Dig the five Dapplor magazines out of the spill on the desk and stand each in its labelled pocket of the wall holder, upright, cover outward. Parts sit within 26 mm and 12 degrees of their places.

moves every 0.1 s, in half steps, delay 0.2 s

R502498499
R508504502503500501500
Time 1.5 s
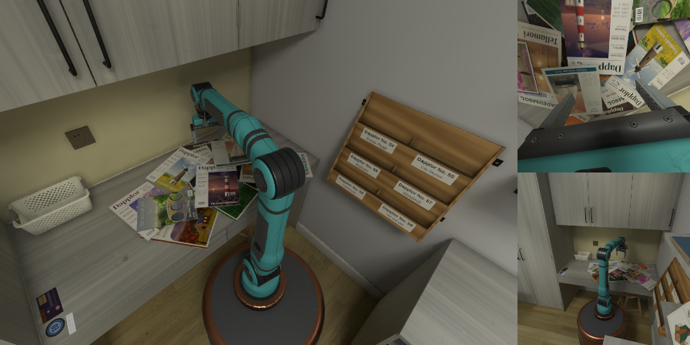C546 R441686487500600500408500460110

R520512508507500505500
R545532517513500507500
R572552529518502508500
R599574542518502508500
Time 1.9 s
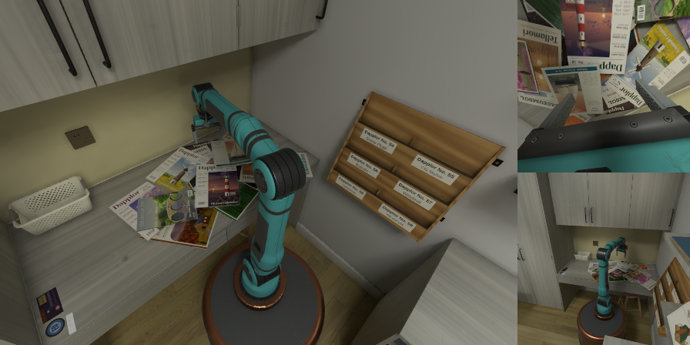C546 R443688488499600502408500460110

R619592552514504504500
R626606553506506499500
R625614551497506495500
R611614543491506491500
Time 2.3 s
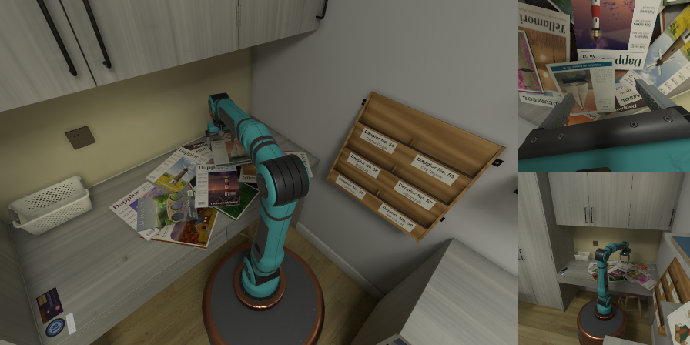C546 R457699494495599510408499461110

R595610533486504491500
R569600522486502494500
R548590513486500496500
R528574506
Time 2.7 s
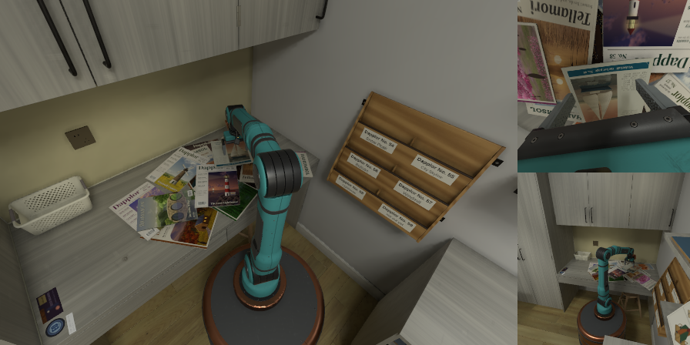C546 R474717501498600505407500464110

R514558501
R506540499
R502524499
hold
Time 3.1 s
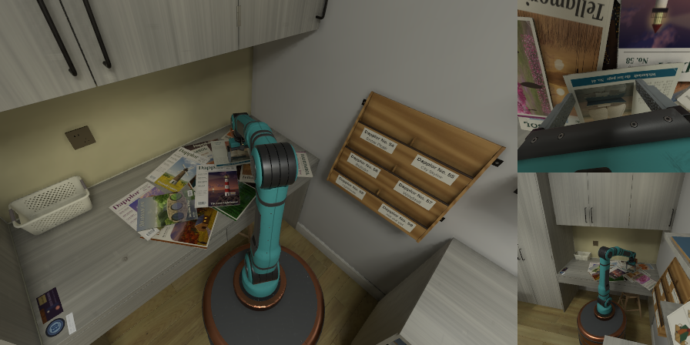C546 R479729502500600500407500464110

hold
hold
R501500497
hold
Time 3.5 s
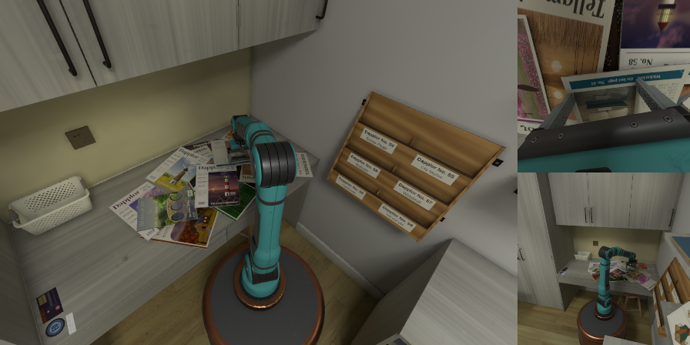C546 R479731502500600500407500464110

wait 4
R501496497
hold
hold
hold
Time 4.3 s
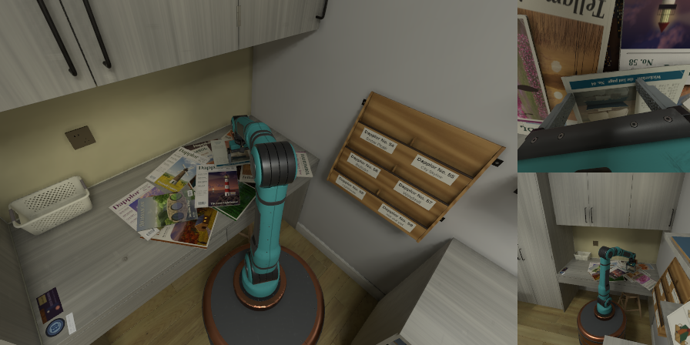C546 R479731502500600500407500463110

hold
R499502498
R499510498
R499516498
R499518498
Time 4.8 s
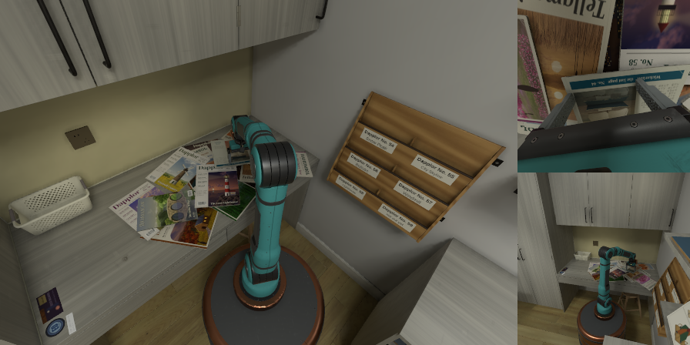C546 R479731502500600500407500464110

R503518505
R508518516
R519518540
R529516568
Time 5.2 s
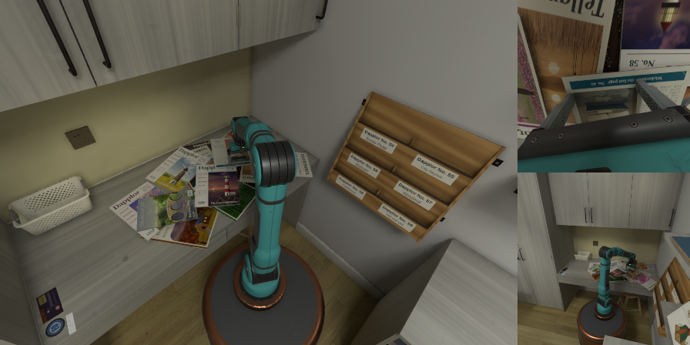C546 R479733502500600500407500464110

R541514594
R548514612
R554516623
R557516628
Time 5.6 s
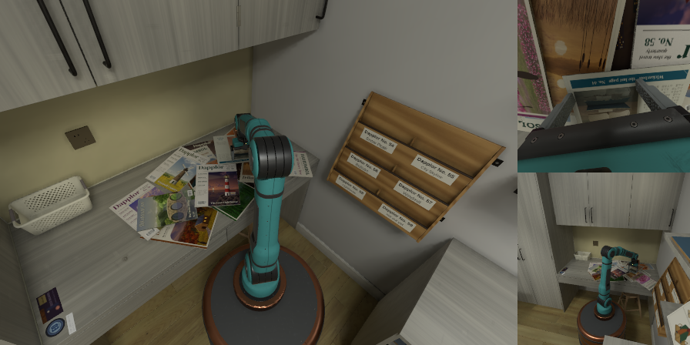C546 R483733512500600500407500464110

R559514627
R556514622
R548514603
R538512580
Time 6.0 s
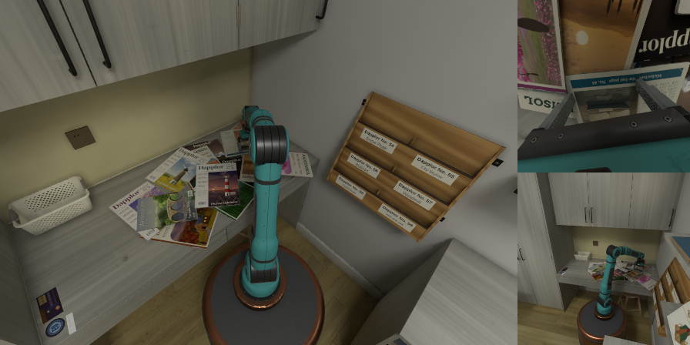C546 R491734532499600499407499464110

R525512552503500496500
hold
R509510513
hold
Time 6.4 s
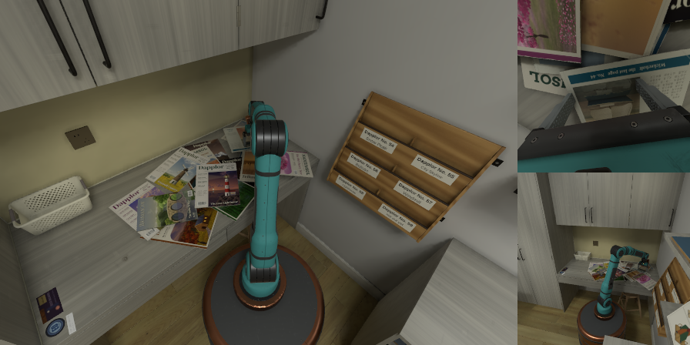C546 R497734544498600499407498464110

hold
hold
R504508500
R504500500
R504490498
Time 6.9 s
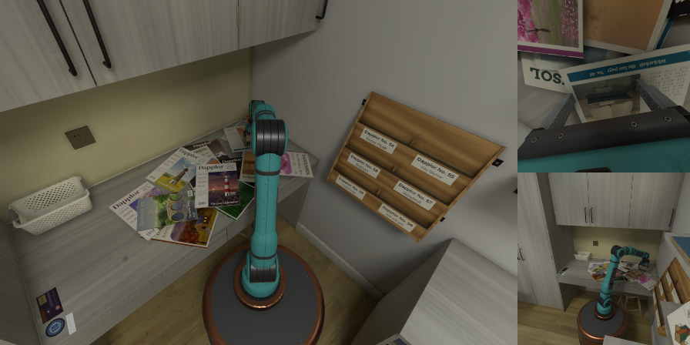C546 R497734545498600499407498464110

R501468497506496494500
R495444491511492492500
R486422478519482490500
R472412460527472488500
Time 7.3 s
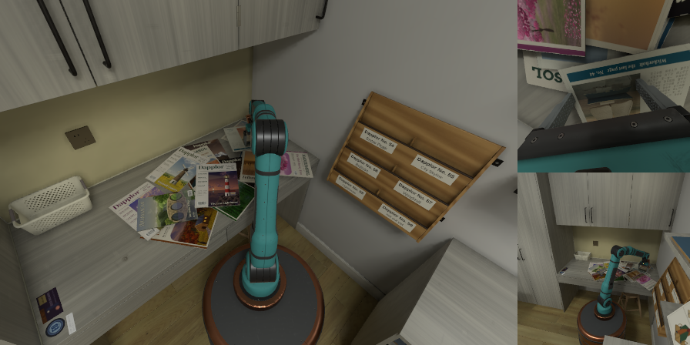C546 R497733545499600499407499464110

R453418437533460485500
R436426414535450486500
R421440390533444485500
R412452372529442487500
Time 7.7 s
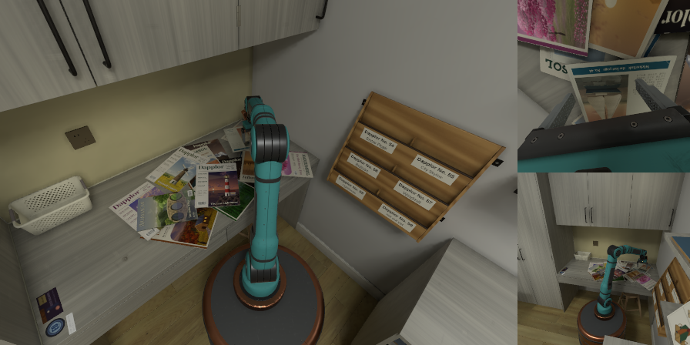C546 R494721540504599512412509453110

R404464358521444489500
R401472349514446492500
R403478343506448494500
R405482338501450497500
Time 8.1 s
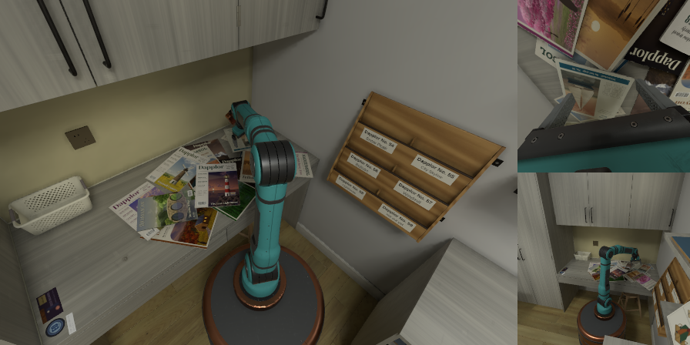C546 R481713522506595529432525431110

R409486333495452498500
R412488330490454498500
R414488326485454501500
R416488325480454501500
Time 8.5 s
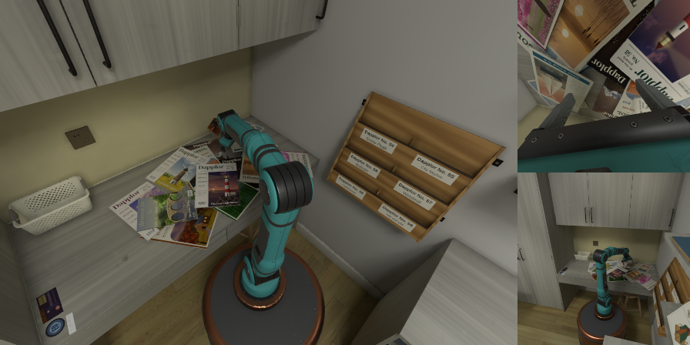C546 R465710498500594533454529416110

R420488320477454503500
R422486319474454502500
R426486318472452503500
R430486317471452504500
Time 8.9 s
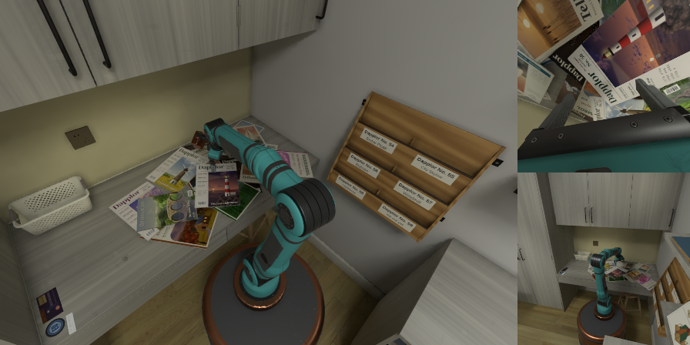C546 R452709472493597525476523406110

R437486325471454504500
R444488339471456504500
R457490371477464503500
R468492406481474503500
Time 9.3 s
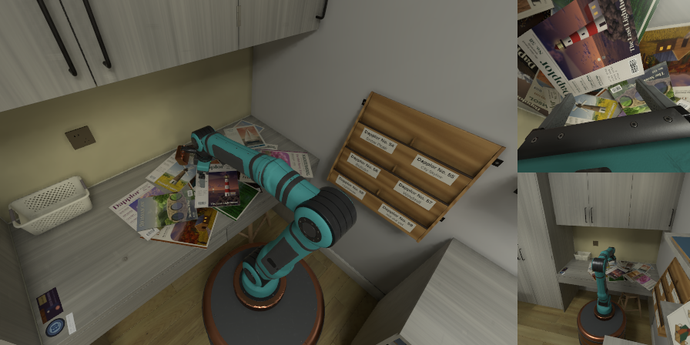C546 R441707444488599509501509400110

R481494442
hold
hold
hold
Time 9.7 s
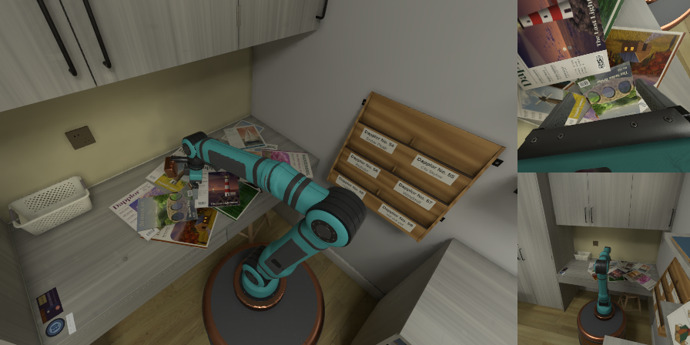C546 R435706427486599497517500401110

R501498497498500501500
hold
hold
R496500497498500505500
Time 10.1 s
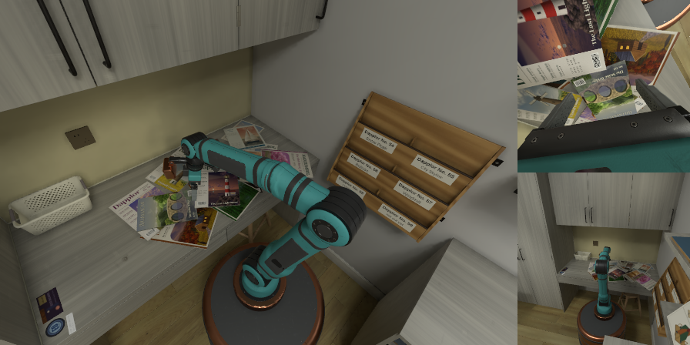C546 R434706426486599496518498402110

R489504497496500514500
R480508492493500524500
R472514490487500536500
R465516489487500543500
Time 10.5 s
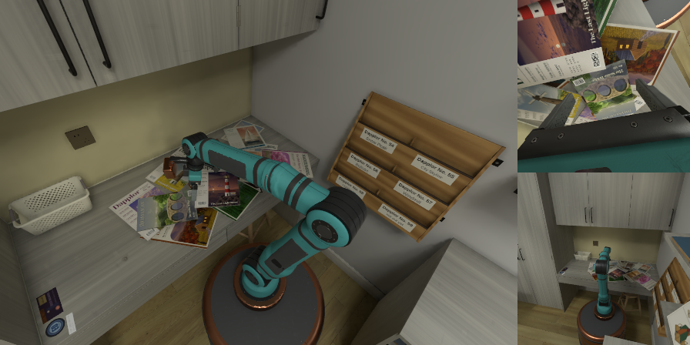C546 R433706426483598495518498402110

R464516492486500546500
R469512494488500541500
R478508496492502532500
hold
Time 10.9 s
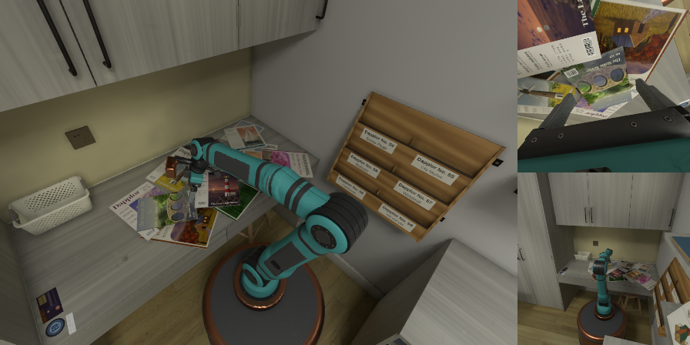C546 R429709424464592488519495402110

R495500498498502510500
hold
R499498498
hold
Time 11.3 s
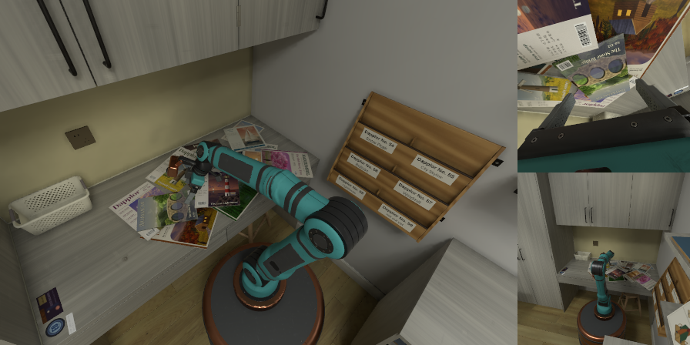C546 R426710424452586485519494402110

hold
B498500497
B491499487
B482498473
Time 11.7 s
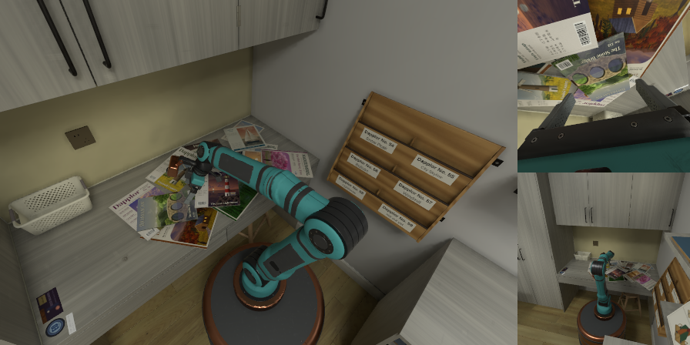C546 R426710424451586485519494402110

B472497459
B464497447
B457496438
B453496431
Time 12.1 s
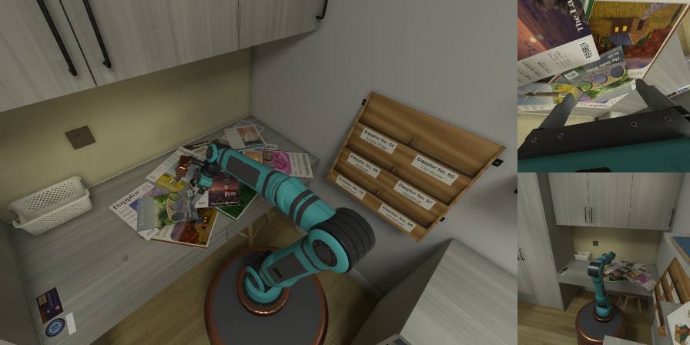C546 R436710424450586490510494401110

B450497426
B449497424
B450497426
B454497431
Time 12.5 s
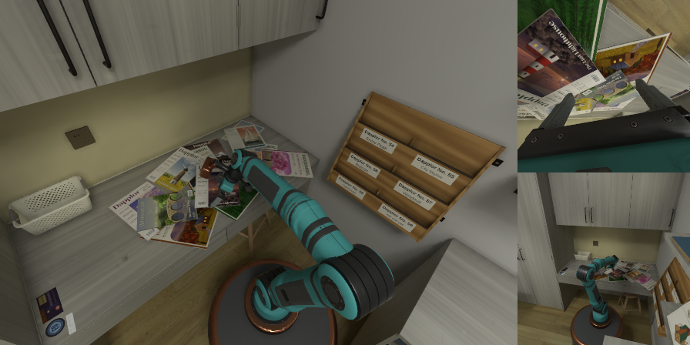C546 R460710421449586500489494401110

B459497439
B466497449
B474497461
B483498474
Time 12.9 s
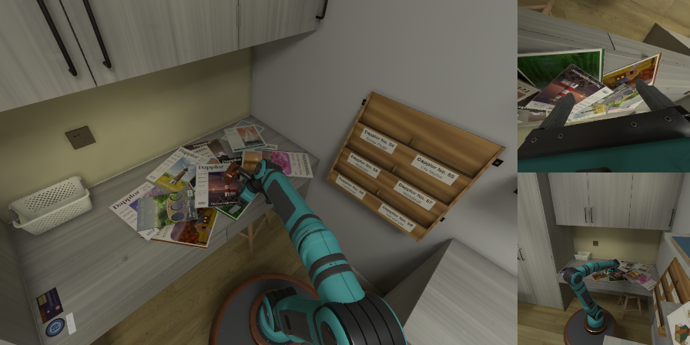C546 R481710414450586510470494405110

B492499488
hold
hold
hold
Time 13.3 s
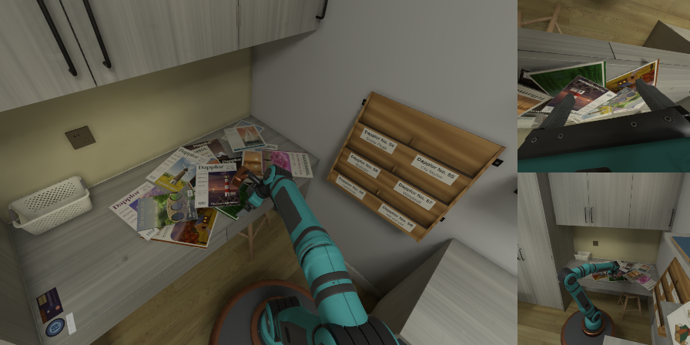C546 R488710410450586514464494407110

hold
R483500502503498501500
R464504508504496500500
R429508520510492502500
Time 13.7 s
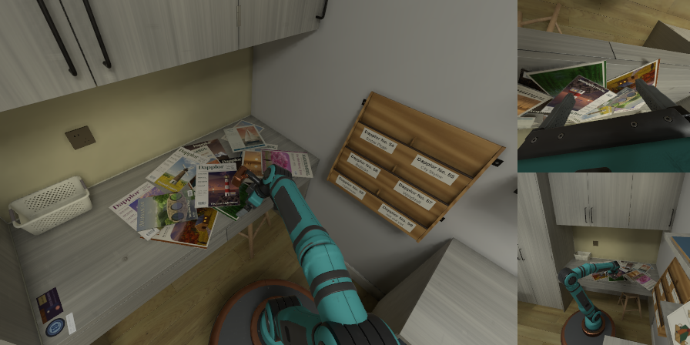C546 R488710411451586514464494407110

R396514530513488500500
R364518538520484499500
R342522543520480496500
R329522545520474491500
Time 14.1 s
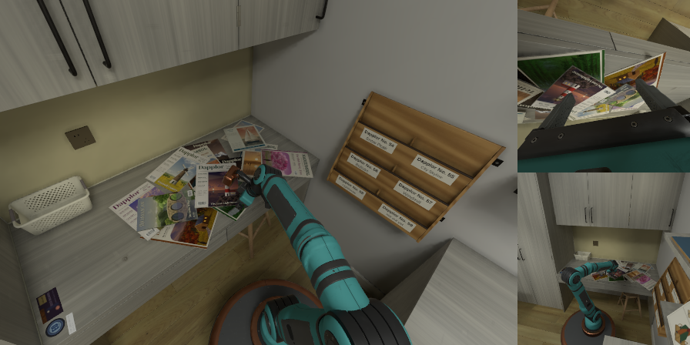C546 R477711414450585516468499405110

R327524545518468486500
R331524540516462478500
R340526535511458469500
R356528527504454461500
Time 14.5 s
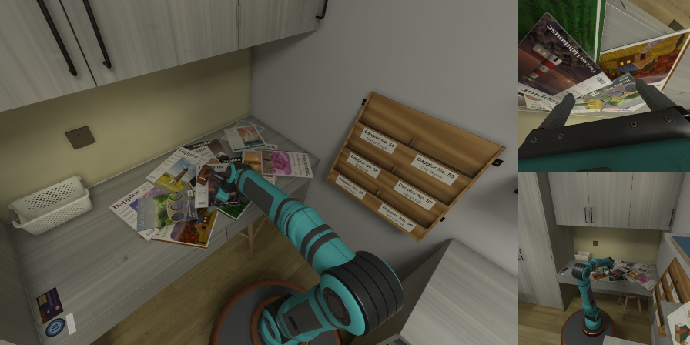C546 R452715422453586518482510402110

R374534519500452453500
R400542512493454445500
R424548506490460442500
R450554504490468447500
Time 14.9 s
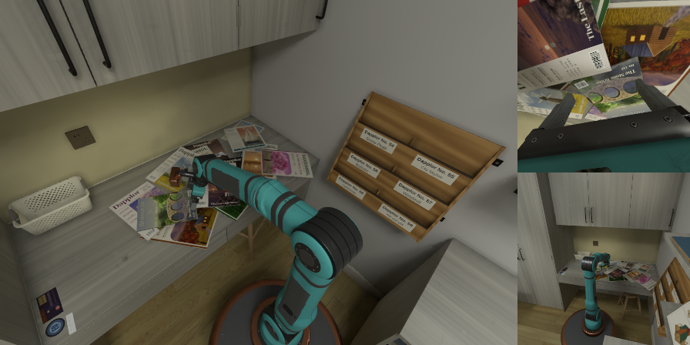C546 R430720426469595510509513401110

R470558500491478457500
R487552500494486472500
R495544498
R499528498
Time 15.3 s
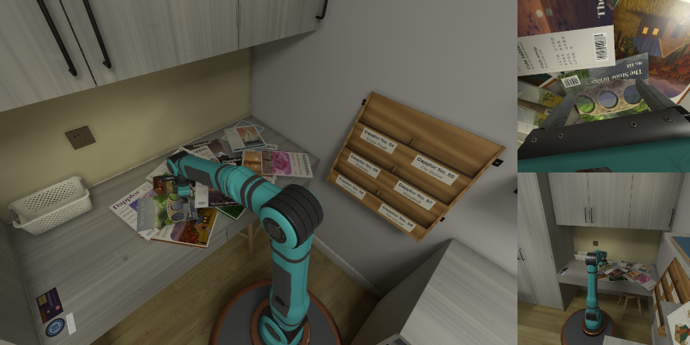C546 R421729427496600501528503404110

R501518497
hold
hold
hold
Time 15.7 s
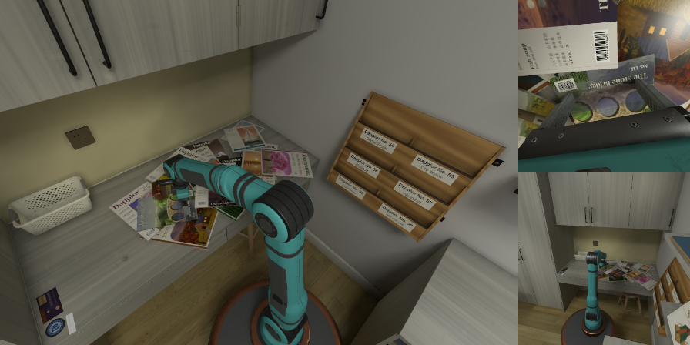C546 R421734427500600500530500405110

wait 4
R504496498
hold
hold
R502502499
R502508499
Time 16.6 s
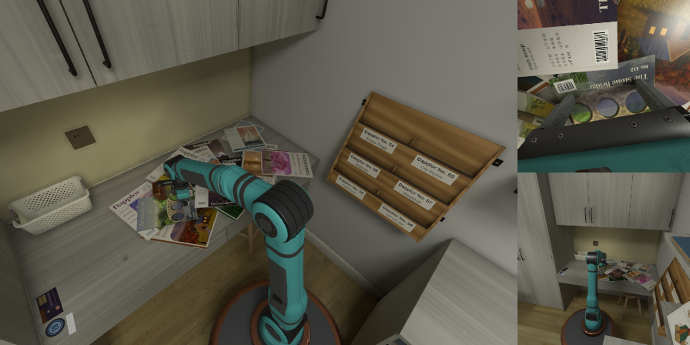C546 R421734427500600500530500405110

R502518499
R502522499
R495526496
R485526490
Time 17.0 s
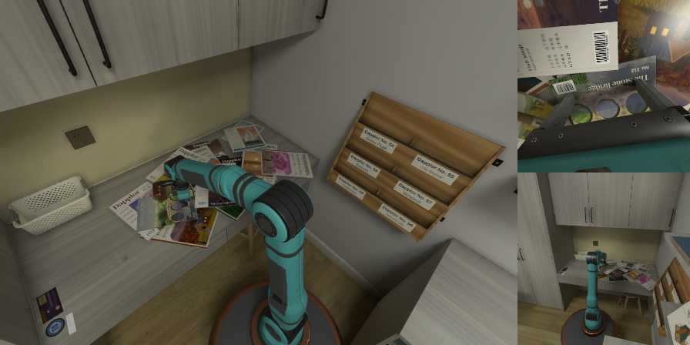C546 R421736427500600500530500405110

R464522476
R435518460
R409516444
R391516436
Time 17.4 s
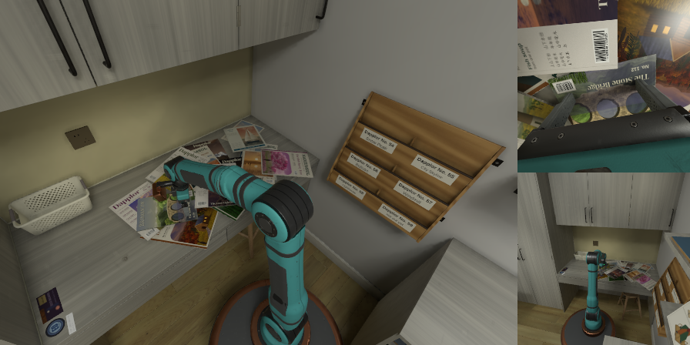C546 R420736427499600501530501405110

R381516430
R376516425
R376516424
R376516424
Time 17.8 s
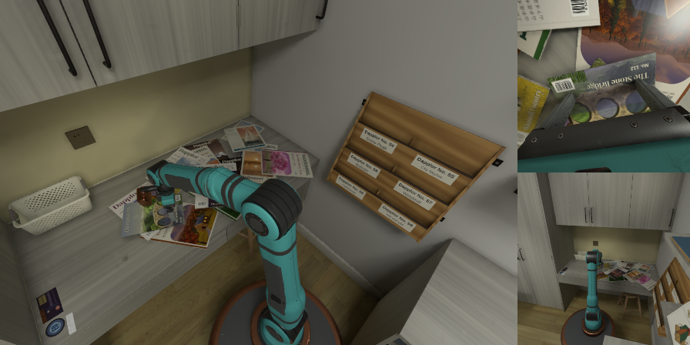C546 R405736418500600500530499405110

R373516423
R373516423
R373516423
R376516424
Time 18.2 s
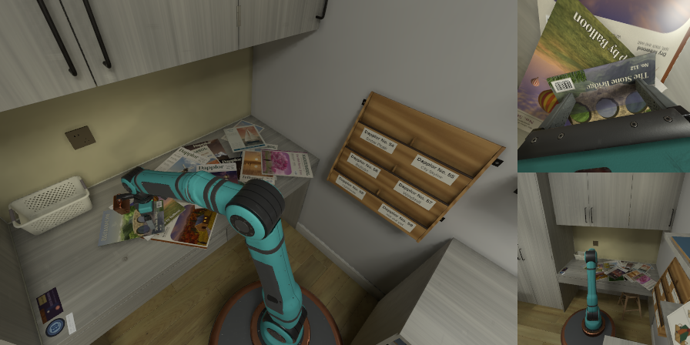C546 R386736407501600500530500405110

R376516424
R376514424
R376514425
R382514427
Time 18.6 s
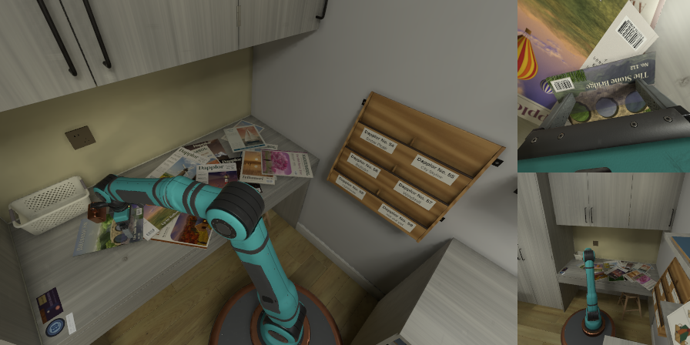C546 R367736396501600500530500405110

R398514436
R421514449
R447512465
hold
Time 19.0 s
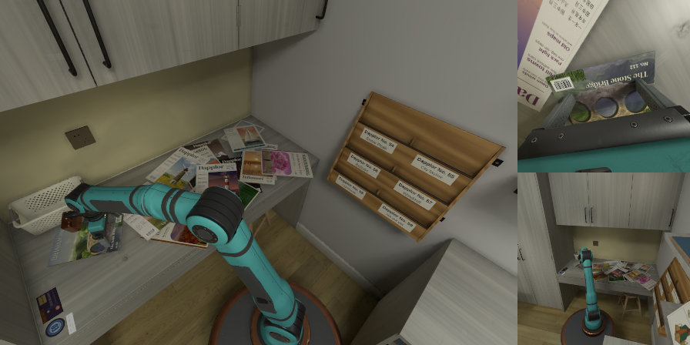C546 R347737385500600502530502404110

hold
hold
hold
hold
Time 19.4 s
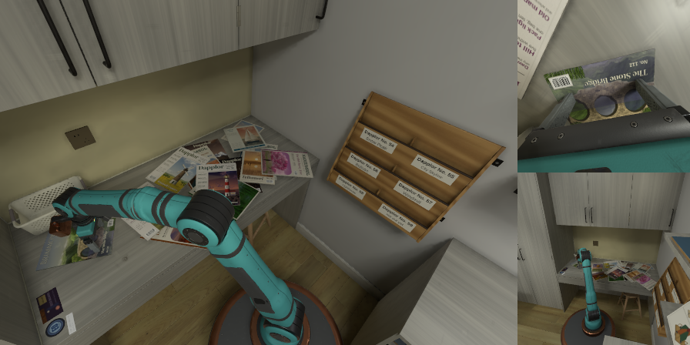C546 R342738382500600500530500405110

R498496496
R499484498
R505462502501506506500
R516438512499516512500
R539422527500532521500
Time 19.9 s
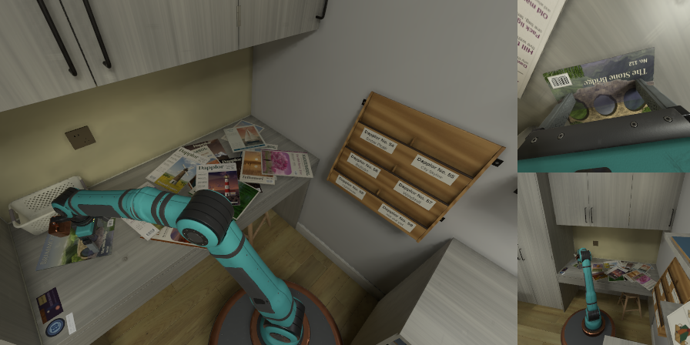C546 R342738382500600500530500405110

R562420544498546526500
R593428564497558529500
R619440579496566527500
R641454586496570522500
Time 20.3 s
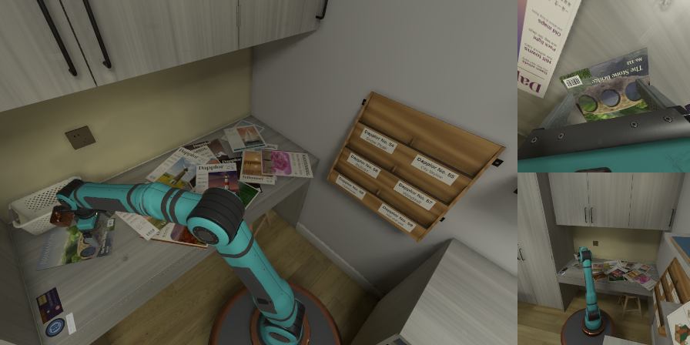C546 R346728385492600500517502401110

R653464588495570516500
R660472587496566509500
R664478587496564505500
R668482585497562499500
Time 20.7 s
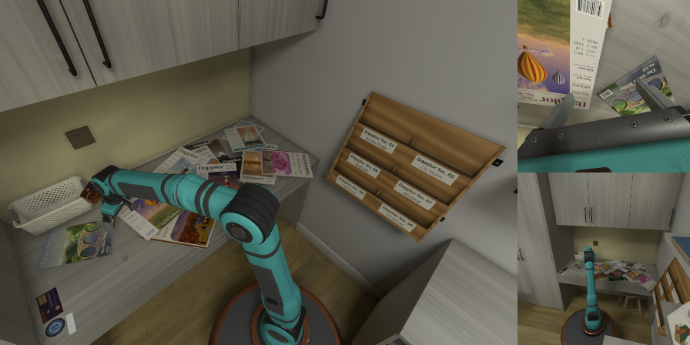C546 R366720398479598503481499402110

R672484585497562495500
R675488581495562491500
R676494579494564489500
R678500575492564486500
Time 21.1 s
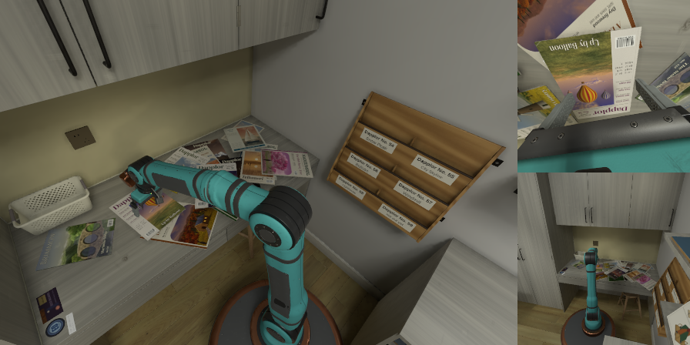C546 R391717412479597508449496414110

R676508572492566484500
R671518565489568483500
R661528559489570483500
R642540549487566484500
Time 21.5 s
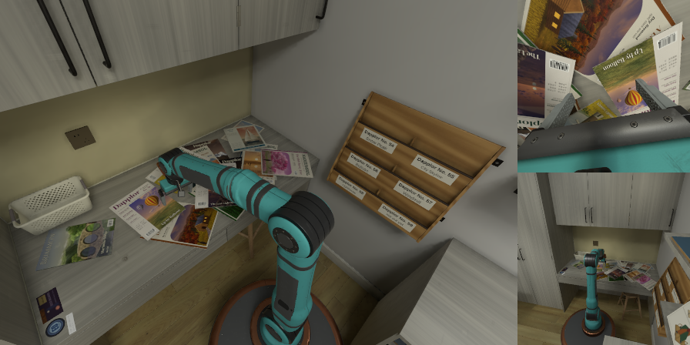C546 R418717424488599509422496437110

R616552540486560487500
R586558529488548490500
R558562519490536494500
R532554510494524497500
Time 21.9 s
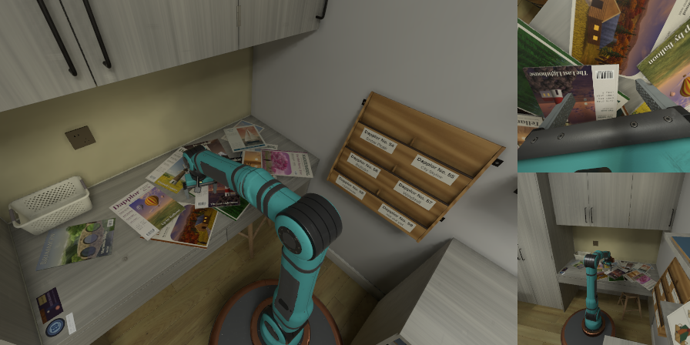C546 R441722432497600505405499469110

R515546503
R507530501
R504518498
R502508499
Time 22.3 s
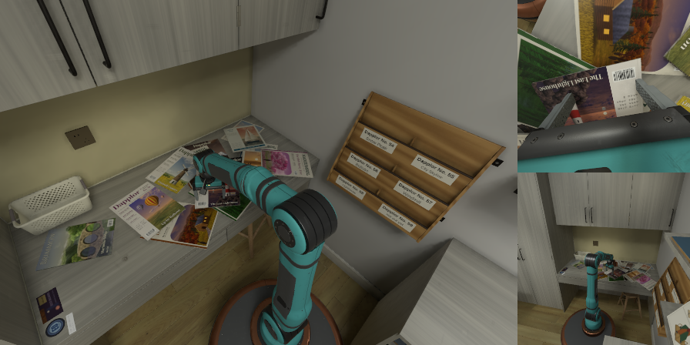C546 R448732435500600500401500485110

hold
hold
hold
hold
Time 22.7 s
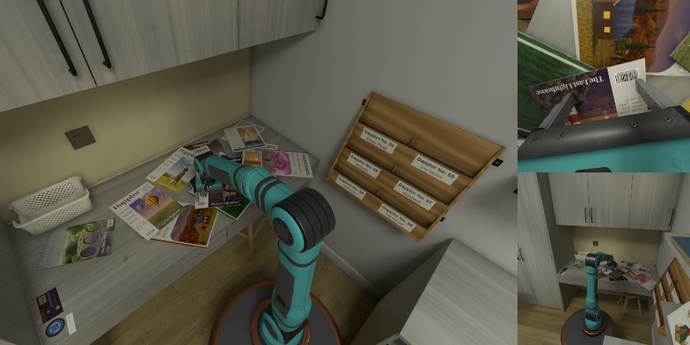C546 R449734435500600500401500486110

R501502497
R501510497
R501520497
R502528499
R497532499500502500500
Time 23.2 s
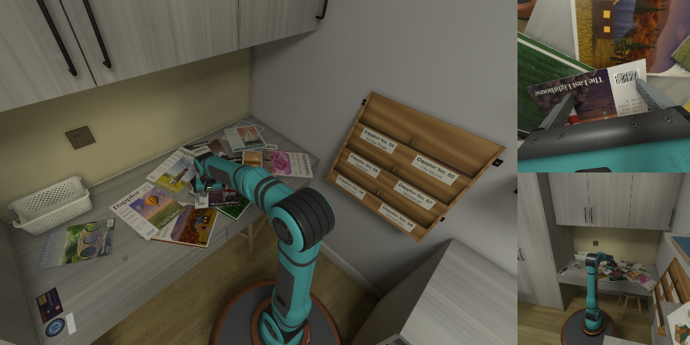C546 R448735435500600500401500486110

R491530500498506501500
R476526502497514504500
R454522504497526504500
R434520508497536504500
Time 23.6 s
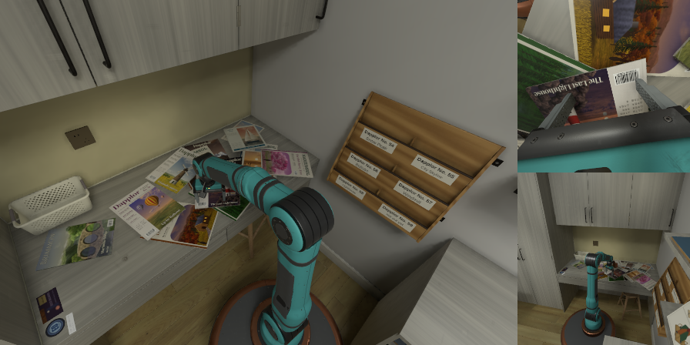C546 R448736435502600501401502487110

R420520511498544505500
R414520514498548505500
R414520516498550505500
R415520518498550505500
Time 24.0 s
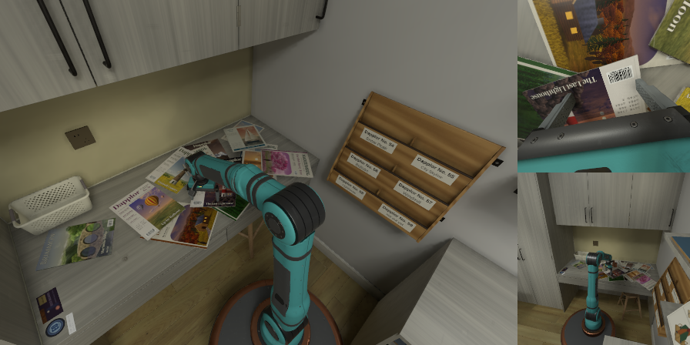C546 R440736437503600501400502506110

R417520524498550505500
R418520525498550505500
R418520530498550505500
R421518531500548504500
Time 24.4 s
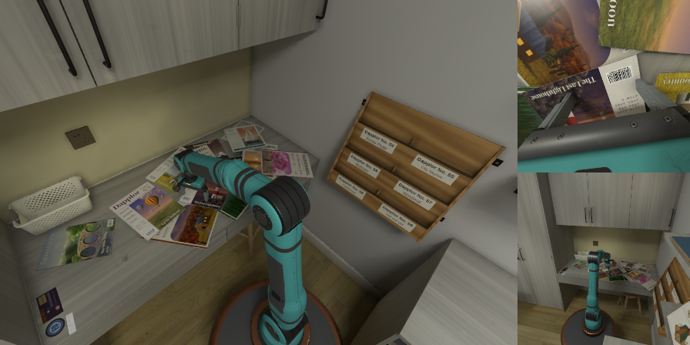C546 R427736440502600501405501532110

R425518533500548504500
R427520534499548503500
R433520536499546503500
R443520533499540503500
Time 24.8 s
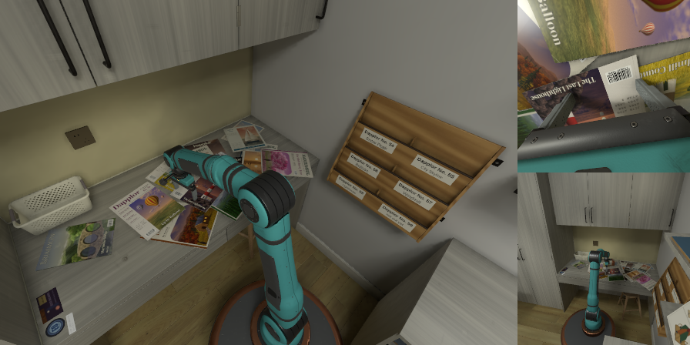C546 R415736445501600501417500556110

R457520525498532501500
R471520518498522501500
hold
hold
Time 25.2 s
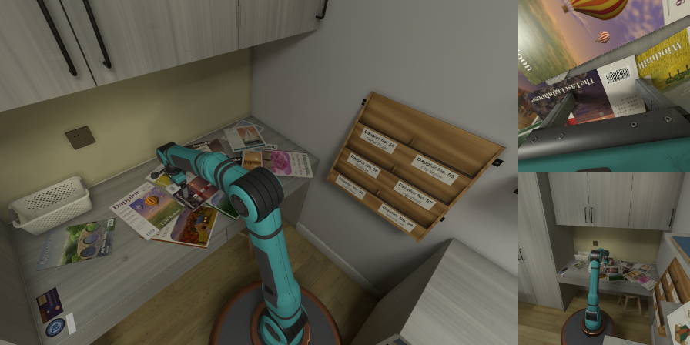C546 R407736450500600501431499572109

hold
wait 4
R499522498
R499522498498502501500
R503522496498506501500
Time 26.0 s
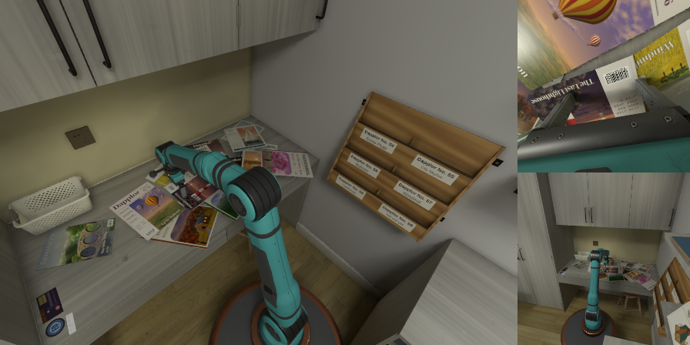C546 R406736451500600501433499574110

R506522494498510501500
R518522491496522502500
R528522485496532502500
R542522480497542499500
R549522476497548499500
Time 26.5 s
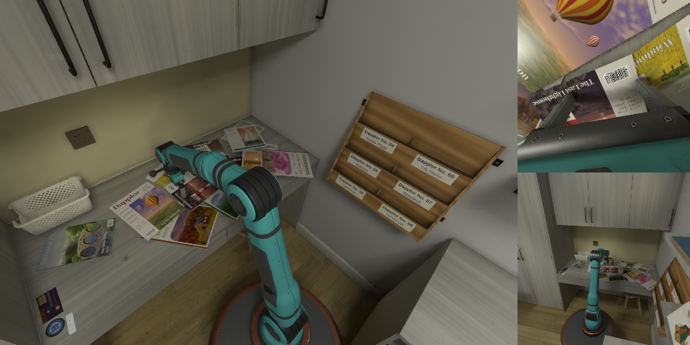C546 R406736450500600501437499578110

R553522476497552499500
R558522476496554500500
R562522476495554498500
R566522476495552498500
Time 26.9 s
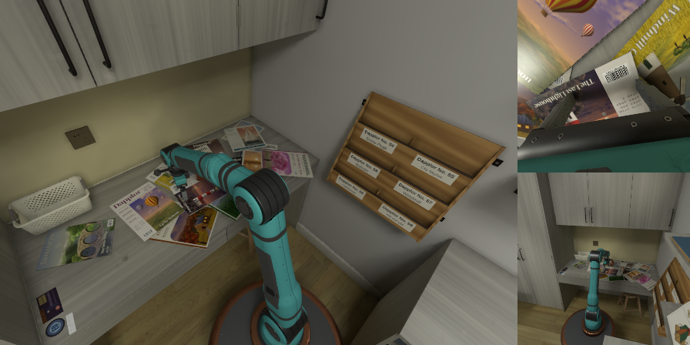C546 R412736448499600502457498590110

R568522475495552498500
R573522475495552498500
R576522473494554497500
R579522474492554498500
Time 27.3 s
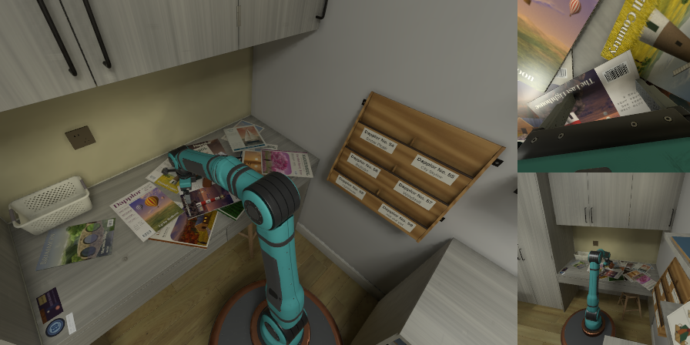C546 R422736444499600503486497599110

R581522473492554498500
R583522472491554500500
R584522471491552500500
R582524470490548498500
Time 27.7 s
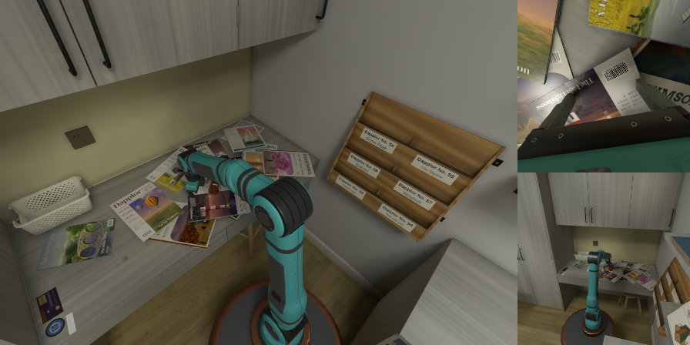C546 R432736442499600504509496599110

R567524473490540498500
R552524479490530498500
R534524484489520501500
hold
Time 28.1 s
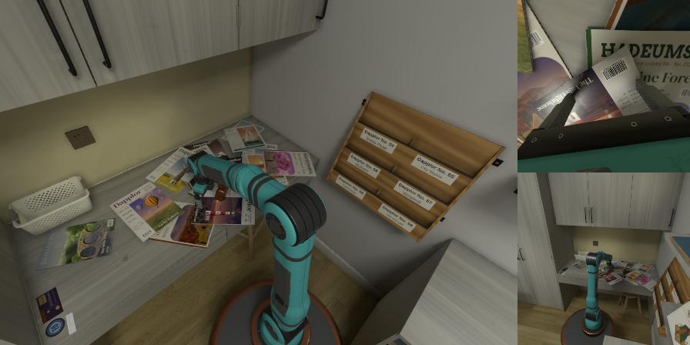C546 R443735438500600505531496595110

R513524491
hold
hold
hold
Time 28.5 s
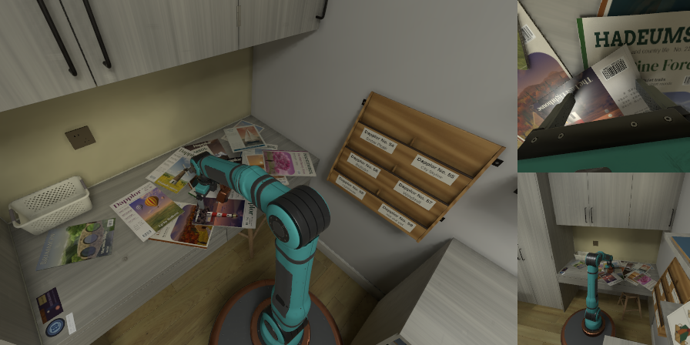C546 R445735438500600504536496593110

R507522492
R507518492
R507516492
hold
R511516494491506500500
R519514497491510500500
R533514503492518502500
R550514509492526502500
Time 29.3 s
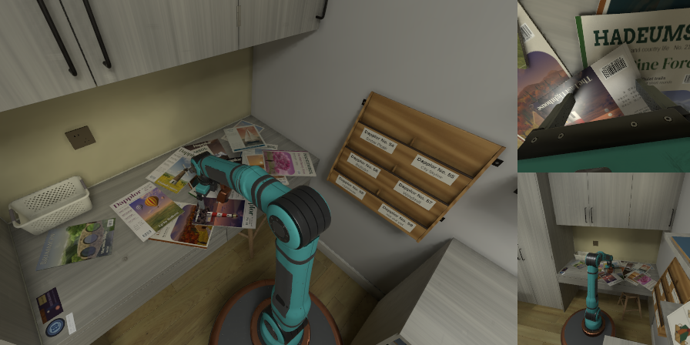C546 R446735438501600504537496593110

R558514512492530502500
R554514512492530502500
R542514507494522501500
hold
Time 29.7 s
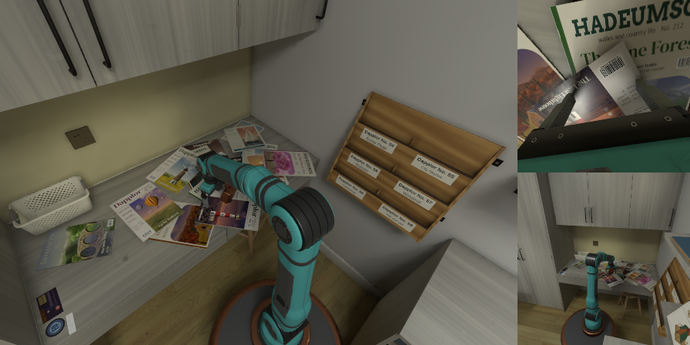C546 R452735439500600503547497588110

R516516500495508498500
hold
hold
hold
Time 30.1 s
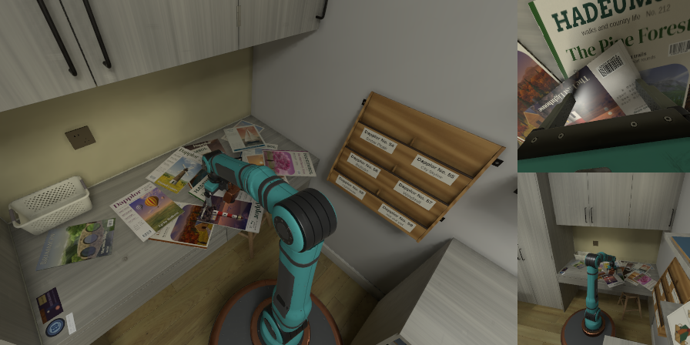C546 R456735440500600502553498585110

R505506497
R505496497496502500500
R507474496496504505500
R509452495496508509490
R519432492496518522500
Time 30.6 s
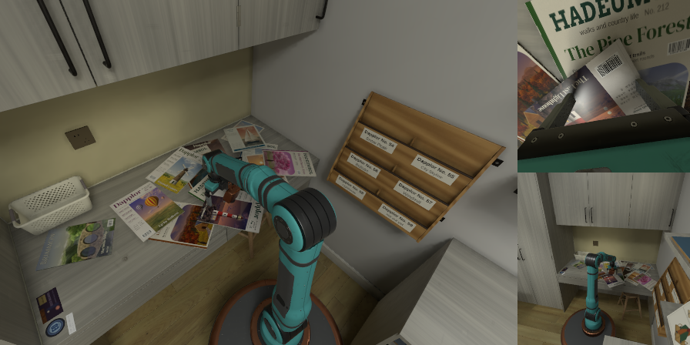C546 R456735440500600502554499584110

R530422489496528536483
R554428483496542552500
R576438478493552560486
R600450472490556562500
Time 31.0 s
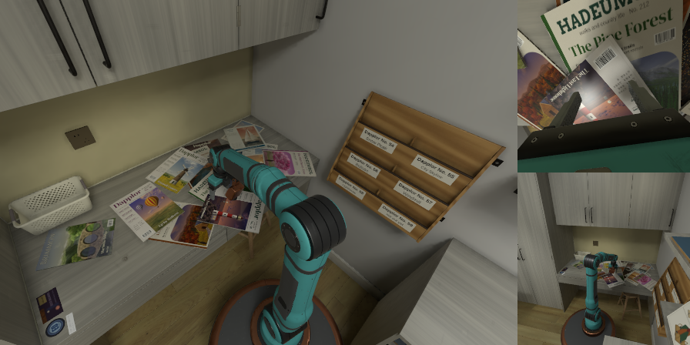C546 R459726439488599500562508578086

R616458468486556559486
R625468463481552553500
R630474458475546547492
R631482453471538543500
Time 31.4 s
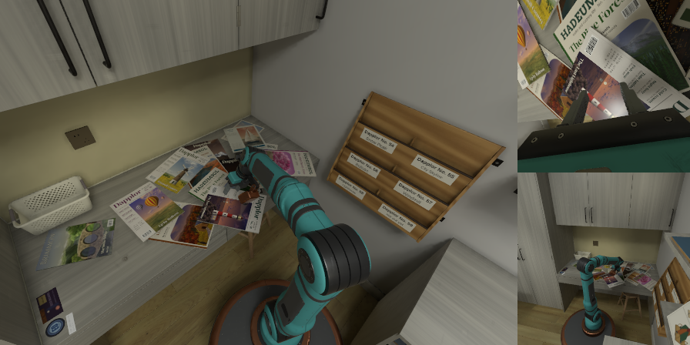C546 R474718435457590503575534556057

R632488450467530540497
R629498449465524541500
R625506449463520542500
R614512455462518543500
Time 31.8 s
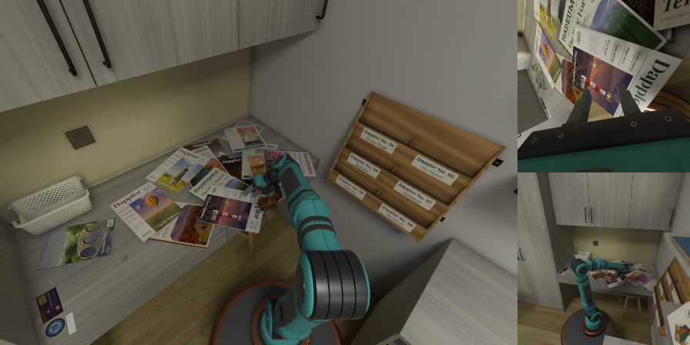C546 R495715428437577501573559533046

R605516458464518544500
R585516468469514539500
R564512475477512530500
R539508484485506519500
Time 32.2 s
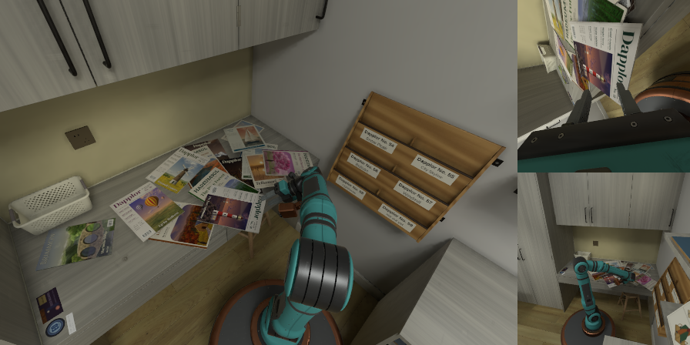C546 R512717421420560496559580513046

R519504490
hold
R504500498498500501500
hold
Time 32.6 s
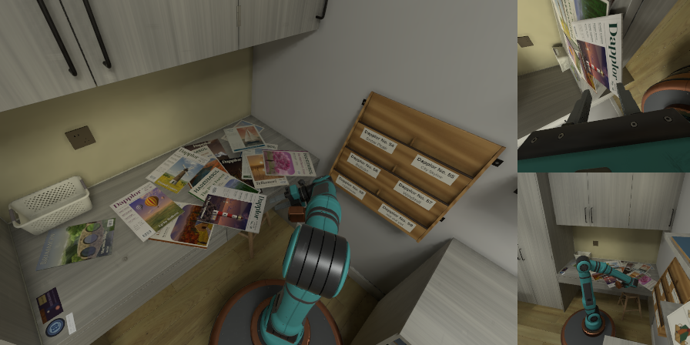C546 R519719419414550495550586504046

hold
R499498498
hold
hold
R496500497
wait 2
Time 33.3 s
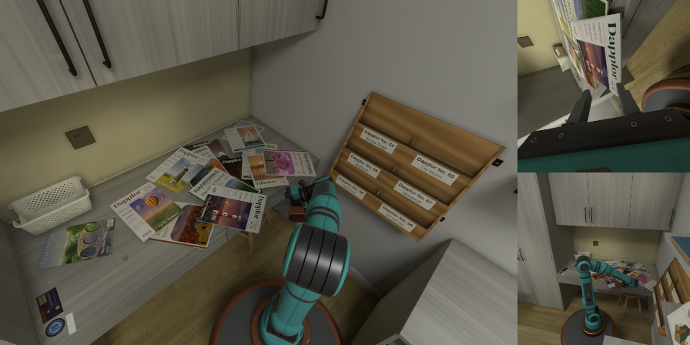C546 R519719419414550495550587504046

hold
R497508499499500507500
R495518498498500517500
R490538498497500533500
R487554498496500548500
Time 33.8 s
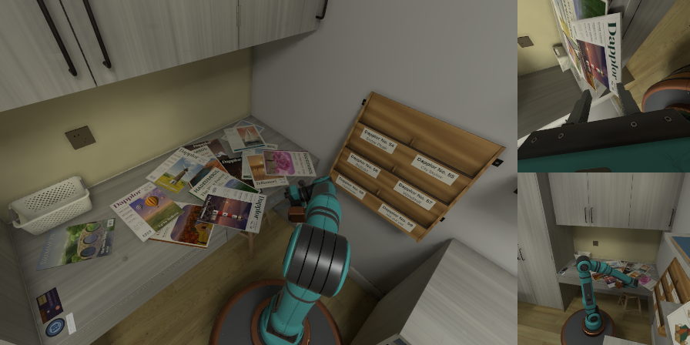C546 R519719419413549495549587504046

R485564497496500556500
R485566497495500559500
R479558495497502554500
R472548494497502545500
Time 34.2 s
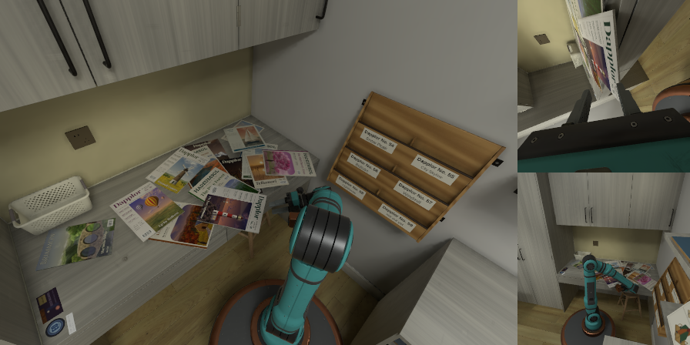C546 R517727419405530494530595502046

R455532492498502530500
R440520493499500519500
R428508493
R426502494
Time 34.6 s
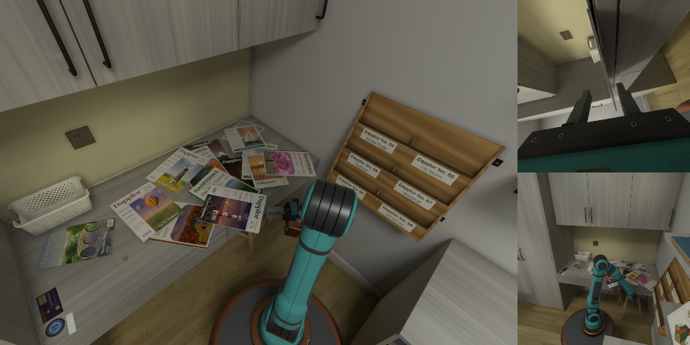C546 R513735418400504494504600500046

R435500494
R452498496500500500460
R471498497500500500460
R487498498500500500460
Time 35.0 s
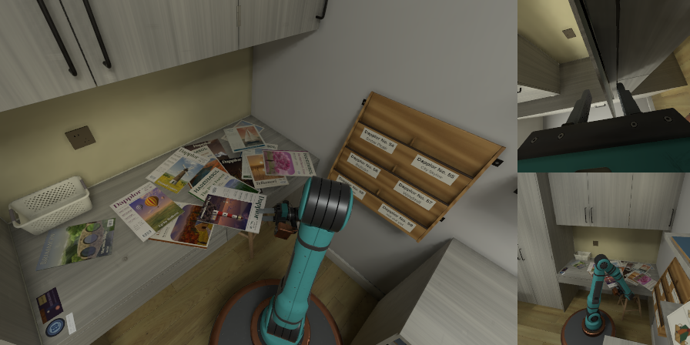C546 R502736417400500494500600500046

R494498497500500500479
hold
hold
hold
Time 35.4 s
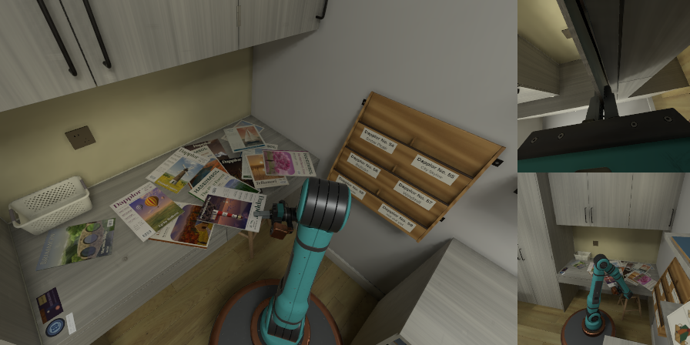C546 R499736417400500494500600500004

hold
R501490497
R503476496
R509454491501496497500
R516430487503490494500
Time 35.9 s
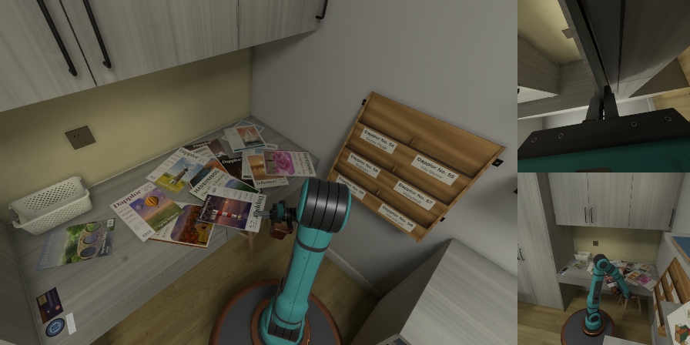C546 R498736417400500494500600500004

R531406486509480486500
R547386486514470475500
R570372490519464458500
R592360494520460444500
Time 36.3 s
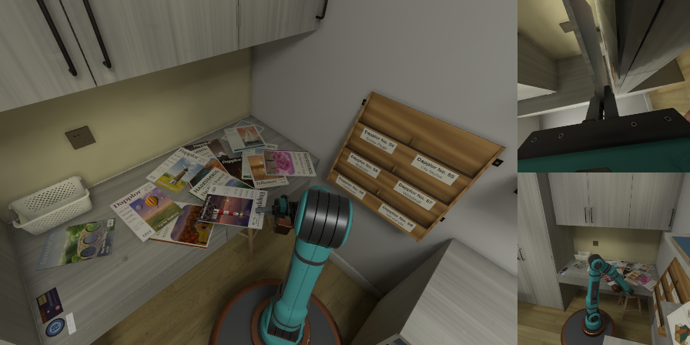C546 R501726415401506487506600502004

R614354501522464431500
R631350507525470423500
R645350513528478420500
R653348516529486419500
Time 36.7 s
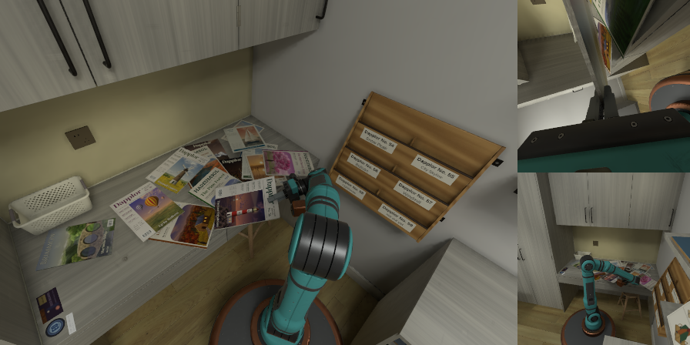C546 R516705415413538470534593516004

R661348521531492418500
R664348524534496419500
R668350526534494419500
R673350528533492421500
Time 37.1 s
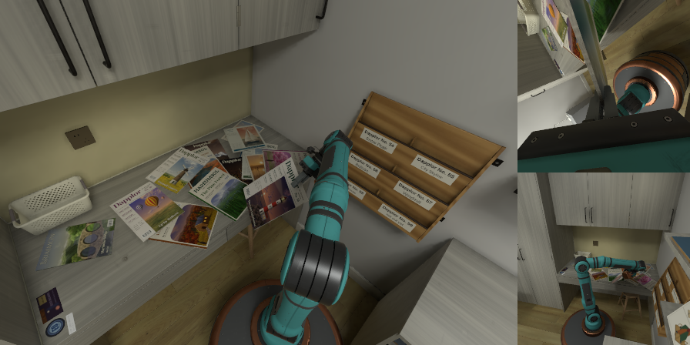C546 R540682418441576472569565533004

R678354532531488422500
R680358536529482423500
R675370540525474428500
R668384547518466432500
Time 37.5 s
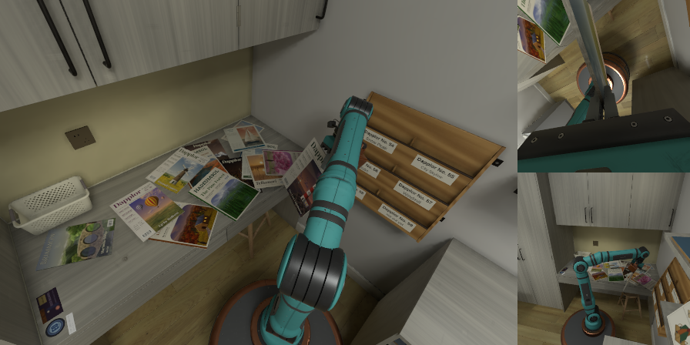C546 R566660422480597485587524544004

R652410551508464443500
R631436555501466454500
R606466555497472470500
R584488551495480482500
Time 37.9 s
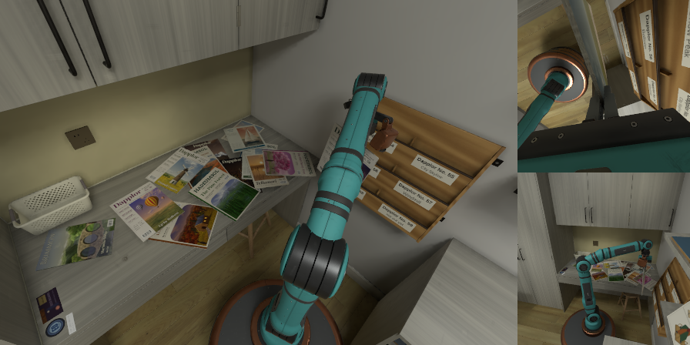C546 R592643429517598494580490559004

R560502541495488491500
R539506531
R521504518
hold
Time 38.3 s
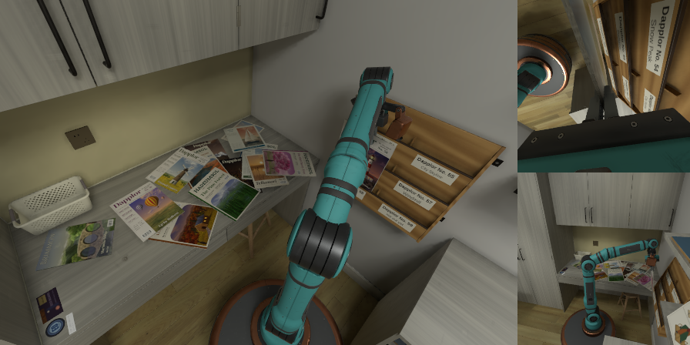C546 R605641436527596493572484567004

hold
R500498500
hold
hold
R506498506
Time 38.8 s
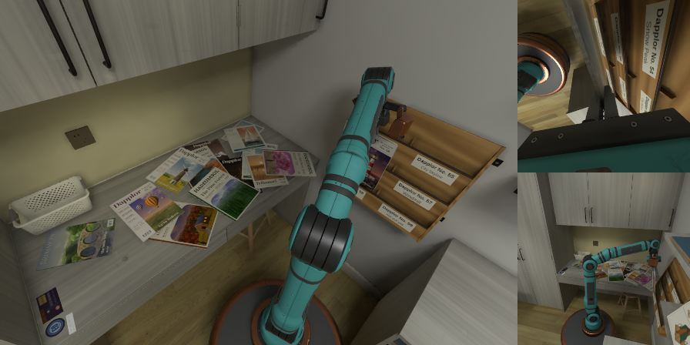C546 R607641438528596493572484568004

R515502515498500501500
R529508530497500504500
R541516539496500505500
R547526545496500505500
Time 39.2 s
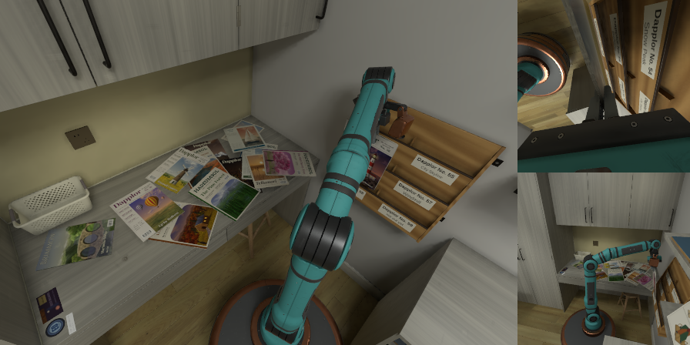C546 R608642439528596493572484568004

R546536544494500506500
R537544535494500506500
R527554524495500507500
R516558514495500507500
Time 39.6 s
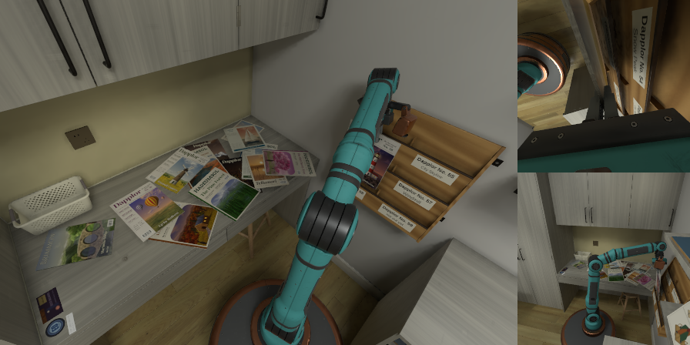C546 R615647446524596490572489568004

R509560509
R505556504496500505500
R501554502
R501550502496500505500
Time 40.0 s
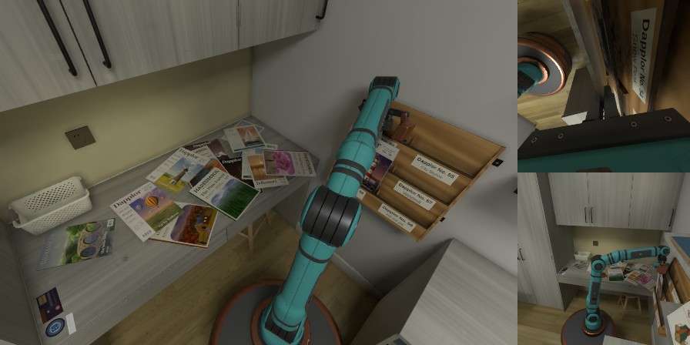C546 R619657449521597487573494568004

R501548502
R500540500
R500528500498500501500
R497516499
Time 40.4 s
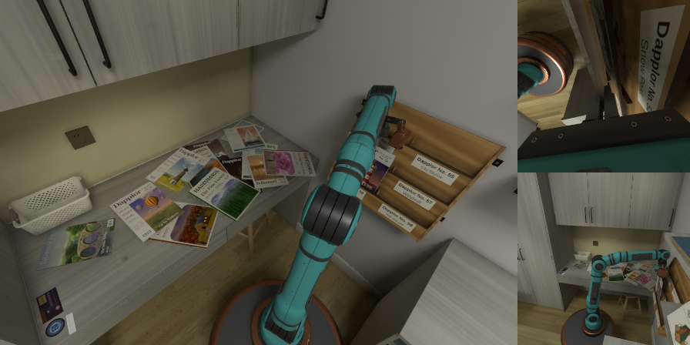C546 R619665450519597485573496568004

hold
R497500499
hold
hold
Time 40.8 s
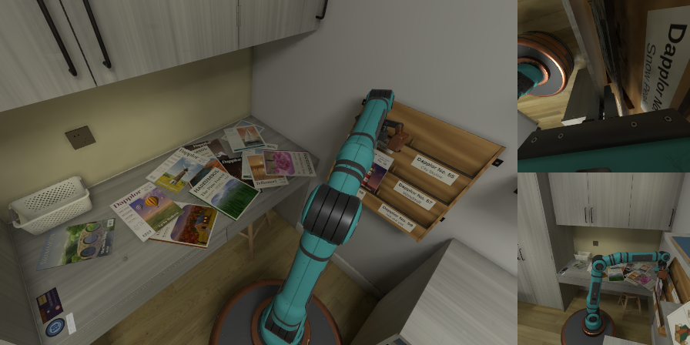C546 R619668450519597484573497568004

R499496498500500500510
R499496498500500500508
hold
hold
R497496499502500499503
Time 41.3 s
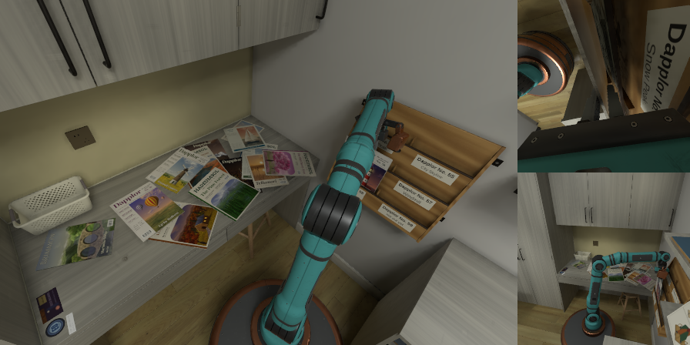C546 R619668450519597484573497569014

R501492502504500498500
R505484504507500492500
R509476509515500485500
R514470513520500478500
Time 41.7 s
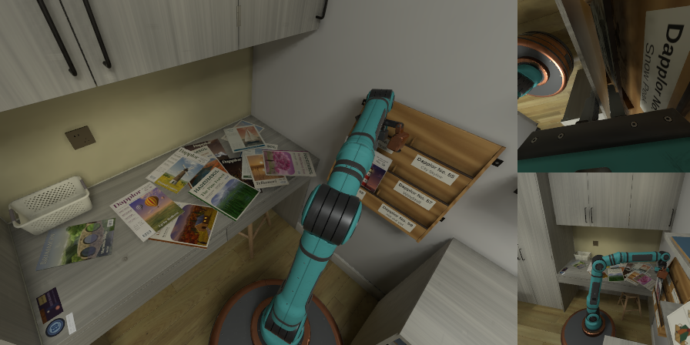C546 R620667450519597485573496568017

R516466517526498473500
R516460517526500473500
R512454514522500477500
R504448503515500485500
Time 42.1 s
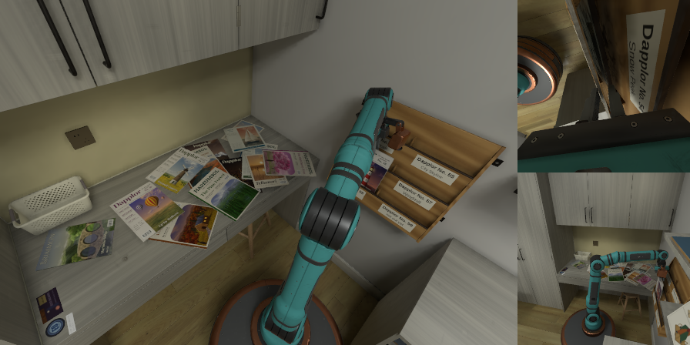C546 R622663453532595497571478567017

R491442491
R483444482
R479452477
R481466481502500499500
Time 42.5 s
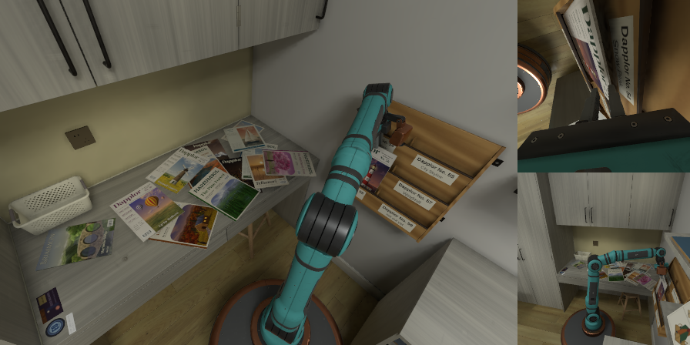C546 R622656453538593503569470566017

hold
hold
hold
hold
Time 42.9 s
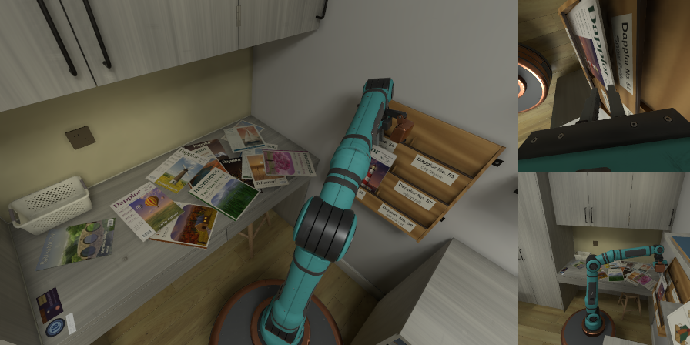C546 R620651451538592503569469565017

R482502496496494502503
R459508495490488503508
R420518490481478508500
R383528490473466512507
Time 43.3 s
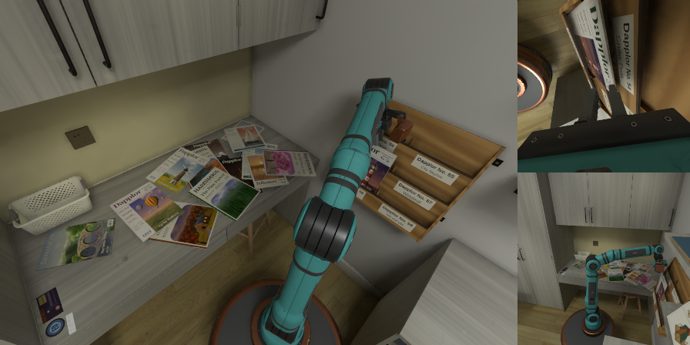C546 R618651450537593503568471567025

R351536484466456516500
R330544482461448521507
R316546478460442523500
R311548476460438523508
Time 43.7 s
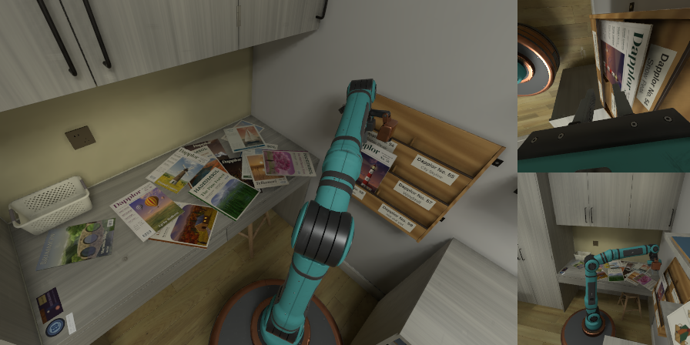C546 R601656449532595496556484581039

R308546475463436524500
R309548473464434526507
R308546471465434528500
R309546468468432529508
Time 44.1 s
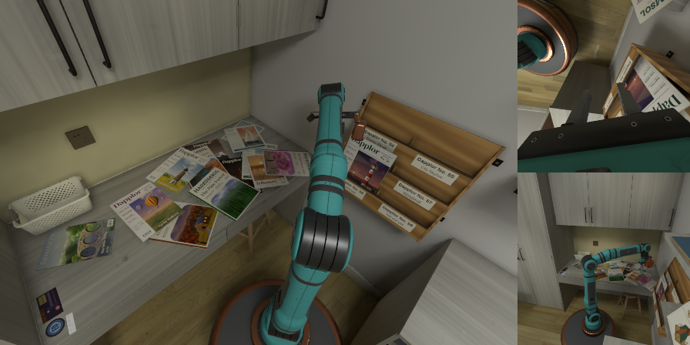C546 R572663446524596485528508596054

R309546465470432529500
R311546464473430530507
R313548464476430531500
R313548464477430533508
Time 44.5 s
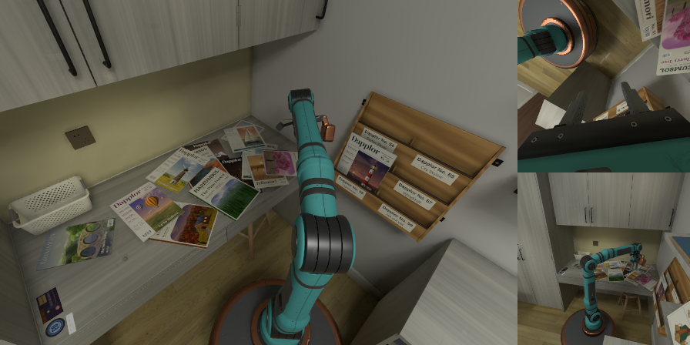C546 R543671442518595476490526596069

R311548460479430534500
R313546459481430533508
R314548456486428533500
R315548454488430533508
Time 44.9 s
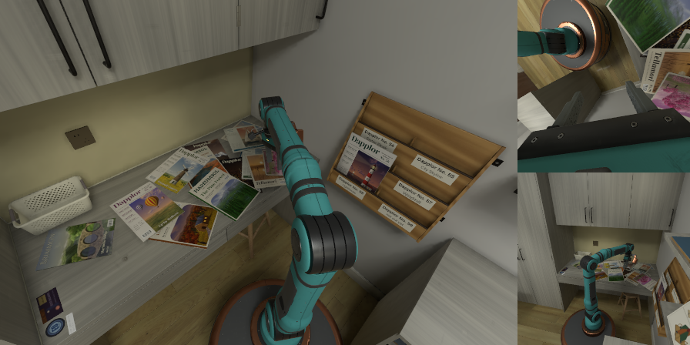C546 R514678437513595470451532581085

R315550454491430534500
R316550453494430535508
R318552452498430535500
R317554450501432536507
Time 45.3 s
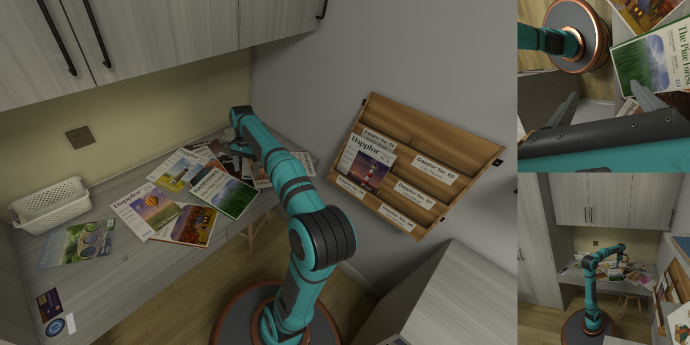C546 R486686431509594468420526553101

R319556449504432534500
R319558449506430533500
R321562448510430531500
R322564447514428531500
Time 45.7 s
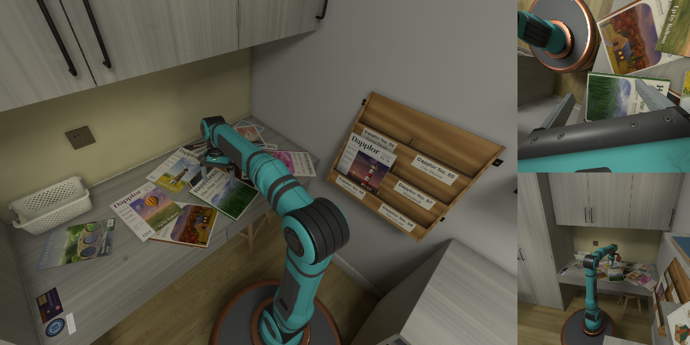C546 R457695424505596471402510519108

R327570447518426529500
R331576447520424525500
R341582449523420522500
R353588454525420516500
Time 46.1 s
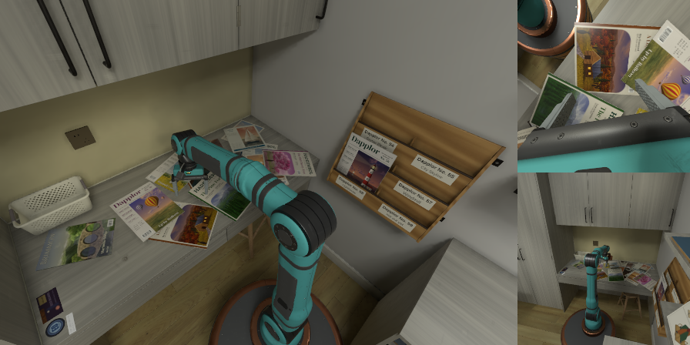C546 R430705416500598479402496480108

R376592459524422512500
R400592469524428507500
R429588477520442503500
R451580485516456500500
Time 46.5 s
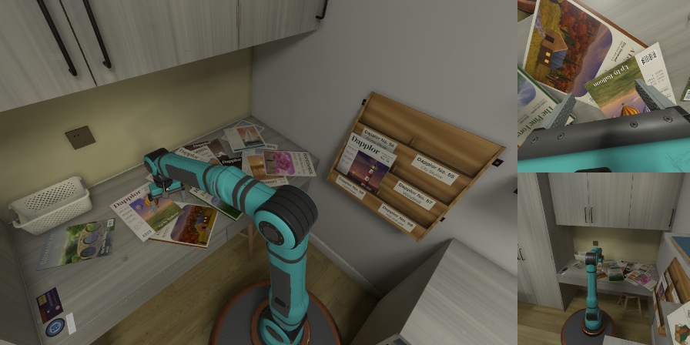C546 R408719410499600491420494441108

R473566492510472502500
R488552495
R496534497503494501500
R499518498
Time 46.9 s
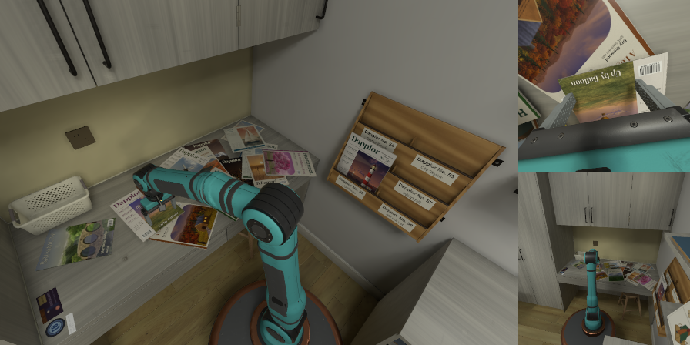C546 R400732408500600499436500423108

hold
R502502499
R502500499
hold
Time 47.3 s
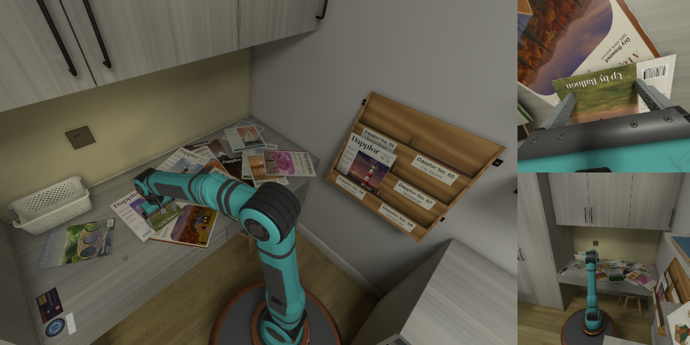C546 R400735408500600500437500422108

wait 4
R504496498
hold
hold
R504502498
R504510498
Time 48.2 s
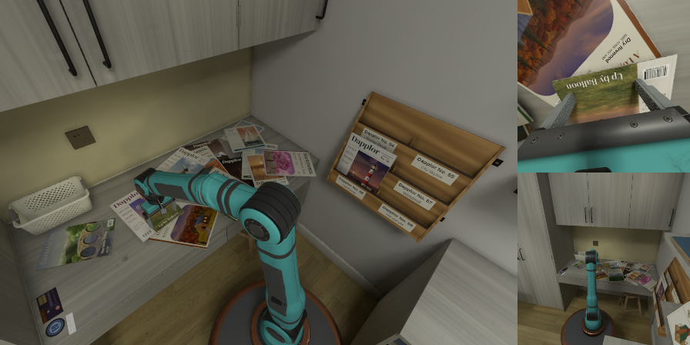C546 R400736408500600500437500422108

R502518499
R501526497
R507530501500498500500
R520530503500496500500
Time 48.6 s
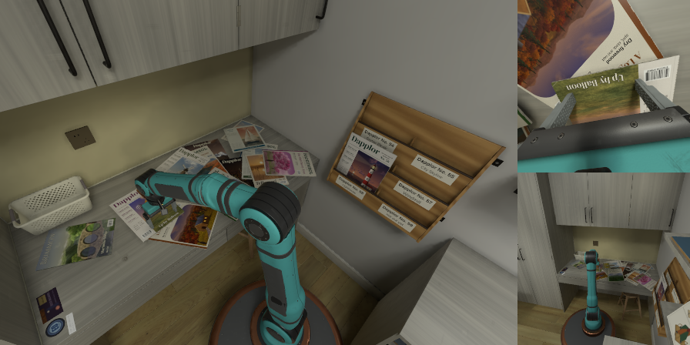C546 R400737408500600500437500422108

R546526510502492499500
R580524519501486497500
R603522527499478498500
R610522532499472498500
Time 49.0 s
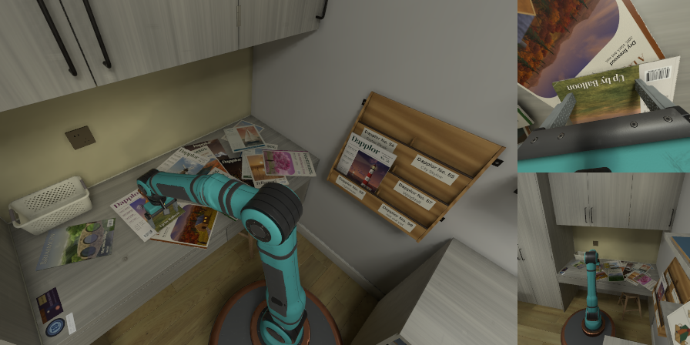C546 R403737408499600500439500421108

R601522537502466499500
R581522538502460499500
R563522541502456499500
R549522542501452497500
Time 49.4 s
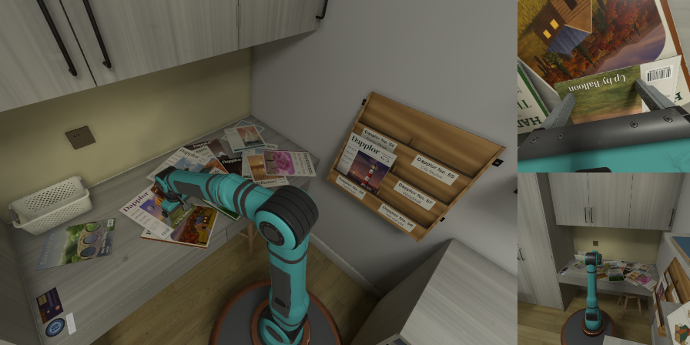C546 R418737413499600500451500413108

R540522545501448497500
R532520544502448499500
R529520546502448499500
R526520545502448499500
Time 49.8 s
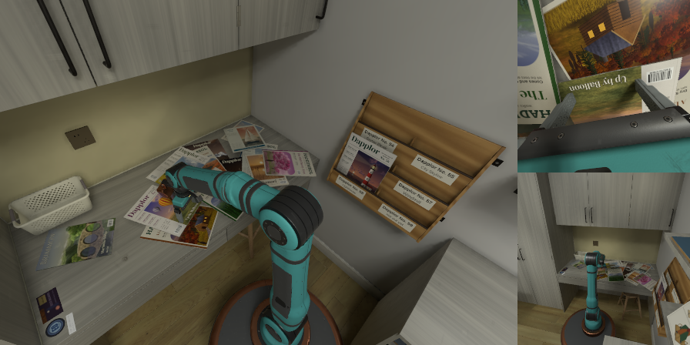C546 R425737420499600499474499403108

R522520545504446498500
R517520545504446500500
R515522544504446500500
R512522544504446500500
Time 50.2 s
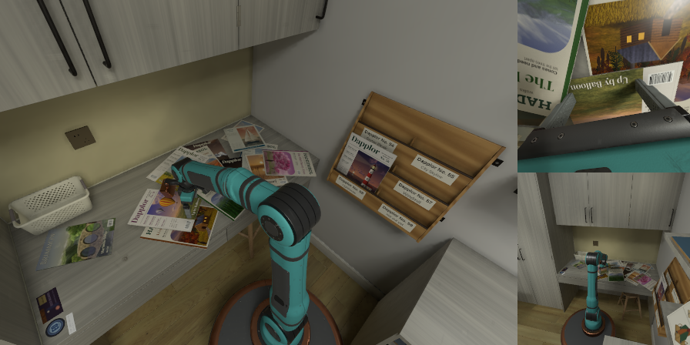C546 R428737426500600498501498400109

R507520544504446500500
R504520541506446499500
R501520540507446501500
R497520538507446501500
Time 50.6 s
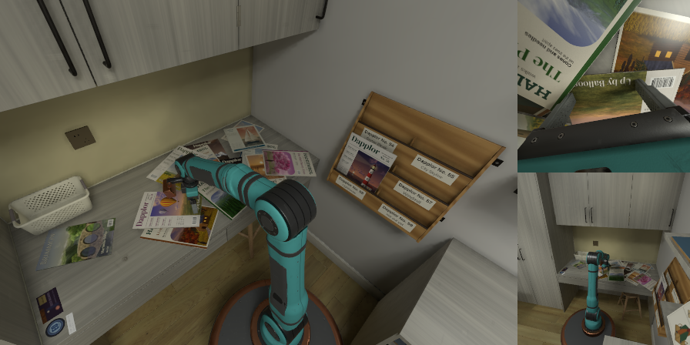C546 R430737432500600497528498404109

R496520536505448502500
R495520532507450501500
R494520528507456501500
R493520522504464500500
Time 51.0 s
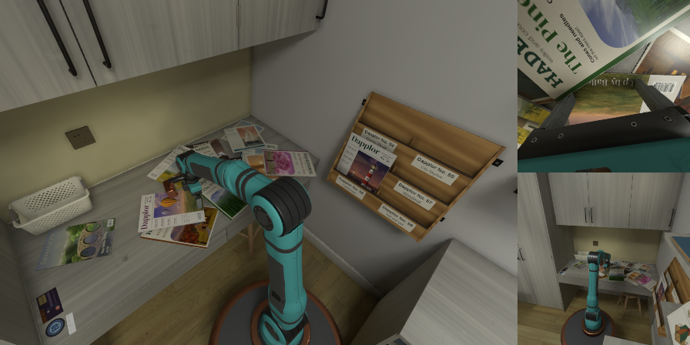C546 R429737438500600498553498415109

R495520516504474500500
hold
hold
hold
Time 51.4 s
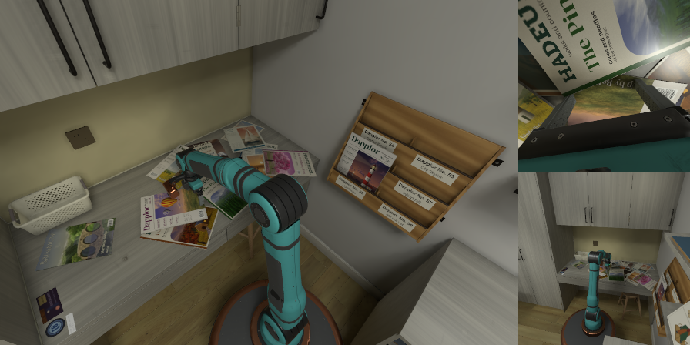C546 R428737441500600498567498425108

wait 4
R501522502
R500522500505496502500
R497522499505492502500
R493520499505486502500
R486520496505476502500
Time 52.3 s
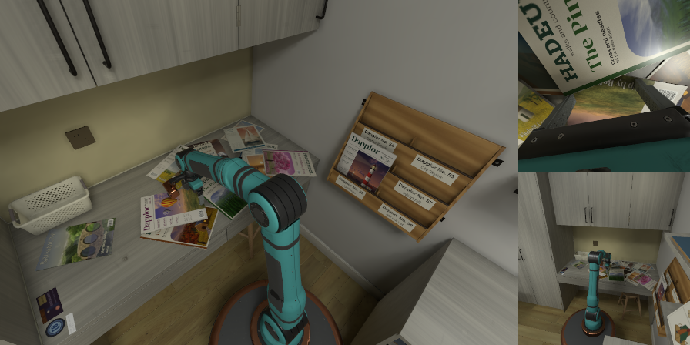C546 R428737441500600498568498427108

R478520493504464503500
R470520491504456503500
R464520487504450503500
R460520485504448503500
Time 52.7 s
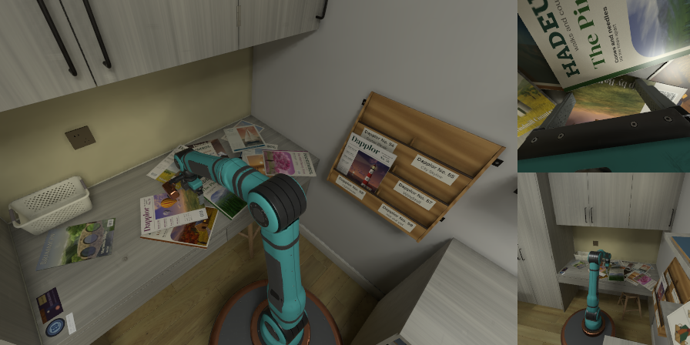C546 R427737441501600499574499433109

R458520481504448503500
R456522476503448501500
R454520473503448501500
R452522469503446501500
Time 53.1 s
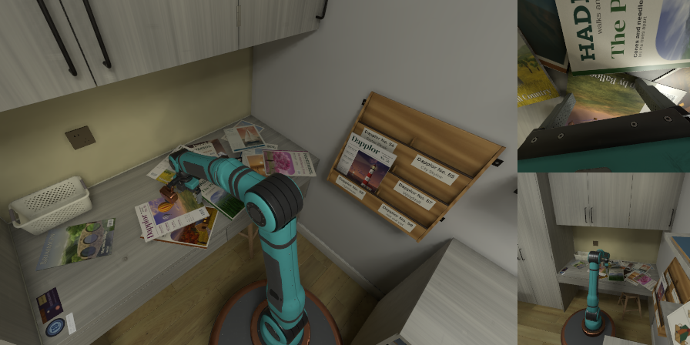C546 R421737439501600499589499455109

R452522465501446502500
R452522457501446502500
R452522448501448502500
R455522436500448500500
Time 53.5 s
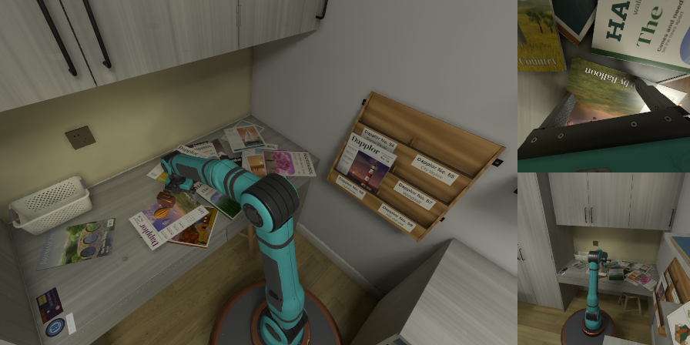C546 R415737436501600500598499481109

R456522426500448500500
R458522416500448500500
R459522411500448500500
R458522404500448500500
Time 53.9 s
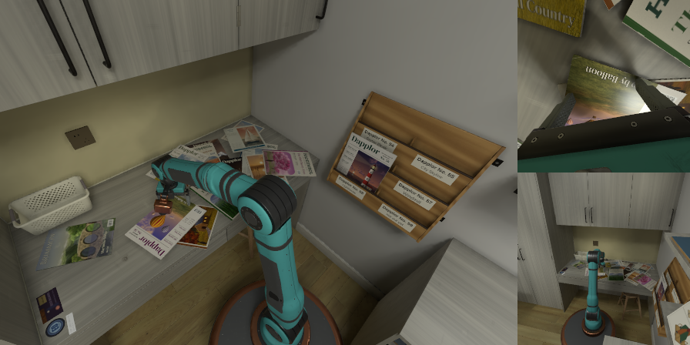C546 R408737428500600500600500508109

R461522401500448500500
R462522395498448501500
R464522394497448499500
R464522390497448499500
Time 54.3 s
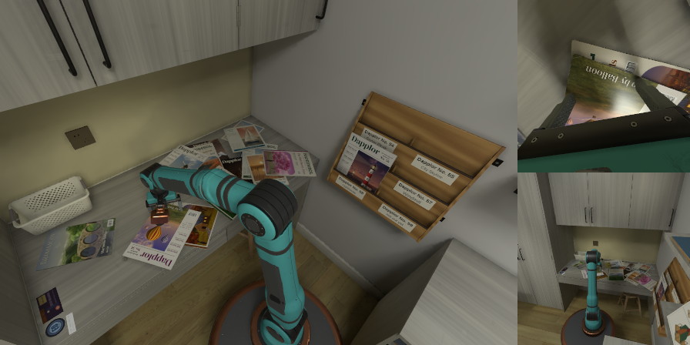C546 R401737415500600501594500535108

R468522388497448499500
R470522389500450500500
R475522393500452500500
R480522411500462500500
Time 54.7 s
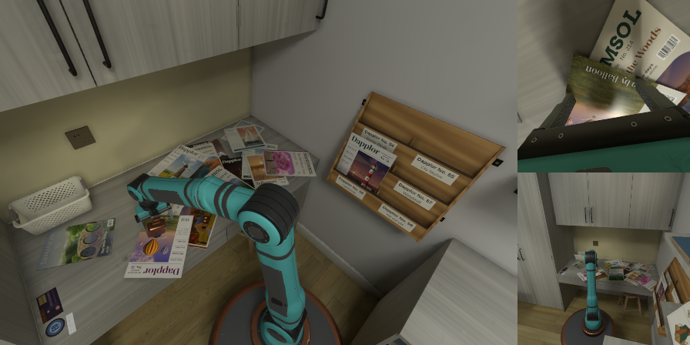C546 R395737399500600501581500559108

R487522432497472499500
R493522456497482499500
hold
hold
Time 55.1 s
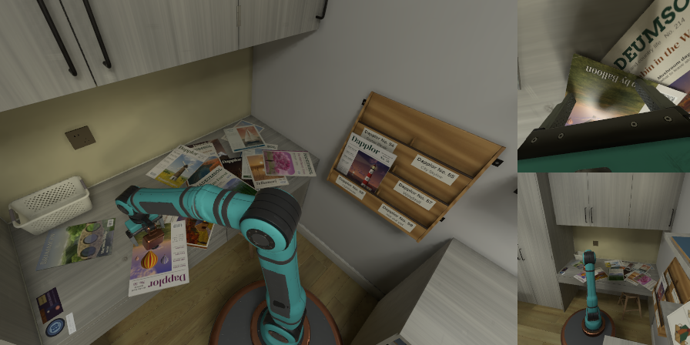C546 R392737386500600501566499575108

hold
hold
R500514491
R502502490498500501500
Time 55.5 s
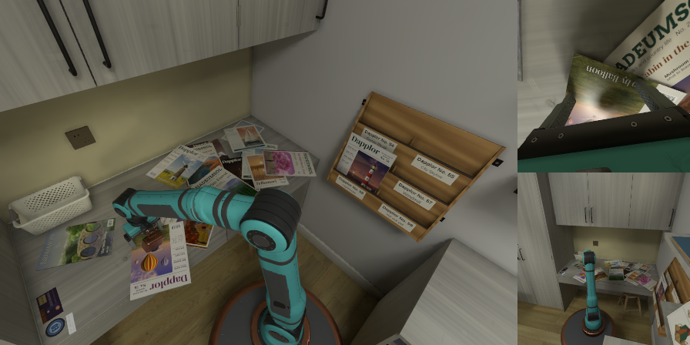C546 R391737384500600501562499578108

R502480492501498502500
R502458492506496503493
R507434487518488504500
R512422480532478508487
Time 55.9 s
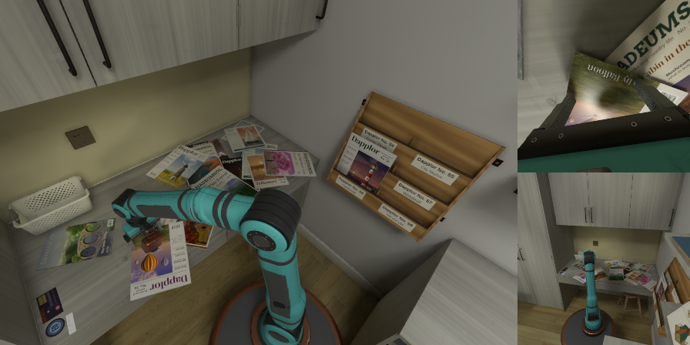C546 R391736383500600501562499578108

R521424462548464509500
R528434442562452510485
R536446415569442506500
R545456392570438504485
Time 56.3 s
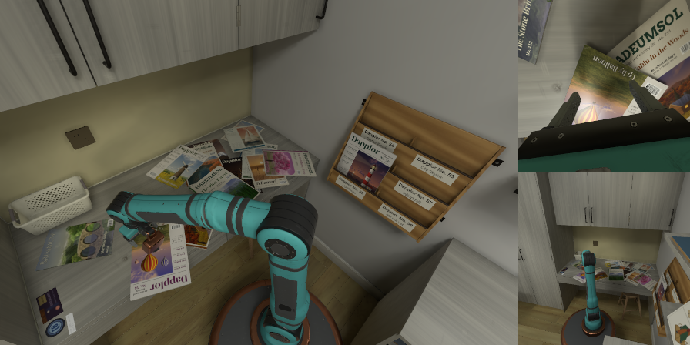C546 R393725379496598518552486584079

R555466373567440498500
R563472362561446495491
R568478360555454489500
R570482359552462486497
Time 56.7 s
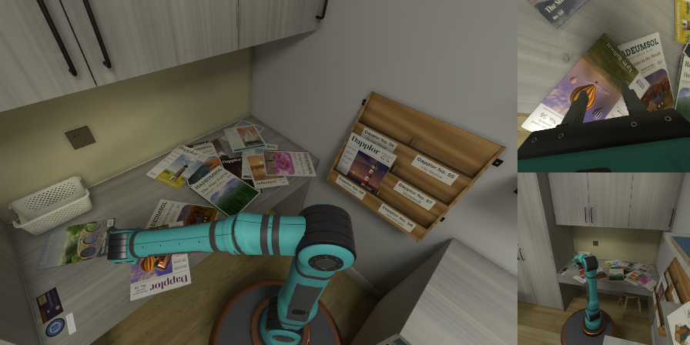C546 R400719363484585550524455586050

R569492361551468482500
R567502367551470482500
R562512379550474480500
R554518392547476482500
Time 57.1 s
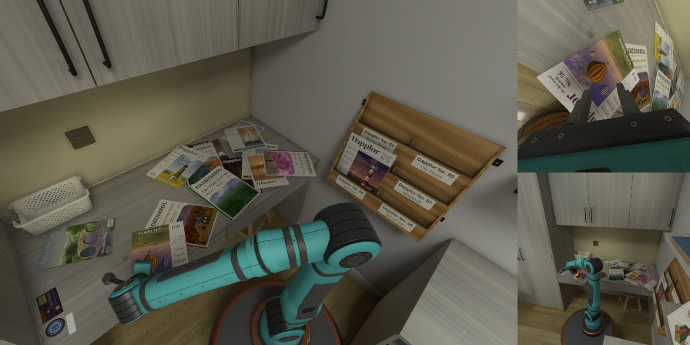C546 R410717341477570568502431572046

R542518417539480484500
R529516439528486489500
R520508465517492493500
R511504483
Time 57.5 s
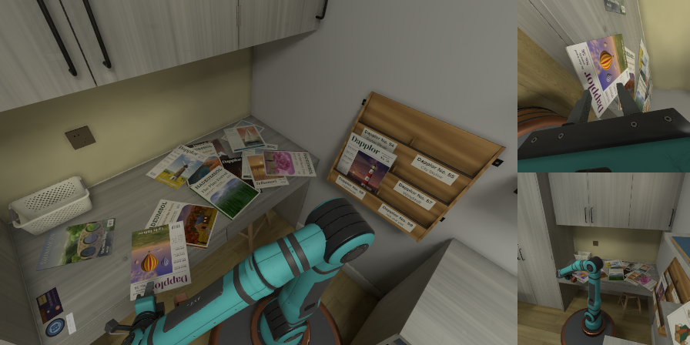C546 R418719325473554580487416552046

hold
hold
hold
hold
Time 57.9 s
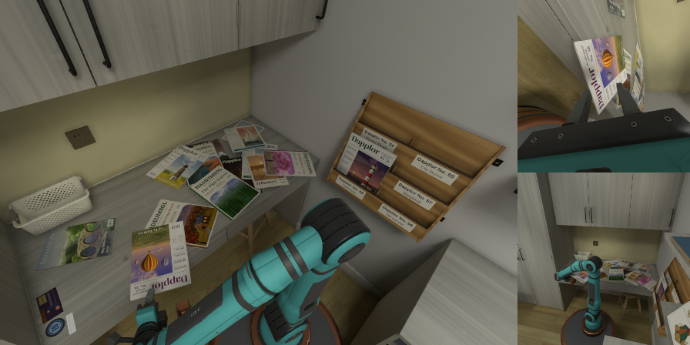C546 R420720322472550582484413547046

hold
R500500500
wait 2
R501508502508500502500
R500520504517500507500
R498538508533500512500
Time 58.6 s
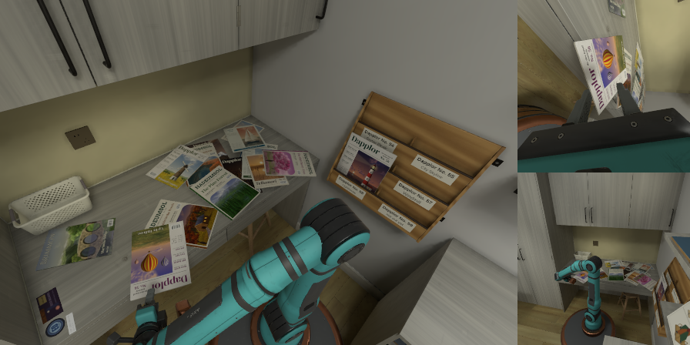C546 R419721322472550582484413547046

R495552512545500517500
R495562512553500519500
R495564512555500518500
R493558517550500517500
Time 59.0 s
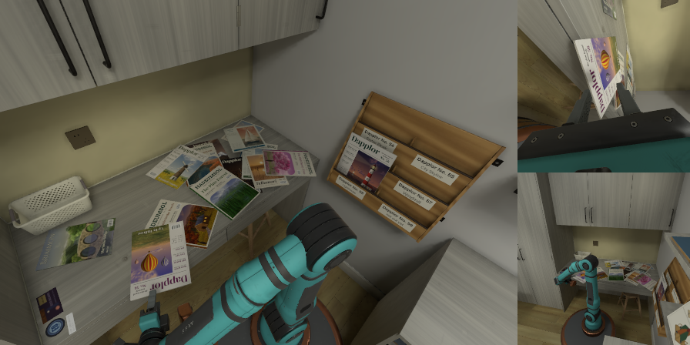C546 R419727324470533589489406532046

R493548524542500514500
R488532541531500511500
R482520555
R479510568509500504500
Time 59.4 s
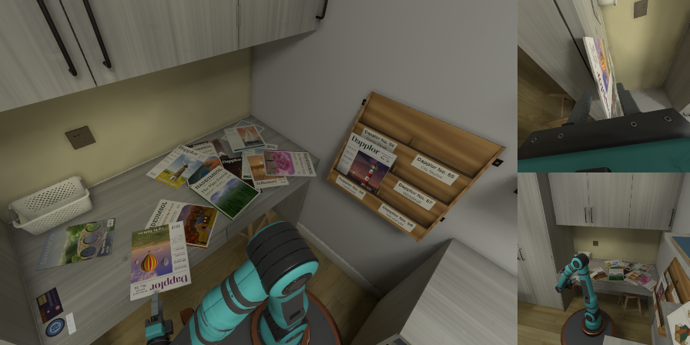C546 R417736327468506595498400506046

R480502569
R484500559
R487498543500500500460
R492498527500500500460
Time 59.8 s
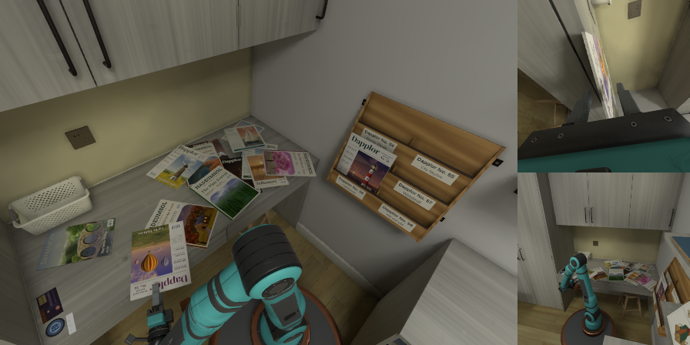C546 R414738337468500595500400500046

R496498514500500500464
hold
hold
hold
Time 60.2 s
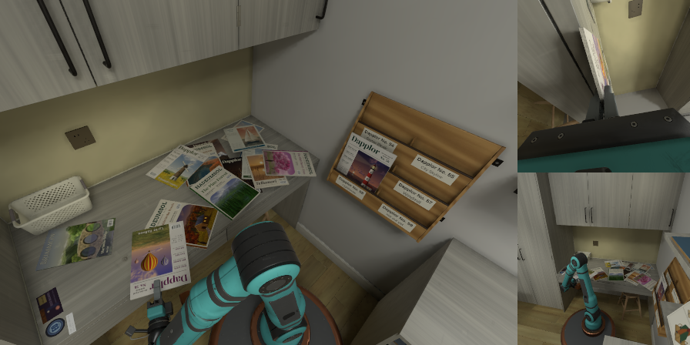C546 R413738341468500595500400500004

hold
hold
R504488498
R505476497
R510454497496504502500
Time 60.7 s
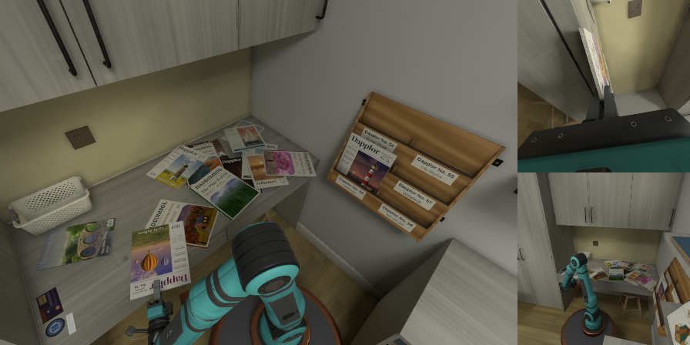C546 R413738341468499595500400499004

R518432500497512506500
R531410511491526514500
R547394525484542522500
R566382547476560531500
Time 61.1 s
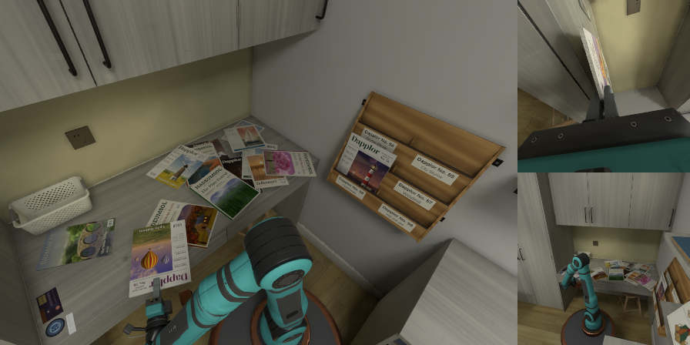C546 R414731341471502596501400502004

R583378562469574535500
R599376576466584538500
R609376582464588539500
R617378587467590540500
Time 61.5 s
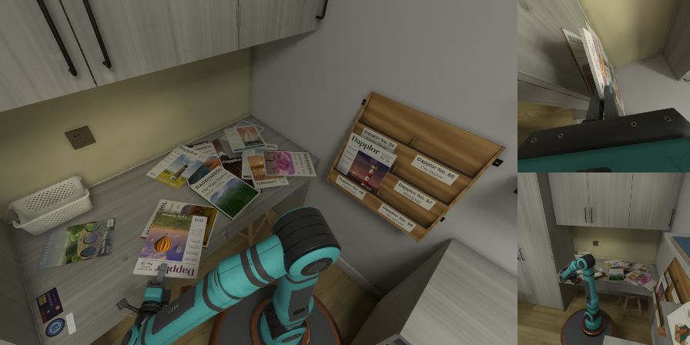C546 R424714348502514599519403513004

R622378589468590542500
R625382590472588542500
R624384588475586543500
R622390585480580540500
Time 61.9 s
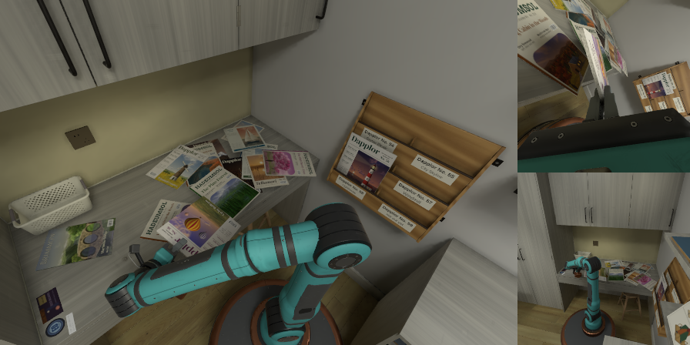C546 R442695362542538583547413516004

R617394580485576540500
R616398577491572539500
R615400575496568539500
R614402573499566537500
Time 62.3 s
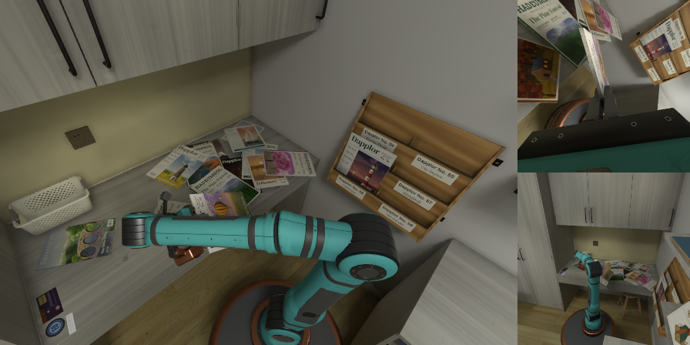C546 R460679375561558554569428500004

R613404571504564537500
R614404569507564535500
R615406568511564533500
R617406567513564529500
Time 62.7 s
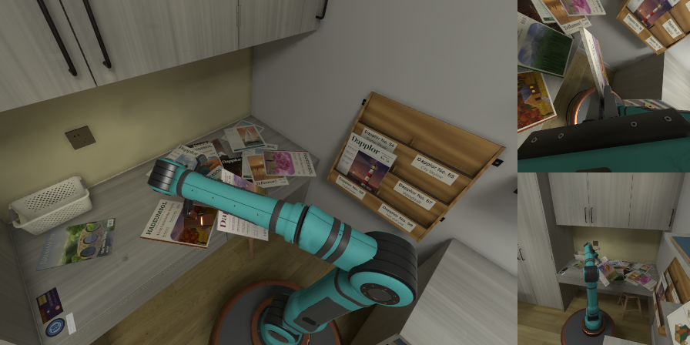C546 R478664386562573530578443474004

R618406564517562527500
R620408563519562524500
R622408560523564522500
R627408559524564519500
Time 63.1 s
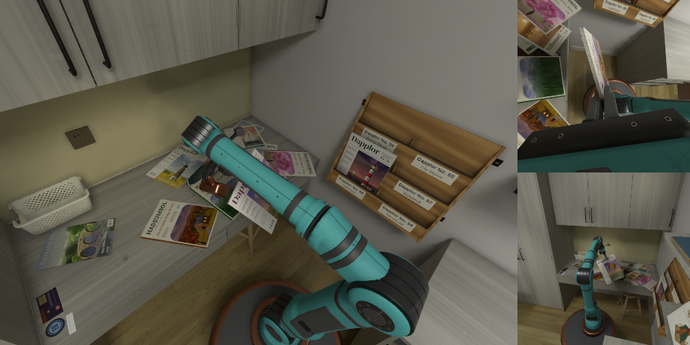C546 R496650396556582514573459445004

R629408556525564516500
R632408557525566514500
R636408555526566511500
R639410553528566510500
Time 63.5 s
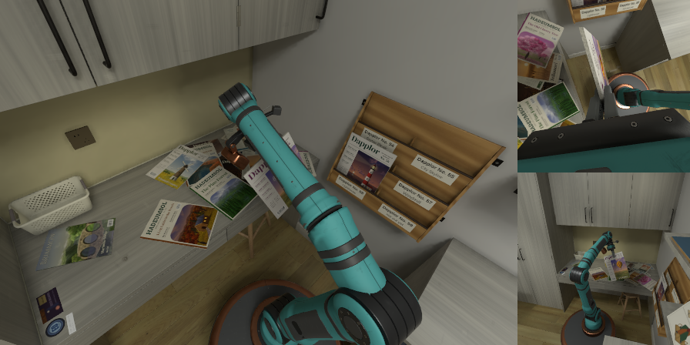C546 R515636405549587506554475419004

R645410552529566507500
R650410552531568506500
R653412550531568506500
R654416552532568505500
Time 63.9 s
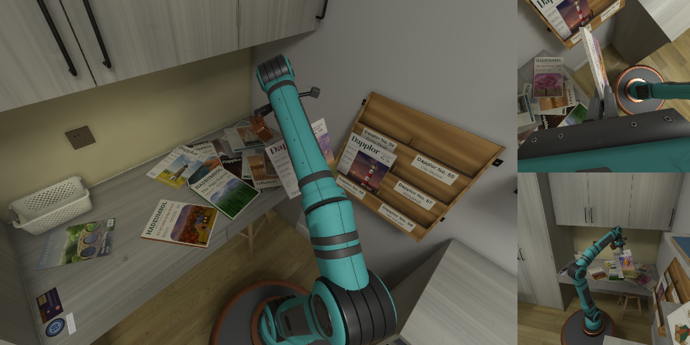C546 R536623414544590502523490403004

R659418551533566507500
R662420554536564508500
R668422556537564510500
R672426560539564513500
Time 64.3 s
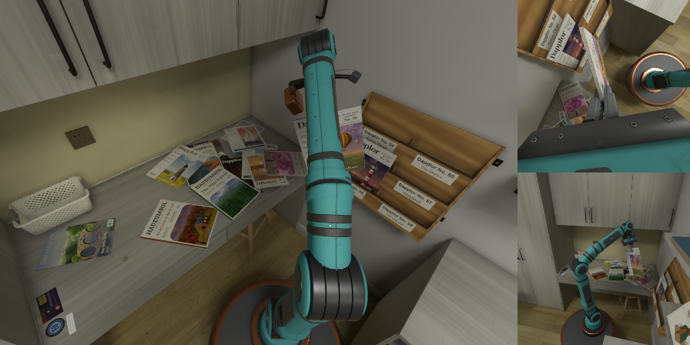C546 R559610422540592502487507401004

R672434563540562515500
R669442566540558520500
R657454566536550521500
R639468566533540523500
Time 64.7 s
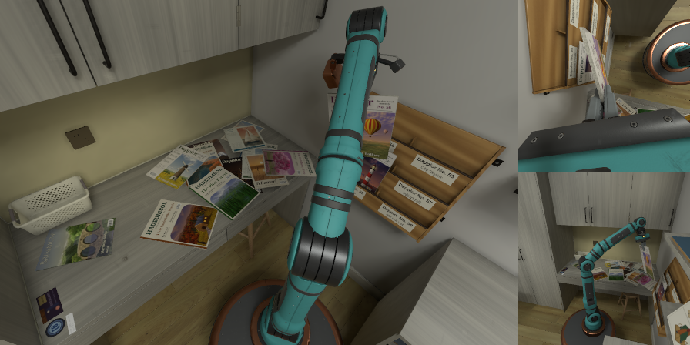C546 R585599431533594509455524414004

R615484563525530521500
R591496556516520517500
R568502547507512512500
R546504535
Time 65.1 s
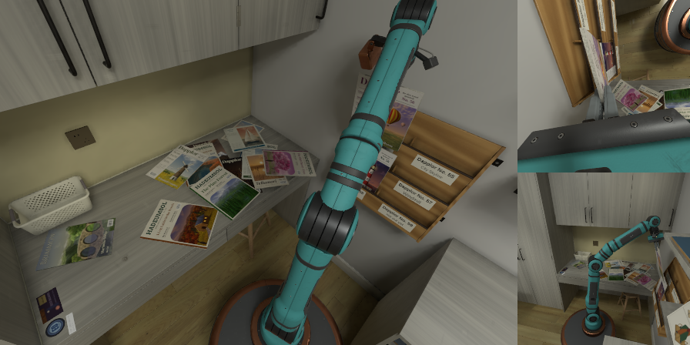C546 R606594441524595519434530431004

R528504523500504504500
hold
hold
hold
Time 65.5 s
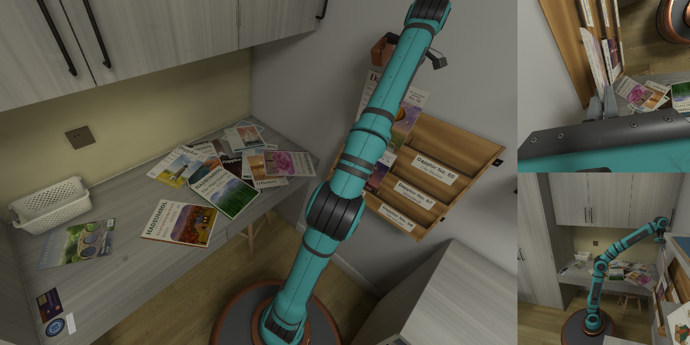C546 R614595447520596519430528434004

hold
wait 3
R494496497
hold
hold
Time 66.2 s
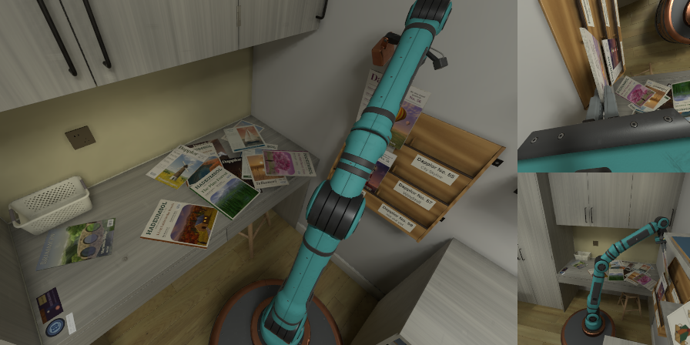C546 R614596447520596519430527434004

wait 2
R502500504500500500500
R510506510499500503500
R521518523496500505500
R531530529493500508500
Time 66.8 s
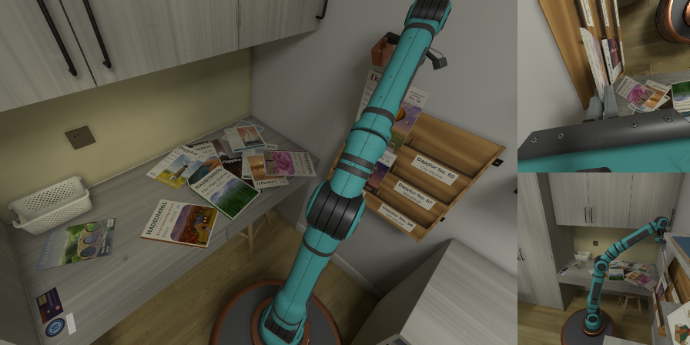C546 R614596447520596519430527434004

R529546530491500509500
R525560525491500509500
R519570519491500509500
R514574513491500509500
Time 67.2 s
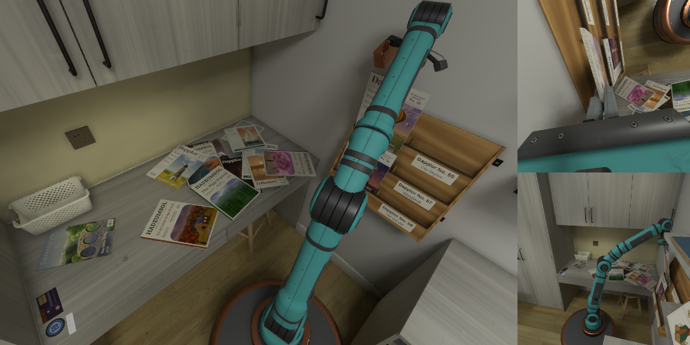C546 R618600452516597516429522433004

R513574511491500509500
R513572511491500509500
R511568512491500509500
R511564512491500509500
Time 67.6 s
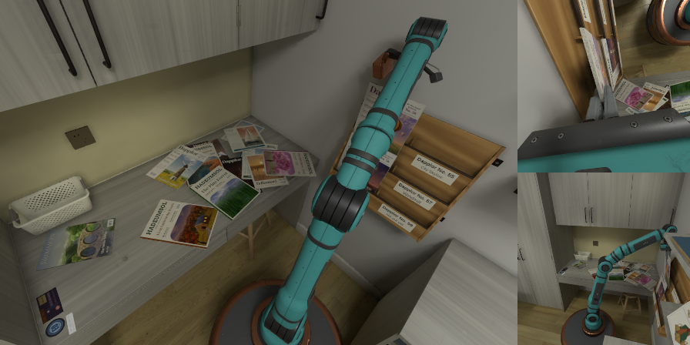C546 R621612455511599511428515432004

R510562510493500508500
R508558507494500506500
R505554504496500505500
R501552502496500505500
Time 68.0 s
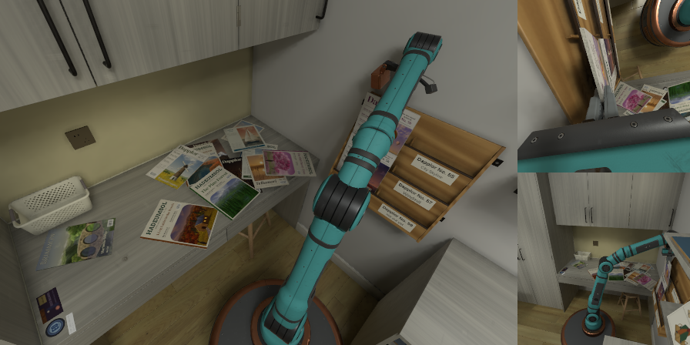C546 R624623457506600506427508432004

R501548502
R500546500497500504500
R498536501
R497526499
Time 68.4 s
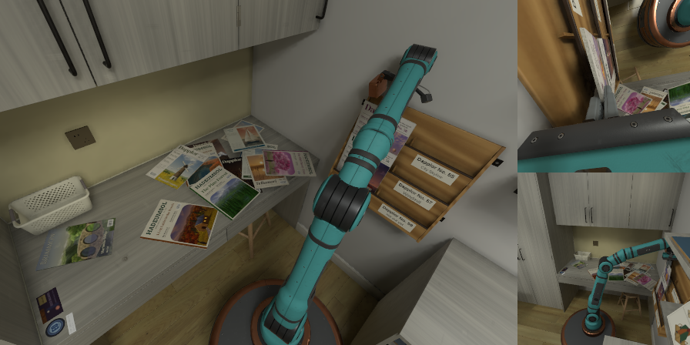C546 R625632458504600503427505432004

R497514499498500501500
hold
hold
hold
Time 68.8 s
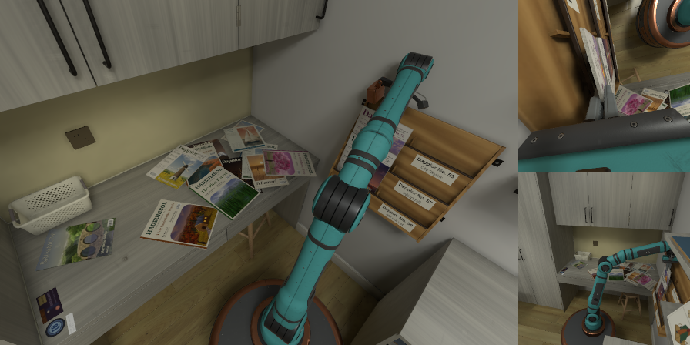C546 R625638458502600502427503432004

hold
R496498497500500500510
R496498497500500500508
hold
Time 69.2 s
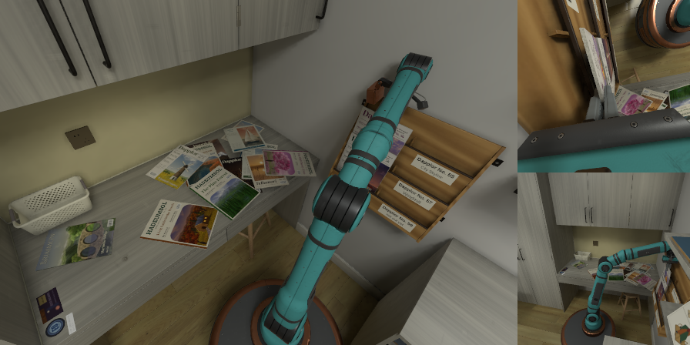C546 R625638458502600502427503431005

hold
R500496500502500499503
R501490502504500498500
R505482504509500491500
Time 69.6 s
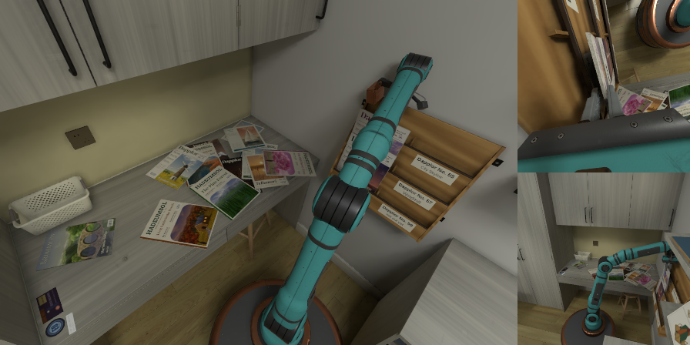C546 R625638458502600502427503431014

R509474509515500485500
R514468513520500478500
R516466517524500473500
R515462515526500473500
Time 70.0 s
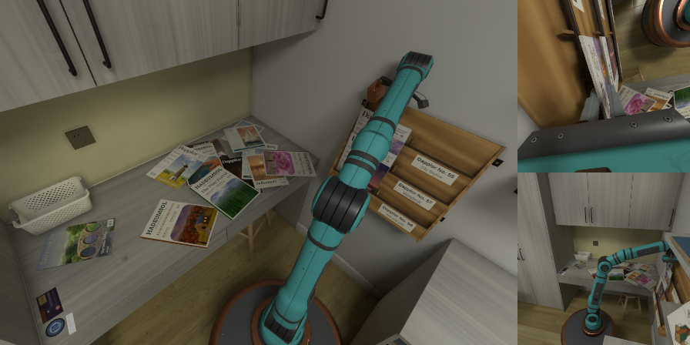C546 R626636459507600507427509432017

R511456512522498477500
R504448503517498484500
R491442491
R482444483504500495500
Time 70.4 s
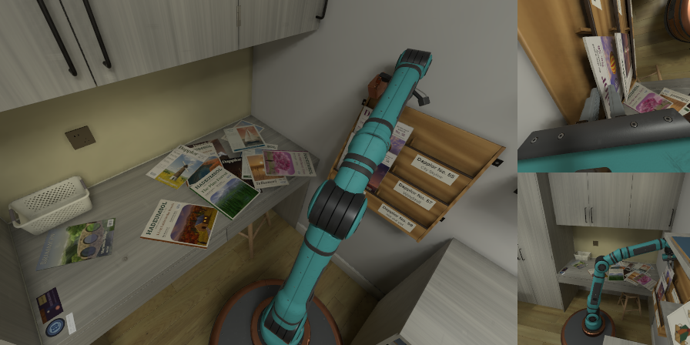C546 R629630462520596519430527434017

R477452478
R481464481
R486480487
hold
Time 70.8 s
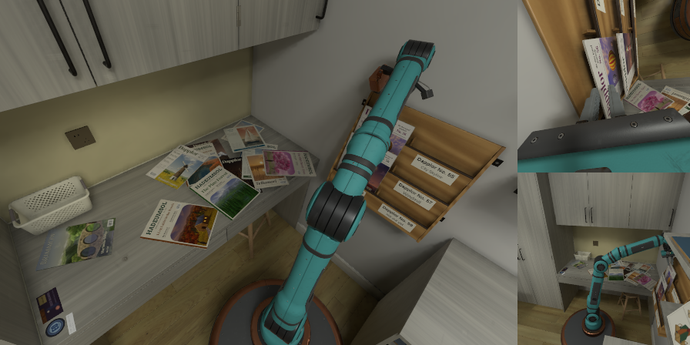C546 R626622460522595521431531434017

hold
hold
R481504499499500503503
R462516502499500503510
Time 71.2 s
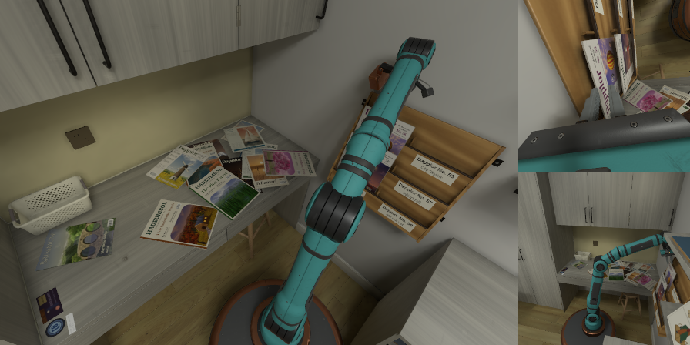C546 R625621459522595521431531434017

R429534506497498506500
R396552510495496507510
R369568513494496510500
R349580515493494513510
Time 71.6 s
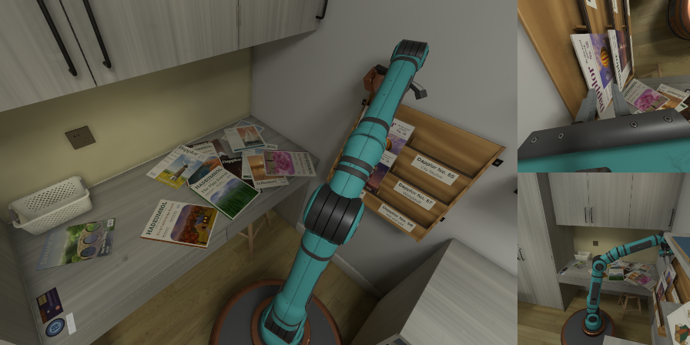C546 R619624459520596520431529434036

R337586512493494513500
R332590512493494513509
R330592509495494512500
R331594506496494514510
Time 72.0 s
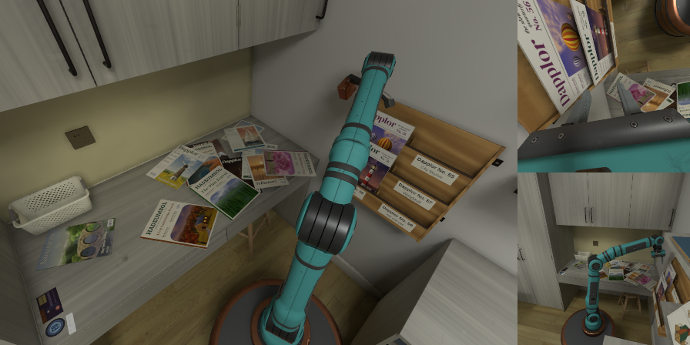C546 R597637462515597517431522431056

R330594500496494514500
R331596497494494514510
R332596492493492513500
R332596487493492513510
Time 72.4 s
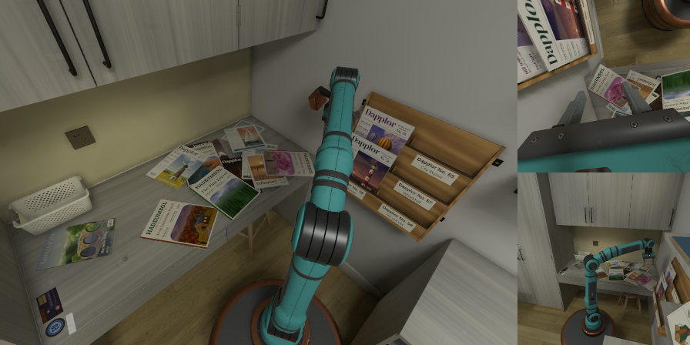C546 R571651464508599515432516428075

R333596480493494513500
R333596476492494511510
R336596472490494512500
R338598468490494512509
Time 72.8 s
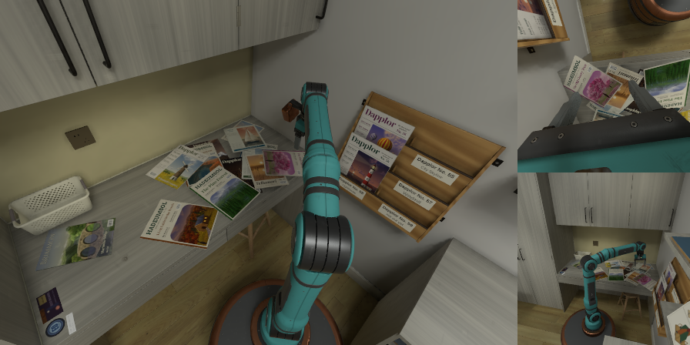C546 R542669462501599511434509425096

R338600464490496510500
R341602460491496509505
R343602457490496507500
R346606457490496507500
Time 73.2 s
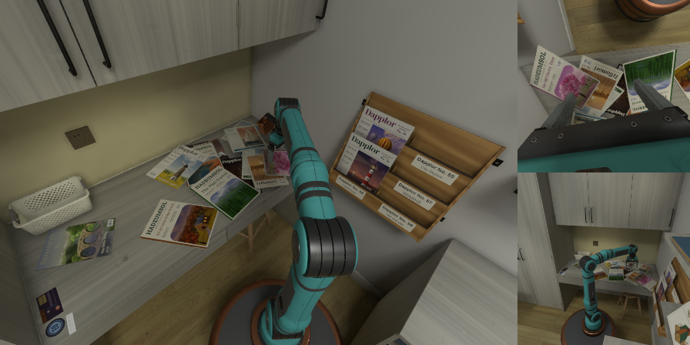C546 R520682458497600506436503423110

R349610455491496505500
R357614456493496504500
R367616458496498500500
R381616459496498497500
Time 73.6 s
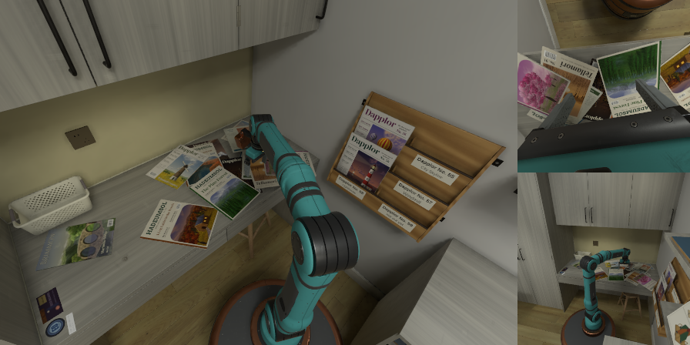C546 R496699452495600501438497422110

R400614465499500494500
R421608472501500493500
R444598480502500495500
R465584485503500496500
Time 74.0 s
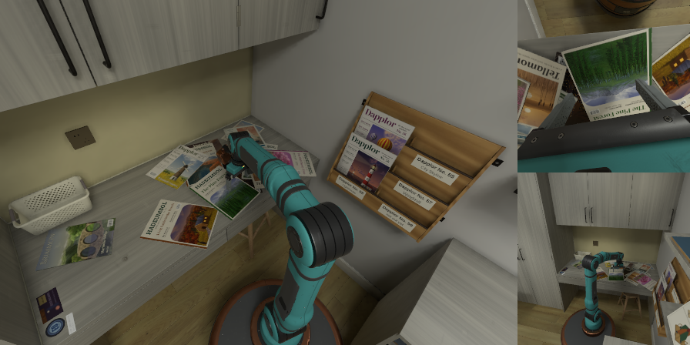C546 R478717446497600499438498421110

R482568492
R493550495502500499500
R498532496
R499518498
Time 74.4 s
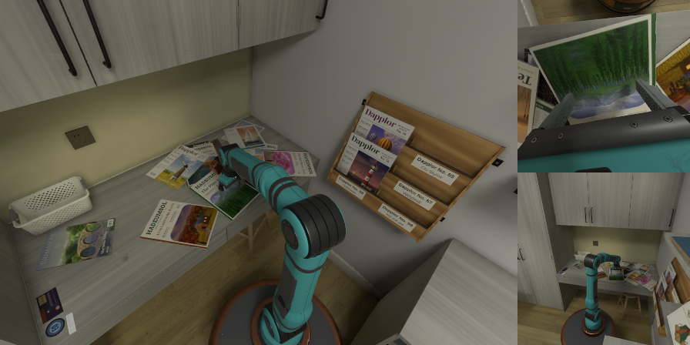C546 R472731444500600500438500421110

hold
hold
hold
hold
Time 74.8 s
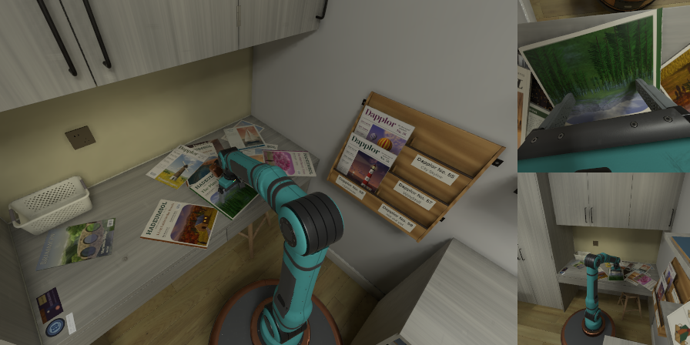C546 R471734444500600500438500421110

hold
hold
R504498498
R506498499
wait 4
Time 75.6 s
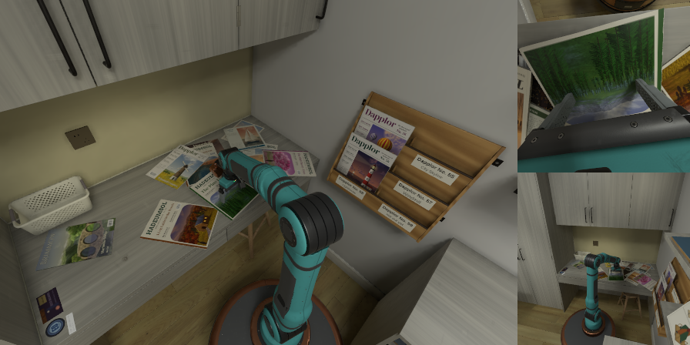C546 R472734444500600500438500421110

R501502497
R501508497
R501518497
R502524499
R496526493
R483524482
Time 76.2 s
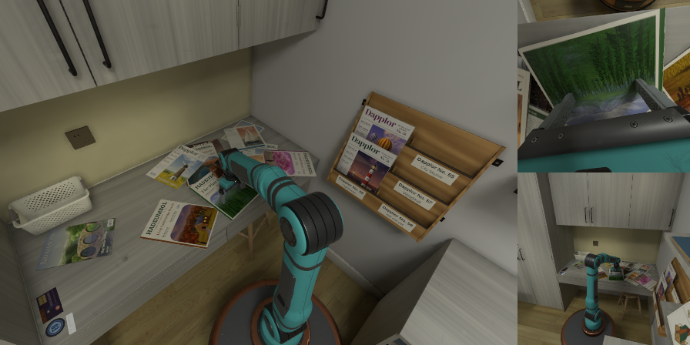C546 R472736444500600500438500421110

R464520462
R438516435
R416514414
R404514400
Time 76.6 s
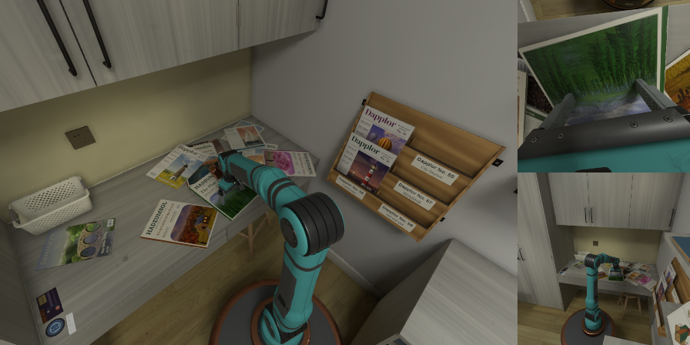C546 R470736443500600502438502422110

R397514392
R393516389
R392514387
R391514388
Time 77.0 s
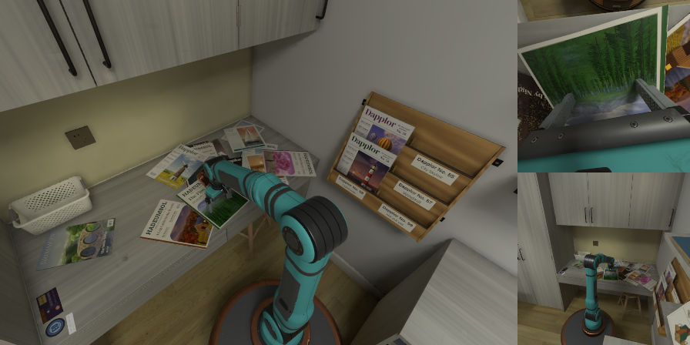C546 R455736427500600501438501422110

R390514386
R390514386
R392514387
R397514392
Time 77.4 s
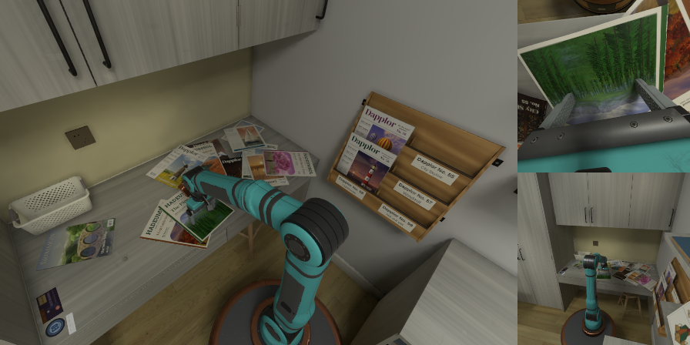C546 R440737413500600501438501421110

R407514402
R426514421
R449514443
R471514466
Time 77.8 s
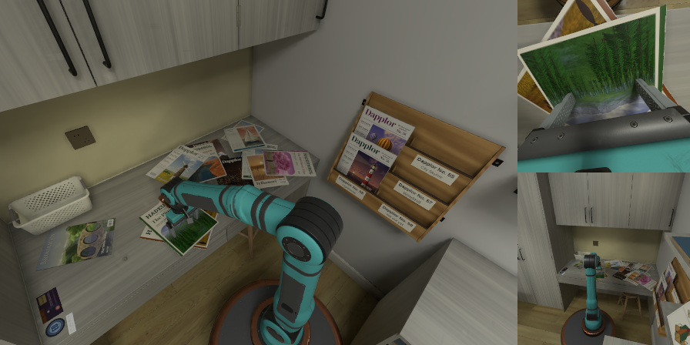C546 R424737397500600500438500421110

hold
hold
hold
hold
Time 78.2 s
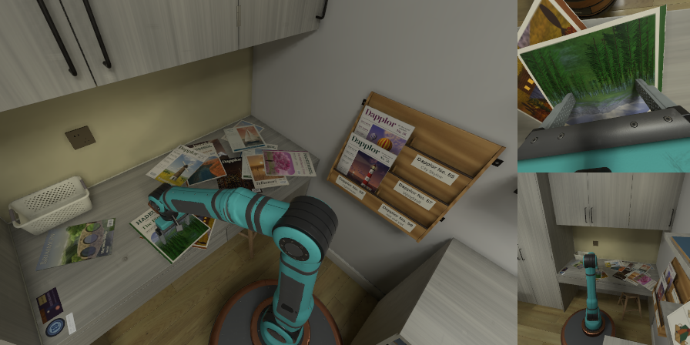C546 R418737391500600500438500421110

R500504496
R500492496500502500497
R503470501503504501500
R509446509504510503490
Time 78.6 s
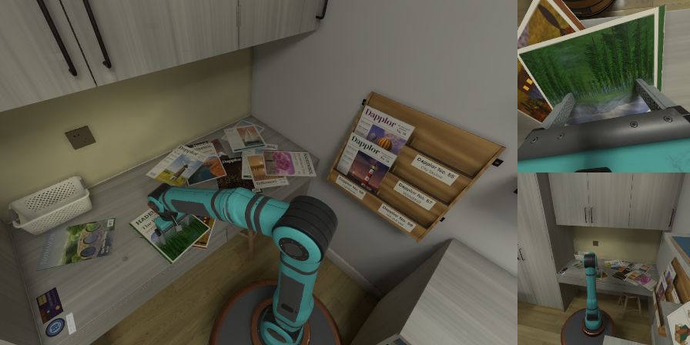C546 R417737391500600500438500421109

R521428527506526503500
R536424547507544505486
R554438571506564508500
R568456590504580507490
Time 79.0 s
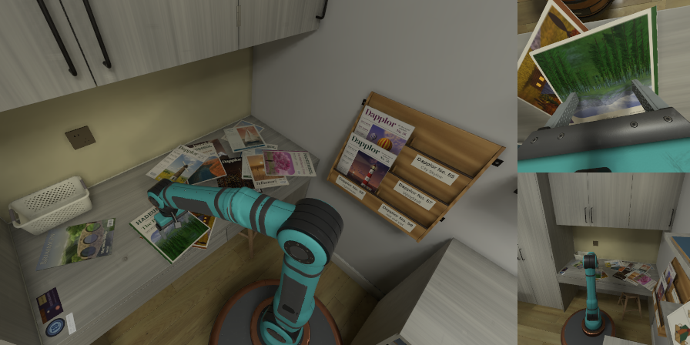C546 R419730393499600502432501426087

R579478605502590504500
R583498610500594500497
R578520604498590496500
R568536589495584496500
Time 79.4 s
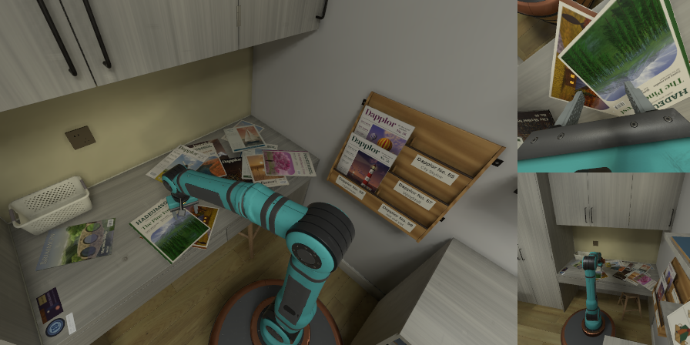C546 R429723407497600504408499461070

R548550565494568497500
R531556542493552499500
R518552522496532500500
R510542510497518499500
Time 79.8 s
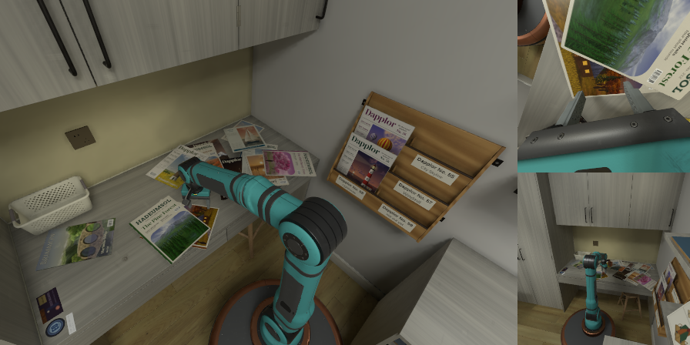C546 R439729420500600502400500503070

R505530502
R503520501
hold
hold
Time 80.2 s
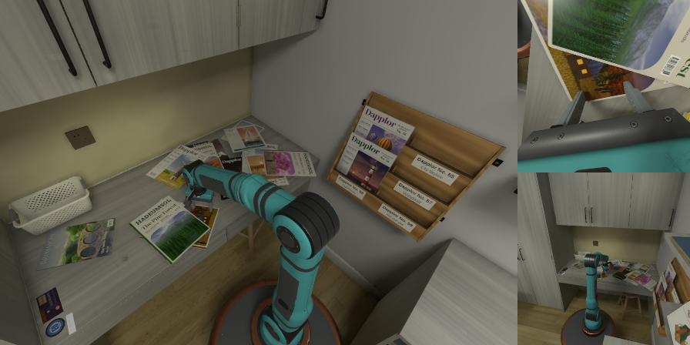C546 R440736422500600500401500514070

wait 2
R501502497
R501508497
R501516497
R501522497
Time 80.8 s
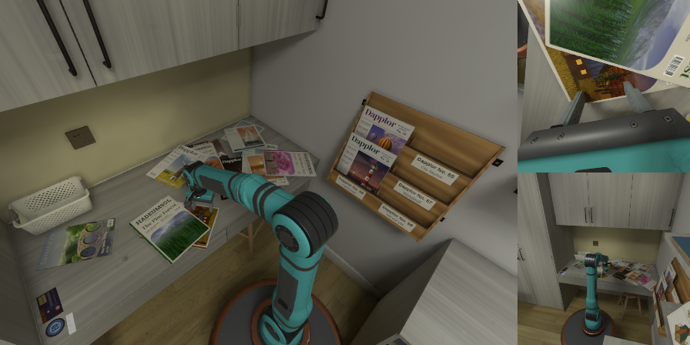C546 R441737422500600500401500514070

R497526495
R493524490
R476520476
R455518458
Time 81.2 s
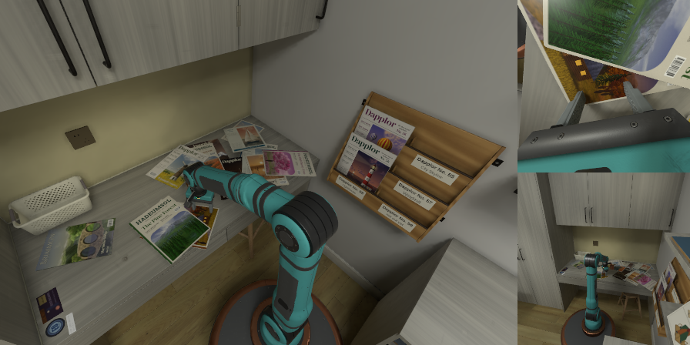C546 R441738422500600500401500514070

R436516439
R424516429
R427516430
R439516442
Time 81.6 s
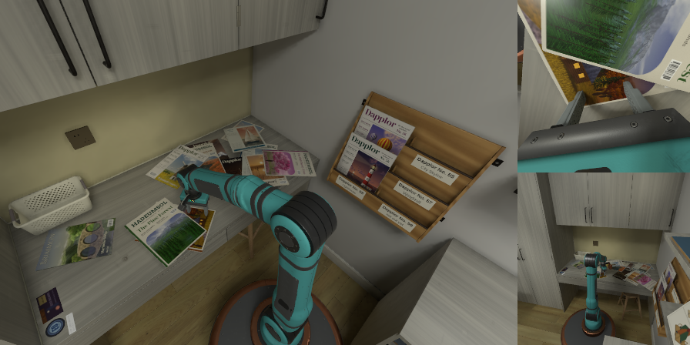C546 R434738417500600500401500514070

R458516459
R475516475
hold
hold
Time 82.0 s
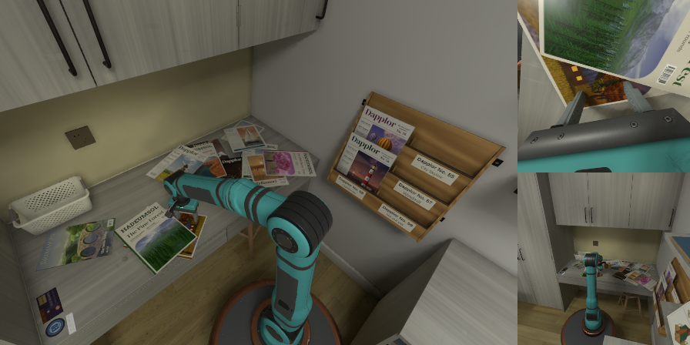C546 R425738409500600500401500514070

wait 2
R500506496
R500496496500500500503
R497474499
R492450506502502504507
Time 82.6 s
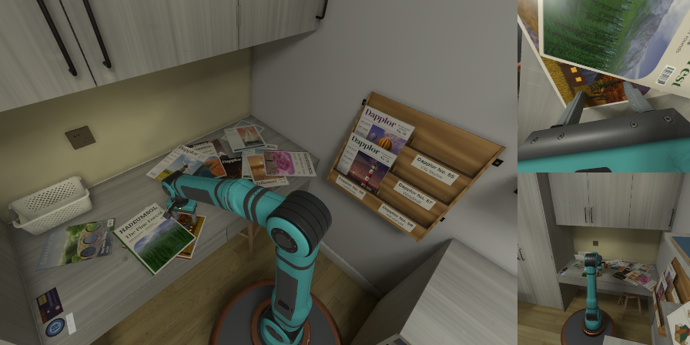C546 R424738408500600500401500514070

R478428527504508507500
R461420550507512510509
R438428579511518512500
R418440605513520516508
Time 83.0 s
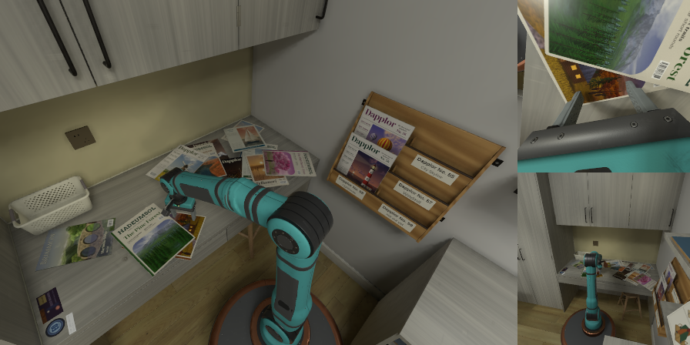C546 R423732409499600501401499515077

R400456623514522518500
R390466633514524518509
R385476638511524517500
R384482639510524515505
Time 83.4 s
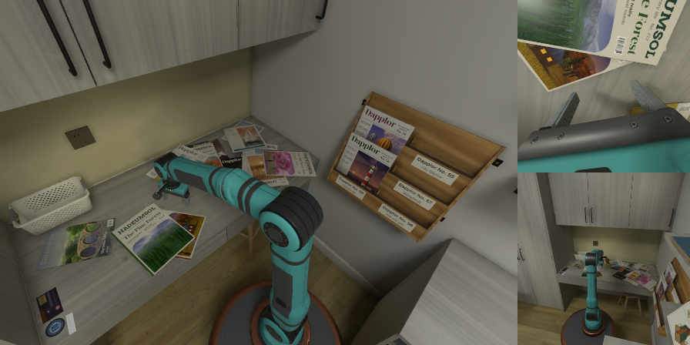C546 R412723424492599507404490525094

R389492636507524512500
R396500632501524506500
R409512623495522498500
R424524613489522492500
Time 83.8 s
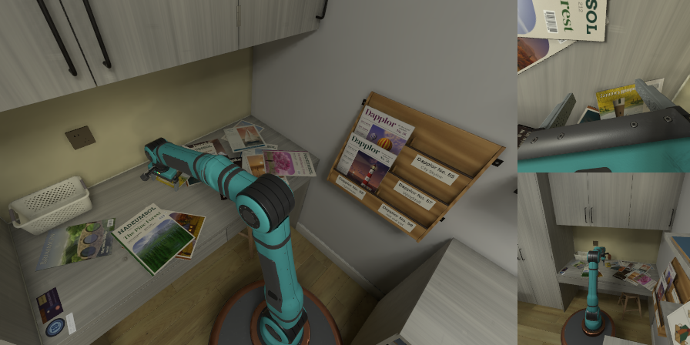C546 R394720446486598514409482536108

R441538593484520486500
R457550573482520483500
R472558549482516483500
R485560531484512486500
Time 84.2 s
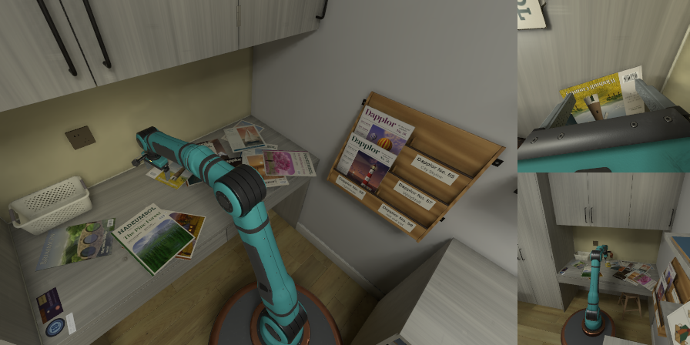C546 R381723464490599510413486548108

R492552515488506490500
R498542505
R500526500
R502516499
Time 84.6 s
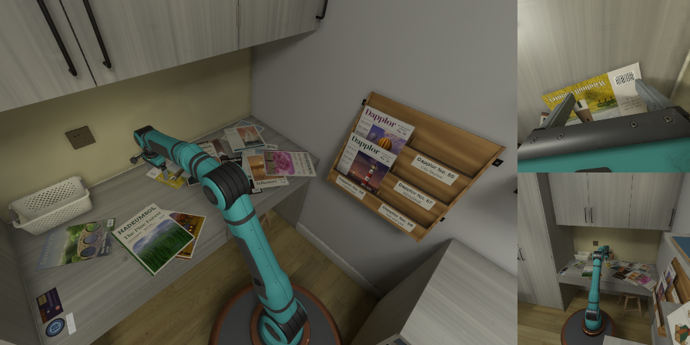C546 R377733471499600501416499555108

R502506499
hold
hold
hold
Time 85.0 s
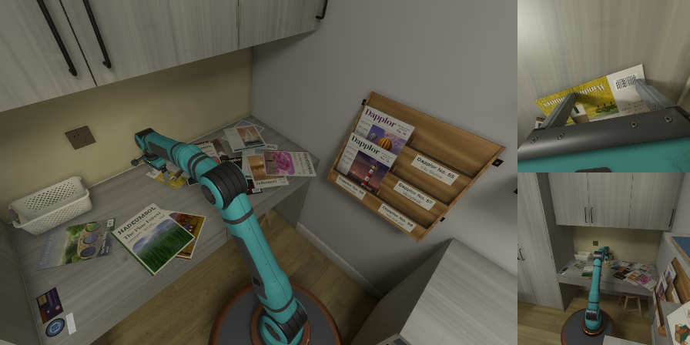C546 R377736471500600500416500555108

R501498497
R501506497
R501514497
R502522499
R504530498500502500500
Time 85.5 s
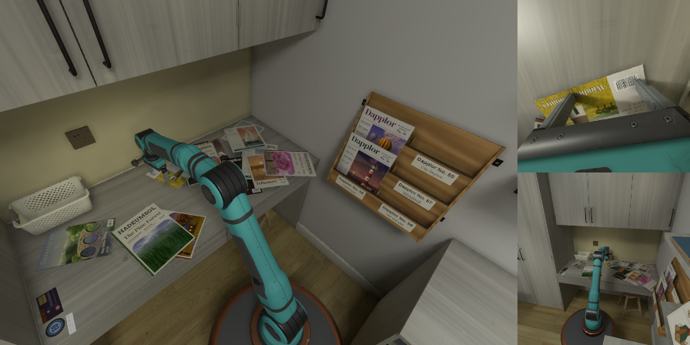C546 R377737471500600500416500555108

R505530493500506500500
R513530486500512500500
R523526472498524501500
R535526459498536501500
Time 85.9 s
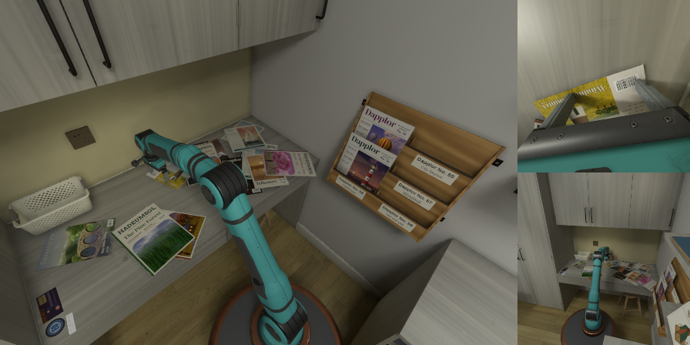C546 R377737471500600501417500555108

R545524449498544501500
R552524445498550501500
R559526444498552501500
R561526445498554501500
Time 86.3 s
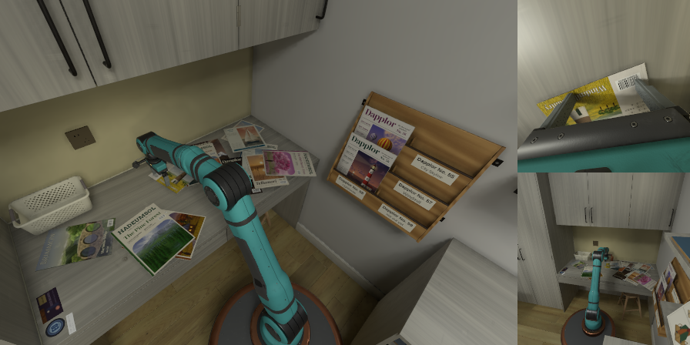C546 R382737466501600501428500569108

R567526446498554501500
R571526446498554501500
R575524449498554501500
R579524449498552501503
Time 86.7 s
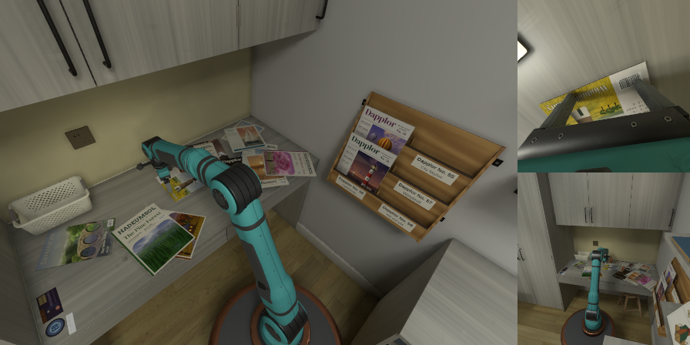C546 R390737458500600501449499586107

R586524452498552501500
R593524457498552501500
R603524463497554499500
R613524469497554499500
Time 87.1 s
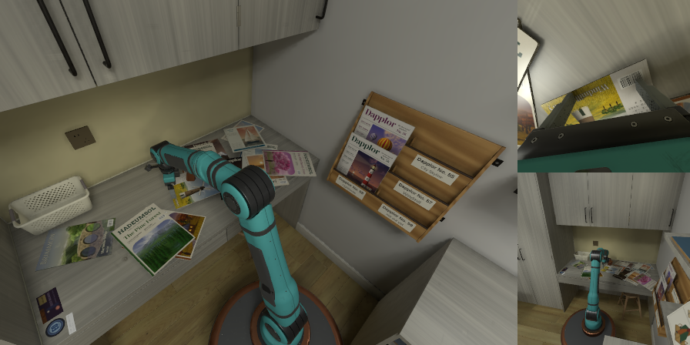C546 R401737451500600501474499597110

R621524472497554499500
R629524474496554500500
R634524474493554499500
R638524474492554498500
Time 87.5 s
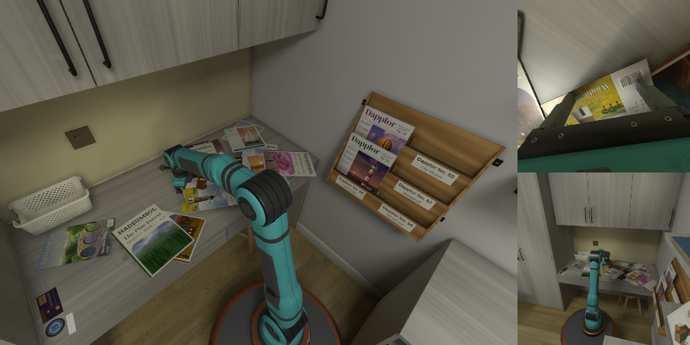C546 R417737447499600503502497600110

R635524473490552498500
R629524474491548500500
R608522477491540500500
R582522479493530499500
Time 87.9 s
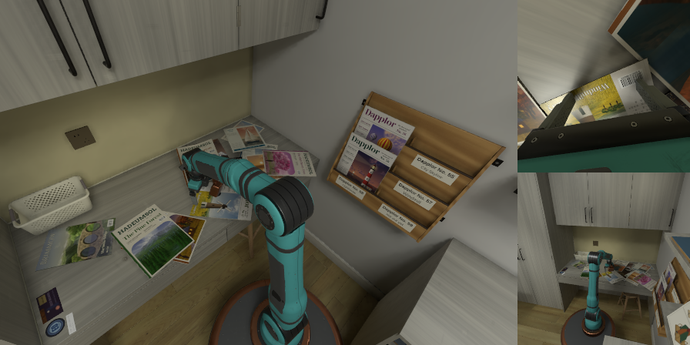C546 R437737444500600503529497596110

R553524485
R530524489491512500500
R518524491
hold
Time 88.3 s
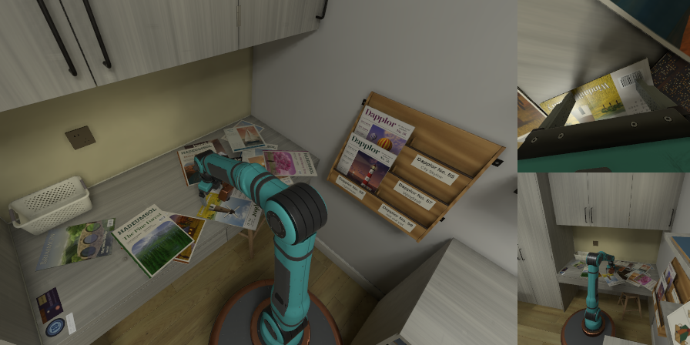C546 R448737442501600504542496590110

hold
hold
R508516494
R508502494
R508480494493504504500
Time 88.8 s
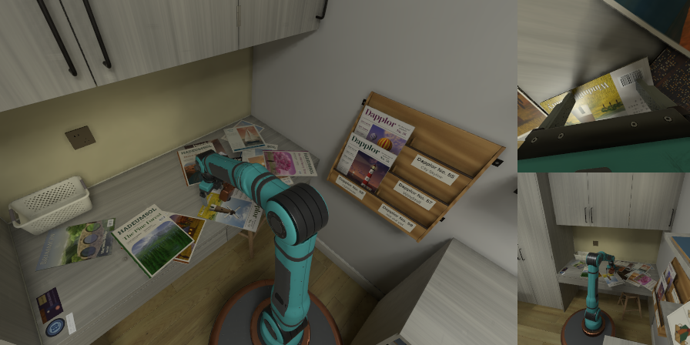C546 R449737442500600503544497590110

R510456493494508510490
R516432492494518523500
R529418487495530537487
R554424483491546552500
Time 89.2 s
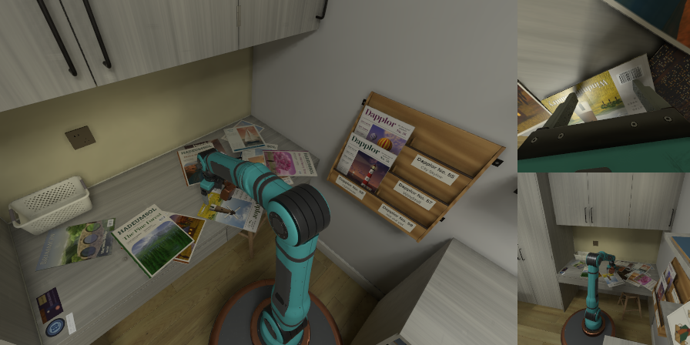C546 R450734442498600501546500589100

R580436480490558562485
R607448475486564564500
R626458469483566561487
R638468465479560554500
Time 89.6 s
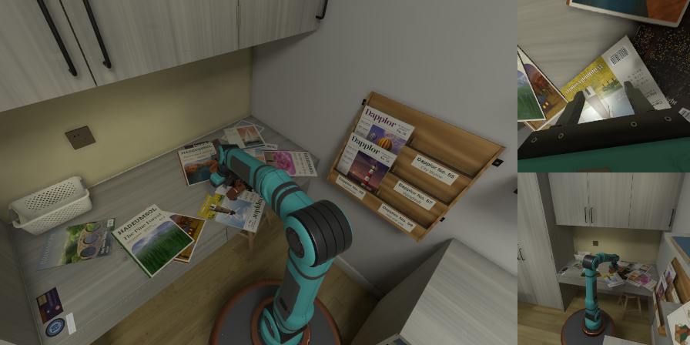C546 R459723439471596500563519575072

R642474461475554547490
R640480457471544543500
R638486454468536537500
R635492451465530537500
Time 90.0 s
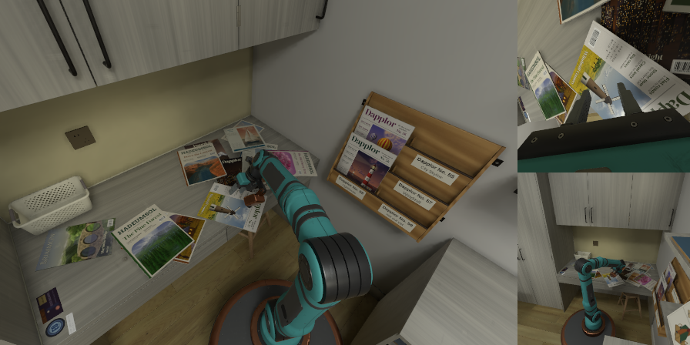C546 R480718434445583504574547549049

R632500450462528539500
R627508453461526541500
R617516456462524543497
R600518463467522540500
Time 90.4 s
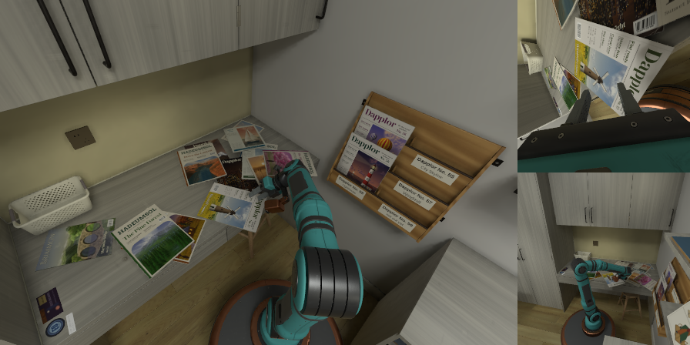C546 R501717426429570500568569525049

R577516470473516535500
R552512479481512524500
R529508487
hold
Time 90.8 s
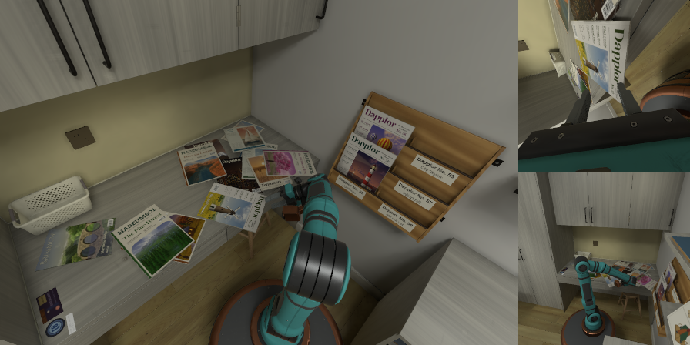C546 R516720421415553499553585505049

hold
hold
hold
hold
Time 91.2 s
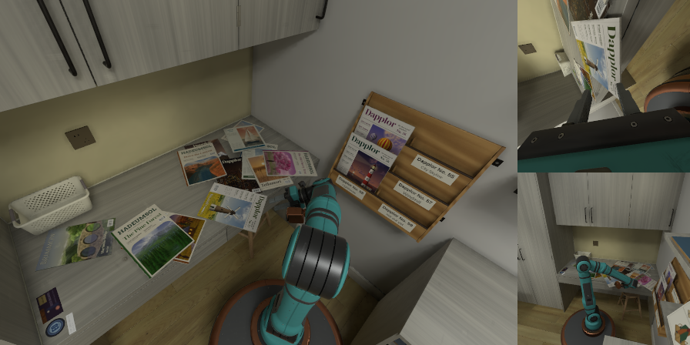C546 R519720420413550499550587501046

hold
hold
hold
R497498499
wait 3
R497508499500500509500
R495520498499500519500
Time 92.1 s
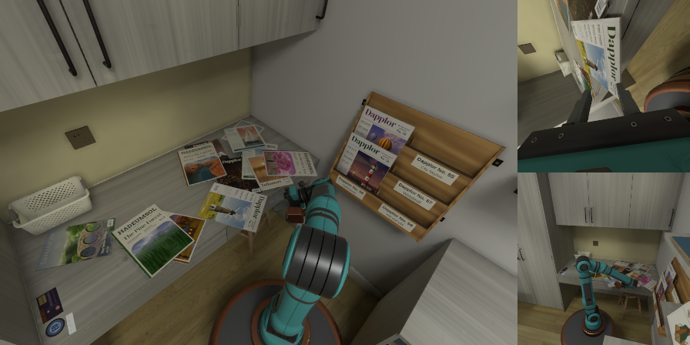C546 R518720420413550499550587501046

R489540497498500535500
R486554496499502548500
R486564494501502556500
R484564495500502559500
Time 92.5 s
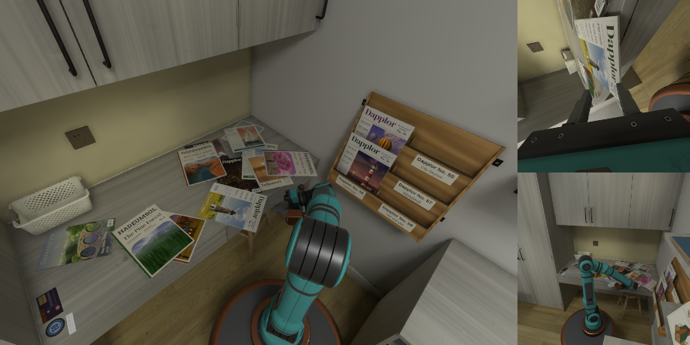C546 R517724420408540499540592500046

R478556493500502552500
R469546494498502544500
R454532495500500530500
R439520496499500519500
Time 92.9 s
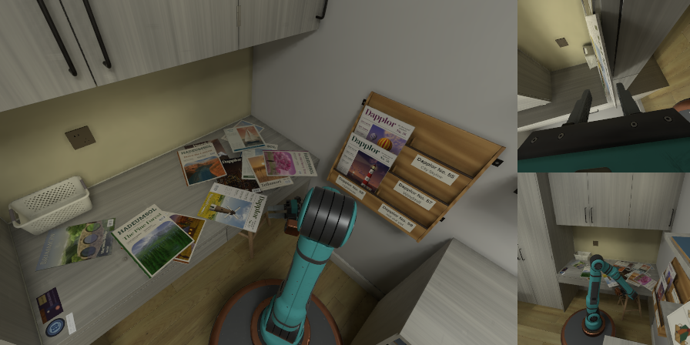C546 R514734419401511500511599500046

R428508497500500509500
R426502497
R437500497
R452500499500500500460
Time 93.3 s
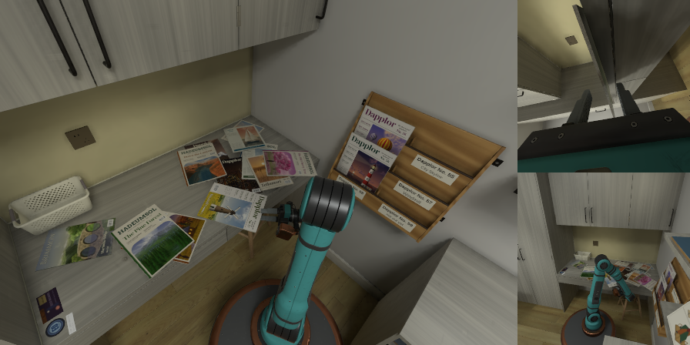C546 R505738419400500500500600500046

R472498499500500500460
R487498500500500500460
hold
hold
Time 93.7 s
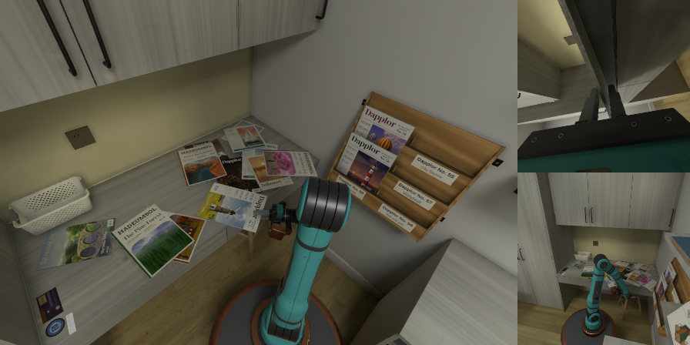C546 R498738419400500500500600500008

hold
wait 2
R502494499
R506486499
R512468501499498498500
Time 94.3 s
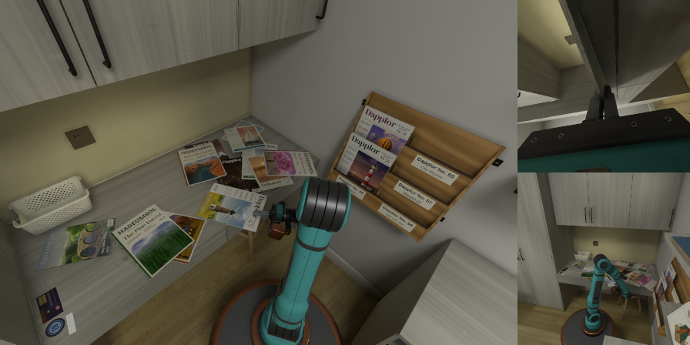C546 R498738419400500500500600501004

R516448500503496496500
R524422498508490494500
R535400493516480487500
R558380490524470476500
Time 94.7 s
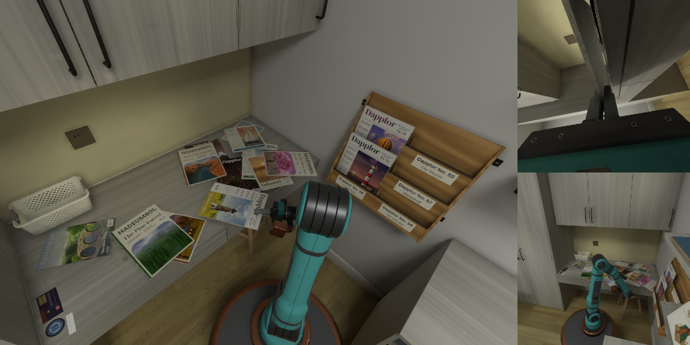C546 R500733419400502498502600500004

R582368484529462464500
R608360481529460453500
R629356479528464447500
R644356478524470439500
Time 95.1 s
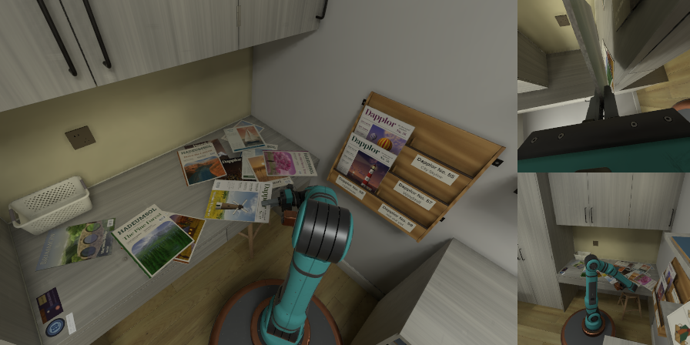C546 R509715418403518483515598513004

R653358477523478436500
R660360478522486434500
R665362478519492433500
R667362477517498434500
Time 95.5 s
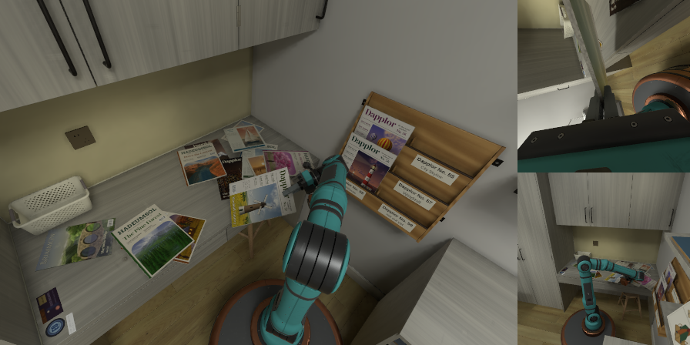C546 R531694415418551473543585530004

R668364474518502436500
R668364472517504439500
R669364469515506440500
R671362468516506441500
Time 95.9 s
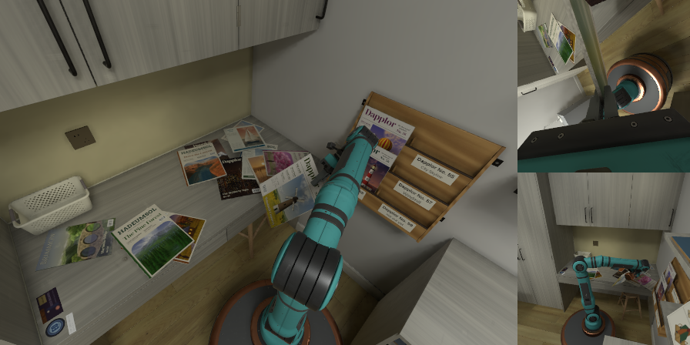C546 R557673411443579478569561538004

R672362465515504442500
R674362464516502444500
R673362463514498445500
R675364463513494448500
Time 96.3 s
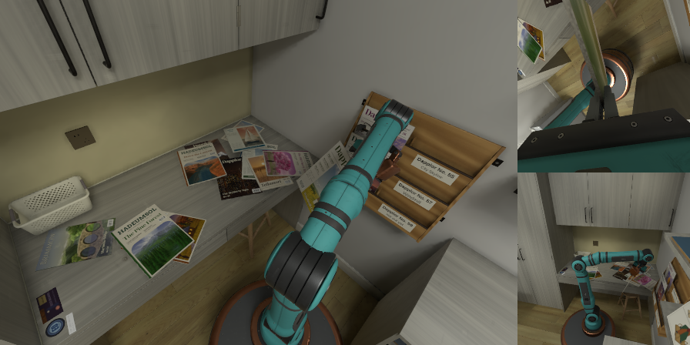C546 R583652406470594486586533539004

R676364465509490450500
R678370469508484451500
R679374475504478452500
R674388482500472457500
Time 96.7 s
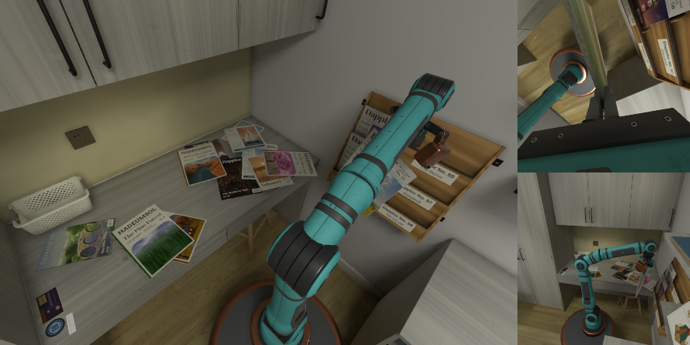C546 R610631401498600492590505543004

R666402493498466462500
R650428509496466471500
R629452522493468479500
R604476533493476488500
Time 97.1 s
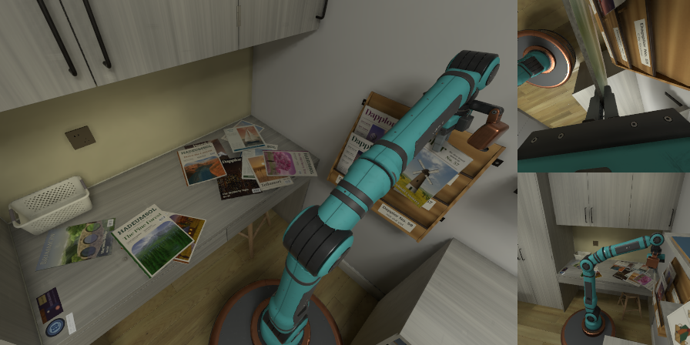C546 R637614398521598494582486556004

R580494539493482495500
R555502534
R536504526496494502500
R519502515
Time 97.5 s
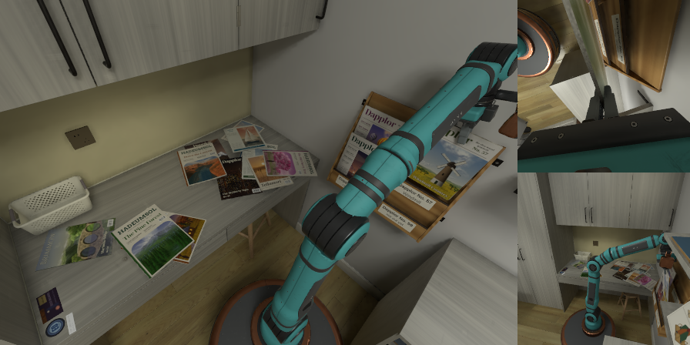C546 R653610403528596494573483567004

hold
hold
hold
R497498499
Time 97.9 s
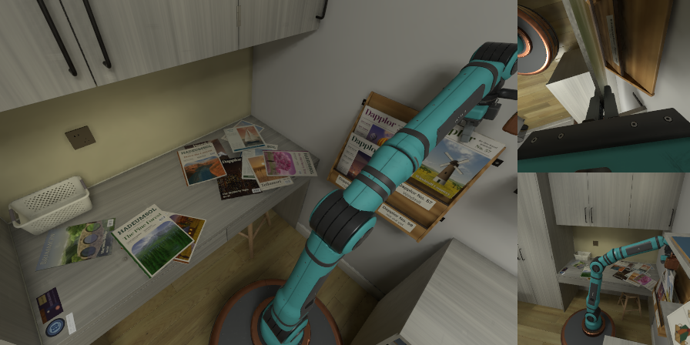C546 R657611406527596493572485568004

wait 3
R496496497
R494494497
hold
hold
R496496497
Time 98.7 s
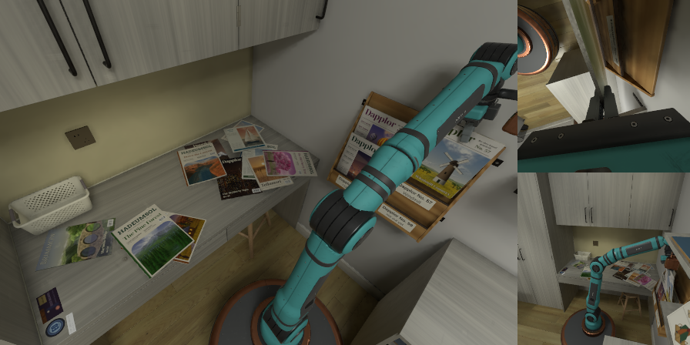C546 R657611406527596493572485568004

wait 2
R505502504
R514508513498500501500
R528518528496500505500
R539530538494500506500
R538542537493500508500
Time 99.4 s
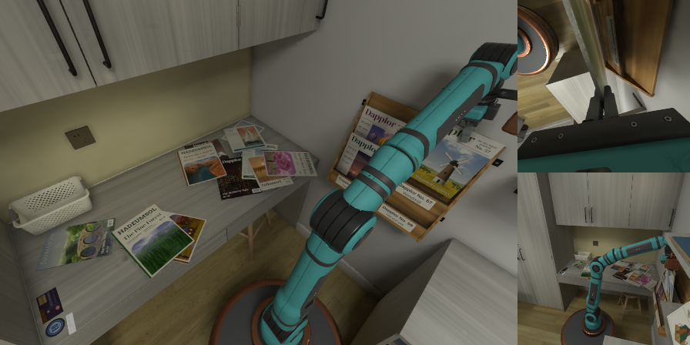C546 R657612406527596493572485568004

R529550530495500507500
R519558519494500506500
R511560512494500506500
R506560508
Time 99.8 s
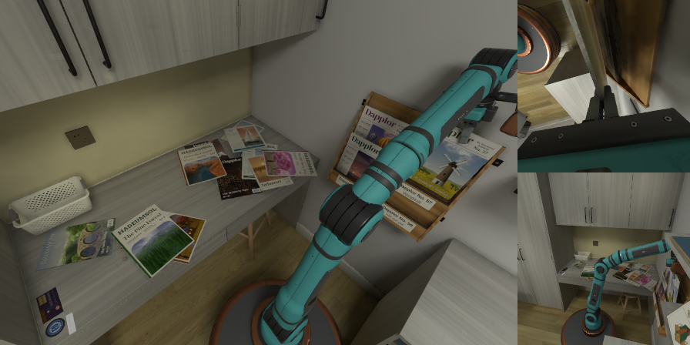C546 R664618412523597489572490569004

R503558505496500505500
R502556504497500504500
R501552502497500504500
R500544500497500504500
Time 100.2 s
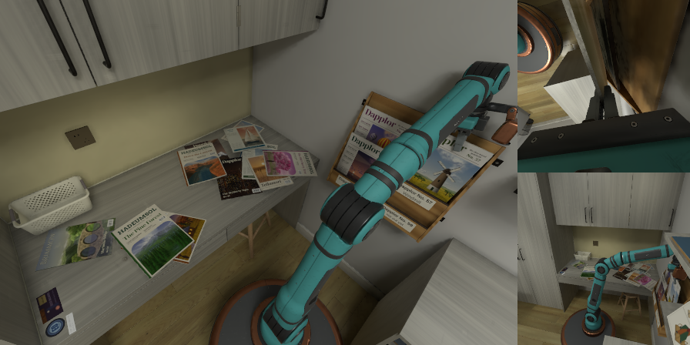C546 R666628414521597486572494569004

R500530500
R497518499
hold
hold
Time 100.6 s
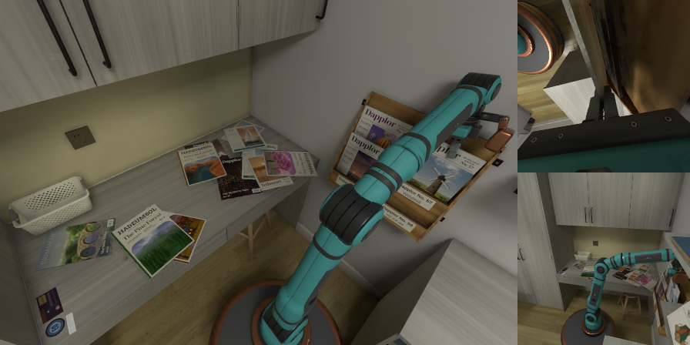C546 R666636414519597485573497569004

hold
hold
R496496497500500500510
R496496497500500500508
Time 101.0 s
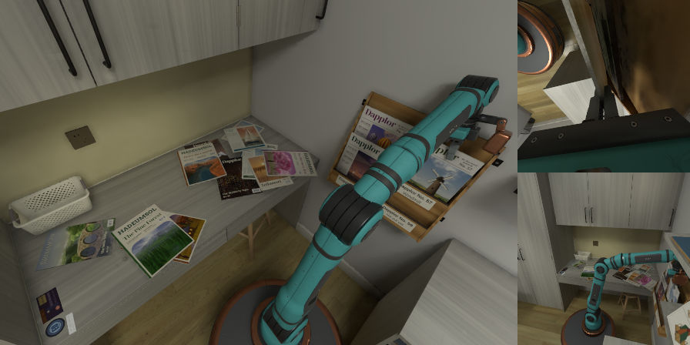C546 R666637415519597485573497569004

hold
hold
R500496500502500499505
R501492502503500496500
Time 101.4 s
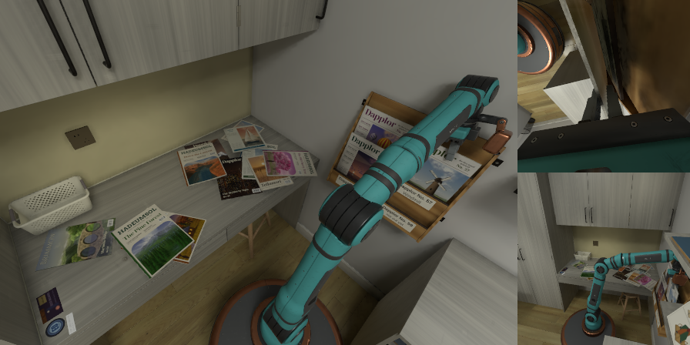C546 R666637414519597485573497569012

R506484506507500492500
R510476510515500485500
R514470513521500480500
R516466514526500473500
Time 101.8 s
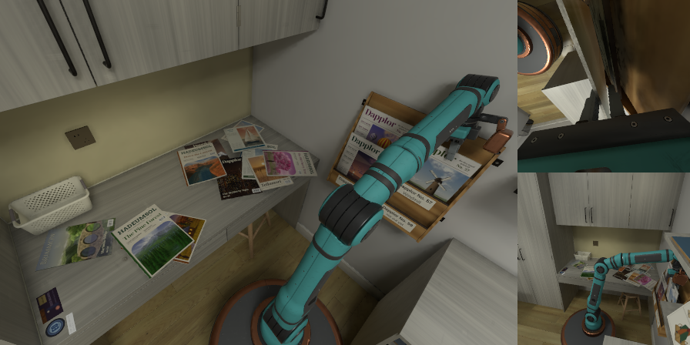C546 R667636415521597486572494569017

R515462515526500473500
R511454512522500477500
R502448504515500485500
R491442491509500491500
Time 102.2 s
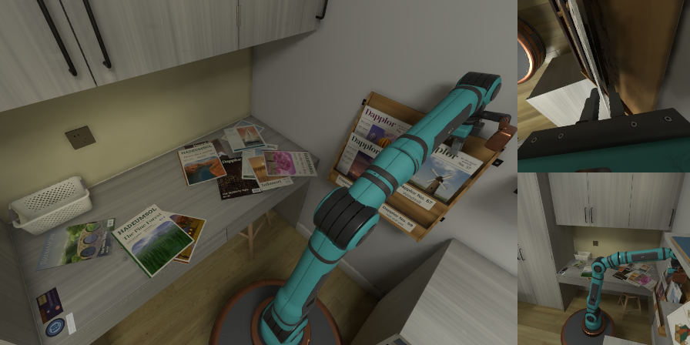C546 R670631418535594500570474566017

R481444481
R476452476
R481466481
R487480489
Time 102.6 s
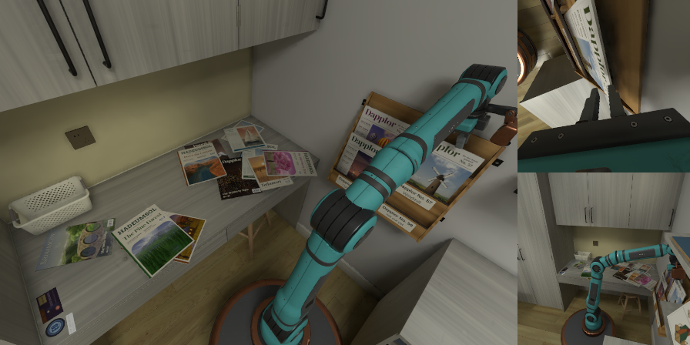C546 R668623417538592503569469565017

R492490493
hold
hold
hold
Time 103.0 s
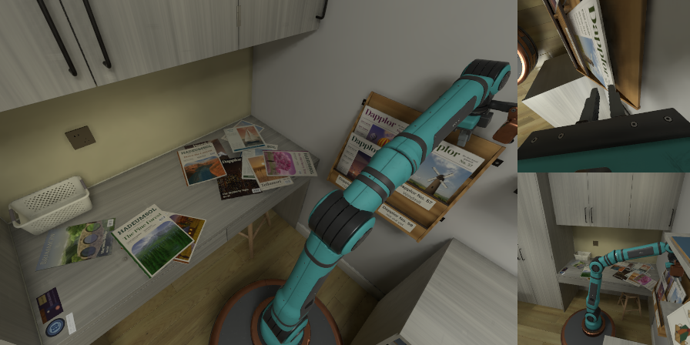C546 R667620415538592503569469565017

hold
R484502504499496503503
R465510512496490505507
R431522528491480509500
R400534542487470514507
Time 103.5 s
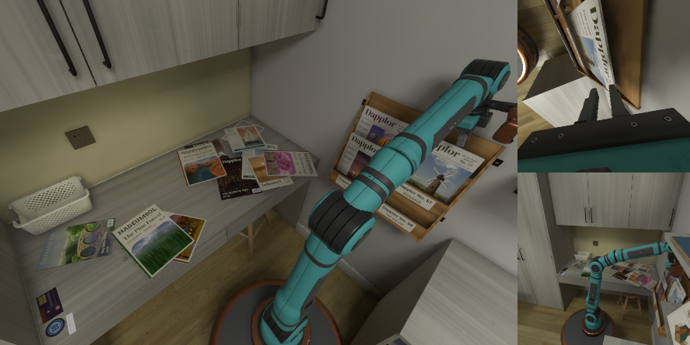C546 R666621415538593503569470566025

R370548553483458518500
R350558559480452522507
R341564562478446523500
R333566561478444523507
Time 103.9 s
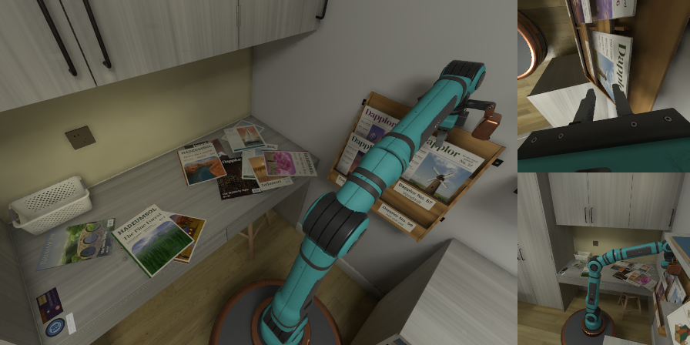C546 R651627422530595502559480578038

R331568561481442524500
R330568559481440524507
R329568557483438523500
R328566555484438522506
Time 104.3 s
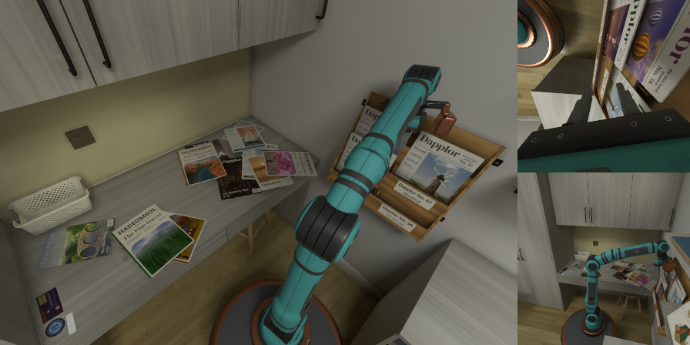C546 R626637432519598498534495594052

R327568554487438523500
R326566552489438522507
R327566549491438521500
R326566547492438520507
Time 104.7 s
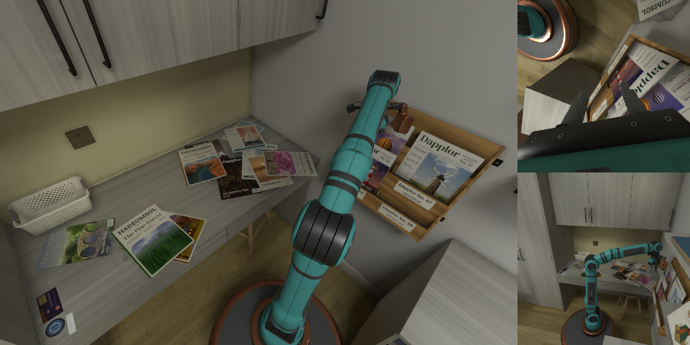C546 R600648442509599494502506600065

R326566547493438522500
R327566545495438521507
R326566543497438520500
R325566541499440519507
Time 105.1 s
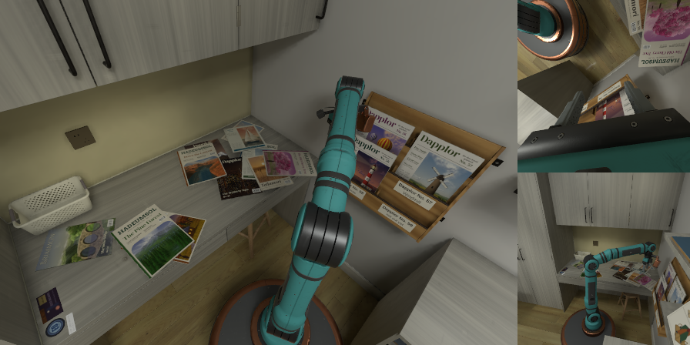C546 R573659450501600491468509594079

R324564539499440519500
R325564537501440520507
R325564537501440520500
R325566534503442519508
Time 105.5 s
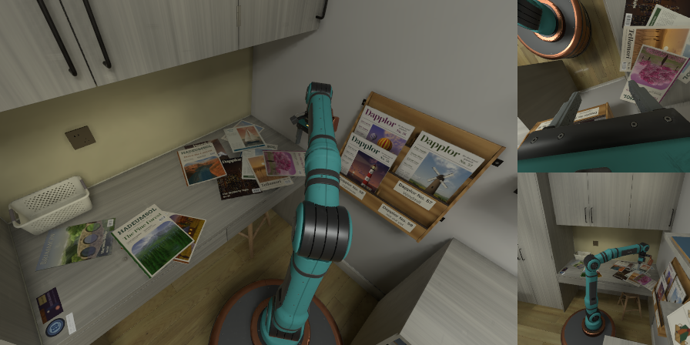C546 R547669456496599489438506579093

R325566532504442516500
R325566532508442514506
R325566529509442513500
R325568529509444513503
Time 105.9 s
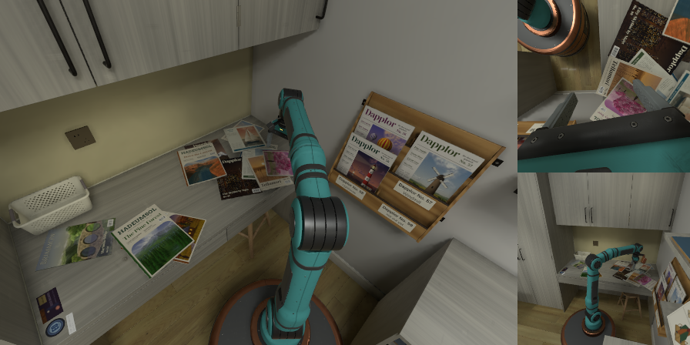C546 R520679462491599487417499555107

R327570529511444512500
R327572529513444511500
R330576529515442508500
R333580527516442505500
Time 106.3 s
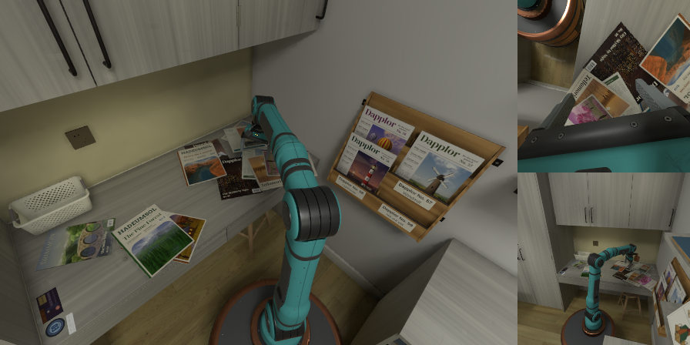C546 R493690467489599489404492527110

R338586527517440502500
R343592525516440500500
R354596523514440497500
R368600520515440494500
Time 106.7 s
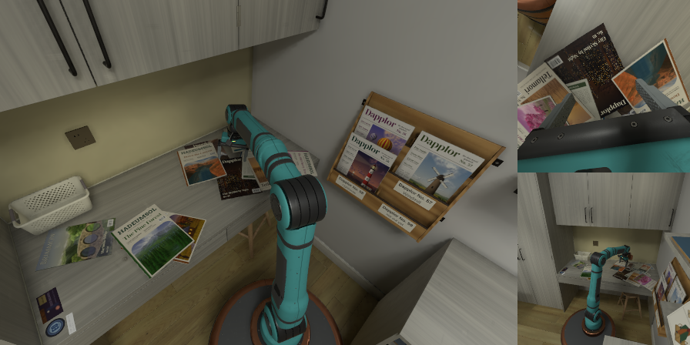C546 R467703472490599493401490495110

R391600517511444492500
R414596514510450490500
R439588510507460492500
R461578507505472493500
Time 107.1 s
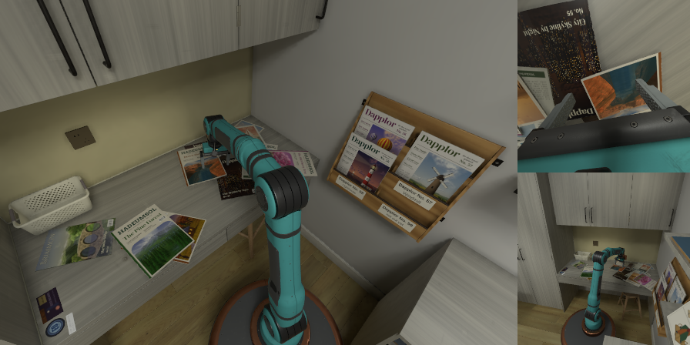C546 R447719475495600498407495464110

R479562502504482495500
R491548500
R496530500
R499518498
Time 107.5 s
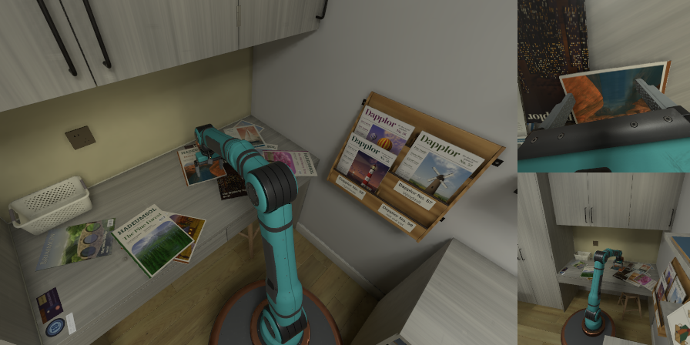C546 R441731477500600500414500450110

hold
hold
hold
hold
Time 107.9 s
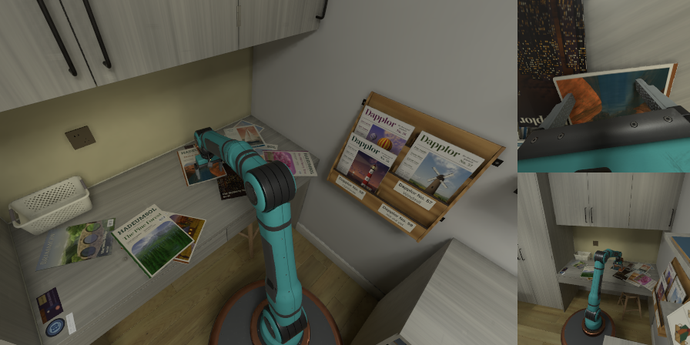C546 R441735477500600500414500449110

hold
hold
R504498498
R506496499
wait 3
R502498499
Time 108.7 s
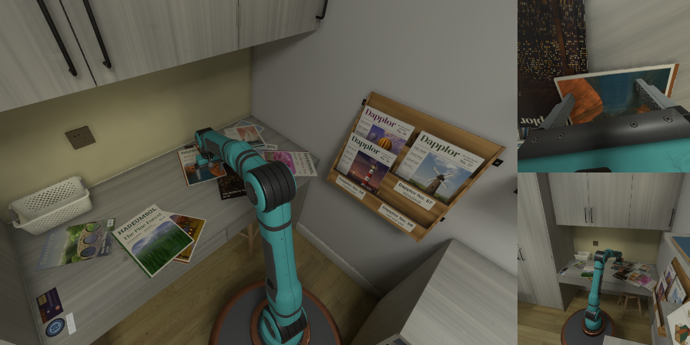C546 R441735477500600500414500449110

R502504499
R502512499
R501522497
R501528497
R492530493498504501500
R478530484496508502500
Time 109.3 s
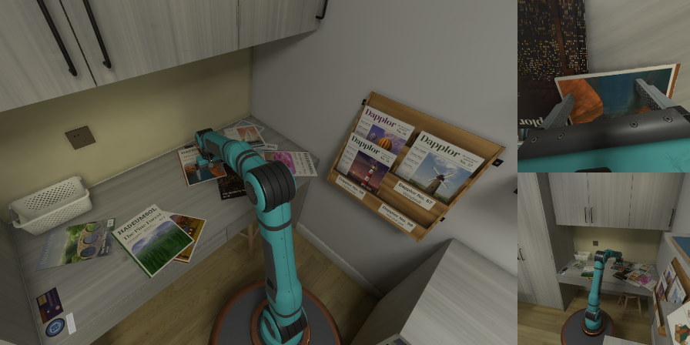C546 R441736477500600501414501449110

R450526470496518505500
R420524452496528505500
R395524438496536505500
R378524429496540505500
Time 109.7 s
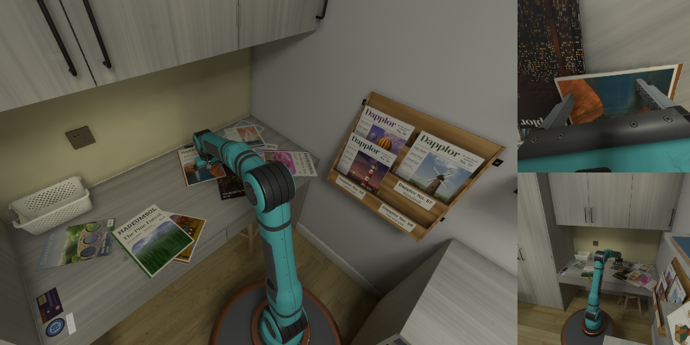C546 R439736476502600502412503452110

R370522426495544507500
R368522427497546506500
R368520430499546503500
R363520430498546501500
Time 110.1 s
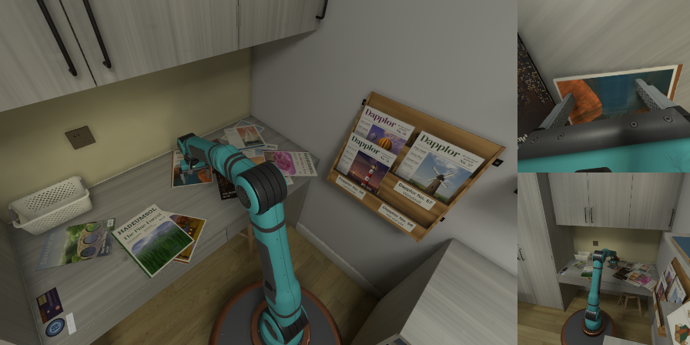C546 R422737467501600501405501470109

R362518433497546504500
R361520435497546504500
R360520441497546504500
R358520442497546504500
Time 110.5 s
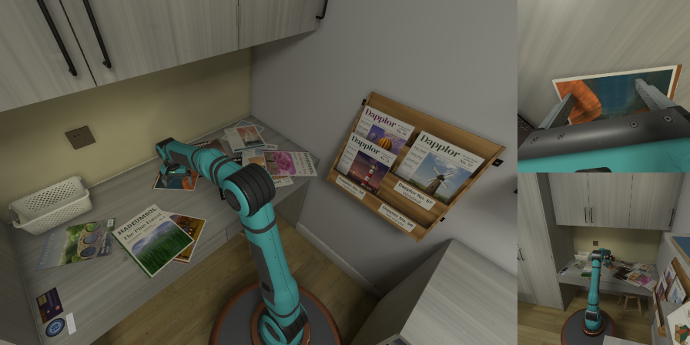C546 R402737457501600501400501495110

R355520445496546502500
R356520447498546501500
R356522450498548501500
R355522453498548501500
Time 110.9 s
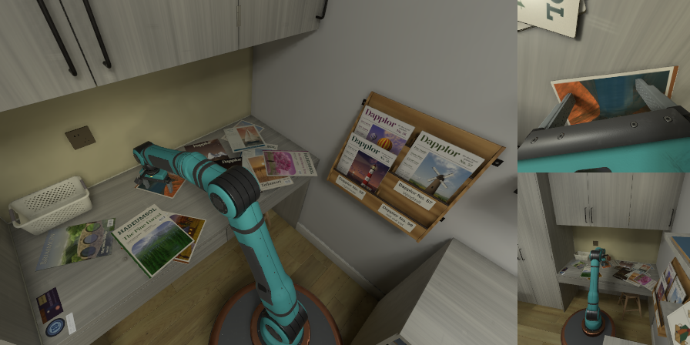C546 R381738449500600501402500521110

R358522455496548502500
R363522460498546501500
R385522466498540501500
R409522474498532501500
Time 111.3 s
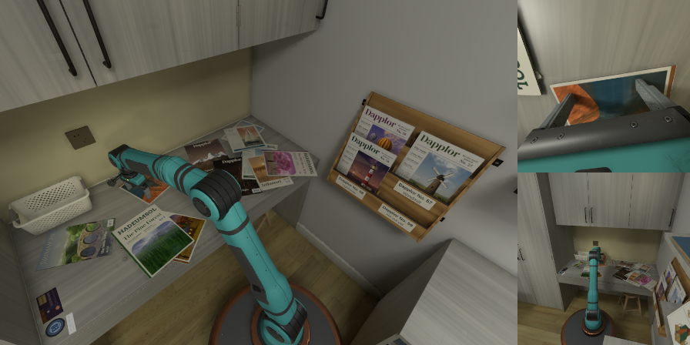C546 R359738442500600501411500545110

R440522482
hold
R485522492500504500500
hold
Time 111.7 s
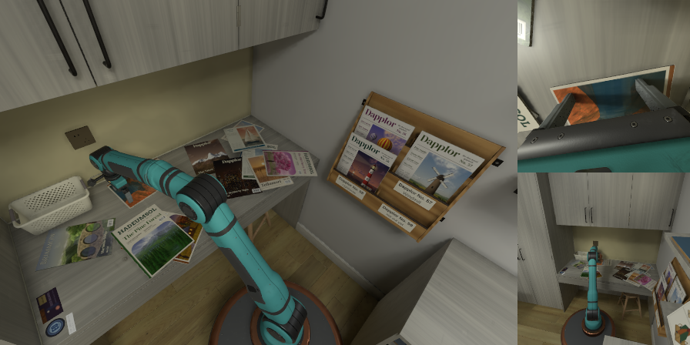C546 R343738439500600500421500561110

hold
hold
R498512496
R498500496
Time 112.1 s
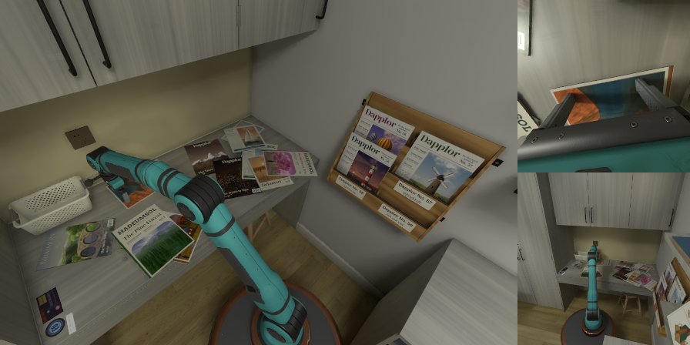C546 R342738438500600500422500562110

R501478497499498503500
R508454498501494506500
R527426504504486512500
R549408508506480520500
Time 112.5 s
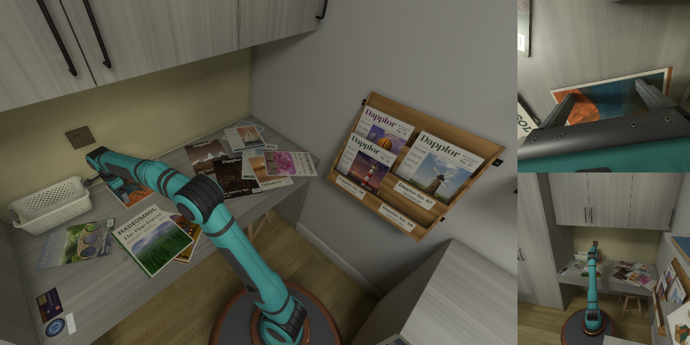C546 R341738438500600500422500562110

R583410515508470523500
R610420519509464525500
R637432523511462521500
R658446525513462516500
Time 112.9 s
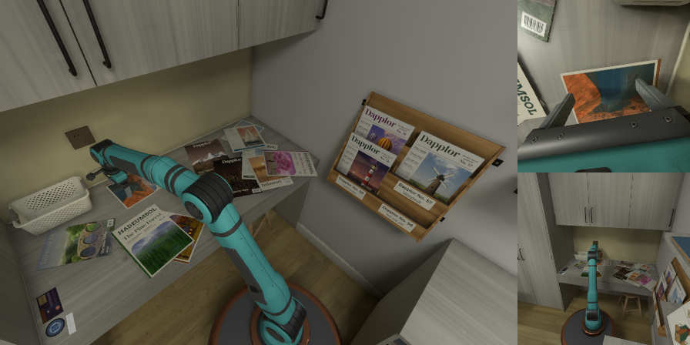C546 R347726439492600502416492554110

R670458525514464509500
R678468523514466501500
R682476523512466498500
R685484520512468493500
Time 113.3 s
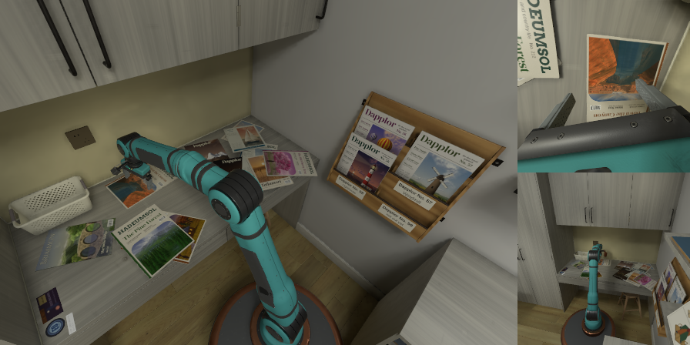C546 R370717443481598505409480535110

R687488519509468491500
R686492514507468487500
R687498511505470484500
R688502509504470482500
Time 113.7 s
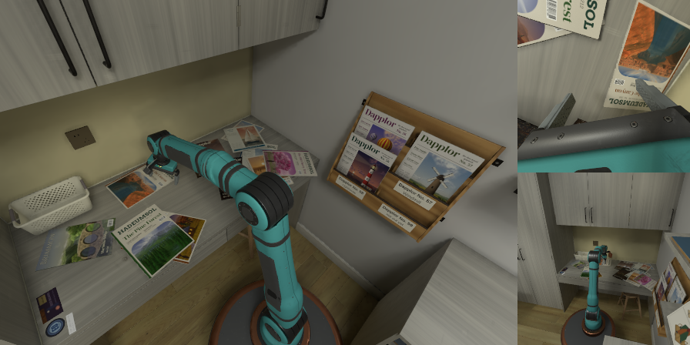C546 R398715446481598508403480517110

R689506506502468483500
R688510504501468481500
R689516502499466480500
R684522502497466481500
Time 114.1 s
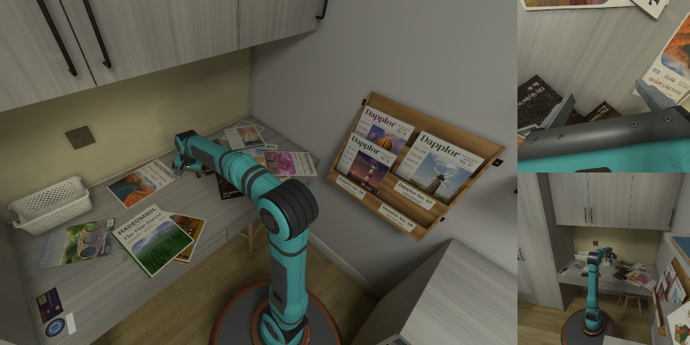C546 R427715448488599508401488500110

R675532502496464484500
R664540501494464485500
R640552500493466488500
R613558499494468492500
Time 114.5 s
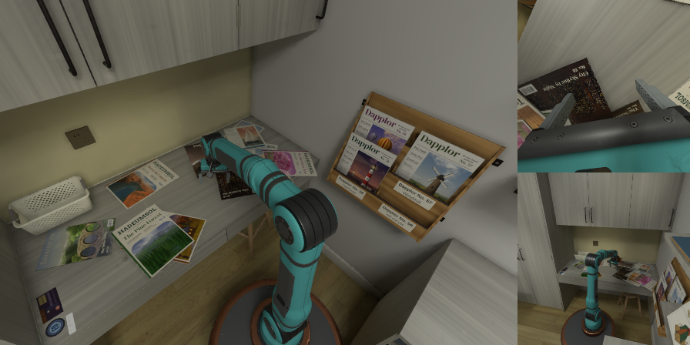C546 R455718449495600505402496482110

R581562500494474494500
R552562500496482497500
R529554498497488499500
R515544499
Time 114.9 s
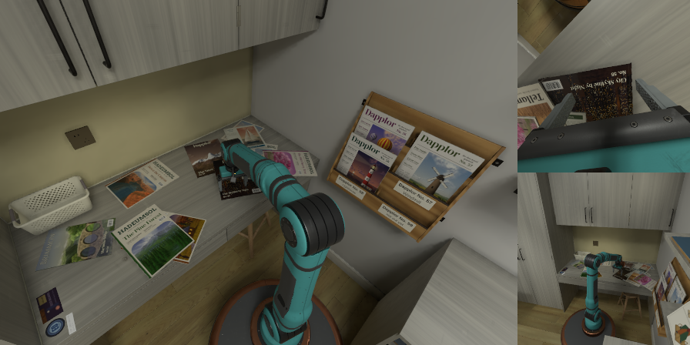C546 R474727449499600501407500465110

R508530498
R504516498
hold
hold
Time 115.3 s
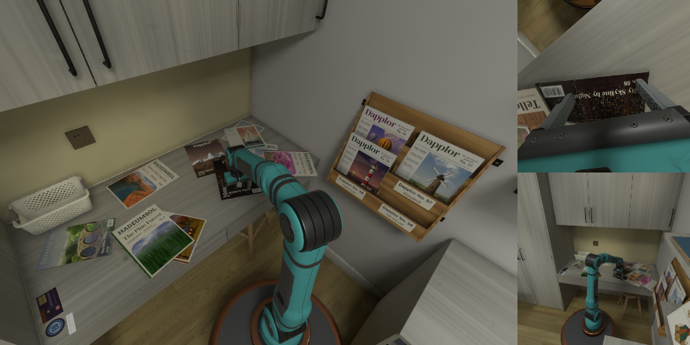C546 R478735449500600500408500460110

hold
hold
R502504499
R502512499
R502520499
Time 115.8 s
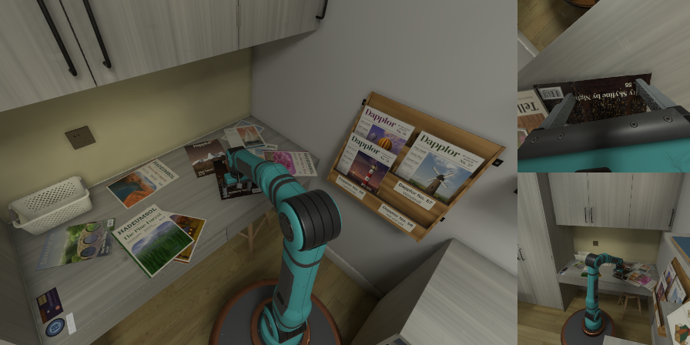C546 R478736449500600500408500460110

R502528499
R493530495
R480530488498502501500
R456526476497506499500
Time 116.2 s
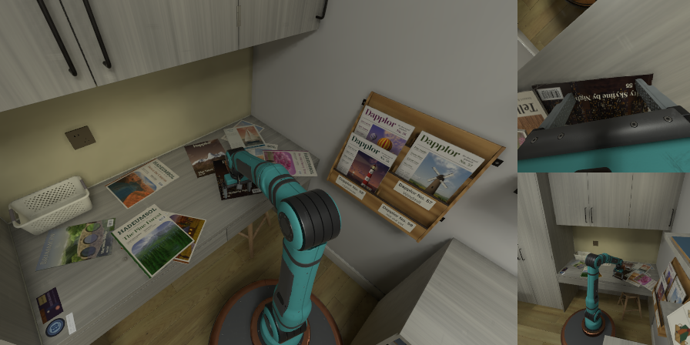C546 R478737449500600501408500460110

R422524460497508499500
R399522450497514499500
R385522446497518499500
R387522449497526499500
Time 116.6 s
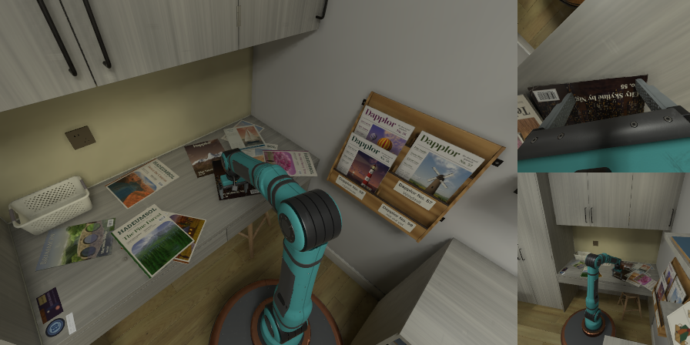C546 R472737446500600502407500463109

R392522458497536499500
R399522468496544500500
R405522474496548500500
R407522479496550500500
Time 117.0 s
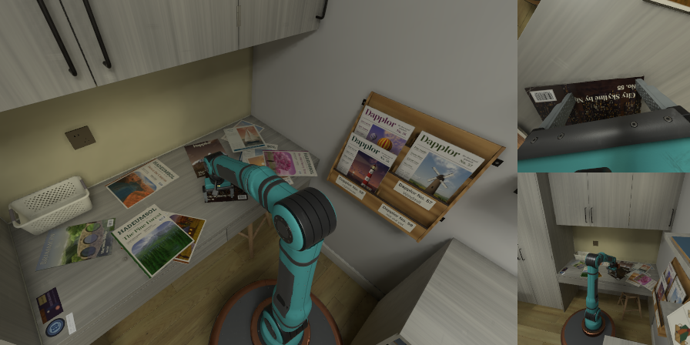C546 R455737439500600502403500478110

R410522484498550501500
R410522489498552501500
R410522493498552501500
R412522497496552502500
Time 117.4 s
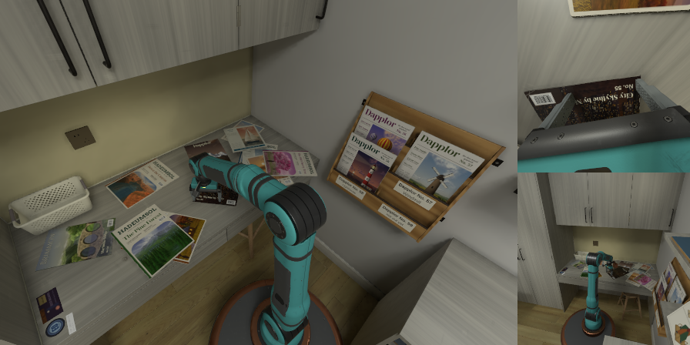C546 R441737437500600502400500504110

R414522500496552502500
R418522503496552502500
R420522506496552502500
R422522510496552502500
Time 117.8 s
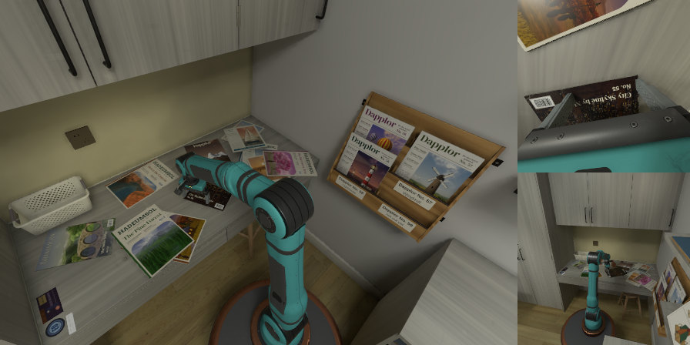C546 R428737437501600502405500531110

R423522514496554502500
R427520516496554502500
R431520519496554502500
R435522519498550501500
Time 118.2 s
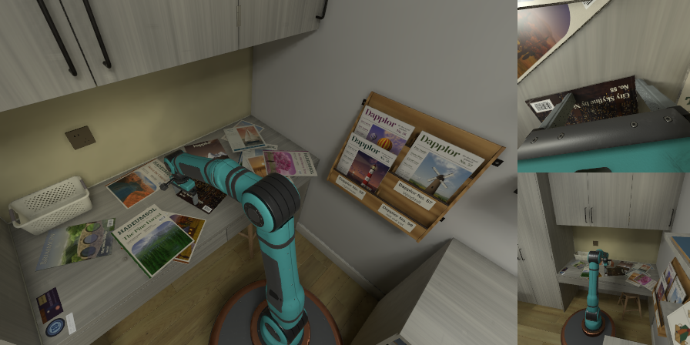C546 R417737439501600501417500556110

R439520521499548503500
R447518519503544505500
R458518515504536507500
R470518511506524506500
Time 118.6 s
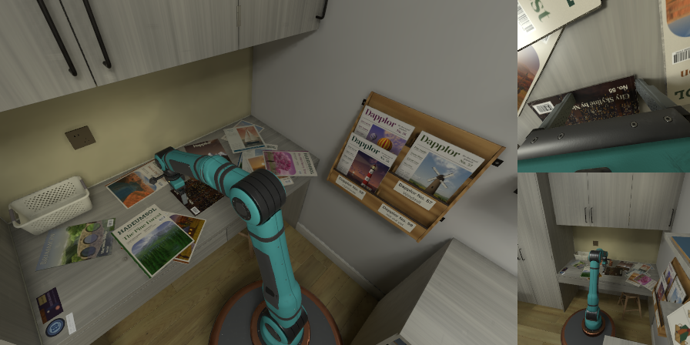C546 R408738442503600498435504576110

R481518508506514506500
hold
hold
hold
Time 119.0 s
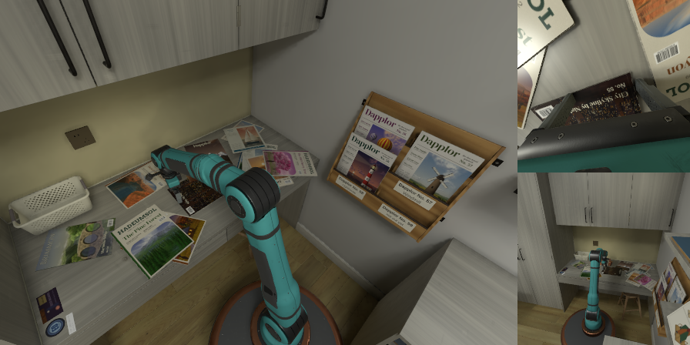C546 R404738444503600498445504583110

hold
R496510500
R496498500
R496478502506498508500
R499452507509490509500
R509424518514476513500
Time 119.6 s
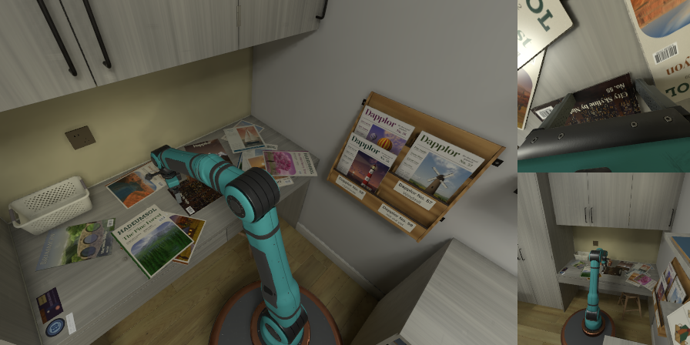C546 R404738444503600498445503584110

R522406533516458514500
R543408559521438514500
R563420580522422511500
R585442595522412504500
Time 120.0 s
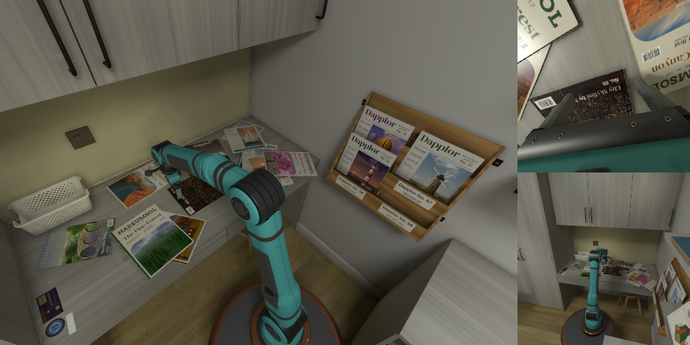C546 R404730447497600503437496577110

R604464601519408497500
R612492599512408489500
R611516590502412483500
R598542573494418480500
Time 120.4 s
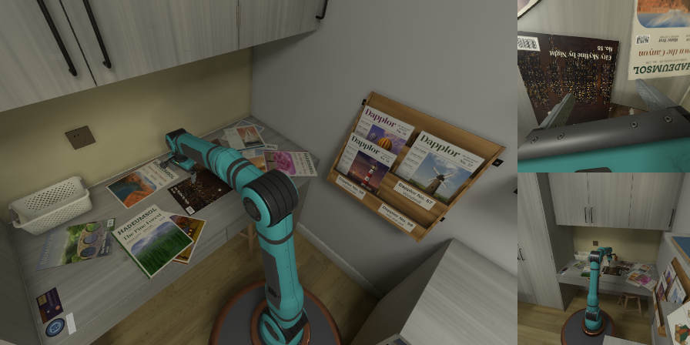C546 R415720460490599511410487542110

R577558556487428480500
R554564537487444484500
R535562522489460488500
R519552510492476493500
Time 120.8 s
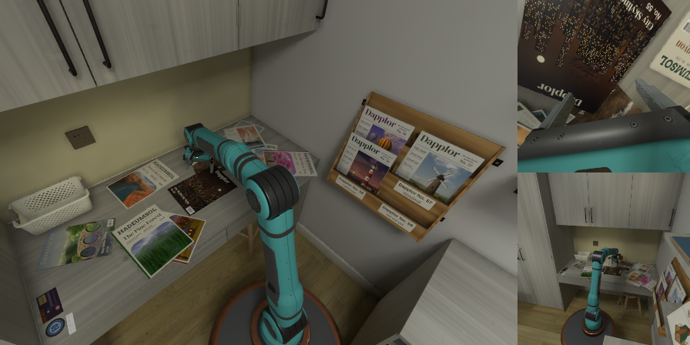C546 R431724473495600506400495498110

R511540503
R504528500
R502516499
hold
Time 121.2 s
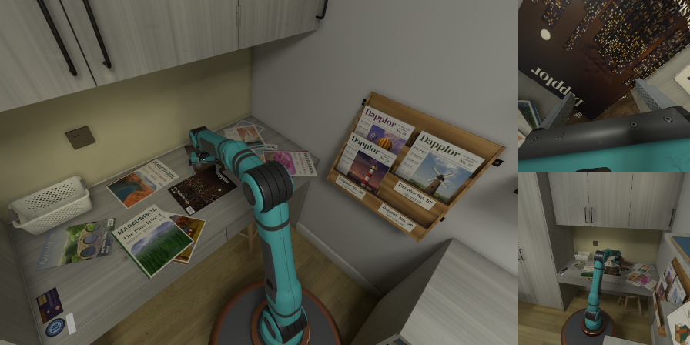C546 R435734476500600500402500481110

hold
R501498497
hold
hold
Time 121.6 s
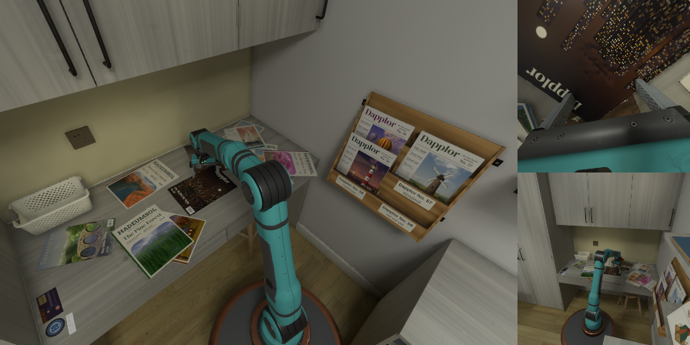C546 R435736476500600500402500480110

R502502499
R502510499
R502520499
R501528497
R506532494500502500500
R515530490499506498500
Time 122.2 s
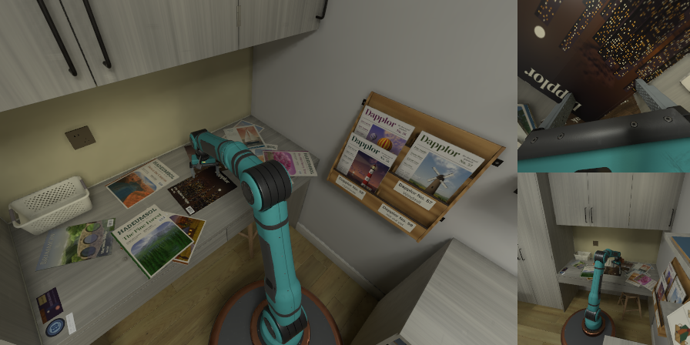C546 R435737476500600500402500480110

R532528483497516499500
R557526470497528499500
R578524459495538498500
R591524449496546497500
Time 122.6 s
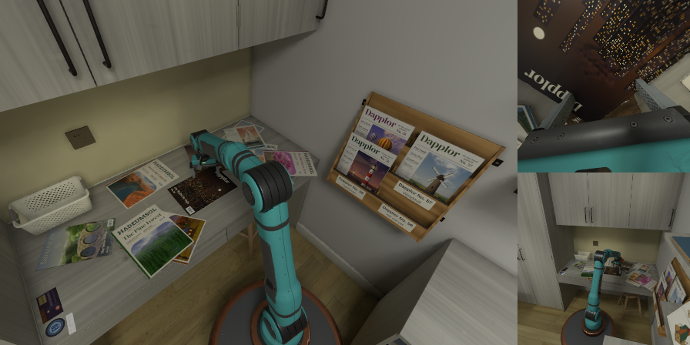C546 R436737475499600502402500482110

R597524444496550497500
R600524440496552497500
R600524438495552496500
R597520435497552499500
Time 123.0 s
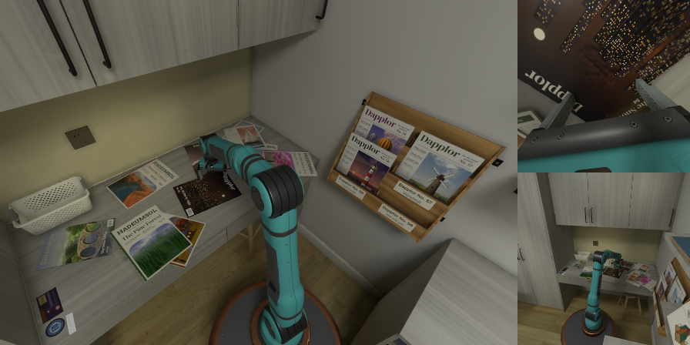C546 R447737469498600502400498504110

R598520432498552501500
R597520430498552501500
R593522428498552501500
R592522426500552500500
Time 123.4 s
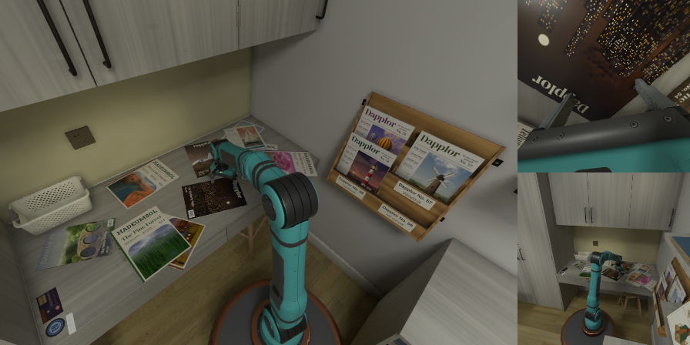C546 R462738460500600501405500531109

R589522425500552500500
R590522423500552500500
R586522423500552500500
R581522423500550500500
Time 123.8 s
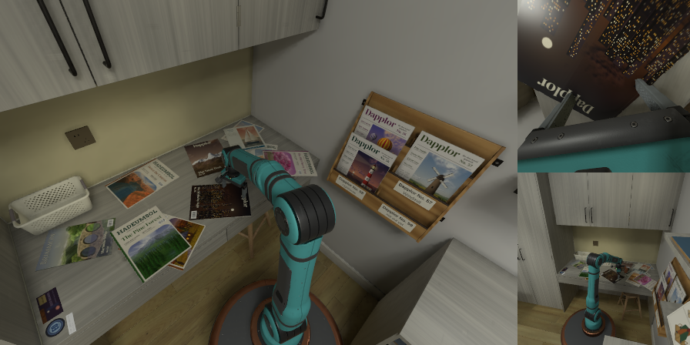C546 R475738450500600500417500555109

R571522433500544500500
R555522446500534500500
R538522461500524500500
hold
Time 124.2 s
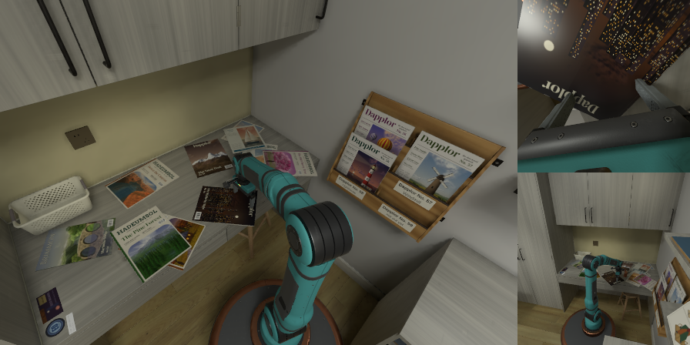C546 R487738439500600500434500575109

hold
hold
hold
hold
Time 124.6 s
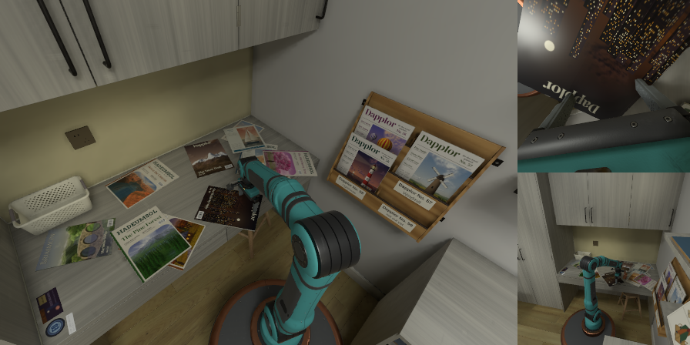C546 R491738435500600500441500581110

R505514493
R505502493
R505482493501504502500
R503460494500508504494
R503440496501520511500
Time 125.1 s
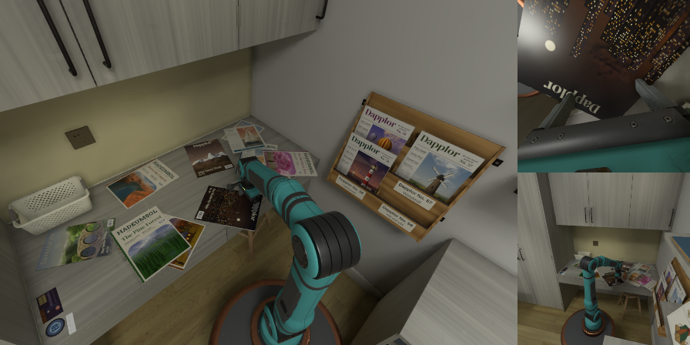C546 R492738435500600500442500581110

R505432497503534519490
R511438499503552528500
R517450498502568538490
R523464497499580541500
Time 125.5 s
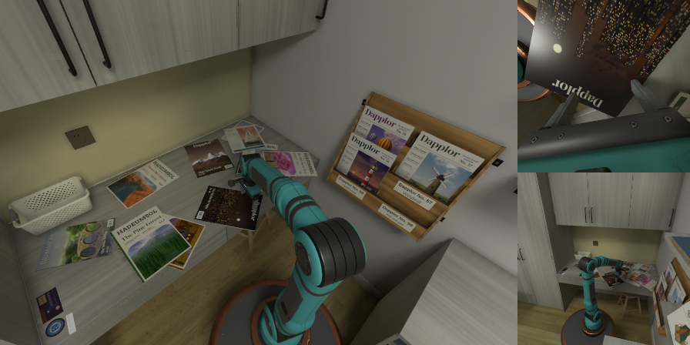C546 R492731434495600501449497586094

R528474497494588544489
R533482494487590543500
R536488490481588544489
R535490486471586543500
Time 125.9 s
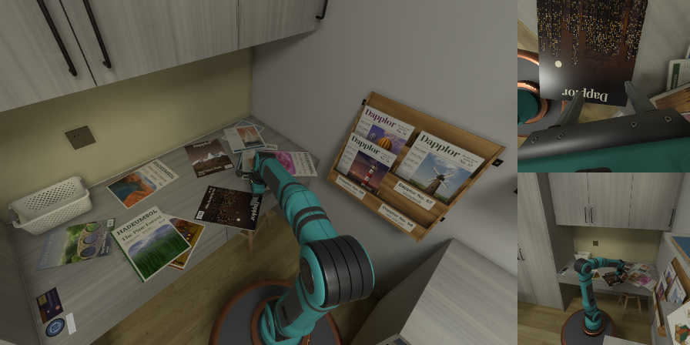C546 R496724434474596508494491599073

R536492483462582543490
R536494479452576541500
R537494476444570543495
R538494473437564543500
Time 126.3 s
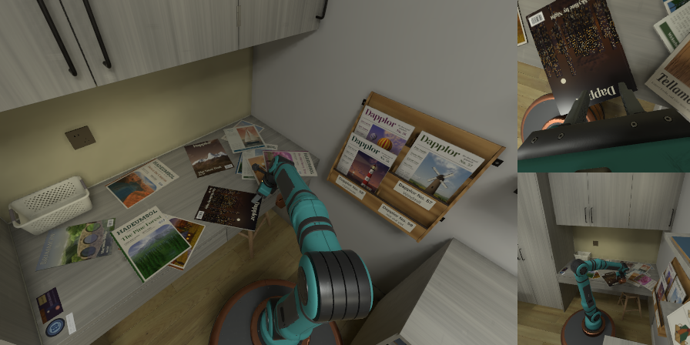C546 R501723432458590510535506593052

R537494471430558544500
R539494470426550544500
R539492470421544544500
R538490473425536542500
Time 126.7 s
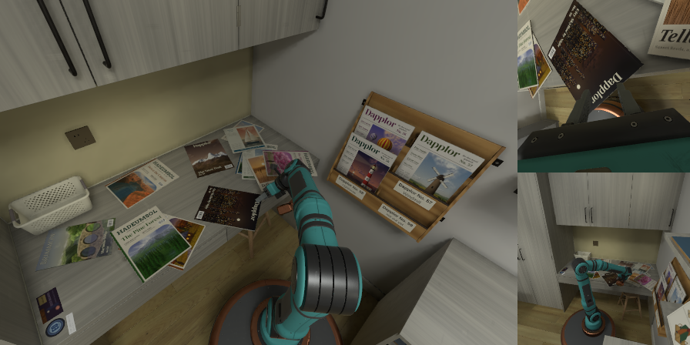C546 R506723429440580501560544567047

R534490475430528539500
R528490481444520532500
R521492484459514522500
R513494491475508513500
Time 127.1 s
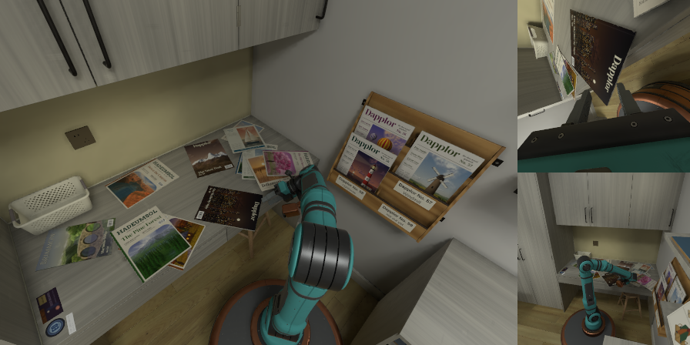C546 R512722425422561488556577529047

hold
hold
hold
hold
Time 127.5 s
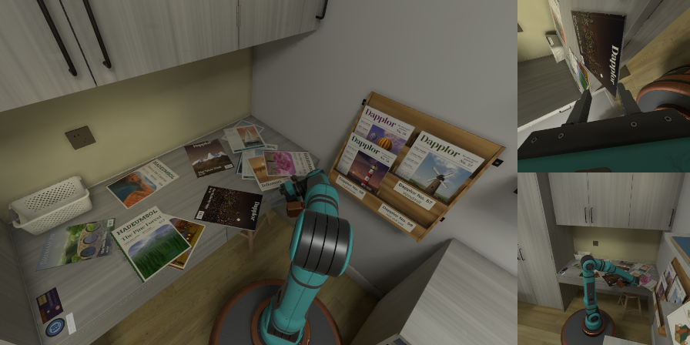C546 R515721423415551483549586510047

hold
hold
R496500497
hold
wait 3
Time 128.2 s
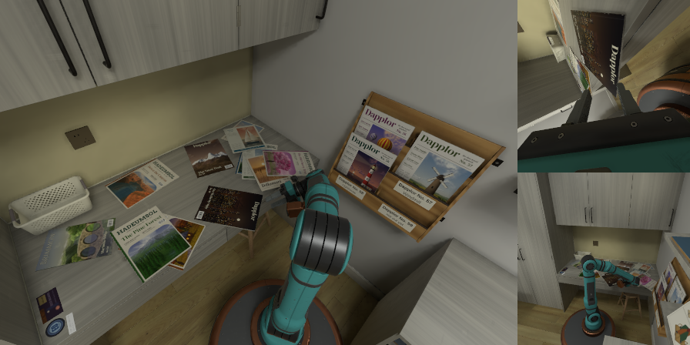C546 R515721423415550483549587510047

R497508499499500507500
R495518498498500517500
R492536498493500533500
R489552497490500546500
R487562498489500556500
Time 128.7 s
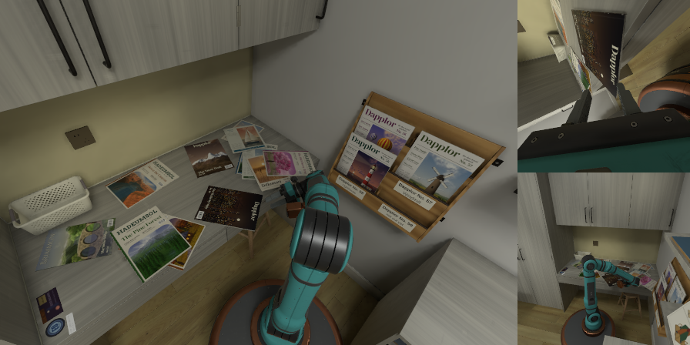C546 R514722423414547483546588510047

R486564496488500558500
R479558495490500553500
R471546493489500544500
R453532489494500531500
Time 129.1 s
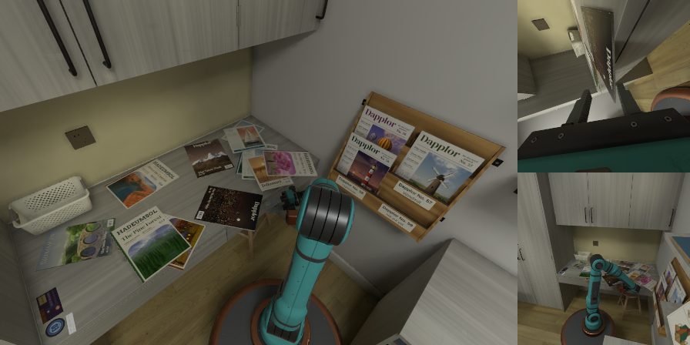C546 R513731423404522481522598505047

R438518485496498518500
R429508481
R427502482
R438500485
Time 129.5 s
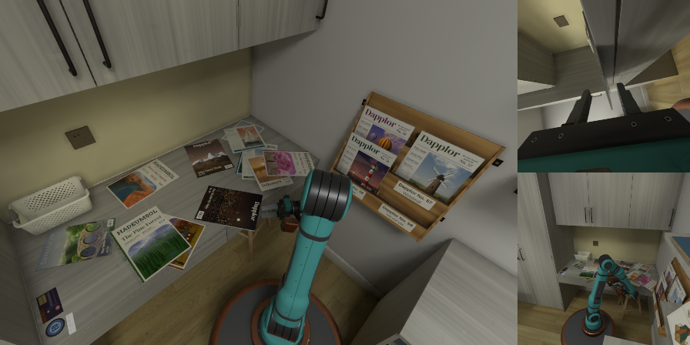C546 R505738421402501480501600500047

R453498489500500500460
R471498493500502500460
R486498496500502500465
hold
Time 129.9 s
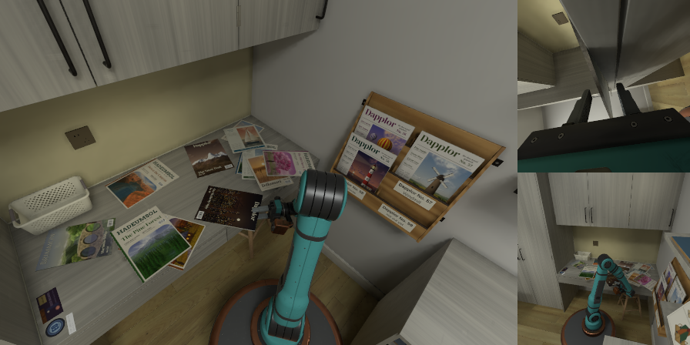C546 R496738419402500479500600500035

R499498498
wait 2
R501490497
R504478495
R509456491502496499500
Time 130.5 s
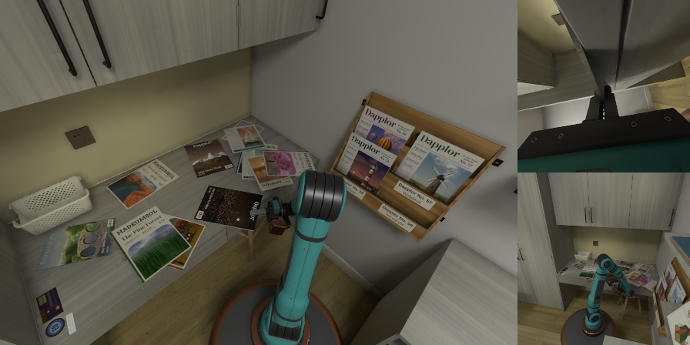C546 R495738419402500480500600500004

R514434488505492497500
R527410483510484490500
R544392481517476482500
R568376479523468467500
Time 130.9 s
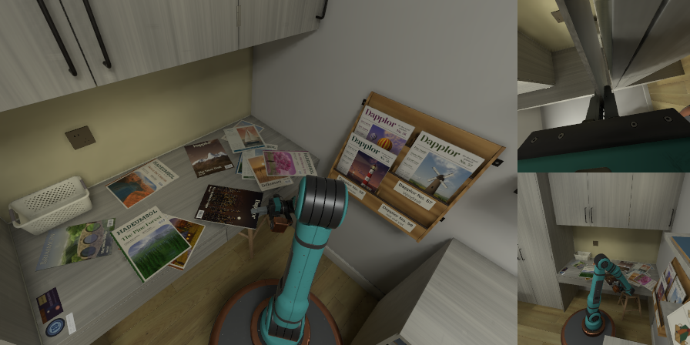C546 R496732418403503478502600501004

R591364479528464455500
R611356479530464446500
R626352481532468437500
R636350482531476431500
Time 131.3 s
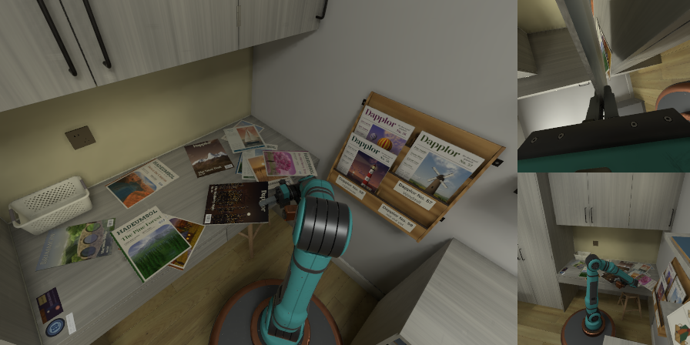C546 R507713415410524463520597515004

R642350486529484428500
R645348487529490428500
R647348487529496428500
R648348485529500430500
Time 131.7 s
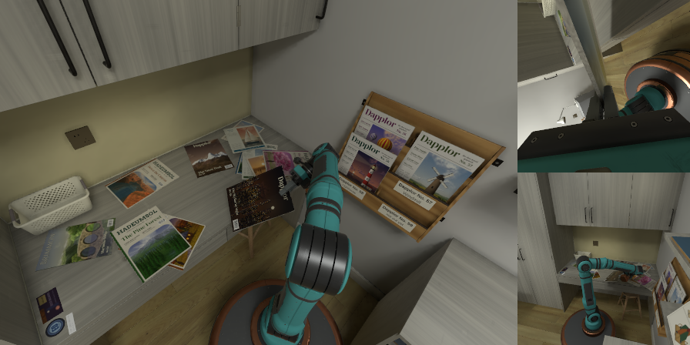C546 R528691412432561459551579534004

R650346484528504433500
R649344482527506436500
R648342480524506439500
R644340478524506442500
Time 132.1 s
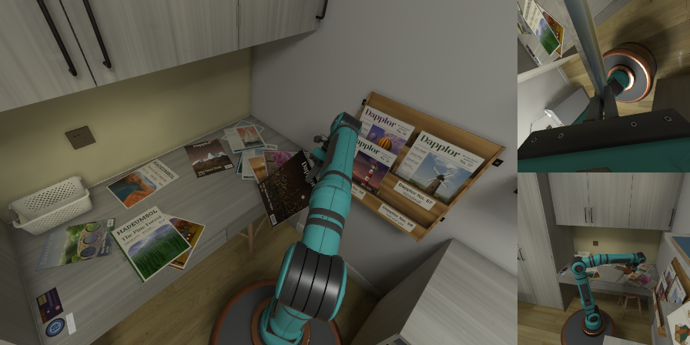C546 R551668410461587470576549543004

R643338474521506446500
R641338471520506448500
R640336469518504452500
R641336468516502453500
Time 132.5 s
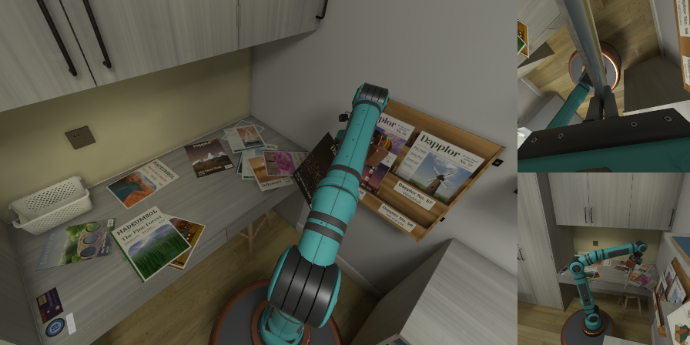C546 R573643407489598482588518545004

R641334466512500455500
R641334466511500458500
R641334466511498458500
R643338467510494459500
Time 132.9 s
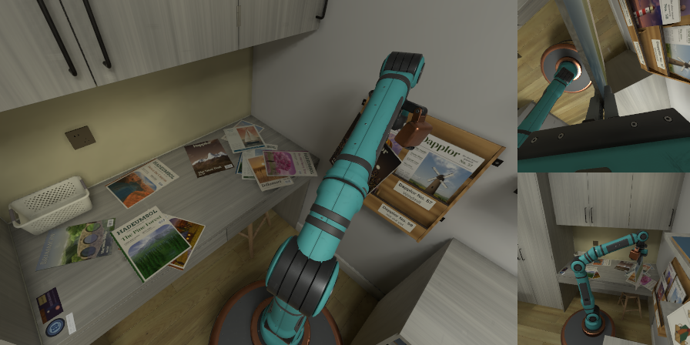C546 R595618402514599490590492544004

R643340467507492458500
R643346471503488460500
R643354479503486462500
R641370488500482466500
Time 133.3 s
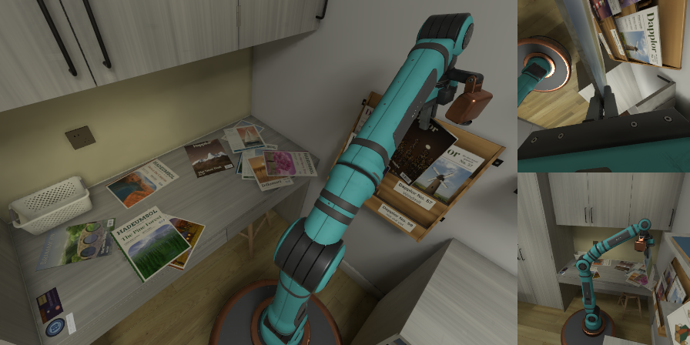C546 R616593397535594495584471545004

R635388498499478469500
R625412513496478475500
R611436525494478480500
R594464536494482489500
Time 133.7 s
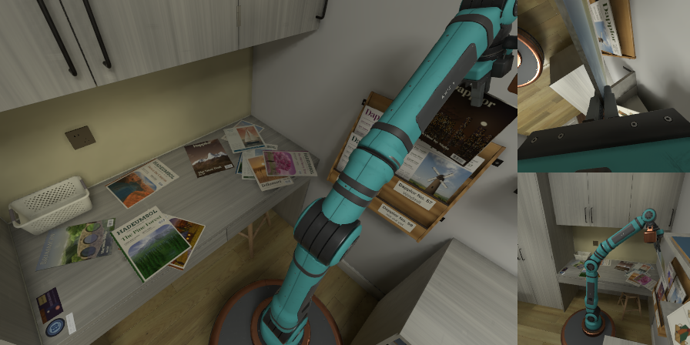C546 R638573395550586500573457553004

R575484539494488494500
R552496534
R532500526497496499500
R515498515498498501500
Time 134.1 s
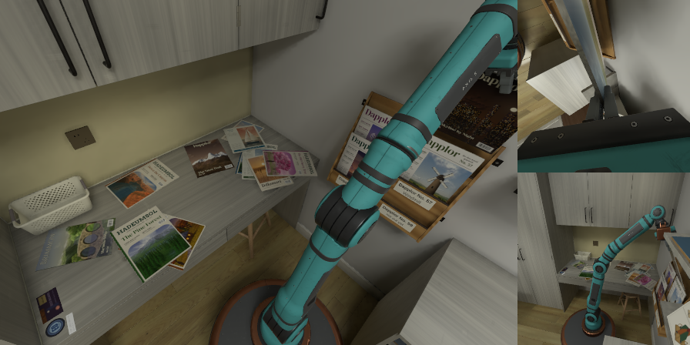C546 R653568400555583501566455561004

hold
R501498502
hold
R496496497502500499500
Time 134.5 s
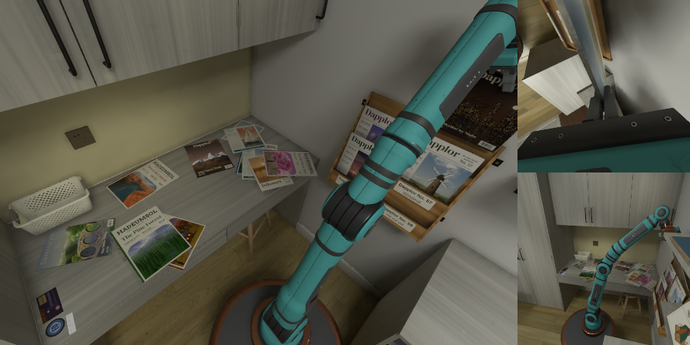C546 R656568403555584501565457562004

hold
R499496498
R506502506500500500500
R515508515496500502500
R526522527494500506500
R534536534490500510500
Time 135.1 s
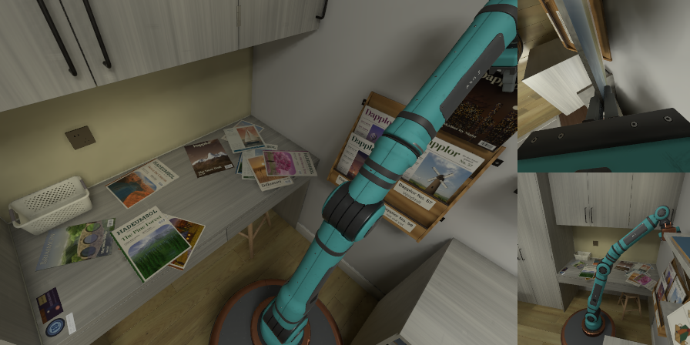C546 R656568403555584501565456562004

R537554535487500514500
R533566532485500515500
R528572528485500515500
R525574525485500515500
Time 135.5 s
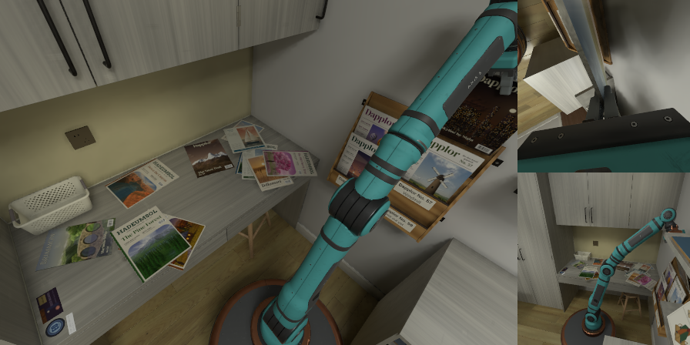C546 R661574408551586497567463564004

R521574523487500514500
R518572520489500513500
R516568517489500513500
R515562515490500512500
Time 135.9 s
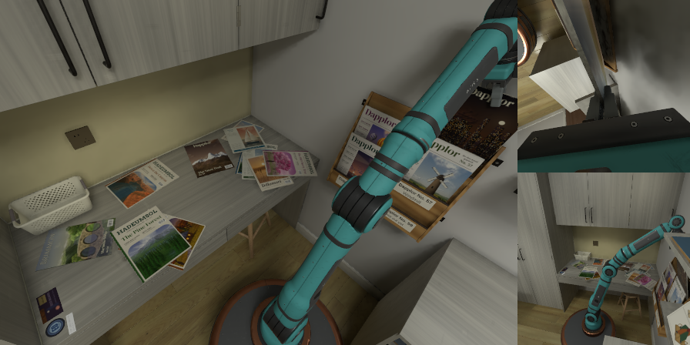C546 R666586413543590489570474567004

R515558515490500512500
R515552515490500512500
R511540512491500509500
R507528510
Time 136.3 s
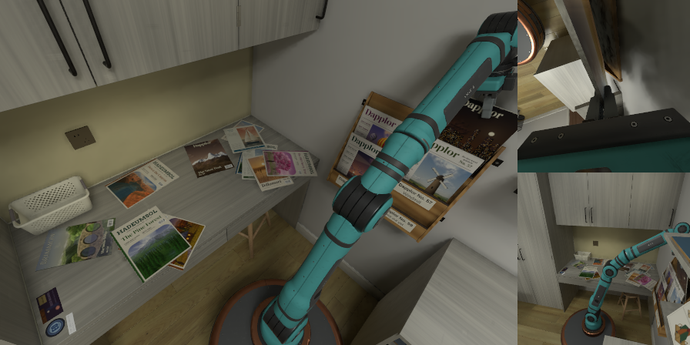C546 R669596416537591484571483568004

R503516505497500504500
hold
hold
R497496499498500501500
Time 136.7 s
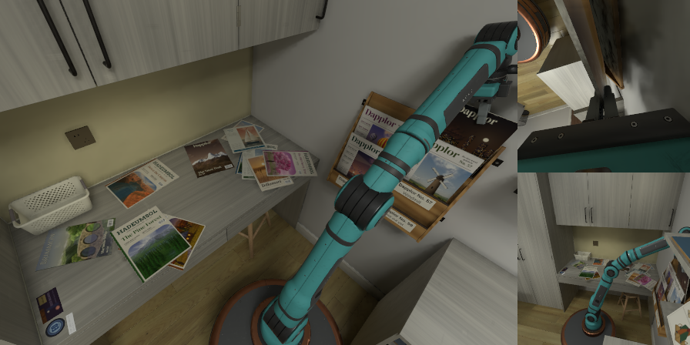C546 R671602417533592481572488568004

R496496497
hold
R498498496500500500510
R498496496500500500508
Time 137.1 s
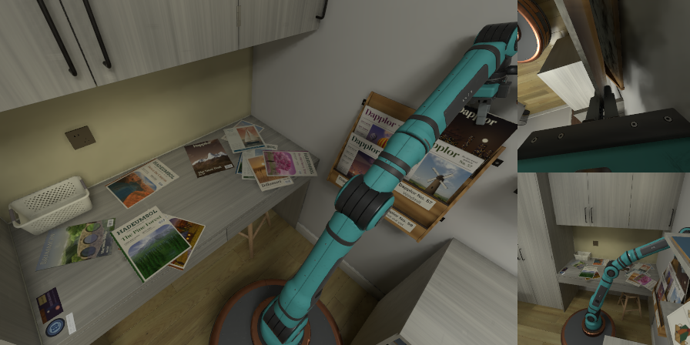C546 R671603418533592480572489568004

hold
R496498497
R496498497500500500505
R500498500504500495500
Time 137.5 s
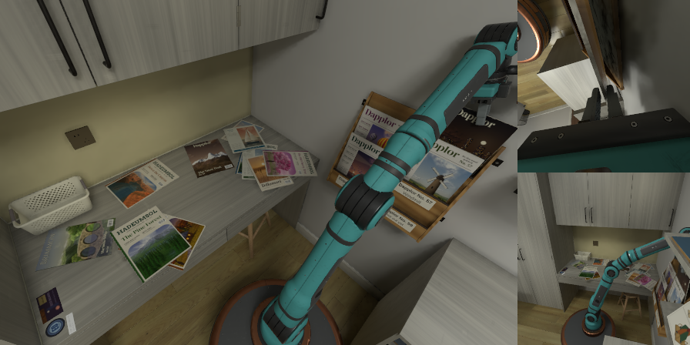C546 R671603418533592480572489568013

R506500506510500490500
R511498512519500481500
R519496519526500473500
R524490524532500467500
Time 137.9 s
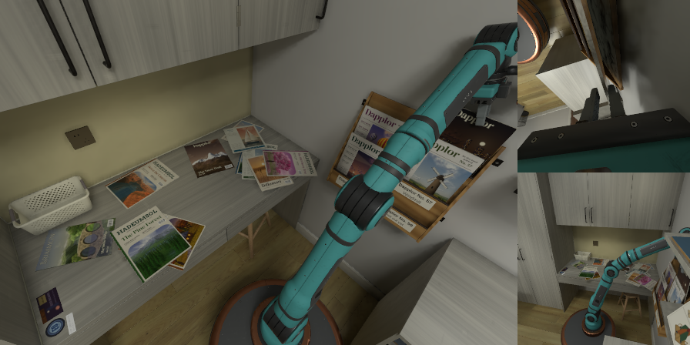C546 R672603418534592482572487568018

R525480525533500464500
R520468521529500469500
R512454514522500477500
R499446503515500485500
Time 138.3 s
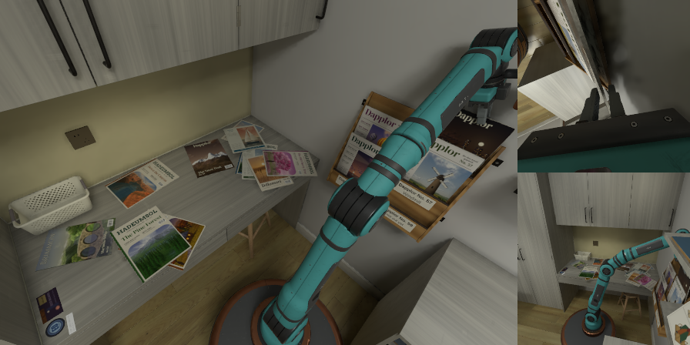C546 R675602421548588495568466565018

R487440489
R478446480
R476456476
R482472483
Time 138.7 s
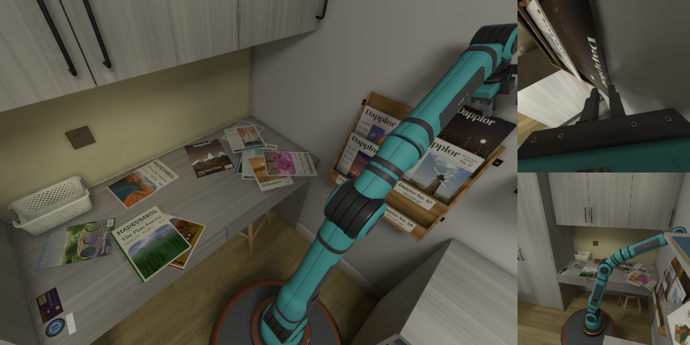C546 R677595423557582503565454561018

hold
hold
hold
hold
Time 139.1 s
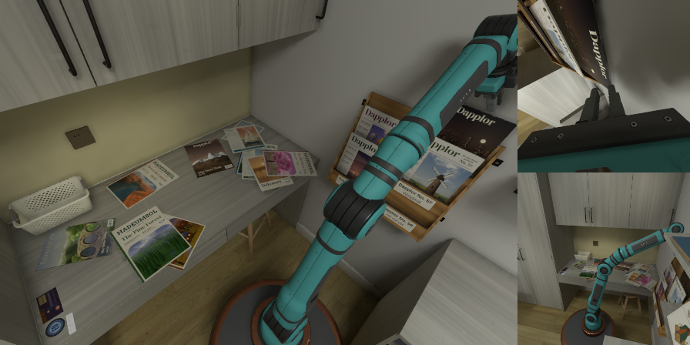C546 R674590420557582503564453560018

hold
R496496497
R495496496
hold
R495496496
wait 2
R482504505497496504500
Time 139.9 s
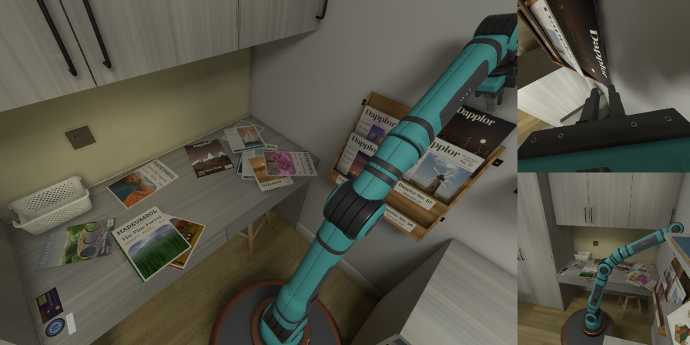C546 R674590420557582503564453561018

R464514513494490506507
R431530528486480512500
R399544540480470518507
R370560553476460524500
R350570559474452527506
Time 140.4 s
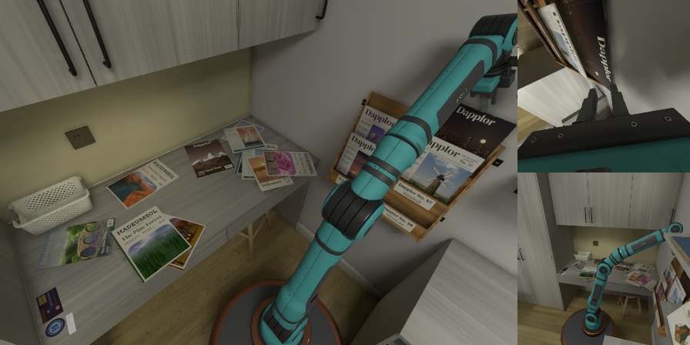C546 R670592422555584503563456565025

R339576563472446528500
R334580563472442528507
R332580562474440527500
R331582561474440527507
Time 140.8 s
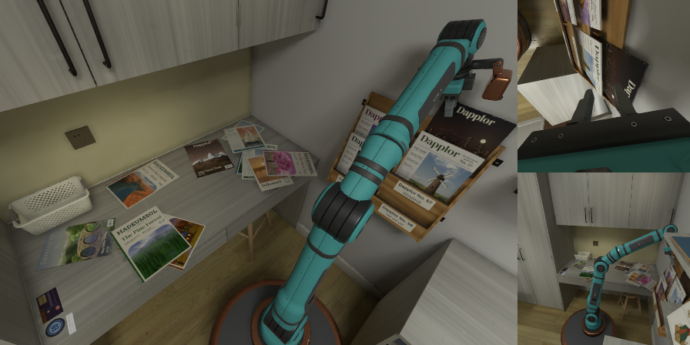C546 R646604432541591502547477585045

R330580559476438527500
R330582559477438526506
R331582556479436525500
R329580553481436524507
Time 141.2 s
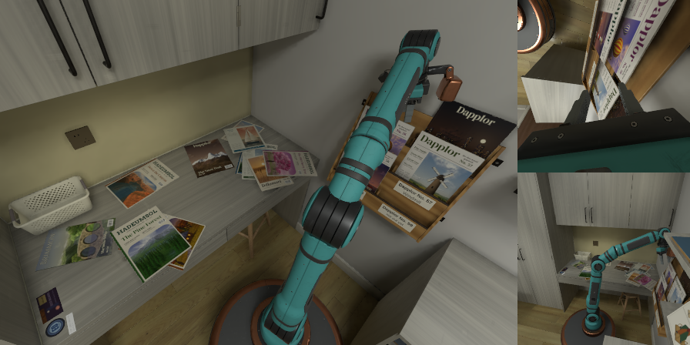C546 R623615441529596500523492597052

R330582552484436525500
R329582550485436524507
R329582550485436524500
R329582548487436523506
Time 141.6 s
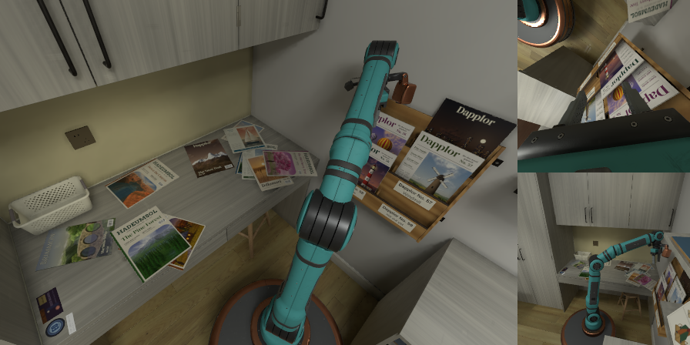C546 R598628450518598497489505599065

R330582547489438522500
R331582545491438521507
R330582543492438520500
R330584543494438519506
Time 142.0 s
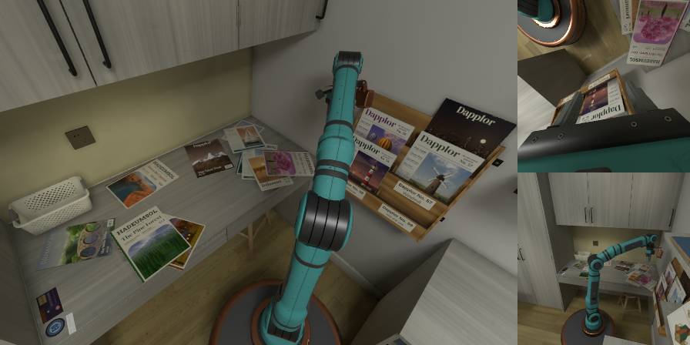C546 R572641459508600494456509589078

R332586542496440518500
R334586541499440519507
R334588541498440517500
R333590539500442516507
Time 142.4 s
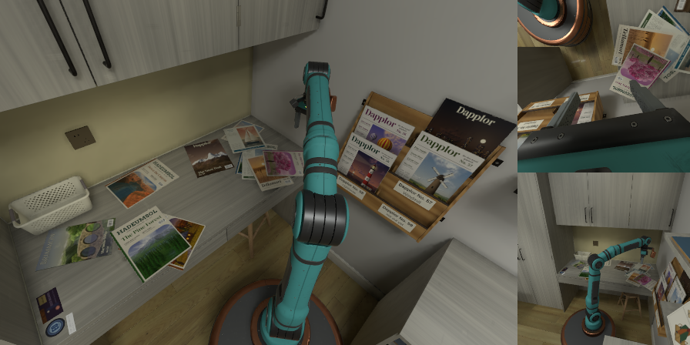C546 R546655466501600491428507569091

R335592538501444515500
R335592535503444514504
R338594536505446513500
R337594535507446512500
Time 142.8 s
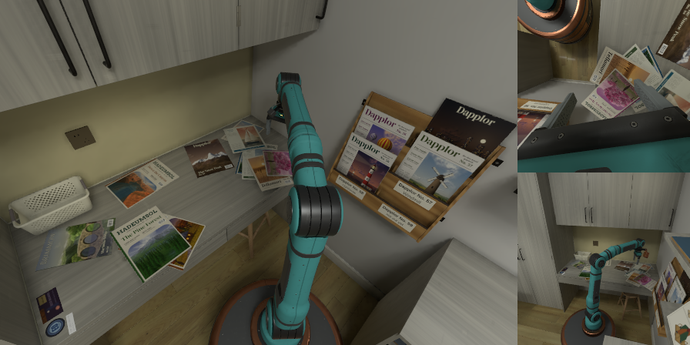C546 R520669472496599489410501543105

R337596535508446511500
R340598535510446510500
R342600534512446510500
R344604535511446508500
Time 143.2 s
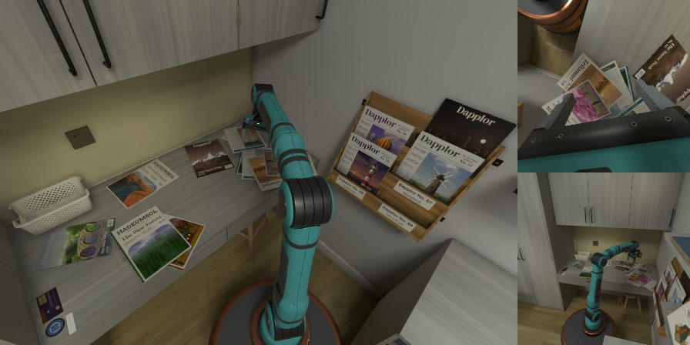C546 R495684478493599490401495515108

R348608533512444505500
R355612534513444502500
R365616531513444500500
R379616528512444498500
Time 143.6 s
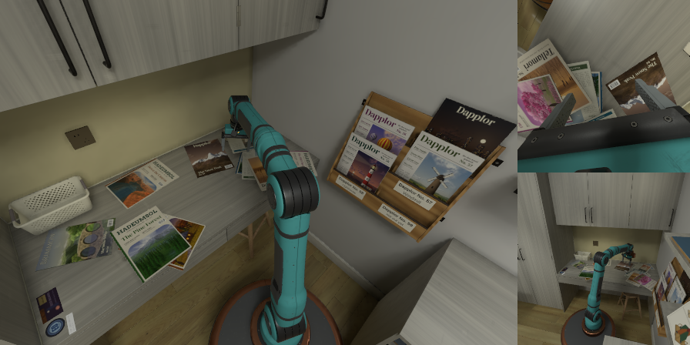C546 R471700484493599493401492485108

R398612525512446496500
R418606521510452493500
R444596514508462494500
R464584508505472493500
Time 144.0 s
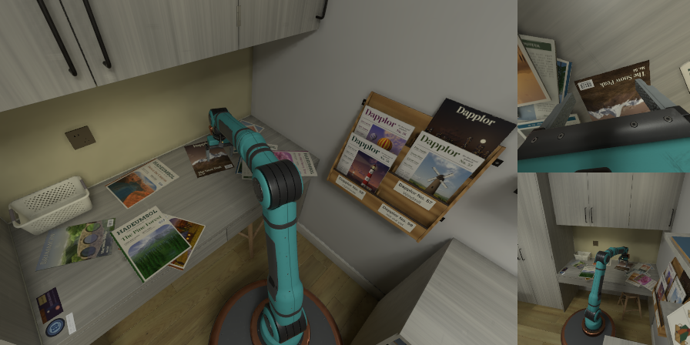C546 R451718488496600497410495456108

R481566503
R490550503
R497532499500496500500
R500520500
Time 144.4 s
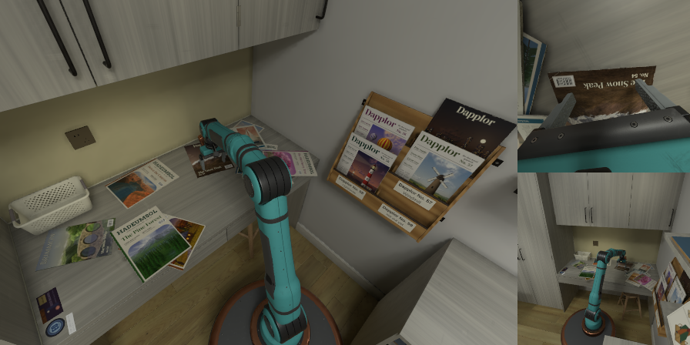C546 R444732491500600500420500441108

hold
hold
hold
hold
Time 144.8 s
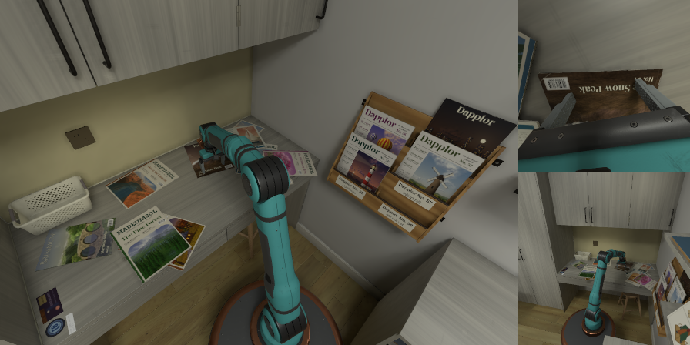C546 R443737491500600500421500439108

hold
hold
R504496500
R506496499
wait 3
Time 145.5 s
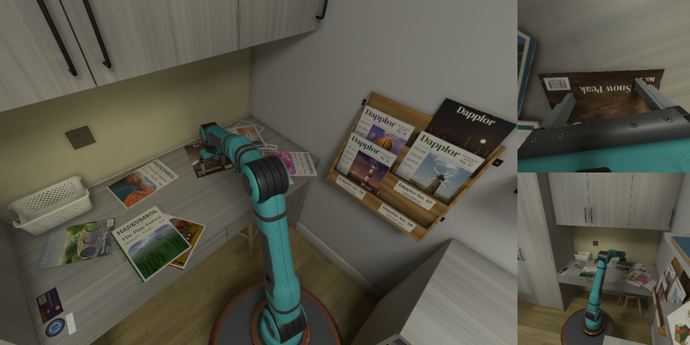C546 R443737491500600500421500439108

hold
R502504499
R502512499
R501522497
R501530497
R499532485500504500500
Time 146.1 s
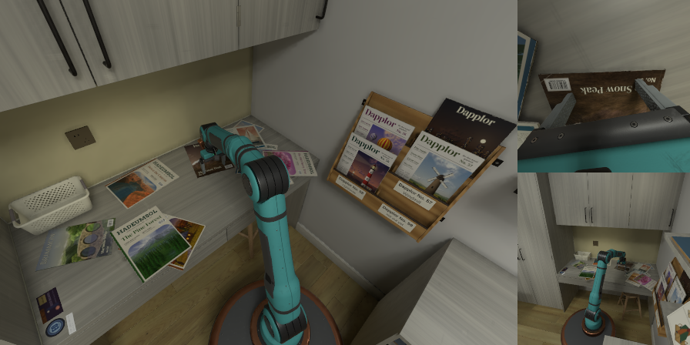C546 R444738491500600500421500439108

R495530469500508500500
R489528436499516498500
R482526398499524498500
R478524369499530498503
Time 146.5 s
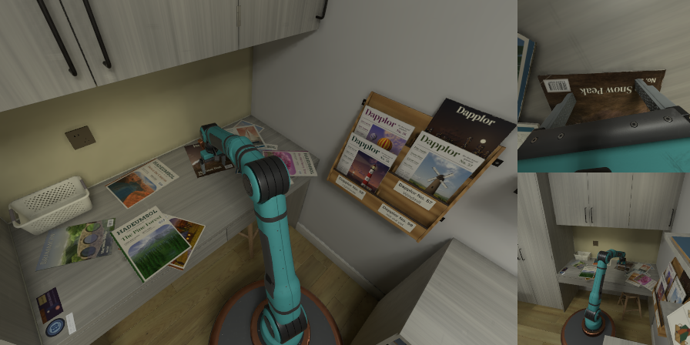C546 R444738490499600501420500440109

R474524353500534500500
R471524348500538500500
R469524344499540498500
R470524341497540499500
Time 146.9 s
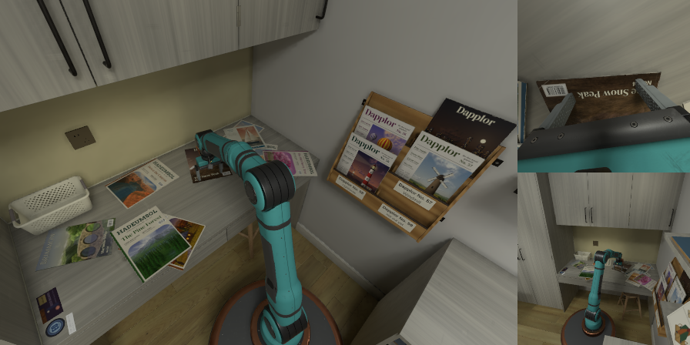C546 R440738474500600501412500452110

R470524341497540499500
R470524341497540499500
R468524342499542498500
R467524343500542500500
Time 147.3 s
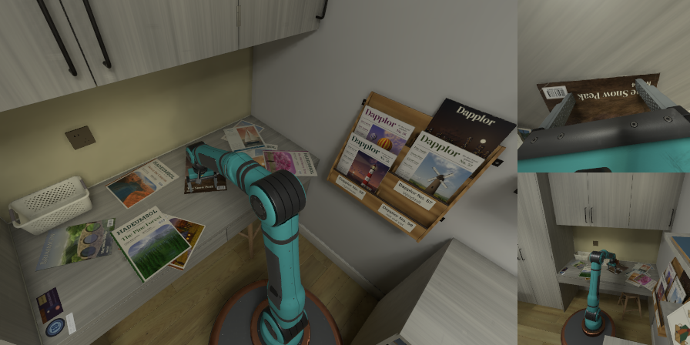C546 R435738452500600501404500472110

R466524346498542501500
R465524369497544499500
R463522400497546499500
R460522446498550501500
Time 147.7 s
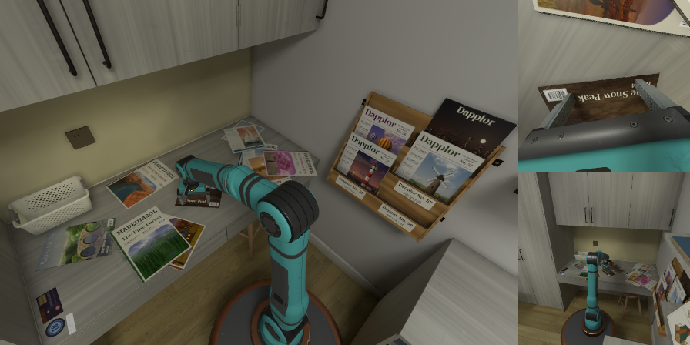C546 R430738429500600501400500493110

R455522488498552501500
R452522521498552501500
R450522542500554500500
R451522553500556500500
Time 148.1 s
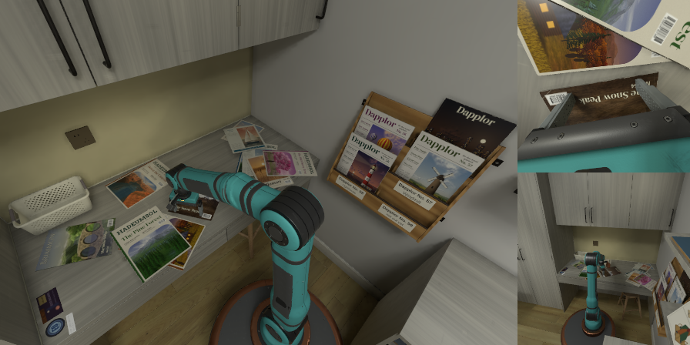C546 R424738418500600501402500518110

R454522558500556500500
R457522564500556500500
R461522566500556500500
R462522570500556500500
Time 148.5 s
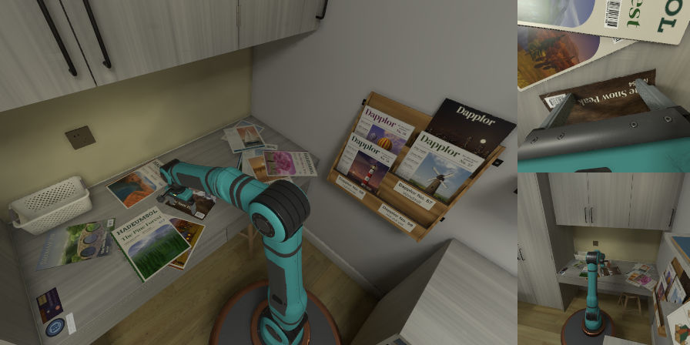C546 R417738425500600500411500545110

R467520570500556500500
R470522571500554500500
R473522569500552500500
R478522561500544500500
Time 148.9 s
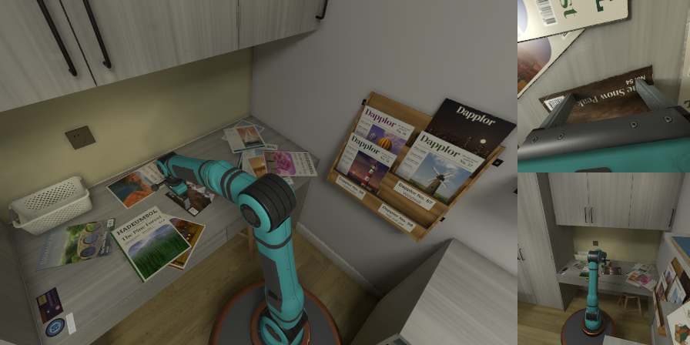C546 R411738436500600500427500568110

R485520549500536500500
R492520532500524500500
hold
hold
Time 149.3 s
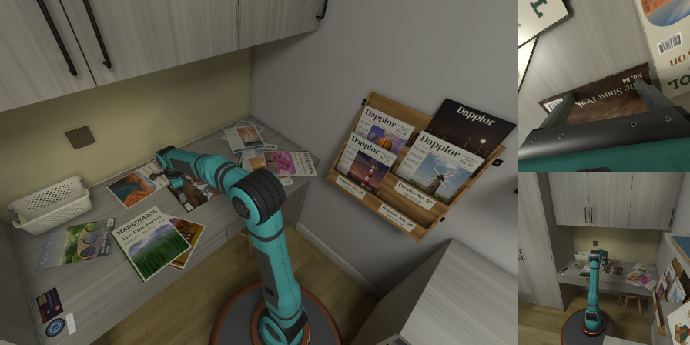C546 R407738445500600500445500584110

hold
hold
hold
R501522502
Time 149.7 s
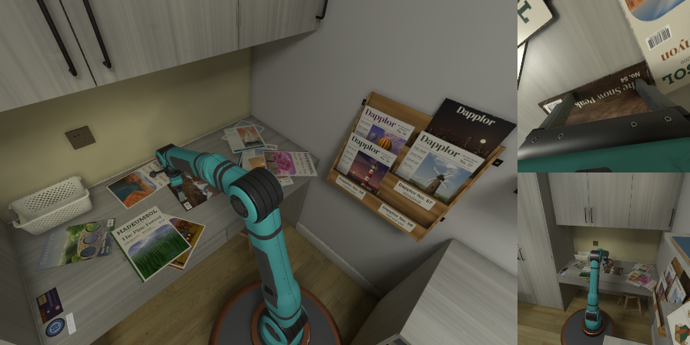C546 R407738447500600500450500587110

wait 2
R502524499500504500500
R509522495500508500500
R517522489500514500500
R532522476500526500500
R549522465500536500500
R562522455500546500500
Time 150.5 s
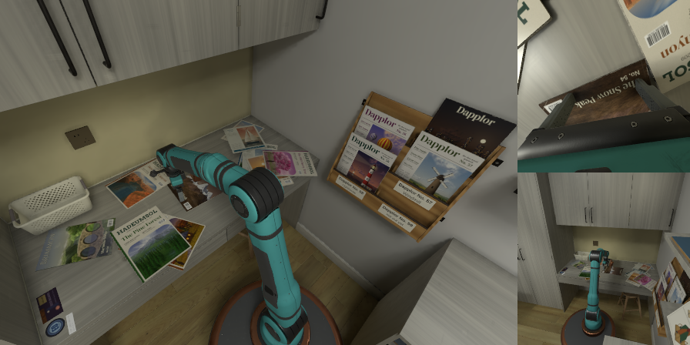C546 R407738447500600500453500588109

R571522451500550500500
R577522450500552500500
R582522450500552500500
R586522452499552498500
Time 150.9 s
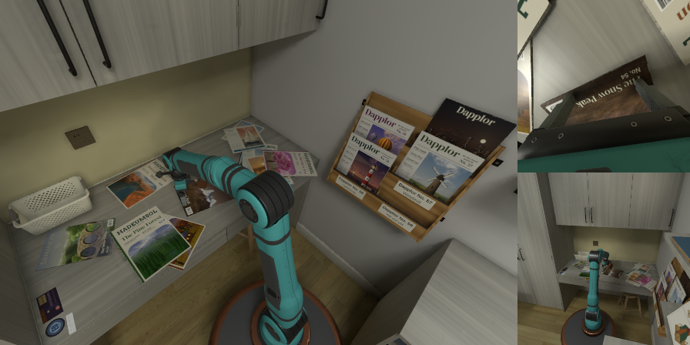C546 R416738441499600500475500597109

R590522457499552498500
R594522468499552498500
R599522486499552498500
R602522509499552498500
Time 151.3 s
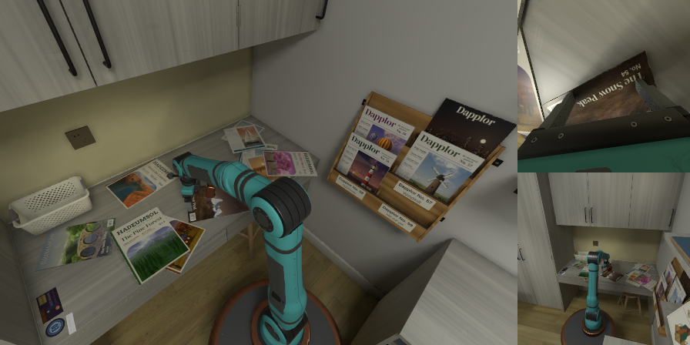C546 R428738435499600500502500600110

R605522528499552498500
R607522540499550498500
R601522541499546498500
R584522535499538498500
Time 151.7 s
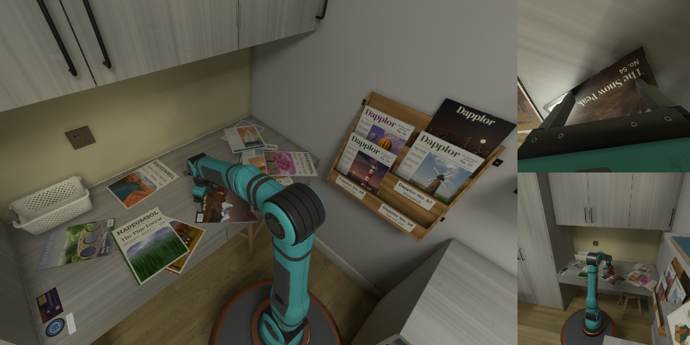C546 R443738436499600500529500596110

R561522526500528500500
R539522513
R522522507
hold
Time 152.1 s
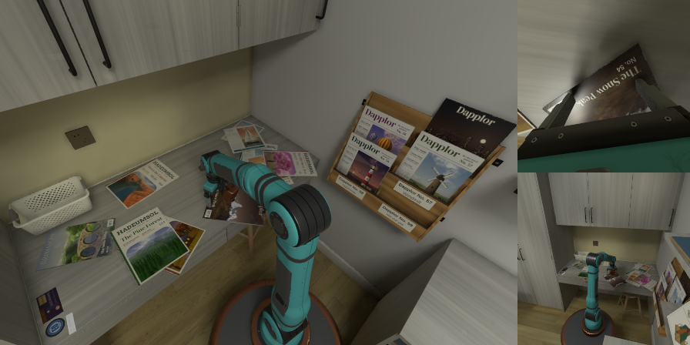C546 R454738442500600500546500589110

hold
hold
R506512499
R506500499
R508476498499504503500
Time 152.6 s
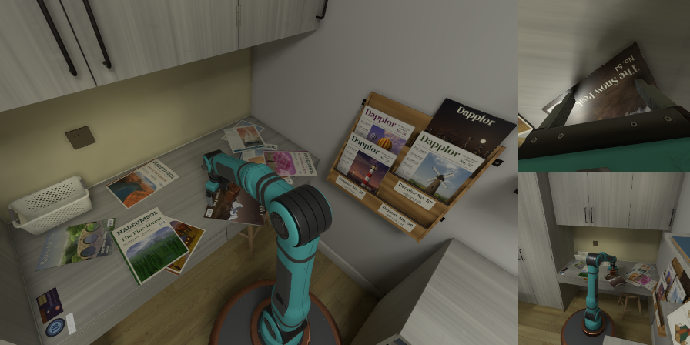C546 R456738442499600500548500588110

R508450498500508509490
R515426494501518522500
R528416492499532537479
R552424491496548552500
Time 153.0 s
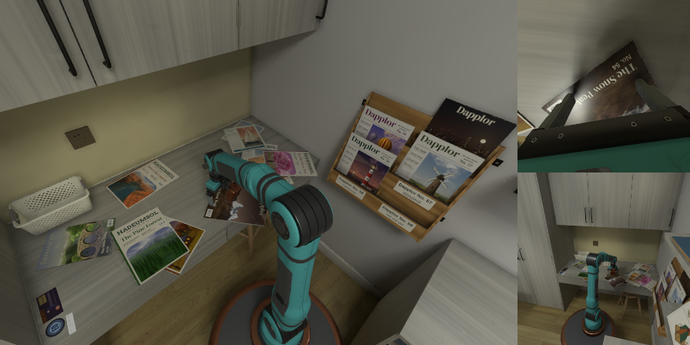C546 R457736443498600500550501587107

R576436489494560562486
R602448484490568566500
R620458479486568564486
R631466473483564557500
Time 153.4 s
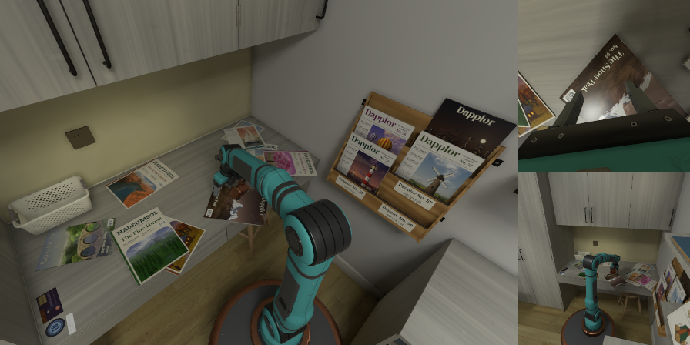C546 R463724441475597501565516574072

R637472468479556550491
R637480463474546545500
R635486460472538542500
R634494458470534541497
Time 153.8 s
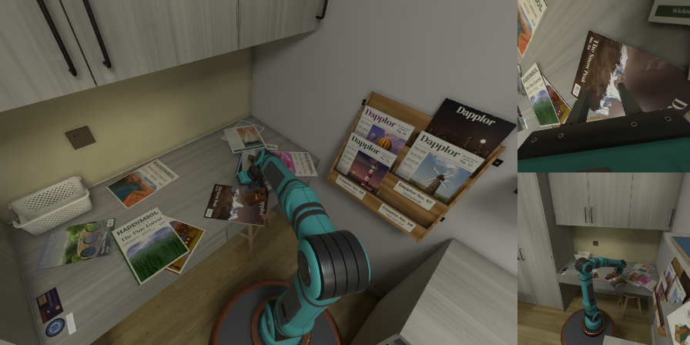C546 R482719438447584508577544546049

R632502459467532540500
R629510461466530543500
R620516466465528546500
R604518470469526544500
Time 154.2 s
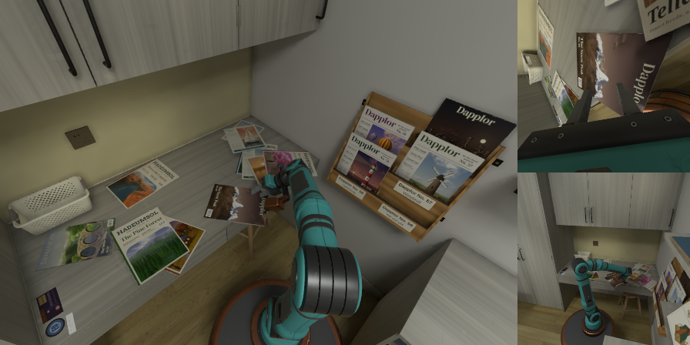C546 R503717431430571508571567522046

R581516477476522536500
R555512484484514525500
hold
hold
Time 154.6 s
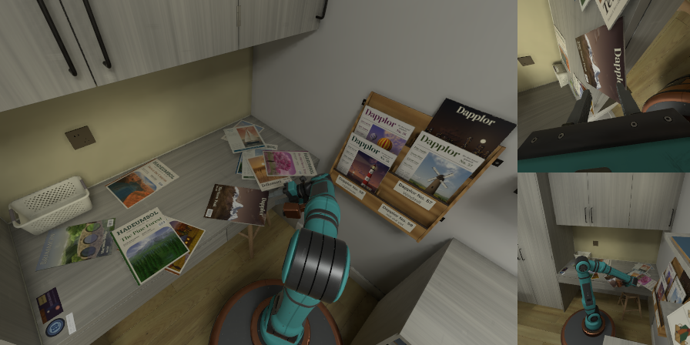C546 R520720427417554509555584500046

hold
hold
hold
hold
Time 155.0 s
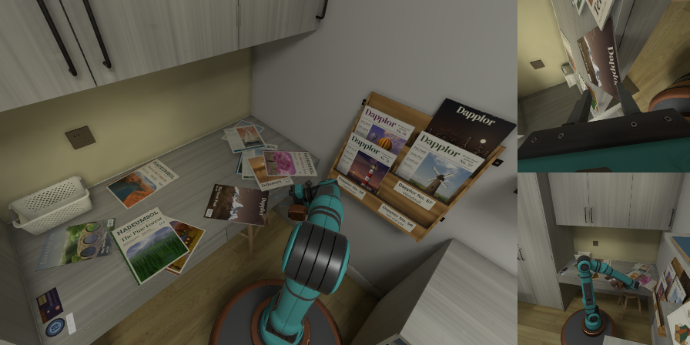C546 R524721426414550510550587495046

hold
R498500496
R496500497
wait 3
R497508499500502509500
R495520498500502518500
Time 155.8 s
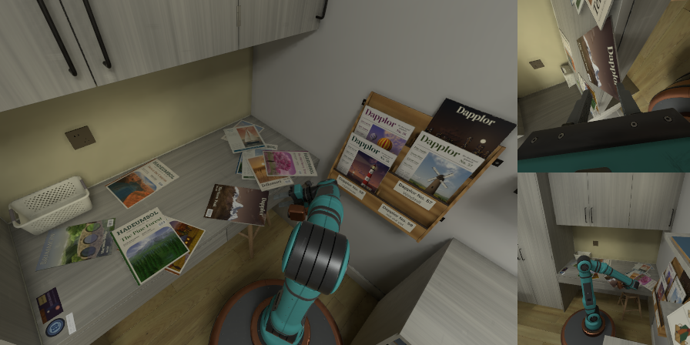C546 R524721426414550510550587495046

R491538500502500533500
R487552500505500547500
R485560501507500555500
R484562500508502557500
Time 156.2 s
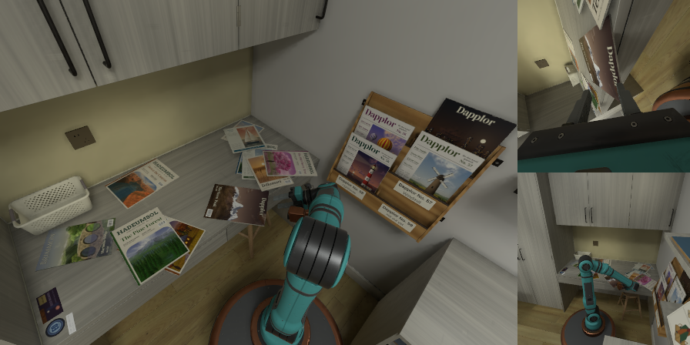C546 R523724426410543510543590495046

R479556500508502553500
R471546502506500545500
R456532503503500532500
R439520505501500520500
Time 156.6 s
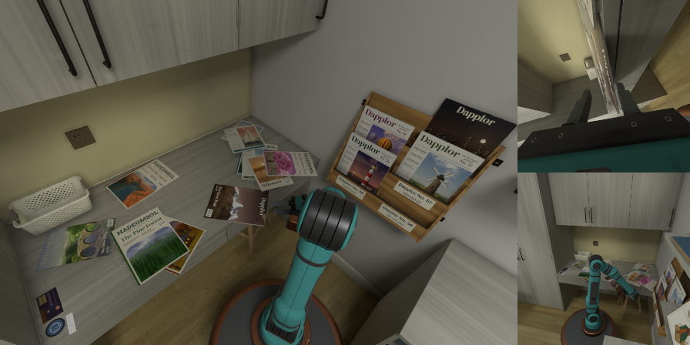C546 R520733426402515512515599498046

R429508506
R426502505
R437500504
R454500502500500500460
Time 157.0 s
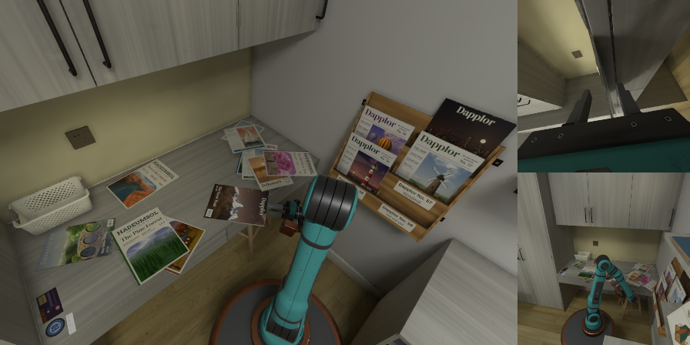C546 R512738427401501512501600500046

R473498501500500500460
R487498500500500500460
hold
hold
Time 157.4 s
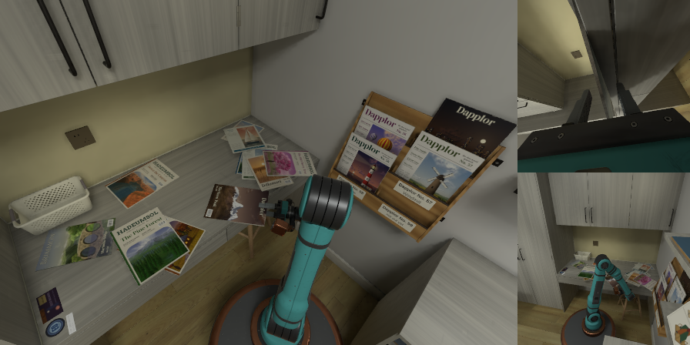C546 R504738428401500512500600500046

R499498498500500500468
hold
hold
hold
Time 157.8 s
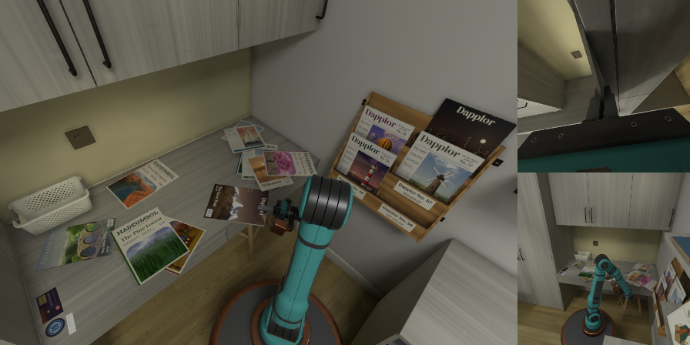C546 R503738428401500512500600500004

hold
R504498495
R512498489
R525496480
R537494471
R546490467
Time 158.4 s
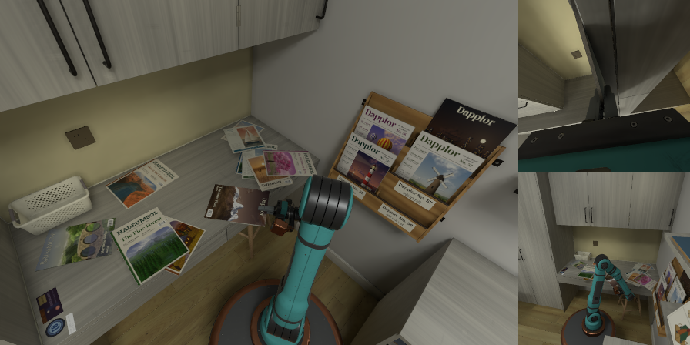C546 R505738427401500512500600500004

R547482464
R541464467
R532444474
R520420482501498502500
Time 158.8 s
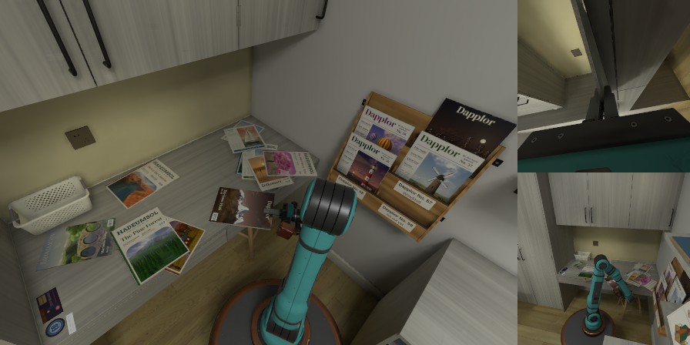C546 R511737422401501512501600500004

R511400492504496500500
R509384495508490494500
R513372495515482485500
R522362495520472474500
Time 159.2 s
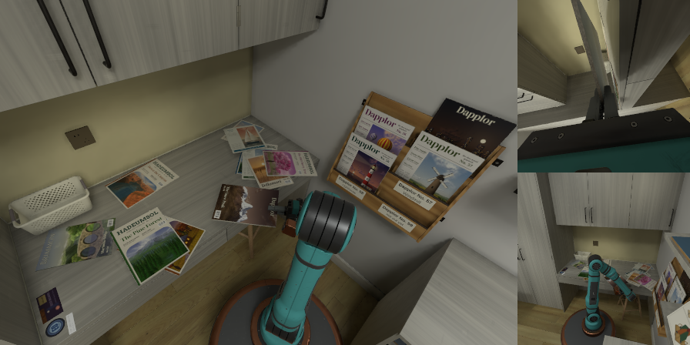C546 R515725420401502511502600500004

R536354495528464463500
R548350497530462455500
R560346498533464446500
R570344499532470445500
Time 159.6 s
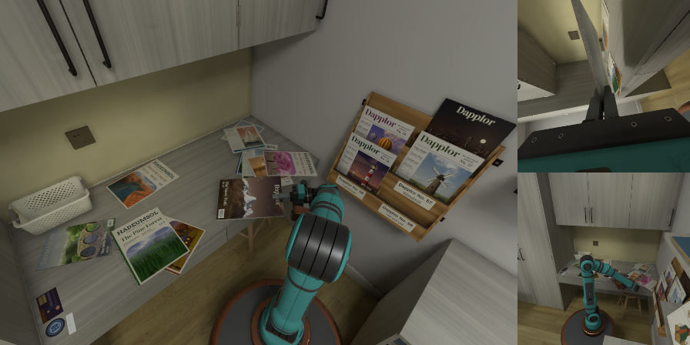C546 R519704419402517496517598512004

R577342500533476442500
R581344500530482441500
R585342498530486441500
R588342499530490441500
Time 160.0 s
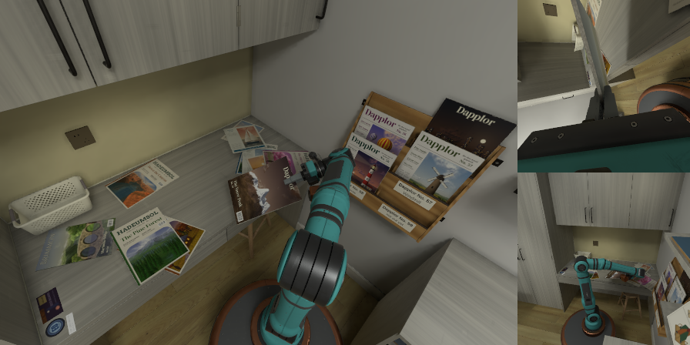C546 R530681419414549485542585533004

R589342498529492444500
R588342496530494446500
R590342495529496448500
R591340492529498448500
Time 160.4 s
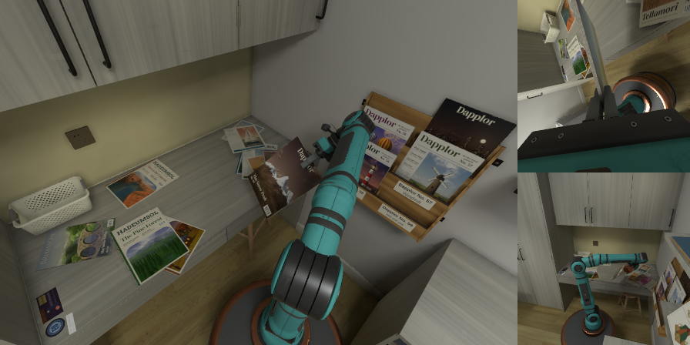C546 R543656419435576490564561547004

R593340491529498448500
R592338490529498448500
R593338487528496451500
R594338484528496451500
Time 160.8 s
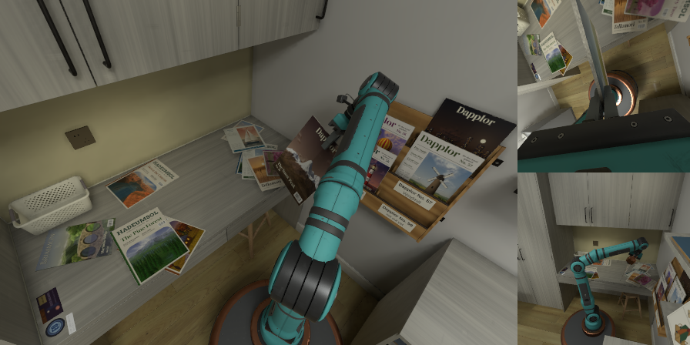C546 R558632418460592502577532555004

R593338482526494450500
R592336478525494448500
R592336476525492448500
R592336474522492448500
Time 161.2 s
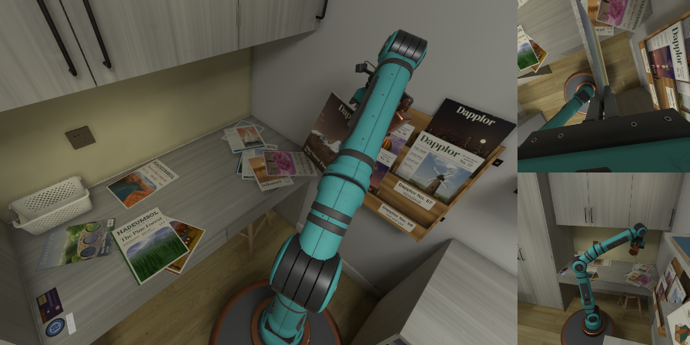C546 R572607416486598515580502560004

R591338472519492447500
R586346470517494448500
R578362472515494451500
R562390476512496462500
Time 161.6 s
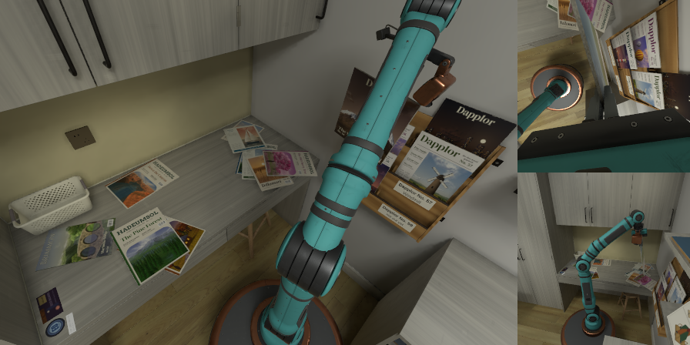C546 R586582411513596525574473562004

R543422484507498471500
R527454490505498484500
hold
hold
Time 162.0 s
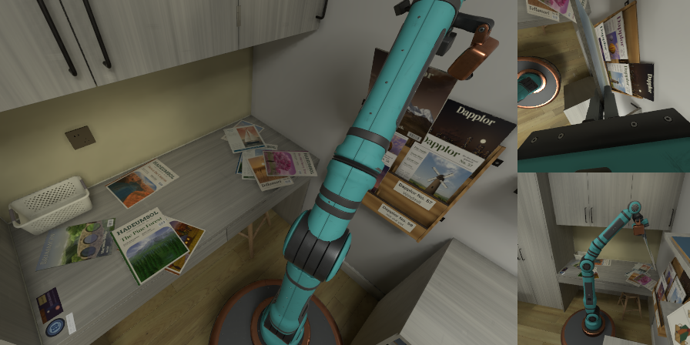C546 R596565408532590531566456561004

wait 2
R499496498502500499500
B501500500
B510500500
B525499500
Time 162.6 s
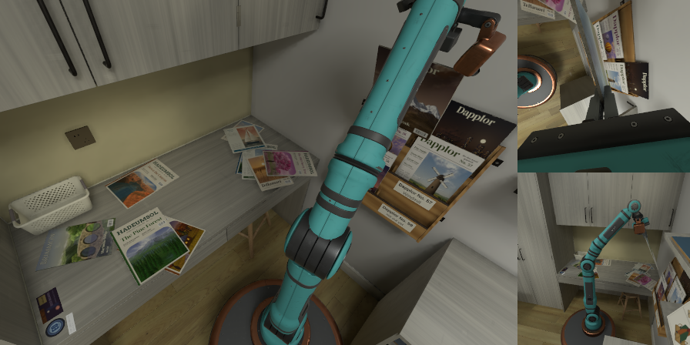C546 R597563407533589532564454561004

B540499500
B549499500
B549499500
R498496496501500497500 B541498500
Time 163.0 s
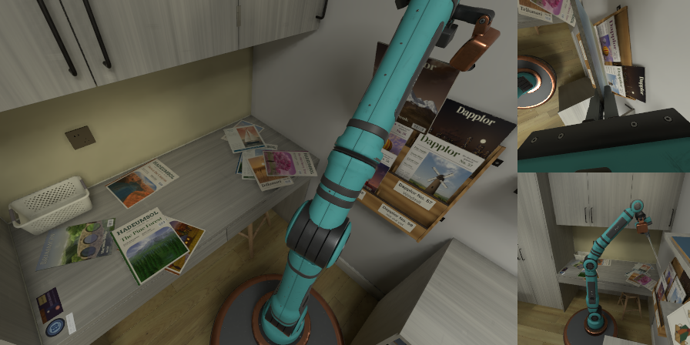C546 R599563416533589532564454561004

B527499500
hold
hold
hold
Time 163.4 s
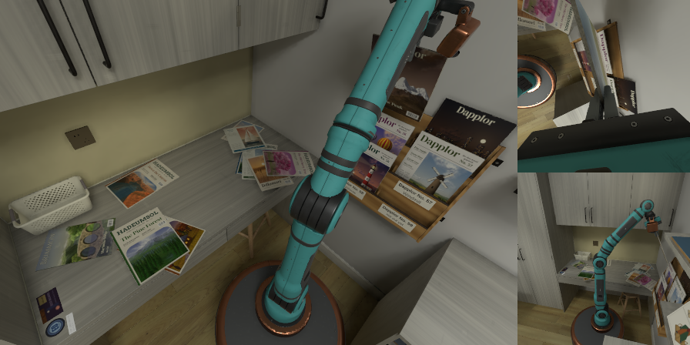C546 R602564435534589532564454561004

hold
hold
hold
hold
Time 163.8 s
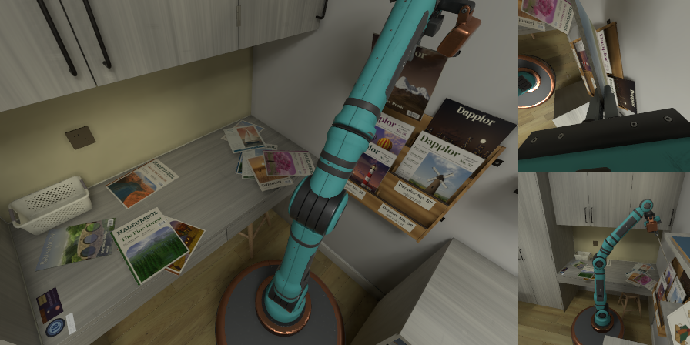C546 R602563434534588532564453561004

R502490499508500494500
R507486505513500491500
R515488515518498488500
R521496527517498489500
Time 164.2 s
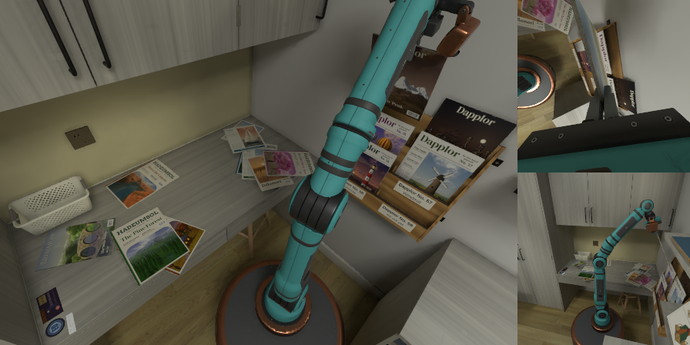C546 R602563434535588533564453561004

R532512539505498497500
R539526547494500506500
R545534551486502512500
R545532546484502513500
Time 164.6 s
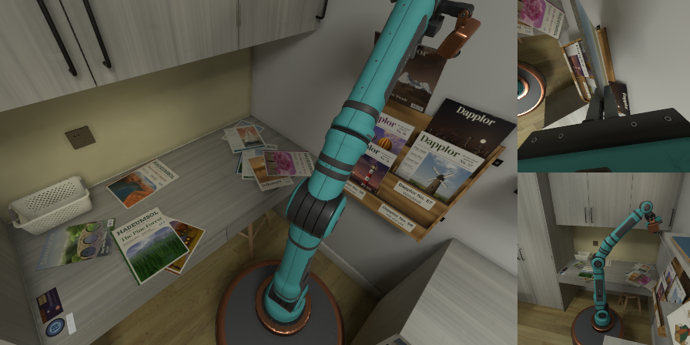C546 R605563438539583539561445557004

R536522533488502511500
R526512523492500506500
R516504512
hold
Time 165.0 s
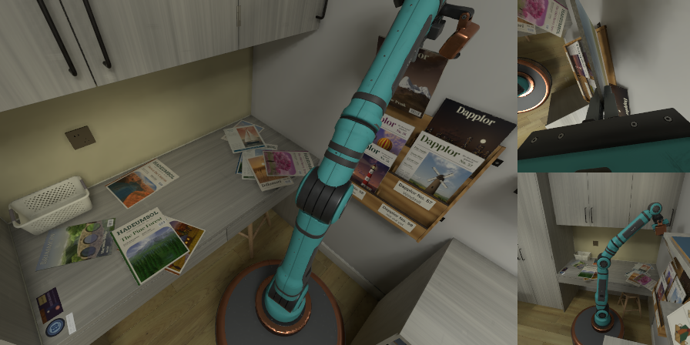C546 R612568446533589532565454561004

hold
hold
hold
R506502506498500501500
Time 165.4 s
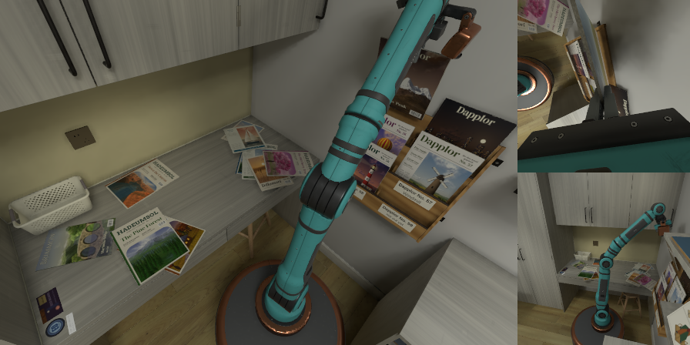C546 R614569447532590531565456562004

R514508513497500504500
R526522527493500508500
R534536534490500510500
R537552535487500514500
R536566533485500515500
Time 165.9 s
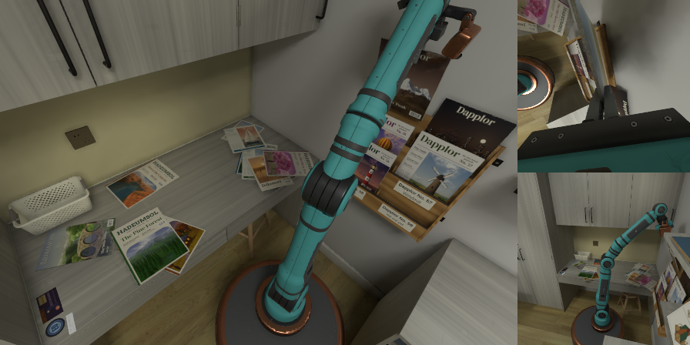C546 R616571449530591529566458563004

R530574527485500515500
R526576523485500515500
R520574521487500514500
R518572517489500513500
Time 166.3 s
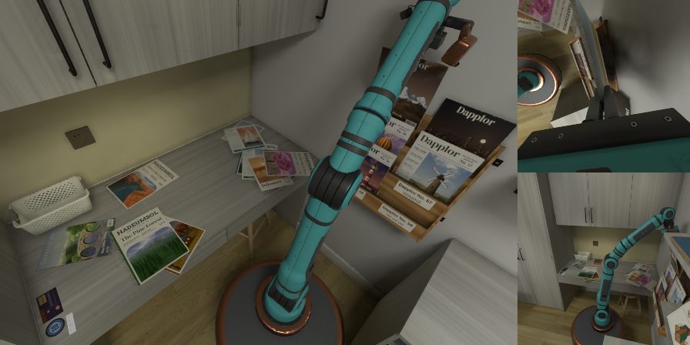C546 R622580455523595522569469565004

R516568517489500513500
R515562515490500512500
R515556515490500510500
R515552515490500510500
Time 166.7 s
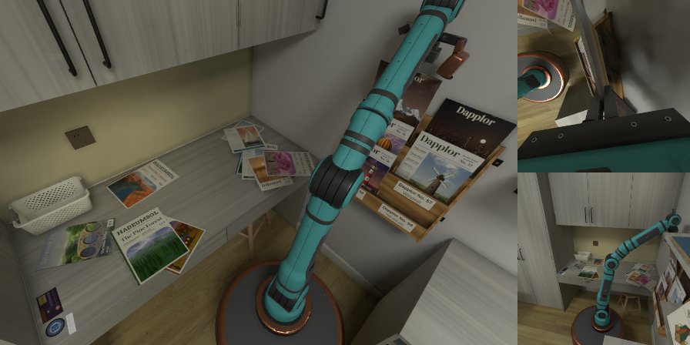C546 R626592458515598515571478567004

R511540512491500509500
R509530509
R504516503496500505500
hold
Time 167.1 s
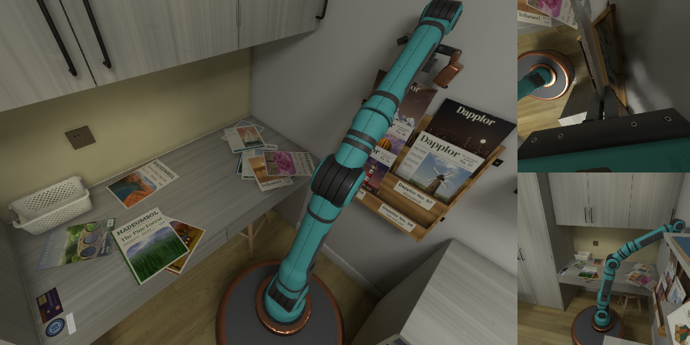C546 R628601461509599510572487568004

hold
hold
hold
hold
hold
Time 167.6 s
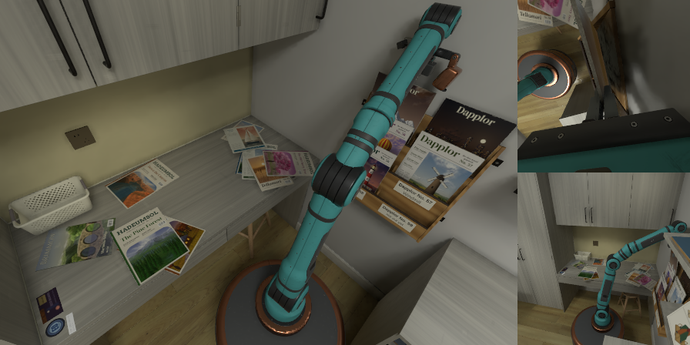C546 R629604462508599508572489568004

R494496497
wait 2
R496496497498500501510
R496496497500500500513
R502498504504500495500
R507498510512500489500
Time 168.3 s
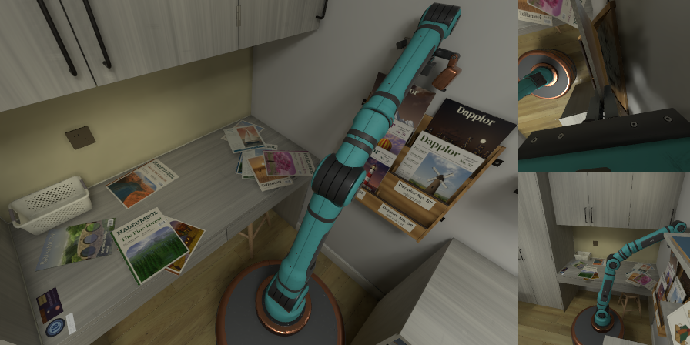C546 R629604462508599508572488568007

R516496517524500476500
R523492522531500468500
R526480523535500463500
R524468524534500466500
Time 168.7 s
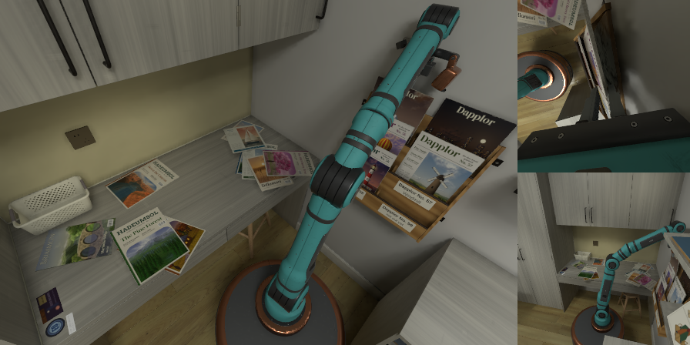C546 R630604463513598513571482568017

R516454517526500473500
R504444503517500482509
R482436483510500490500
R459434461506500494533
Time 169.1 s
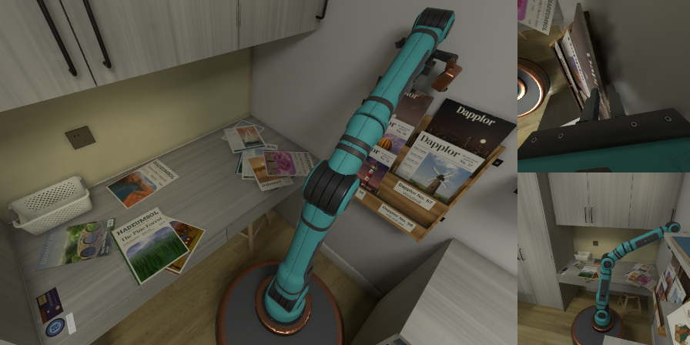C546 R634600467530591529566459563017

R436438439
R418446422502500499540
R408454413500500500535
R406460409500500500530
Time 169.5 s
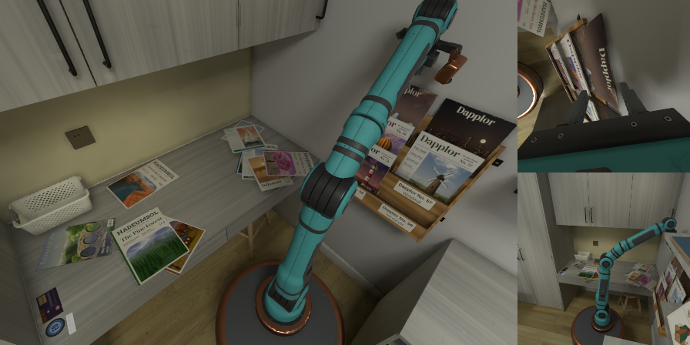C546 R630591463534588533564453561060

R419466421
R438474438
R460484463
R478492480
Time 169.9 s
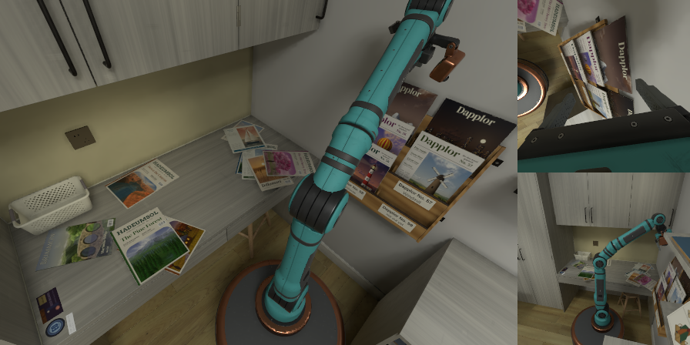C546 R616584450534588533564453561110

hold
hold
hold
hold
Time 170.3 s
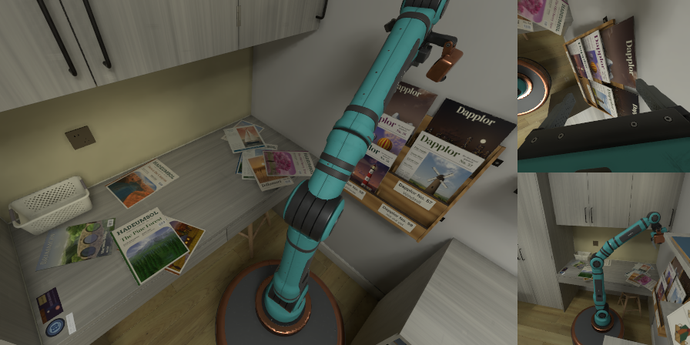C546 R611583445534588533564453561110

hold
hold
R501496497
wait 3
R498498496
hold
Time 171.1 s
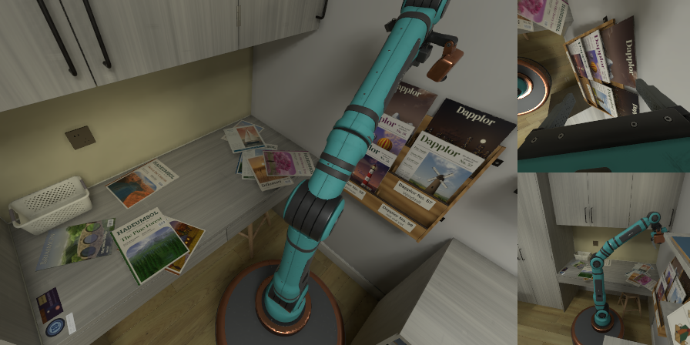C546 R612583445534588533564453561110

hold
hold
hold
hold
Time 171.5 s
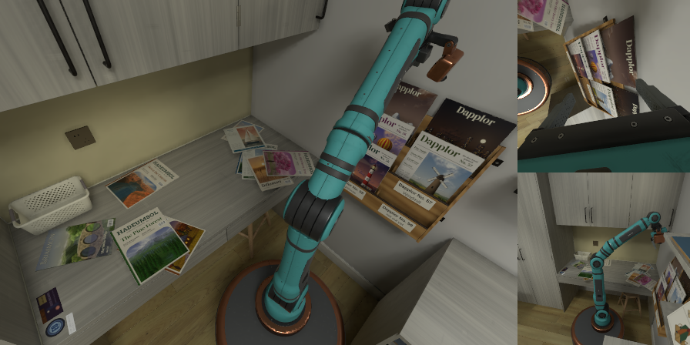C546 R612583445534588533564453561110

hold
hold
hold
hold
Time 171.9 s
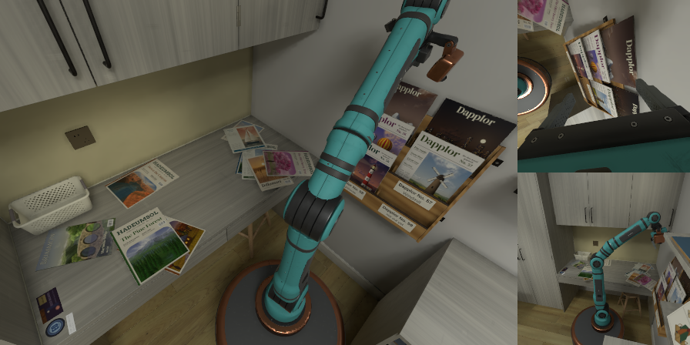C546 R612583445534588533564453561110

done
